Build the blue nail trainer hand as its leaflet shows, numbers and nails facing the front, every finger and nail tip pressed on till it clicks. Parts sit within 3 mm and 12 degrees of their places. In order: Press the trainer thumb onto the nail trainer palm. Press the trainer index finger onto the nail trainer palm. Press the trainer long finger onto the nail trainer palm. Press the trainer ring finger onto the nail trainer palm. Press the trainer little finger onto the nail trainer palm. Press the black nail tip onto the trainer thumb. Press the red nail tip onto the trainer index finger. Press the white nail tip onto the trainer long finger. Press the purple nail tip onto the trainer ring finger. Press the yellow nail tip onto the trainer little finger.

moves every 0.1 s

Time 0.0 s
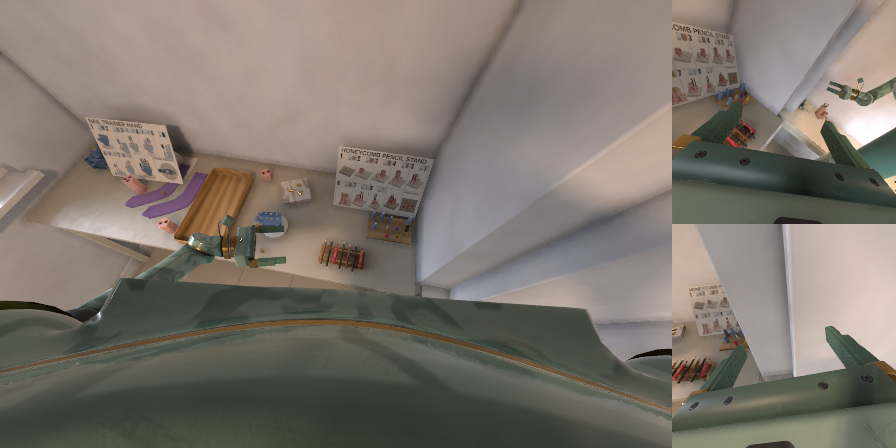C563 R614665266520528594598488483110e610581193 L464654316597521515521472406110e399598251 E504562

hold
B500503500
B499509500
B498518500
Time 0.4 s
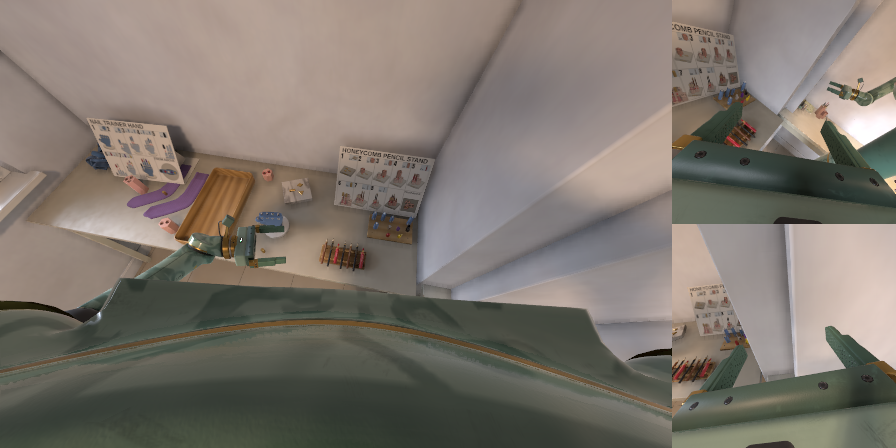C563 R614666266520528594598488483110e610581193 L464654316597521515521472406110e399598251 E504562

B497527500
B496534500
B495537500
B495539500
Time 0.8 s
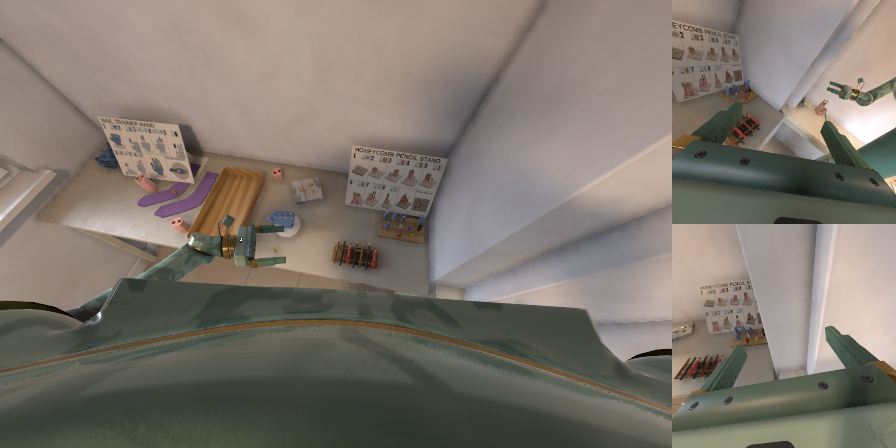C563 R615665266520528594598488483110e613581193 L465654316597520515521472406110e402598251 E504562

B496538500
B496535500
B497528500
B497521500
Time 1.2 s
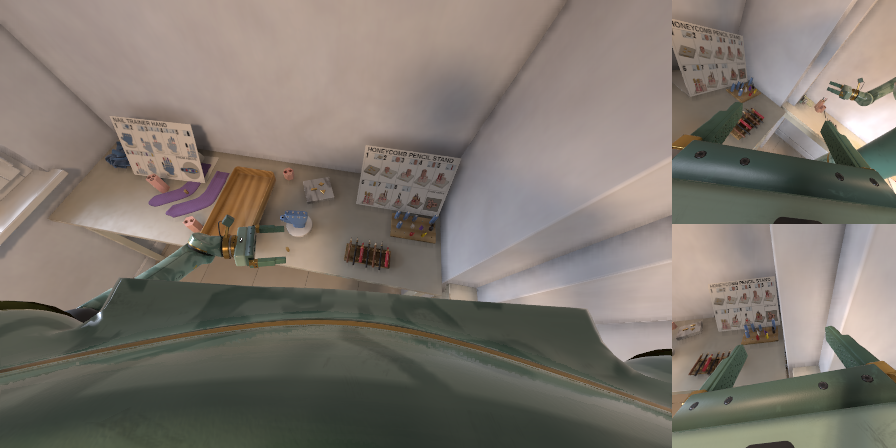C563 R615665266520528594598488483110e612581193 L465654316597520515521472406110e401598251 E504562

B499511500
B501506505
B504510517
B507518533
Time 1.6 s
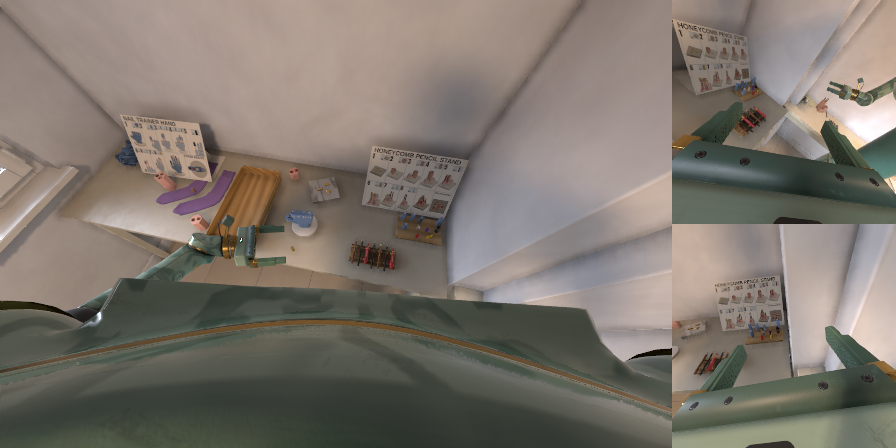C563 R614666266520528594598489483110e608581192 L463653316597521515521472406110e398598252 E504562

B511527548
B513533559
B514538567
B514539569
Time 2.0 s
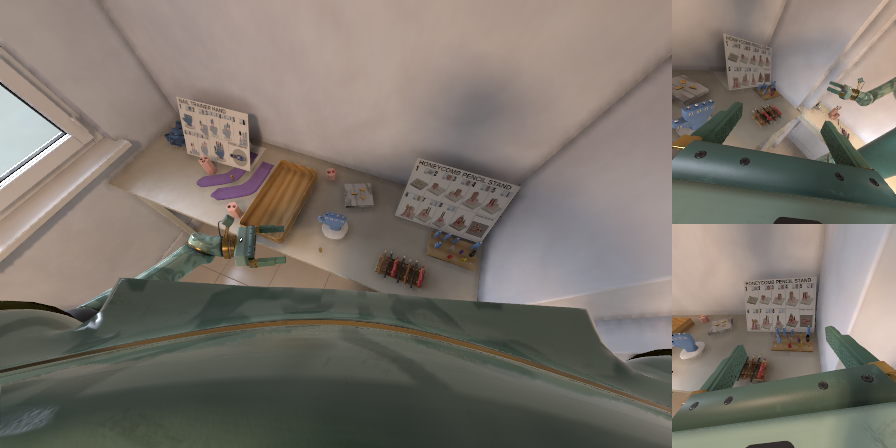C563 R615665266520528594598488483110e612581189 L464654315597520515521472406110e402598251 E504562

B514537567
B512534561
B510527548
B508519534
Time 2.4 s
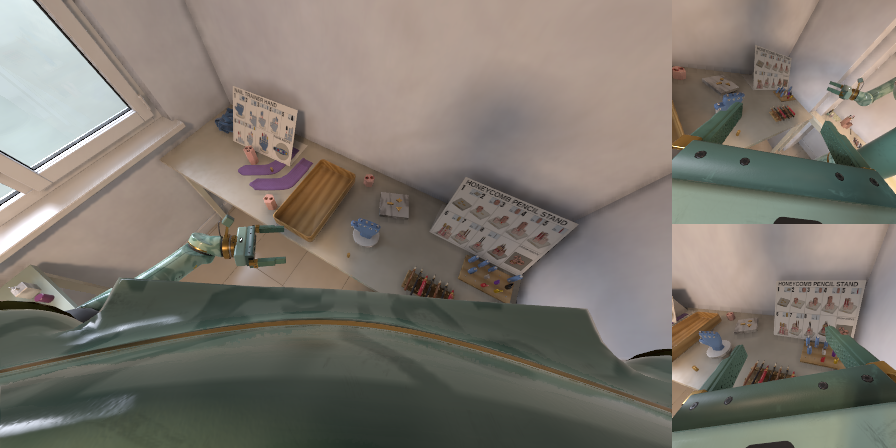C563 R615665266520528594598488483110e612581191 L465654315597520515521472406110e401598251 E504562

B504509517
hold
hold
hold
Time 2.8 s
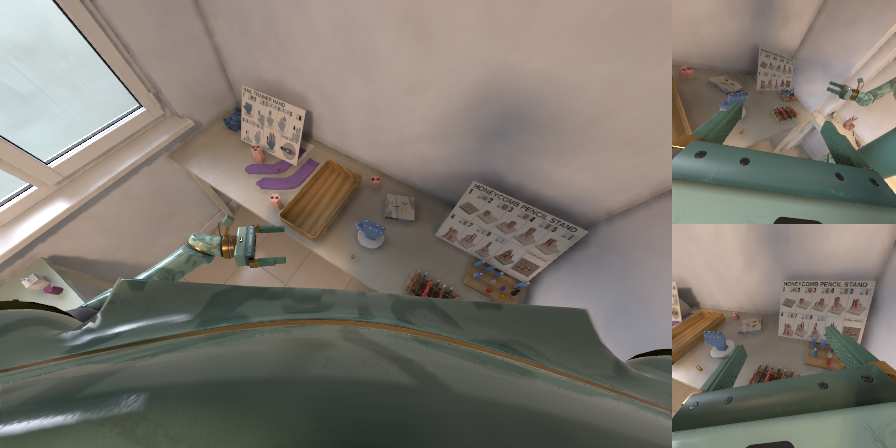C563 R614666266520528594598488483110e609581194 L464654316597521515521472406110e398598251 E504562

hold
hold
hold
hold
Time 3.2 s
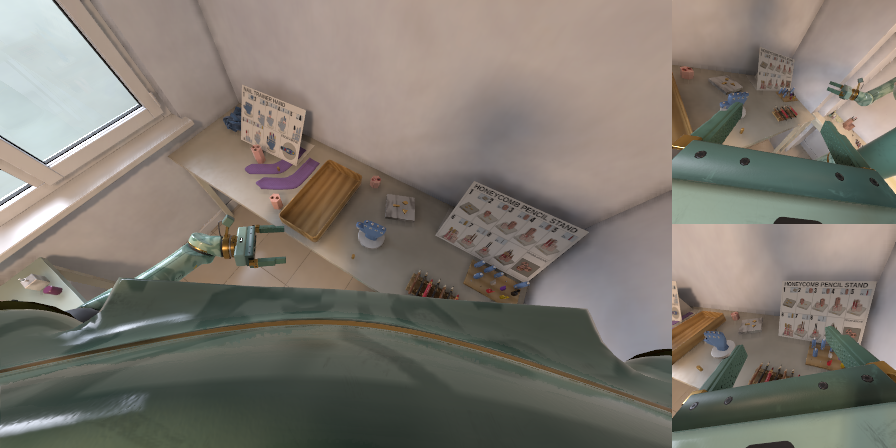C563 R615665266520528594598488483110e611581193 L464654316597520515521472406110e399598250 E504562

hold
hold
hold
E495499
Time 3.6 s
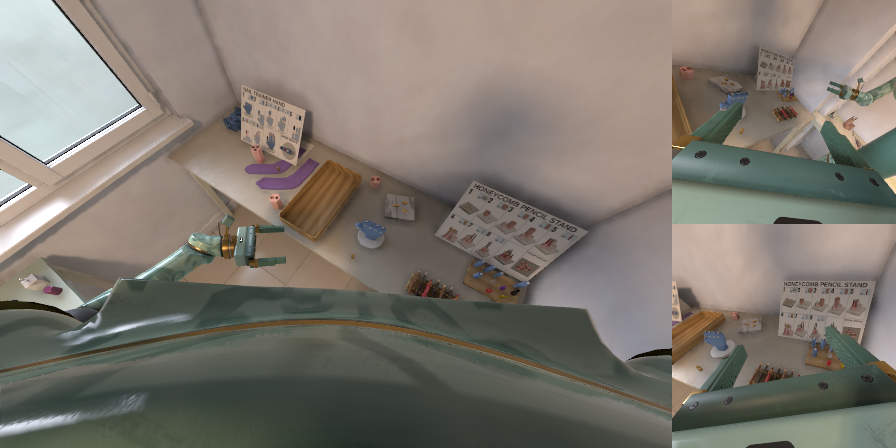C563 R615665266520528594598488483110e610581193 L464654316597520515521472406110e399598250 E504562

E475493
E443484
E408475
E383468
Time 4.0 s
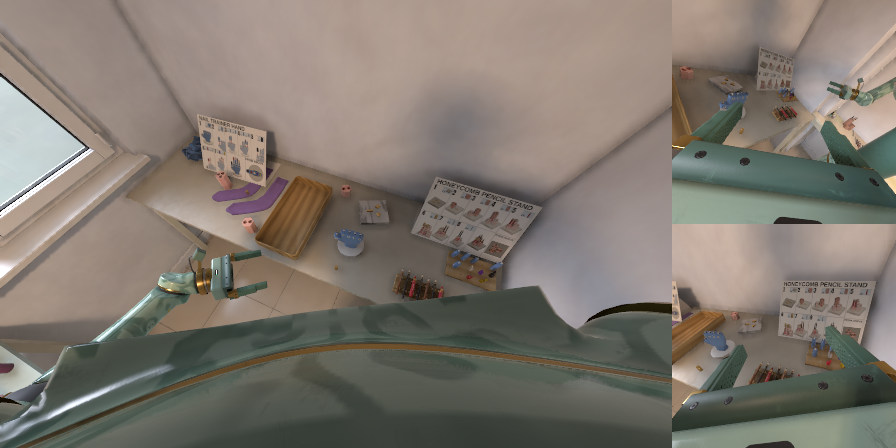C559 R603666292496528596599488507110e617582220 L445655303590521539543472414110e398599224 E489559

E372465
E380467
E405474
E440484
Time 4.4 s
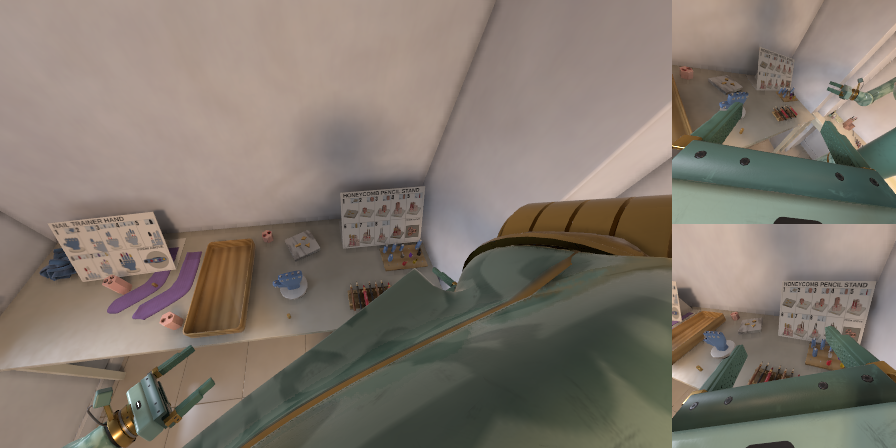C551 R565669330452528583584488553110e610584273 L420657266562520576578472444110e415602174 E462551

hold
hold
hold
hold
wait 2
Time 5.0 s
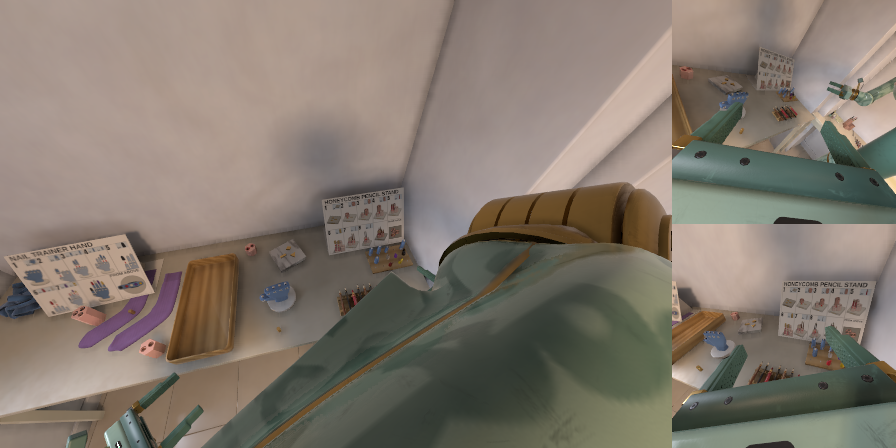C550 R558669334447528580581488558110e607585280 L418657260556521580582472450110e419602168 E458550

hold
R499500501
R498500504498500501500
R497501509496499501500e501498504
R494502514495499502500e500499506
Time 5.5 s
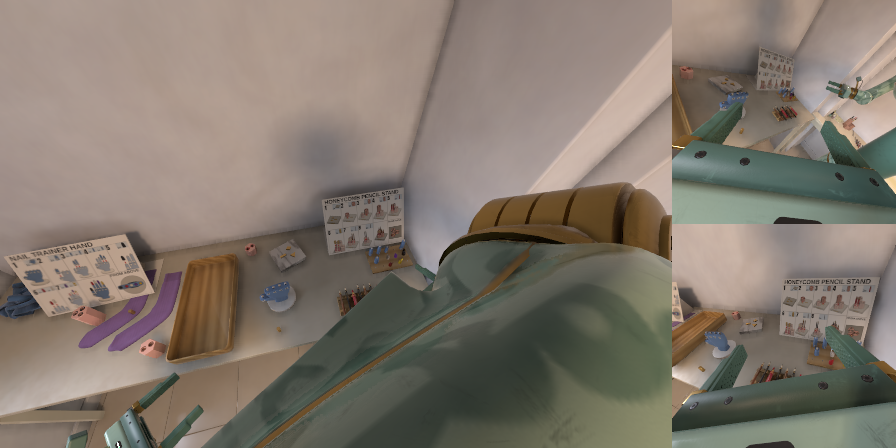C550 R557669336446530578580491559110e608584281 L418658261556520580582472450110e419602168 E458550

R492502518493499502500e500499509
R490502522491499502500e501497511
R489501526489498502500e501496513
R488500528488498502500e500495515
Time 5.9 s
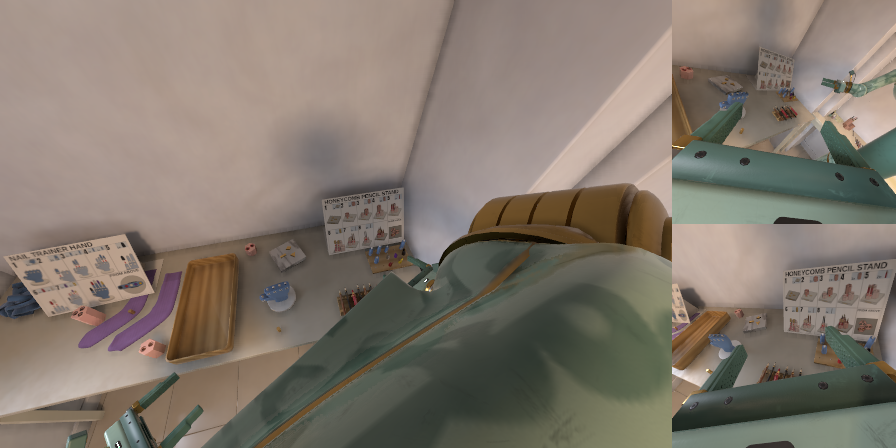C550 R553670346443539573579502561110e608584285 L418657261556521580582472450110e419602168 E458550

R487498530486498501500e500494517
R486496532485499500500e500493519
R486493534485499499500e500493520
R487490534484500498500e500492521
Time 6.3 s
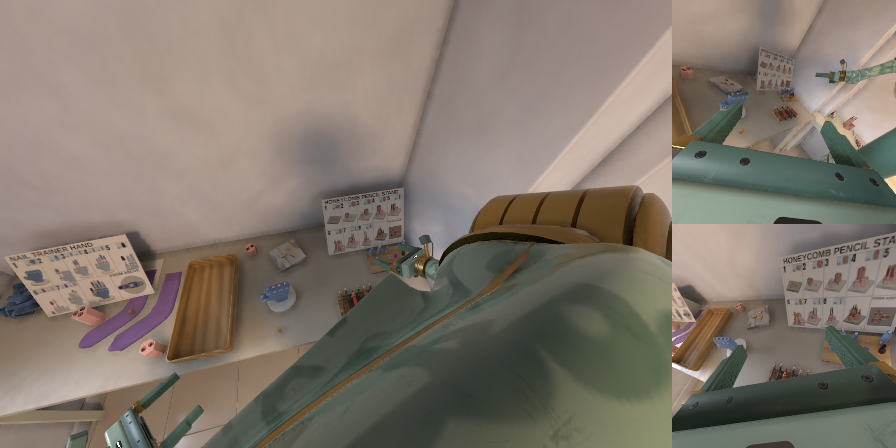C550 R547669360442553562578515560110e607581293 L418658261557520580582472450110e419602168 E458550

R490487534484501496500e500490521
R492483533484502495500e499489522
R495479532485503493500e499488522
R498475531485505492500e498488521
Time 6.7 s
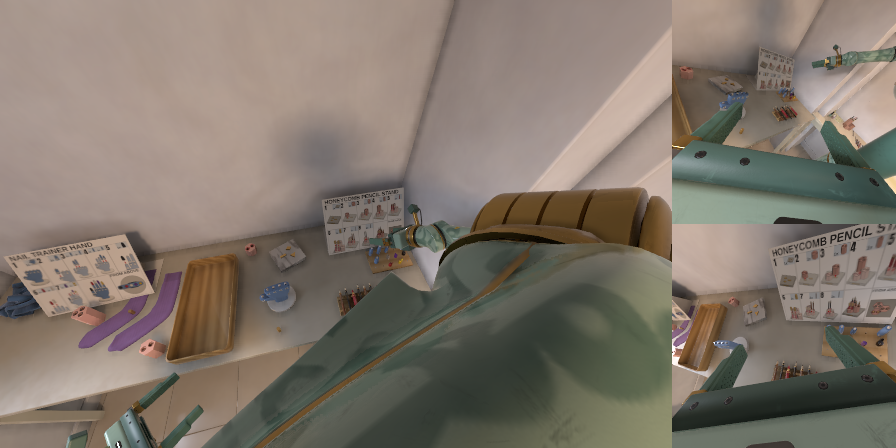C550 R544661374449570550582521553110e607577302 L418657260556520580582472450110e419602168 E458550

R501470530486507491500
R503466527488509490500
R507463525489511489500e497486520
R509460523490512490500e497486518
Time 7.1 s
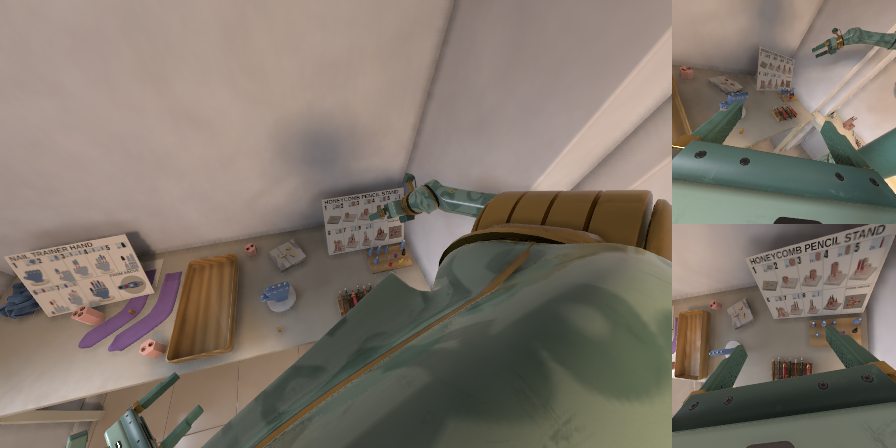C550 R546646386467584543591517538110e606571310 L418658261557520580582472450110e419602168 E458550

R510459520492513491500e497486517
R511458516493515491500e497485516
R511456513494516492500e496486515
R510458509495515493500e497486513
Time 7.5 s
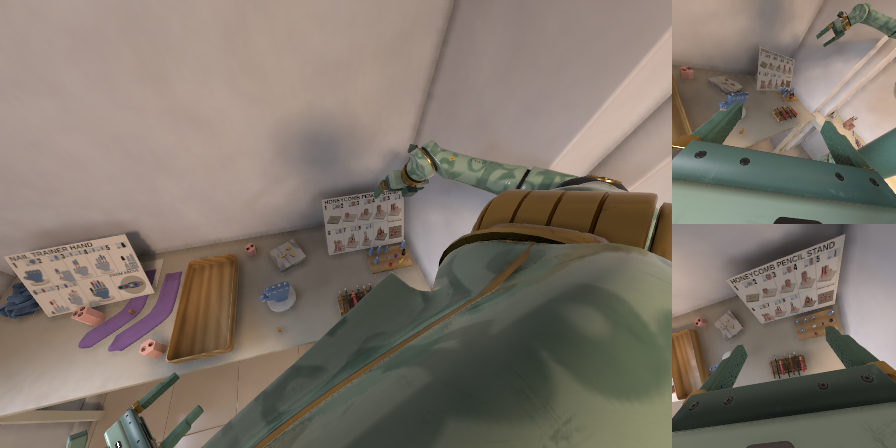C550 R550628392485591539598509516110e605565317 L418658260556520580582472450110e419602168 E458550

R509459506497515494500e497487512
R508463503497515495500e497488511
R507468501498513496500e497489509
R506472500499511497500e498490507
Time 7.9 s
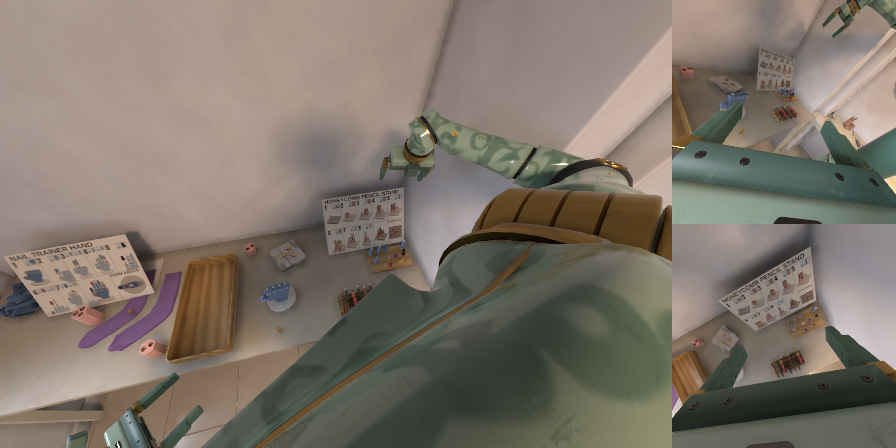C550 R553613394499592538600502496110e604560321 L418658260556521580582472450110e419602168 E458550

R505477499499509497500e498490507
R503483499499508498500e498493506
R502488499499505499500
R501494499499503500500
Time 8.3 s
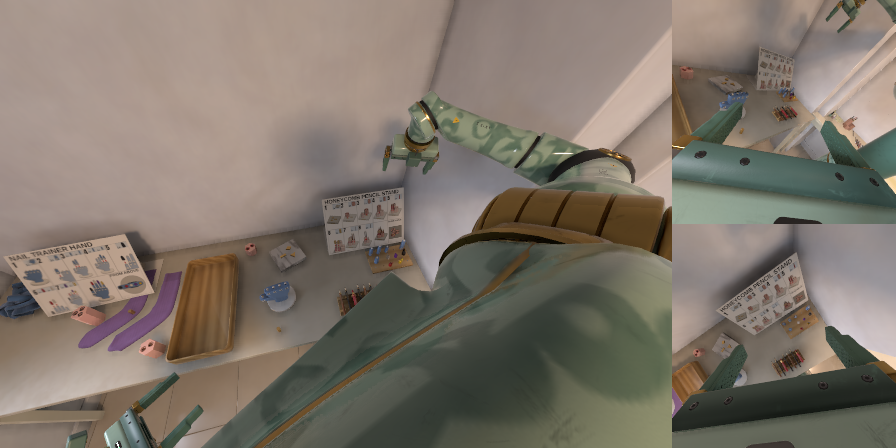C550 R555606394505593537599500486110e603557323 L418657260556521580582472450110e419602168 E458550

hold
hold
hold
R500502500 L500502500
R500505500e500506500 L500505500e499504500
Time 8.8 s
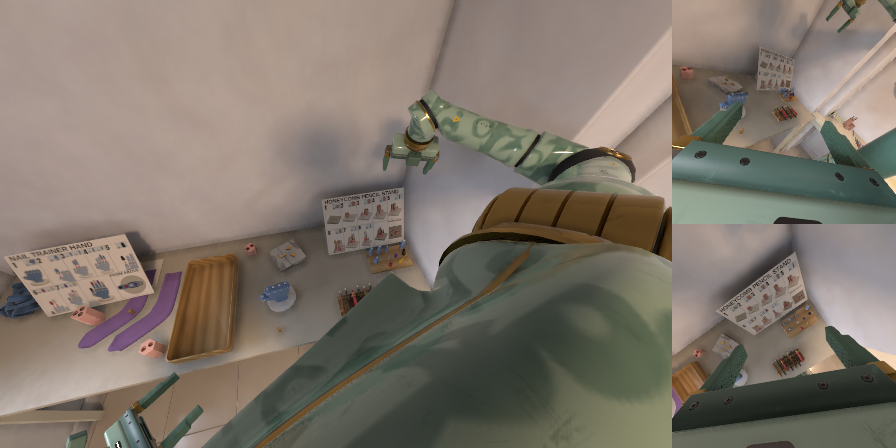C550 R555606394505593537599500485110e603557323 L418658260556521580582472450110e419602168 E458550

R500508500e500510500 L500508500e499508499
R500512499e500513500 L500512500e499512499
R500514500e500515500 L500515499e499515499
R500518500e500518500 L500518499e499518499
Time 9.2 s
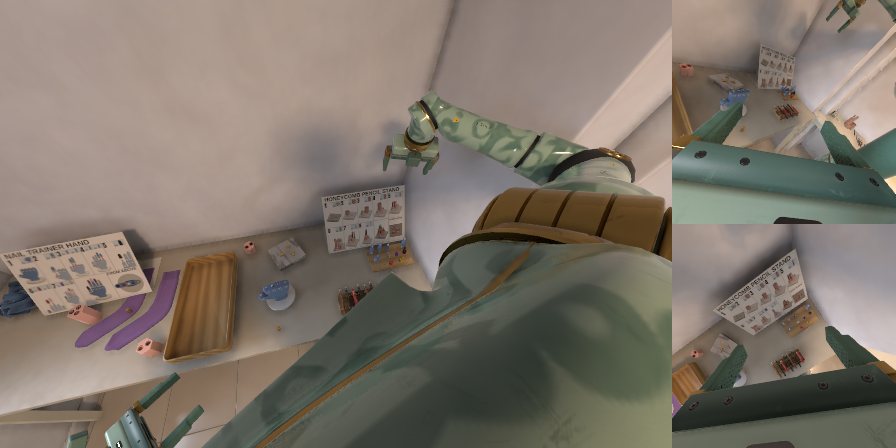C550 R555606394505593537599500485110e603557323 L418658260556521580582472450110e419602168 E458550

R500521500e500520500 L500521500e499520500
R500524500e500522499 L500524500e499522502
R500527500e500523499 L500527500e500523504
R500525500e500522499 L500525500e500522503
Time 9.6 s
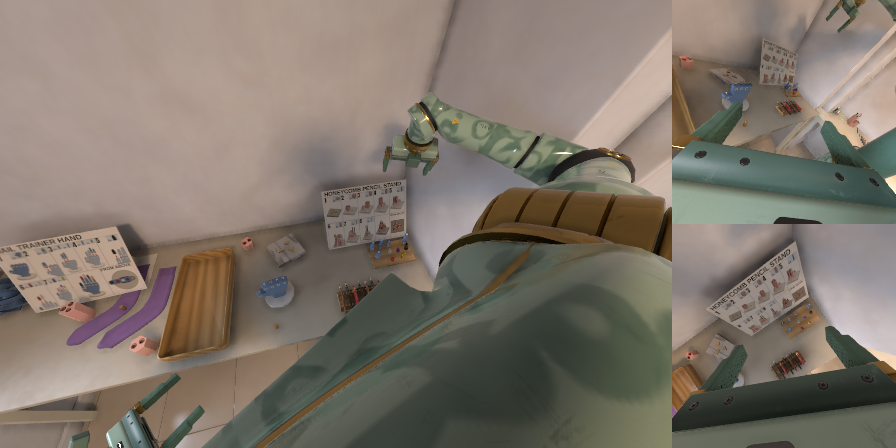C550 R555608394505593537599500485110e603557323 L418659260557520580582472450110e418602169 E458550

R500521499e500521500 L500521500e499520500
R500521499e500522500 L500521499e499521500
R500519499e500521500 L500520499e500520499
R500520500e500520500 L500520500e500520499
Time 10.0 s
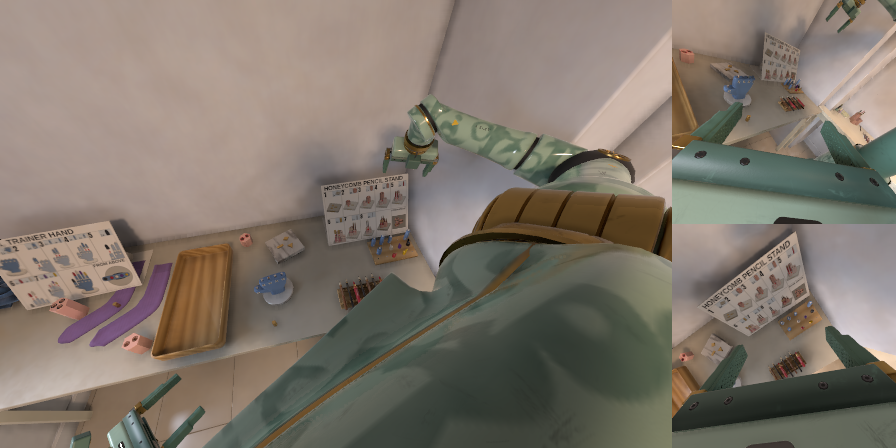C550 R555608393505593537599500485110e603557323 L418659260557520580582472450110e418602169 E458550

R500521500e500521500 L500520500e499521500
R500520500e500521500 L500520500e499521499
R500521500e500522500 L500521500e499521499
R500522500e500522500 L500522499e500522500
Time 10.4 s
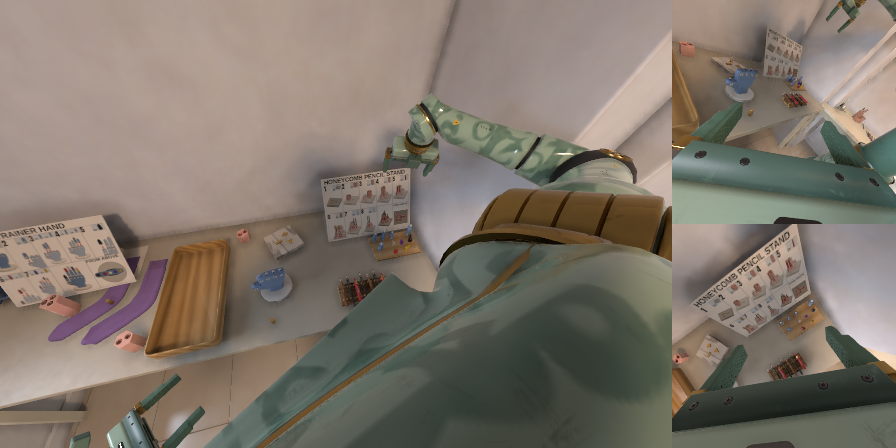C550 R555608393505593537599500485110e604557322 L418659260557521580582472450110e418602169 E458550

R500521500e500522500 L500522500e500521500
R500520500e500522500 L501520500e499521499
R500522500e500522500 L500521500e499521500
R500522499e500522500 L500522499e499521500
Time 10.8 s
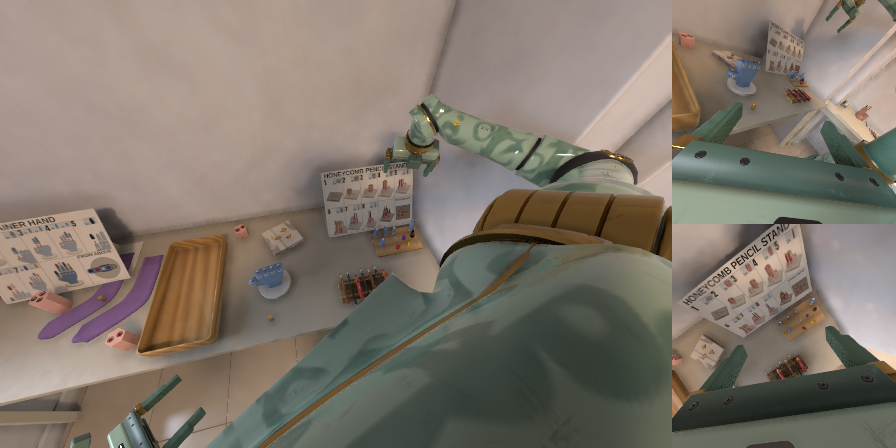C550 R555608393505593537599500485110e604557322 L419659259557521580582472450110e418602168 E458550

R500520499e500522500 L500521500e499521500
R500521500e500523500 L500521500e499521500
R500521500e499522500 L500521500e500521500
R500521500e500522500 L500521500e500521500
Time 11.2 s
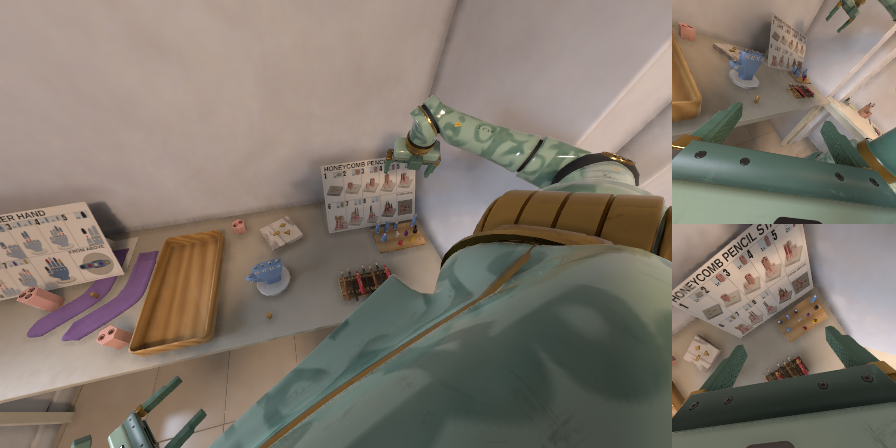C550 R556608392505593537599500485110e604558321 L419659259557521580582472450110e419602168 E458550

R500520500e500521500 L501520500e499520499
R500520500e500522500 L500520500e499520499
R500519500e500522500 L500520499e499520499
R500521500e499522500 L500521499e499521500
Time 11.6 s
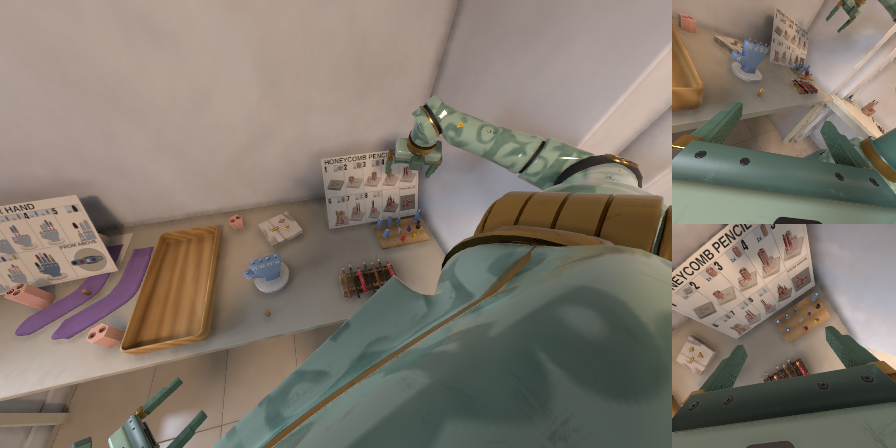C550 R557608391505593537599500485110e605558320 L420659258557521580582472450110e419601167 E458550

R500522500e499522500 L500521500e499521500
R500522500e499523500 L500521500e499521500
R500520499e499523500 L500520500e499520499
R500520499e499523500 L501521500e499520500
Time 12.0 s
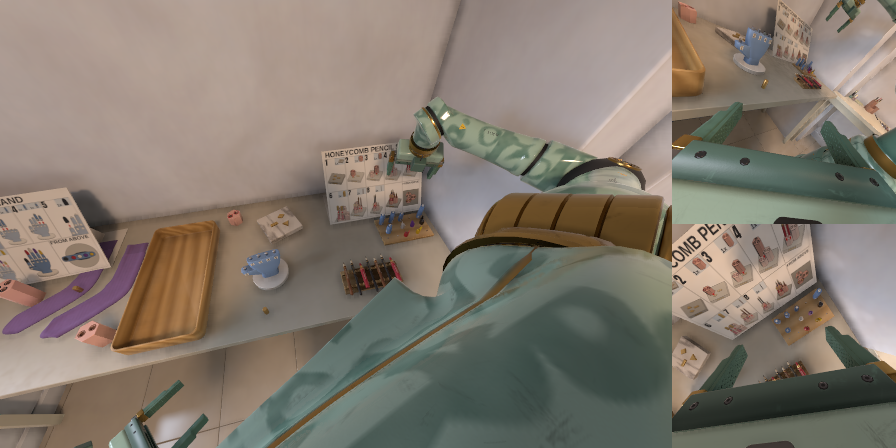C550 R558608390505593537599500485110e606559319 L421659257557521580582472450110e420601165 E458550

R500520500e499521500 L500520500e498520499
R500521500e499522500 L500521500e498521500
R500521500e499523500 L500521499e499521499
R500520500e499523500 L500520499e499520499
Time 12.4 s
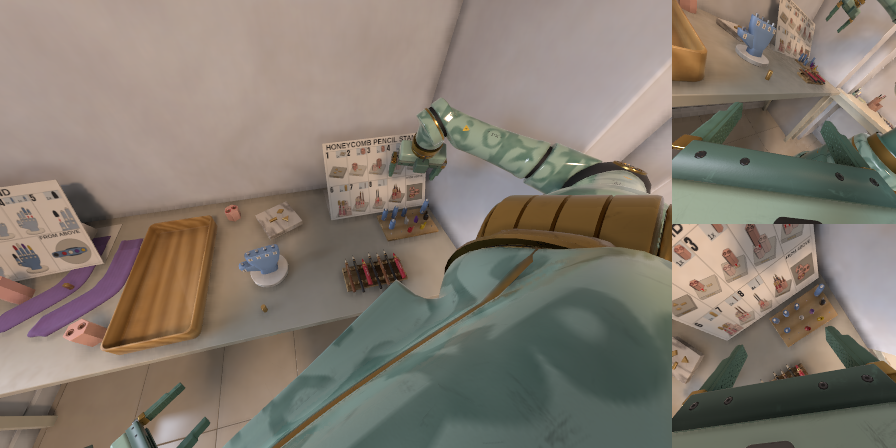C550 R559608389505593537599500485110e607559318 L423659255557520580582472450110e420601164 E458550

R500520500e499522500 L500520500e498520500
R500521499e499523500 L500520500e498520500
R500521500e499523499 L500521500e498521500
R501520500e499523500 L500521500e498520499
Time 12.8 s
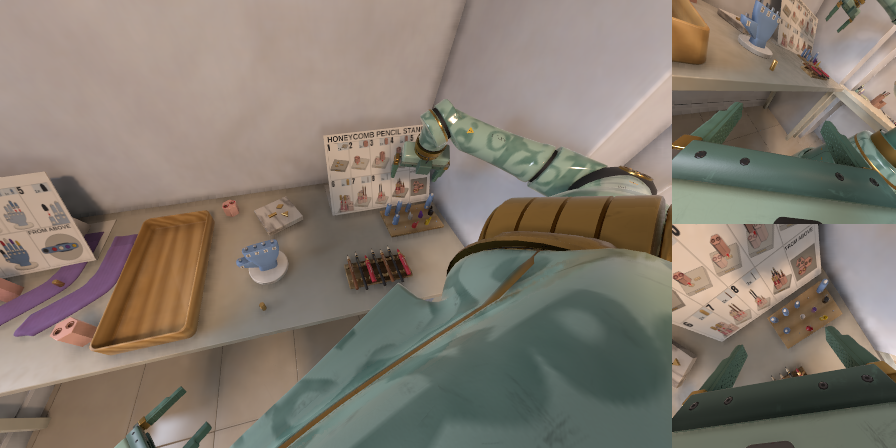C550 R560608387505593537599500485110e608560316 L424659254557521580582472449110e421601162 E458550

R501521500e499524500 L500521500e498521500
R500520500e499523500 L500520500e498520499
R500518499e499523500 L500518500e498520498
R500515499e499522500 L500515500e497518496
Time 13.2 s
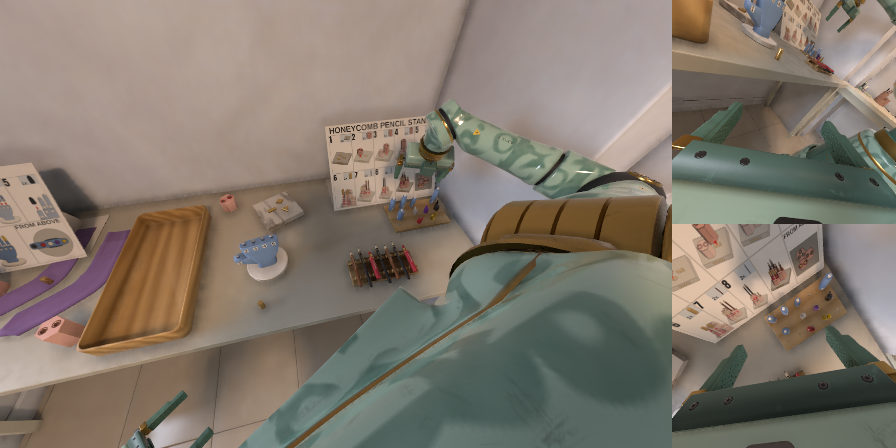C550 R563607385505593537599500485110e610561313 L426658252557521580582472450110e422600159 E458550

R500512500e499517500 L500511500e497514497
R500508500e499510500 L500508500e499509499
R500505499e500505500 L500505500e500505500
L500502499e500502501
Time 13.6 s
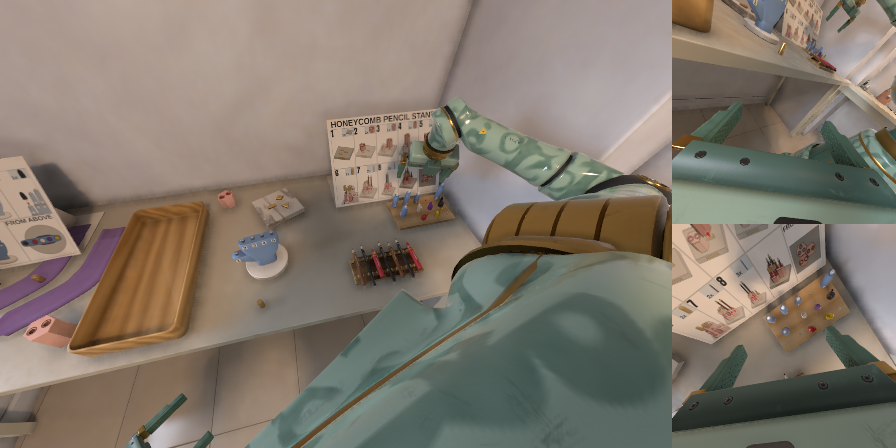C550 R564605383505593537599500485110e611561312 L427657250556521580582472450110e423599157 E458550

hold
hold
L501501500
hold
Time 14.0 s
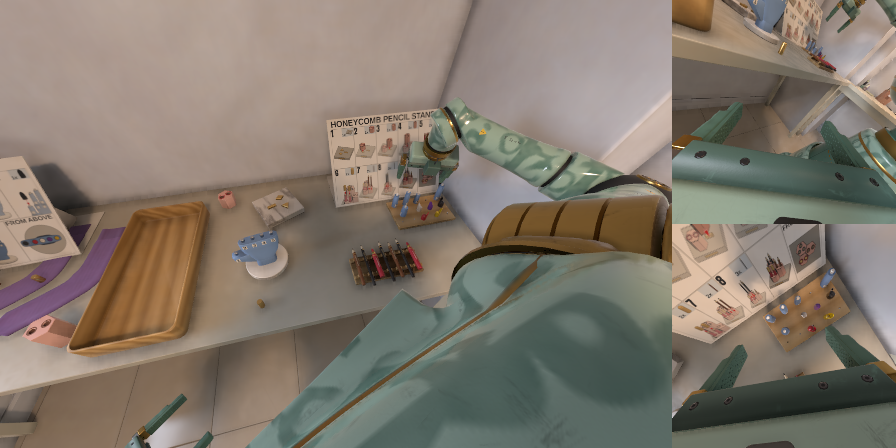C550 R564606383505593537599500485110e611561312 L427657250556520580582472450110e423599157 E458550

R500503501500500500460
R500513502500500500460e500498501
R500524502499500500460e499497503
R500534504498500500465
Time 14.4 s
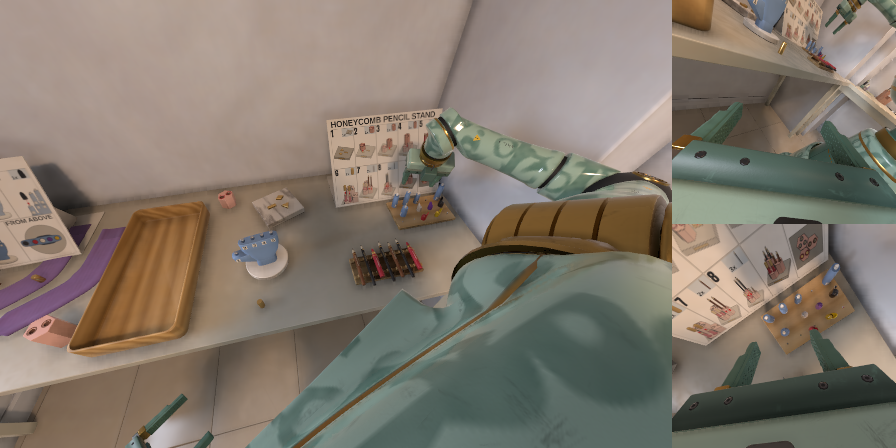C550 R564613384506593536599500485055e611560312 L427657250556521580582472450110e423599157 E458550

R500538505498499500500
R500538504498499500500
R500534503498500501500
R499527502e495502506
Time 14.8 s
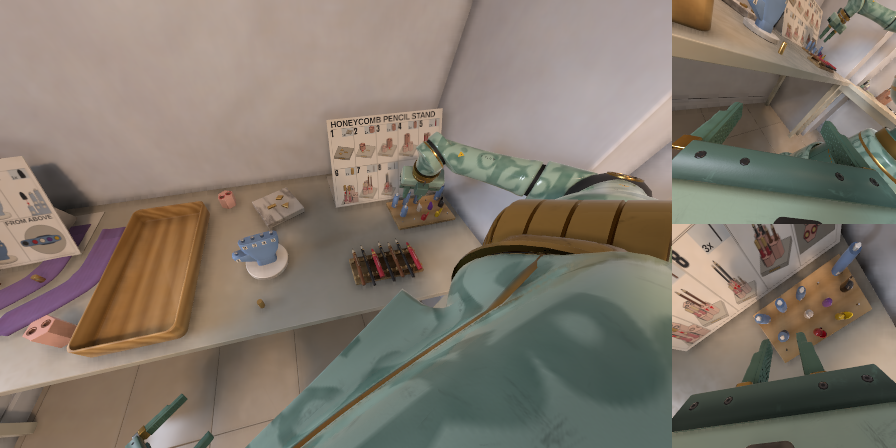C550 R564628386505594532599500485035e608562315 L427657250556521580582472450110e423599157 E458550

R500520501e497496506
R500510500
hold
hold
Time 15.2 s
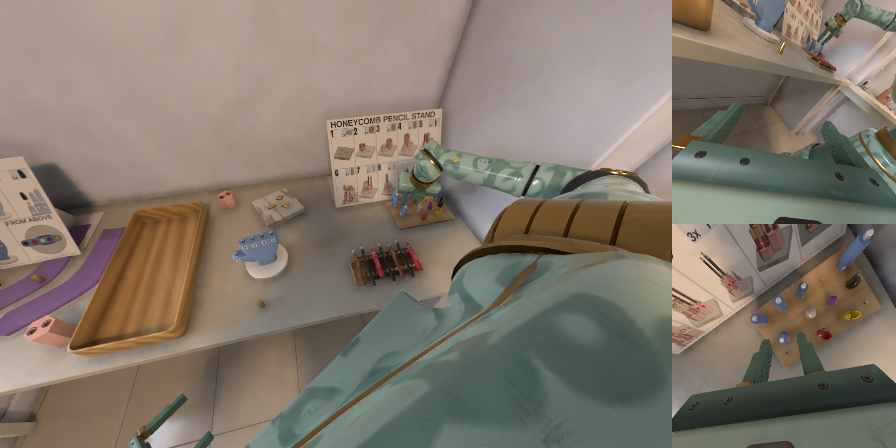C550 R563632386505594533599500486035e607561316 L427657250556521580582472450110e423599157 E458550

hold
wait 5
R498505502499498500500
R496511504499496500500
R497519504
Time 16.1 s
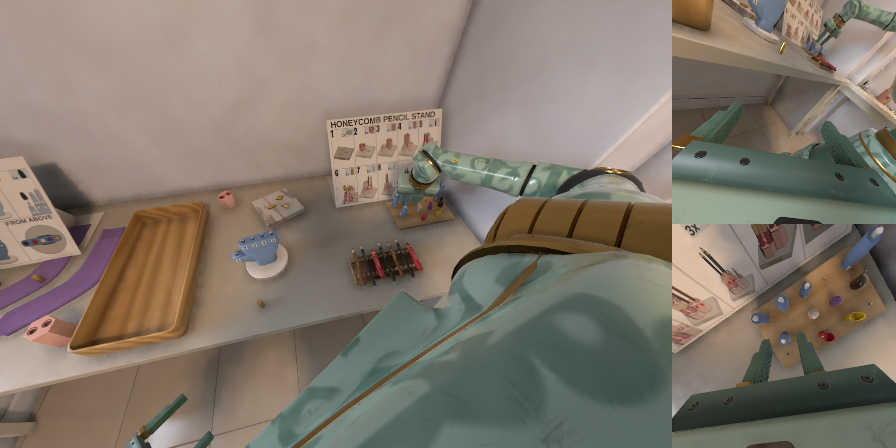C550 R563634387504595532599500488035e606562317 L427657250556521580582472450110e423599157 E458550

R499525502
R501524500
R501518500
R500510500
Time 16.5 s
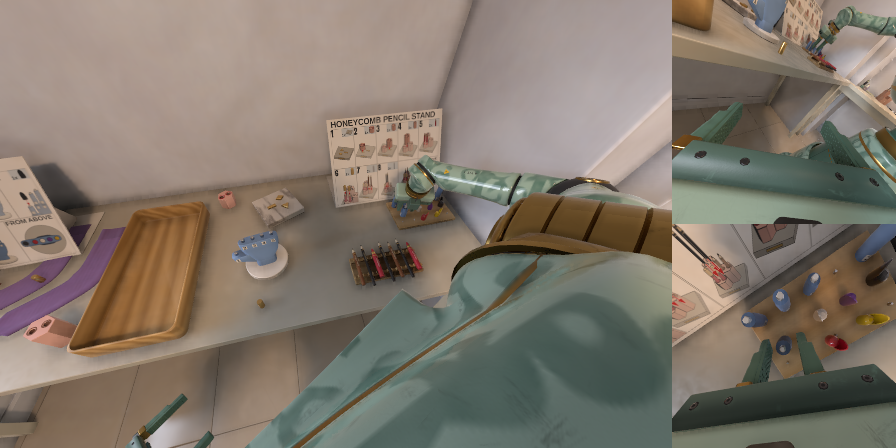C550 R562644387504595532599500489035e604567317 L427657250556521580582472450110e423599157 E458550

hold
hold
R500499499501500500465
hold
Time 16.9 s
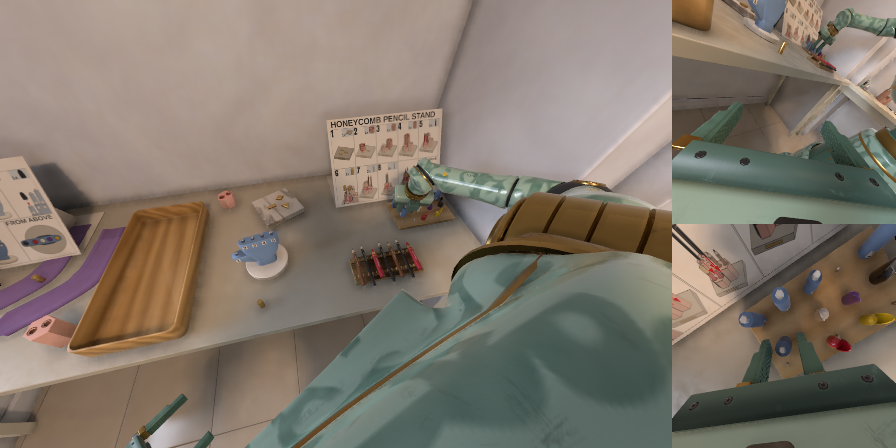C550 R562645387504595532599500489023e604568317 L427657250556521580582472450110e423599157 E458550

hold
hold
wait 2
R496488499
R490477496500498500500
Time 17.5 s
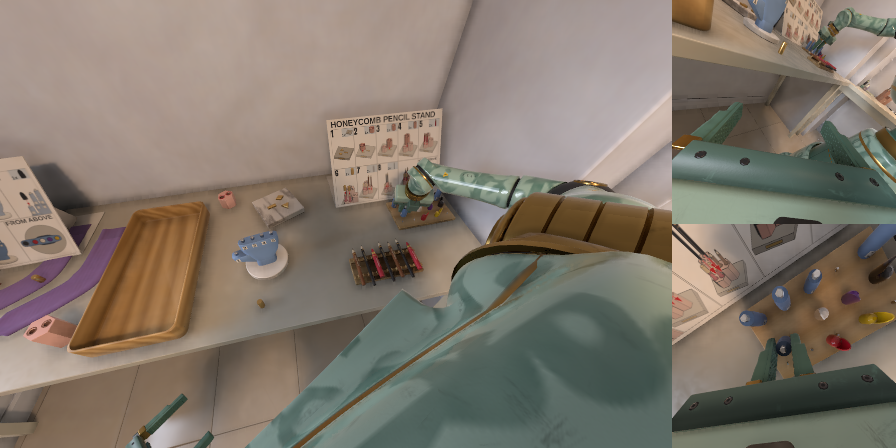C550 R562643387503594533599500489020e604567317 L427657250556521580582472450110e423599157 E458550

R479474491499493500500
R469477487499489500500
R465480486500486500500
R464483486500483500500
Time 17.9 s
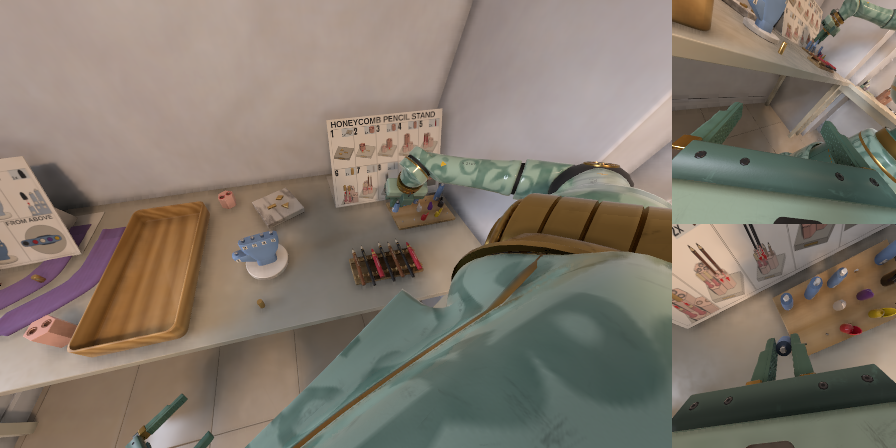C550 R550633382499594533600500504020e604560320 L427657250556520580582472450110e423599157 E458550

R465485486499482500500
R465486487499483500500
R465487487500483500500
R465488486500482501500
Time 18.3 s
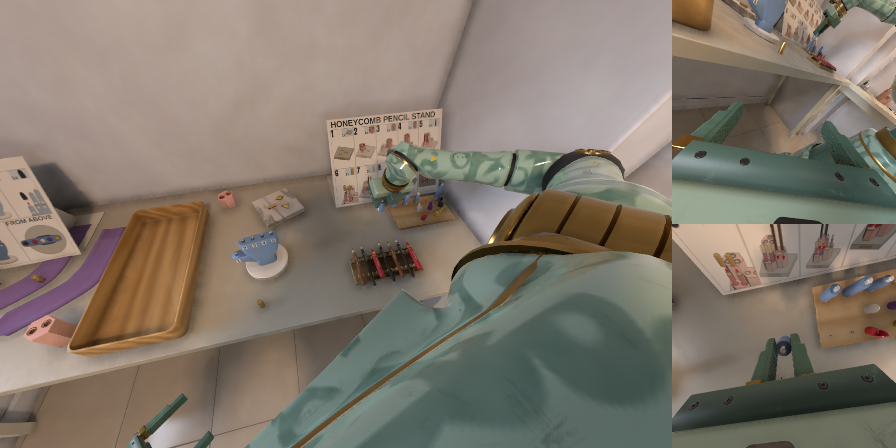C550 R535627377492595531596499529020e601558325 L427657250556521580582472450110e423599157 E458550

R465488486500482501500
R464489486499482500500
R464489486500482500500
R464489486500482501500
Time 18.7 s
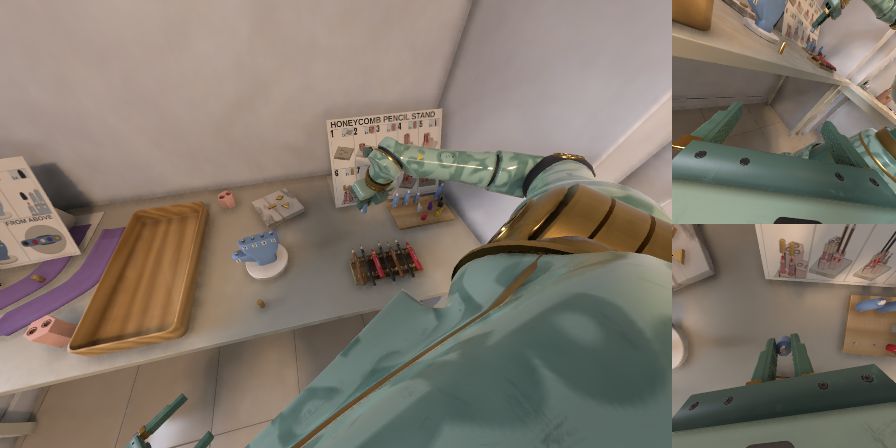C550 R520622371483595528585499553020e596563328 L427657250556521580582472450110e423599157 E458550

R464490485500483501500
R464490486499483500500
R464490486499483500500
R464490486500482500500
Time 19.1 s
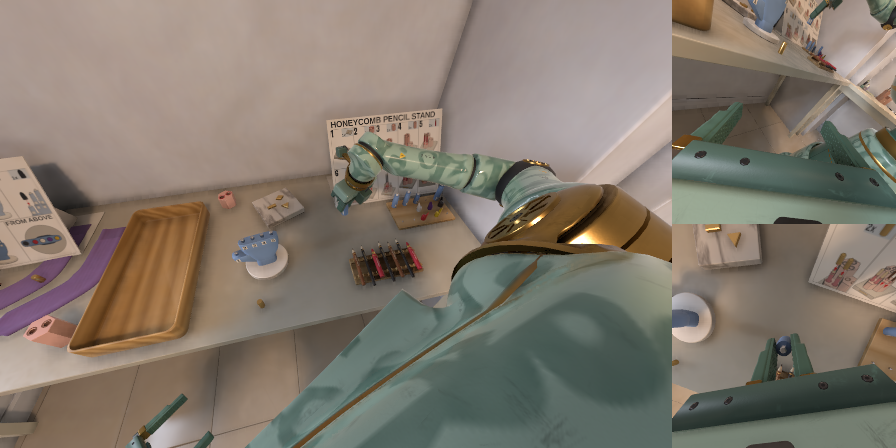C550 R505618365477595522569500573020e587568332 L427657250556521580582472450110e423599157 E458550

R464491485500482501500
R464492485500483501500
R464492485499483500500
R464492486499482500500
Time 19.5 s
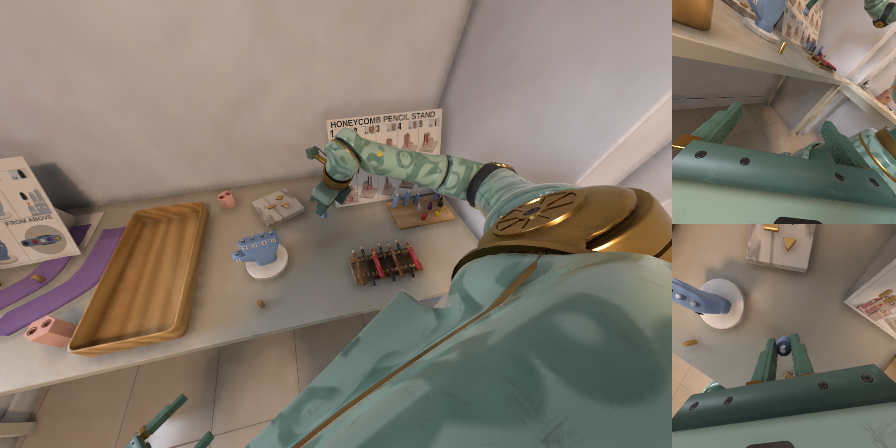C550 R490615358472595515548500588020e576572336 L427657250556521580582472450110e423599157 E458550

R464492486500482500500
R464492486500483501500
R464492485500483501500
R464493485500483501500e468497509
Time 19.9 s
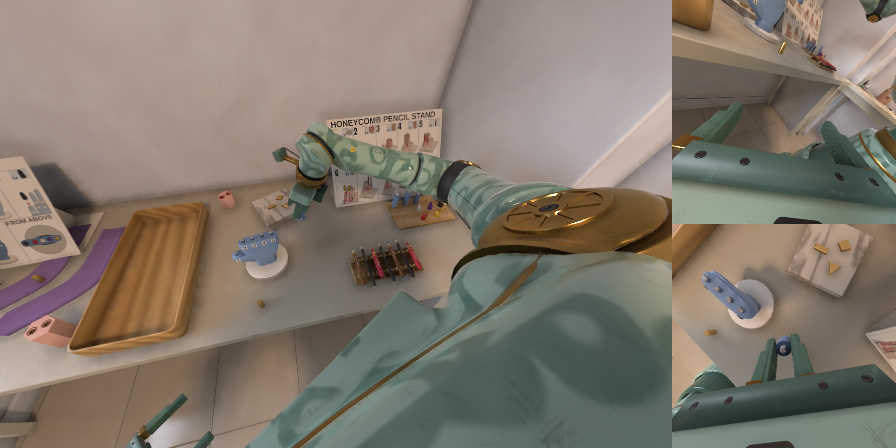C550 R474611352468595507523500597020e562573340 L427657250556521580582472450110e423599157 E458550

R464494485500483500500
R464494486500483500500
R464494486500482501500
R464495486500482501500
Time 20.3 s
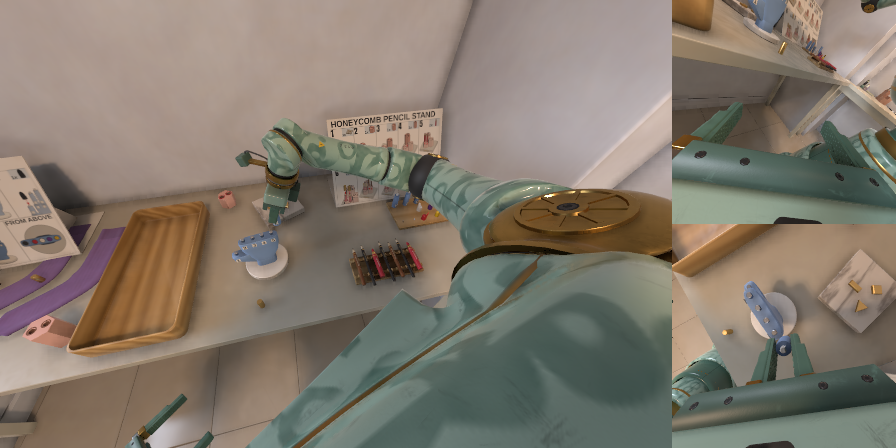C550 R459609346468595499497500600020e548571342 L427657250556521580582472450110e423599157 E458550

R464497485500483500500
R463498485500483500500
R463500485500485501500
R465502486500488501500
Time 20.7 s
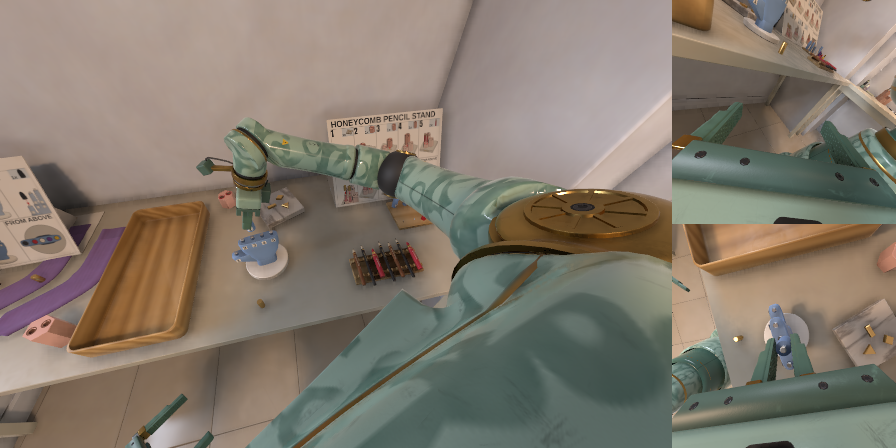C550 R443608340469595491473500596020e532569341 L427657250556521580582472450110e423599157 E458550

R473507489500493501500
R482511492500497500500
R491508496
hold
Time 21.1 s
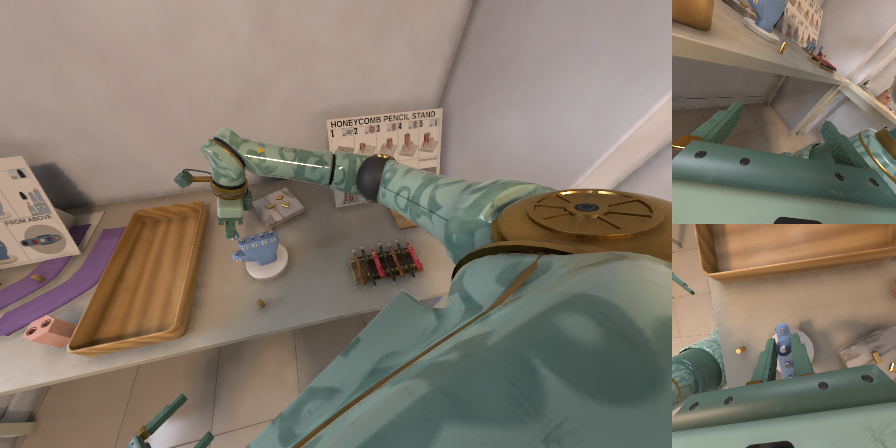C550 R434612336470595489466501594020e523570339 L427657250556521580582472450110e423599157 E458550

R501500500500500501500
hold
hold
hold
hold
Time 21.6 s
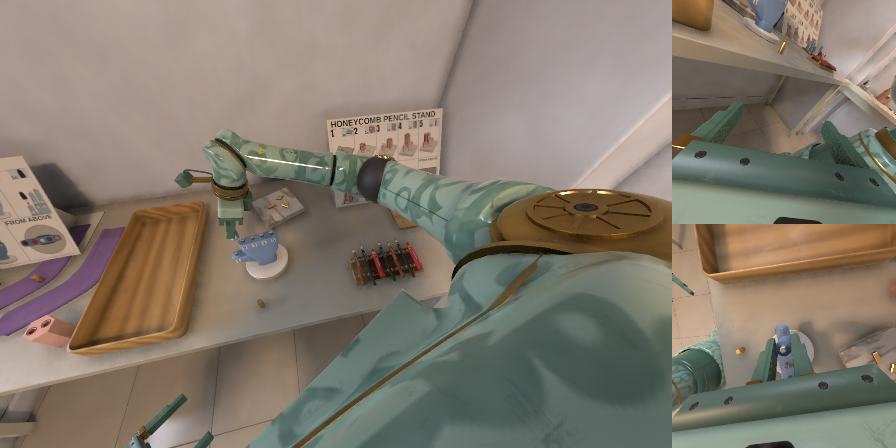C550 R434612336469594489466500594020e523570339 L427657250556521580582472450110e423599157 E458550

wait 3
R497499496
R494500493501499500500
R493501492
R494504494
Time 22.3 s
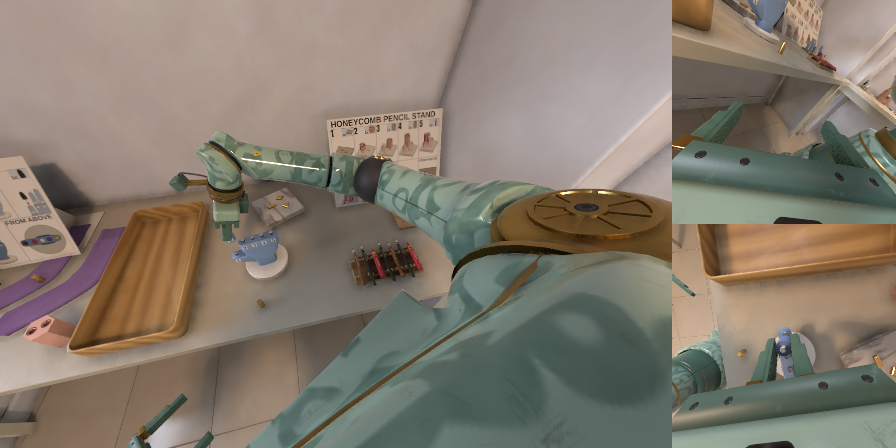C550 R432612334469595489465499594020e522570338 L427657250556520580582472450110e423599157 E458550

R497512496e498510494
R499520498
R500523499500500501500
R500520500
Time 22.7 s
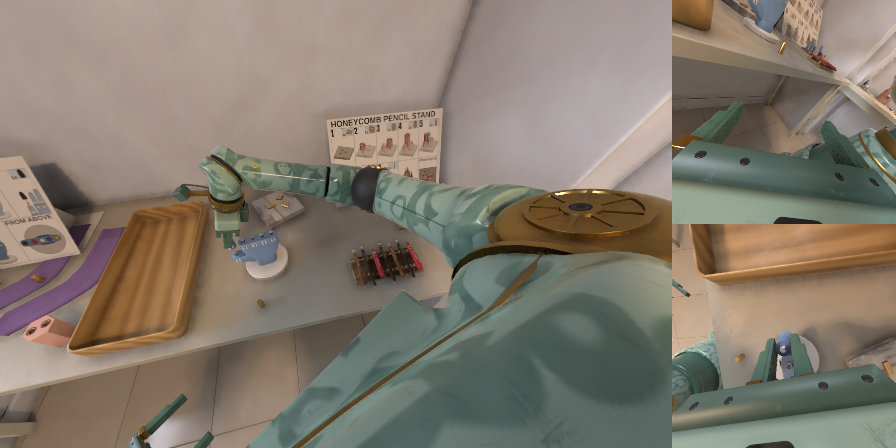C550 R431619333469594489465500594020e521574335 L427657250556521580582472450110e423599157 E458550

R501516499e502502499
R501511500e501498501
R501508501
R500507500
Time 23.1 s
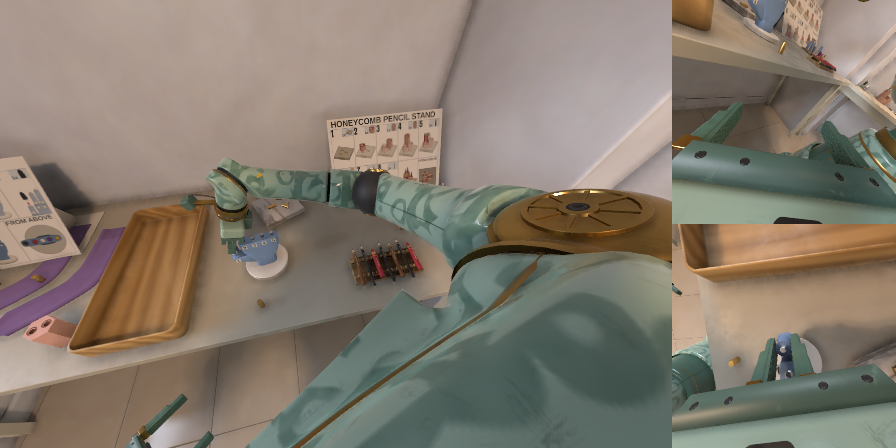C550 R431625333469594489465499594020e521575335 L427657250556520580582472450110e423599157 E458550

R500506499
R500509500
R500511500
R500512500
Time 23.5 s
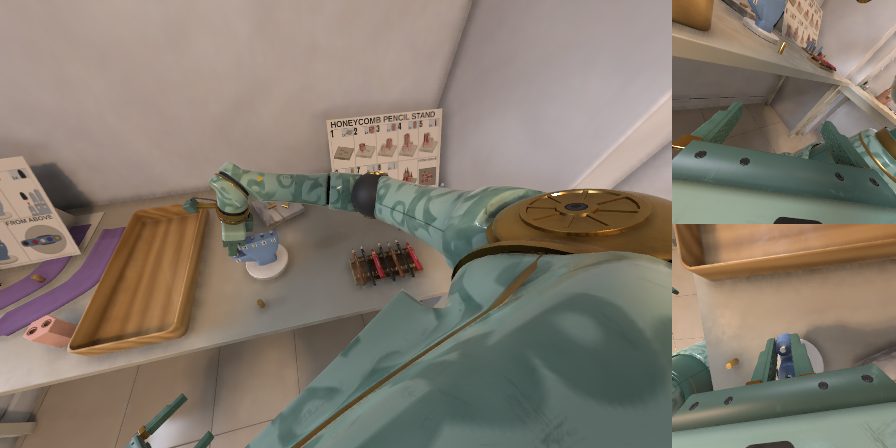C550 R431627333468594489465499594020e521577335 L427657250556520580582472450110e423599158 E458550

R499513500
R499511500
R500508500
R501504500
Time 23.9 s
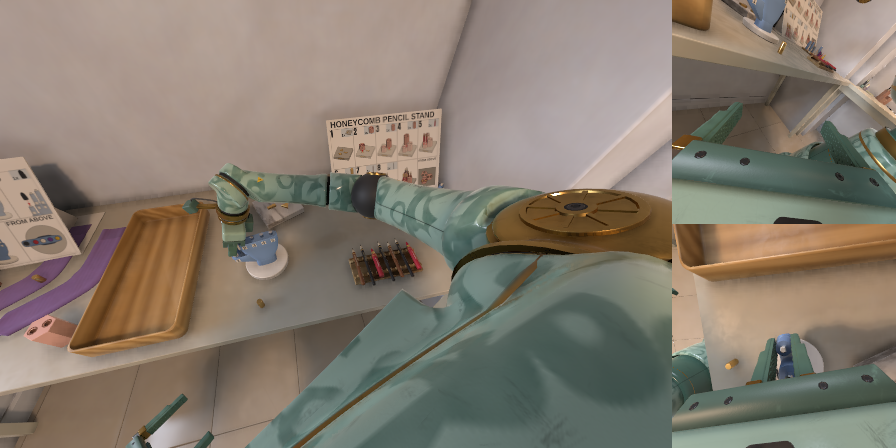C550 R431628333468594489465499594020e521577335 L427657250556520580582472450110e423599158 E458550

R501502500
R501500500
R501499500
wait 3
R501497500
R501496500
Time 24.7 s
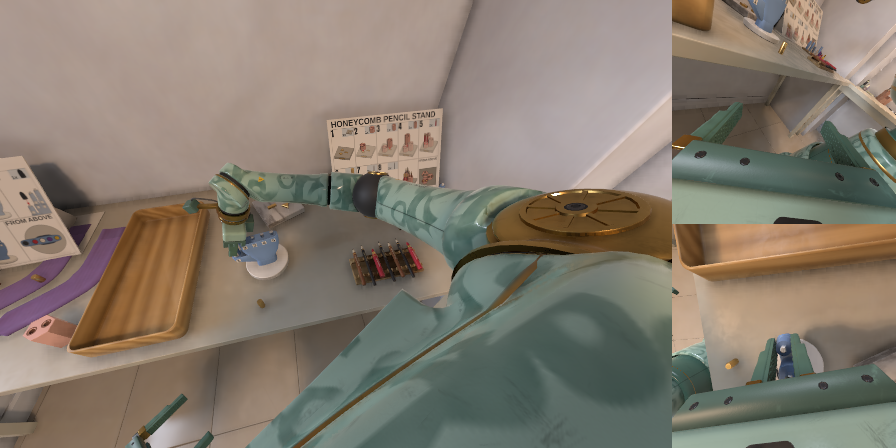C550 R432627333468594489465499594020e522576334 L427657250556521580582472450110e423599157 E458550

hold
hold
hold
R500500500
R500502500500500499510
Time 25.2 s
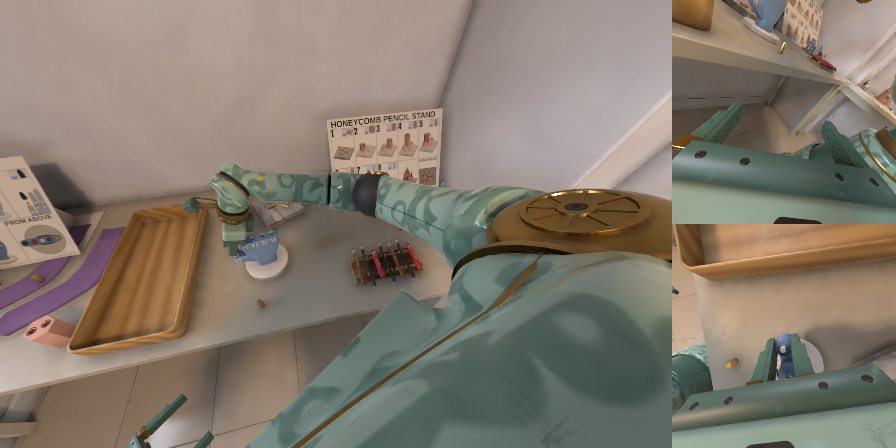C550 R431627333468594489465499594020e522576334 L427657250556521580582472450110e423599157 E458550

R501502500500500499509
hold
hold
R500500499
hold
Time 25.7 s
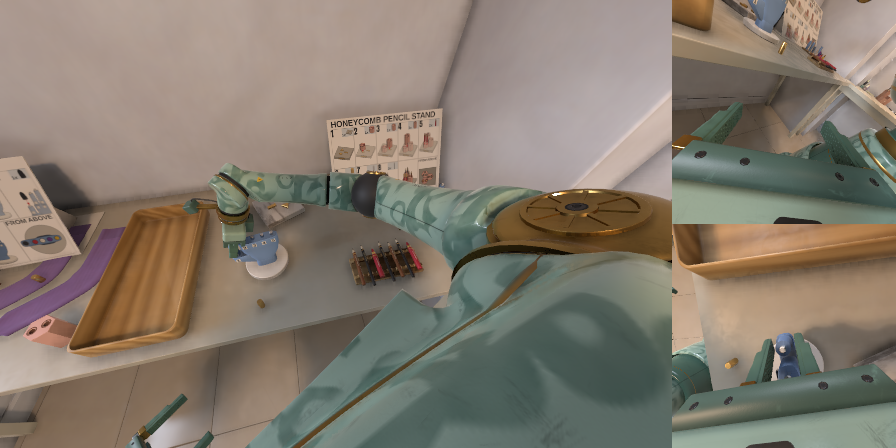C550 R431628333469594489465500594029e521576334 L427657250556520580582472450110e423599157 E458550

hold
hold
R501487500
R502473500
R509463505500500501500
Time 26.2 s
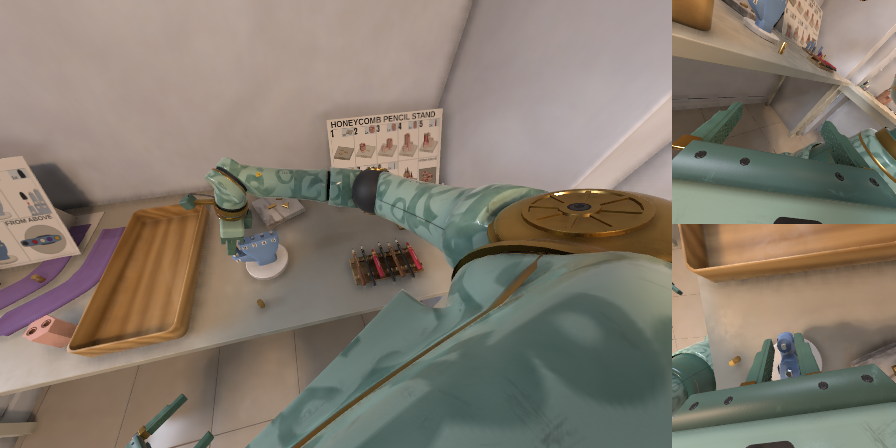C550 R432623333469594489465500594029e522574336 L427657250556520580582472450110e423599157 E458550

R519462509499501501504
R532468516499502502500
R541481520499503503500e543497512
R546491523498503503500e549502508
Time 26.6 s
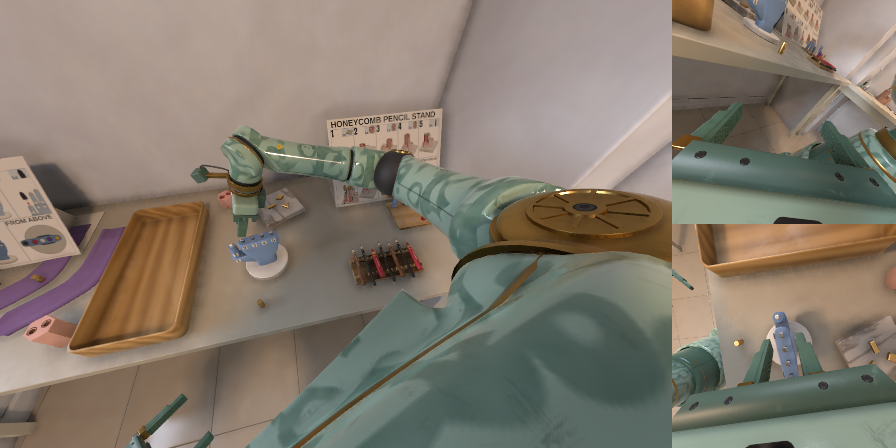C550 R443610339466593489468499595033e534569342 L427657250557520580582472450110e423599157 E458550

R547498523498503503500e549502504
R546502523499503503500e549500501
R547504524499503503500e549499498
R547506523499503503500
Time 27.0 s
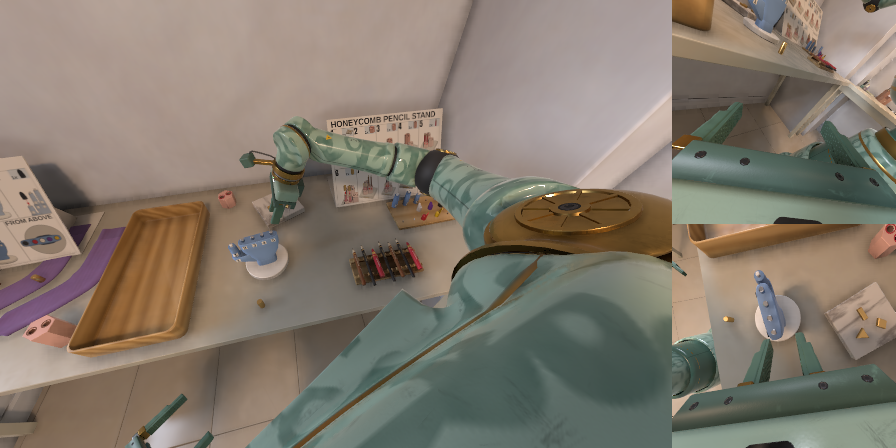C550 R463610349461591489472499596033e555569343 L427657250557520580582472450110e423599157 E458550

R547508523499503503500
R546509523499503503500
R545509523499503503500
R545509524499504503500
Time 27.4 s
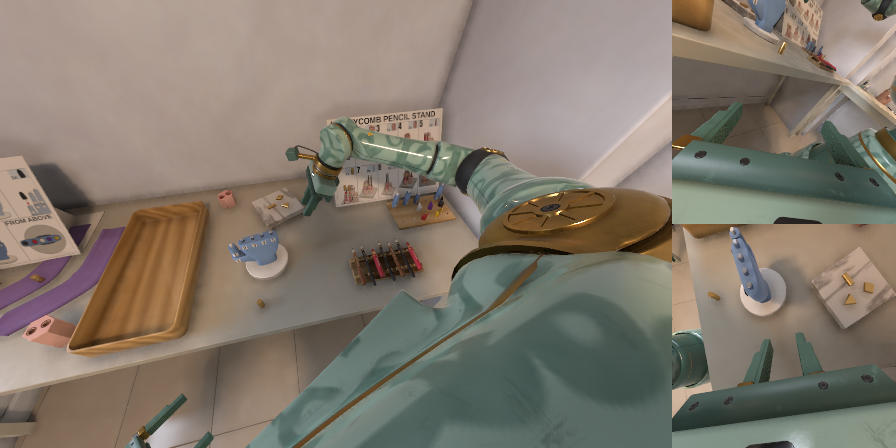C550 R482614359456589490477499597033e575566339 L427657250556520580582472450110e423599157 E458550

R545510524499504503500
R546511524499503503500
R545511523499503503500
R545511523500503503500
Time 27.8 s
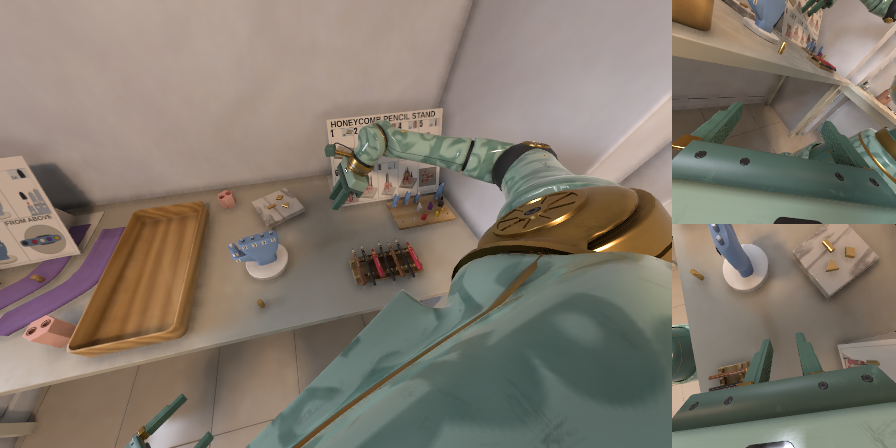C550 R501618369451587491482500598033e588560335 L427657250556520580582472450110e423599157 E458550

R545511523500503503500
R545511523500503503500
R545511524499504503500
R545511524499504503500
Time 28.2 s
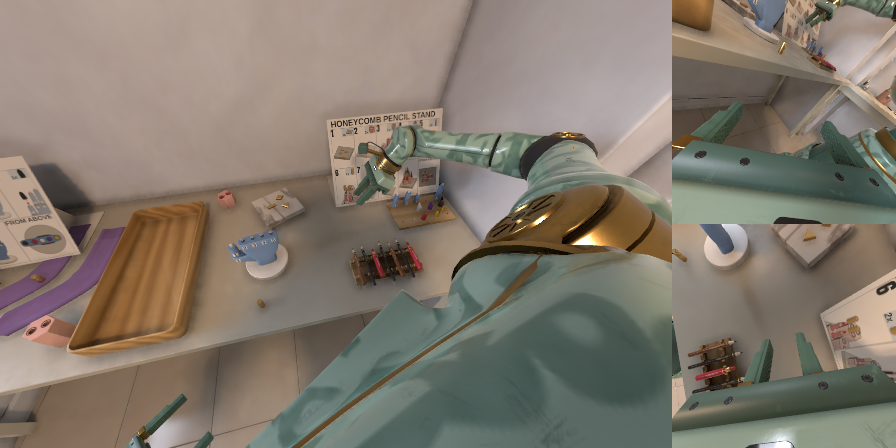C550 R520623380447584493487500599033e595555331 L427657250556520580582472450110e423599157 E458550

R545510523500503503500
R546510523500503503500
R545509523500503503500
R543508522500503503500
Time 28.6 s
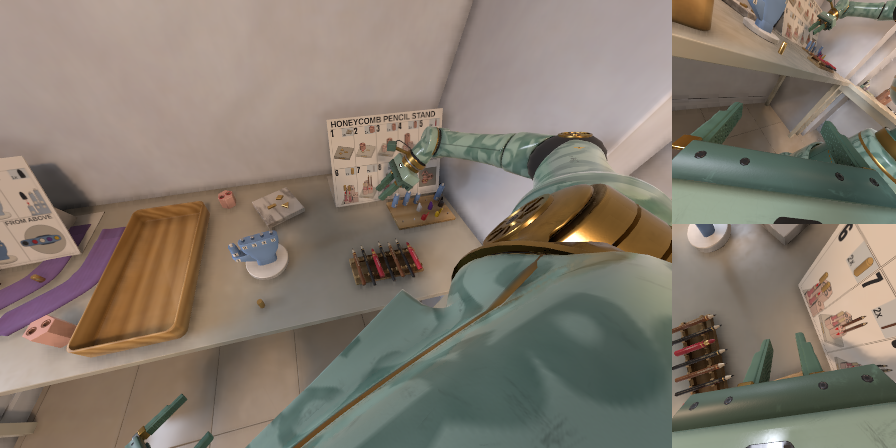C550 R539628390443582495491500600033e596555330 L427657250556521580582472450110e423599157 E458550

R539507520500502502500
R533504517
R524502512500501500500
R513501507
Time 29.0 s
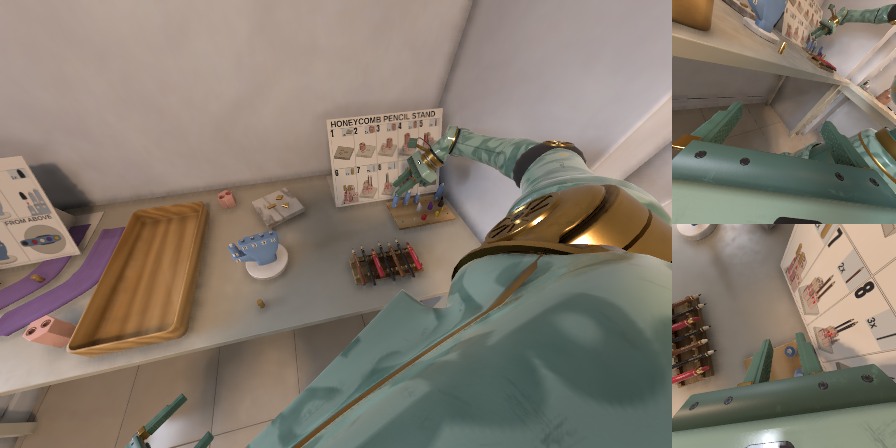C550 R553630397440580496493500600033e593559332 L427657250556521580582472450110e423599157 E458550

hold
R500500500
hold
hold
hold
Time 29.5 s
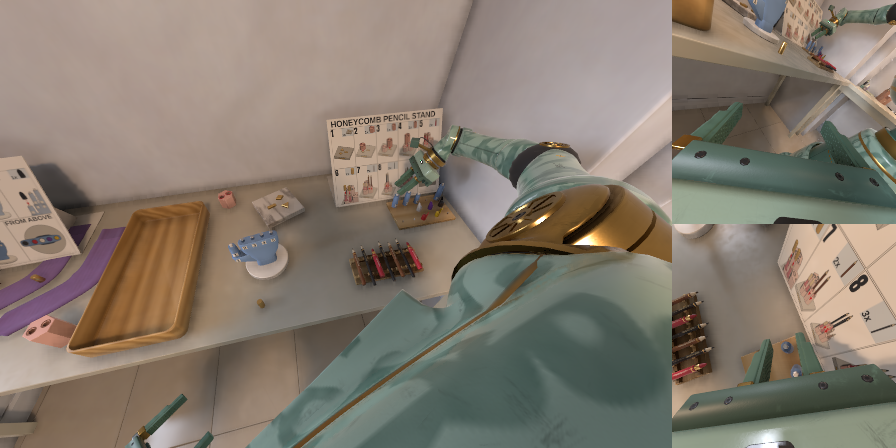C550 R554630398441580496494500600033e592559332 L427657250556521580582472450110e423599157 E458550

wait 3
R500504499
R500510498501499499500
R499517498
R500520499
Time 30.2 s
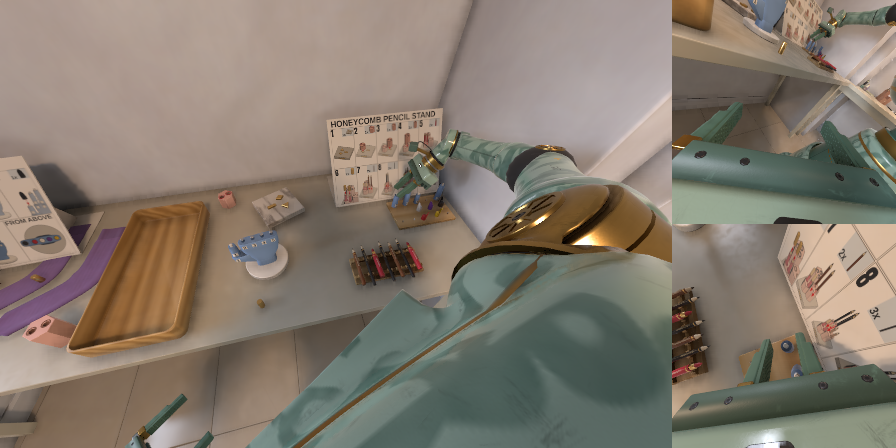C550 R554634397441581496493500600033e591562332 L427657250556521580582472450110e423599157 E458550

R500520500
R500517500
R500510500
hold
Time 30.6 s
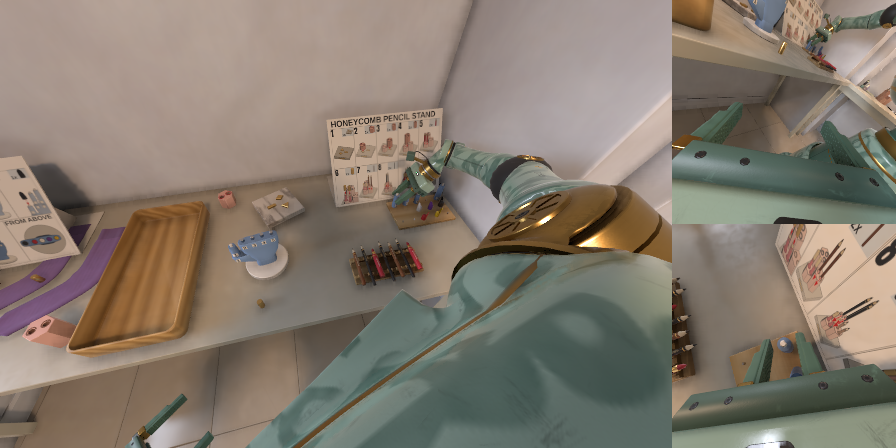C550 R554641397441581496493500600033e587566333 L427657250556521580582472450110e423599157 E458550

hold
R500499500500500500467
hold
hold
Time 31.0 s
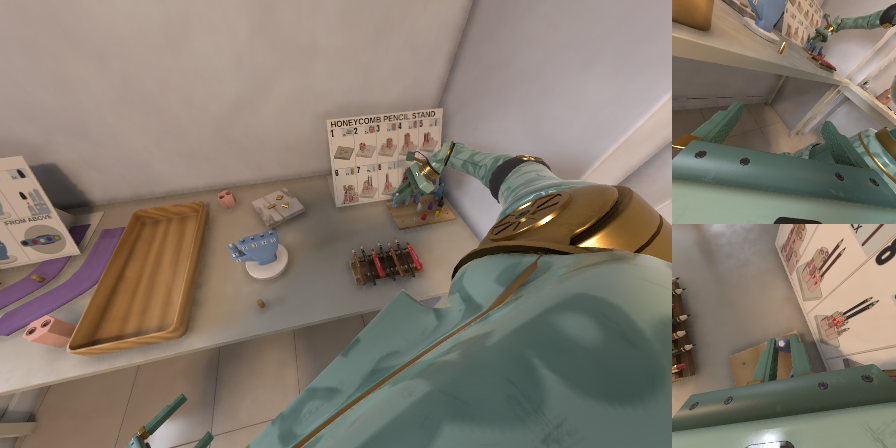C550 R554641397441581496493500600018e587566333 L427657250556521580582472450110e423599157 E458550

hold
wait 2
R498486499
R493473496
R483466489500501500500
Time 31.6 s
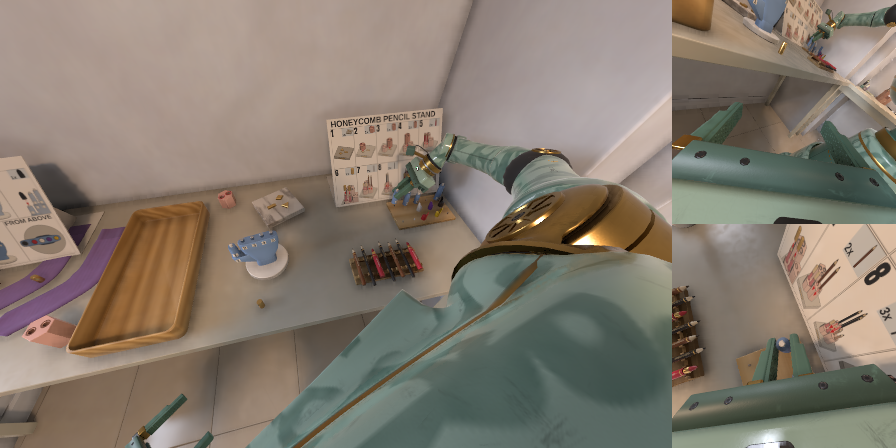C550 R552634396442581497493499600018e591562332 L427657250556521580582472450110e423599157 E458550

R471468482499502500500
R461471478499502500500
R457475476500503501500
R456479474500503501500
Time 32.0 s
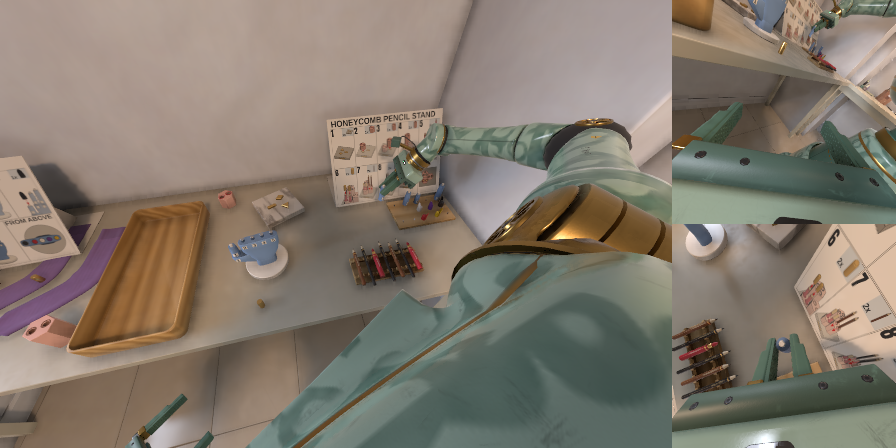C550 R536623387442581499497499600018e599549329 L427657250557520580582472450110e423599157 E458550

R456481474499503501500
R455483475499503501500
R454484474500503501500
R454486474500503501500
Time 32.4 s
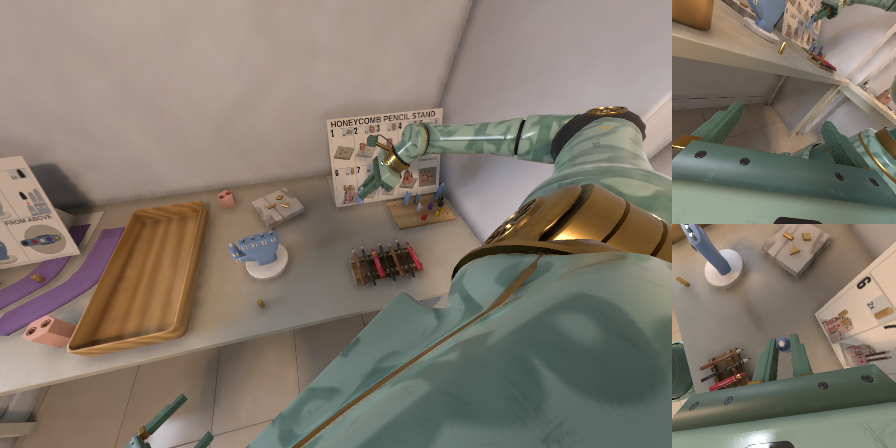C550 R517616376442581501502500600018e600544329 L427657250556521580582472450110e423599157 E458550

R454487474500503501500
R454488474500503500500
R455489475500503500500
R455490474500503501500
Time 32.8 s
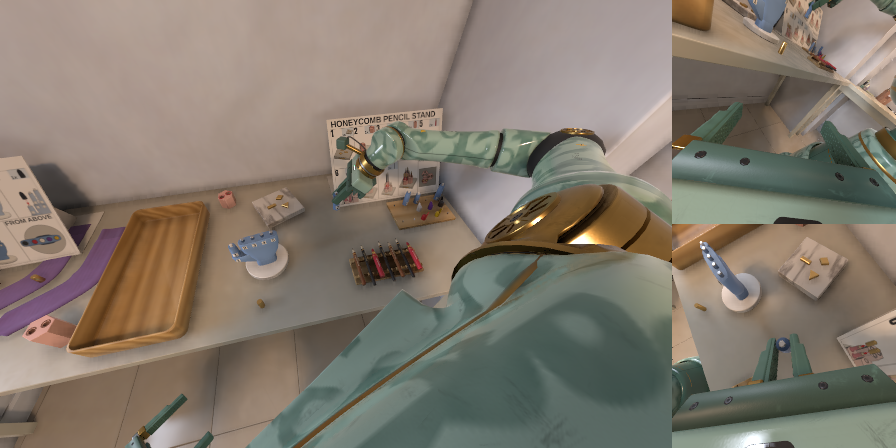C550 R498611365441581504506500600018e596553331 L427657250556521580582472450110e423599157 E458550

R454491474500504501500
R454491474500504500500
R454491474500503500500
R453492473500503500500
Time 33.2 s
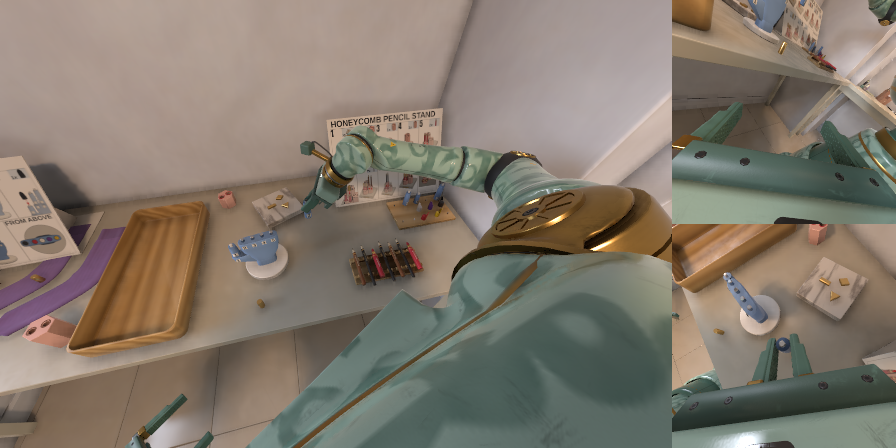C550 R478607354442581506511500599018e584566335 L427657250556521580582472450110e423599157 E458550

R454494474500503500500
R454495474500503500500
R455495475500503500500
R457497475500503500500
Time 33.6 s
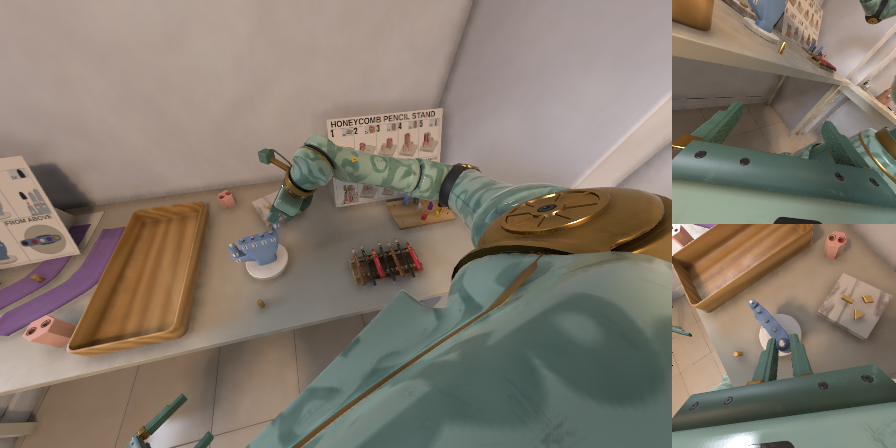C550 R459605343442581509515500599018e564575339 L427657250556521580582472450110e423599157 E458550

R461499477
R469503482500501501500
R478505487
R488504493
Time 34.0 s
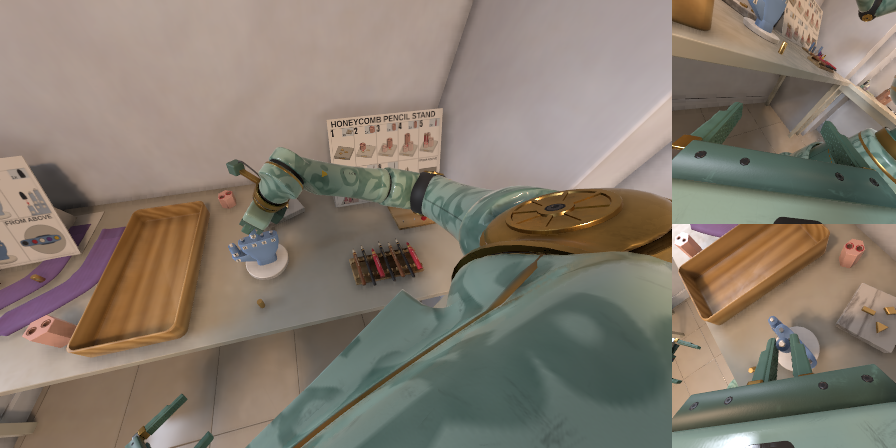C550 R447606336442581510517500599018e550579338 L427657250556521580582472450110e423599157 E458550

hold
hold
hold
hold
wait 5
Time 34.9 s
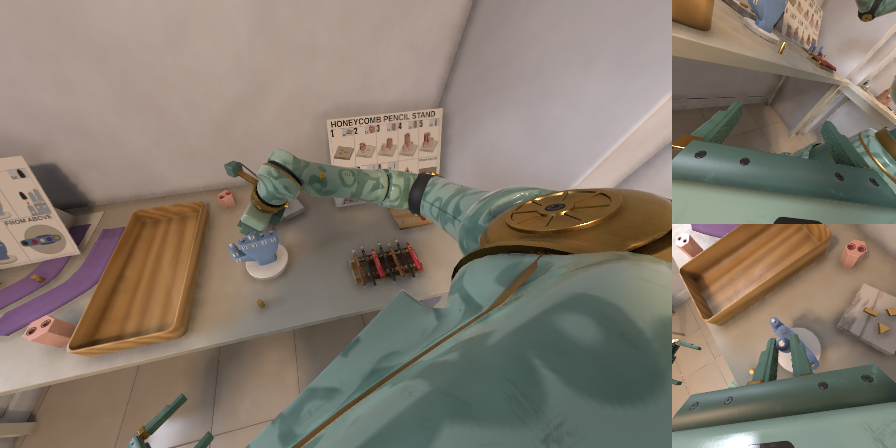C550 R446607336442581510517500599018e549579338 L427657250556521580582472450110e423599157 E458550

R492499500501501499500
R484500500
R482501500e483496501
R486502501e488495502
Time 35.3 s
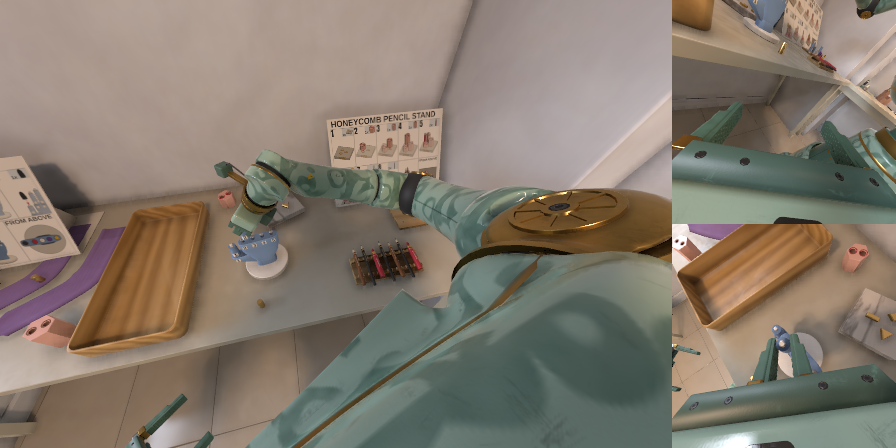C550 R441607336443581511518499598018e543579338 L427657250556520580582472450110e423599157 E458550

R492503501e493498501
R496504500
R499504500
R500505500
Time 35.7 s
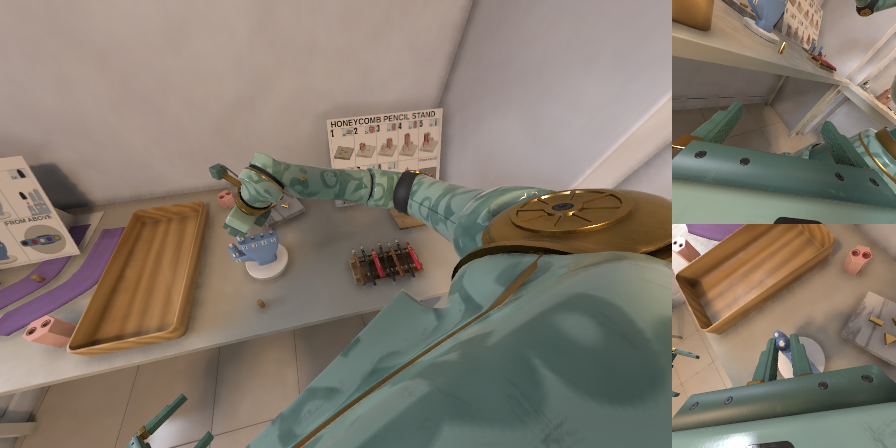C550 R439609336443581511517499598018e541578338 L427657250556520580582472450110e423599157 E458550

R501507500
R500508500
R499509500
R498509500
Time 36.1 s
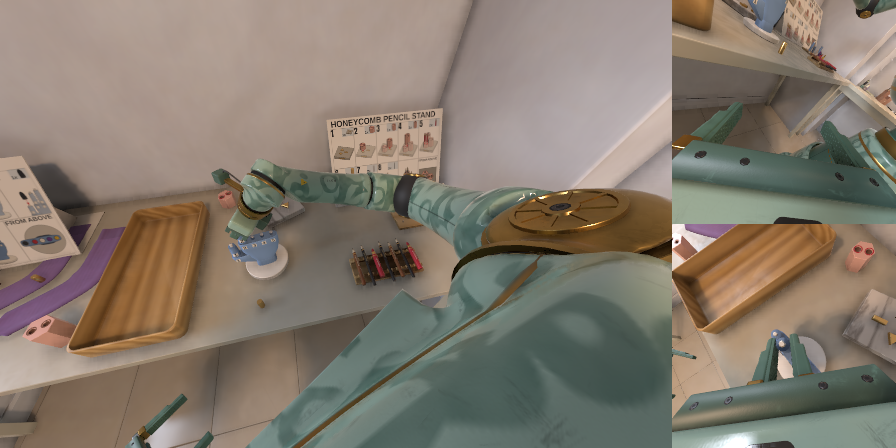C550 R438611336442581511517499598018e541580337 L427657250556521580582472450110e423599157 E458550

R499509500
hold
R500505500500500499500
R501501500
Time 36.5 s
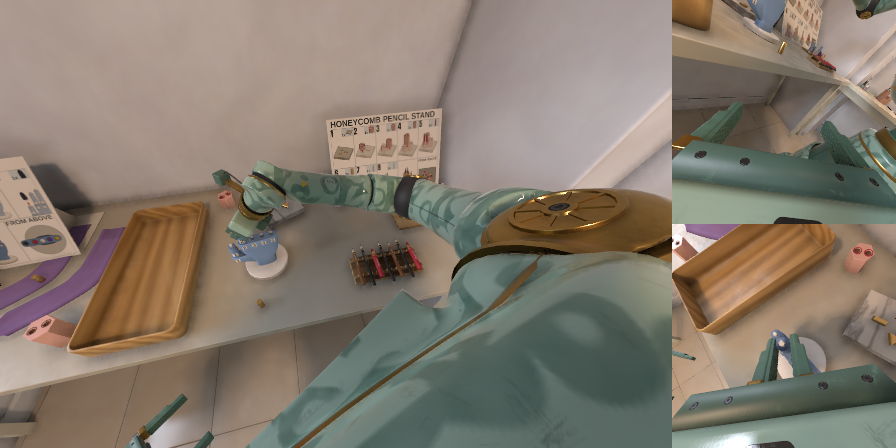C550 R438612336441580512518499598018e542580337 L427657250556520580582472450110e423599157 E458550

R501499500
R501497500
hold
hold
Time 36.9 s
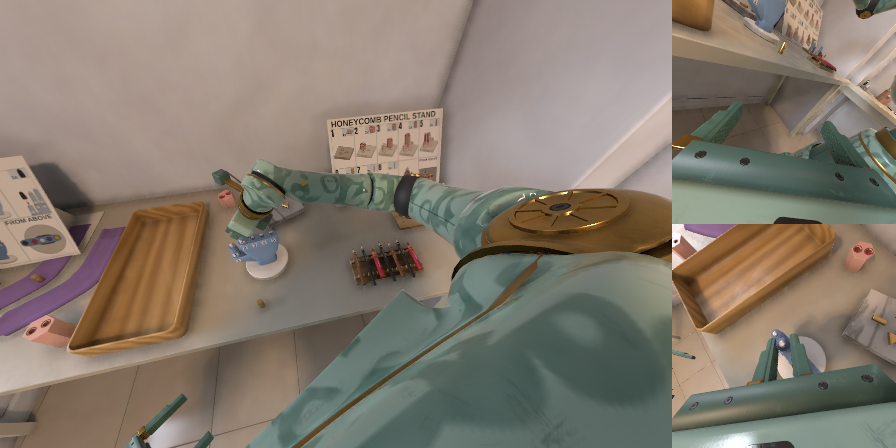C550 R439612336442581511518499598018e542580337 L427657250556521580582472450110e423599157 E458550

R501498499
R501499500500500500510
R501499500500500500509
hold
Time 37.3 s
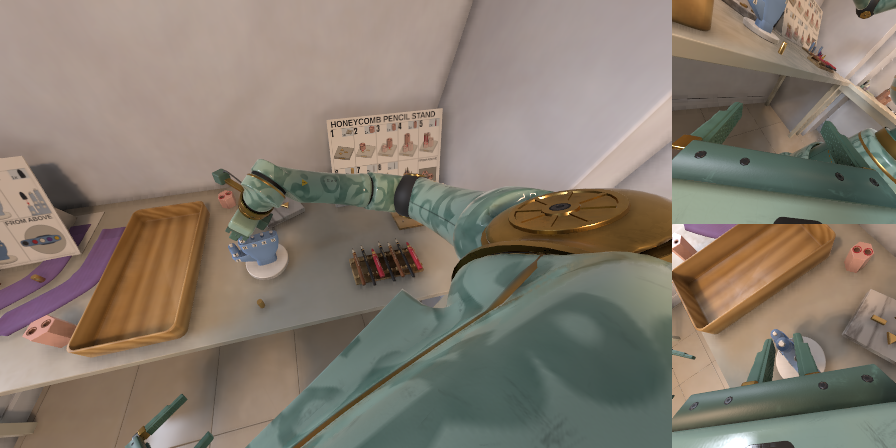C550 R439611336442581511518499598027e542580337 L427657250556521580582472450110e423599157 E458550

hold
hold
R500500499
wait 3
R501487500499501500500
R504473501499502500500
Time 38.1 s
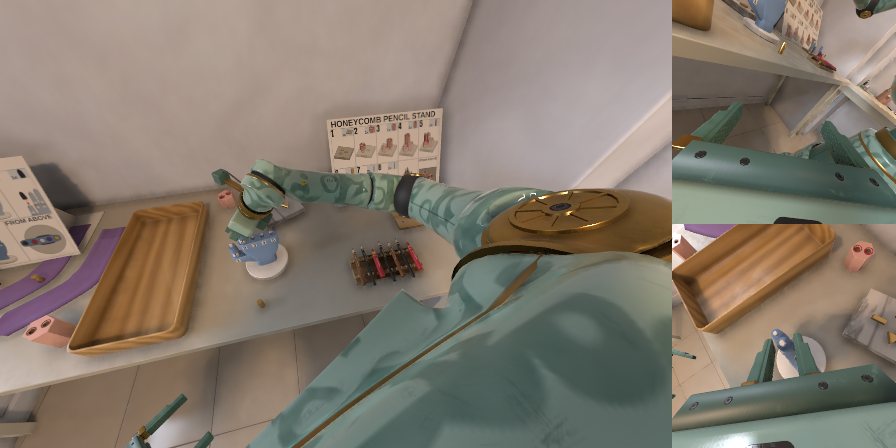C550 R439610336443581511518499598027e542579338 L427657250556521580582472450110e423599157 E458550

R512464505499506500500e507475514
R521463509499510500506e513472515
R528471513500514500500
R532482514500517499500e522481509
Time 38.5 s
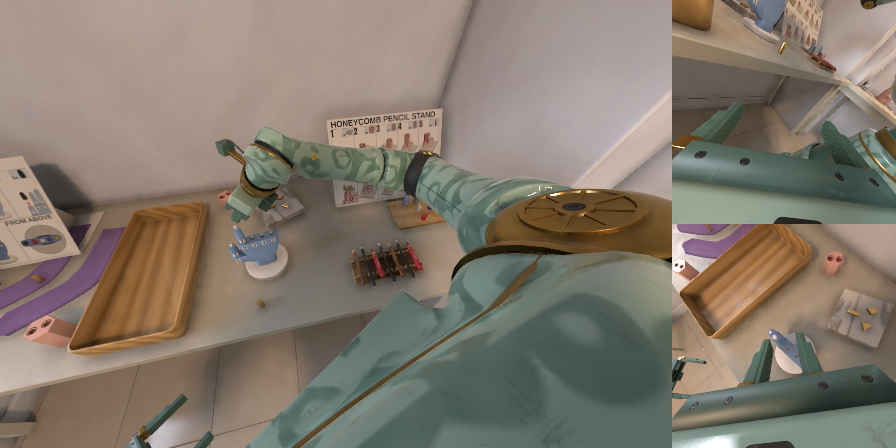C550 R447596340444581518531500595033e546570343 L427657250557520580582472450110e423599157 E458550

R534490515499518499500e524481507
R535495516499518499500
R536498517500518499500
R536501516500518499500
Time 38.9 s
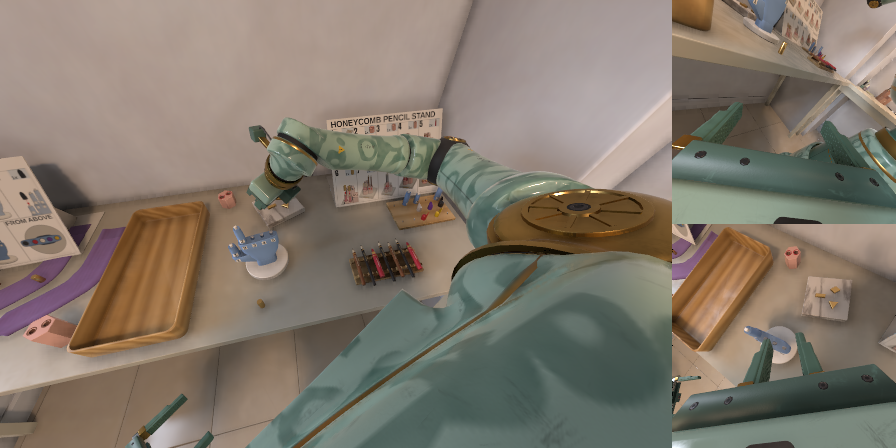C550 R461593347451582532555500584033e557564345 L427657250556520580582472450110e423599157 E458550

R536502516499518499500e525483501
R535504515499519499500e524475503
R535505515499519499500e523473502
R536506516499518499500e522477499
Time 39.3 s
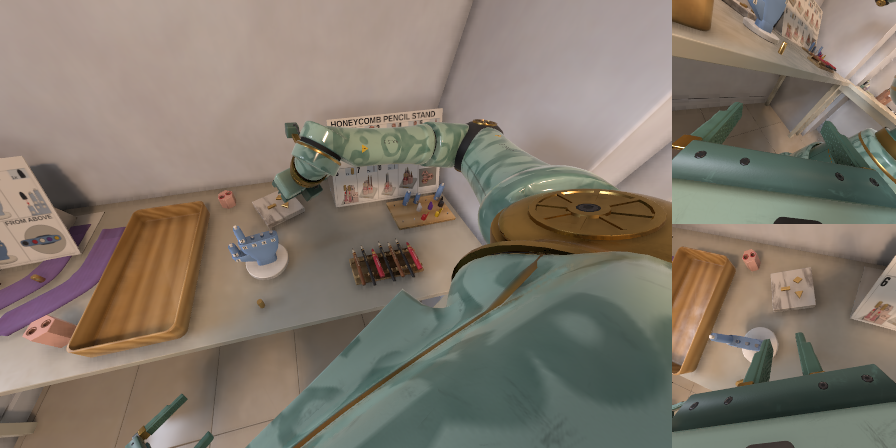C550 R476594353462582542575501566033e568555345 L427657250556520580582472450110e423599157 E458550

R536506516499518499500e521478498
R535507515500518499500e519480497
R535508515500518499500e517481496
R535508514499518500500e516483495
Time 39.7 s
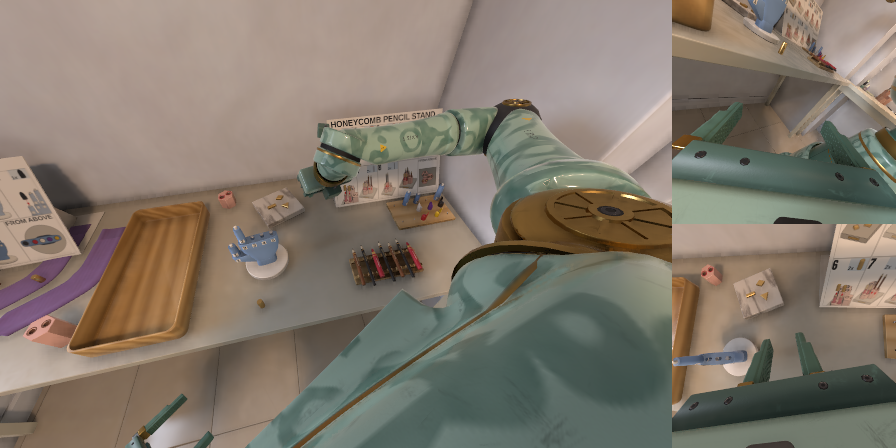C550 R491598360475583550590500544033e576547344 L427657250556520580582472450110e423599157 E458550

R535509515499518500500e514485495
R535509515499518499500e514488495
R535509515499519499500e511490495
R534509514499519500500e513493494
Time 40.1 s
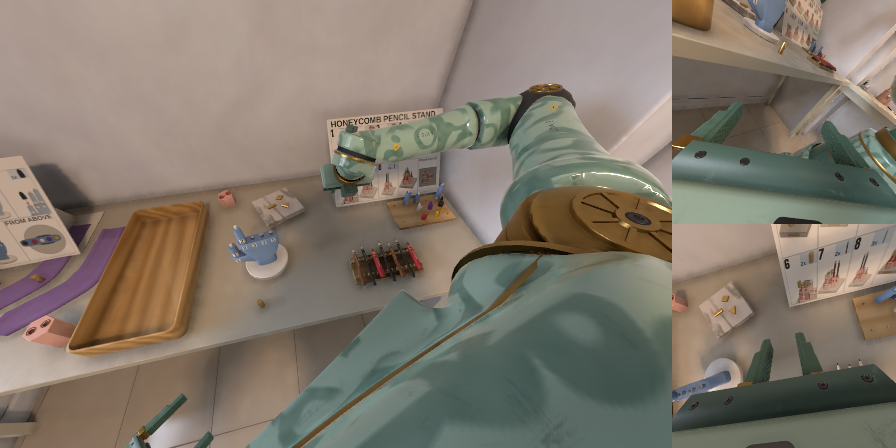C550 R506602367490584554598500518033e583541342 L427657250556521580582472450110e423599157 E458550

R534509514499518500500e511494494
R535510514499518499500
R534510514500518499500
R535511514500518500500
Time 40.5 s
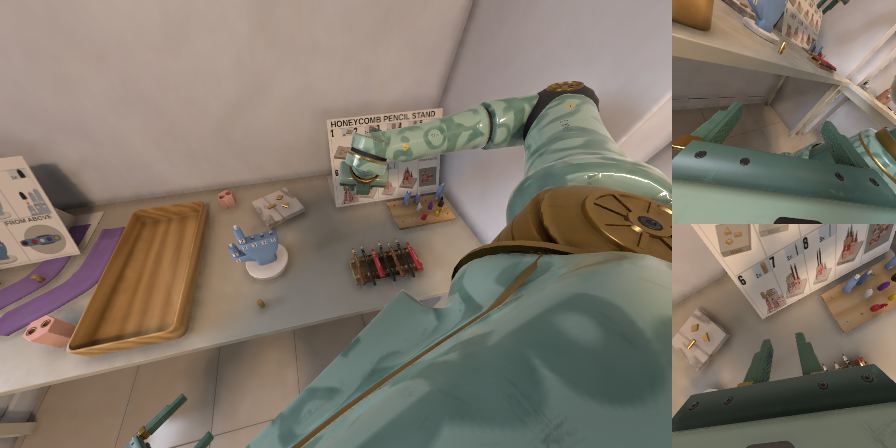C550 R520606373504584554600500492033e588540339 L427657250556521580582472450110e423599157 E458550

R535510514499518500500
R534510514499518500500
R533510514499518500500
R534511514500518500500
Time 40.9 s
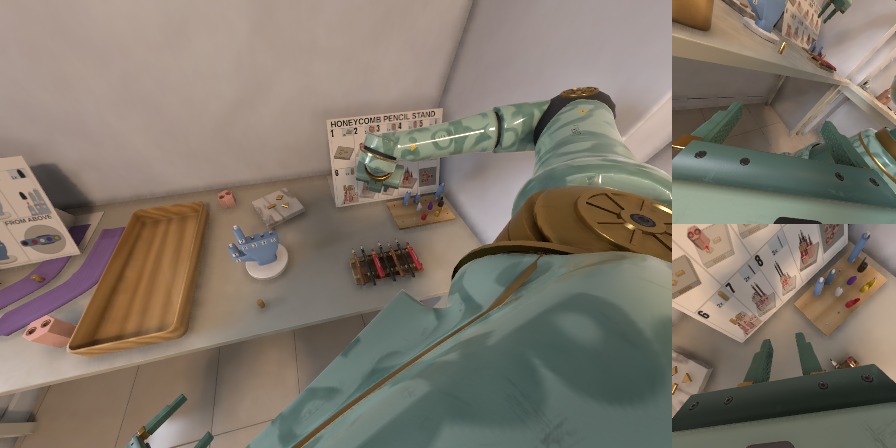C550 R534610379518585550594500466033e592541336 L427657250556521580582472450110e423599157 E458550

R535510514500518500500
R535510514499518500500
R534510514499518500500
R533510514500518500500
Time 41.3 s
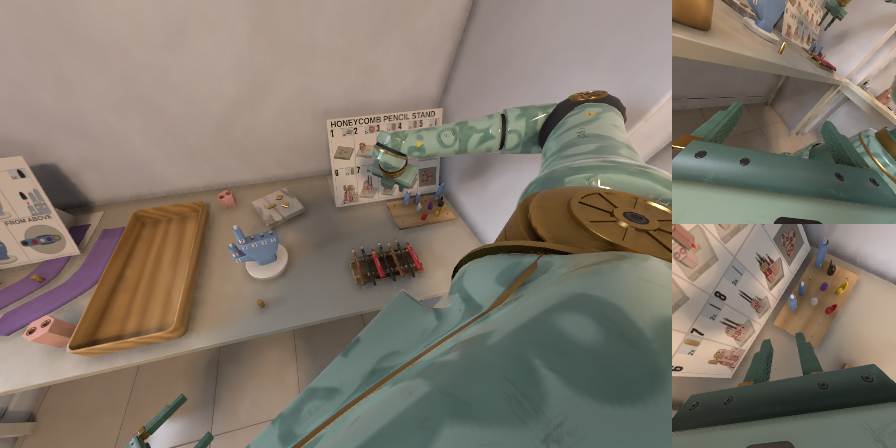C550 R549615386530586542582500442033e594541334 L427657250556521580582472450110e423599157 E458550

R534510513500518500500
R534509513500518501500
R534509513499518501500
R534509514499518500500
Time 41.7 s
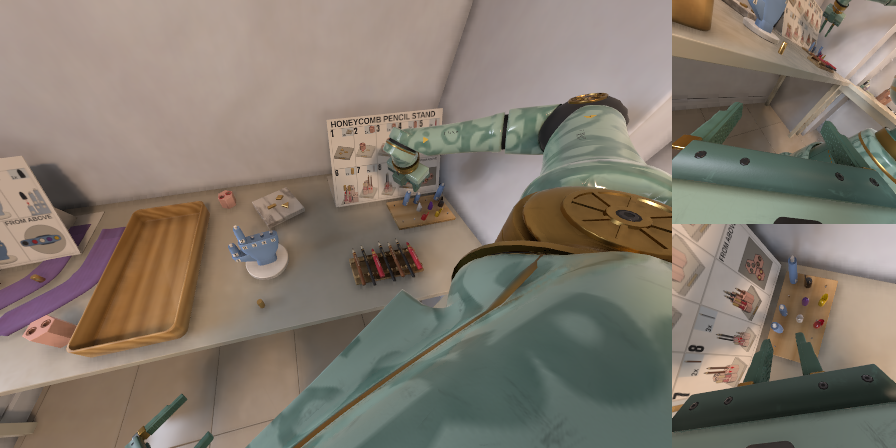C550 R563620392539586532563500423033e595542334 L427657250556521580582472450110e423599157 E458550

R533509514500517500500
R535509515500517500500
R540509516500515501500
R543509518500512501500
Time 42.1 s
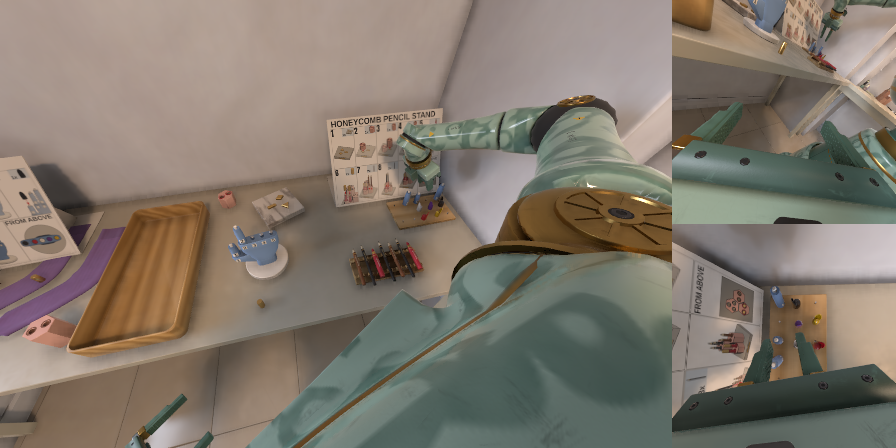C550 R579624398545587521543500410033e593543335 L427657250556521580582472450110e423599157 E458550

R543507518500507500500
R540506517500503500500
R534503515501501500500
R525501511
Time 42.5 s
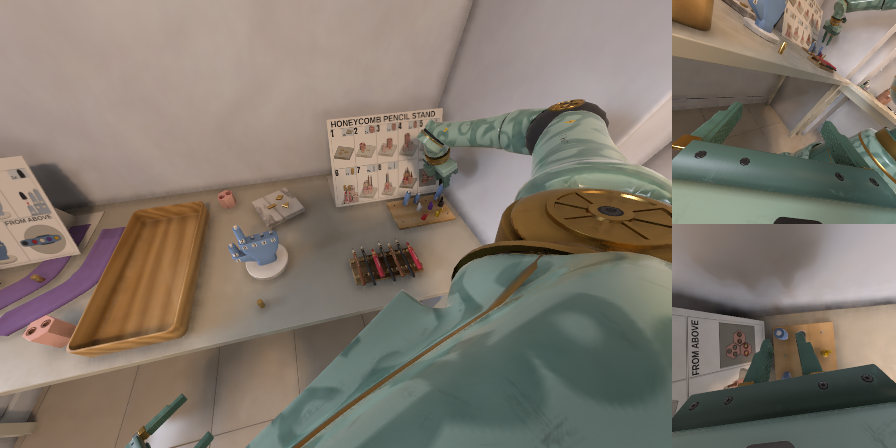C550 R595627406546587517536500407033e592545336 L427657250556521580582472450110e423599157 E458550

R514500506
hold
hold
R500499500
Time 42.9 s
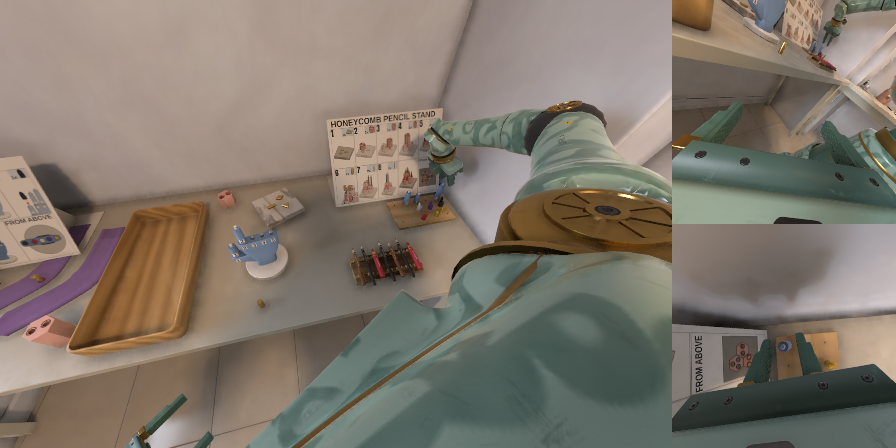C550 R599627407547587518536500407033e592545336 L427657250556521580582472450110e423599157 E458550

hold
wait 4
R499505501500502500500
R498510503500504499500
R498515503500504499500
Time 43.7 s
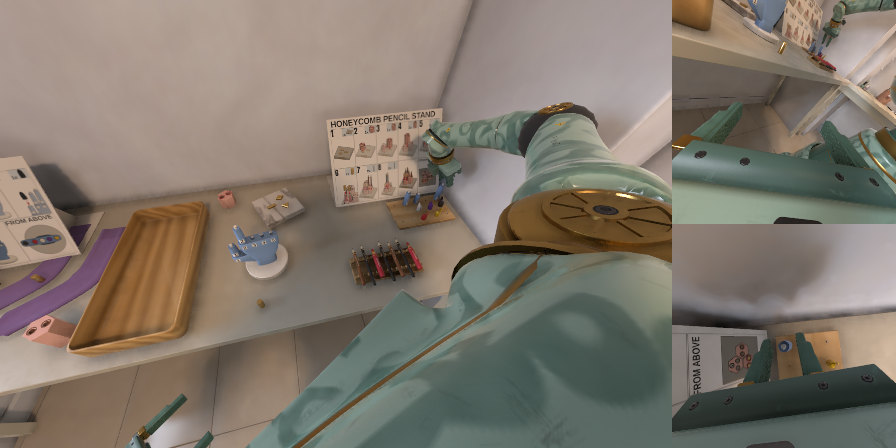C550 R598629408547586517533500406033e589547337 L427657250556521580582472450110e423599157 E458550

R499517501e487506507
R501518500
R501515500
R500509499
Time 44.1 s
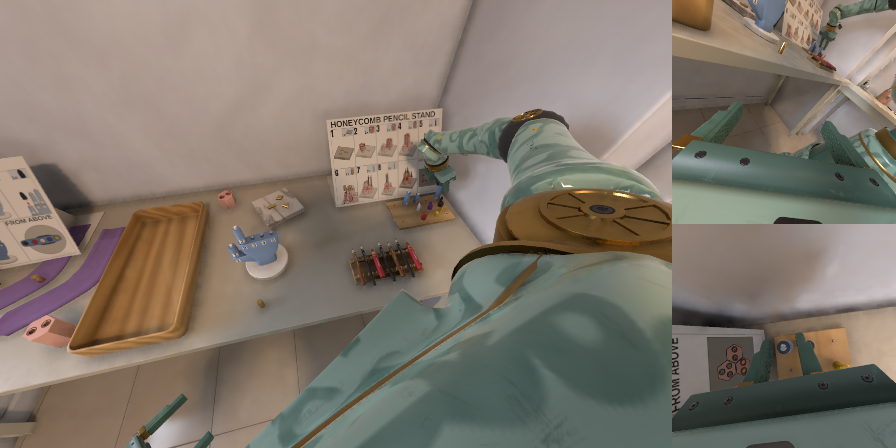C550 R598637409548586516532500405033e584550340 L427657250556521580582472450110e423599157 E458550

hold
R500500500
R500500500500500500467
hold
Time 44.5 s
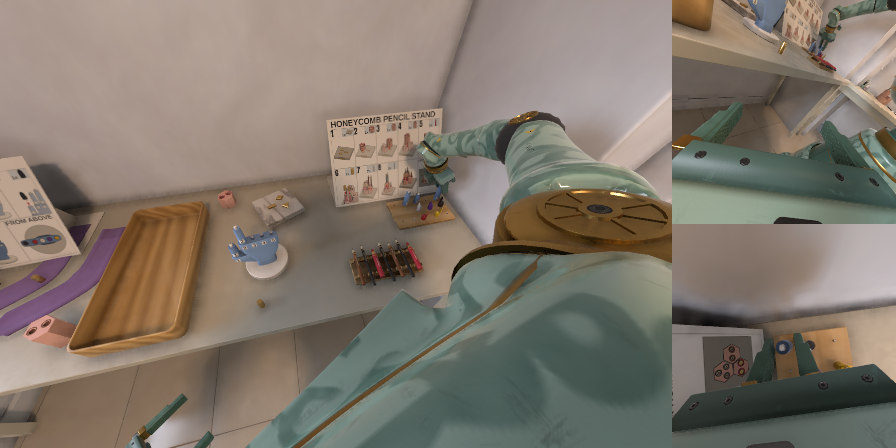C550 R598637408548586516532500405018e584550340 L427657250556521580582472450110e423599157 E458550

hold
hold
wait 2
R498487499
R493475496
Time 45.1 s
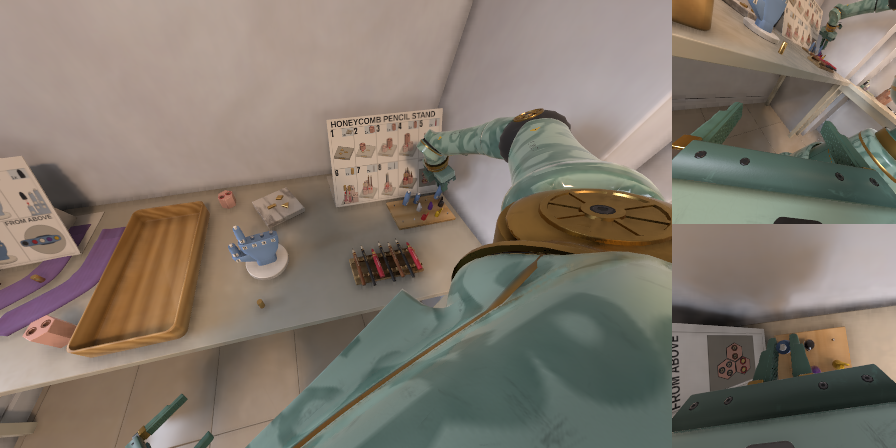C550 R597634408548586516532500405017e585549339 L427657250556521580582472450110e423599157 E458550

R482469490
R471470485
R462474482499499500500
R458479480
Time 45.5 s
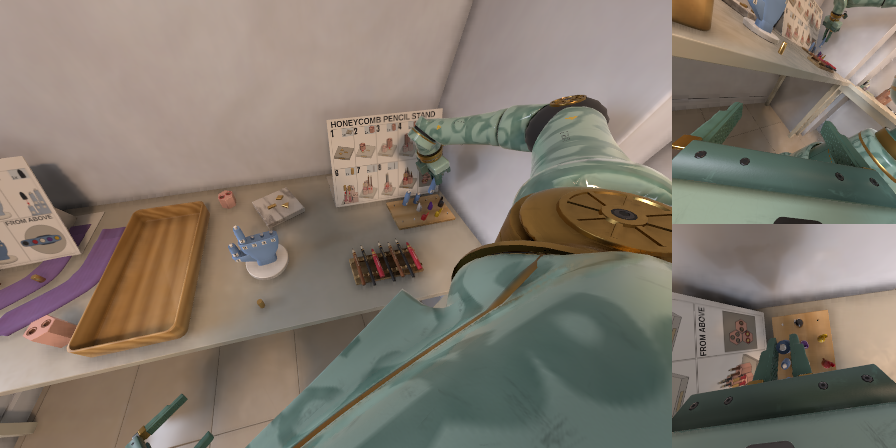C550 R585622402548586517533500406017e592543336 L427657250556520580582472450110e423599157 E458550

R455483478499498500500
R455485478500498500500
R454486478500497500500
R454488478499496500500
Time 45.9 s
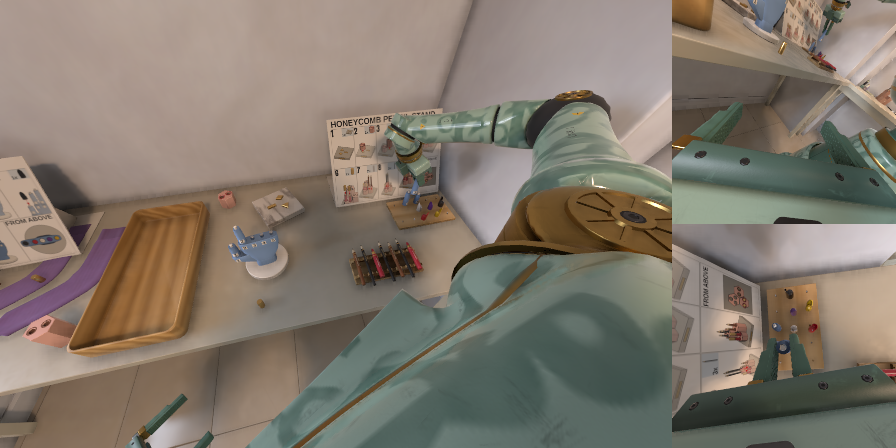C550 R566616393547586519537501407017e591542337 L427657250556520580582472450110e423599157 E458550

R454490478499496500500
R453490478499496500500
R452490477499496500500e478496513
R453492477499497500500
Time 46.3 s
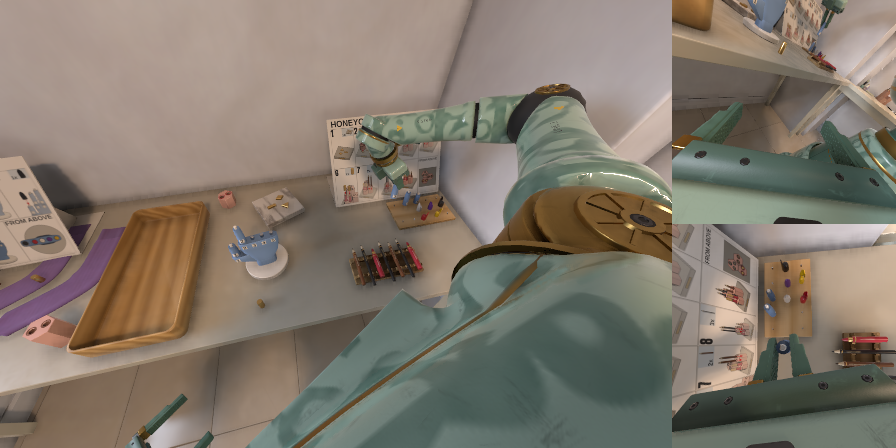C550 R546612383546586522542500409017e585541341 L427657250556521580582472450110e423599157 E458550

R453492478500497500500
R454493478500496500500
R453493477500496500500
R454493477499496500500
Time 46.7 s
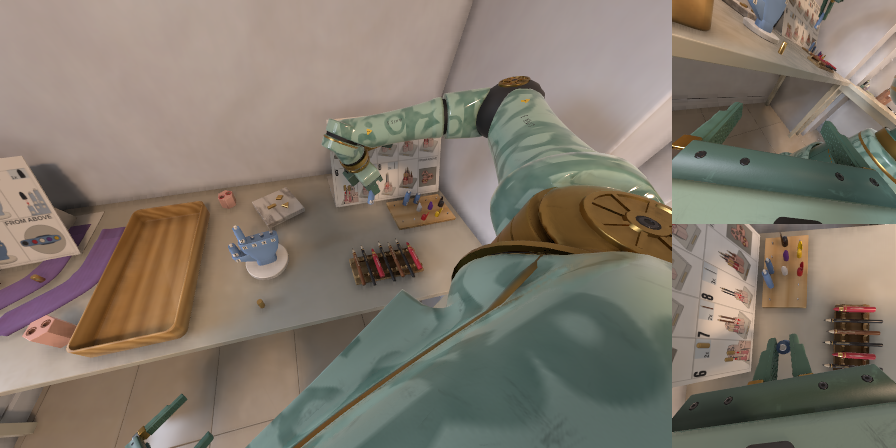C550 R527609374545586524547500412017e572540346 L427657250556521580582472450110e423599157 E458550

R453494478499496500500e463492510
R453494478500496501500e459490509
R453494478500496501500e456489507
R454495478499496500500e456493504
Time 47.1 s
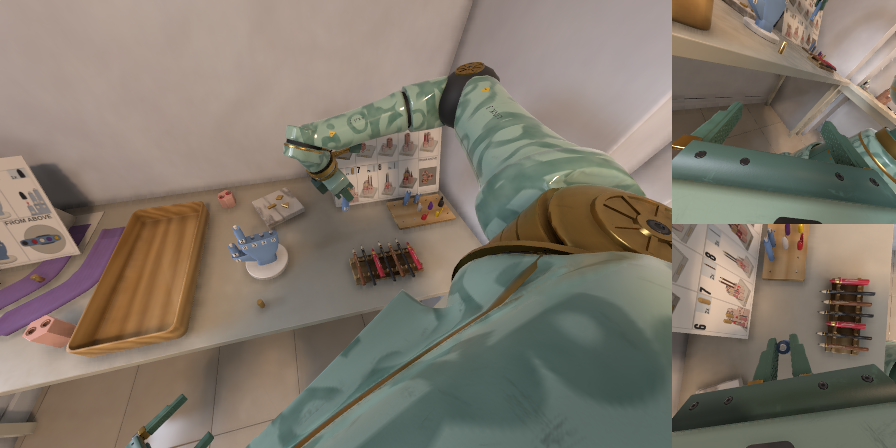C550 R507606364543586527552500415017e555537350 L427657250556521580582472450110e423599157 E458550

R453494478499496500500e455495501
R454495477500496500500
R454496478500496500500
R454496478500496501500
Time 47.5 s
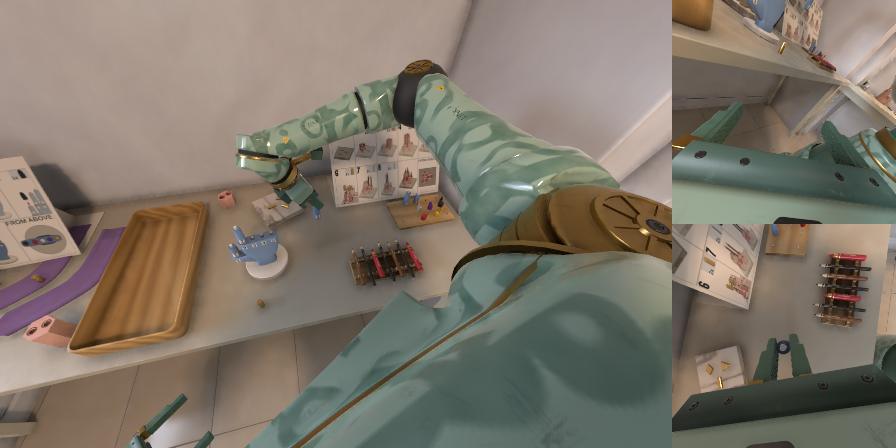C550 R487605355542586529557500418017e535536349 L427657250556521580582472450110e423599157 E458550

R453496478500496501500
R454497478500496501500
R453497477500496500500
R454497478500496500500
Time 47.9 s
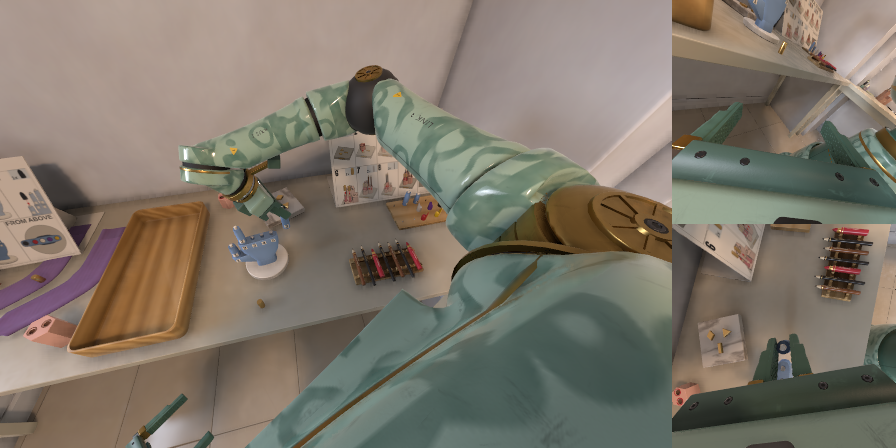C550 R467604345541586531561499421017e516536343 L427657250556521580582472450110e423599157 E458550

R457498480500496501500
R461498481
R468499484500498501500
R475499488
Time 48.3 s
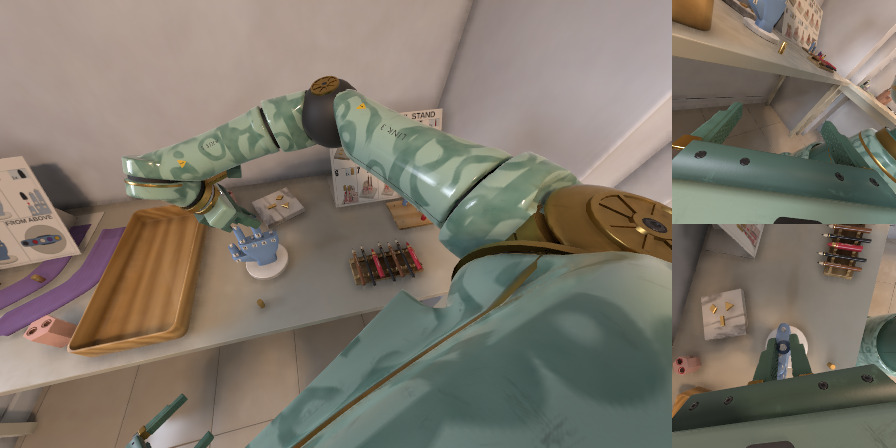C550 R452603337539586532564500423017e501537334 L427657250556521580582472450110e423599157 E458550

R487500494
hold
hold
hold
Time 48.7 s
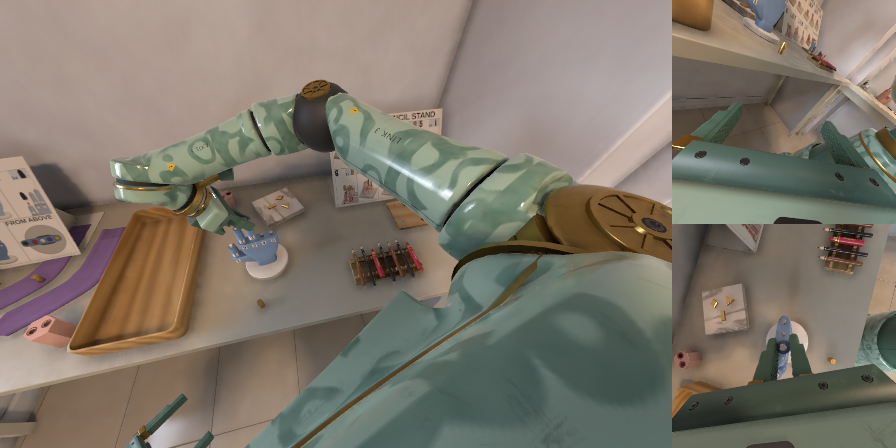C550 R450603336538586532564500424017e498537332 L427657250556521580582472450110e423599157 E458550

hold
R500499500
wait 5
R498500503501501500500
R495500507
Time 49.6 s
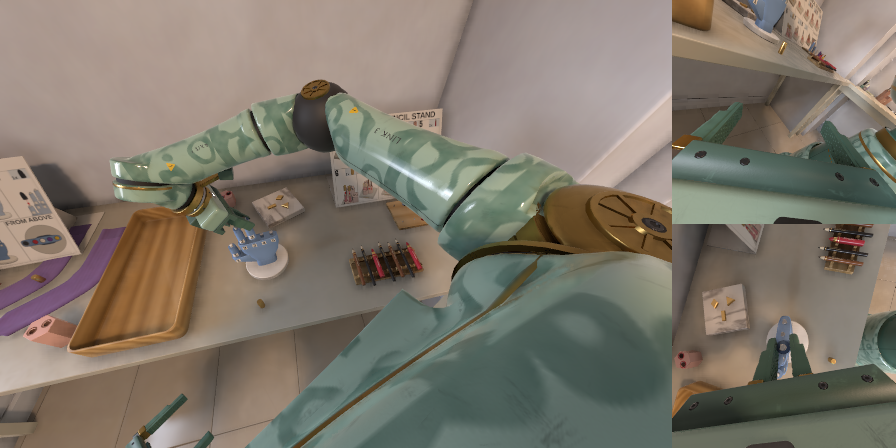C550 R449603337539586533564500423017e497537332 L427657250556521580582472450110e423599157 E458550

R494501507
R495502506
R498505504
R499507502
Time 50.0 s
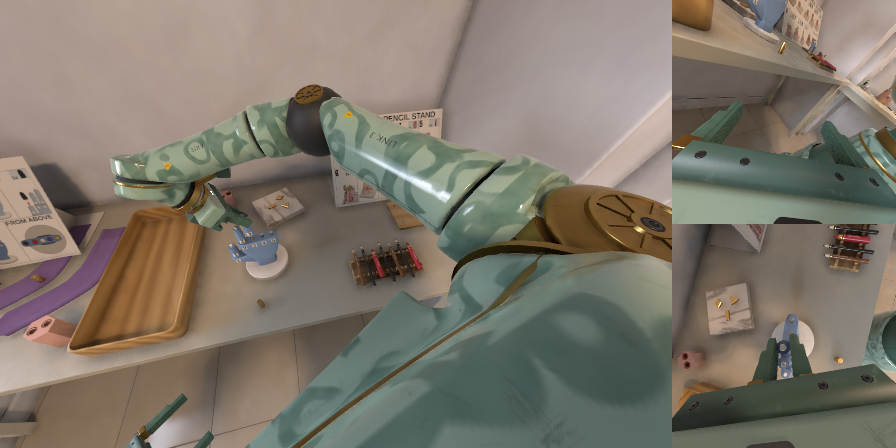C550 R447604340539586533564501423017e496538330 L427657250556521580582472450110e423599157 E458550

R500507500
R500507499
R500507500
R501508500
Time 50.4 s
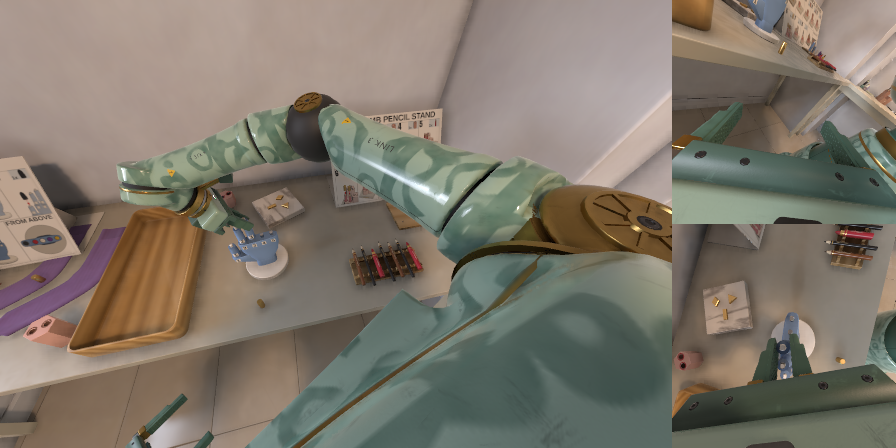C550 R447607340539586533564500423017e495540330 L427657250556521580582472450110e423599157 E458550

R501511501
R502512502e499503500
R502509502501500500500
R502508502
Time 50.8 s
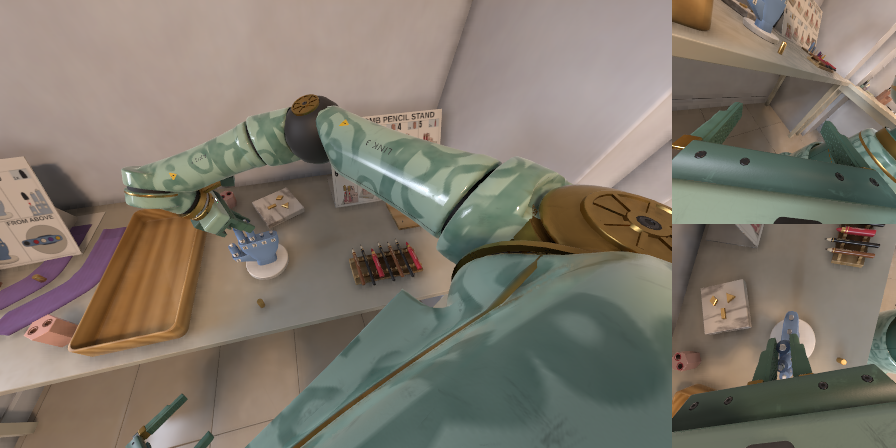C550 R447609340539586533564501423017e494541330 L427657251556520580582472450110e423599158 E458550

R501505501
R501502501
R500499501
R500497501
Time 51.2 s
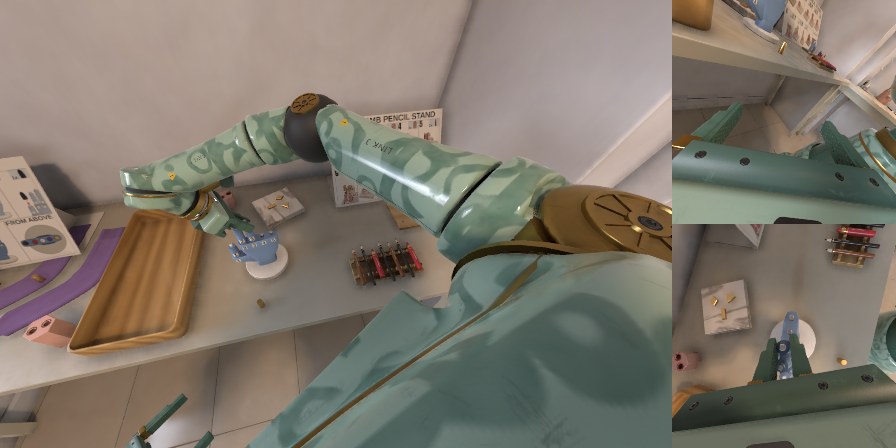C550 R447609340539586533564501423017e495540330 L427657250556520580582472450110e423599157 E458550

hold
hold
R500498500
R500499500500500500510
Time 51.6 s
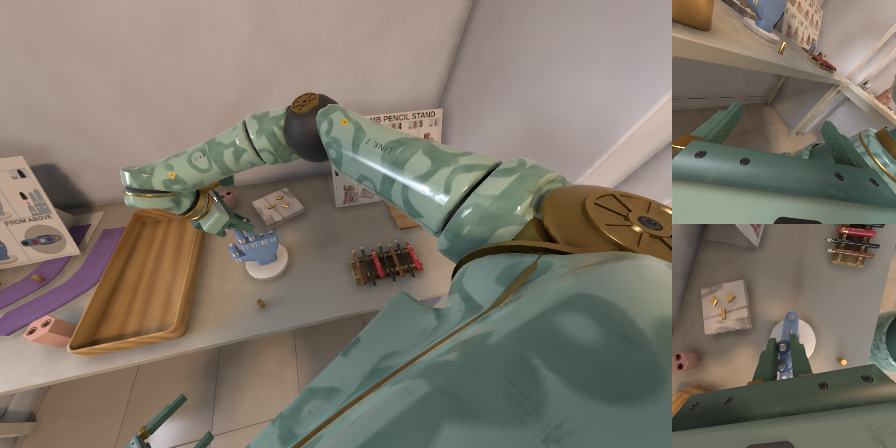C550 R447609340539586533564500423017e495540330 L427657250556521580582472450110e423599157 E458550

hold
hold
hold
hold
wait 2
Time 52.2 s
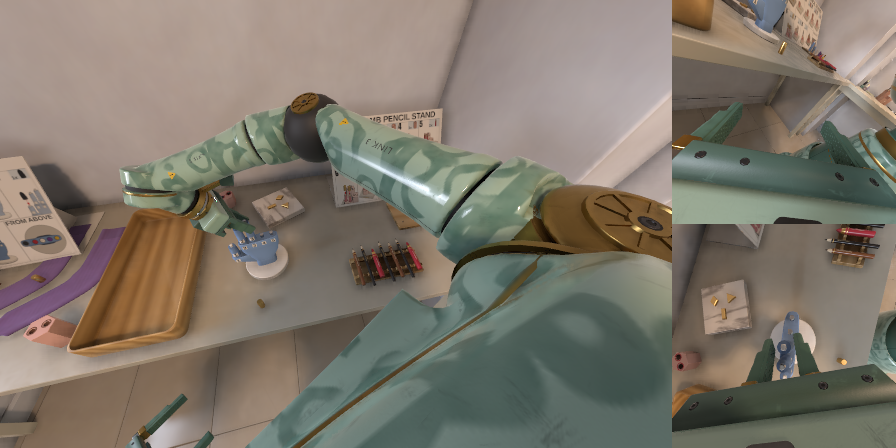C550 R447609340539586533564500423027e495540329 L427657250556520580582472450110e423599157 E458550

R503488501
R508477503
R522477510499500501500
R537485518498499502505
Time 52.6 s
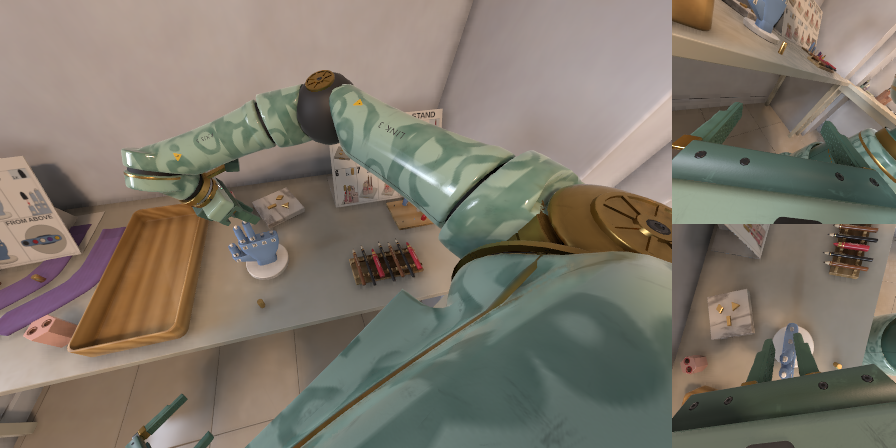C550 R453601343538587532564501423027e500535334 L427657250557520580582472450110e423599158 E458550

R545494523497499503500
R546502523497499503500
R546507523497500503500
R546510522497500503500
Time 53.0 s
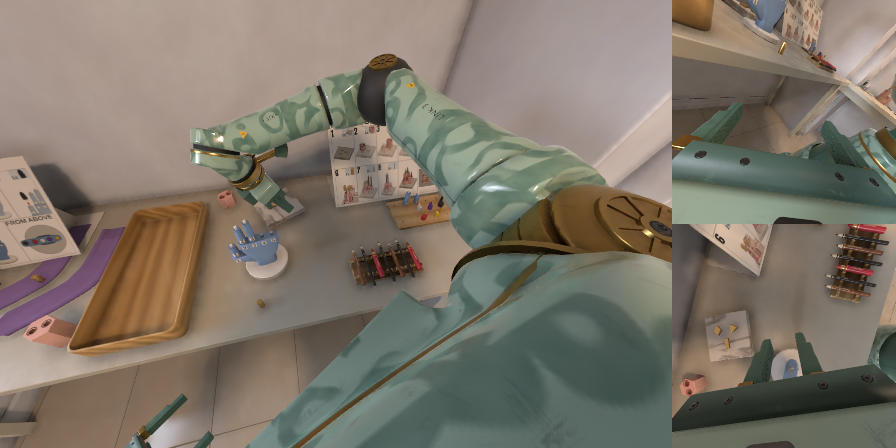C550 R472602353533590529565501424032e521533345 L427657250557520580582472450110e423599157 E458550

R547512523497499503500
R546512522497499503500
R545513522497499503500
R545514522497499503500
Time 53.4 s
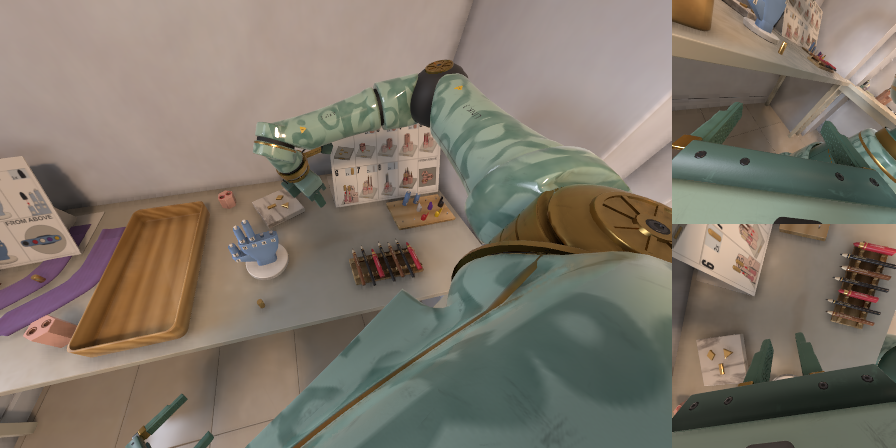C550 R491608362528593526566500425032e543536350 L427657250556520580582472450110e423599157 E458550

R545514522497499503500
R545514522497499503500
R545514522497499503500
R545514522497500504500
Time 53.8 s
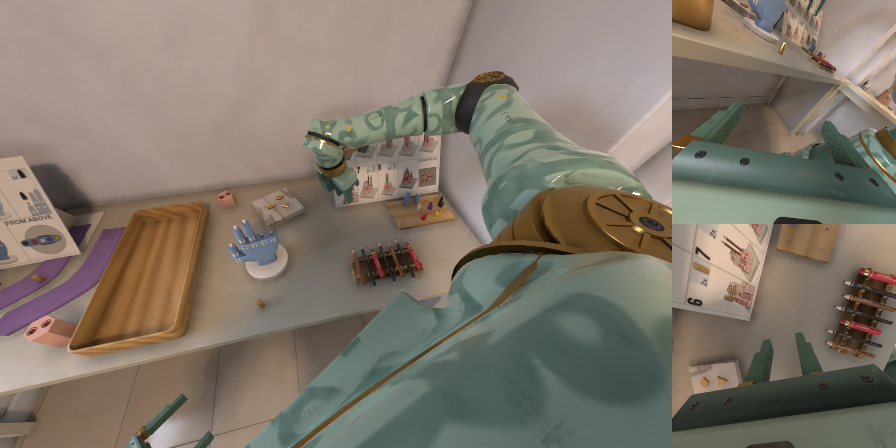C550 R510614372523595521568500426032e564539348 L427657250556520580582472450110e423599157 E458550

R544514522497499504500
R544513522497499503500
R545514522497499503500
R545514522498499504500
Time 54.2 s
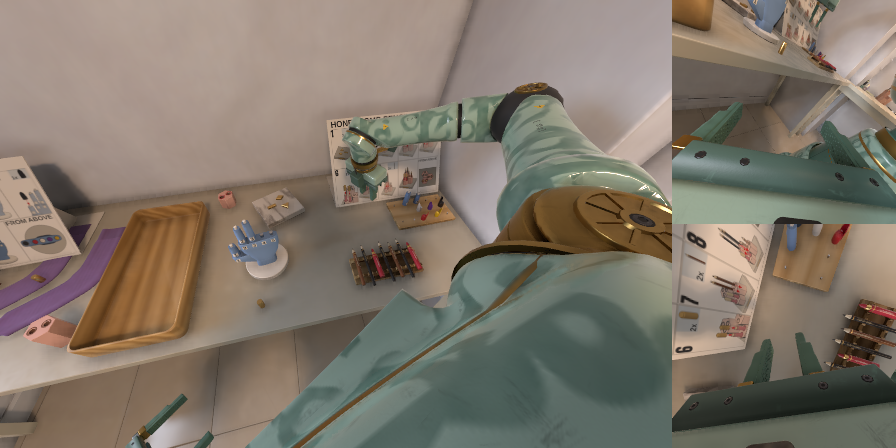C550 R529620382518597517568500427032e579542343 L427657250556520580582472450110e423599157 E458550

R546513523498499504500
R545512523497499503500
R545511523497499503500
R545511522497499503500
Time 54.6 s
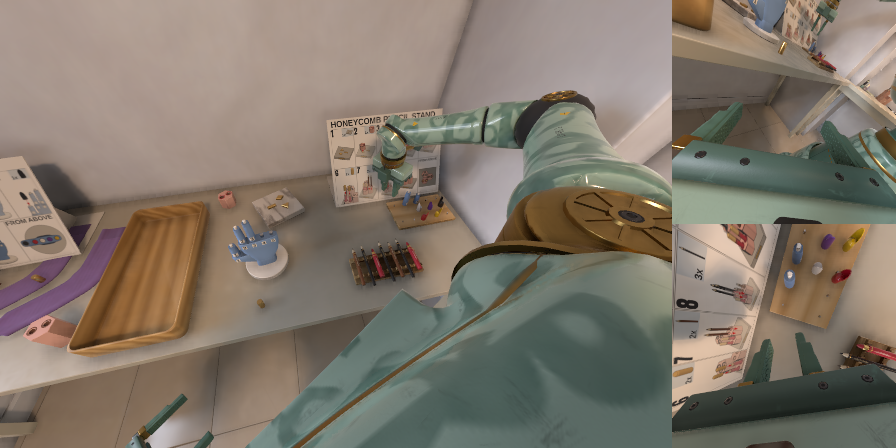C550 R548626392513598512570500428032e588543338 L427657250556521580582472450110e423599157 E458550

R543509521498500503500
R539506519499500503500
R533503516
R525502512
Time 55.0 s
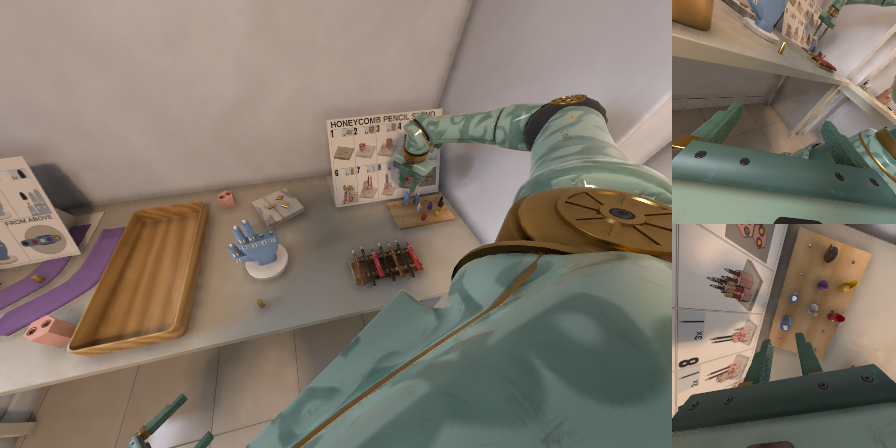C550 R563628399510599510570501428032e591543336 L427657250556521580582472450110e423599157 E458550

R513501507
hold
R500499500
hold
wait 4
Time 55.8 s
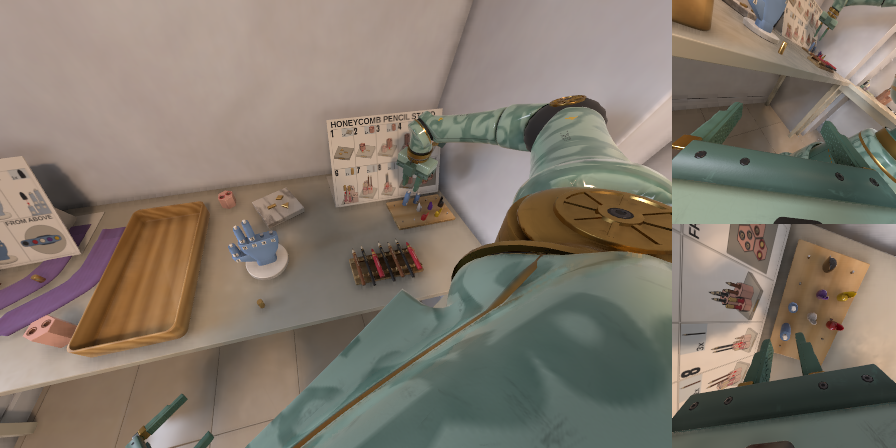C550 R565629401510599511570501428032e591543336 L427657250556521580582472450110e423599157 E458550

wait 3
R501504500499500500500
R501510500
R501517500
R501520499
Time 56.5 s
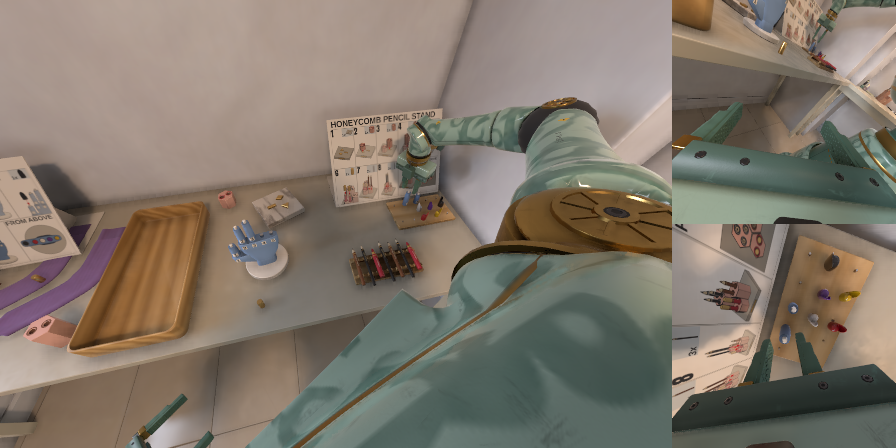C550 R565633401510599510570500428032e589545337 L427657250556521580582472450110e423599157 E458550

R500519499
R500515500
R500509500
hold
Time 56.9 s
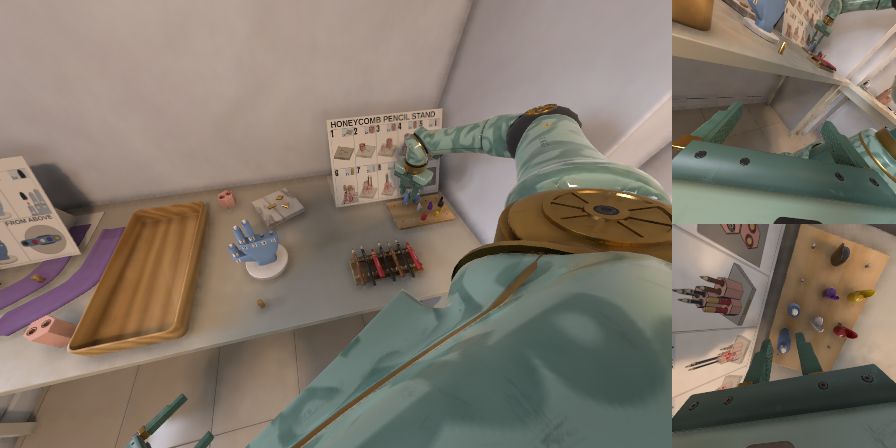C550 R565640400510599509570500428032e587548339 L427657250556521580582472450110e423599157 E458550

hold
R500499500500500500468
hold
hold
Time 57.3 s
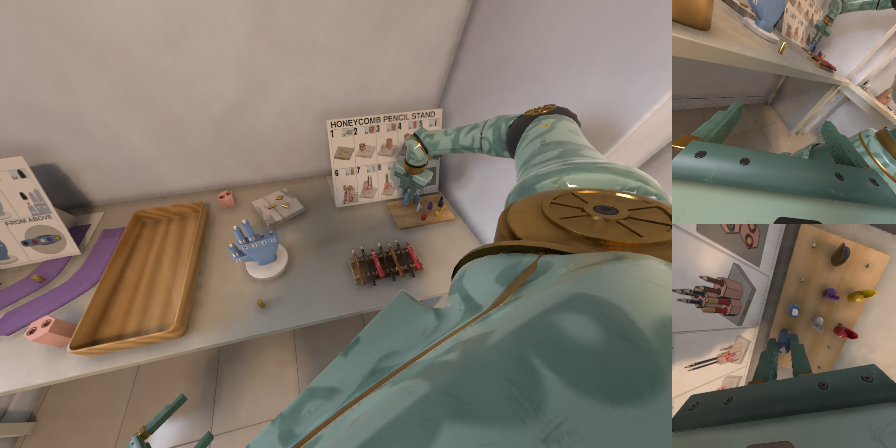C550 R565640401510599510570500428017e587548339 L427657250556521580582472450110e423599157 E458550

hold
hold
hold
R497488497
R491476494
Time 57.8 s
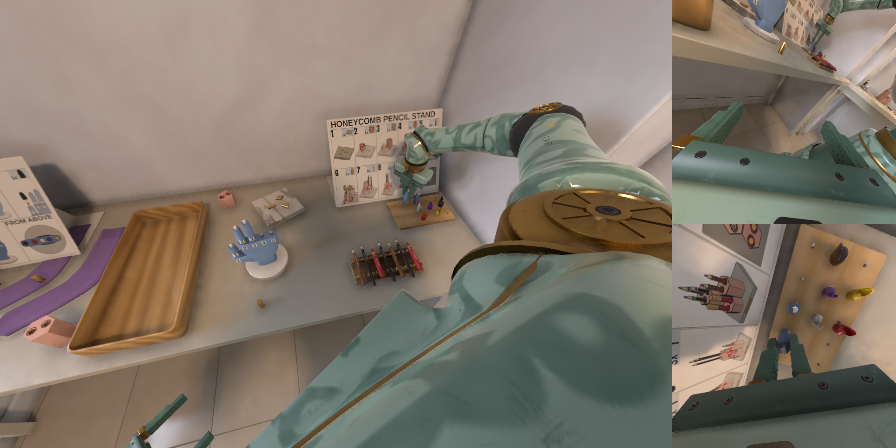C550 R564636400510599510570500428016e588547338 L427657250556521580582472450110e423599157 E458550

R479472487500502500500
R467474481499503500500
R459477478499504500500e499491502
R457480476499505500500
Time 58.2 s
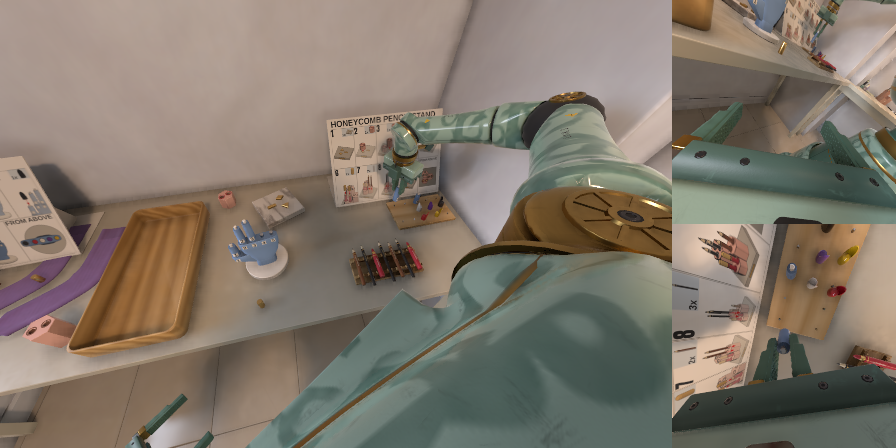C550 R551625392510599510566500425016e590542337 L427657250556521580582472450110e423599157 E458550

R455482475500505500500
R455484475500505500500
R454486475499505500500
R454487475499505500500
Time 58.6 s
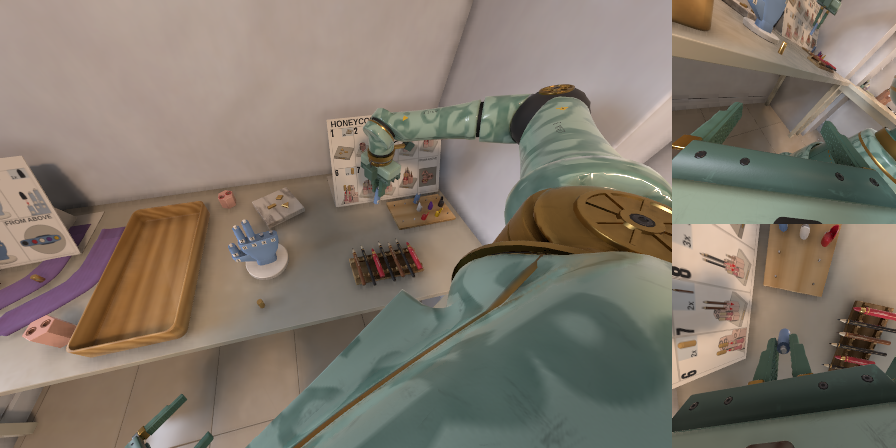C550 R532619381511599509560500420016e586541340 L427657250556521580582472450110e423599157 E458550

R453487474499505500500
R454488474499505500500
R455489474500505500500
R454490474500506500500e467497512
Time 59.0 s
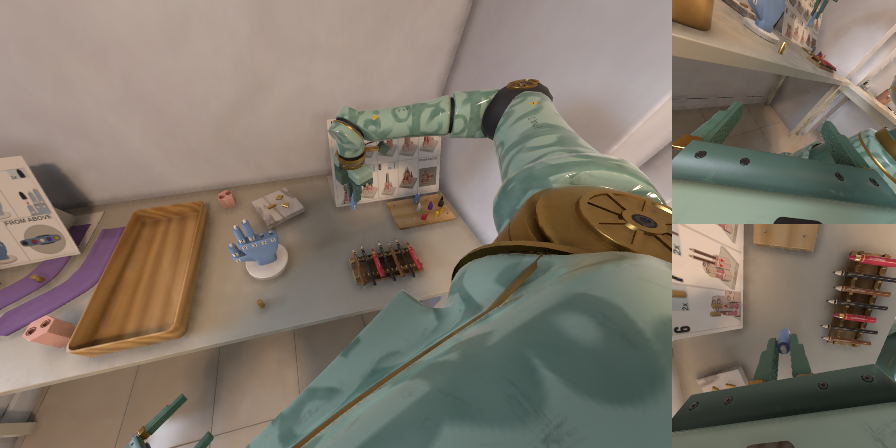C550 R512614370512599508554500416016e575541345 L427657250556521580582472450110e423599157 E458550

R454490474500506500500e465496511
R454490475499505501500e465497509
R455491475499505501500
R454491474500505500500
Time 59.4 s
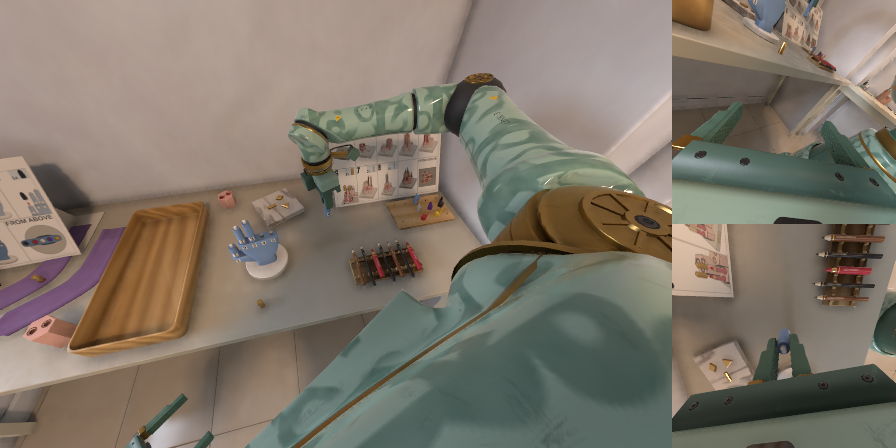C550 R493610360513599506547500412016e559540349 L427657250556521580582472450110e423599157 E458550

R454492474500505500500
R454492474500505500500
R454493475500505501500
R454494475500505501500
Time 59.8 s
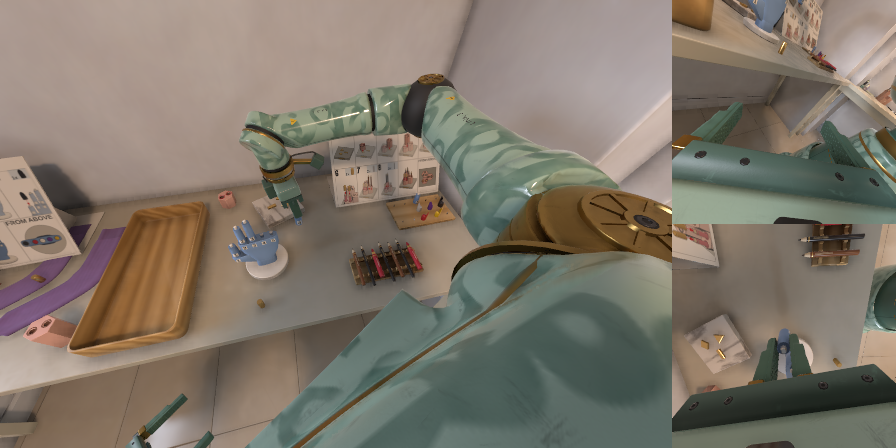C550 R473608349513599506540500408016e541541350 L427657250556521580582472450110e423599157 E458550

R456495476500504500500
R460496477500503500500
R468497482500502501500
R476498486
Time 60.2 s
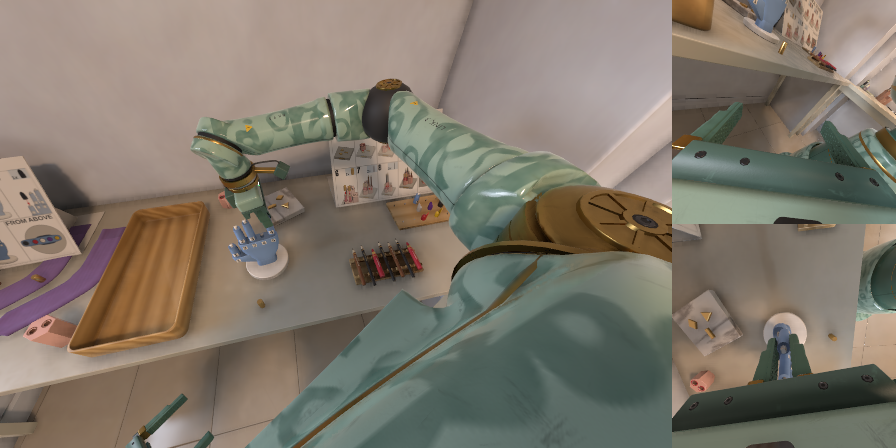C550 R458606340514599505536500407016e524541346 L427657250556521580582472450110e423599157 E458550

R487499493
hold
R500500500
hold
hold
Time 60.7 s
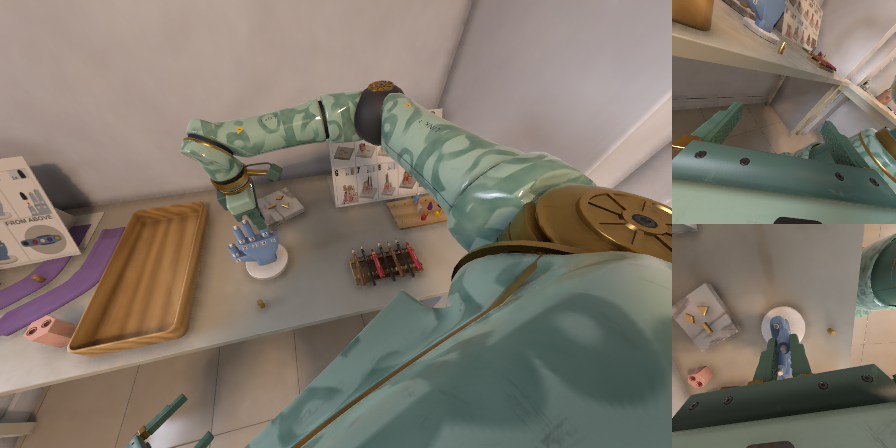C550 R456606339513599505536500407016e520542345 L427657250556521580582472450110e423599157 E458550

hold
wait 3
R496499502
R493499504500501500500
R492501504
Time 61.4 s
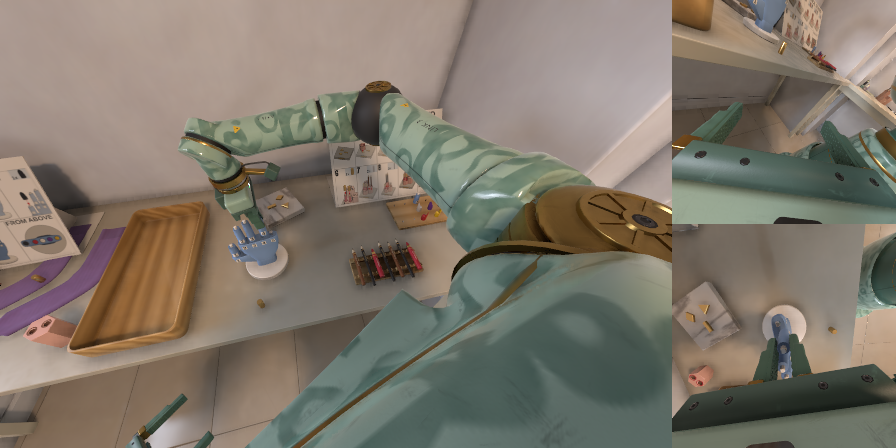C550 R454606339513599505535500407016e519541344 L427657250556521580582472450110e423599157 E458550

R493503504
R495503503
R498503501
R500504500
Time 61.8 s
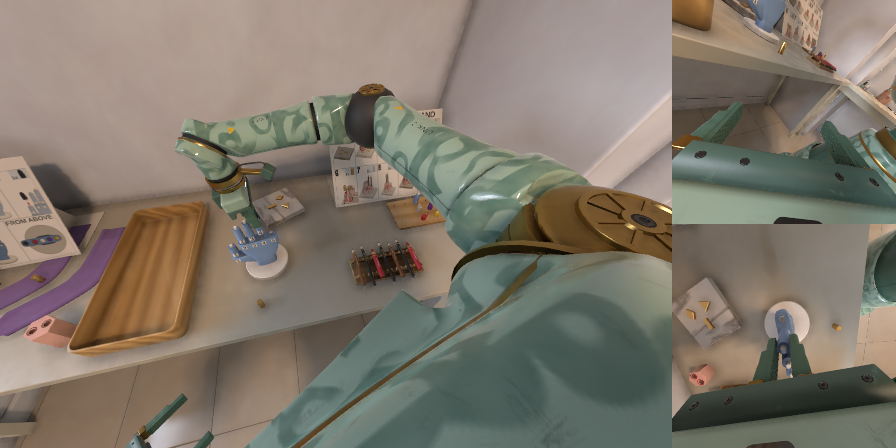C550 R452607341513599505535500406016e517542344 L427657250556521580582472450110e423599157 E458550

R500505500
R500507500
R500508500
R501510500
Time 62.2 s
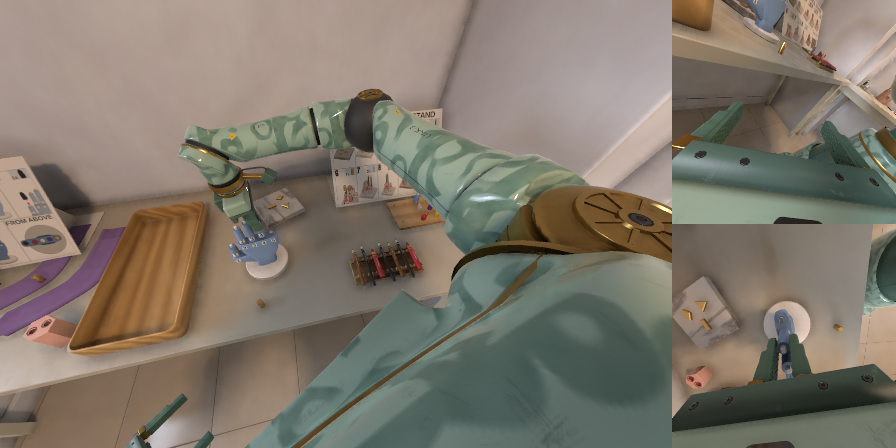C550 R452610341513599505535500406016e517544343 L427657250556521580582472450110e423599157 E458550

R502511500
R502510500
hold
R501505500
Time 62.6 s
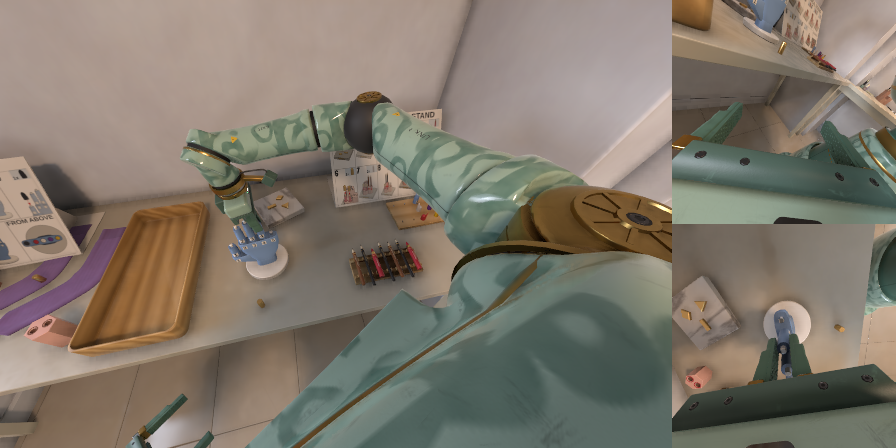C550 R451611341513599505535500406016e516545344 L427657251556520580582472450110e423599158 E458550

R501501500
R501499500
R501497500
R501496500
hold
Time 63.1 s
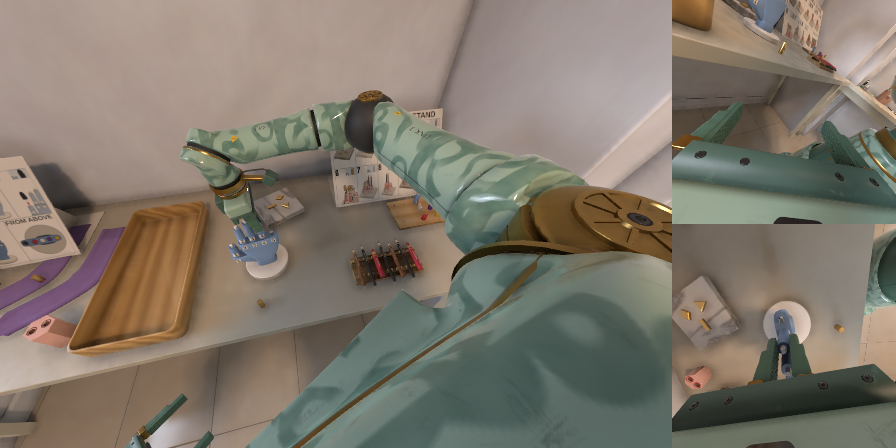C550 R452611341513599505535500406016e517544343 L427657250556521580582472450110e423599157 E458550

hold
R501497500
R500499499500500499510
hold
hold
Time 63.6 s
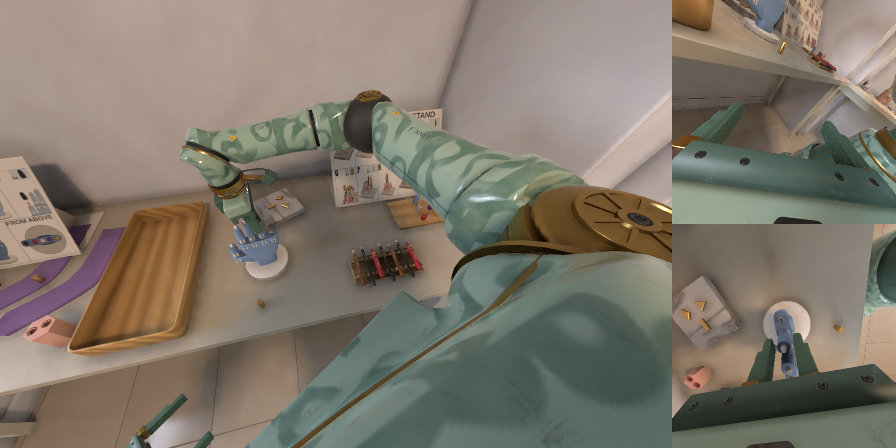C550 R452611341513599505536500407026e516544343 L427657250556520580582472450110e423599157 E458550

R501500500
hold
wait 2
R500487500
R503476501
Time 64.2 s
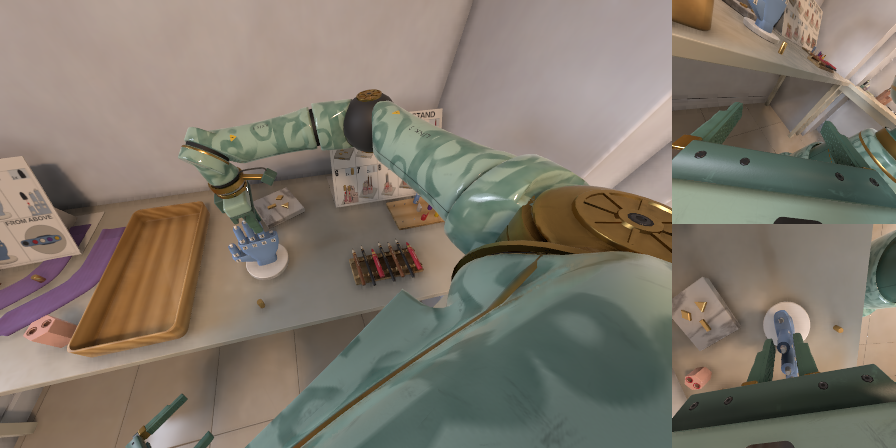C550 R452609341514599505536500407026e516543343 L427657250556520580582472450110e423599157 E458550

R517477508
R532486515500499501505
R542497520500498501500
R545505521
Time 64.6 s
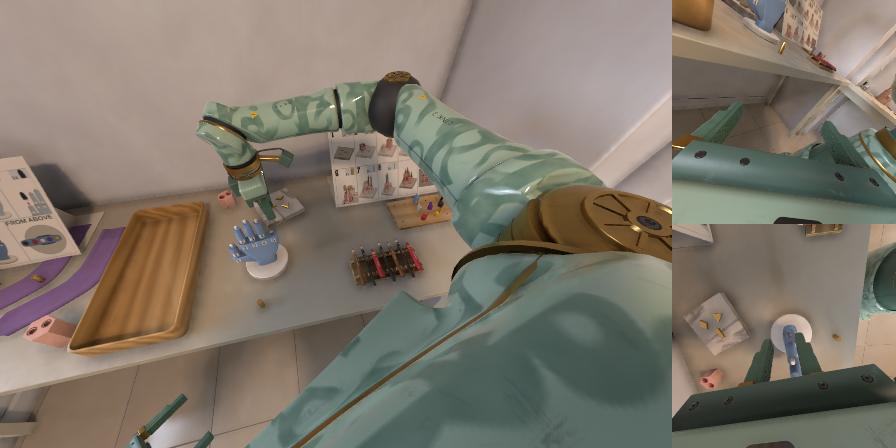C550 R463603346512599505537501407031e529539348 L427657250557520580582472450110e423599157 E458550

R545510521500498500500
R545511521500497500500
R545512521499497500500
R545513522499498500500
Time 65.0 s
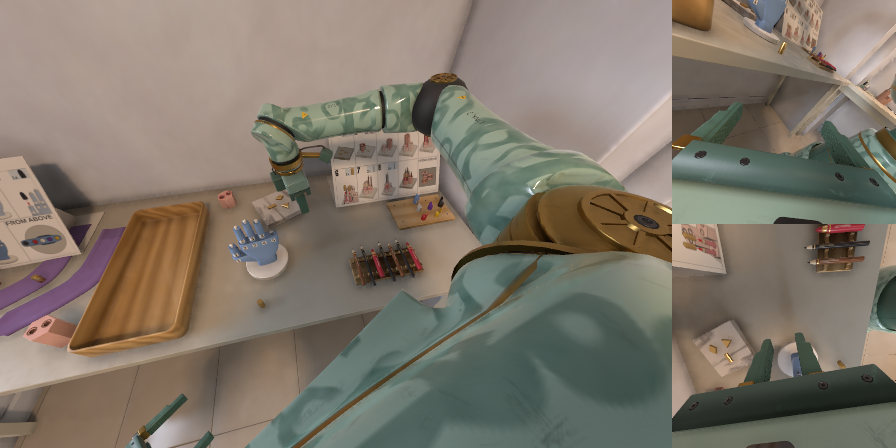C550 R482607356511599505540500408031e548541350 L427657250556520580582472450110e423599157 E458550

R545513522500498501500
R544513521500497501500
R544513521500497500500
R544514521500498500500e534499492
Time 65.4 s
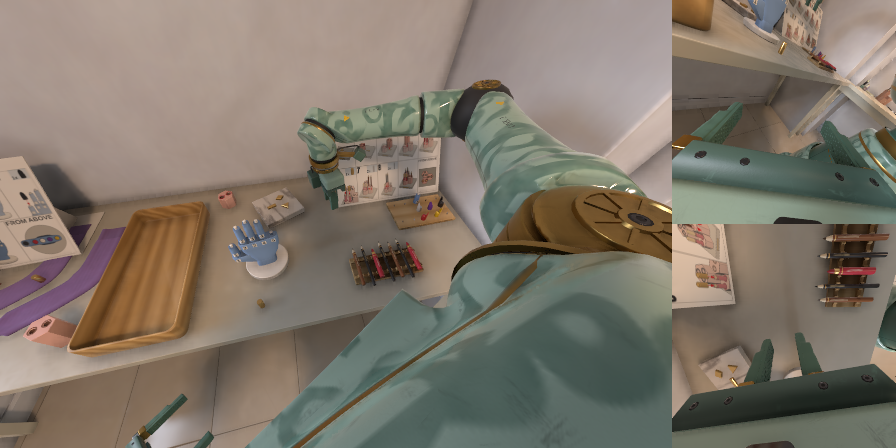C550 R500613365510599505544500410031e565542348 L427657250556520580582472450110e423599157 E458550

R544514521500498500500
R544513521500497501500
R544513521500497501500
R545514522500498501500
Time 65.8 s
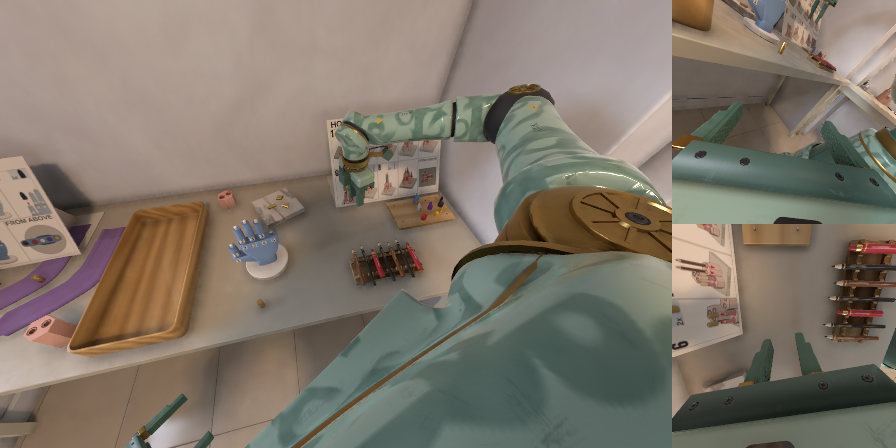C550 R519619374509599505547500412031e578542344 L427657250556521580582472450110e423599157 E458550

R545514522500498500500
R545513522500497500500
R544512521500497501500
R544512521500498501500
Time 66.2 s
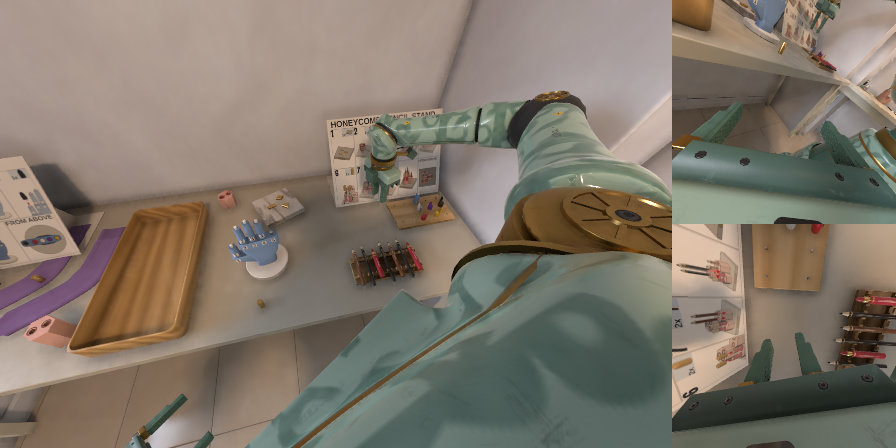C550 R538625384507600505551500414031e587543339 L427657250556521580582472450110e423599157 E458550

R544512521500498500500
R545511522500498500500
R544510522500497501500
R544509521500497501500
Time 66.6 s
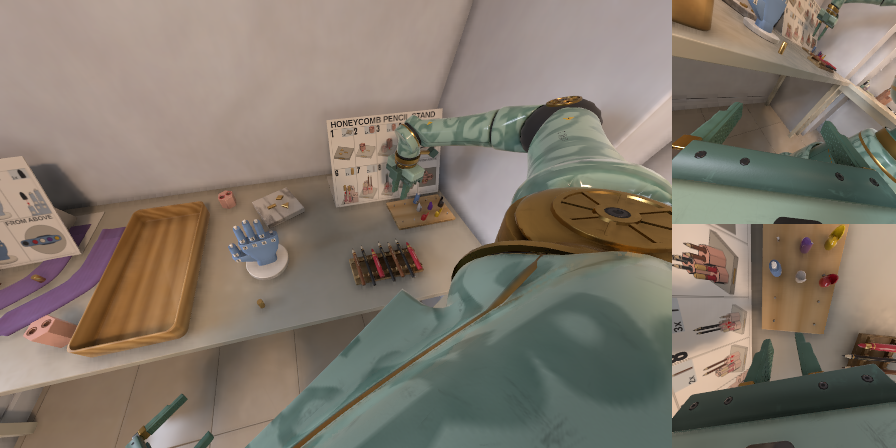C550 R556630393506600504554500416031e591544337 L427657250556521580582472450110e423599157 E458550

R542507520
R538505518500499500500
R531503515
R524501512
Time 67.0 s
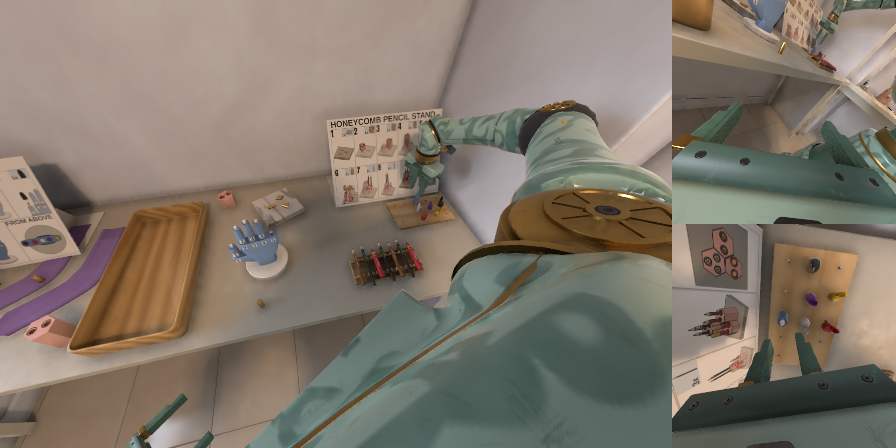C550 R572633401506600503556500417031e590546337 L427657250556521580582472450110e423599157 E458550

R513500506501500500500
R505500502
hold
hold
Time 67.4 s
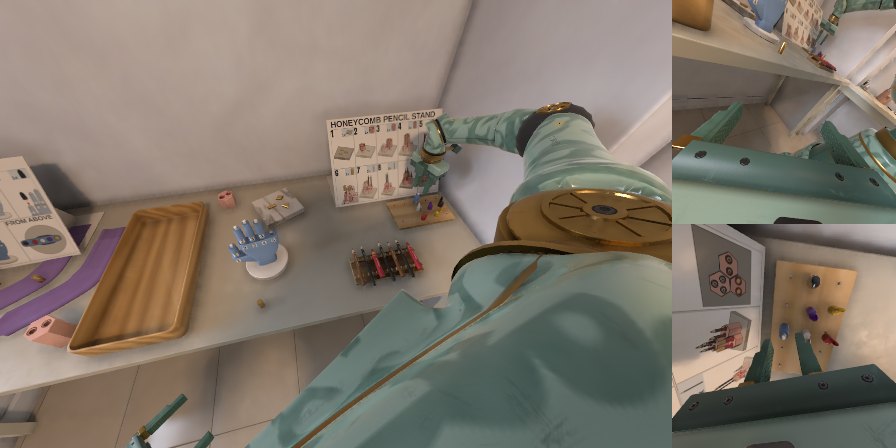C550 R576633403505600504556500417031e590546337 L427657250556521580582472450110e423599157 E458550

hold
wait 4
R500504501
R501510501500500499500
R501517501
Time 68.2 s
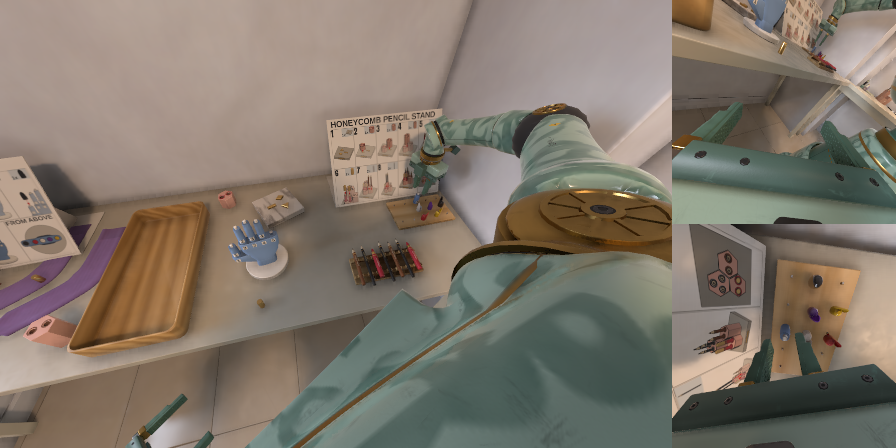C550 R576635403506600504556500417031e588547338 L427657250556521580582472450110e423599157 E458550

R501521500
R500520500
R500516500e490505505
R500509500e494502503
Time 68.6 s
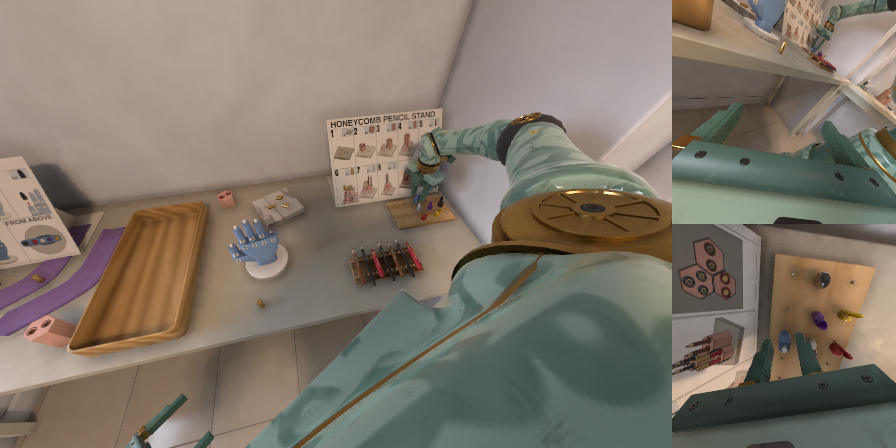C550 R576644403506600504556500417031e584551340 L427657250556521580582472450110e423599157 E458550

hold
hold
R501499500500500500468
hold
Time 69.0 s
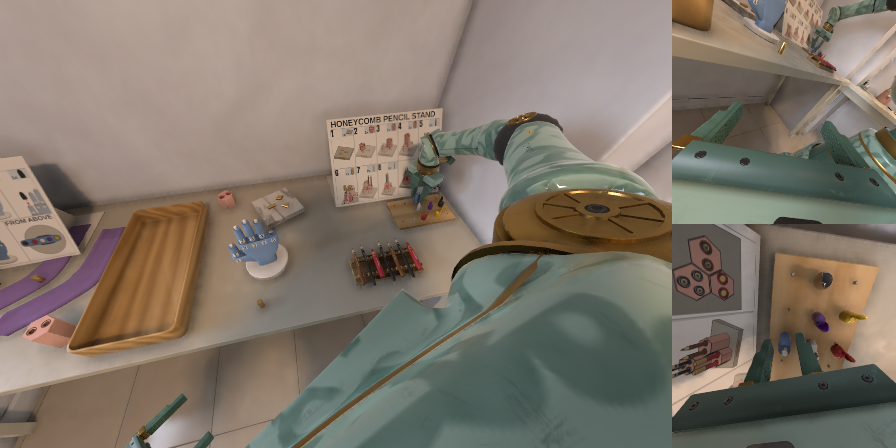C550 R576644403506600504556500417031e584551340 L427657250556521580582472450110e423599157 E458550

hold
hold
hold
hold
R498487498
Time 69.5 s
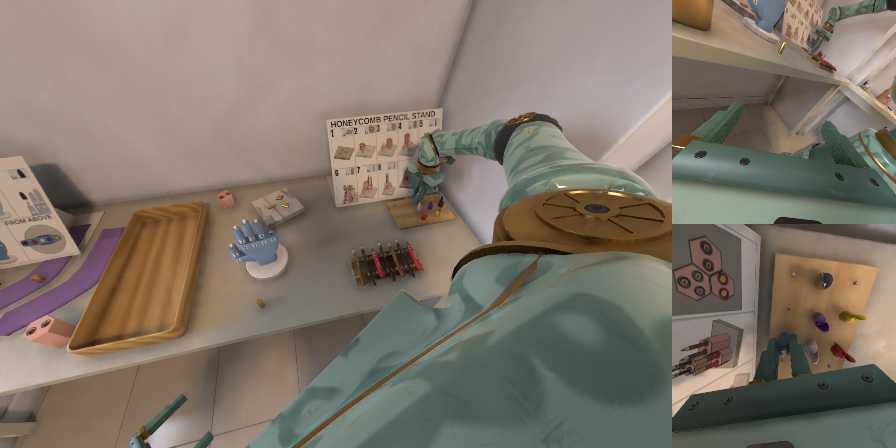C550 R576644403507600504556500417016e584551340 L427657250556521580582472450110e423599157 E458550

R494474496
R484466490
R473466485
R464470481
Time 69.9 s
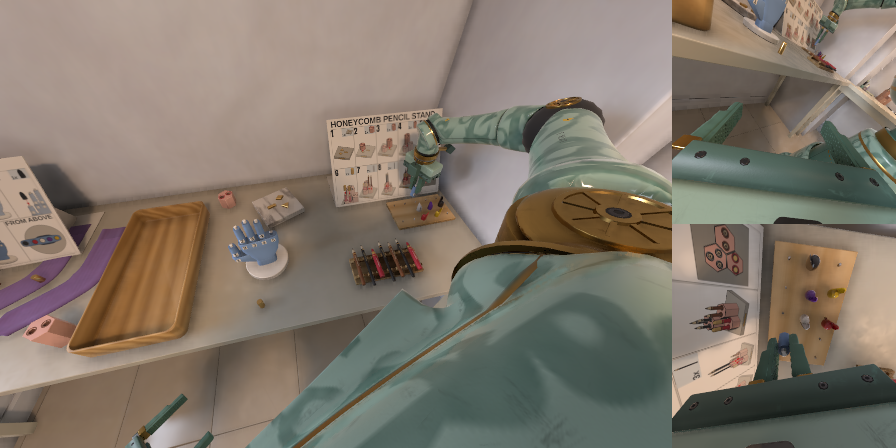C550 R568630399507600505556500417016e591544337 L427657250556520580582472450110e423599157 E458550

R460475478499501501500
R457478477
R456481477499501500500
R454483476
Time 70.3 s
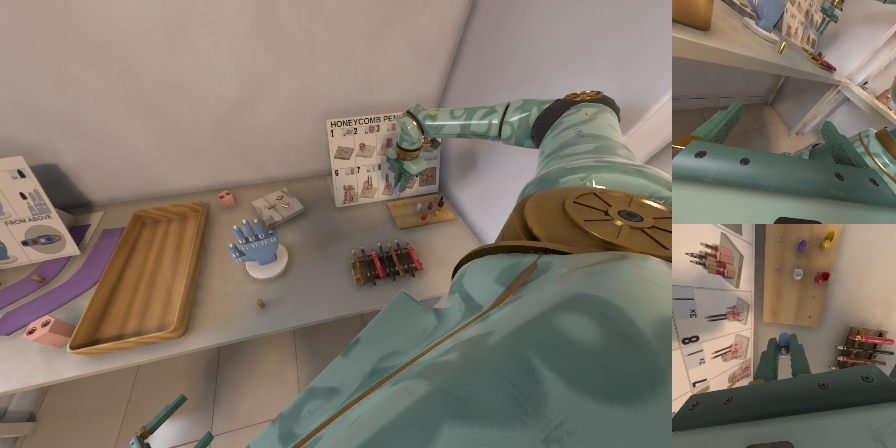C550 R550621389506600505554500416016e593542335 L427657250556520580582472450110e423599157 E458550

R454484475
R454485475
R454487475499501500500
R454488476e482497511
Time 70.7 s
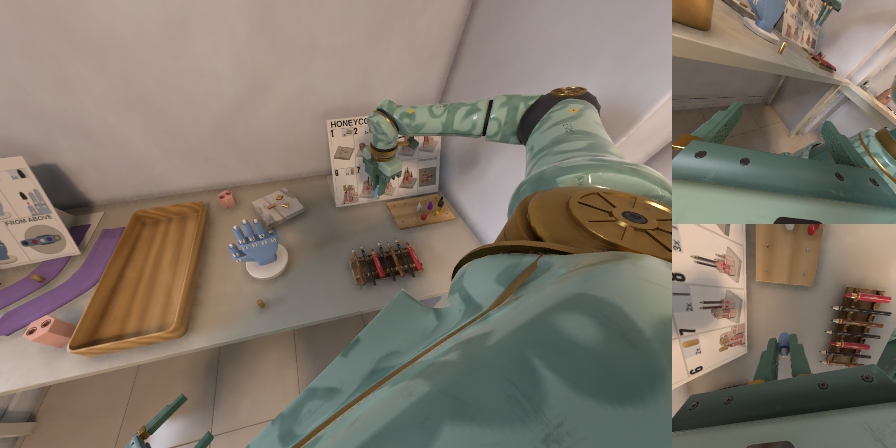C550 R531615379507600504554500416016e588541338 L427657250556521580582472450110e423599157 E458550

R454488476e477497513
R454489475500501501500e475497513
R454490474
R454490475499501500500
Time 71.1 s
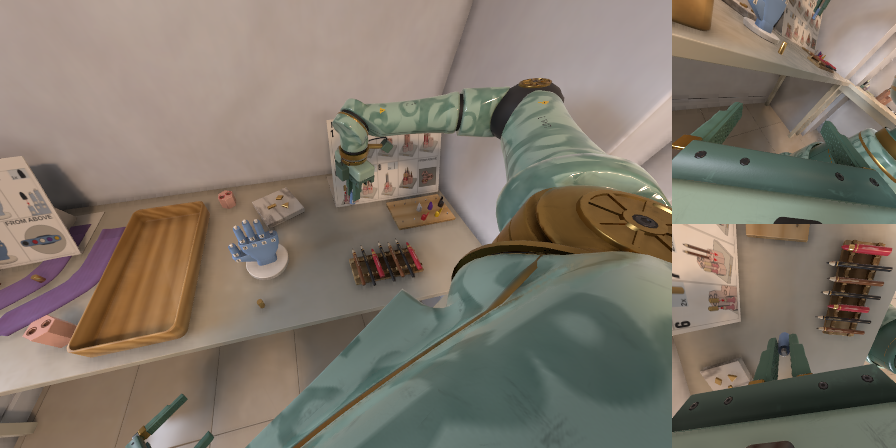C550 R512610368506600504553500415016e578540344 L427657250556520580582472450110e423599157 E458550

R454491476
R454492476
R454492475500501501500
R454492475
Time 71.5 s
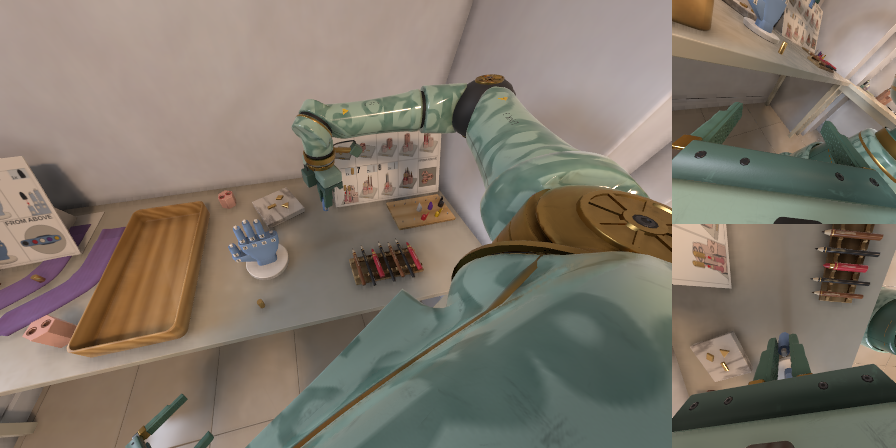C550 R492607358506600504551500414016e563540348 L427657250556521580582472450110e423599157 E458550

R453493475
R454494476500500500500
R454495475500501500500
R456496476e456498498
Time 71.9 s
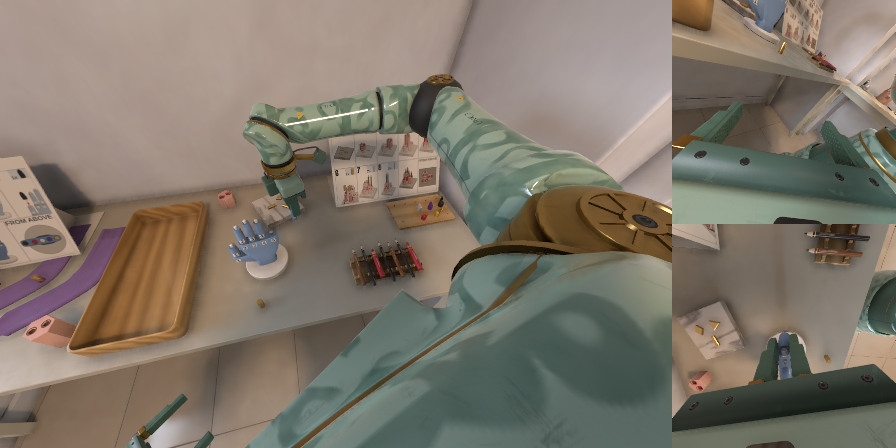C550 R473605347507600504551500414016e544541350 L427657250556521580582472450110e423599157 E458550

R460497478
R467497482
R476498487
R487499493
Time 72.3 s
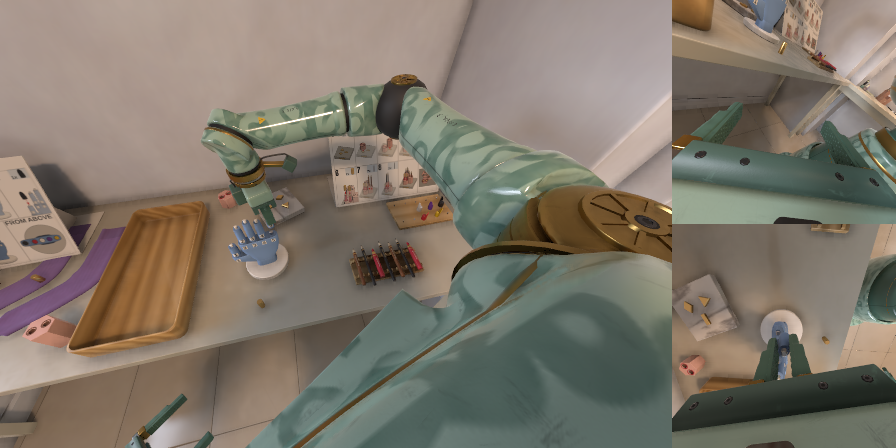C550 R460604340507600504550500414016e529540348 L427657250556521580582472450110e423599157 E458550

hold
hold
R501500500
hold
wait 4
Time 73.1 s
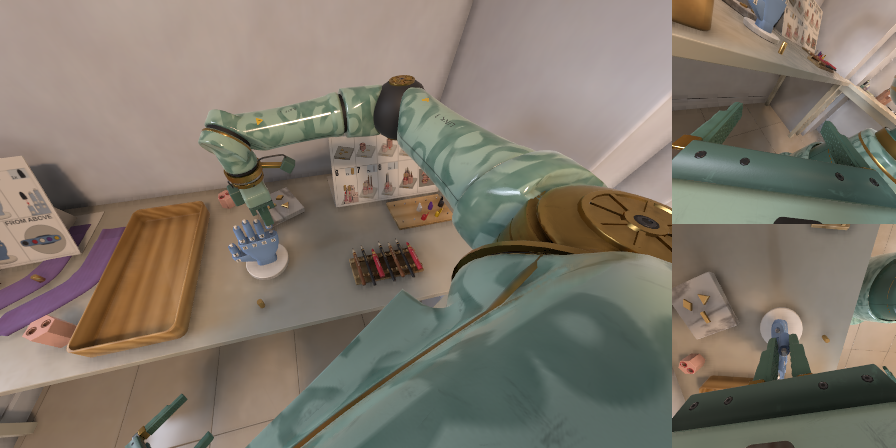C550 R460604340506600504551500414016e528540347 L427657250556521580582472450110e423599157 E458550

R498501506
R496504510
R496512508
R498518504501500500500
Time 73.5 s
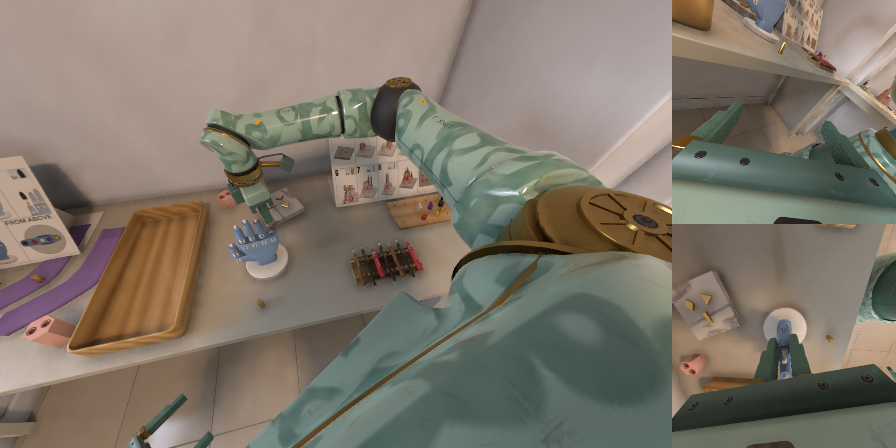C550 R459606343507600503550500414016e527542347 L427657250556521580582472450110e423599157 E458550

R500517501
R500512500
R500508500
R500507499
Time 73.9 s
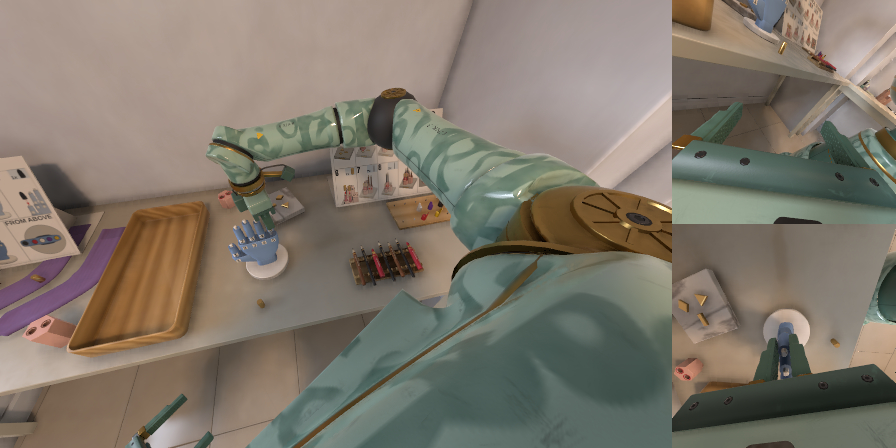C550 R458612343507600504550500414016e526545347 L427657250556521580582472450110e423599157 E458550

R501507499
R501508500
R501510500
R501512500
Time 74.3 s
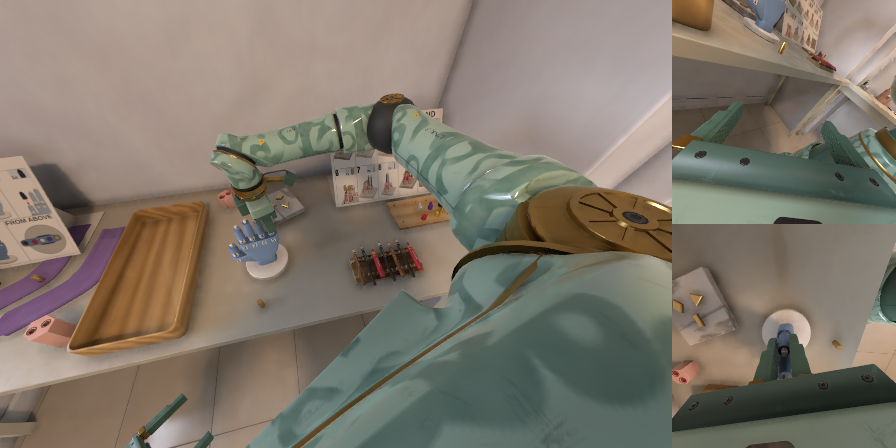C550 R458615343506600504551501414016e526547347 L427657250556521580582472450110e423599157 E458550

hold
hold
R501505500
R501501500
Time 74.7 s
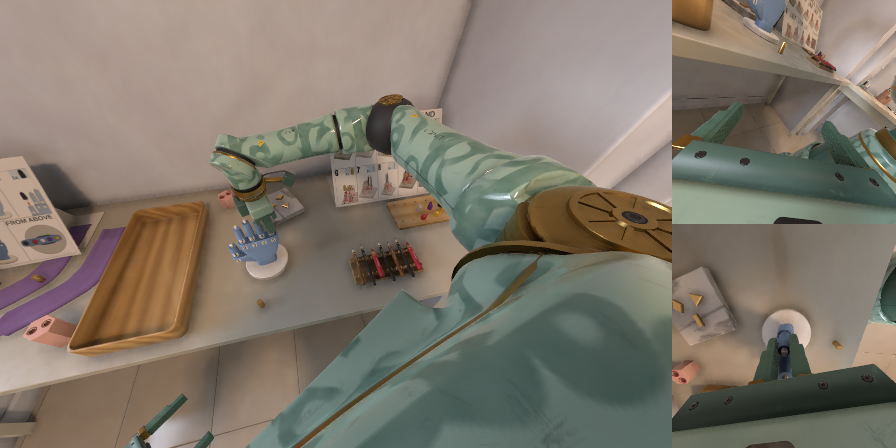C550 R458616343506600504551501414016e526547347 L427657250556520580582472450110e423599157 E458550

R501498500
R501496500
hold
hold
R501497500
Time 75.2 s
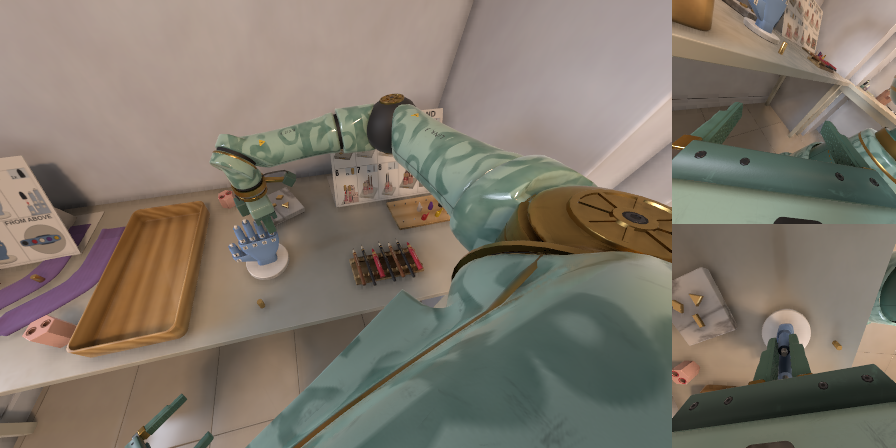C550 R458615343506600504551500414016e527547346 L427657250556521580582472450110e423599157 E458550

R500498500500500500510
R500499500500500500509
hold
hold
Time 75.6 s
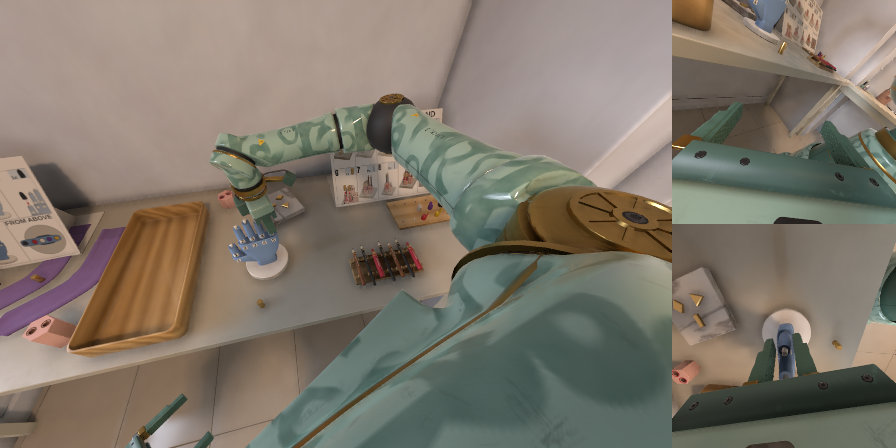C550 R458615343506600504551500414025e526547346 L427657250556521580582472450110e423599157 E458550

hold
hold
R502486500500499500500
R505474501499497500500
R515471505499492500500
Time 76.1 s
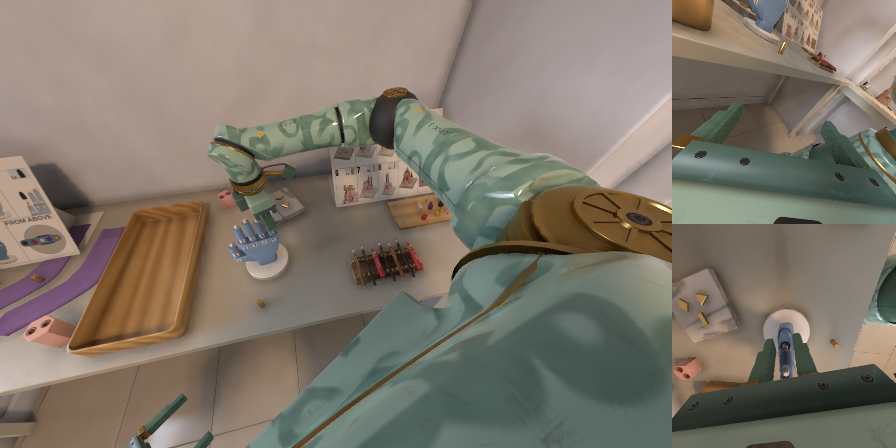C550 R459610343506600504552500415025e528544347 L427657250556520580582472450110e423599157 E458550

R525475509499487500507
R530483511499484501500
R529492511499482501500
R527498510499481501500
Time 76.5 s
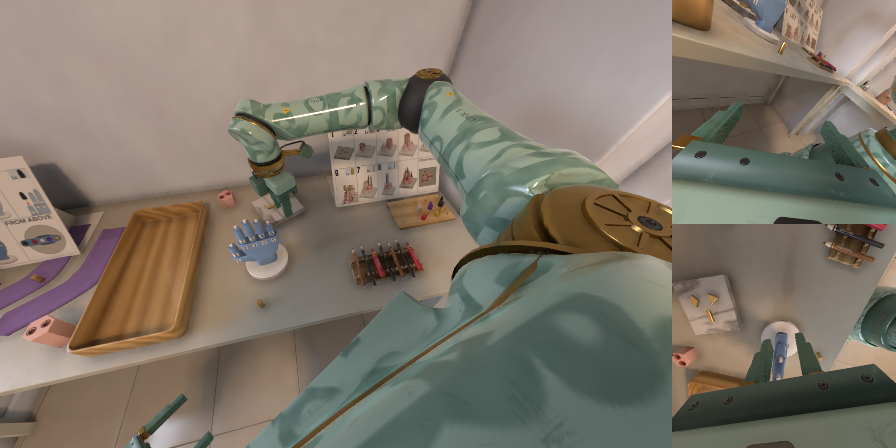C550 R470603348504600504570500428032e540538350 L427657250556520580582472450110e423599157 E458550

R526500510499481501500
R527502510499482500500
R528503510498482500500
R527503510498482501500
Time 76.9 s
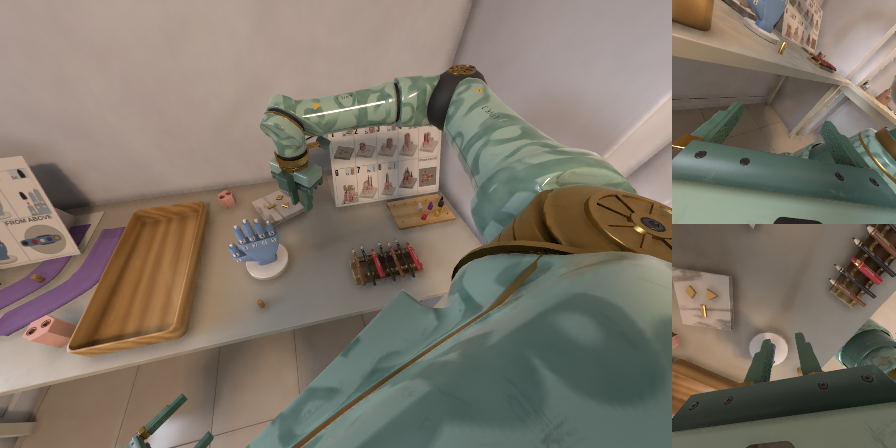C550 R481603352502600503587500450032e552538350 L427657250556520580582472450110e423599157 E458550

R527504510499481501500
R527505510499481500500
R527506510499482500500
R526506510498482500500
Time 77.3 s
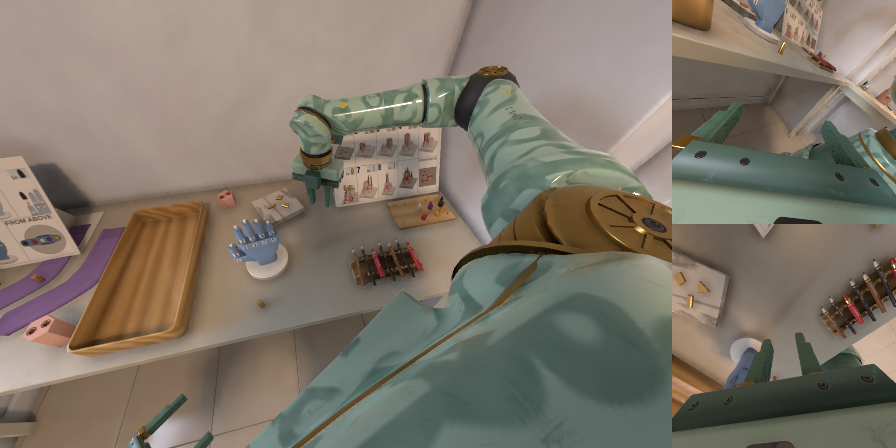C550 R493606357501600501597500476032e564538348 L427657250556520580582472450110e423599157 E458550

R526507509498481500500
R526507510499481500500
R526507509499482500500
R526507509498482500500
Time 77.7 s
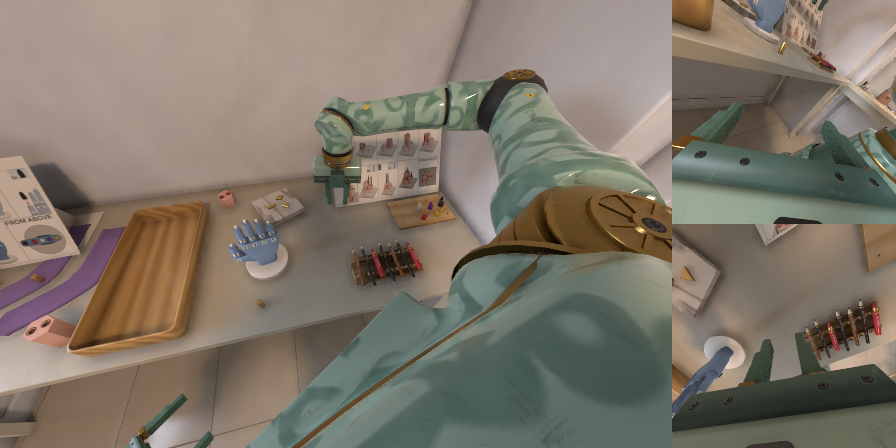C550 R504609361500600499600500503032e573538346 L427657250556520580582472450110e423599157 E458550

R526507510498481500500
R526507510499482500500
R527508510499482500500
R527508510499481499500
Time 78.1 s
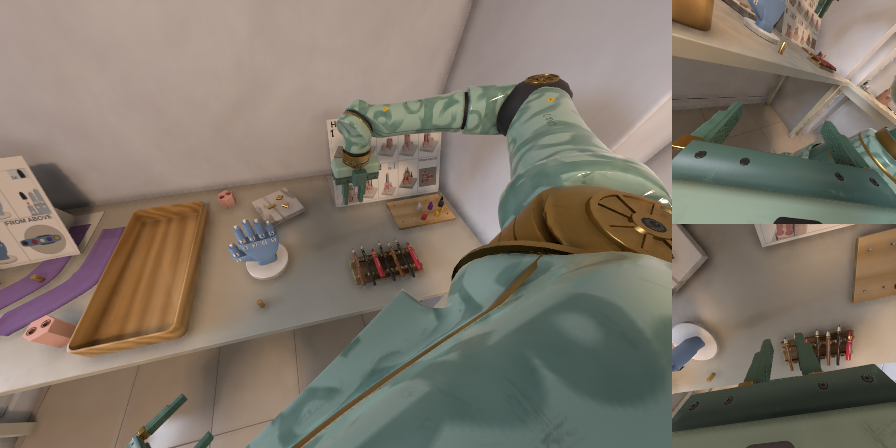C550 R515612365501600497596500530032e580539343 L427657250556520580582472450110e423599157 E458550

R526508510499481499500
R526508509499482499500
R526508509499482499500
R526508509499481499500
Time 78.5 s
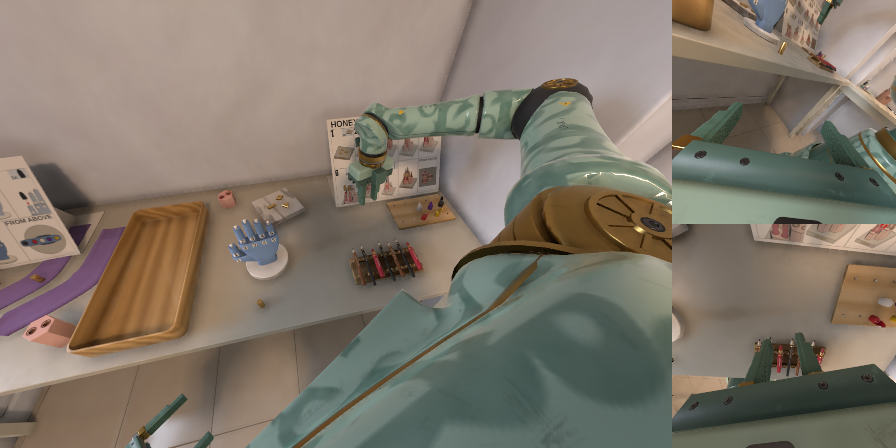C550 R526616370503600495584500555032e586539340 L427657250556521580582472450110e423599157 E458550

R526508510499481499500
R526508510499481499500
R526508510499482499500
R526509510499481499500
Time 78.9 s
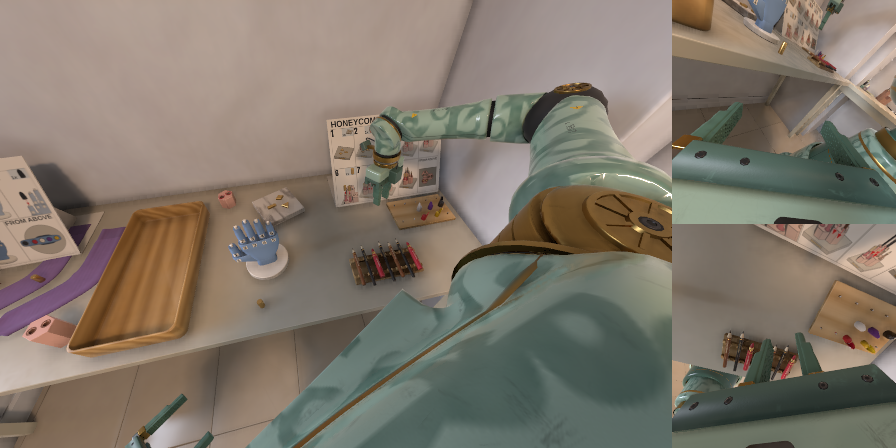C550 R536619374506600495566500576032e590540338 L427657250556521580582472450110e423599157 E458550

R527508510499481498500
R526508510499482498500
R526508510500481499500
R526508509500481499500
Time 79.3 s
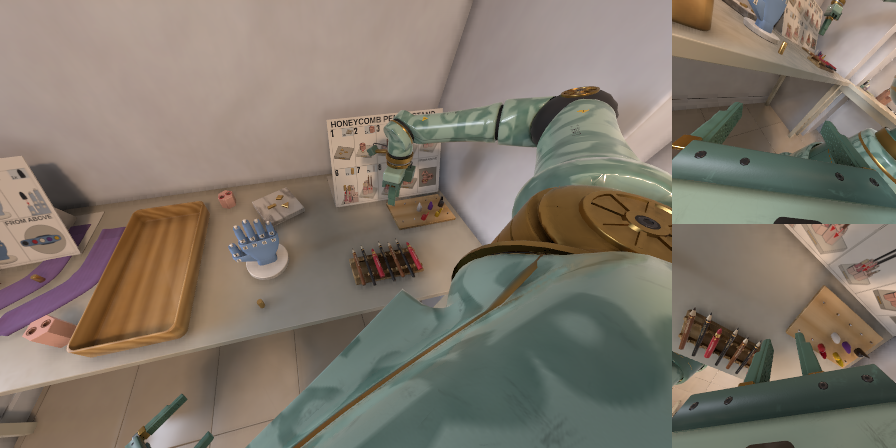C550 R548623379509599495542500591032e593540336 L427657250556521580582472450110e423599157 E458550

R526508509500482498500
R526508510500482498500
R526508510500482498500
R527508510500481499500
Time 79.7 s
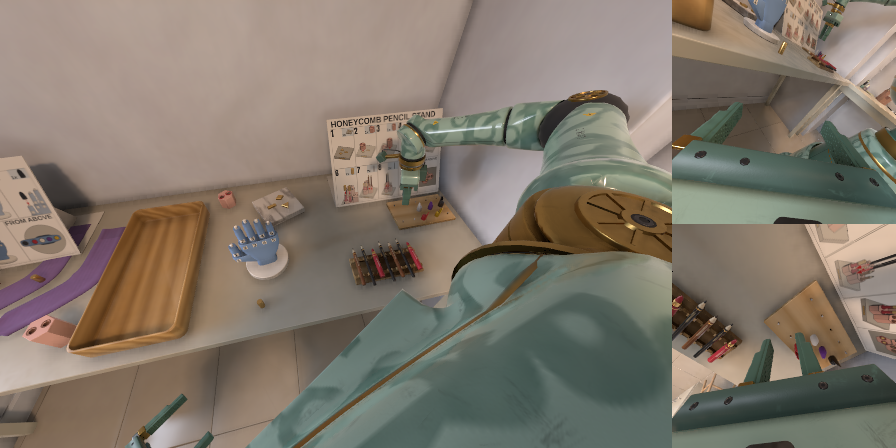C550 R559627383513599498516500599032e595541334 L427657250556521580582472450110e423599157 E458550

R526508510500481499500
R526507510500481498500
R526507510500482498500
R527507510501482498500
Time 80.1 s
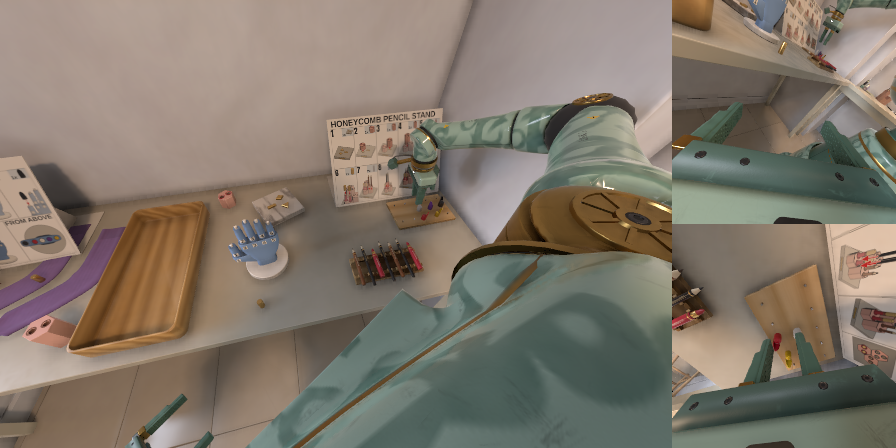C550 R570630387515599501489501599032e597541333 L427657250556521580582472450110e423599157 E458550

R528507511501481498500
R532508512501482499500
R536508514501484499500
R539508515501489499500
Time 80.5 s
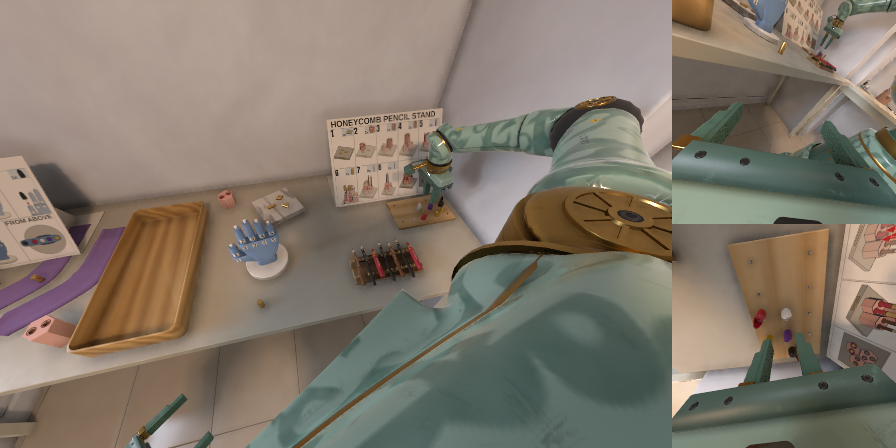C550 R583634393516599506464500593032e598542331 L427657250556521580582472450110e423599157 E458550

R540506516501494499500
R535504514
R526501510e494499506
R514500506e495500503
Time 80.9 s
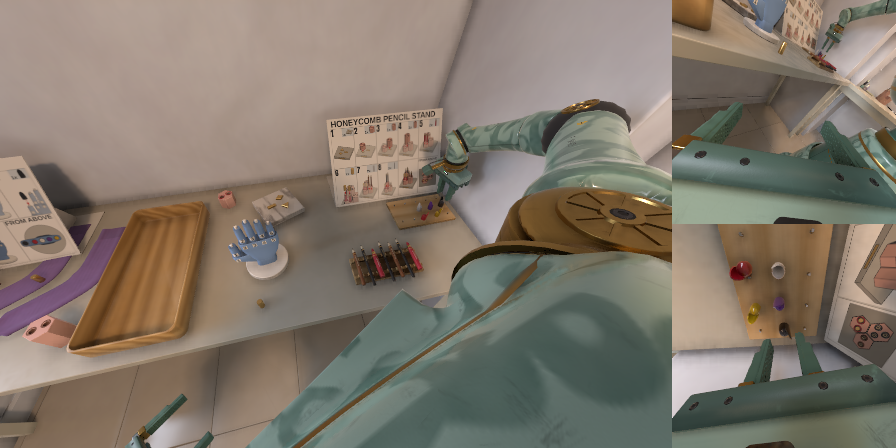C550 R597636398516598507459500591032e596543333 L427657250556521580582472450110e423599157 E458550

Re498500502
R501500499
hold
hold
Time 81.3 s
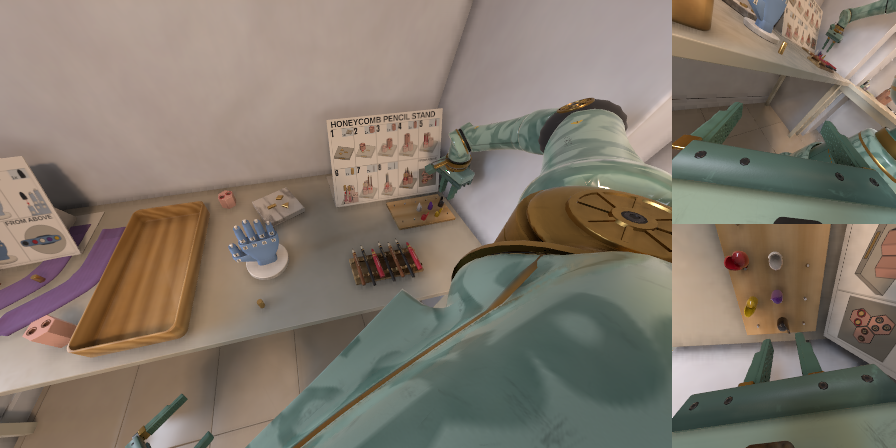C550 R598636399516598507459500591032e595543333 L427657250556521580582472450110e423599157 E458550

R500500500
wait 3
R500504499
R500510499500500501500
R501517499
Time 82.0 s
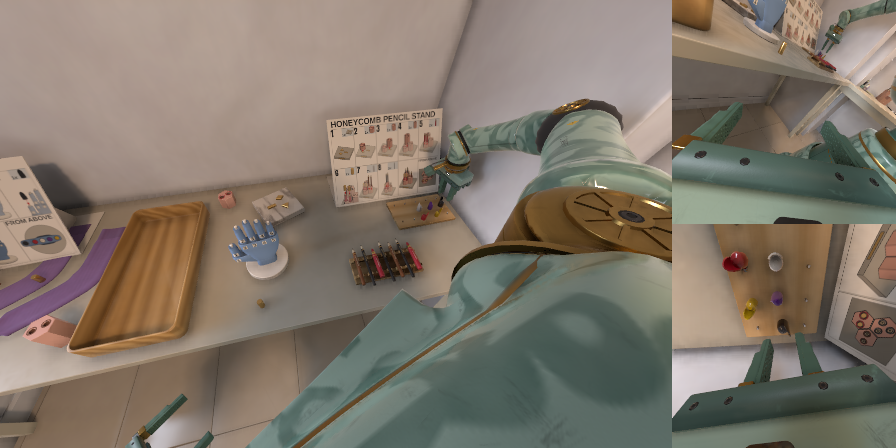C550 R598638399516598507459500591032e594544334 L427657250556521580582472450110e423599157 E458550

R501521499
R500521500
R500517500
R500509500
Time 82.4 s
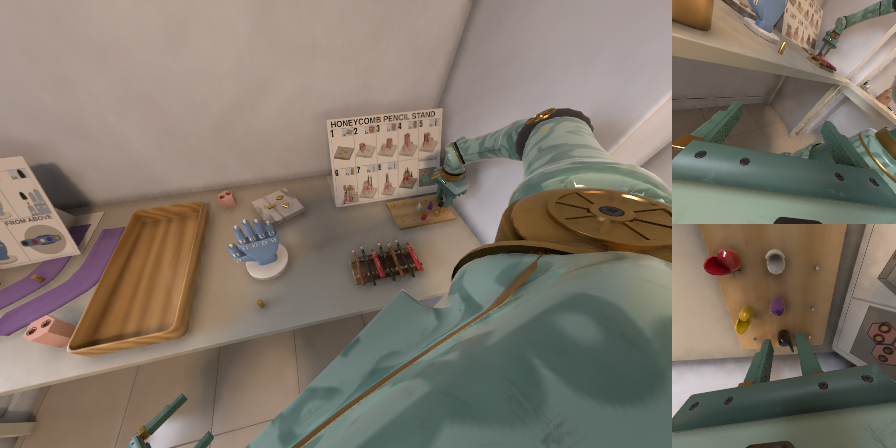C550 R598646399515599507459500591032e590548337 L427657250556521580582472450110e423599157 E458550

hold
hold
R501500500500500500468
R501500500
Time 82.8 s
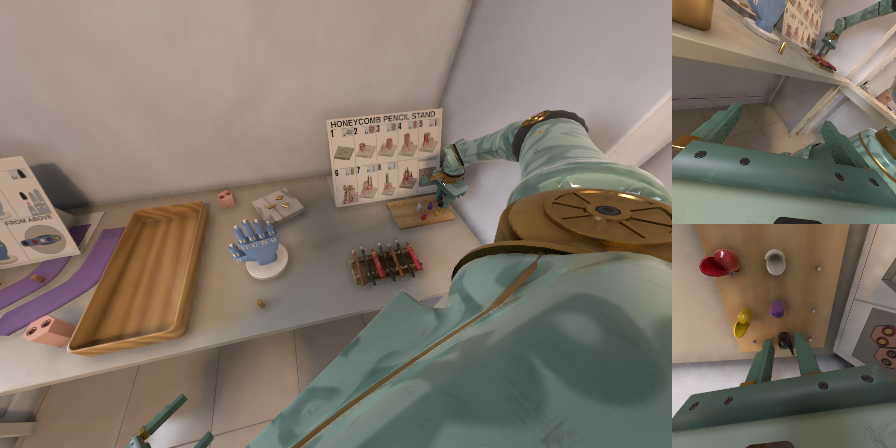C550 R599647399515599507459500591018e589549337 L427657250556521580582472450110e423599157 E458550

hold
hold
hold
hold
R496487498
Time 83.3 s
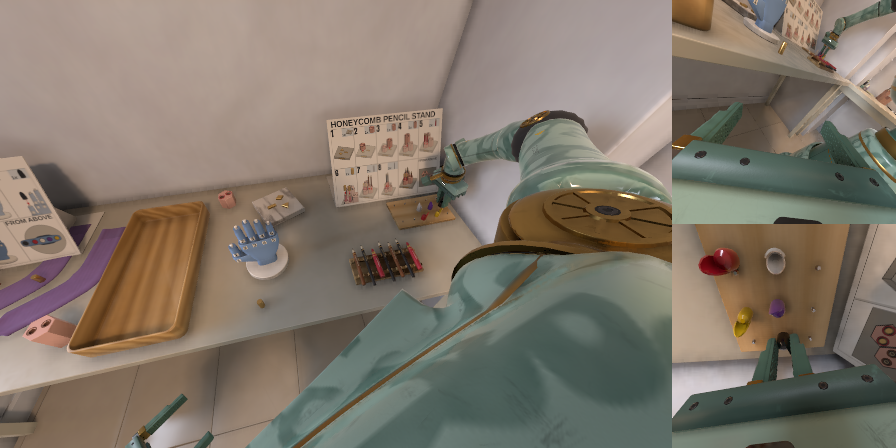C550 R599647399515599507459500591018e589549337 L427657250556521580582472450110e423599157 E458550

R491474496
R480467491499501500500
R468468487
R460469485499504500500
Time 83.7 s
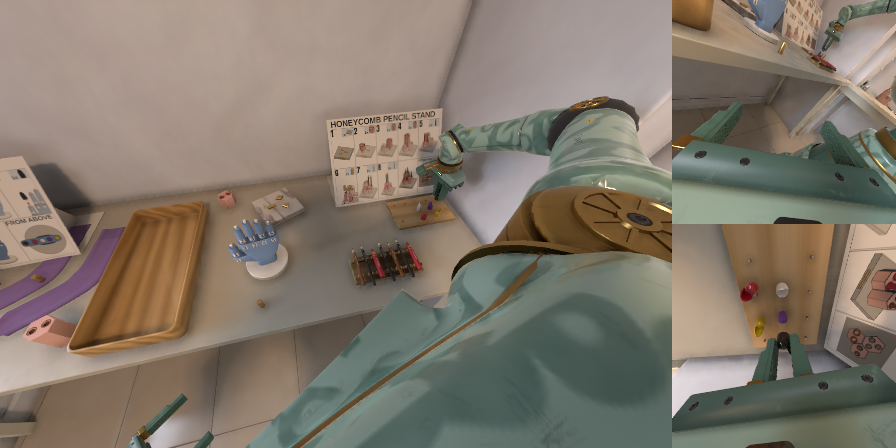C550 R589633395516599507460500592018e597542332 L427657250556520580582472450110e423599157 E458550

R459473484500508500500
R461477484500513500500
R465481486499517500500
R467484487499519500500
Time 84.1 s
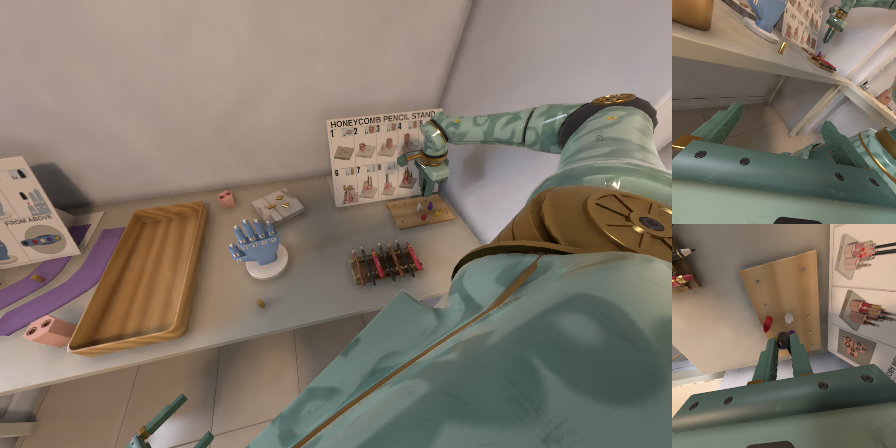C550 R573624389517598504479500598018e600541330 L427657250556520580582472450110e423599157 E458550

R469486488499519500500
R470487488499519500500
R471487489499519500500
R471487489500519500500
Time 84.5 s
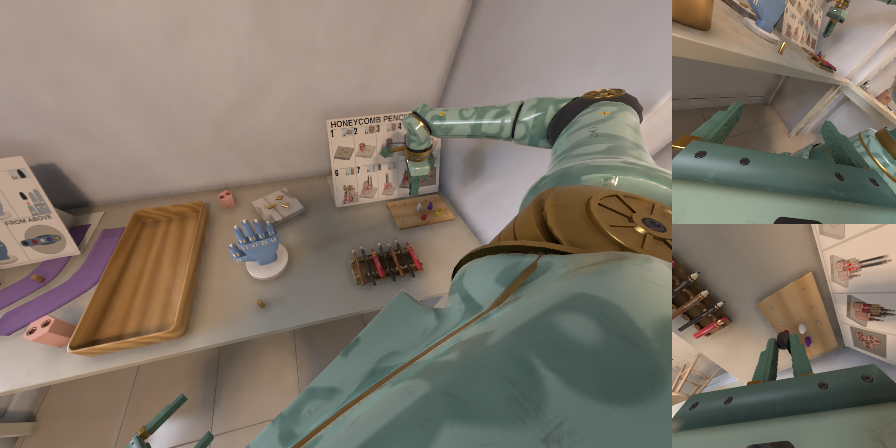C550 R561619384518598499507500600018e597540333 L427657250556521580582472450110e423599157 E458550

R471488488500519500500
R471488488500519501500
R471488488500519501500
R470489489499519500500
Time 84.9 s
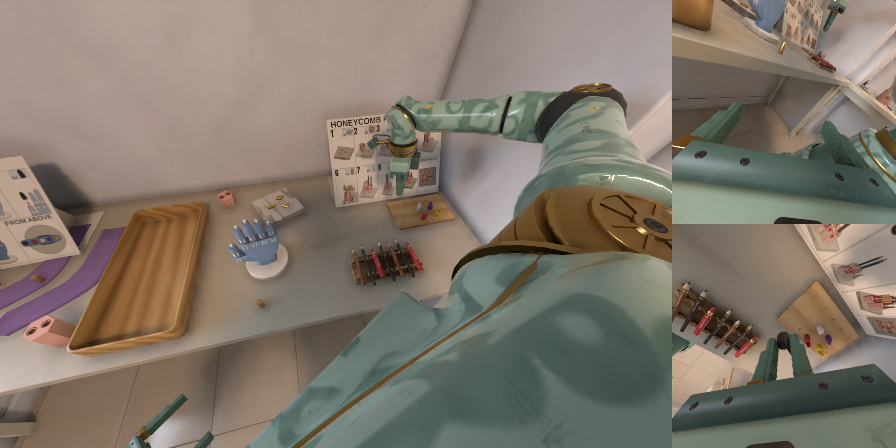C550 R548614379516599494535500594018e593539335 L427657250556521580582472450110e423599157 E458550

R471490489499518500500
R471490488500518500500
R470489488500519500500
R471490488500519500500
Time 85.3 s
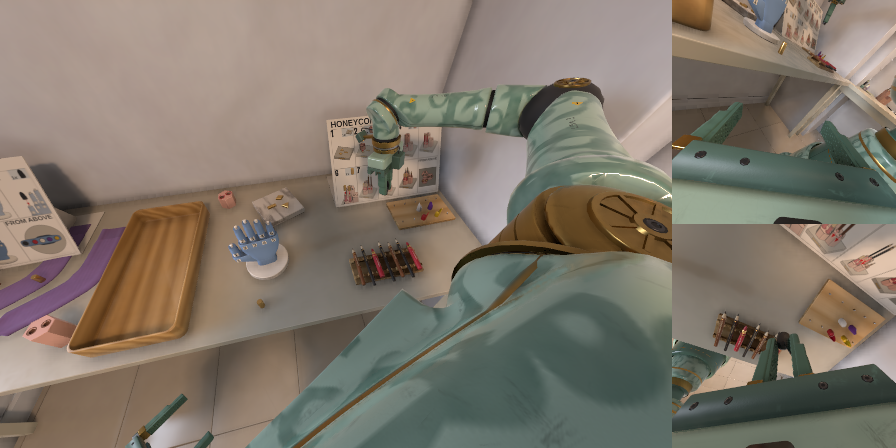C550 R536609374514598490559500581018e587539339 L427657250556521580582472450110e423599157 E458550

R470490489500519500500
R470490488499519500500
R470490488499519500500
R470491488500519500500e485496507
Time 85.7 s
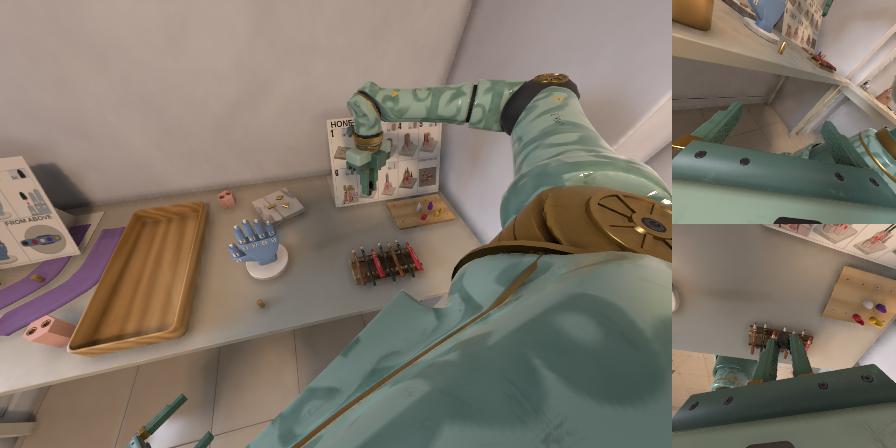C550 R523605369511598486579500561018e581538342 L427657250556521580582472450110e423599157 E458550

R470491488500519501500
R470491489500519501500
R470492489500518500500
R470492488500518500500
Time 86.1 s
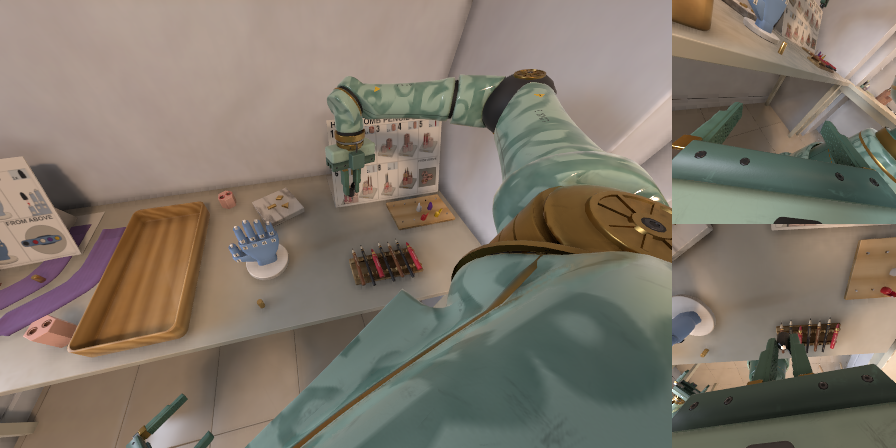C550 R510602364507599484593500537018e574538345 L427657250557520580582472450110e423599157 E458550

R470492488500519500500
R470493488500519500500
R470493488500519500500
R469493488500519500500
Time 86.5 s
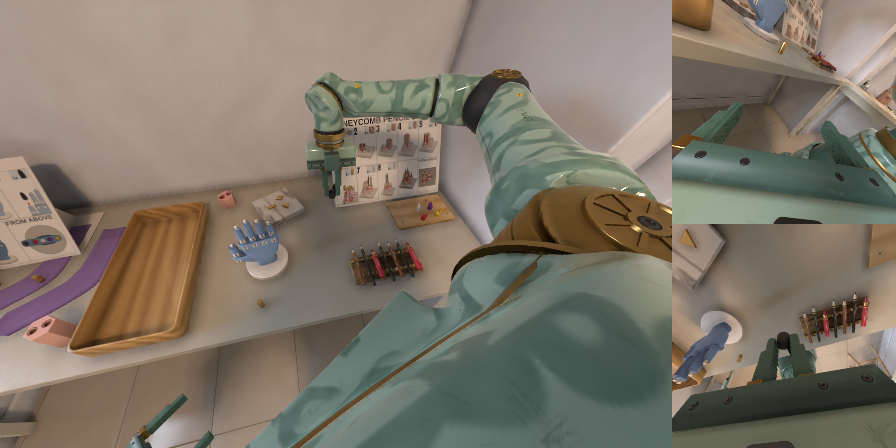C550 R497599359503599483599499510018e567538348 L427657250556521580582472450110e423599157 E458550

R469493489500519501500
R469494489500519501500
R470494488500519500500
R470495488500519500500
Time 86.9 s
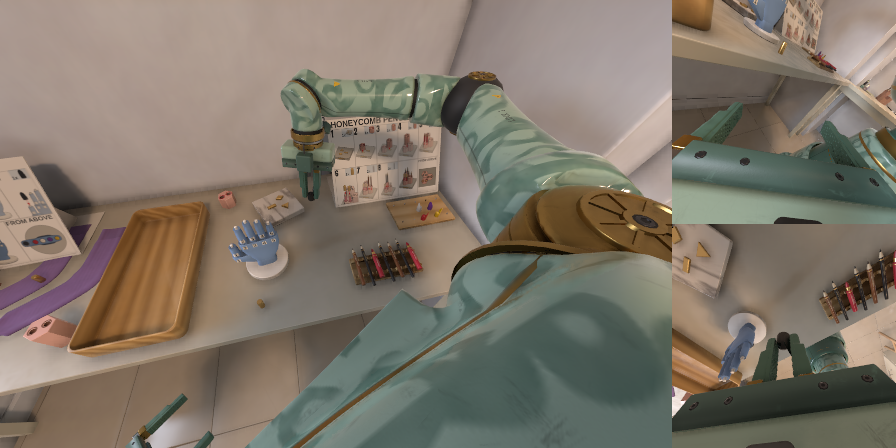C550 R484597354498599483598499482018e558540349 L427657250556521580582472450110e423599157 E458550

R469495488500519500500
R469496488500519500500
R469496488500519500500e479500501
R469496488500519501500
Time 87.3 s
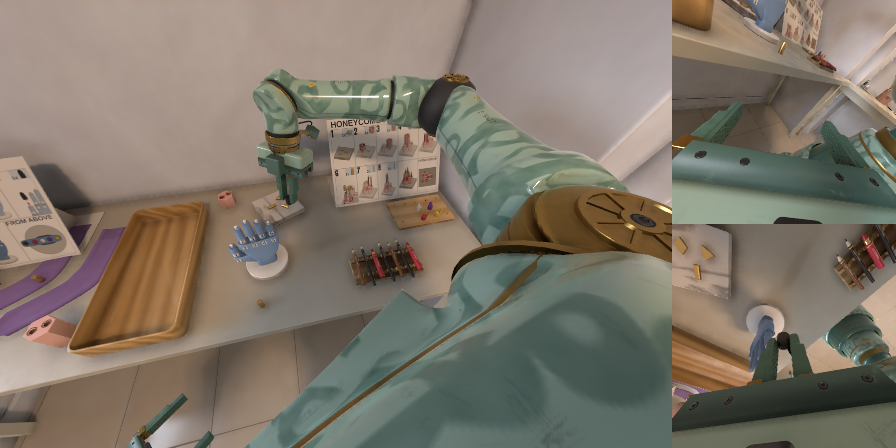C550 R471595349493599485589499455018e549540350 L427657250556521580582472450110e423599157 E458550

R469497489500519501500
R470499489500519500500
R469499488500519500500
R469499488500518500500
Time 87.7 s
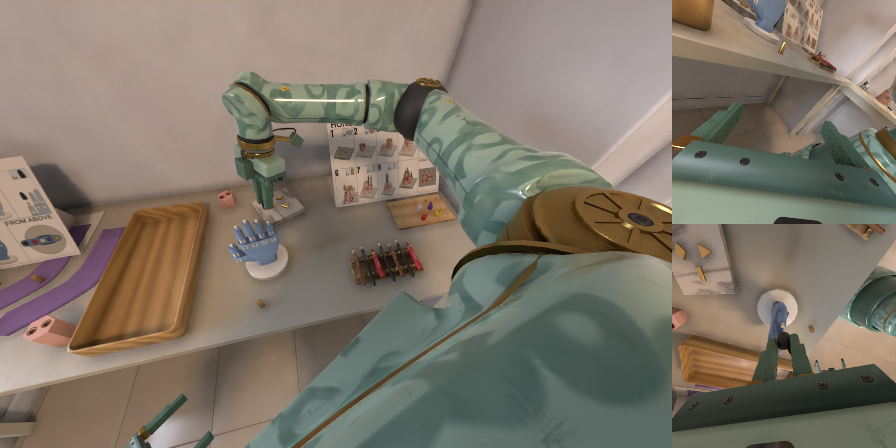C550 R458595344489599487574499432018e538542349 L427657250556521580582472450110e423599157 E458550

R469501488501518501500
R470503488501519501500
R470504488500519500500
R470506489500519500500
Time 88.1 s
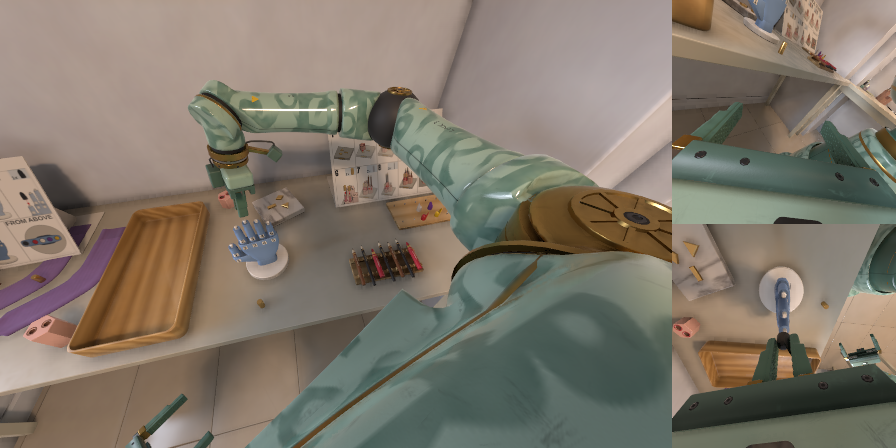C550 R445596339486599491552499415018e527544347 L427657250556521580582472450110e423599157 E458550

R470509489500519500500
R471513489500519501500
R473517490501518501500
R477526491501516500500
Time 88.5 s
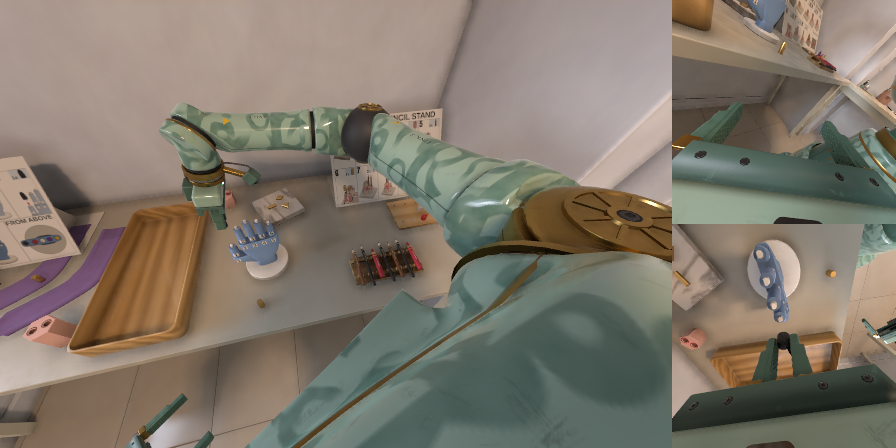C550 R433603334484599495528500404018e515549342 L427657250556521580582472450110e423599157 E458550

R483532494500514500500
R491533497500509501500
R498527499501504501500
R502516500
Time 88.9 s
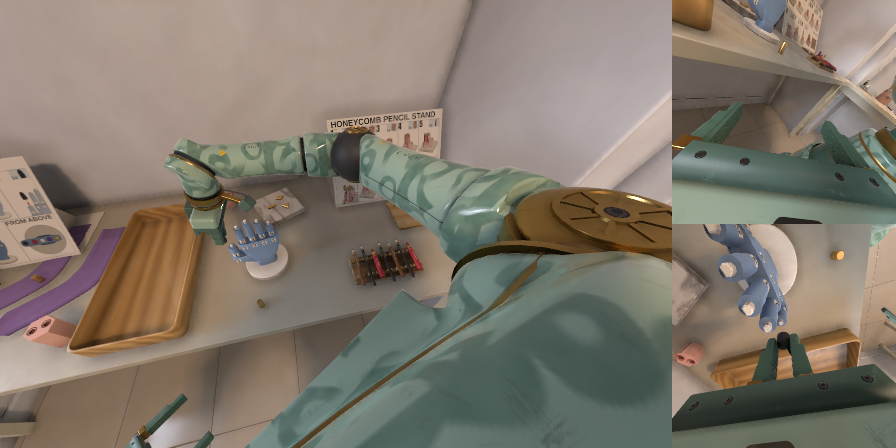C550 R429615333484599497517500401018e511556338 L427657250556521580582472450110e423599157 E458550

R502506500500501500500
hold
hold
R500499500
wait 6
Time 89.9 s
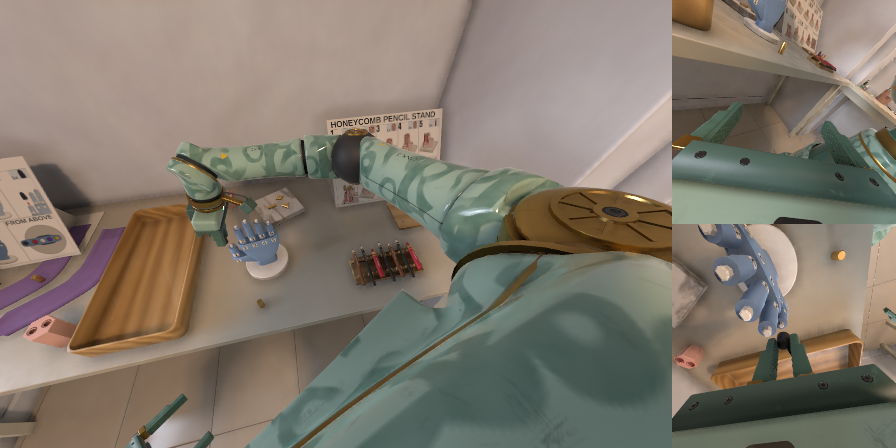C550 R429616333484599497516500401018e511557338 L427657250556520580582472450110e423599157 E458550

R501500500502500500500
R501499500503500501500
R500499500
R501500500501500500500
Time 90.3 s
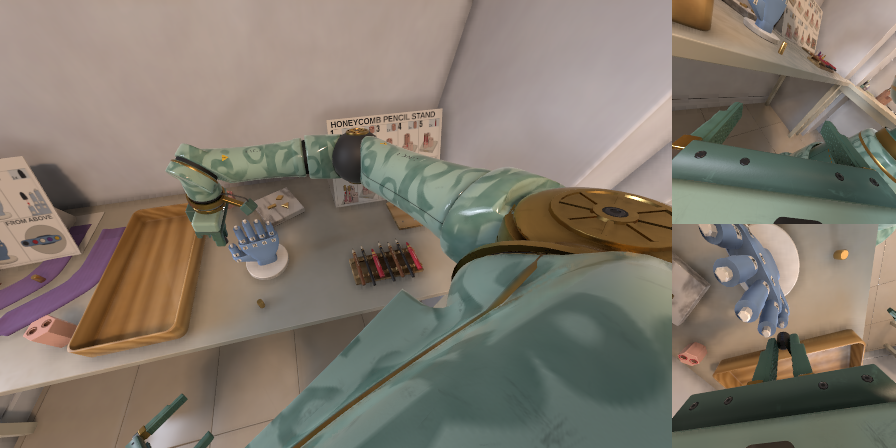C550 R429616333483599500516502401018e512557338 L427657250556520580582472450110e423599157 E458550

R505502500
R510503501
R509504501
R504505501
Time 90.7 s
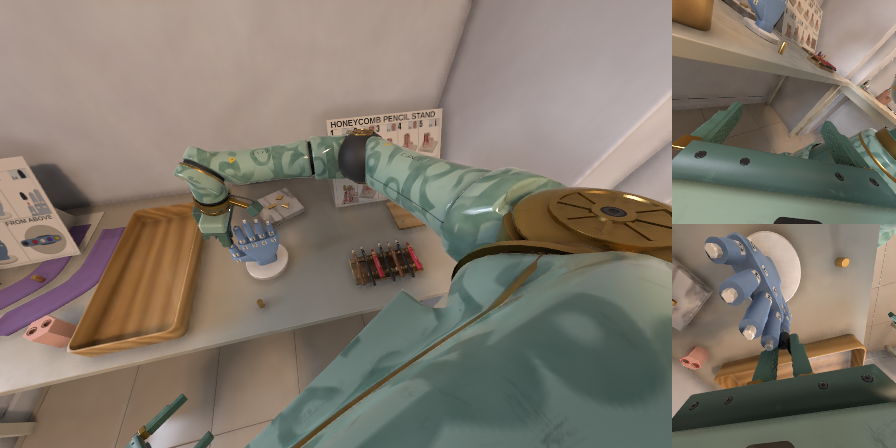C550 R432617333483599500516503401018e514558339 L427657250556521580582472450110e423599157 E458550

R500505500
R500506499
R501506500
R501507500
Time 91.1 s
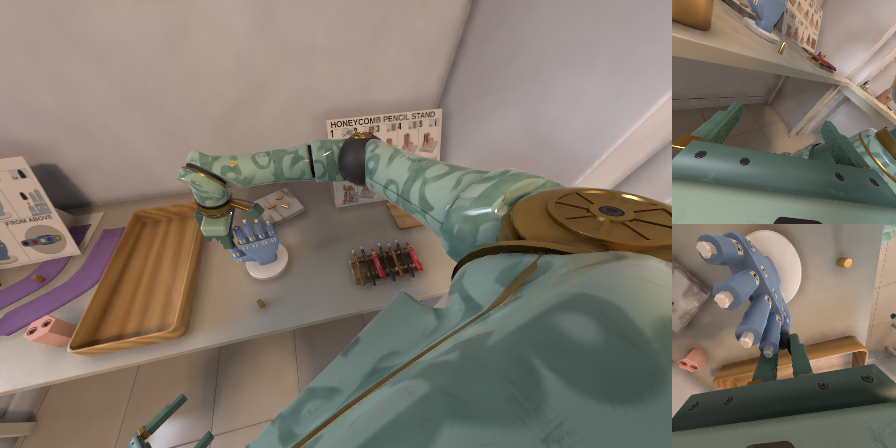C550 R432619333483599500516503401018e514559339 L427657250556521580582472450110e423599157 E458550

R500510500
R500512500
R500511500
hold
hold
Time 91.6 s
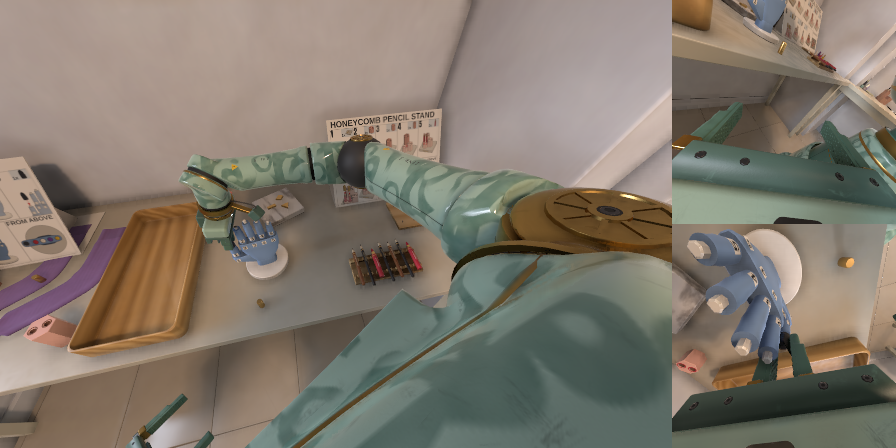C550 R432621333483598500516503401018e514560339 L427657250556520580582472450110e423599158 E458550

R500504500
R501501500500500500510
R501501500500500500508
R500499500
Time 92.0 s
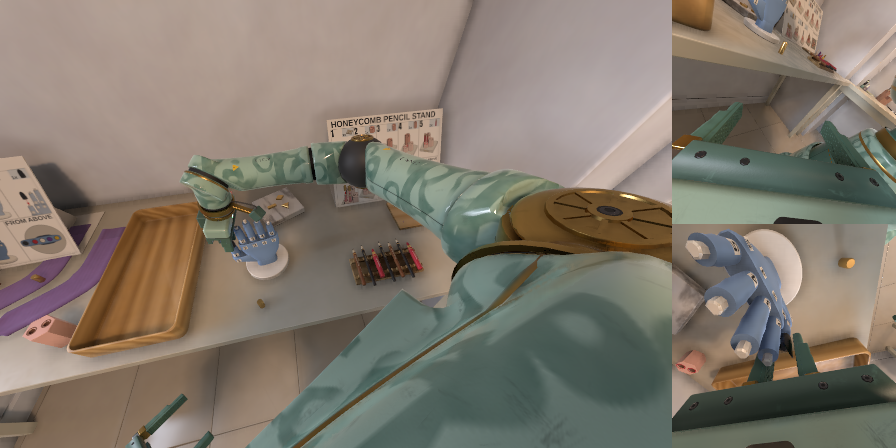C550 R432621333483599500516503401026e514560339 L427657250556521580582472450110e423599157 E458550

hold
hold
hold
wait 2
R500486500498500500500
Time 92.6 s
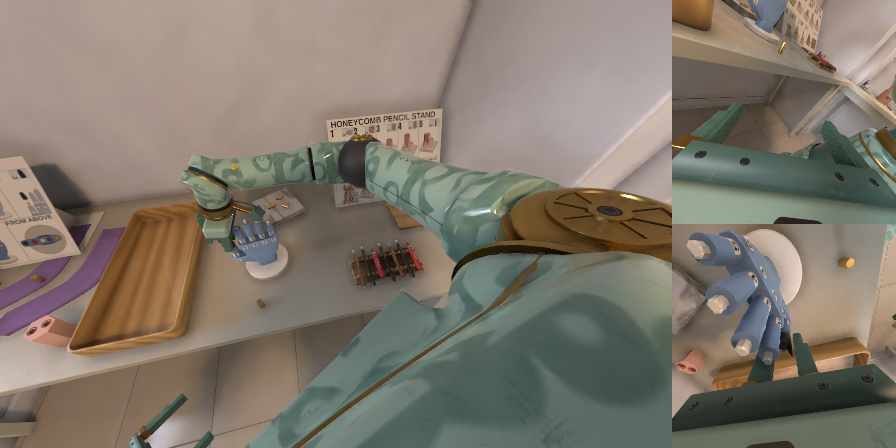C550 R432621333483599500516503401026e514560339 L427657250556521580582472450110e423599157 E458550

R501471500497500499500
R501458500
R504454500499500500504
R517458504500498499500
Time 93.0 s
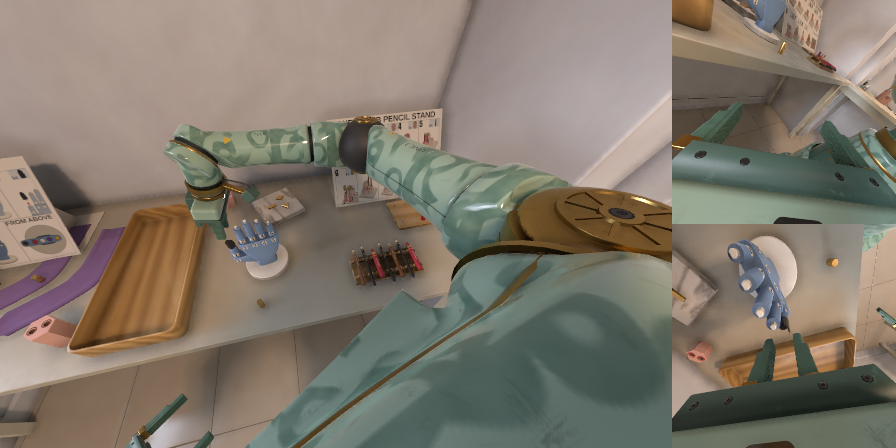C550 R433606333483599498516500401026e515552341 L427657250556520580582472450110e423599157 E458550

R532467510500497497500
R544482514500496496500
R549496515500495495500
R552505516501494494500
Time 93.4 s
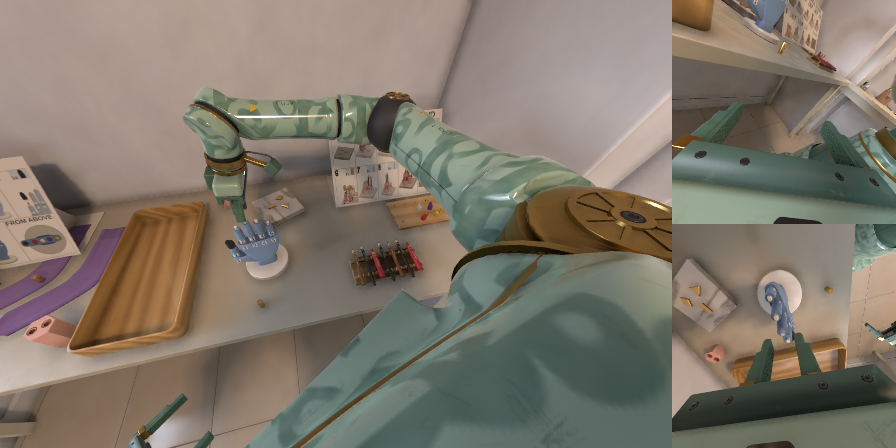C550 R449597339488599498521500402030e528546347 L427657250557520580582472450110e423599157 E458550

R551509516501493494500
R551512516501493494500
R551514516501494494500
R551515516501494494500
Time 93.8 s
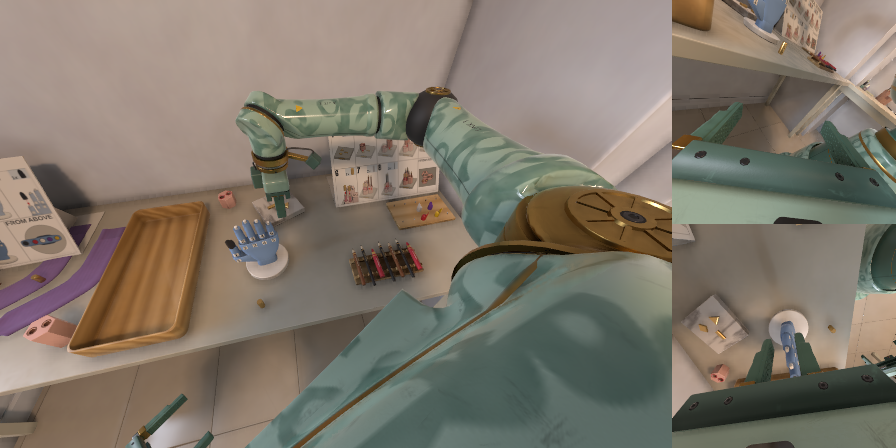C550 R470601346496600499530500405030e545545350 L427657250556520580582472450110e423599157 E458550

R551516516502494495500
R550517516502494495500
R549517515502494494500
R549517515502494494500
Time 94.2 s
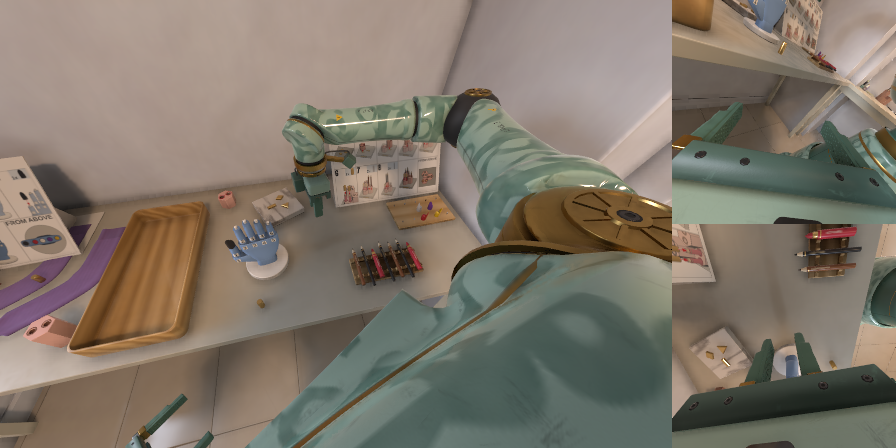C550 R491608353503600501539500408030e562545348 L427657250556520580582472450110e423599157 E458550

R549517516502494495500
R549517516502494495500
R548517515502494495500
R548517515503494495500
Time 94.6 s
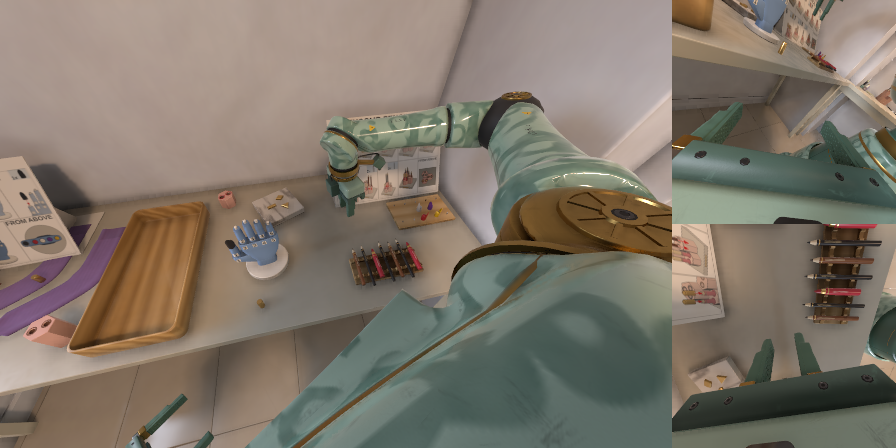C550 R512616360509599505547500412030e576545344 L427657250556520580582472450110e423599157 E458550

R548517515503494495500
R548517516503494495500
R549518516503494495500
R548516516503494495500
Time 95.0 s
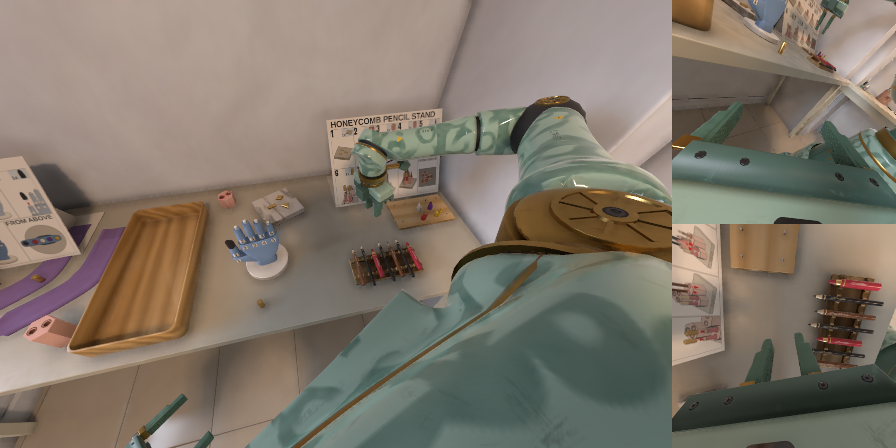C550 R532623367515598510555500416030e588545338 L427657250556521580582472450110e423599157 E458550

R549516516503493495500
R549515516504493496500
R549514516504494496500
R549513516504494496500
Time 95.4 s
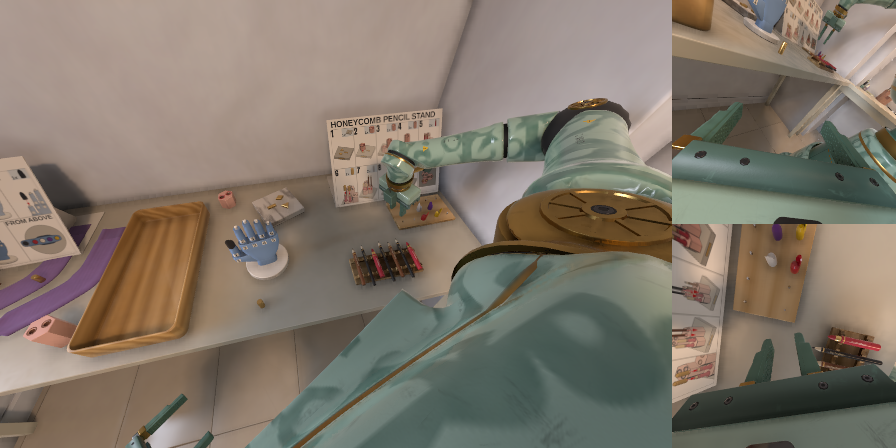C550 R552630374520597516563500422030e597543332 L427657250556521580582472450110e423599157 E458550

R548512515503495496500
R547510515503496497500
R543508514503496498500
R536505511502497498500
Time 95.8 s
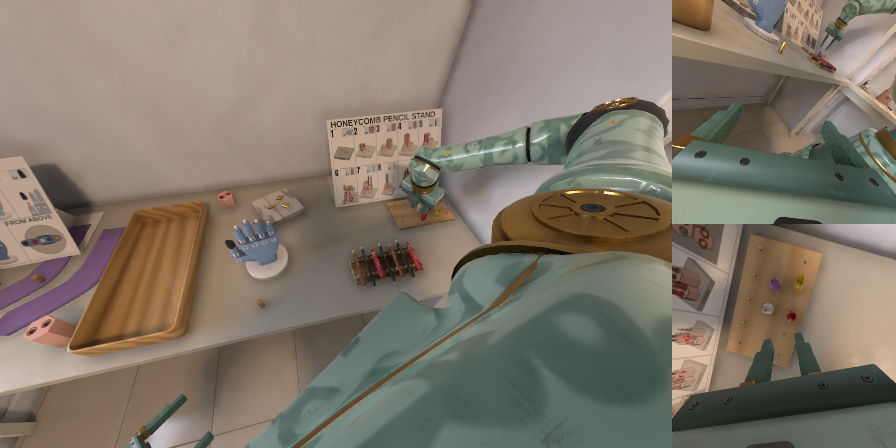C550 R572635380523595522568500427030e603541327 L427657250556521580582472450110e423599157 E458550

R527502508
R514500505
R505499502
hold
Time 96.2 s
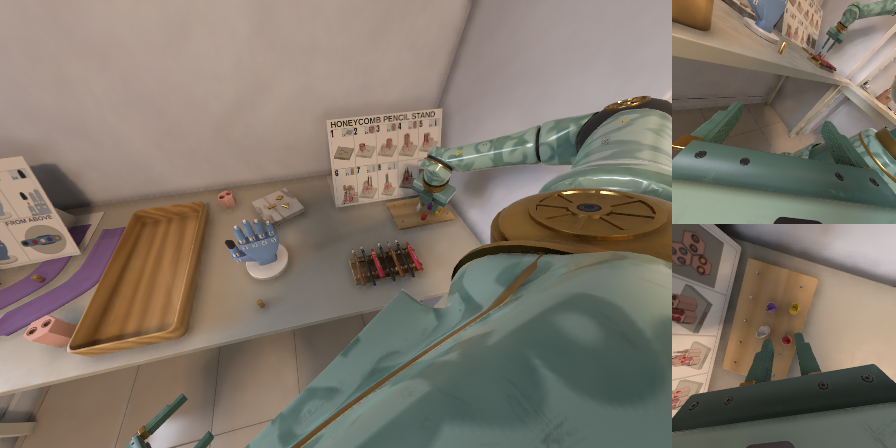C550 R579635383524594522569500428030e604540326 L427657250556521580582472450110e423599157 E458550

hold
hold
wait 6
R497505498500495500500
R496511497500491500500
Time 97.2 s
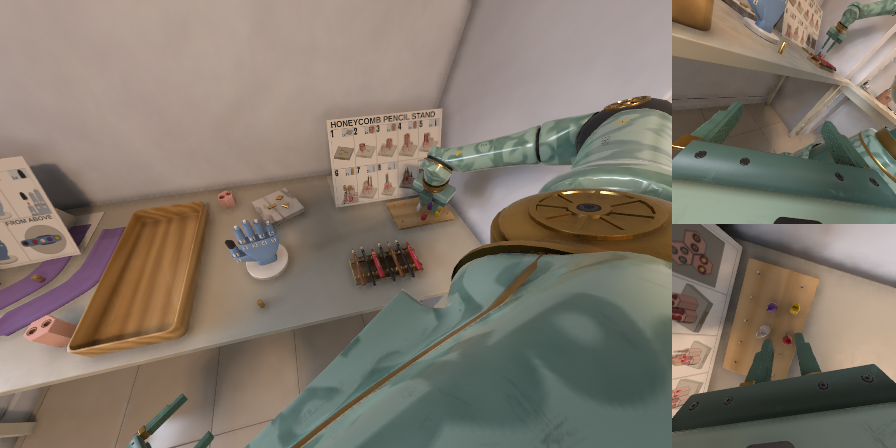C550 R579636383523594523571500429030e604540326 L427657250556521580582472450110e423599157 E458550

R497518497500493500500
R499522499
R500522500
R500517500
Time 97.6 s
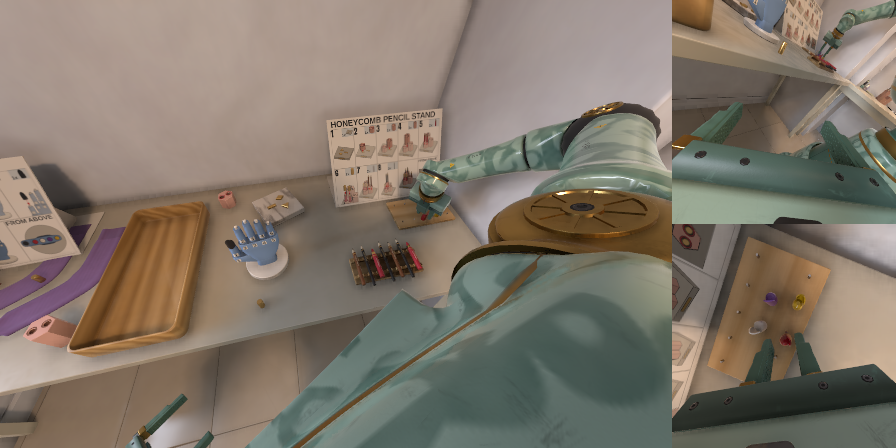C550 R578645382522594524575500434030e601543329 L427657250556521580582472450110e423599157 E458550

R500509500
hold
hold
R500499499500499500470
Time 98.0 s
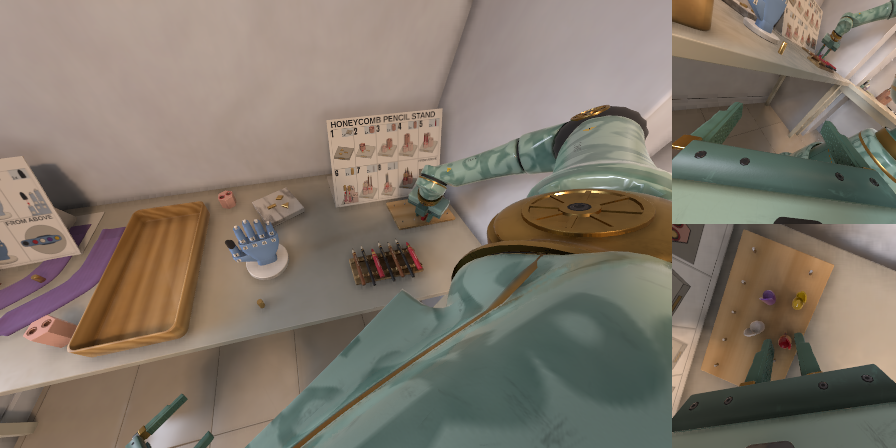C550 R578647382522594524575500434030e600544329 L427657250556521580582472450110e423599157 E458550

hold
hold
hold
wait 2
R497487499
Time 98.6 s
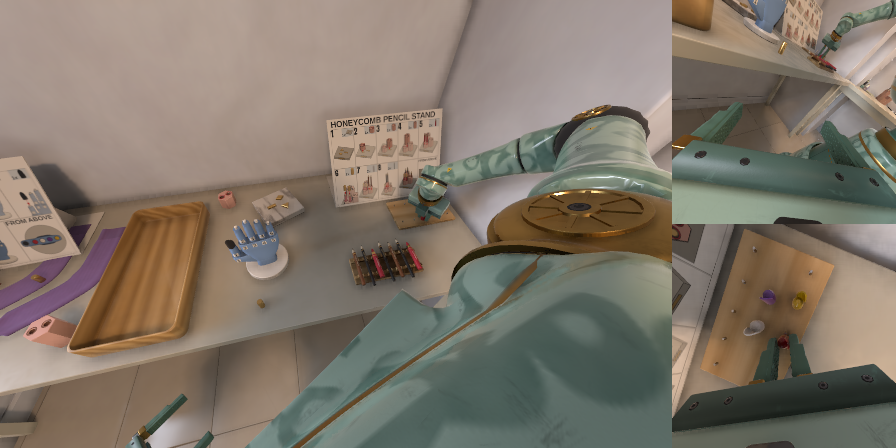C550 R578647382522594525576500435016e600544329 L427657250556521580582472450110e423599157 E458550

R493474498500501500500
R483467494500502500500
R472466490500503500500
R463468488500504500500
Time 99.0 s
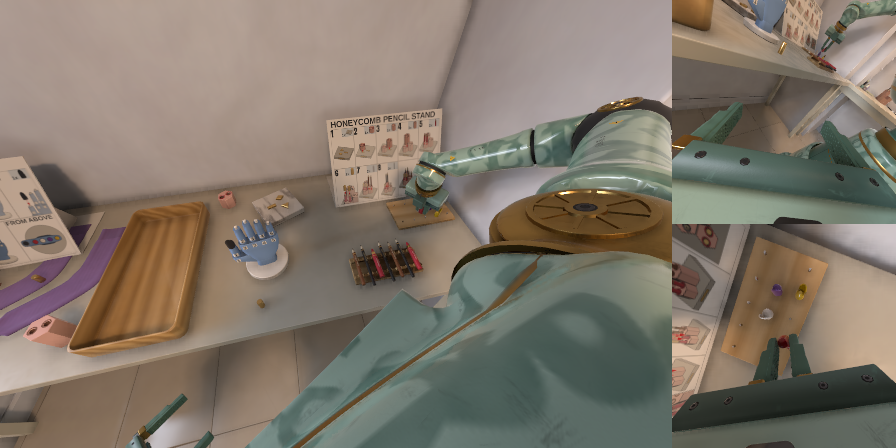C550 R571635380522594525574500433016e603540327 L427657250556520580582472450110e423599157 E458550

R459471487500504500500
R457474486499505500500
R456475486499505500500
R455477485499505500500
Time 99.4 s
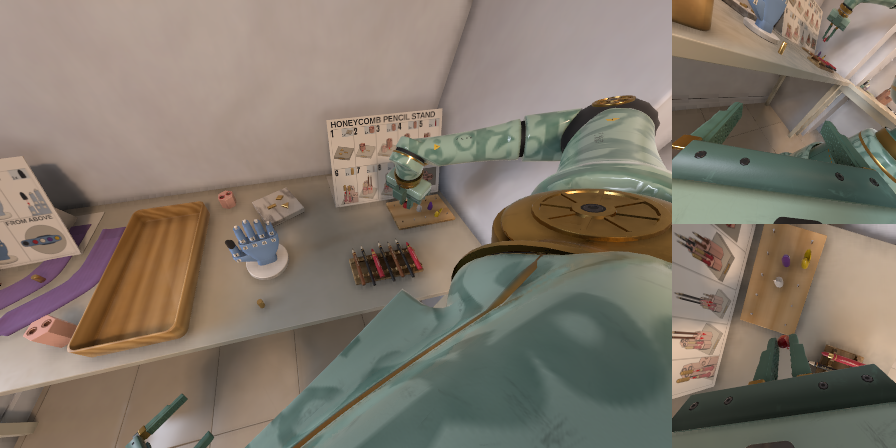C550 R553623374523594523569500428016e600541330 L427657250556521580582472450110e423599157 E458550

R454478485500505500500
R454479485500505500500
R453479485500505500500e469504521
R453480485499505500500
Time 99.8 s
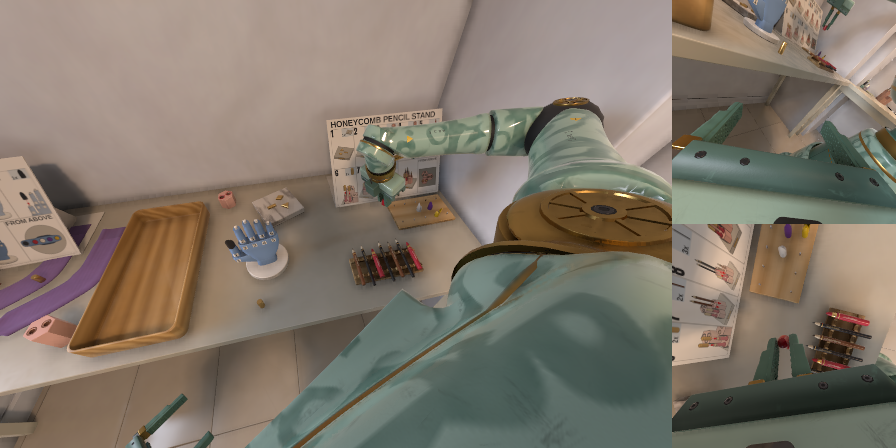C550 R534614367525594521564501423016e589544338 L427657250556521580582472450110e423599157 E458550

R454481486499505500500
R454483485499505500500
R454483485500505500500
R452483484500505500500
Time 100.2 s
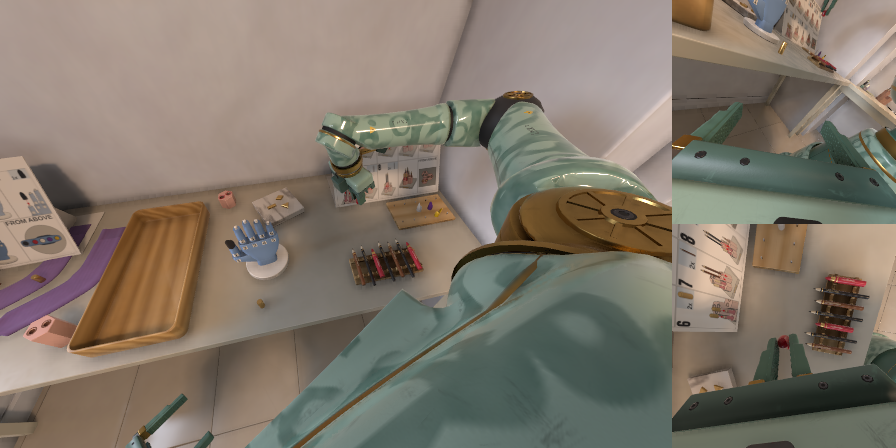C550 R515606361527594519558500418016e572545346 L427657250556521580582472450110e423599157 E458550

R452484484500505500500e452491513
R452485485500505500500e451485510
R453485485500505501500e451485506
R453487484500505501500
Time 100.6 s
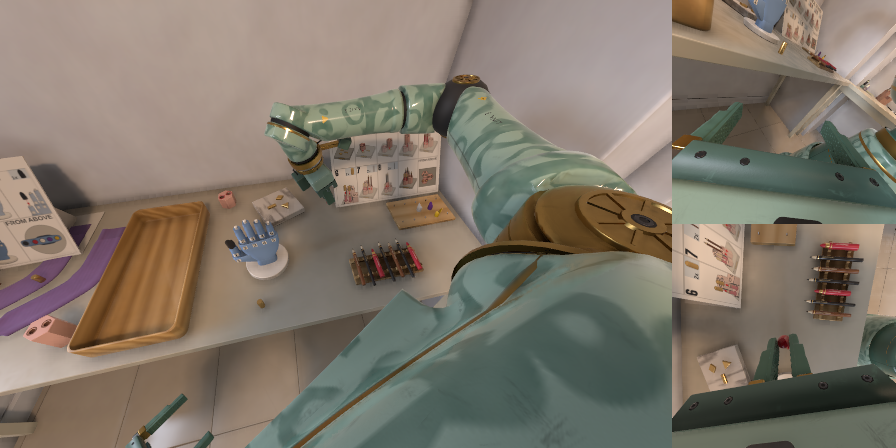C550 R494600355528594517551500414016e551540350 L427657250556521580582472450110e423599157 E458550

R452487484500505500500
R452488485500505500500e449490495
R451489485500505501500e451489492
R451491484500504501500
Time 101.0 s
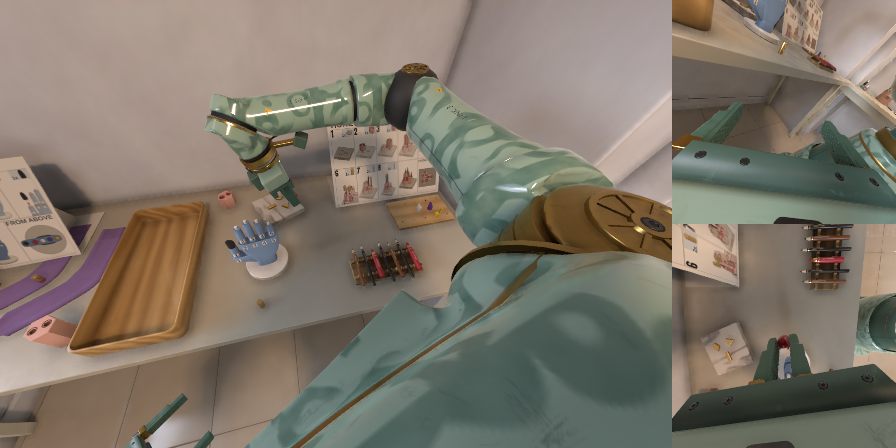C550 R474595348530594515544500410016e530536348 L427657250557520580582472450110e423599157 E458550

R451493484500504501500
R450495484500505501500
R451498485500505501500
R455504486500504501500
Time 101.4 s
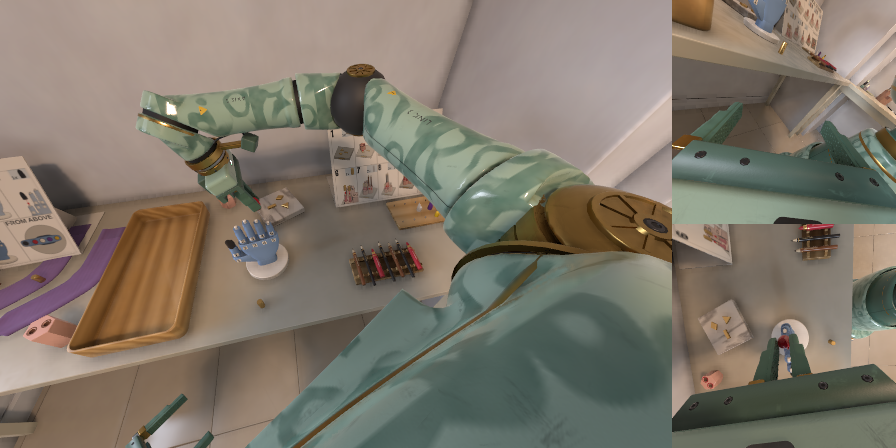C550 R453593341531594512538500407016e509535340 L427657250556521580582472450110e423599157 E458550

R461510488
R473516491501501501500
R484518495
R494513499
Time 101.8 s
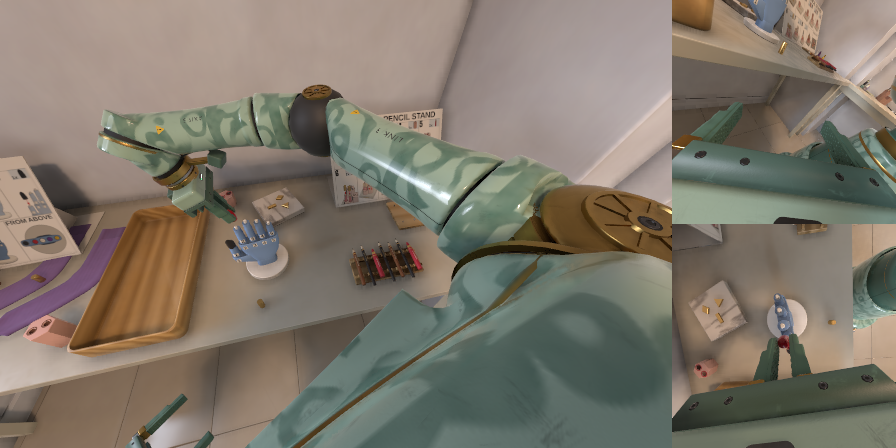C550 R441598337531594512535500406016e496539331 L427657250556521580582472450110e423599157 E458550

hold
hold
R501500500
hold
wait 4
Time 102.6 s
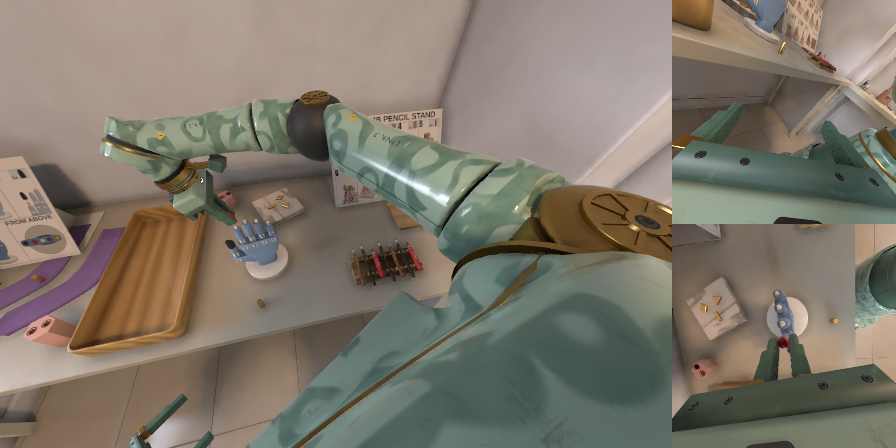C550 R440600337530595512536501407016e496540331 L427657250556520580582472450110e423599157 E458550

R500500500501499500500
R500500500503498500500
hold
hold
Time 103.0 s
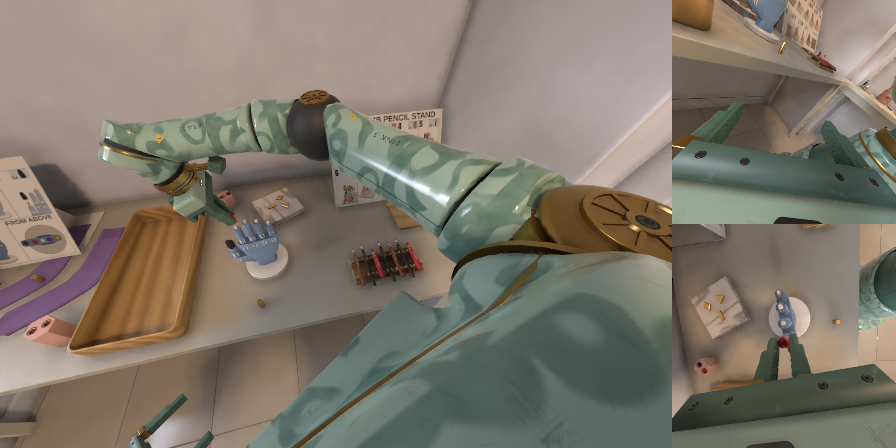C550 R440600337530594515537503407016e496540331 L427657250556520580582472450110e423599157 E458550

R501501499
R501503498
R501505498
R500506499
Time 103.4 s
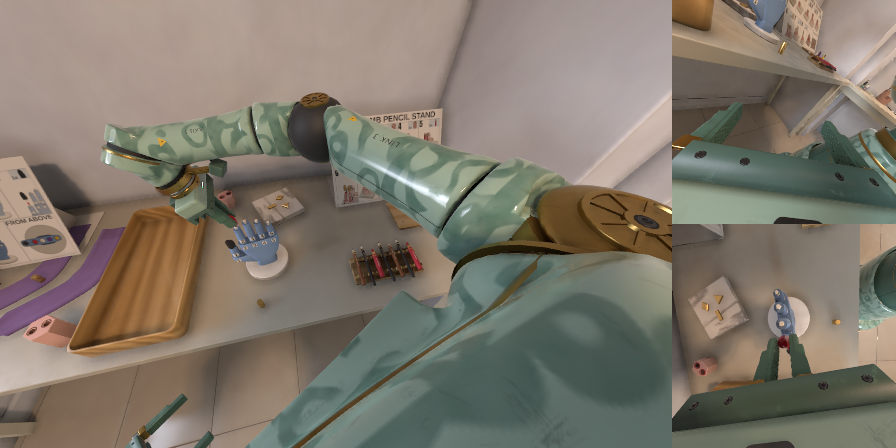C550 R440601336530594515537503407016e496541331 L427657250556520580582472450110e423599157 E458550

R500507500
R501506500
R501506500
R501506500
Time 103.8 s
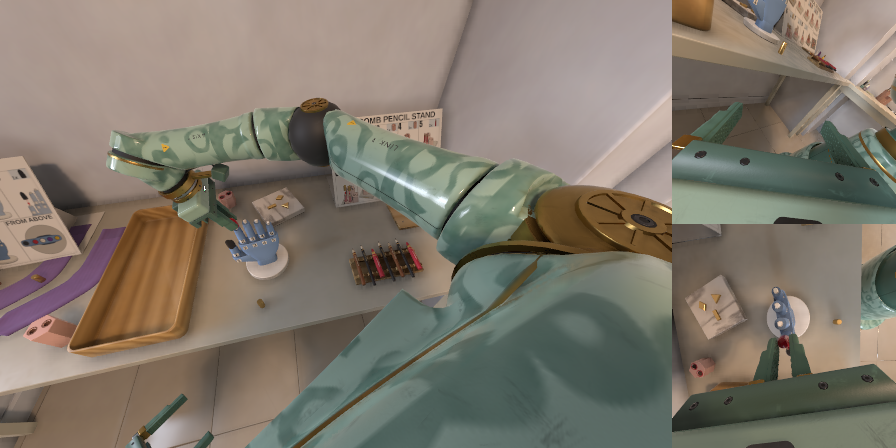C550 R440604336530594515537503407016e496542331 L427657250556520580582472450110e423599157 E458550

R501509500
R502512501
hold
R502507501
hold
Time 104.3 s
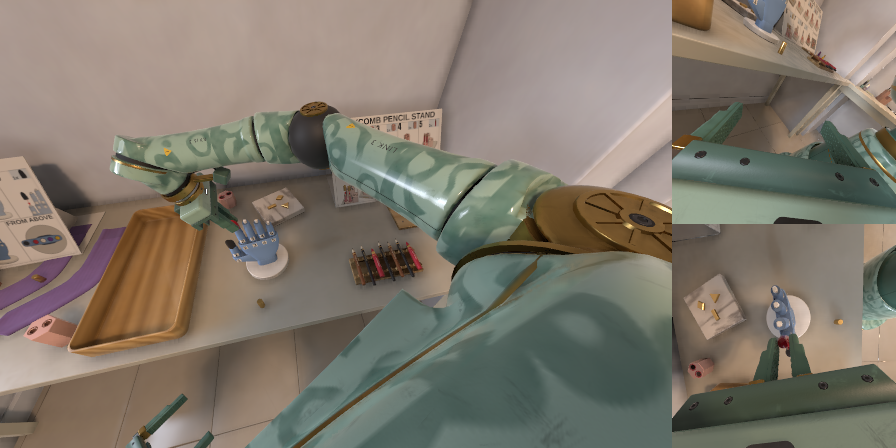C550 R440605337530594516537504407016e496544331 L427657250556520580582472450110e423599158 E458550

hold
R501504500
R501501500500500499510
R501500500500500499508
hold
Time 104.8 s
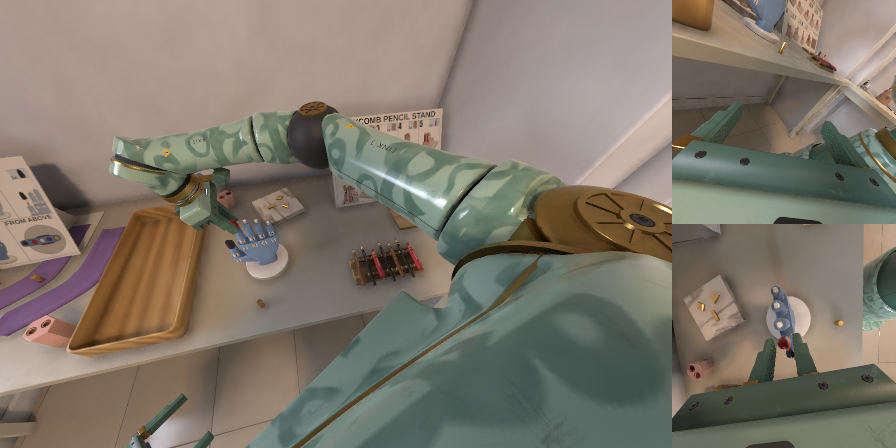C550 R440605336531594516537503407024e496543330 L427657250556521580582472450110e423599157 E458550

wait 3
R500500500
hold
hold
R500486500498500500500
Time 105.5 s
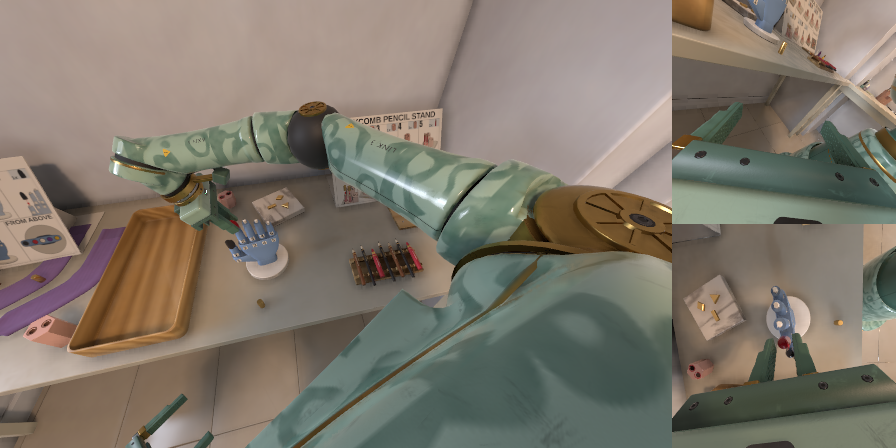C550 R440605336531594515537503407024e496543330 L427657250556521580582472450110e423599157 E458550

R501470500497500499500
R503458500
R507455502499499500503
R522468508499496500500
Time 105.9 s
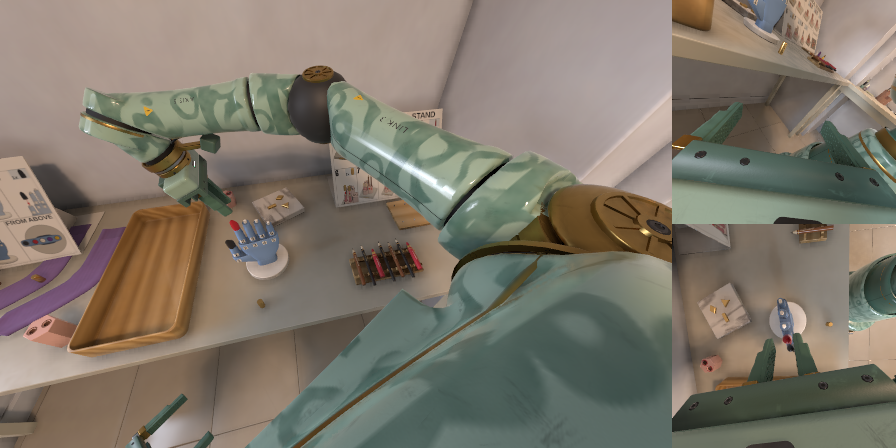C550 R442588337531594513539501408027e497533332 L427657250557520580582472450110e423599157 E458550

R539486515500493499500
R548502519500490498500
R548511520500487498500
R546515519501486498500
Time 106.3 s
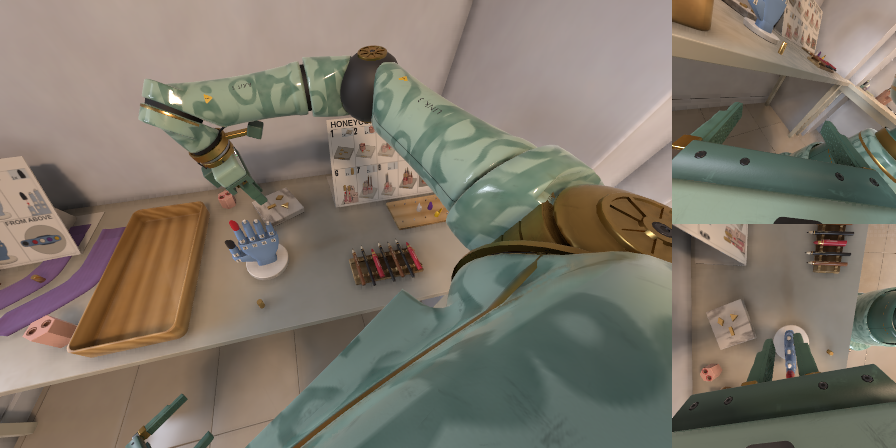C550 R461589345530594519553500415027e515530342 L427657250557520580582472450110e423599157 E458550

R546517518501485498500e547510518
R546518518501486498500e545510514
R545519518501486499500
R545520518501486499500
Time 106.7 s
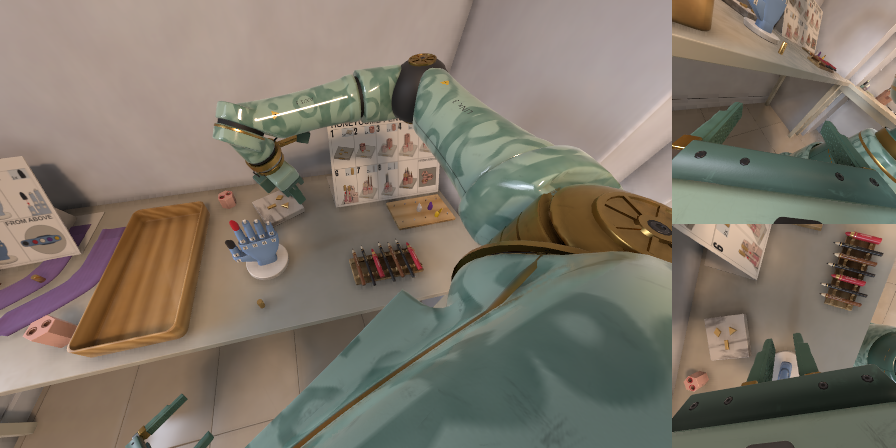C550 R480597353526593526570501429027e535534349 L427657250556521580582472450110e423599157 E458550

R544520517501485498500
R543520517501485498500
R543519518501486499500
R544520518501486499500
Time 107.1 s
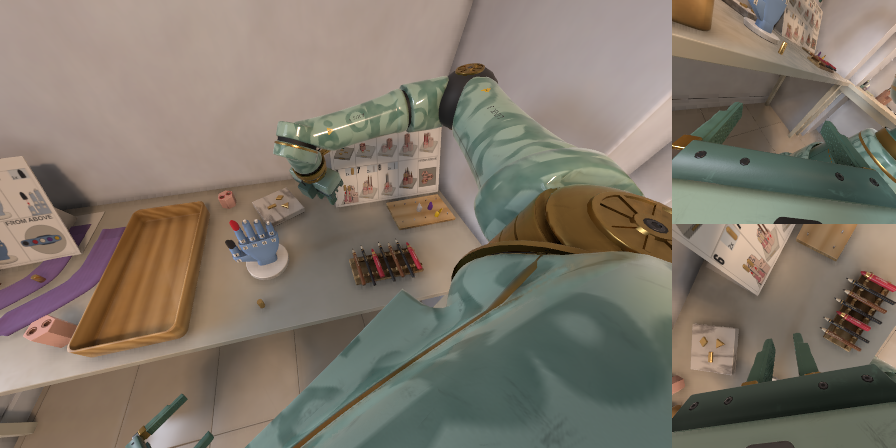C550 R498606361521592533584500445027e555537350 L427657250557520580582472450110e423599157 E458550

R544520517501486499500
R543519517502486499500
R543519517502486500500
R543520517502486500500
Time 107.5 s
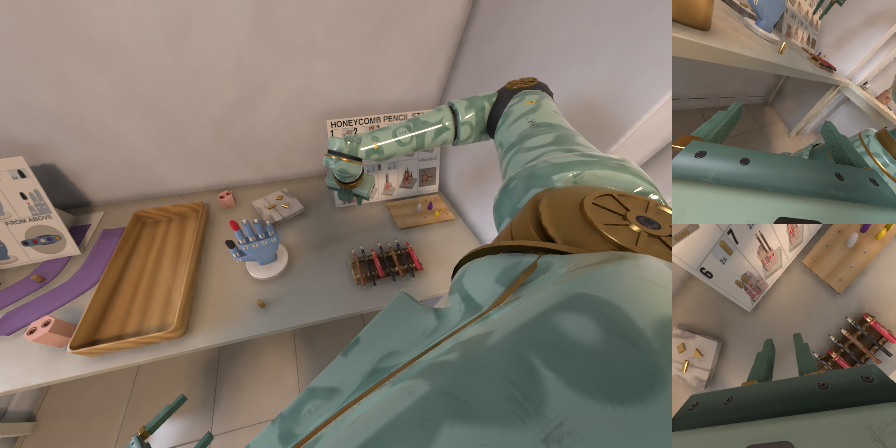C550 R517614369514591538593501464027e575540345 L427657250556520580582472450110e423599157 E458550

R544520518502486499500
R543519518502486499500
R543518517501486500500
R544518517501486500500
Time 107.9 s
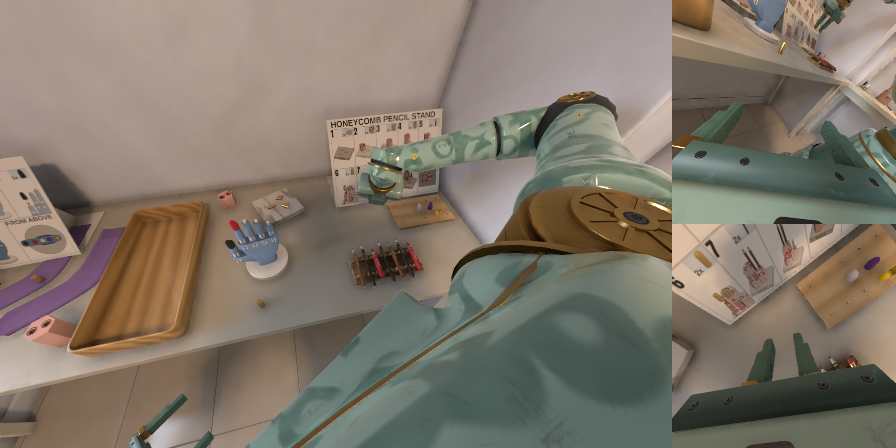C550 R535623376507590542599500484027e593542336 L427657250556520580582472450110e423599157 E458550

R544517518502486500500
R543516518502486500500
R544516518502486500500
R545515518502486501500
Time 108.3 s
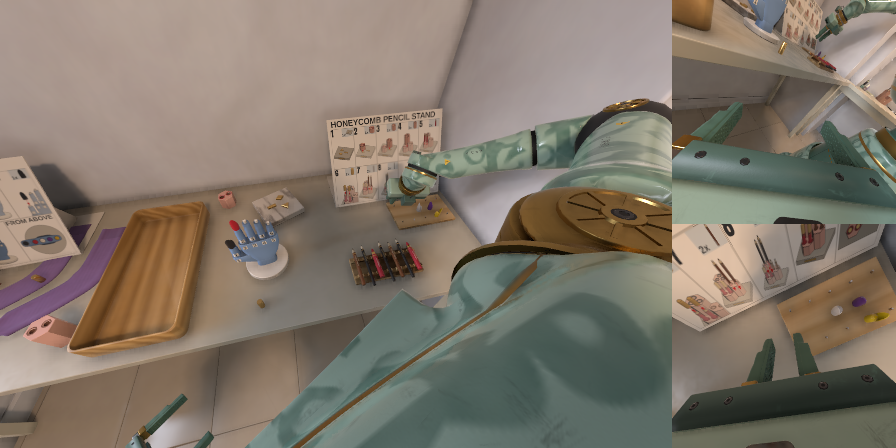C550 R553630384498589545600500505027e604541326 L427657250556520580582472450110e423599157 E458550

R545514518502486501500
R543511517502488500500e511498486
R540508516501491500500e508500491
R533505514501495501500e505500494
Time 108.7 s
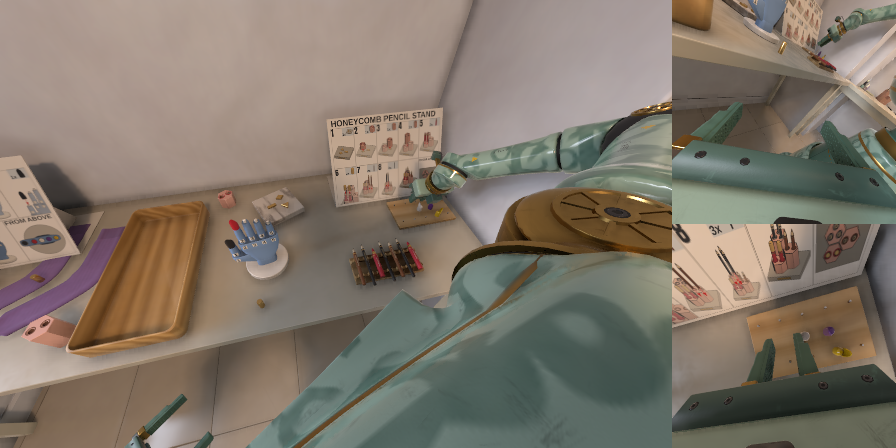C550 R571634391490589545598500521027e609539320 L427657250556521580582472450110e423599157 E458550

R527502511501497500500e503499497
R515500506e501499499
R505499502e501499500
Re500500501
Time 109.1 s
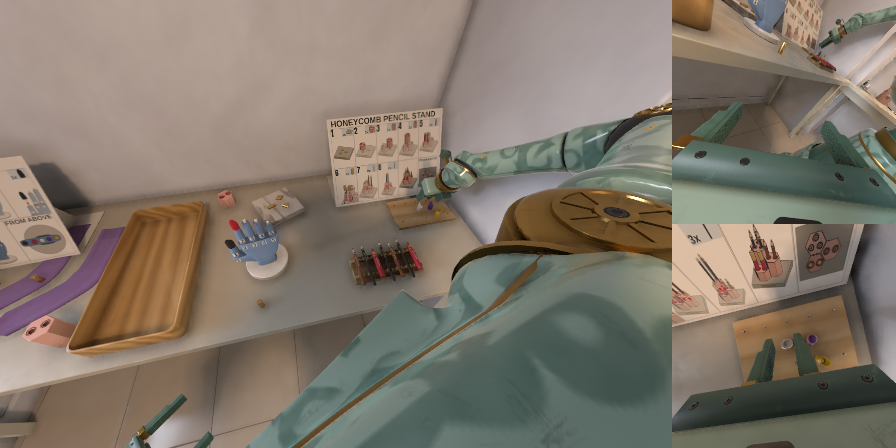C550 R576635394489588546597500523027e609539320 L427657250556521580582472450110e423599157 E458550

hold
hold
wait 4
R501505498
R502511497500499500500
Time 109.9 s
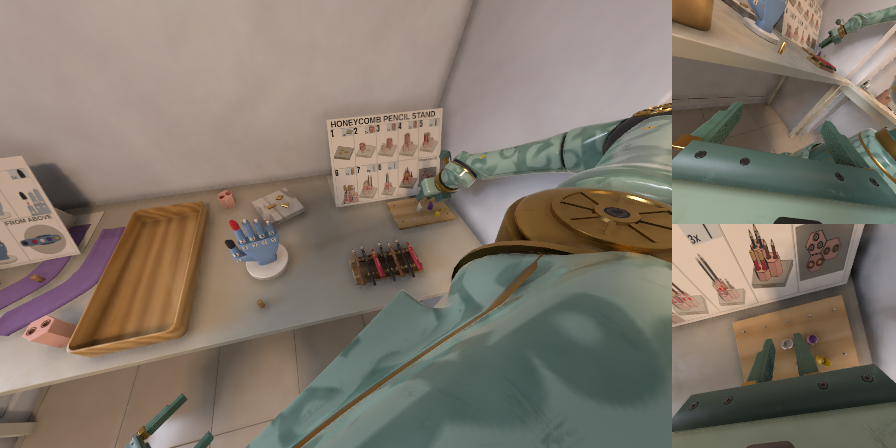C550 R576635393489588545597500522027e609539320 L427657250556520580582472450110e423599157 E458550

R502518498500498500500
R501523499
R500522500
R500517500
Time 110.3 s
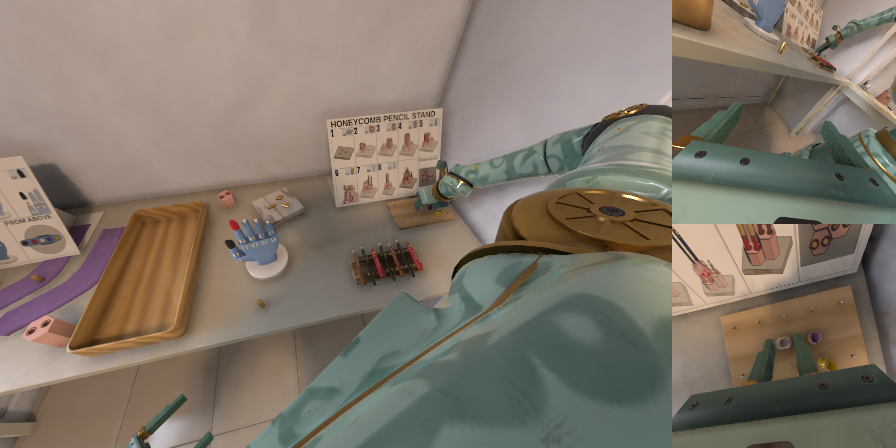C550 R576644393488588545597500524027e605541324 L427657250556521580582472450110e423599157 E458550

R501509499
hold
R500500500
R499500500500500500473
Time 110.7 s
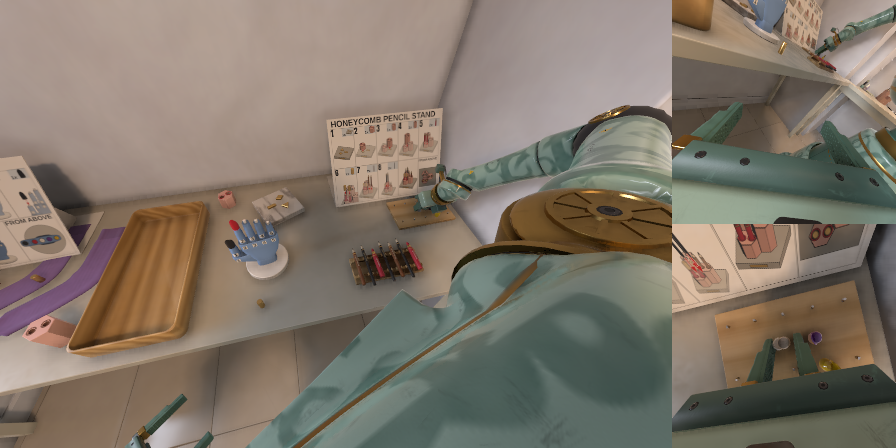C550 R577647393488588545597500524027e604542326 L427657250556521580582472450110e423599157 E458550

hold
hold
hold
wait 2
R498487499
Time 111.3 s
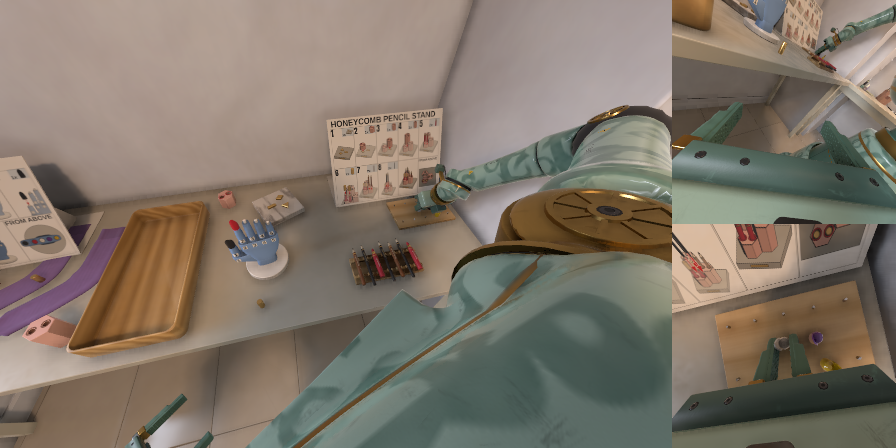C550 R577647393489588545597500524016e604542326 L427657250556521580582472450110e423599157 E458550

R493474497500499500500
R482467492500495500500
R471467488500490500500
R463470487500486500500
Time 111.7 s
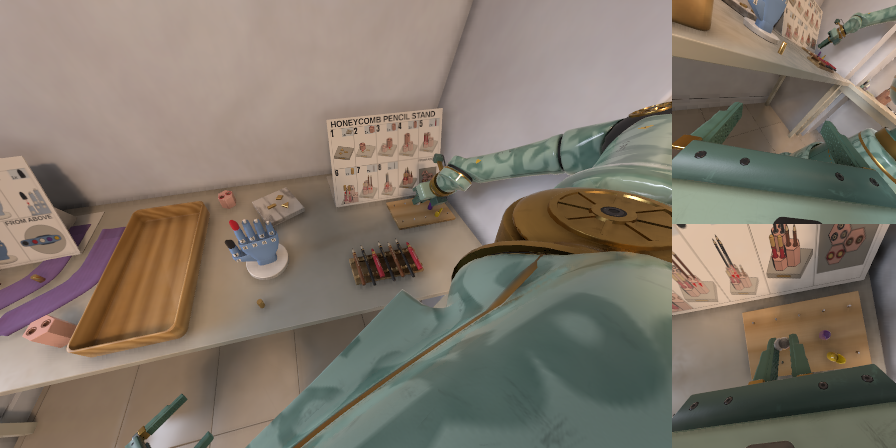C550 R569634390486588545595500531016e609539320 L427657250556520580582472450110e423599157 E458550

R461475486500484500500
R459478485500483500500
R459480484500482500500
R458481484499482500500
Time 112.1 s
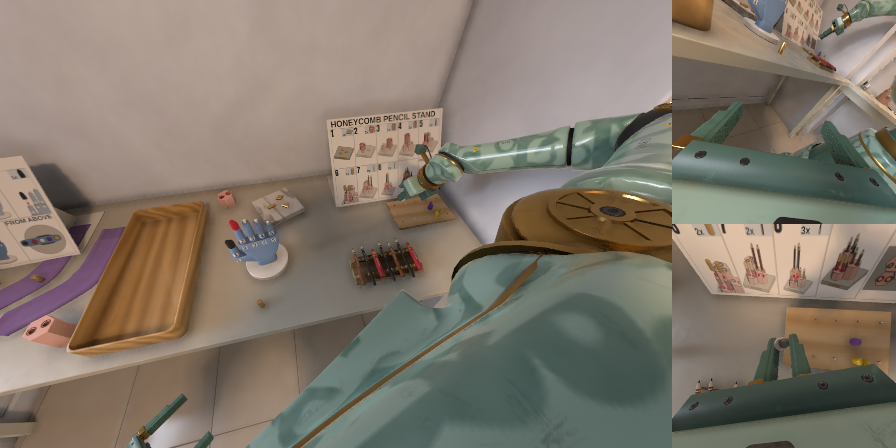C550 R553625384476588540585499553016e610537318 L427657250556520580582472450110e423599157 E458550

R457481484499483500500
R457482484500483501500
R457484484500483501500
R457484484500483500500
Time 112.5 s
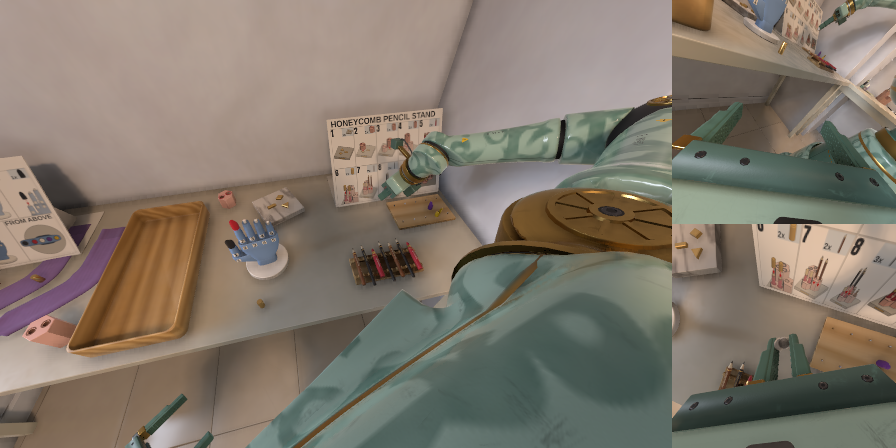C550 R535617377466588532569500572016e608537322 L427657250556520580582472450110e423599157 E458550

R457485484500483500500
R457485483500483500500
R457486483499483500500
R457486484499483500500
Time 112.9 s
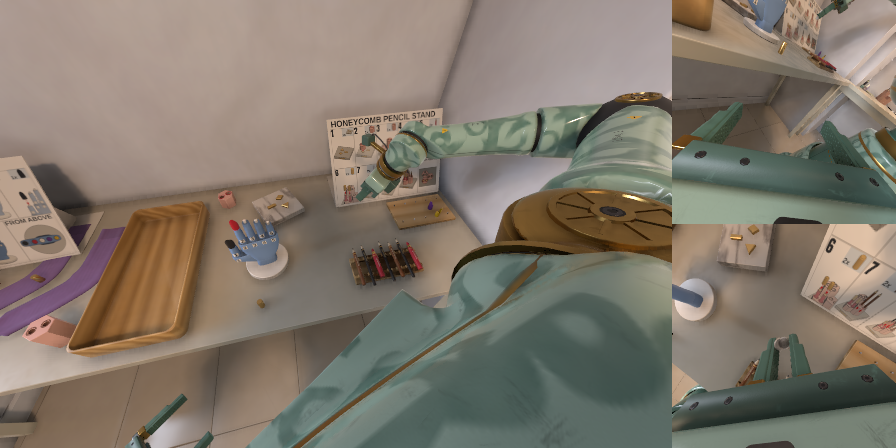C550 R517611369460589523549500587016e602539328 L427657250556521580582472450110e423599157 E458550

R456486484500483501500
R456486483500483501500e476501520
R457487483500483500500
R457487484500483500500
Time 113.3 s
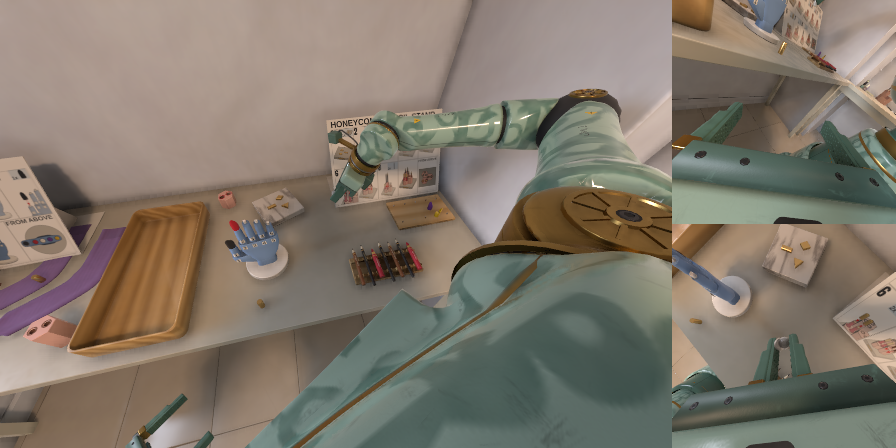C550 R498606363455589512525500597016e591541337 L427657250556520580582472450110e423599157 E458550

R457489483500483500500
R457488483500483500500
R457488483500483501500
R457489484500483501500e463498515
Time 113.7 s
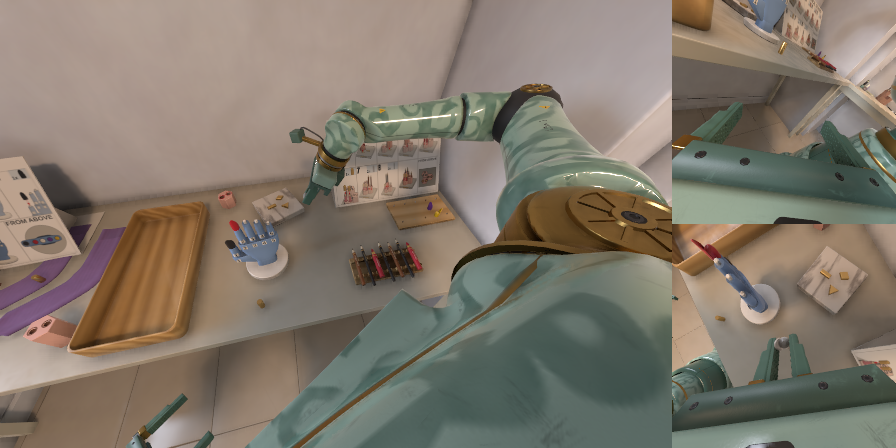C550 R480601355454589500501500600016e577542344 L427657250556521580582472450110e423599157 E458550

R456490483500483500500e459497514
R457490483500483500500e456495512
R457491483500484500500e457497509
R458493484500486501500
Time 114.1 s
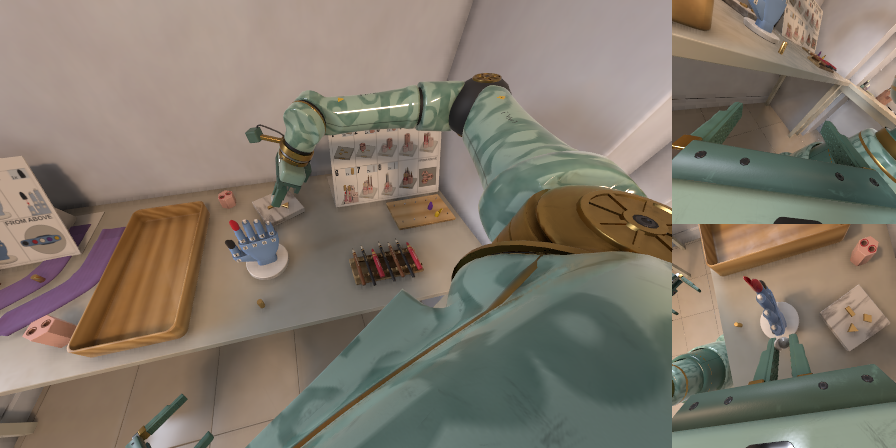C550 R462597348455589489476500597016e559540349 L427657250556521580582472450110e423599157 E458550

R460494484500489501500
R468499487500494501500
R476502491500497501500
R487502495
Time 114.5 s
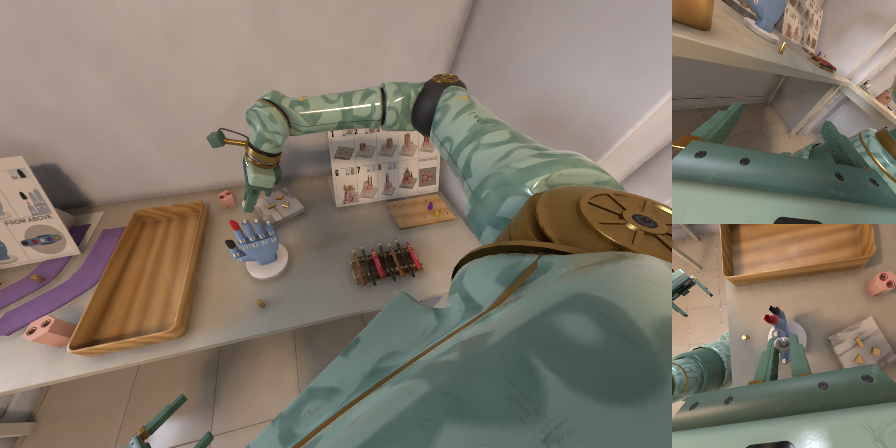C550 R447596342456588483465500594016e544541350 L427657250556521580582472450110e423599157 E458550

hold
hold
hold
hold
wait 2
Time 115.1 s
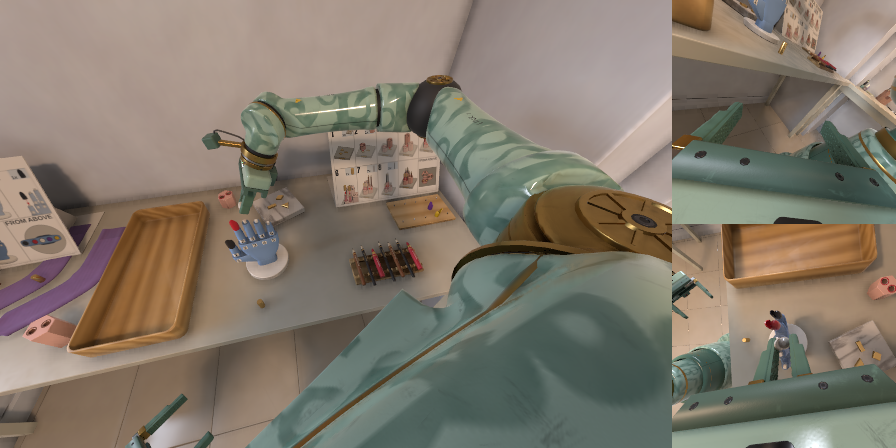C550 R446596342456588483465500594016e543541350 L427657250556521580582472450110e423599157 E458550

hold
hold
R500500500502500500500
R500500500503499501500
hold
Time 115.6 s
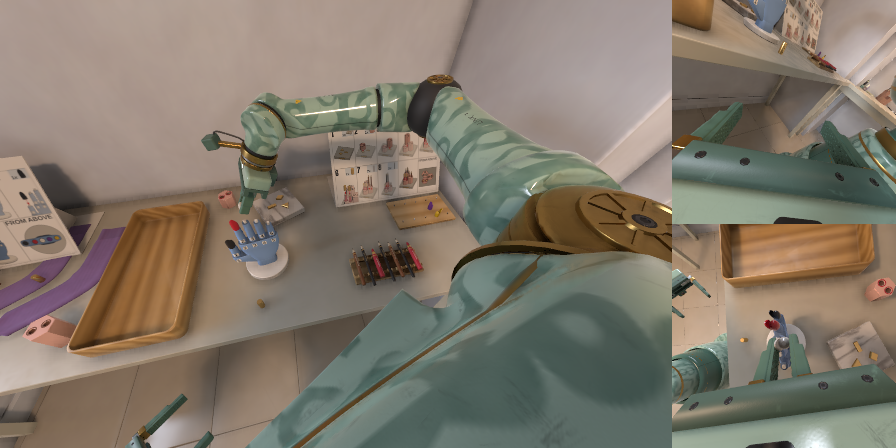C550 R446597342455588485464497593016e543541350 L427657250556520580582472450110e423599157 E458550

R501499498501500500500
R499501493
R498503488
R499505490
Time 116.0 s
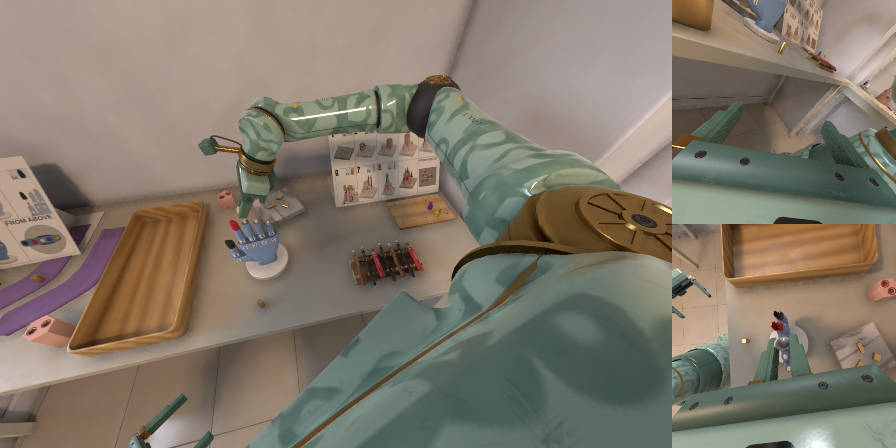C550 R446597339456589486464497593016e543541350 L427657250556520580582472450110e423599157 E458550

R500506495
R500506499
R500506500
R500506500
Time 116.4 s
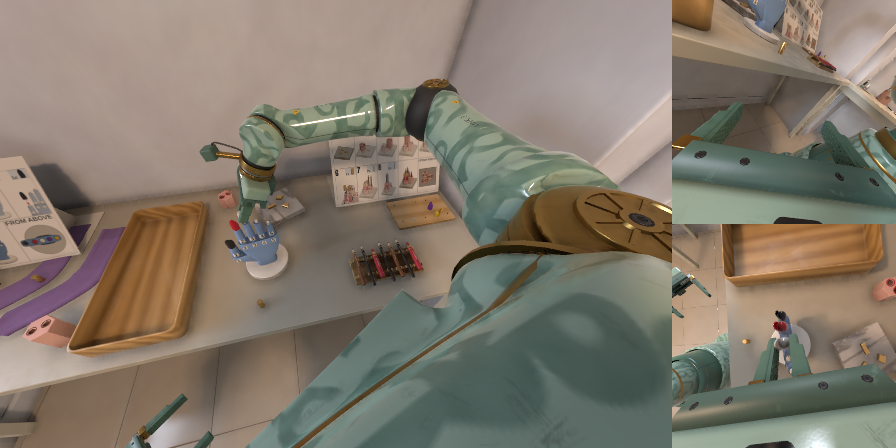C550 R446600338456588486464497593016e543542350 L427657250556521580582472450110e423599157 E458550

R501507500
R500509500
R499511500
R499511500
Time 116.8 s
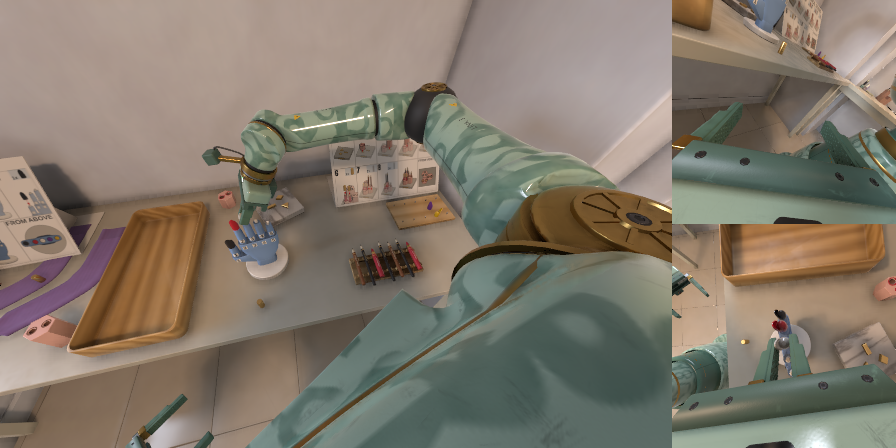C550 R445602338455588486464497593016e542544350 L427657250556521580582472450110e423599157 E458550

hold
hold
R500504500
R501501501500500499510
R501500501500500499508
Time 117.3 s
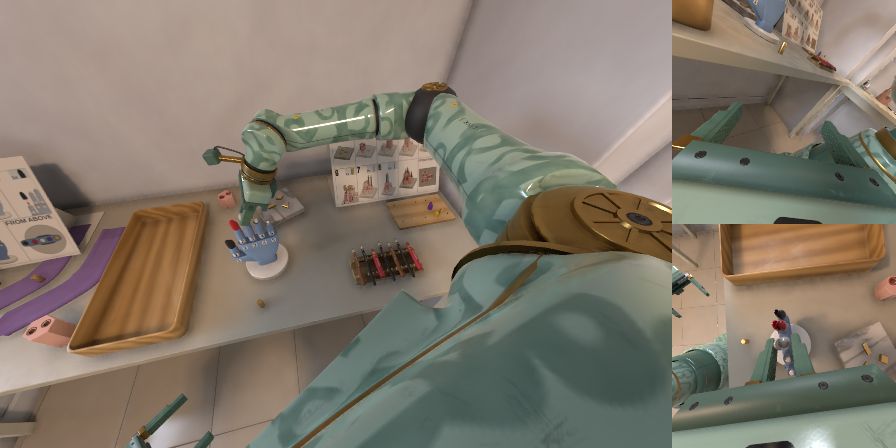C550 R446602338456588486464497593026e543543350 L427657250556520580582472450110e423599157 E458550

hold
hold
hold
hold
R500487499498500500500
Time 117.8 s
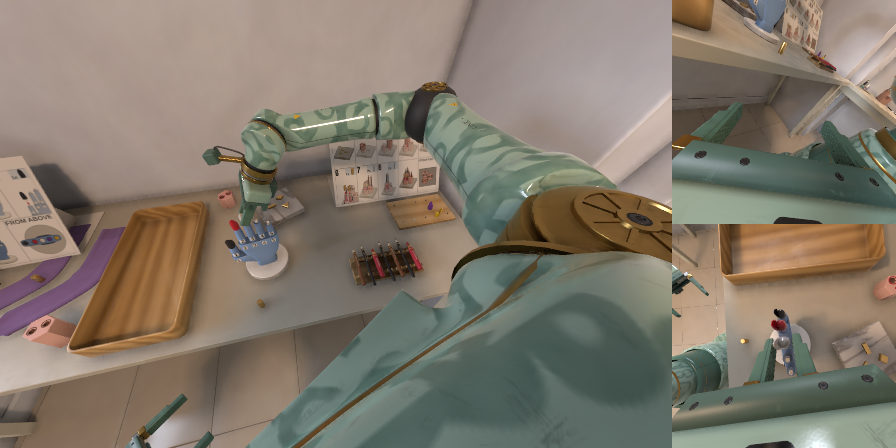C550 R446601338456589485464498593024e543543350 L427657250556521580582472450110e423599157 E458550

R501473499497500499500
R503460500
R507456502499501500506
R520464507500505501500
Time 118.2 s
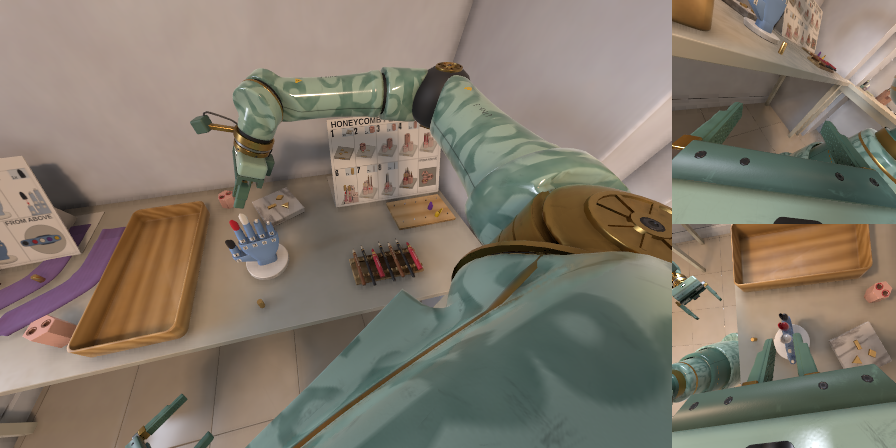C550 R448585339456588484466500594030e545537350 L427657250556520580582472450110e423599157 E458550

R534479513500508500500
R543493517499511500500
R545505518499513501500
R545512518500514501500
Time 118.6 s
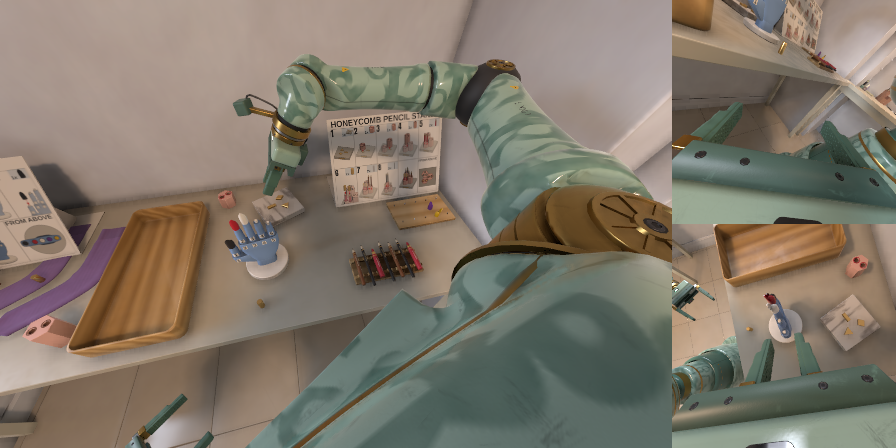C550 R466583346452588492482500598030e562536349 L427657250557520580582472450110e423599157 E458550

R544515517500515500500
R543516516500515500500e540503486
R543518516500515500500e541503483
R542518517500514501500e537503482
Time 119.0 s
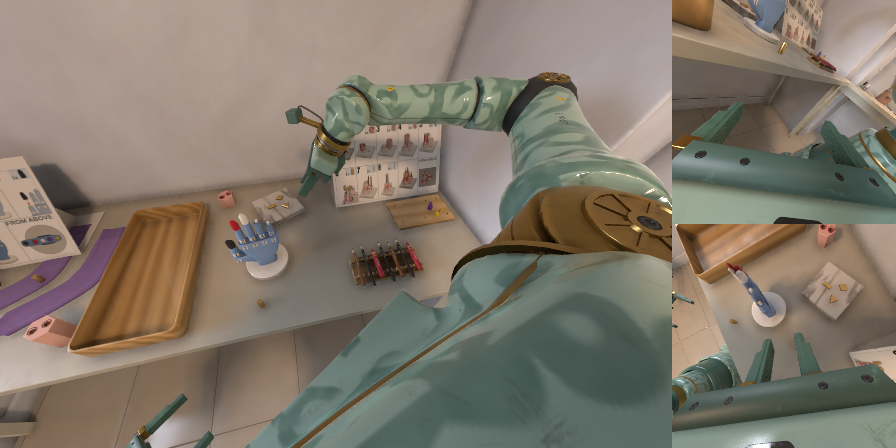C550 R484591354451587502504500600030e581538343 L427657250557520580582472450110e423599157 E458550

R542519517500514501500
R542520517500515500500
R542520516500515500500
R542520516500515500500
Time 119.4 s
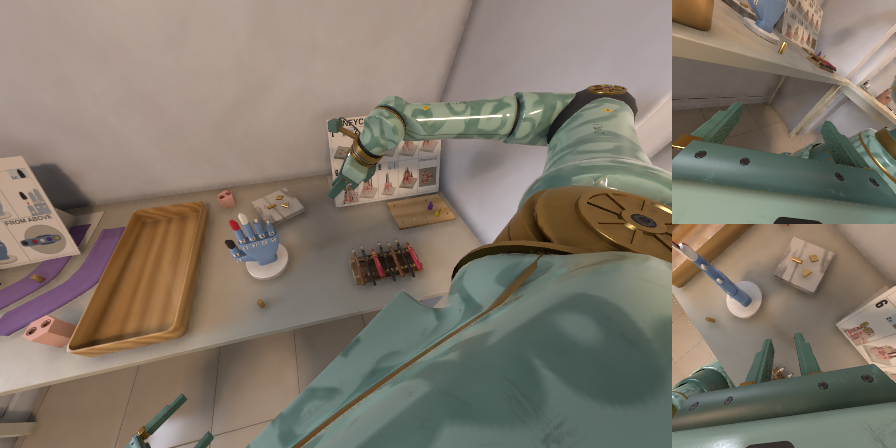C550 R501599361452587513525500597030e595539334 L427657250556521580582472450110e423599157 E458550

R542520517500515501500
R543521517500515501500
R542521516500515500500
R542521516501515500500
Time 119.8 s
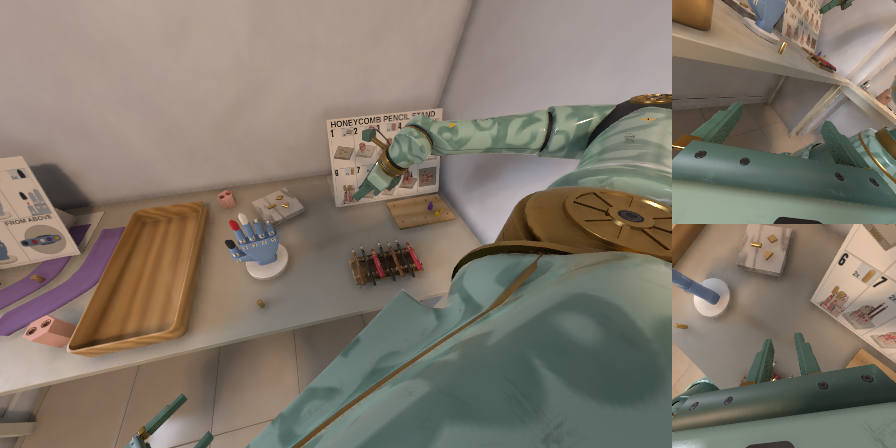C550 R519608368455586523546500589030e605539325 L427657250556521580582472450110e423599157 E458550

R542520517501514500500
R542520517500515501500
R542520517500515501500
R543521516501515500500
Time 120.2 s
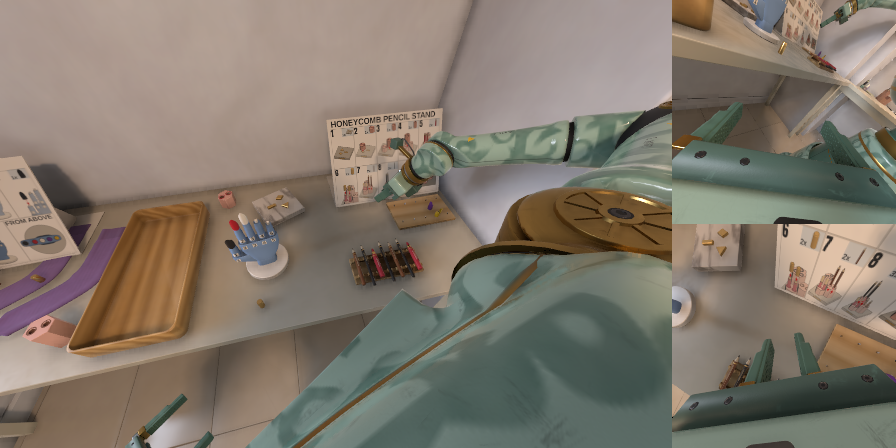C550 R537617376460586533564501577030e610537319 L427657250556521580582472450110e423599157 E458550

R543520516501515500500
R543519517501515500500e507502491
R543518517501515500500
R544518517501515500500
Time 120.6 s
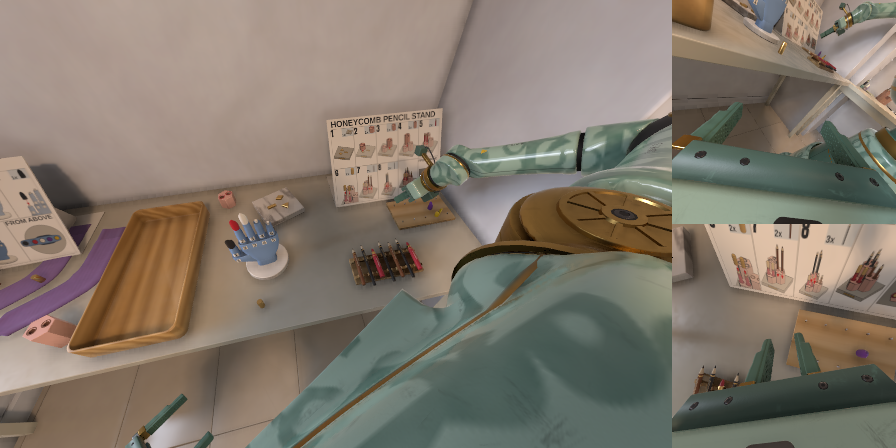C550 R555625383468585542579500561030e613538315 L427657250556521580582472450110e423599157 E458550

R544517516501515500500
R544516517501515501500
R545515517501514500500
R544512517501511500500
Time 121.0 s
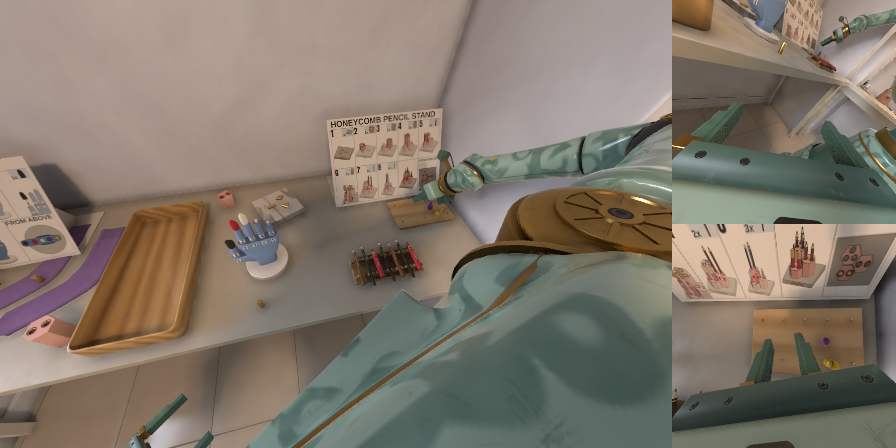C550 R573632390476584548590500543030e613538315 L427657250556521580582472450110e423599157 E458550

R540509516501508500500
R533506513500505500500
R526503510
R515500506
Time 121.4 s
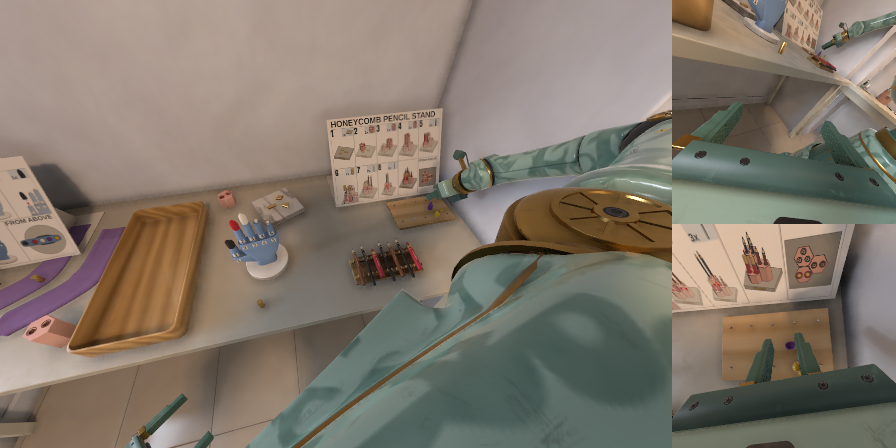C550 R586635395479584549592501538030e612538317 L427657250556521580582472450110e423599157 E458550

hold
hold
hold
hold
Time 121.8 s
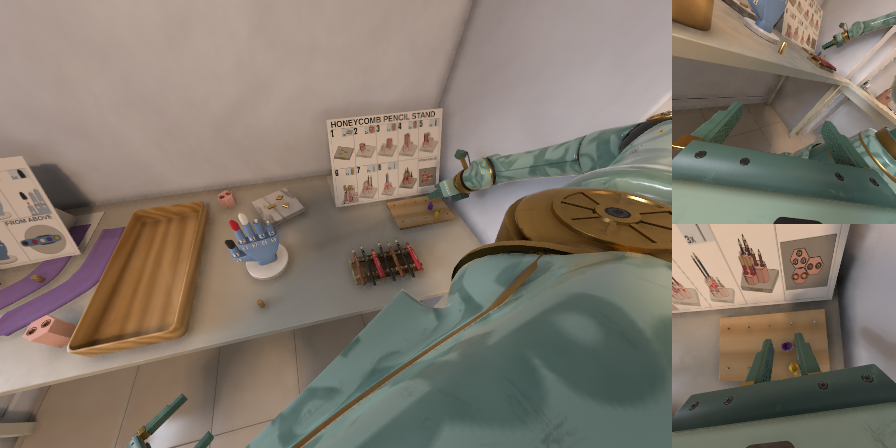C550 R586634396479584550592501538030e612539317 L427657250556521580582472450110e423599157 E458550

hold
hold
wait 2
R502505498500501500500
R502511497
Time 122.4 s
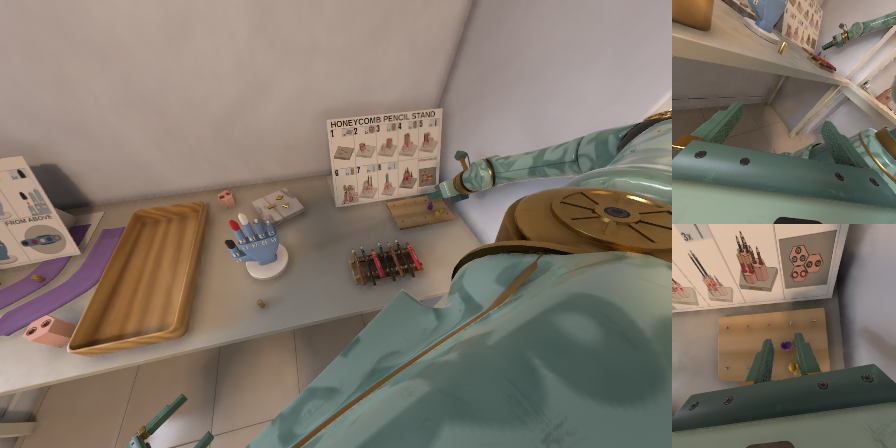C550 R587636395480584550593501537030e611539317 L427657250556521580582472450110e423599157 E458550

R501519498500501499500
R500524499
R501523499
R501517500
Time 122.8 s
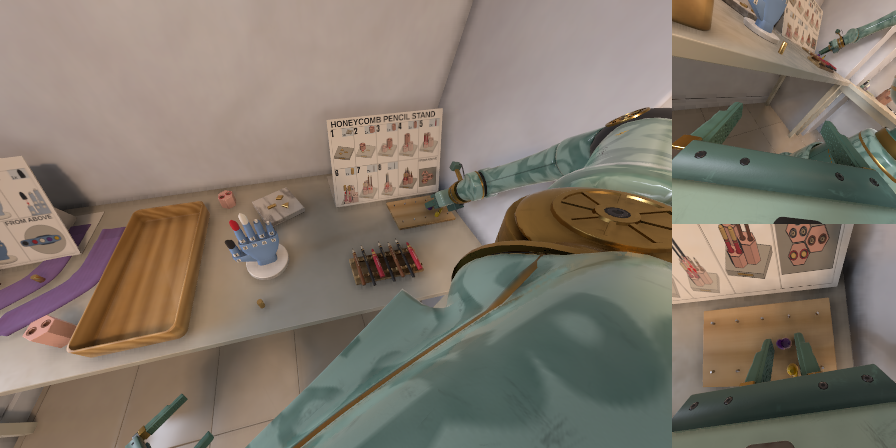C550 R587645395481585550593500537030e607541322 L427657250556521580582472450110e423599157 E458550

R501509500
hold
hold
R501500500500500501470
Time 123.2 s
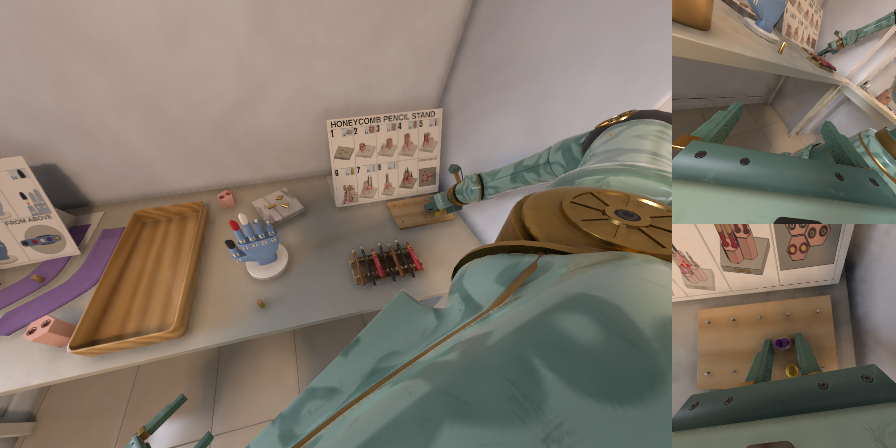C550 R587646395481585550593499537027e606543323 L427657250556521580582472450110e423599157 E458550

hold
R500500500
hold
hold
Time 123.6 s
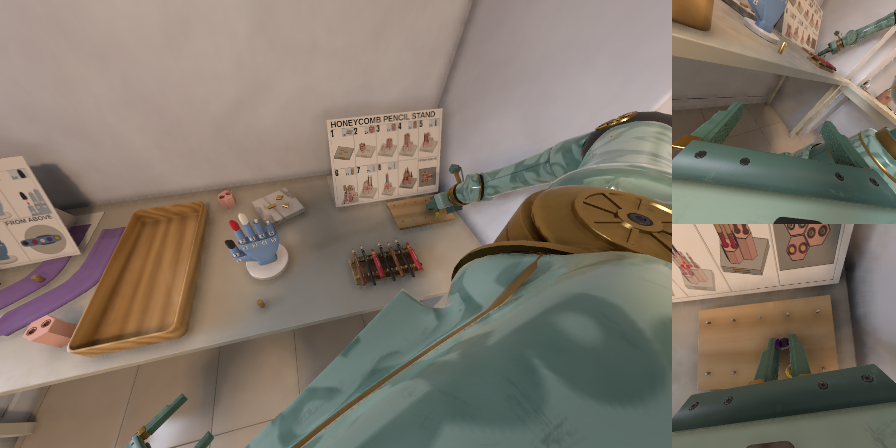C550 R587646395480584550593500536015e606543323 L427657250556521580582472450110e423599157 E458550

hold
R499494499e501494499 Le500499500
R498487499e503489497 Le500499500
R498484499
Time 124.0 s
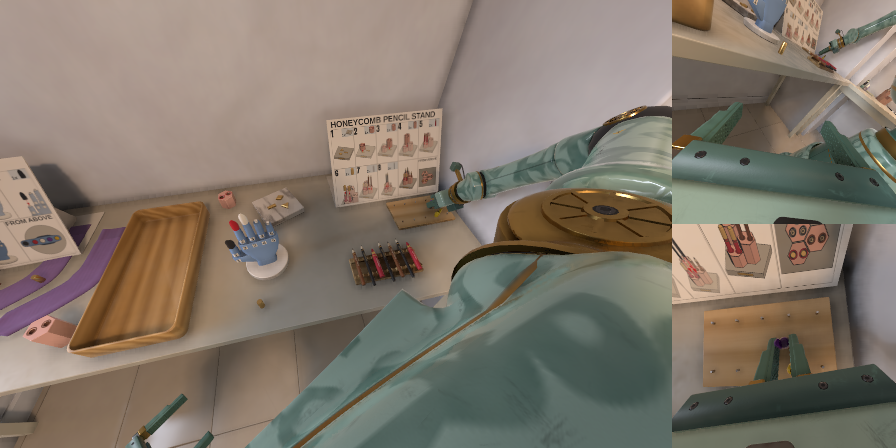C550 R587644395480584550593500537015e607541323 L427657250556521580582472450110e423599157 E458550

R494482499500499500500
R484477495500497500500
R474473490500496499500
R467472487501492499500
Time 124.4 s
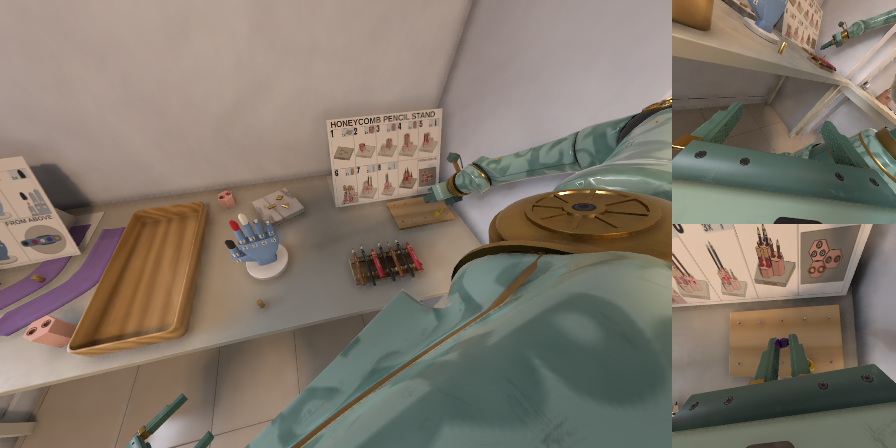C550 R579634392479585549591499541015e610536319 L427657250556520580582472450110e423599157 E458550

R461474486501488500500e505487492
R458478485500486501500
R456480483499485501500
R456481483500485500500
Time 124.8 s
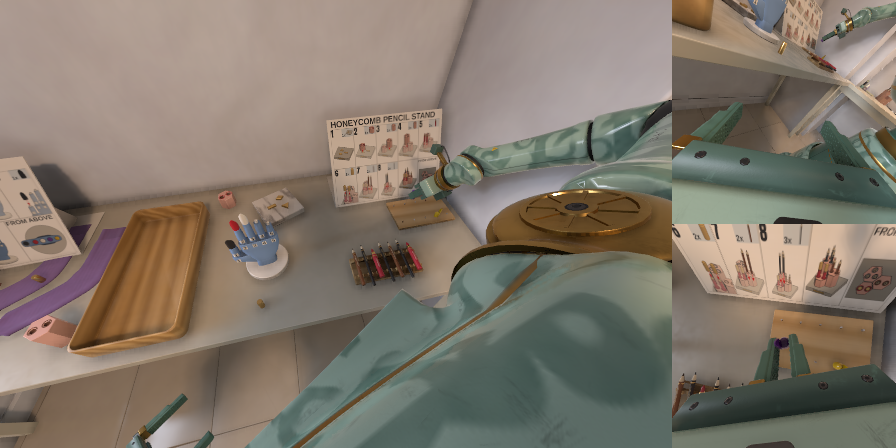C550 R562624385469584544581500558015e612532316 L427657250557520580582472450110e423599157 E458550

R455482482500485500500
R455484483500485500500
R454485483499485500500
R455485483499485500500
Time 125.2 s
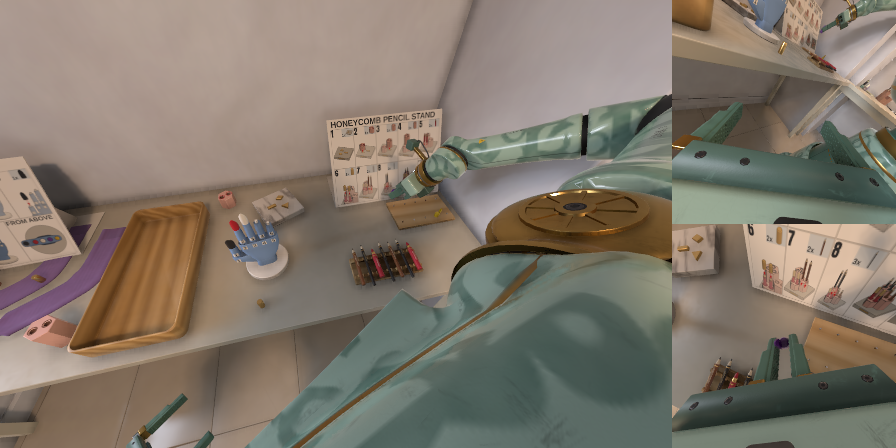C550 R543617378461585536567499574015e611531317 L427657250556521580582472450110e423599157 E458550

R455485483500485501500
R455485483500485501500
R454486483500485500500
R454487482499485500500
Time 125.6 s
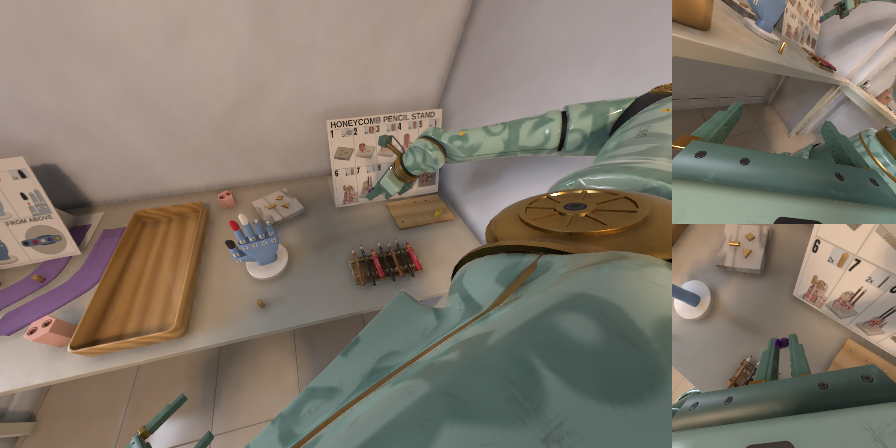C550 R524611371454585527549499587015e607534322 L427657250556521580582472450110e423599157 E458550

R455487483500486500500
R455487483500485501500
R455488483500485501500
R455488482499485500500
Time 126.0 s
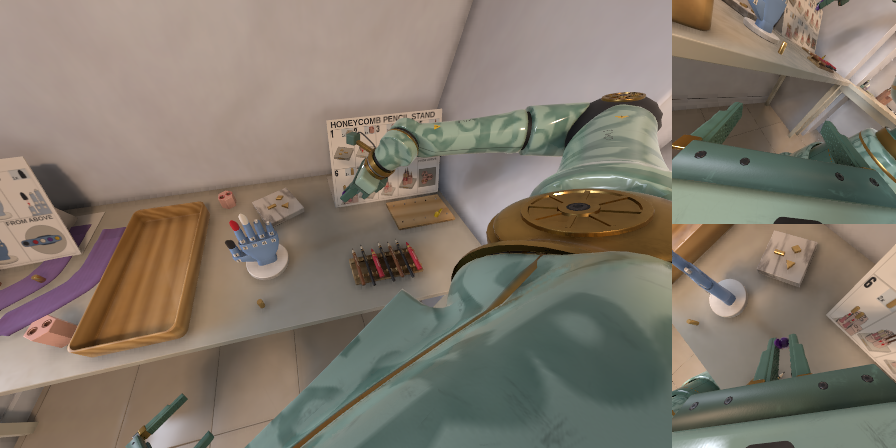C550 R505606363449584516529500596015e600540330 L427657250556521580582472450110e423599157 E458550

R455489482500486500500
R455489483500486500500
R455489483500486501500e467510521
R455490483500486500500e466509520
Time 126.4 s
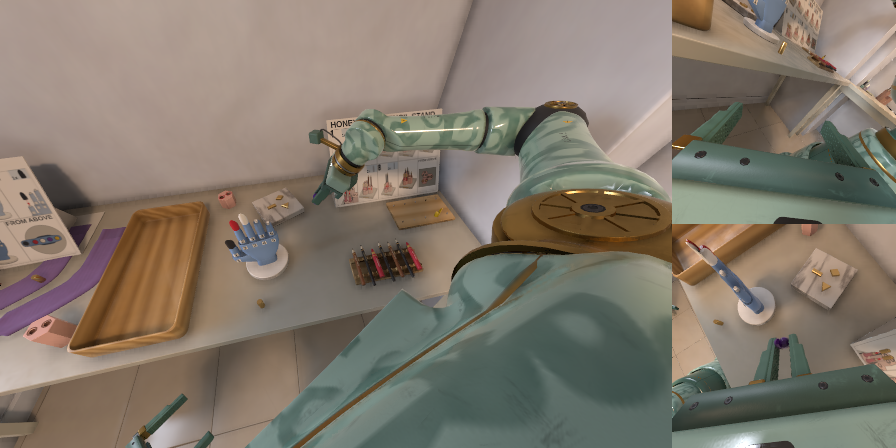C550 R486602356447584505509500600015e588546338 L427657250556521580582472450110e423599157 E458550

R455490483500485500500e462509519
R455492482500485500500
R455492482500486501500
R457493483500489501500
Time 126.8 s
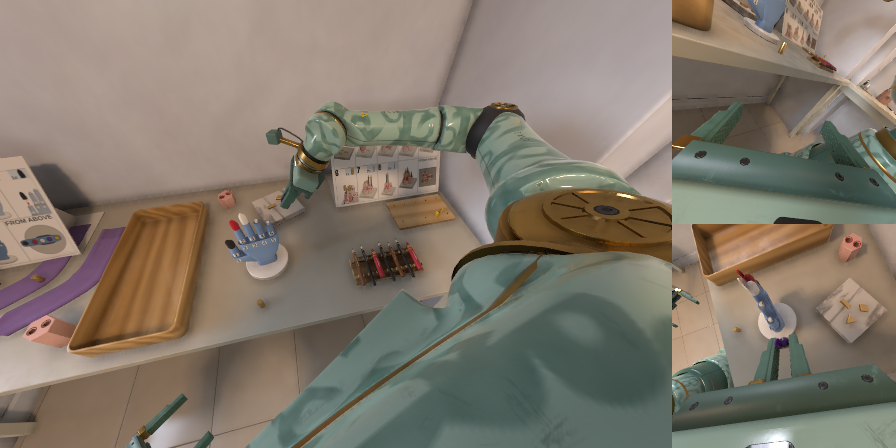C550 R467598348447584493488500599015e571549345 L427657250556521580582472450110e423599157 E458550

R460495484500491500500
R467499487500494500500
R475502491
R486503495500499501500
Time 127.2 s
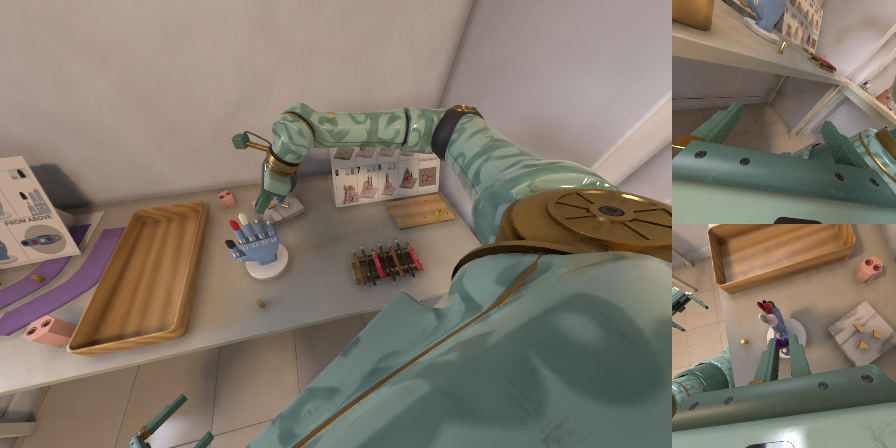C550 R454598343447584489480500598015e557552348 L427657250556521580582472450110e423599157 E458550

hold
hold
hold
hold
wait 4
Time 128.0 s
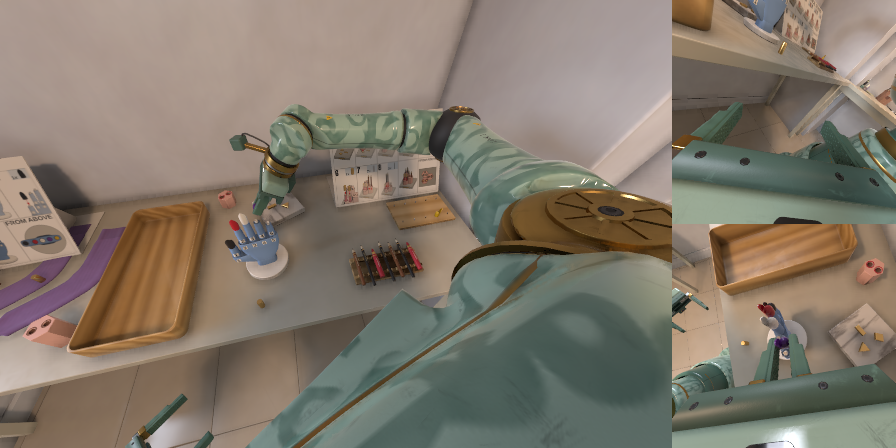C550 R453598343447584489480500598015e556552348 L427657250556521580582472450110e423599157 E458550

R500500499501501499500
R500500499503501499500
hold
hold
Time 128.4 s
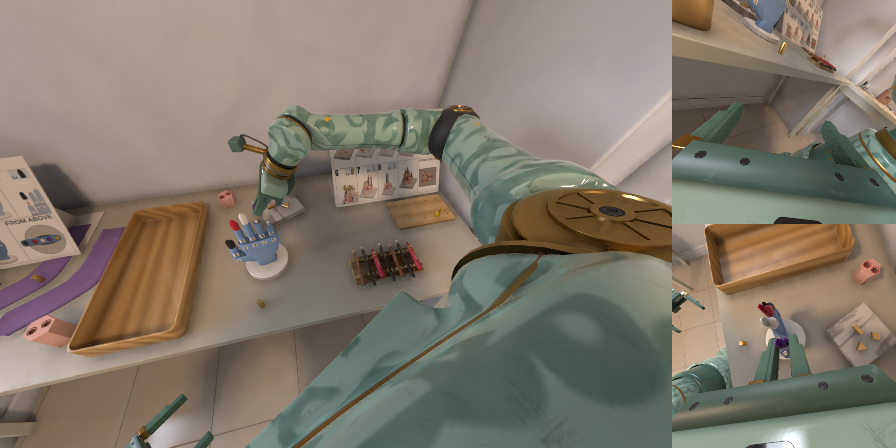C550 R453598343448585492481497598015e555552348 L427657250556520580582472450110e423599157 E458550

R497501495
R494502491
R495504492
R498505496
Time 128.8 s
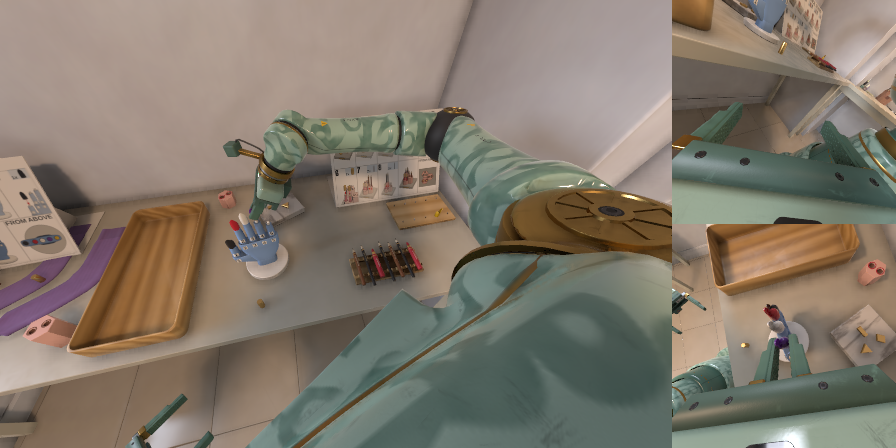C550 R452600340448585492481498598015e554552348 L427657250556520580582472450110e423599157 E458550

R500505499
R501505500
R501505500
R501507500
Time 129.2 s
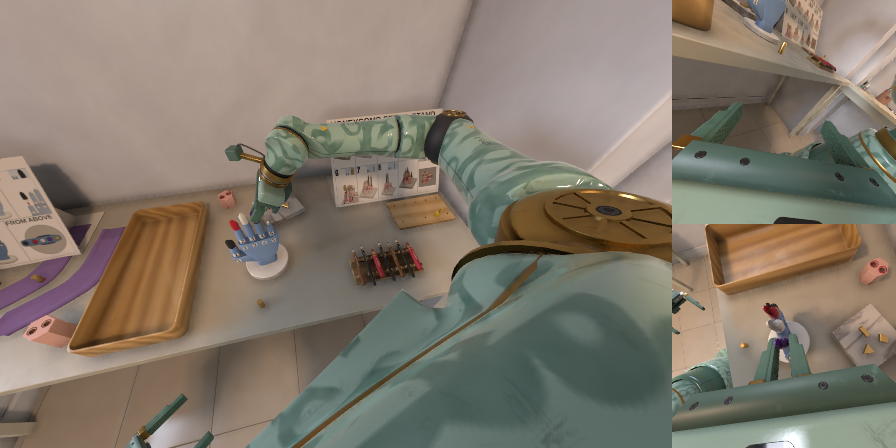C550 R452602340447584492481497598015e554554348 L427657250556520580582472450110e423599157 E458550

R500509500
R499511500
R499510500
hold
hold
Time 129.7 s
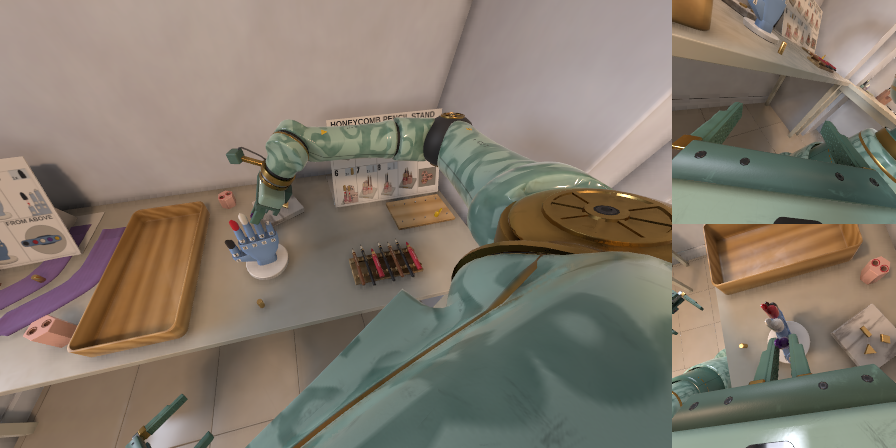C550 R451603341447584492481497598015e553555348 L427657250556520580582472450110e422599158 E458550

R500504500
R501501500500500499510
R501501500500500499508
hold
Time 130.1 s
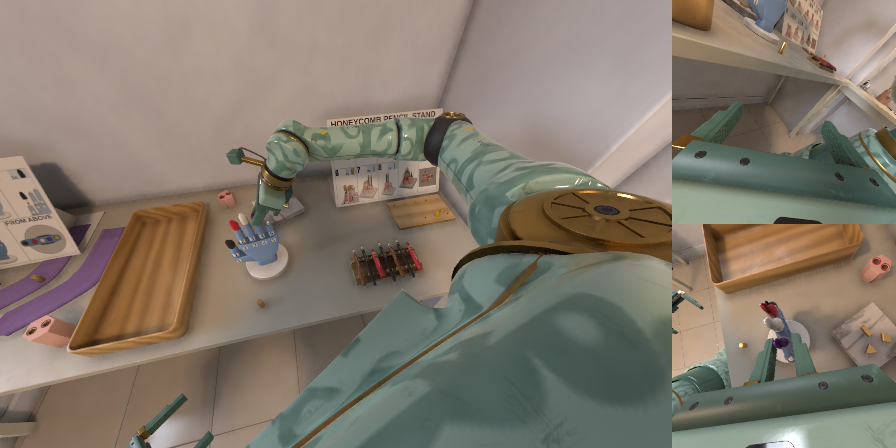C550 R452604340448585492481498598023e554554348 L427657250556521580582472450110e423599157 E458550

hold
hold
hold
R500486500498500500500
R500471499497500500500
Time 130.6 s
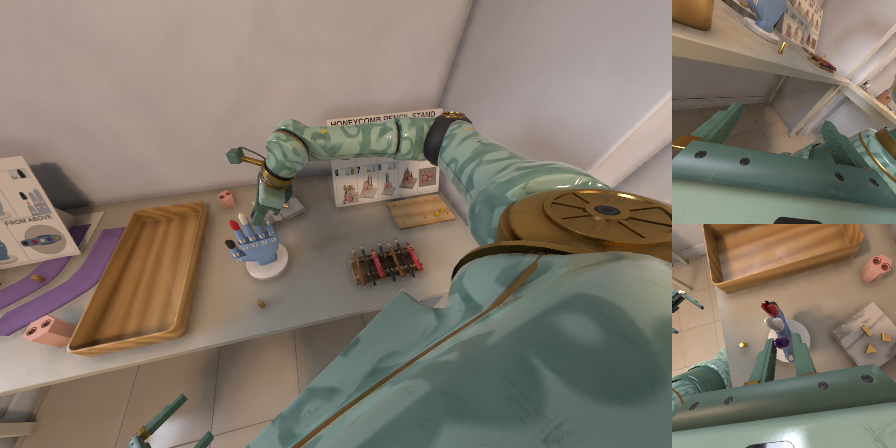C550 R452602340448585491481498598023e553554348 L427657250556521580582472450110e423599157 E458550

R502458500498501500500
R505453501500502499505
R516456504500506498500
R527465508500510497500
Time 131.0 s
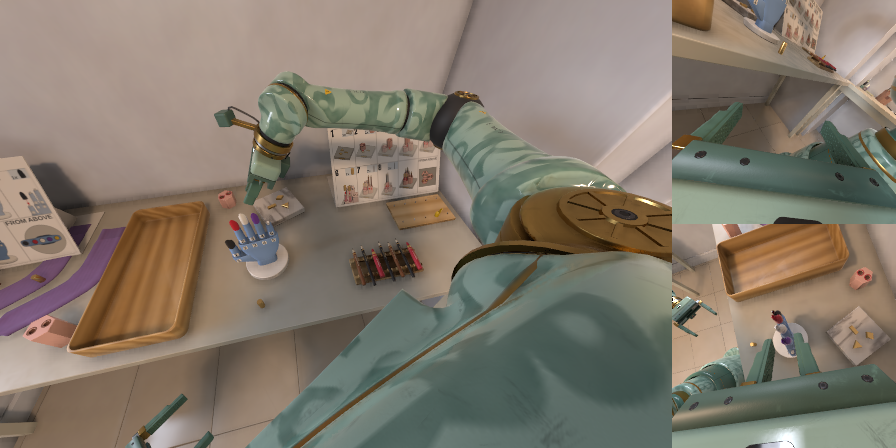C550 R455584341448585492485500599028e556545349 L427657250557520580582472450110e423599157 E458550

R537481512500513496500
R542494513500516495500
R544505513499517494500
R543511514499517494500
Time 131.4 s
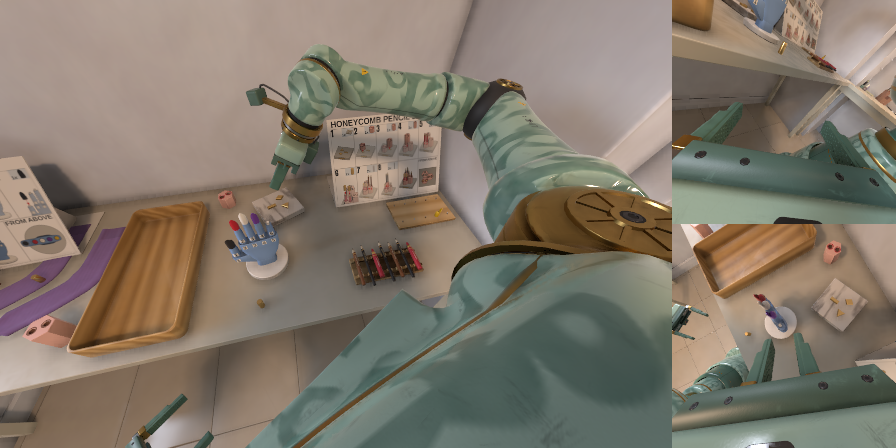C550 R471579347453588503507500600028e569541347 L427657250556520580582472450110e423599157 E458550

R542515514499516495500
R542517513499516495500
R542517513499517495500
R541518512498517494500
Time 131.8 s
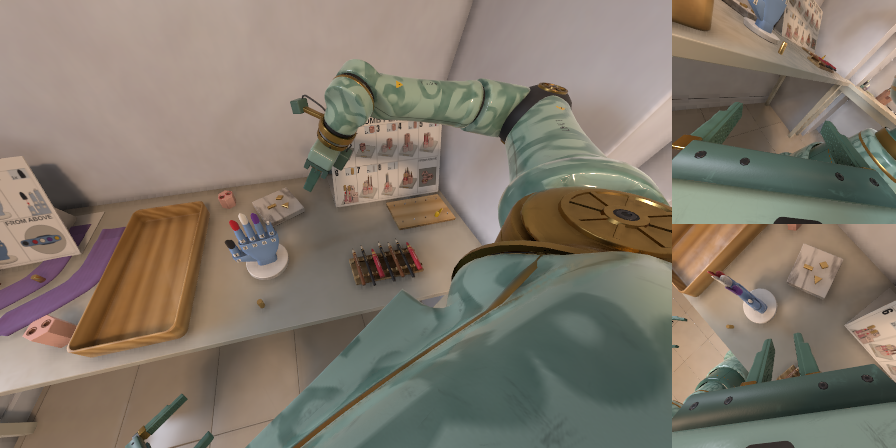C550 R489586353461591512531501595028e582541342 L427657250556520580582472450110e423599157 E458550

R540519512498516494500
R539520512498516495500
R540521512498517495500
R540521512497517495500
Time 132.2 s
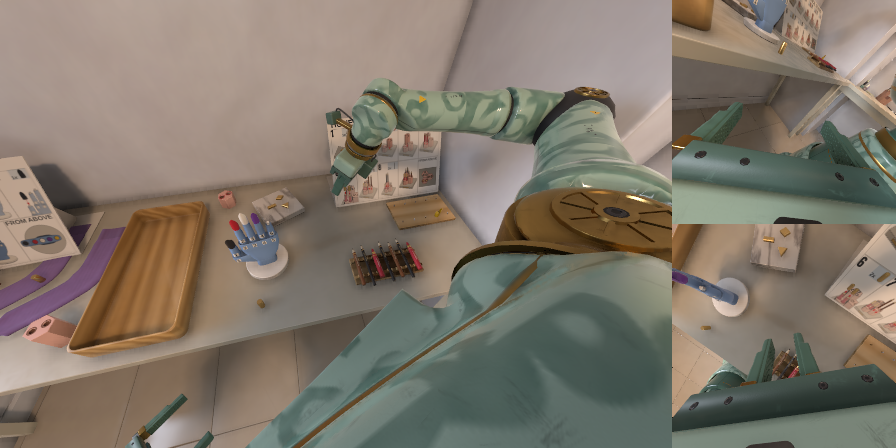C550 R505595358472594517553500585028e593541336 L427657250556520580582472450110e423599157 E458550

R540521512497517496500
R539521512497517496500
R539521512497516496500
R539521512497516496500
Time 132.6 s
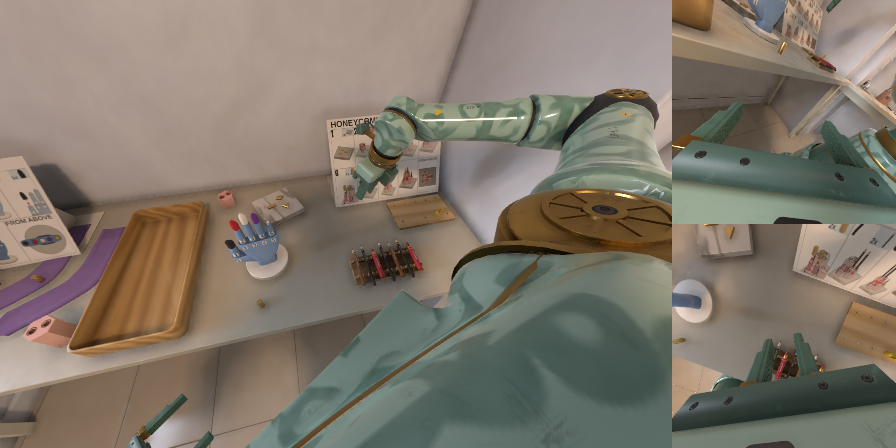C550 R522604363482597518572500569028e600539330 L427657250556521580582472450110e423599157 E458550

R539521511496517497500
R539521511496517497500
R539520512496516497500
R539520511496516497500
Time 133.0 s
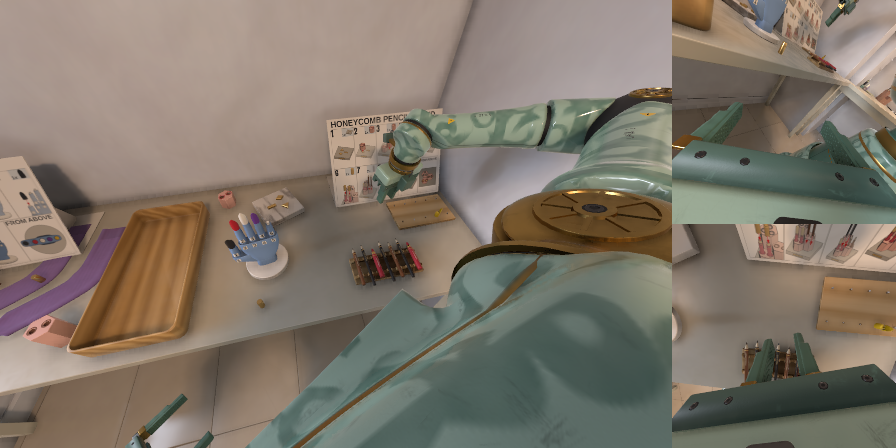C550 R538613369490598516587501550028e604537326 L427657250556521580582472450110e423599157 E458550

R539521511496517498500
R539521511496517498500
R539519512496516498500
R539519512495516498500
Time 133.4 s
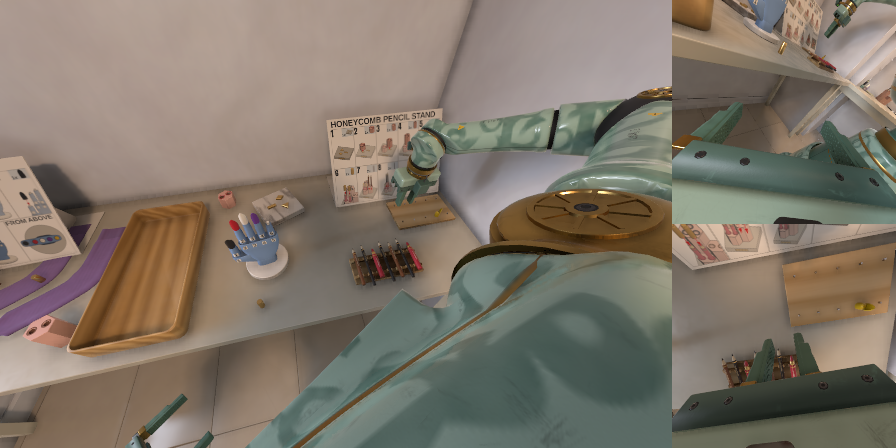C550 R555622374497599511596500527028e606536324 L427657250556521580582472450110e423599157 E458550

R539519512495516499500
R540518511495517499500
R541517512496517499500
R541516512496516500500
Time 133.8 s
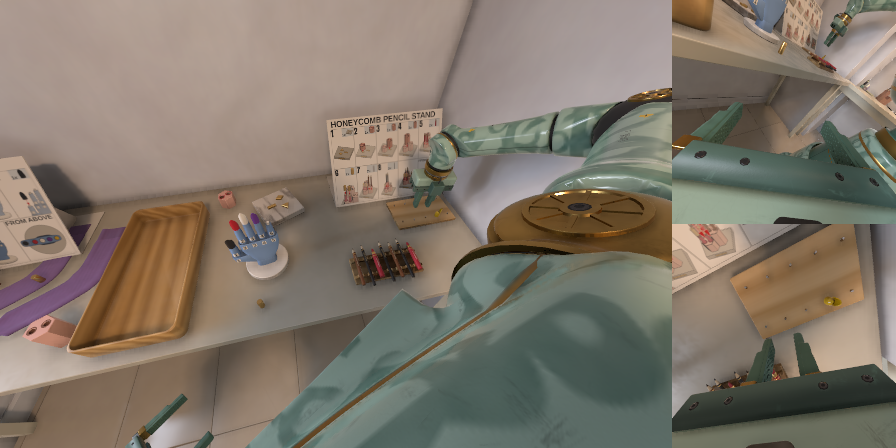C550 R571630379500600504600500503028e606537324 L427657250556521580582472450110e423599157 E458550

R541514512497512500500
R539510512498508500500
R534507511499505500500
R526503508
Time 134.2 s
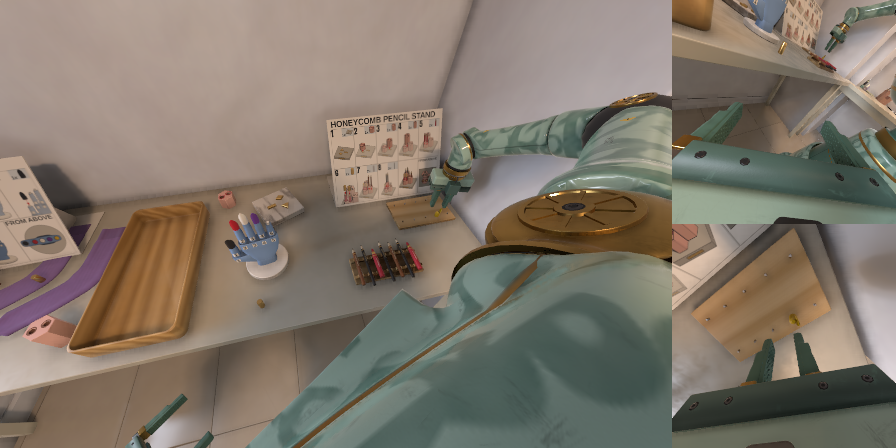C550 R587635384499600500599500489028e604539326 L427657250556521580582472450110e423599157 E458550

R515501504
hold
hold
hold
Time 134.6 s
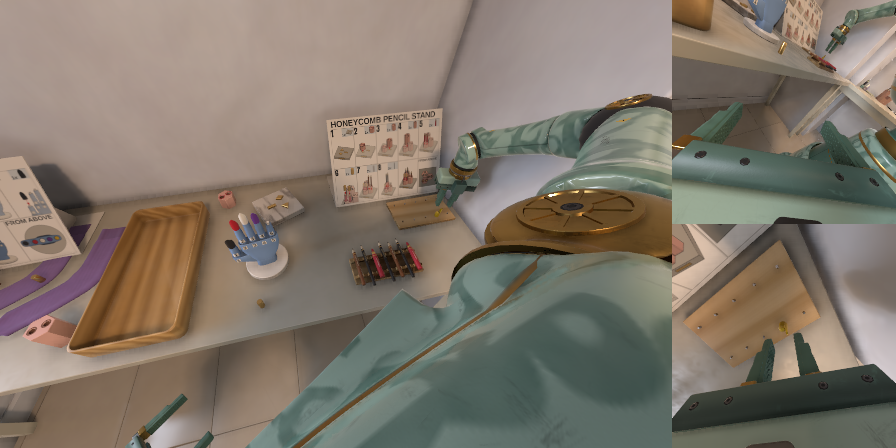C550 R591635385500600500599500489028e604539326 L427657250556521580582472450110e423599157 E458550

hold
hold
R500499500
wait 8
R499504501
R498511503500500499500
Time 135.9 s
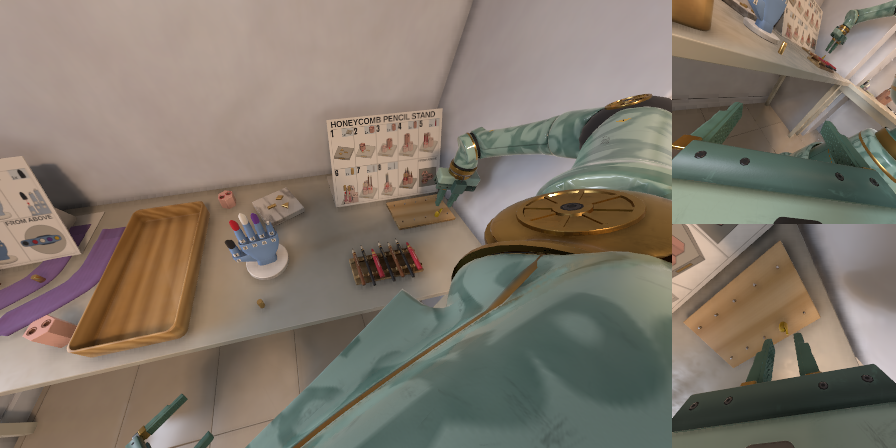C550 R591636385500600500599500489028e604539326 L427657250556520580582472450110e423599157 E458550

R499520502
R500527501
R501525500
R500518500
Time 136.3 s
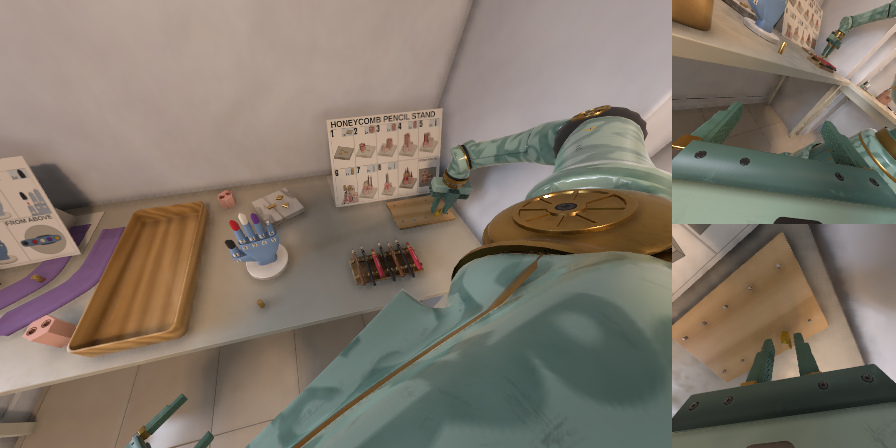C550 R591645386500600500599500489028e599545330 L427657250556521580582472450110e423599157 E458550

R500509500
R500503500
hold
R500500500500500500472
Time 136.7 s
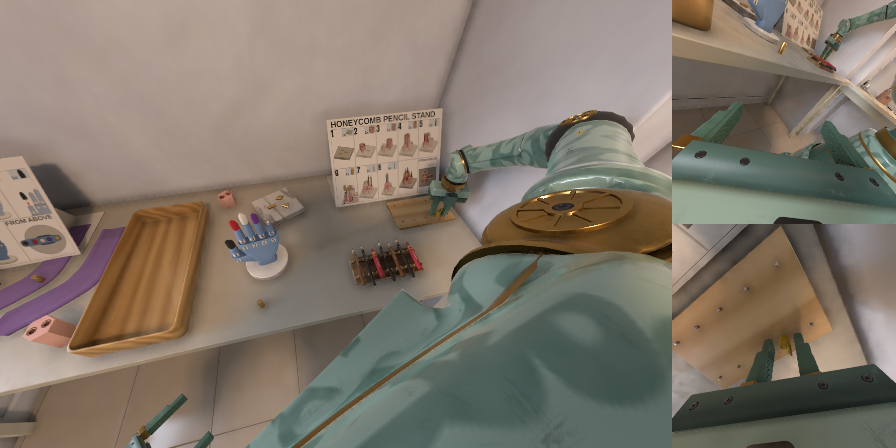C550 R591648386501600500599499489028e598546331 L427657250556521580582472450110e423599157 E458550

hold
hold
R500499499
hold
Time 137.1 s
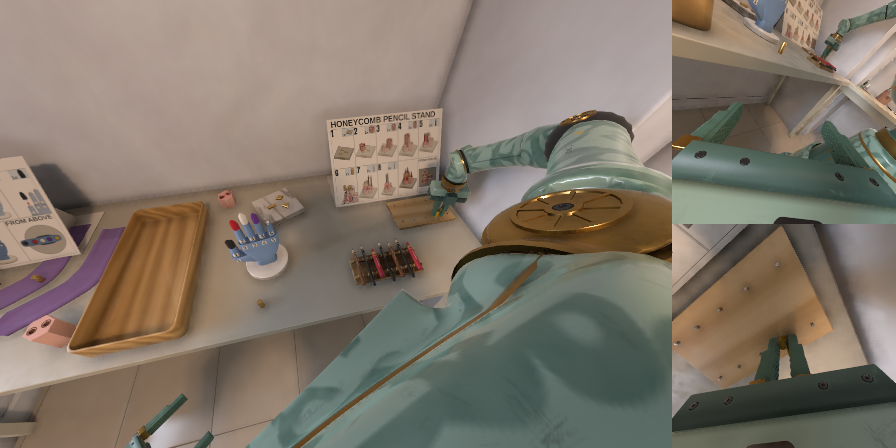C550 R591648386501600500599499489014e598546331 L427657250556521580582472450110e423599157 E458550

hold
hold
R498487499
R494475498500500501500
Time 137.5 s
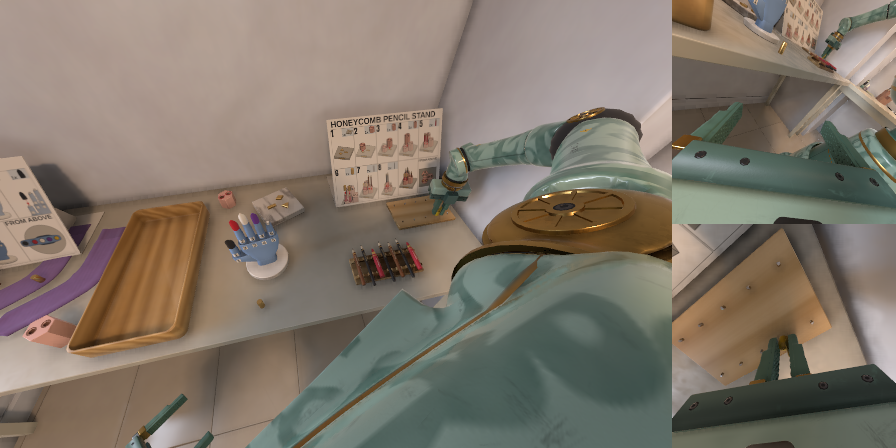C550 R590645385501600500599499489014e599545330 L427657250556521580582472450110e423599157 E458550

R484467494500502501500
R473466490500504500500
R464469487499507500500
R460473485499510500500
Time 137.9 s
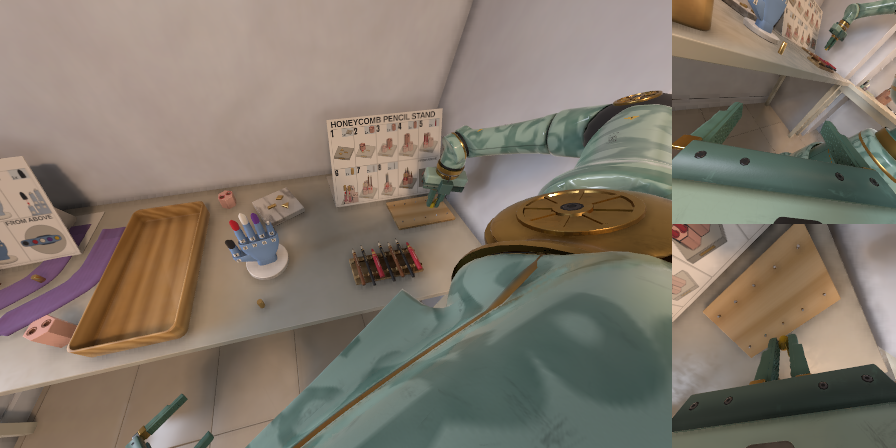C550 R578631381500600500598500482014e605538325 L427657250556520580582472450110e423599157 E458550

R456477485499512501500
R455480484499513501500
R455482484499513500500
R454483484500512500500
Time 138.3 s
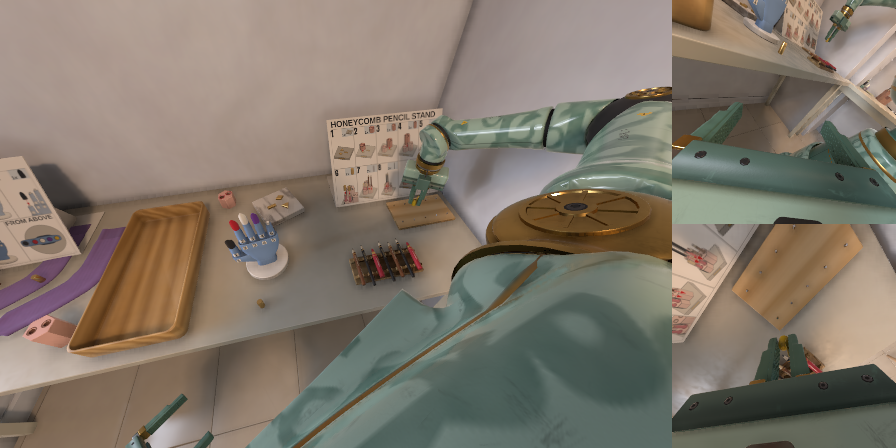C550 R560623375500600500593500464014e605537325 L427657250556521580582472450110e423599157 E458550

R454484484500512500500
R454485484499512500500
R454487484499513501500
R454488485500513501500
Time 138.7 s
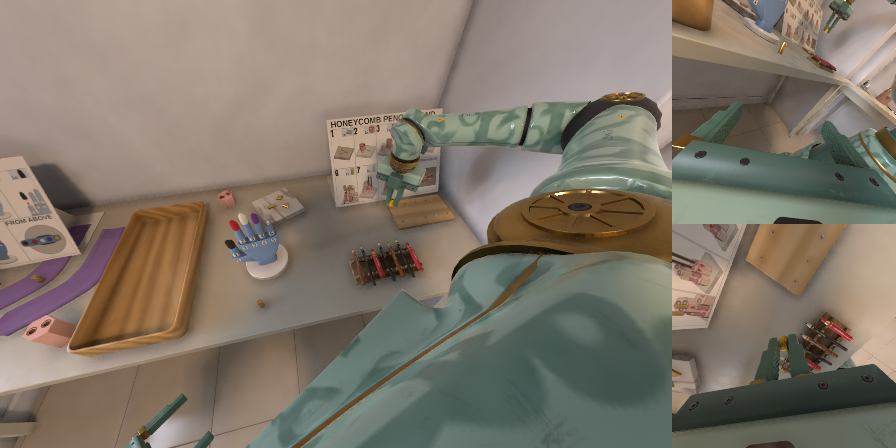C550 R540617368500600500585500447014e600540330 L427657250556521580582472450110e423599157 E458550

R454488484500512500500
R453488484499512500500
R452489484499512500500e473509519
R453490484500512500500
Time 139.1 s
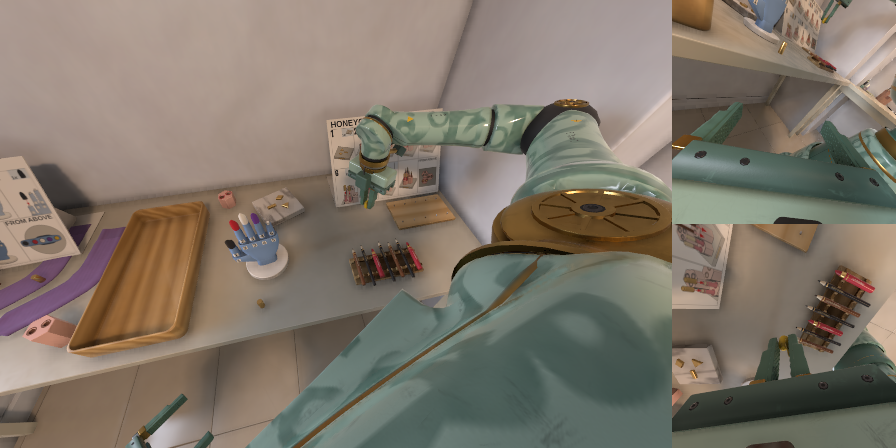C550 R520612361500600500574500433014e590545337 L427657250556521580582472450110e423599157 E458550

R453489484500512500500
R454491484500512500500
R453491484500513501500
R452491484500513501500
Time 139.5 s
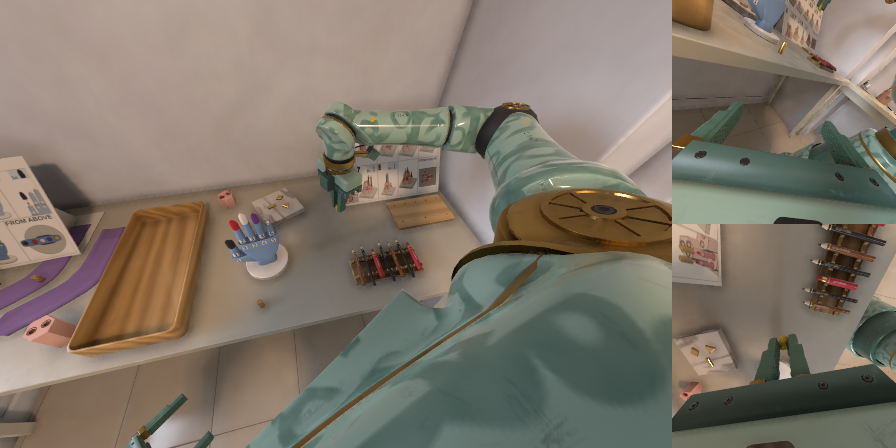C550 R500608354500600500560500420014e575549344 L427657250556521580582472450110e423599157 E458550

R453492483499512500500
R453493483500512500500
R453494484500512501500
R453494484500512501500
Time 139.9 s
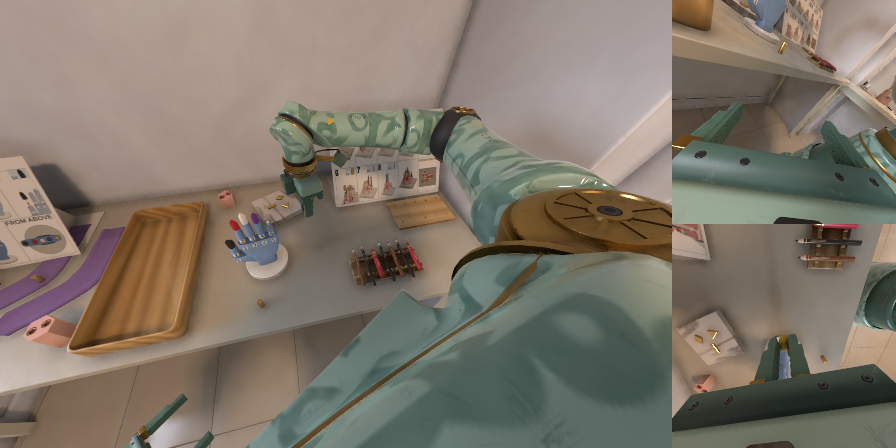C550 R481605347500600500545500411014e556552348 L427657250556521580582472450110e423599157 E458550

R455495485500510500500
R459496486500508500500
R467498489500505501500
R475499491
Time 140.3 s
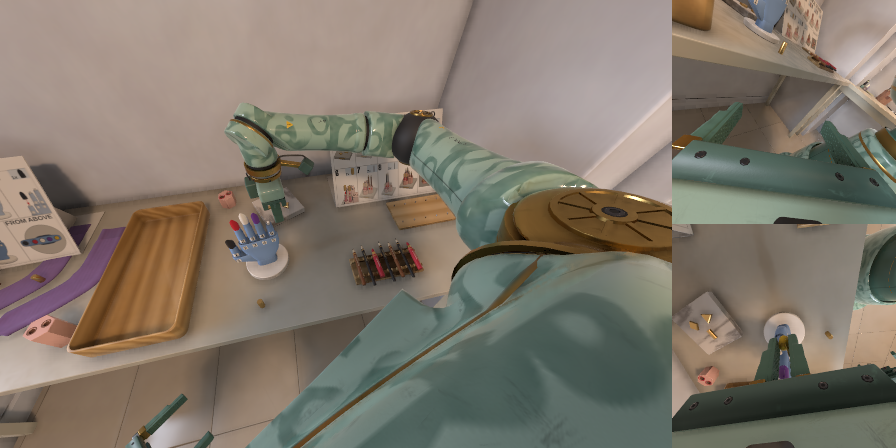C550 R465604342500600499535499406014e539554348 L427657250556521580582472450110e423599157 E458550

R486499495
R496499498
hold
hold
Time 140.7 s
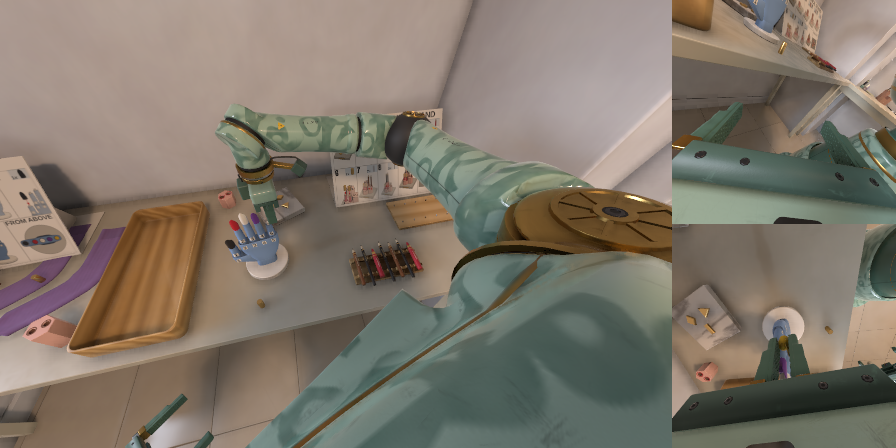C550 R462604341499600500535500406014e535554347 L427657250556521580582472450110e423599157 E458550

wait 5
R500500499
hold
hold
hold
hold
R501500500501494499500
R501500500502487499500
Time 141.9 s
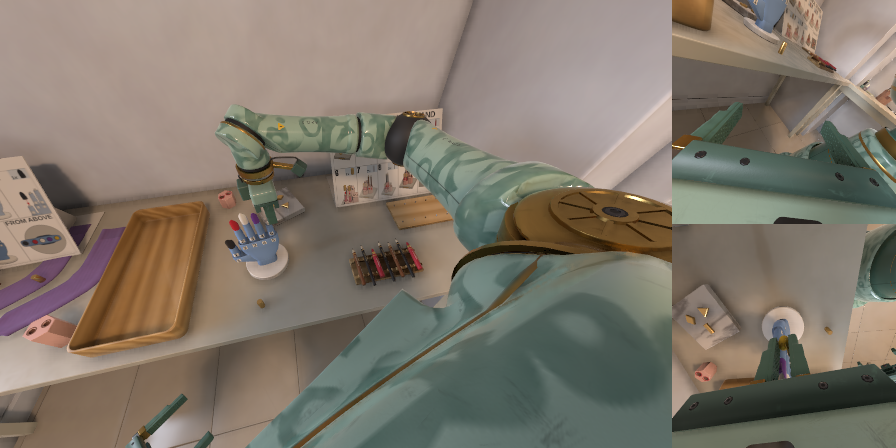C550 R462604341500600500538500408014e535554347 L427657250556521580582472450110e423599157 E458550

R500499500503484500500
R499499500503485500500
R496499502502491500500
R491500504
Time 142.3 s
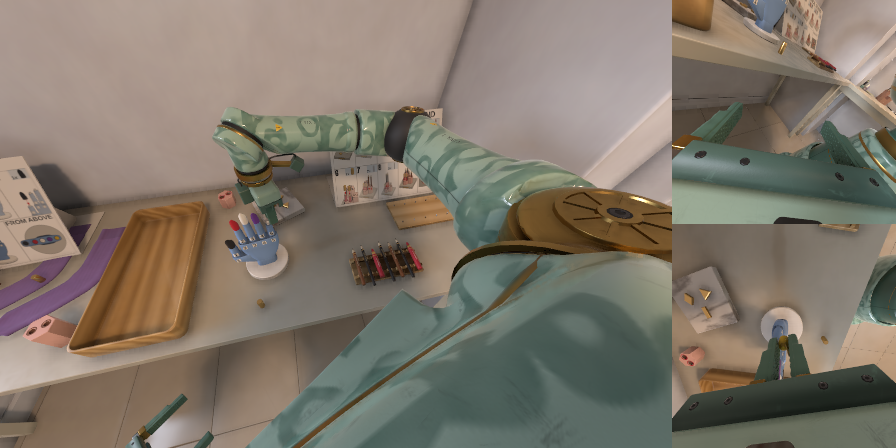C550 R461604341500600504556503417014e534552348 L427657250556521580582472450110e423599157 E458550

R490501505
R492503504
R495505502
R498506501
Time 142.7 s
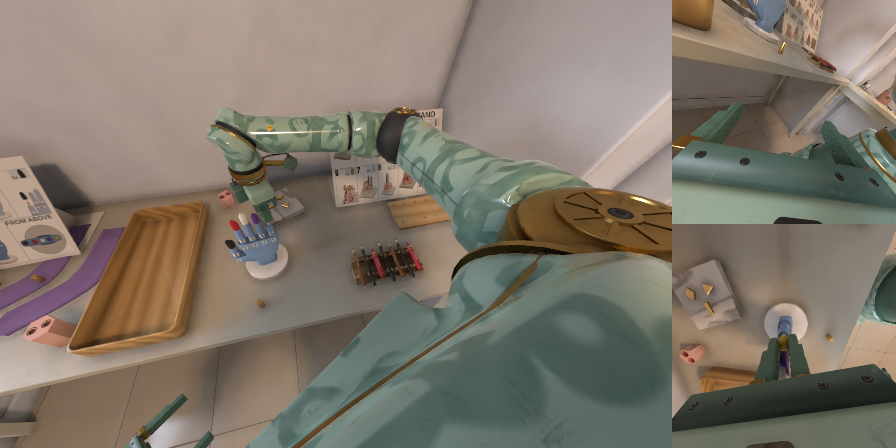C550 R458605343500600504556503417014e531552347 L427657250556521580582472450110e423599157 E458550

R499506500
R500506500
R500506500500499500500
R501507500
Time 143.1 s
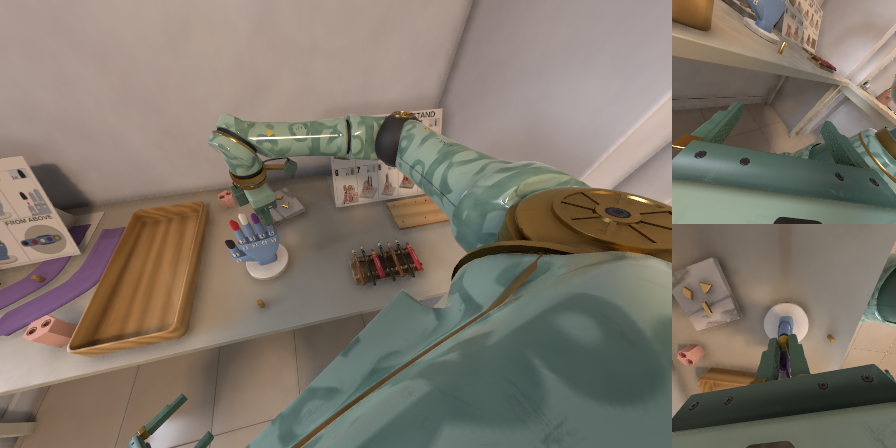C550 R458607343500600504556503417014e531554347 L427657250556521580582472450110e423599157 E458550

R501510500
R501513500
R501514500
hold
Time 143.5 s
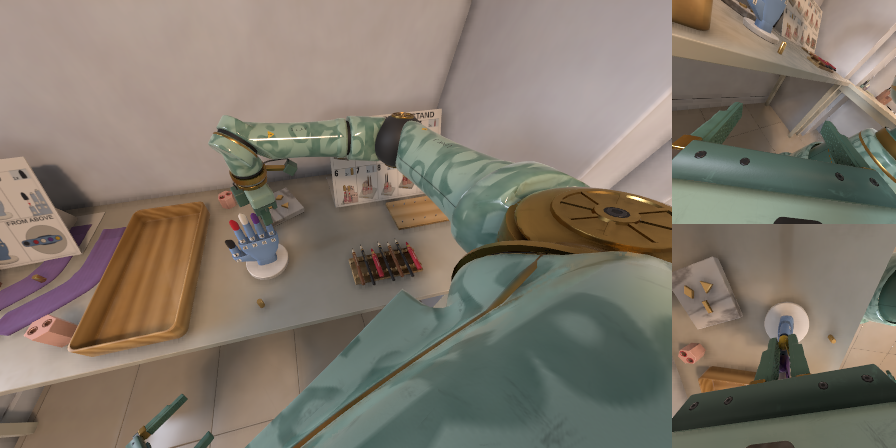C550 R457608343499600505556504418014e530554347 L427657251556520580582472450110e422599158 E458550

hold
R501503500
R501493500
R501484500
R501480499
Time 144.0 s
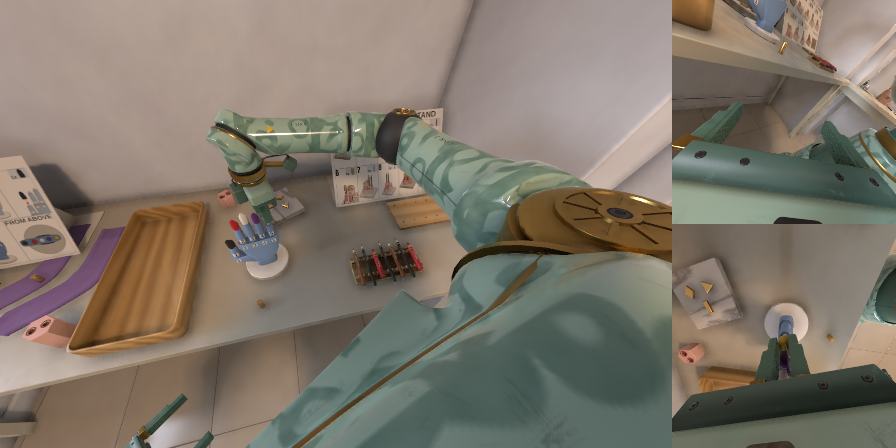C550 R458604343500600504557503418014e531552347 L427657250556521580582472450110e423599157 E458550

R501486499
R500493500
hold
hold
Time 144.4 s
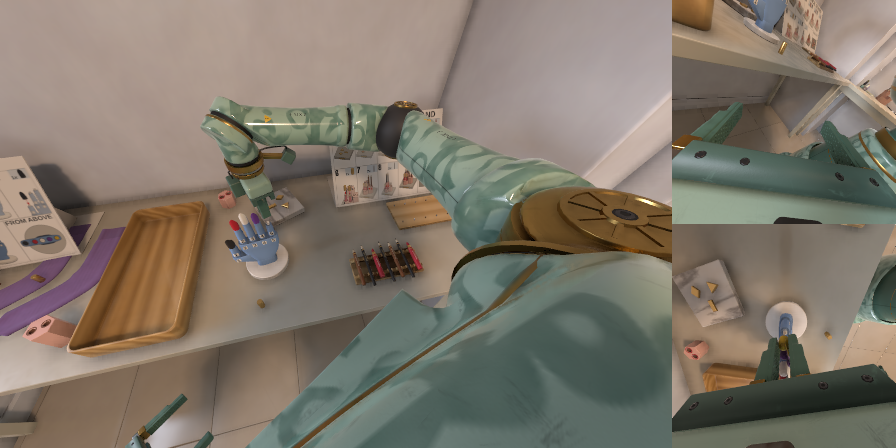C550 R458601343500600504557503418014e531550347 L427657250556521580582472450110e423599157 E458550

hold
hold
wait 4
R500500499500507500500
R500500499500514501500
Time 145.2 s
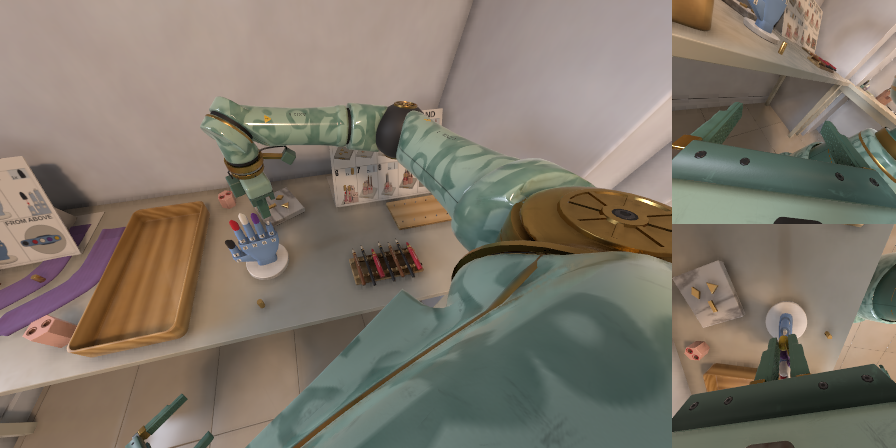C550 R458601343500600504554503416014e530550347 L427657250556521580582472450110e423599157 E458550

R501500499500516501500
R501500500500515501500
R500501500500510500500
R500503500
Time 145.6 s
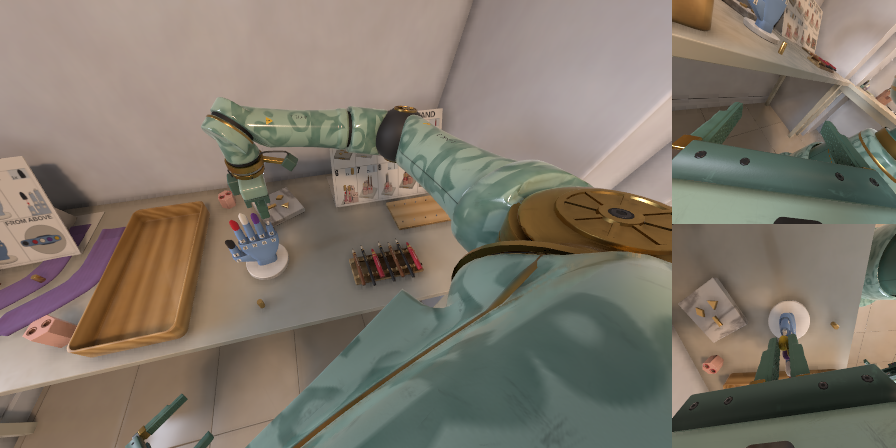C550 R458601343500600504535504407014e530551347 L427657250556521580582472450110e423599157 E458550

R500506500
R500509500
R500510500
R500510500
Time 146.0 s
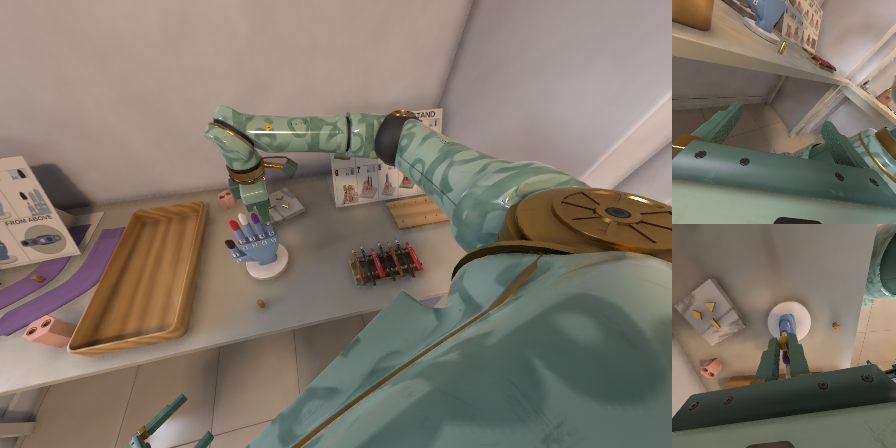C550 R458604343500600504535503406014e530553346 L427657250556521580582472450110e423599157 E458550

R501508500
R501506499
R500506499
R500507500
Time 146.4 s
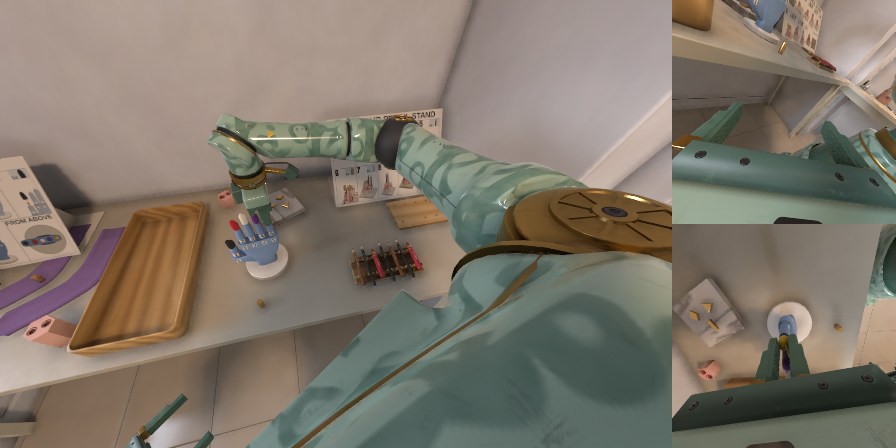C550 R458607343500600504535504406014e530555346 L427657250556521580582472450110e423599157 E458550

R501509500500500500500
R501512500
R501511500
hold
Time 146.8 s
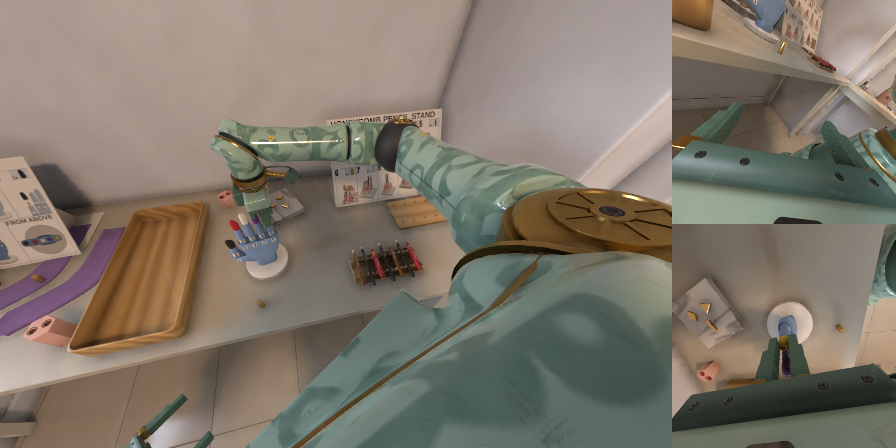C550 R457609343499600504535504406014e530556346 L427657250556520580582472450110e423599158 E458550

hold
R501504500
R501501500500500500510
R501501500500500500508
hold
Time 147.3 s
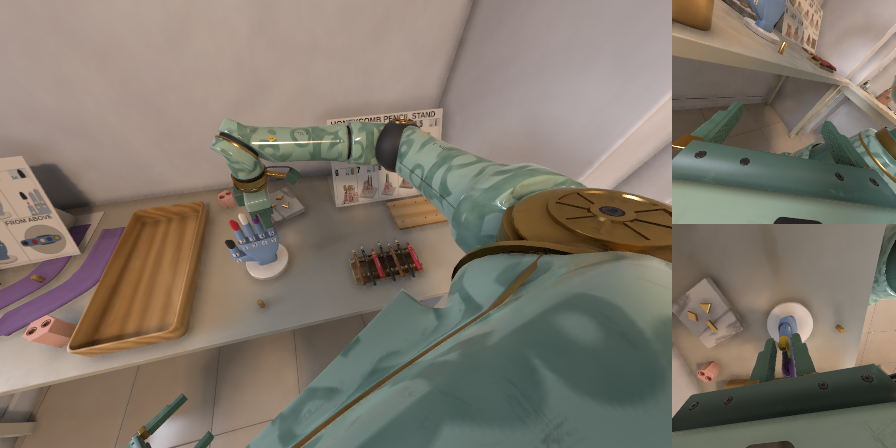C550 R458609343499600504535504406022e531556346 L427657250556521580582472450110e423599157 E458550

R500499499
hold
hold
hold
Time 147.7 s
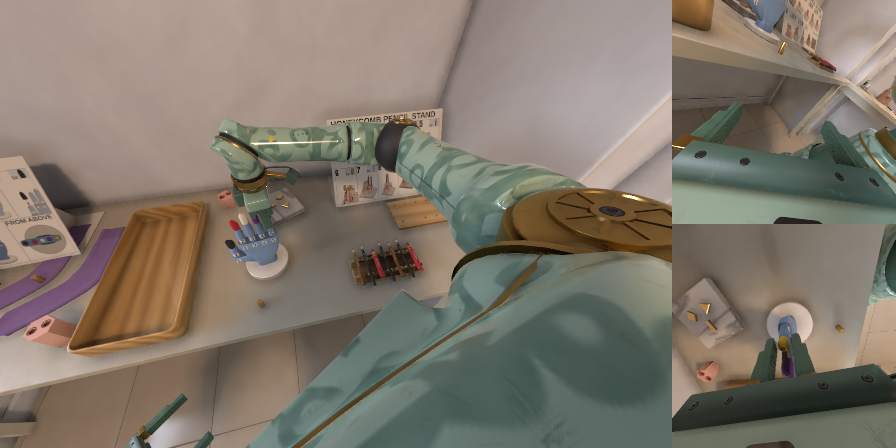C550 R458609343499600504535504406022e531556346 L427657250556521580582472450110e423599157 E458550

R500488499498500499500
R500476499496500498500
R500464499
R502459499498500500523
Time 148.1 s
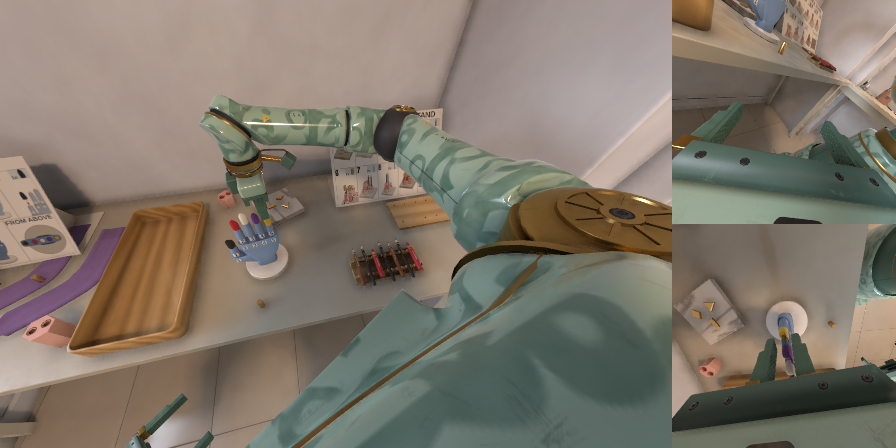C550 R458598342501600501535500406022e530551347 L427657250556520580582472450110e423599157 E458550

R505456497
R508457493
R512462489
R516469487
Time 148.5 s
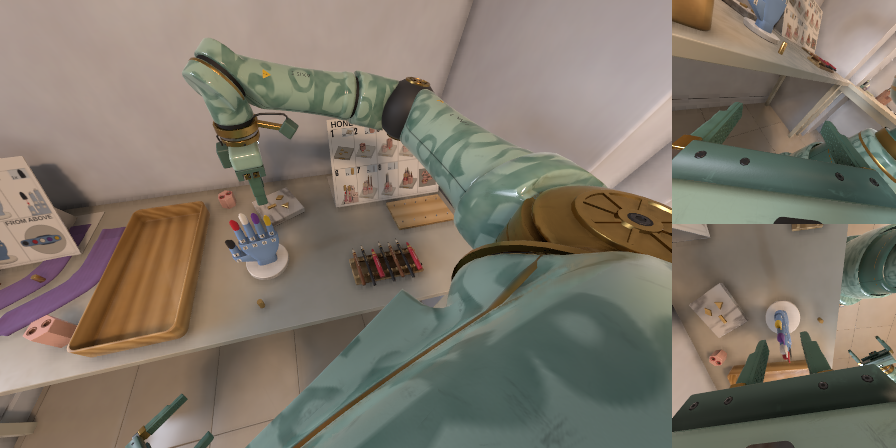C550 R462581339500600500535500406045e532541348 L427657250557520580582472450110e423599157 E458550

R517480487
R515488489
R509495493
hold
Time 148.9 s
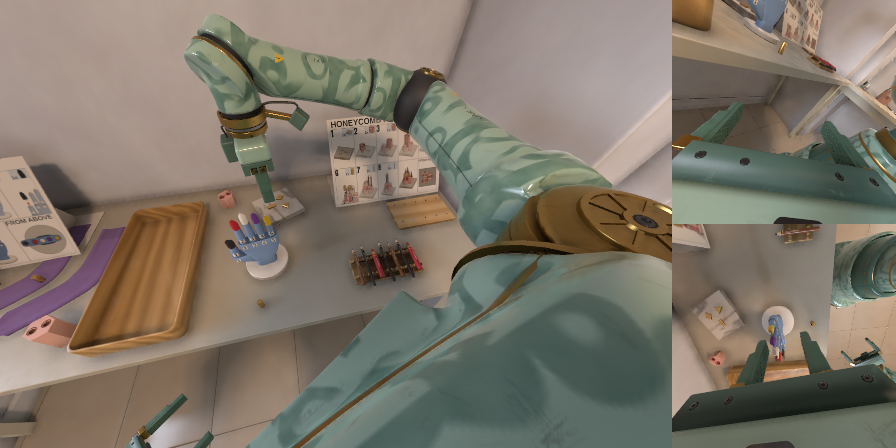C550 R467577336501600500535500406045e536538349 L427657250556520580582472450110e423599157 E458550

hold
hold
hold
hold
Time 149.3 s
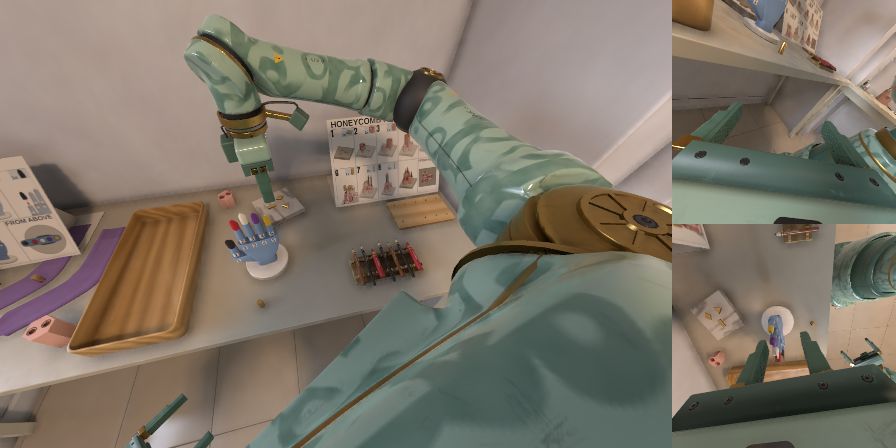C550 R467577336501600500535500406045e536538349 L427657250556520580582472450110e423599157 E458550

hold
hold
hold
hold
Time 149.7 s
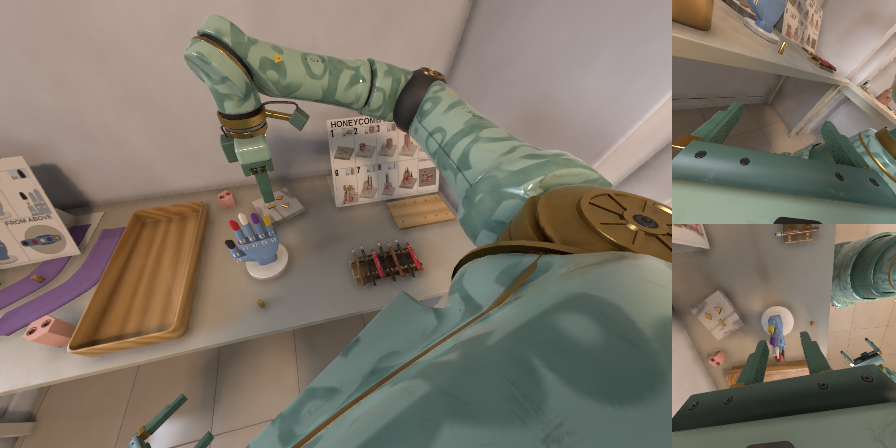C550 R467577336501600500535500406045e536538349 L427657250556521580582472450110e423599157 E458550

done
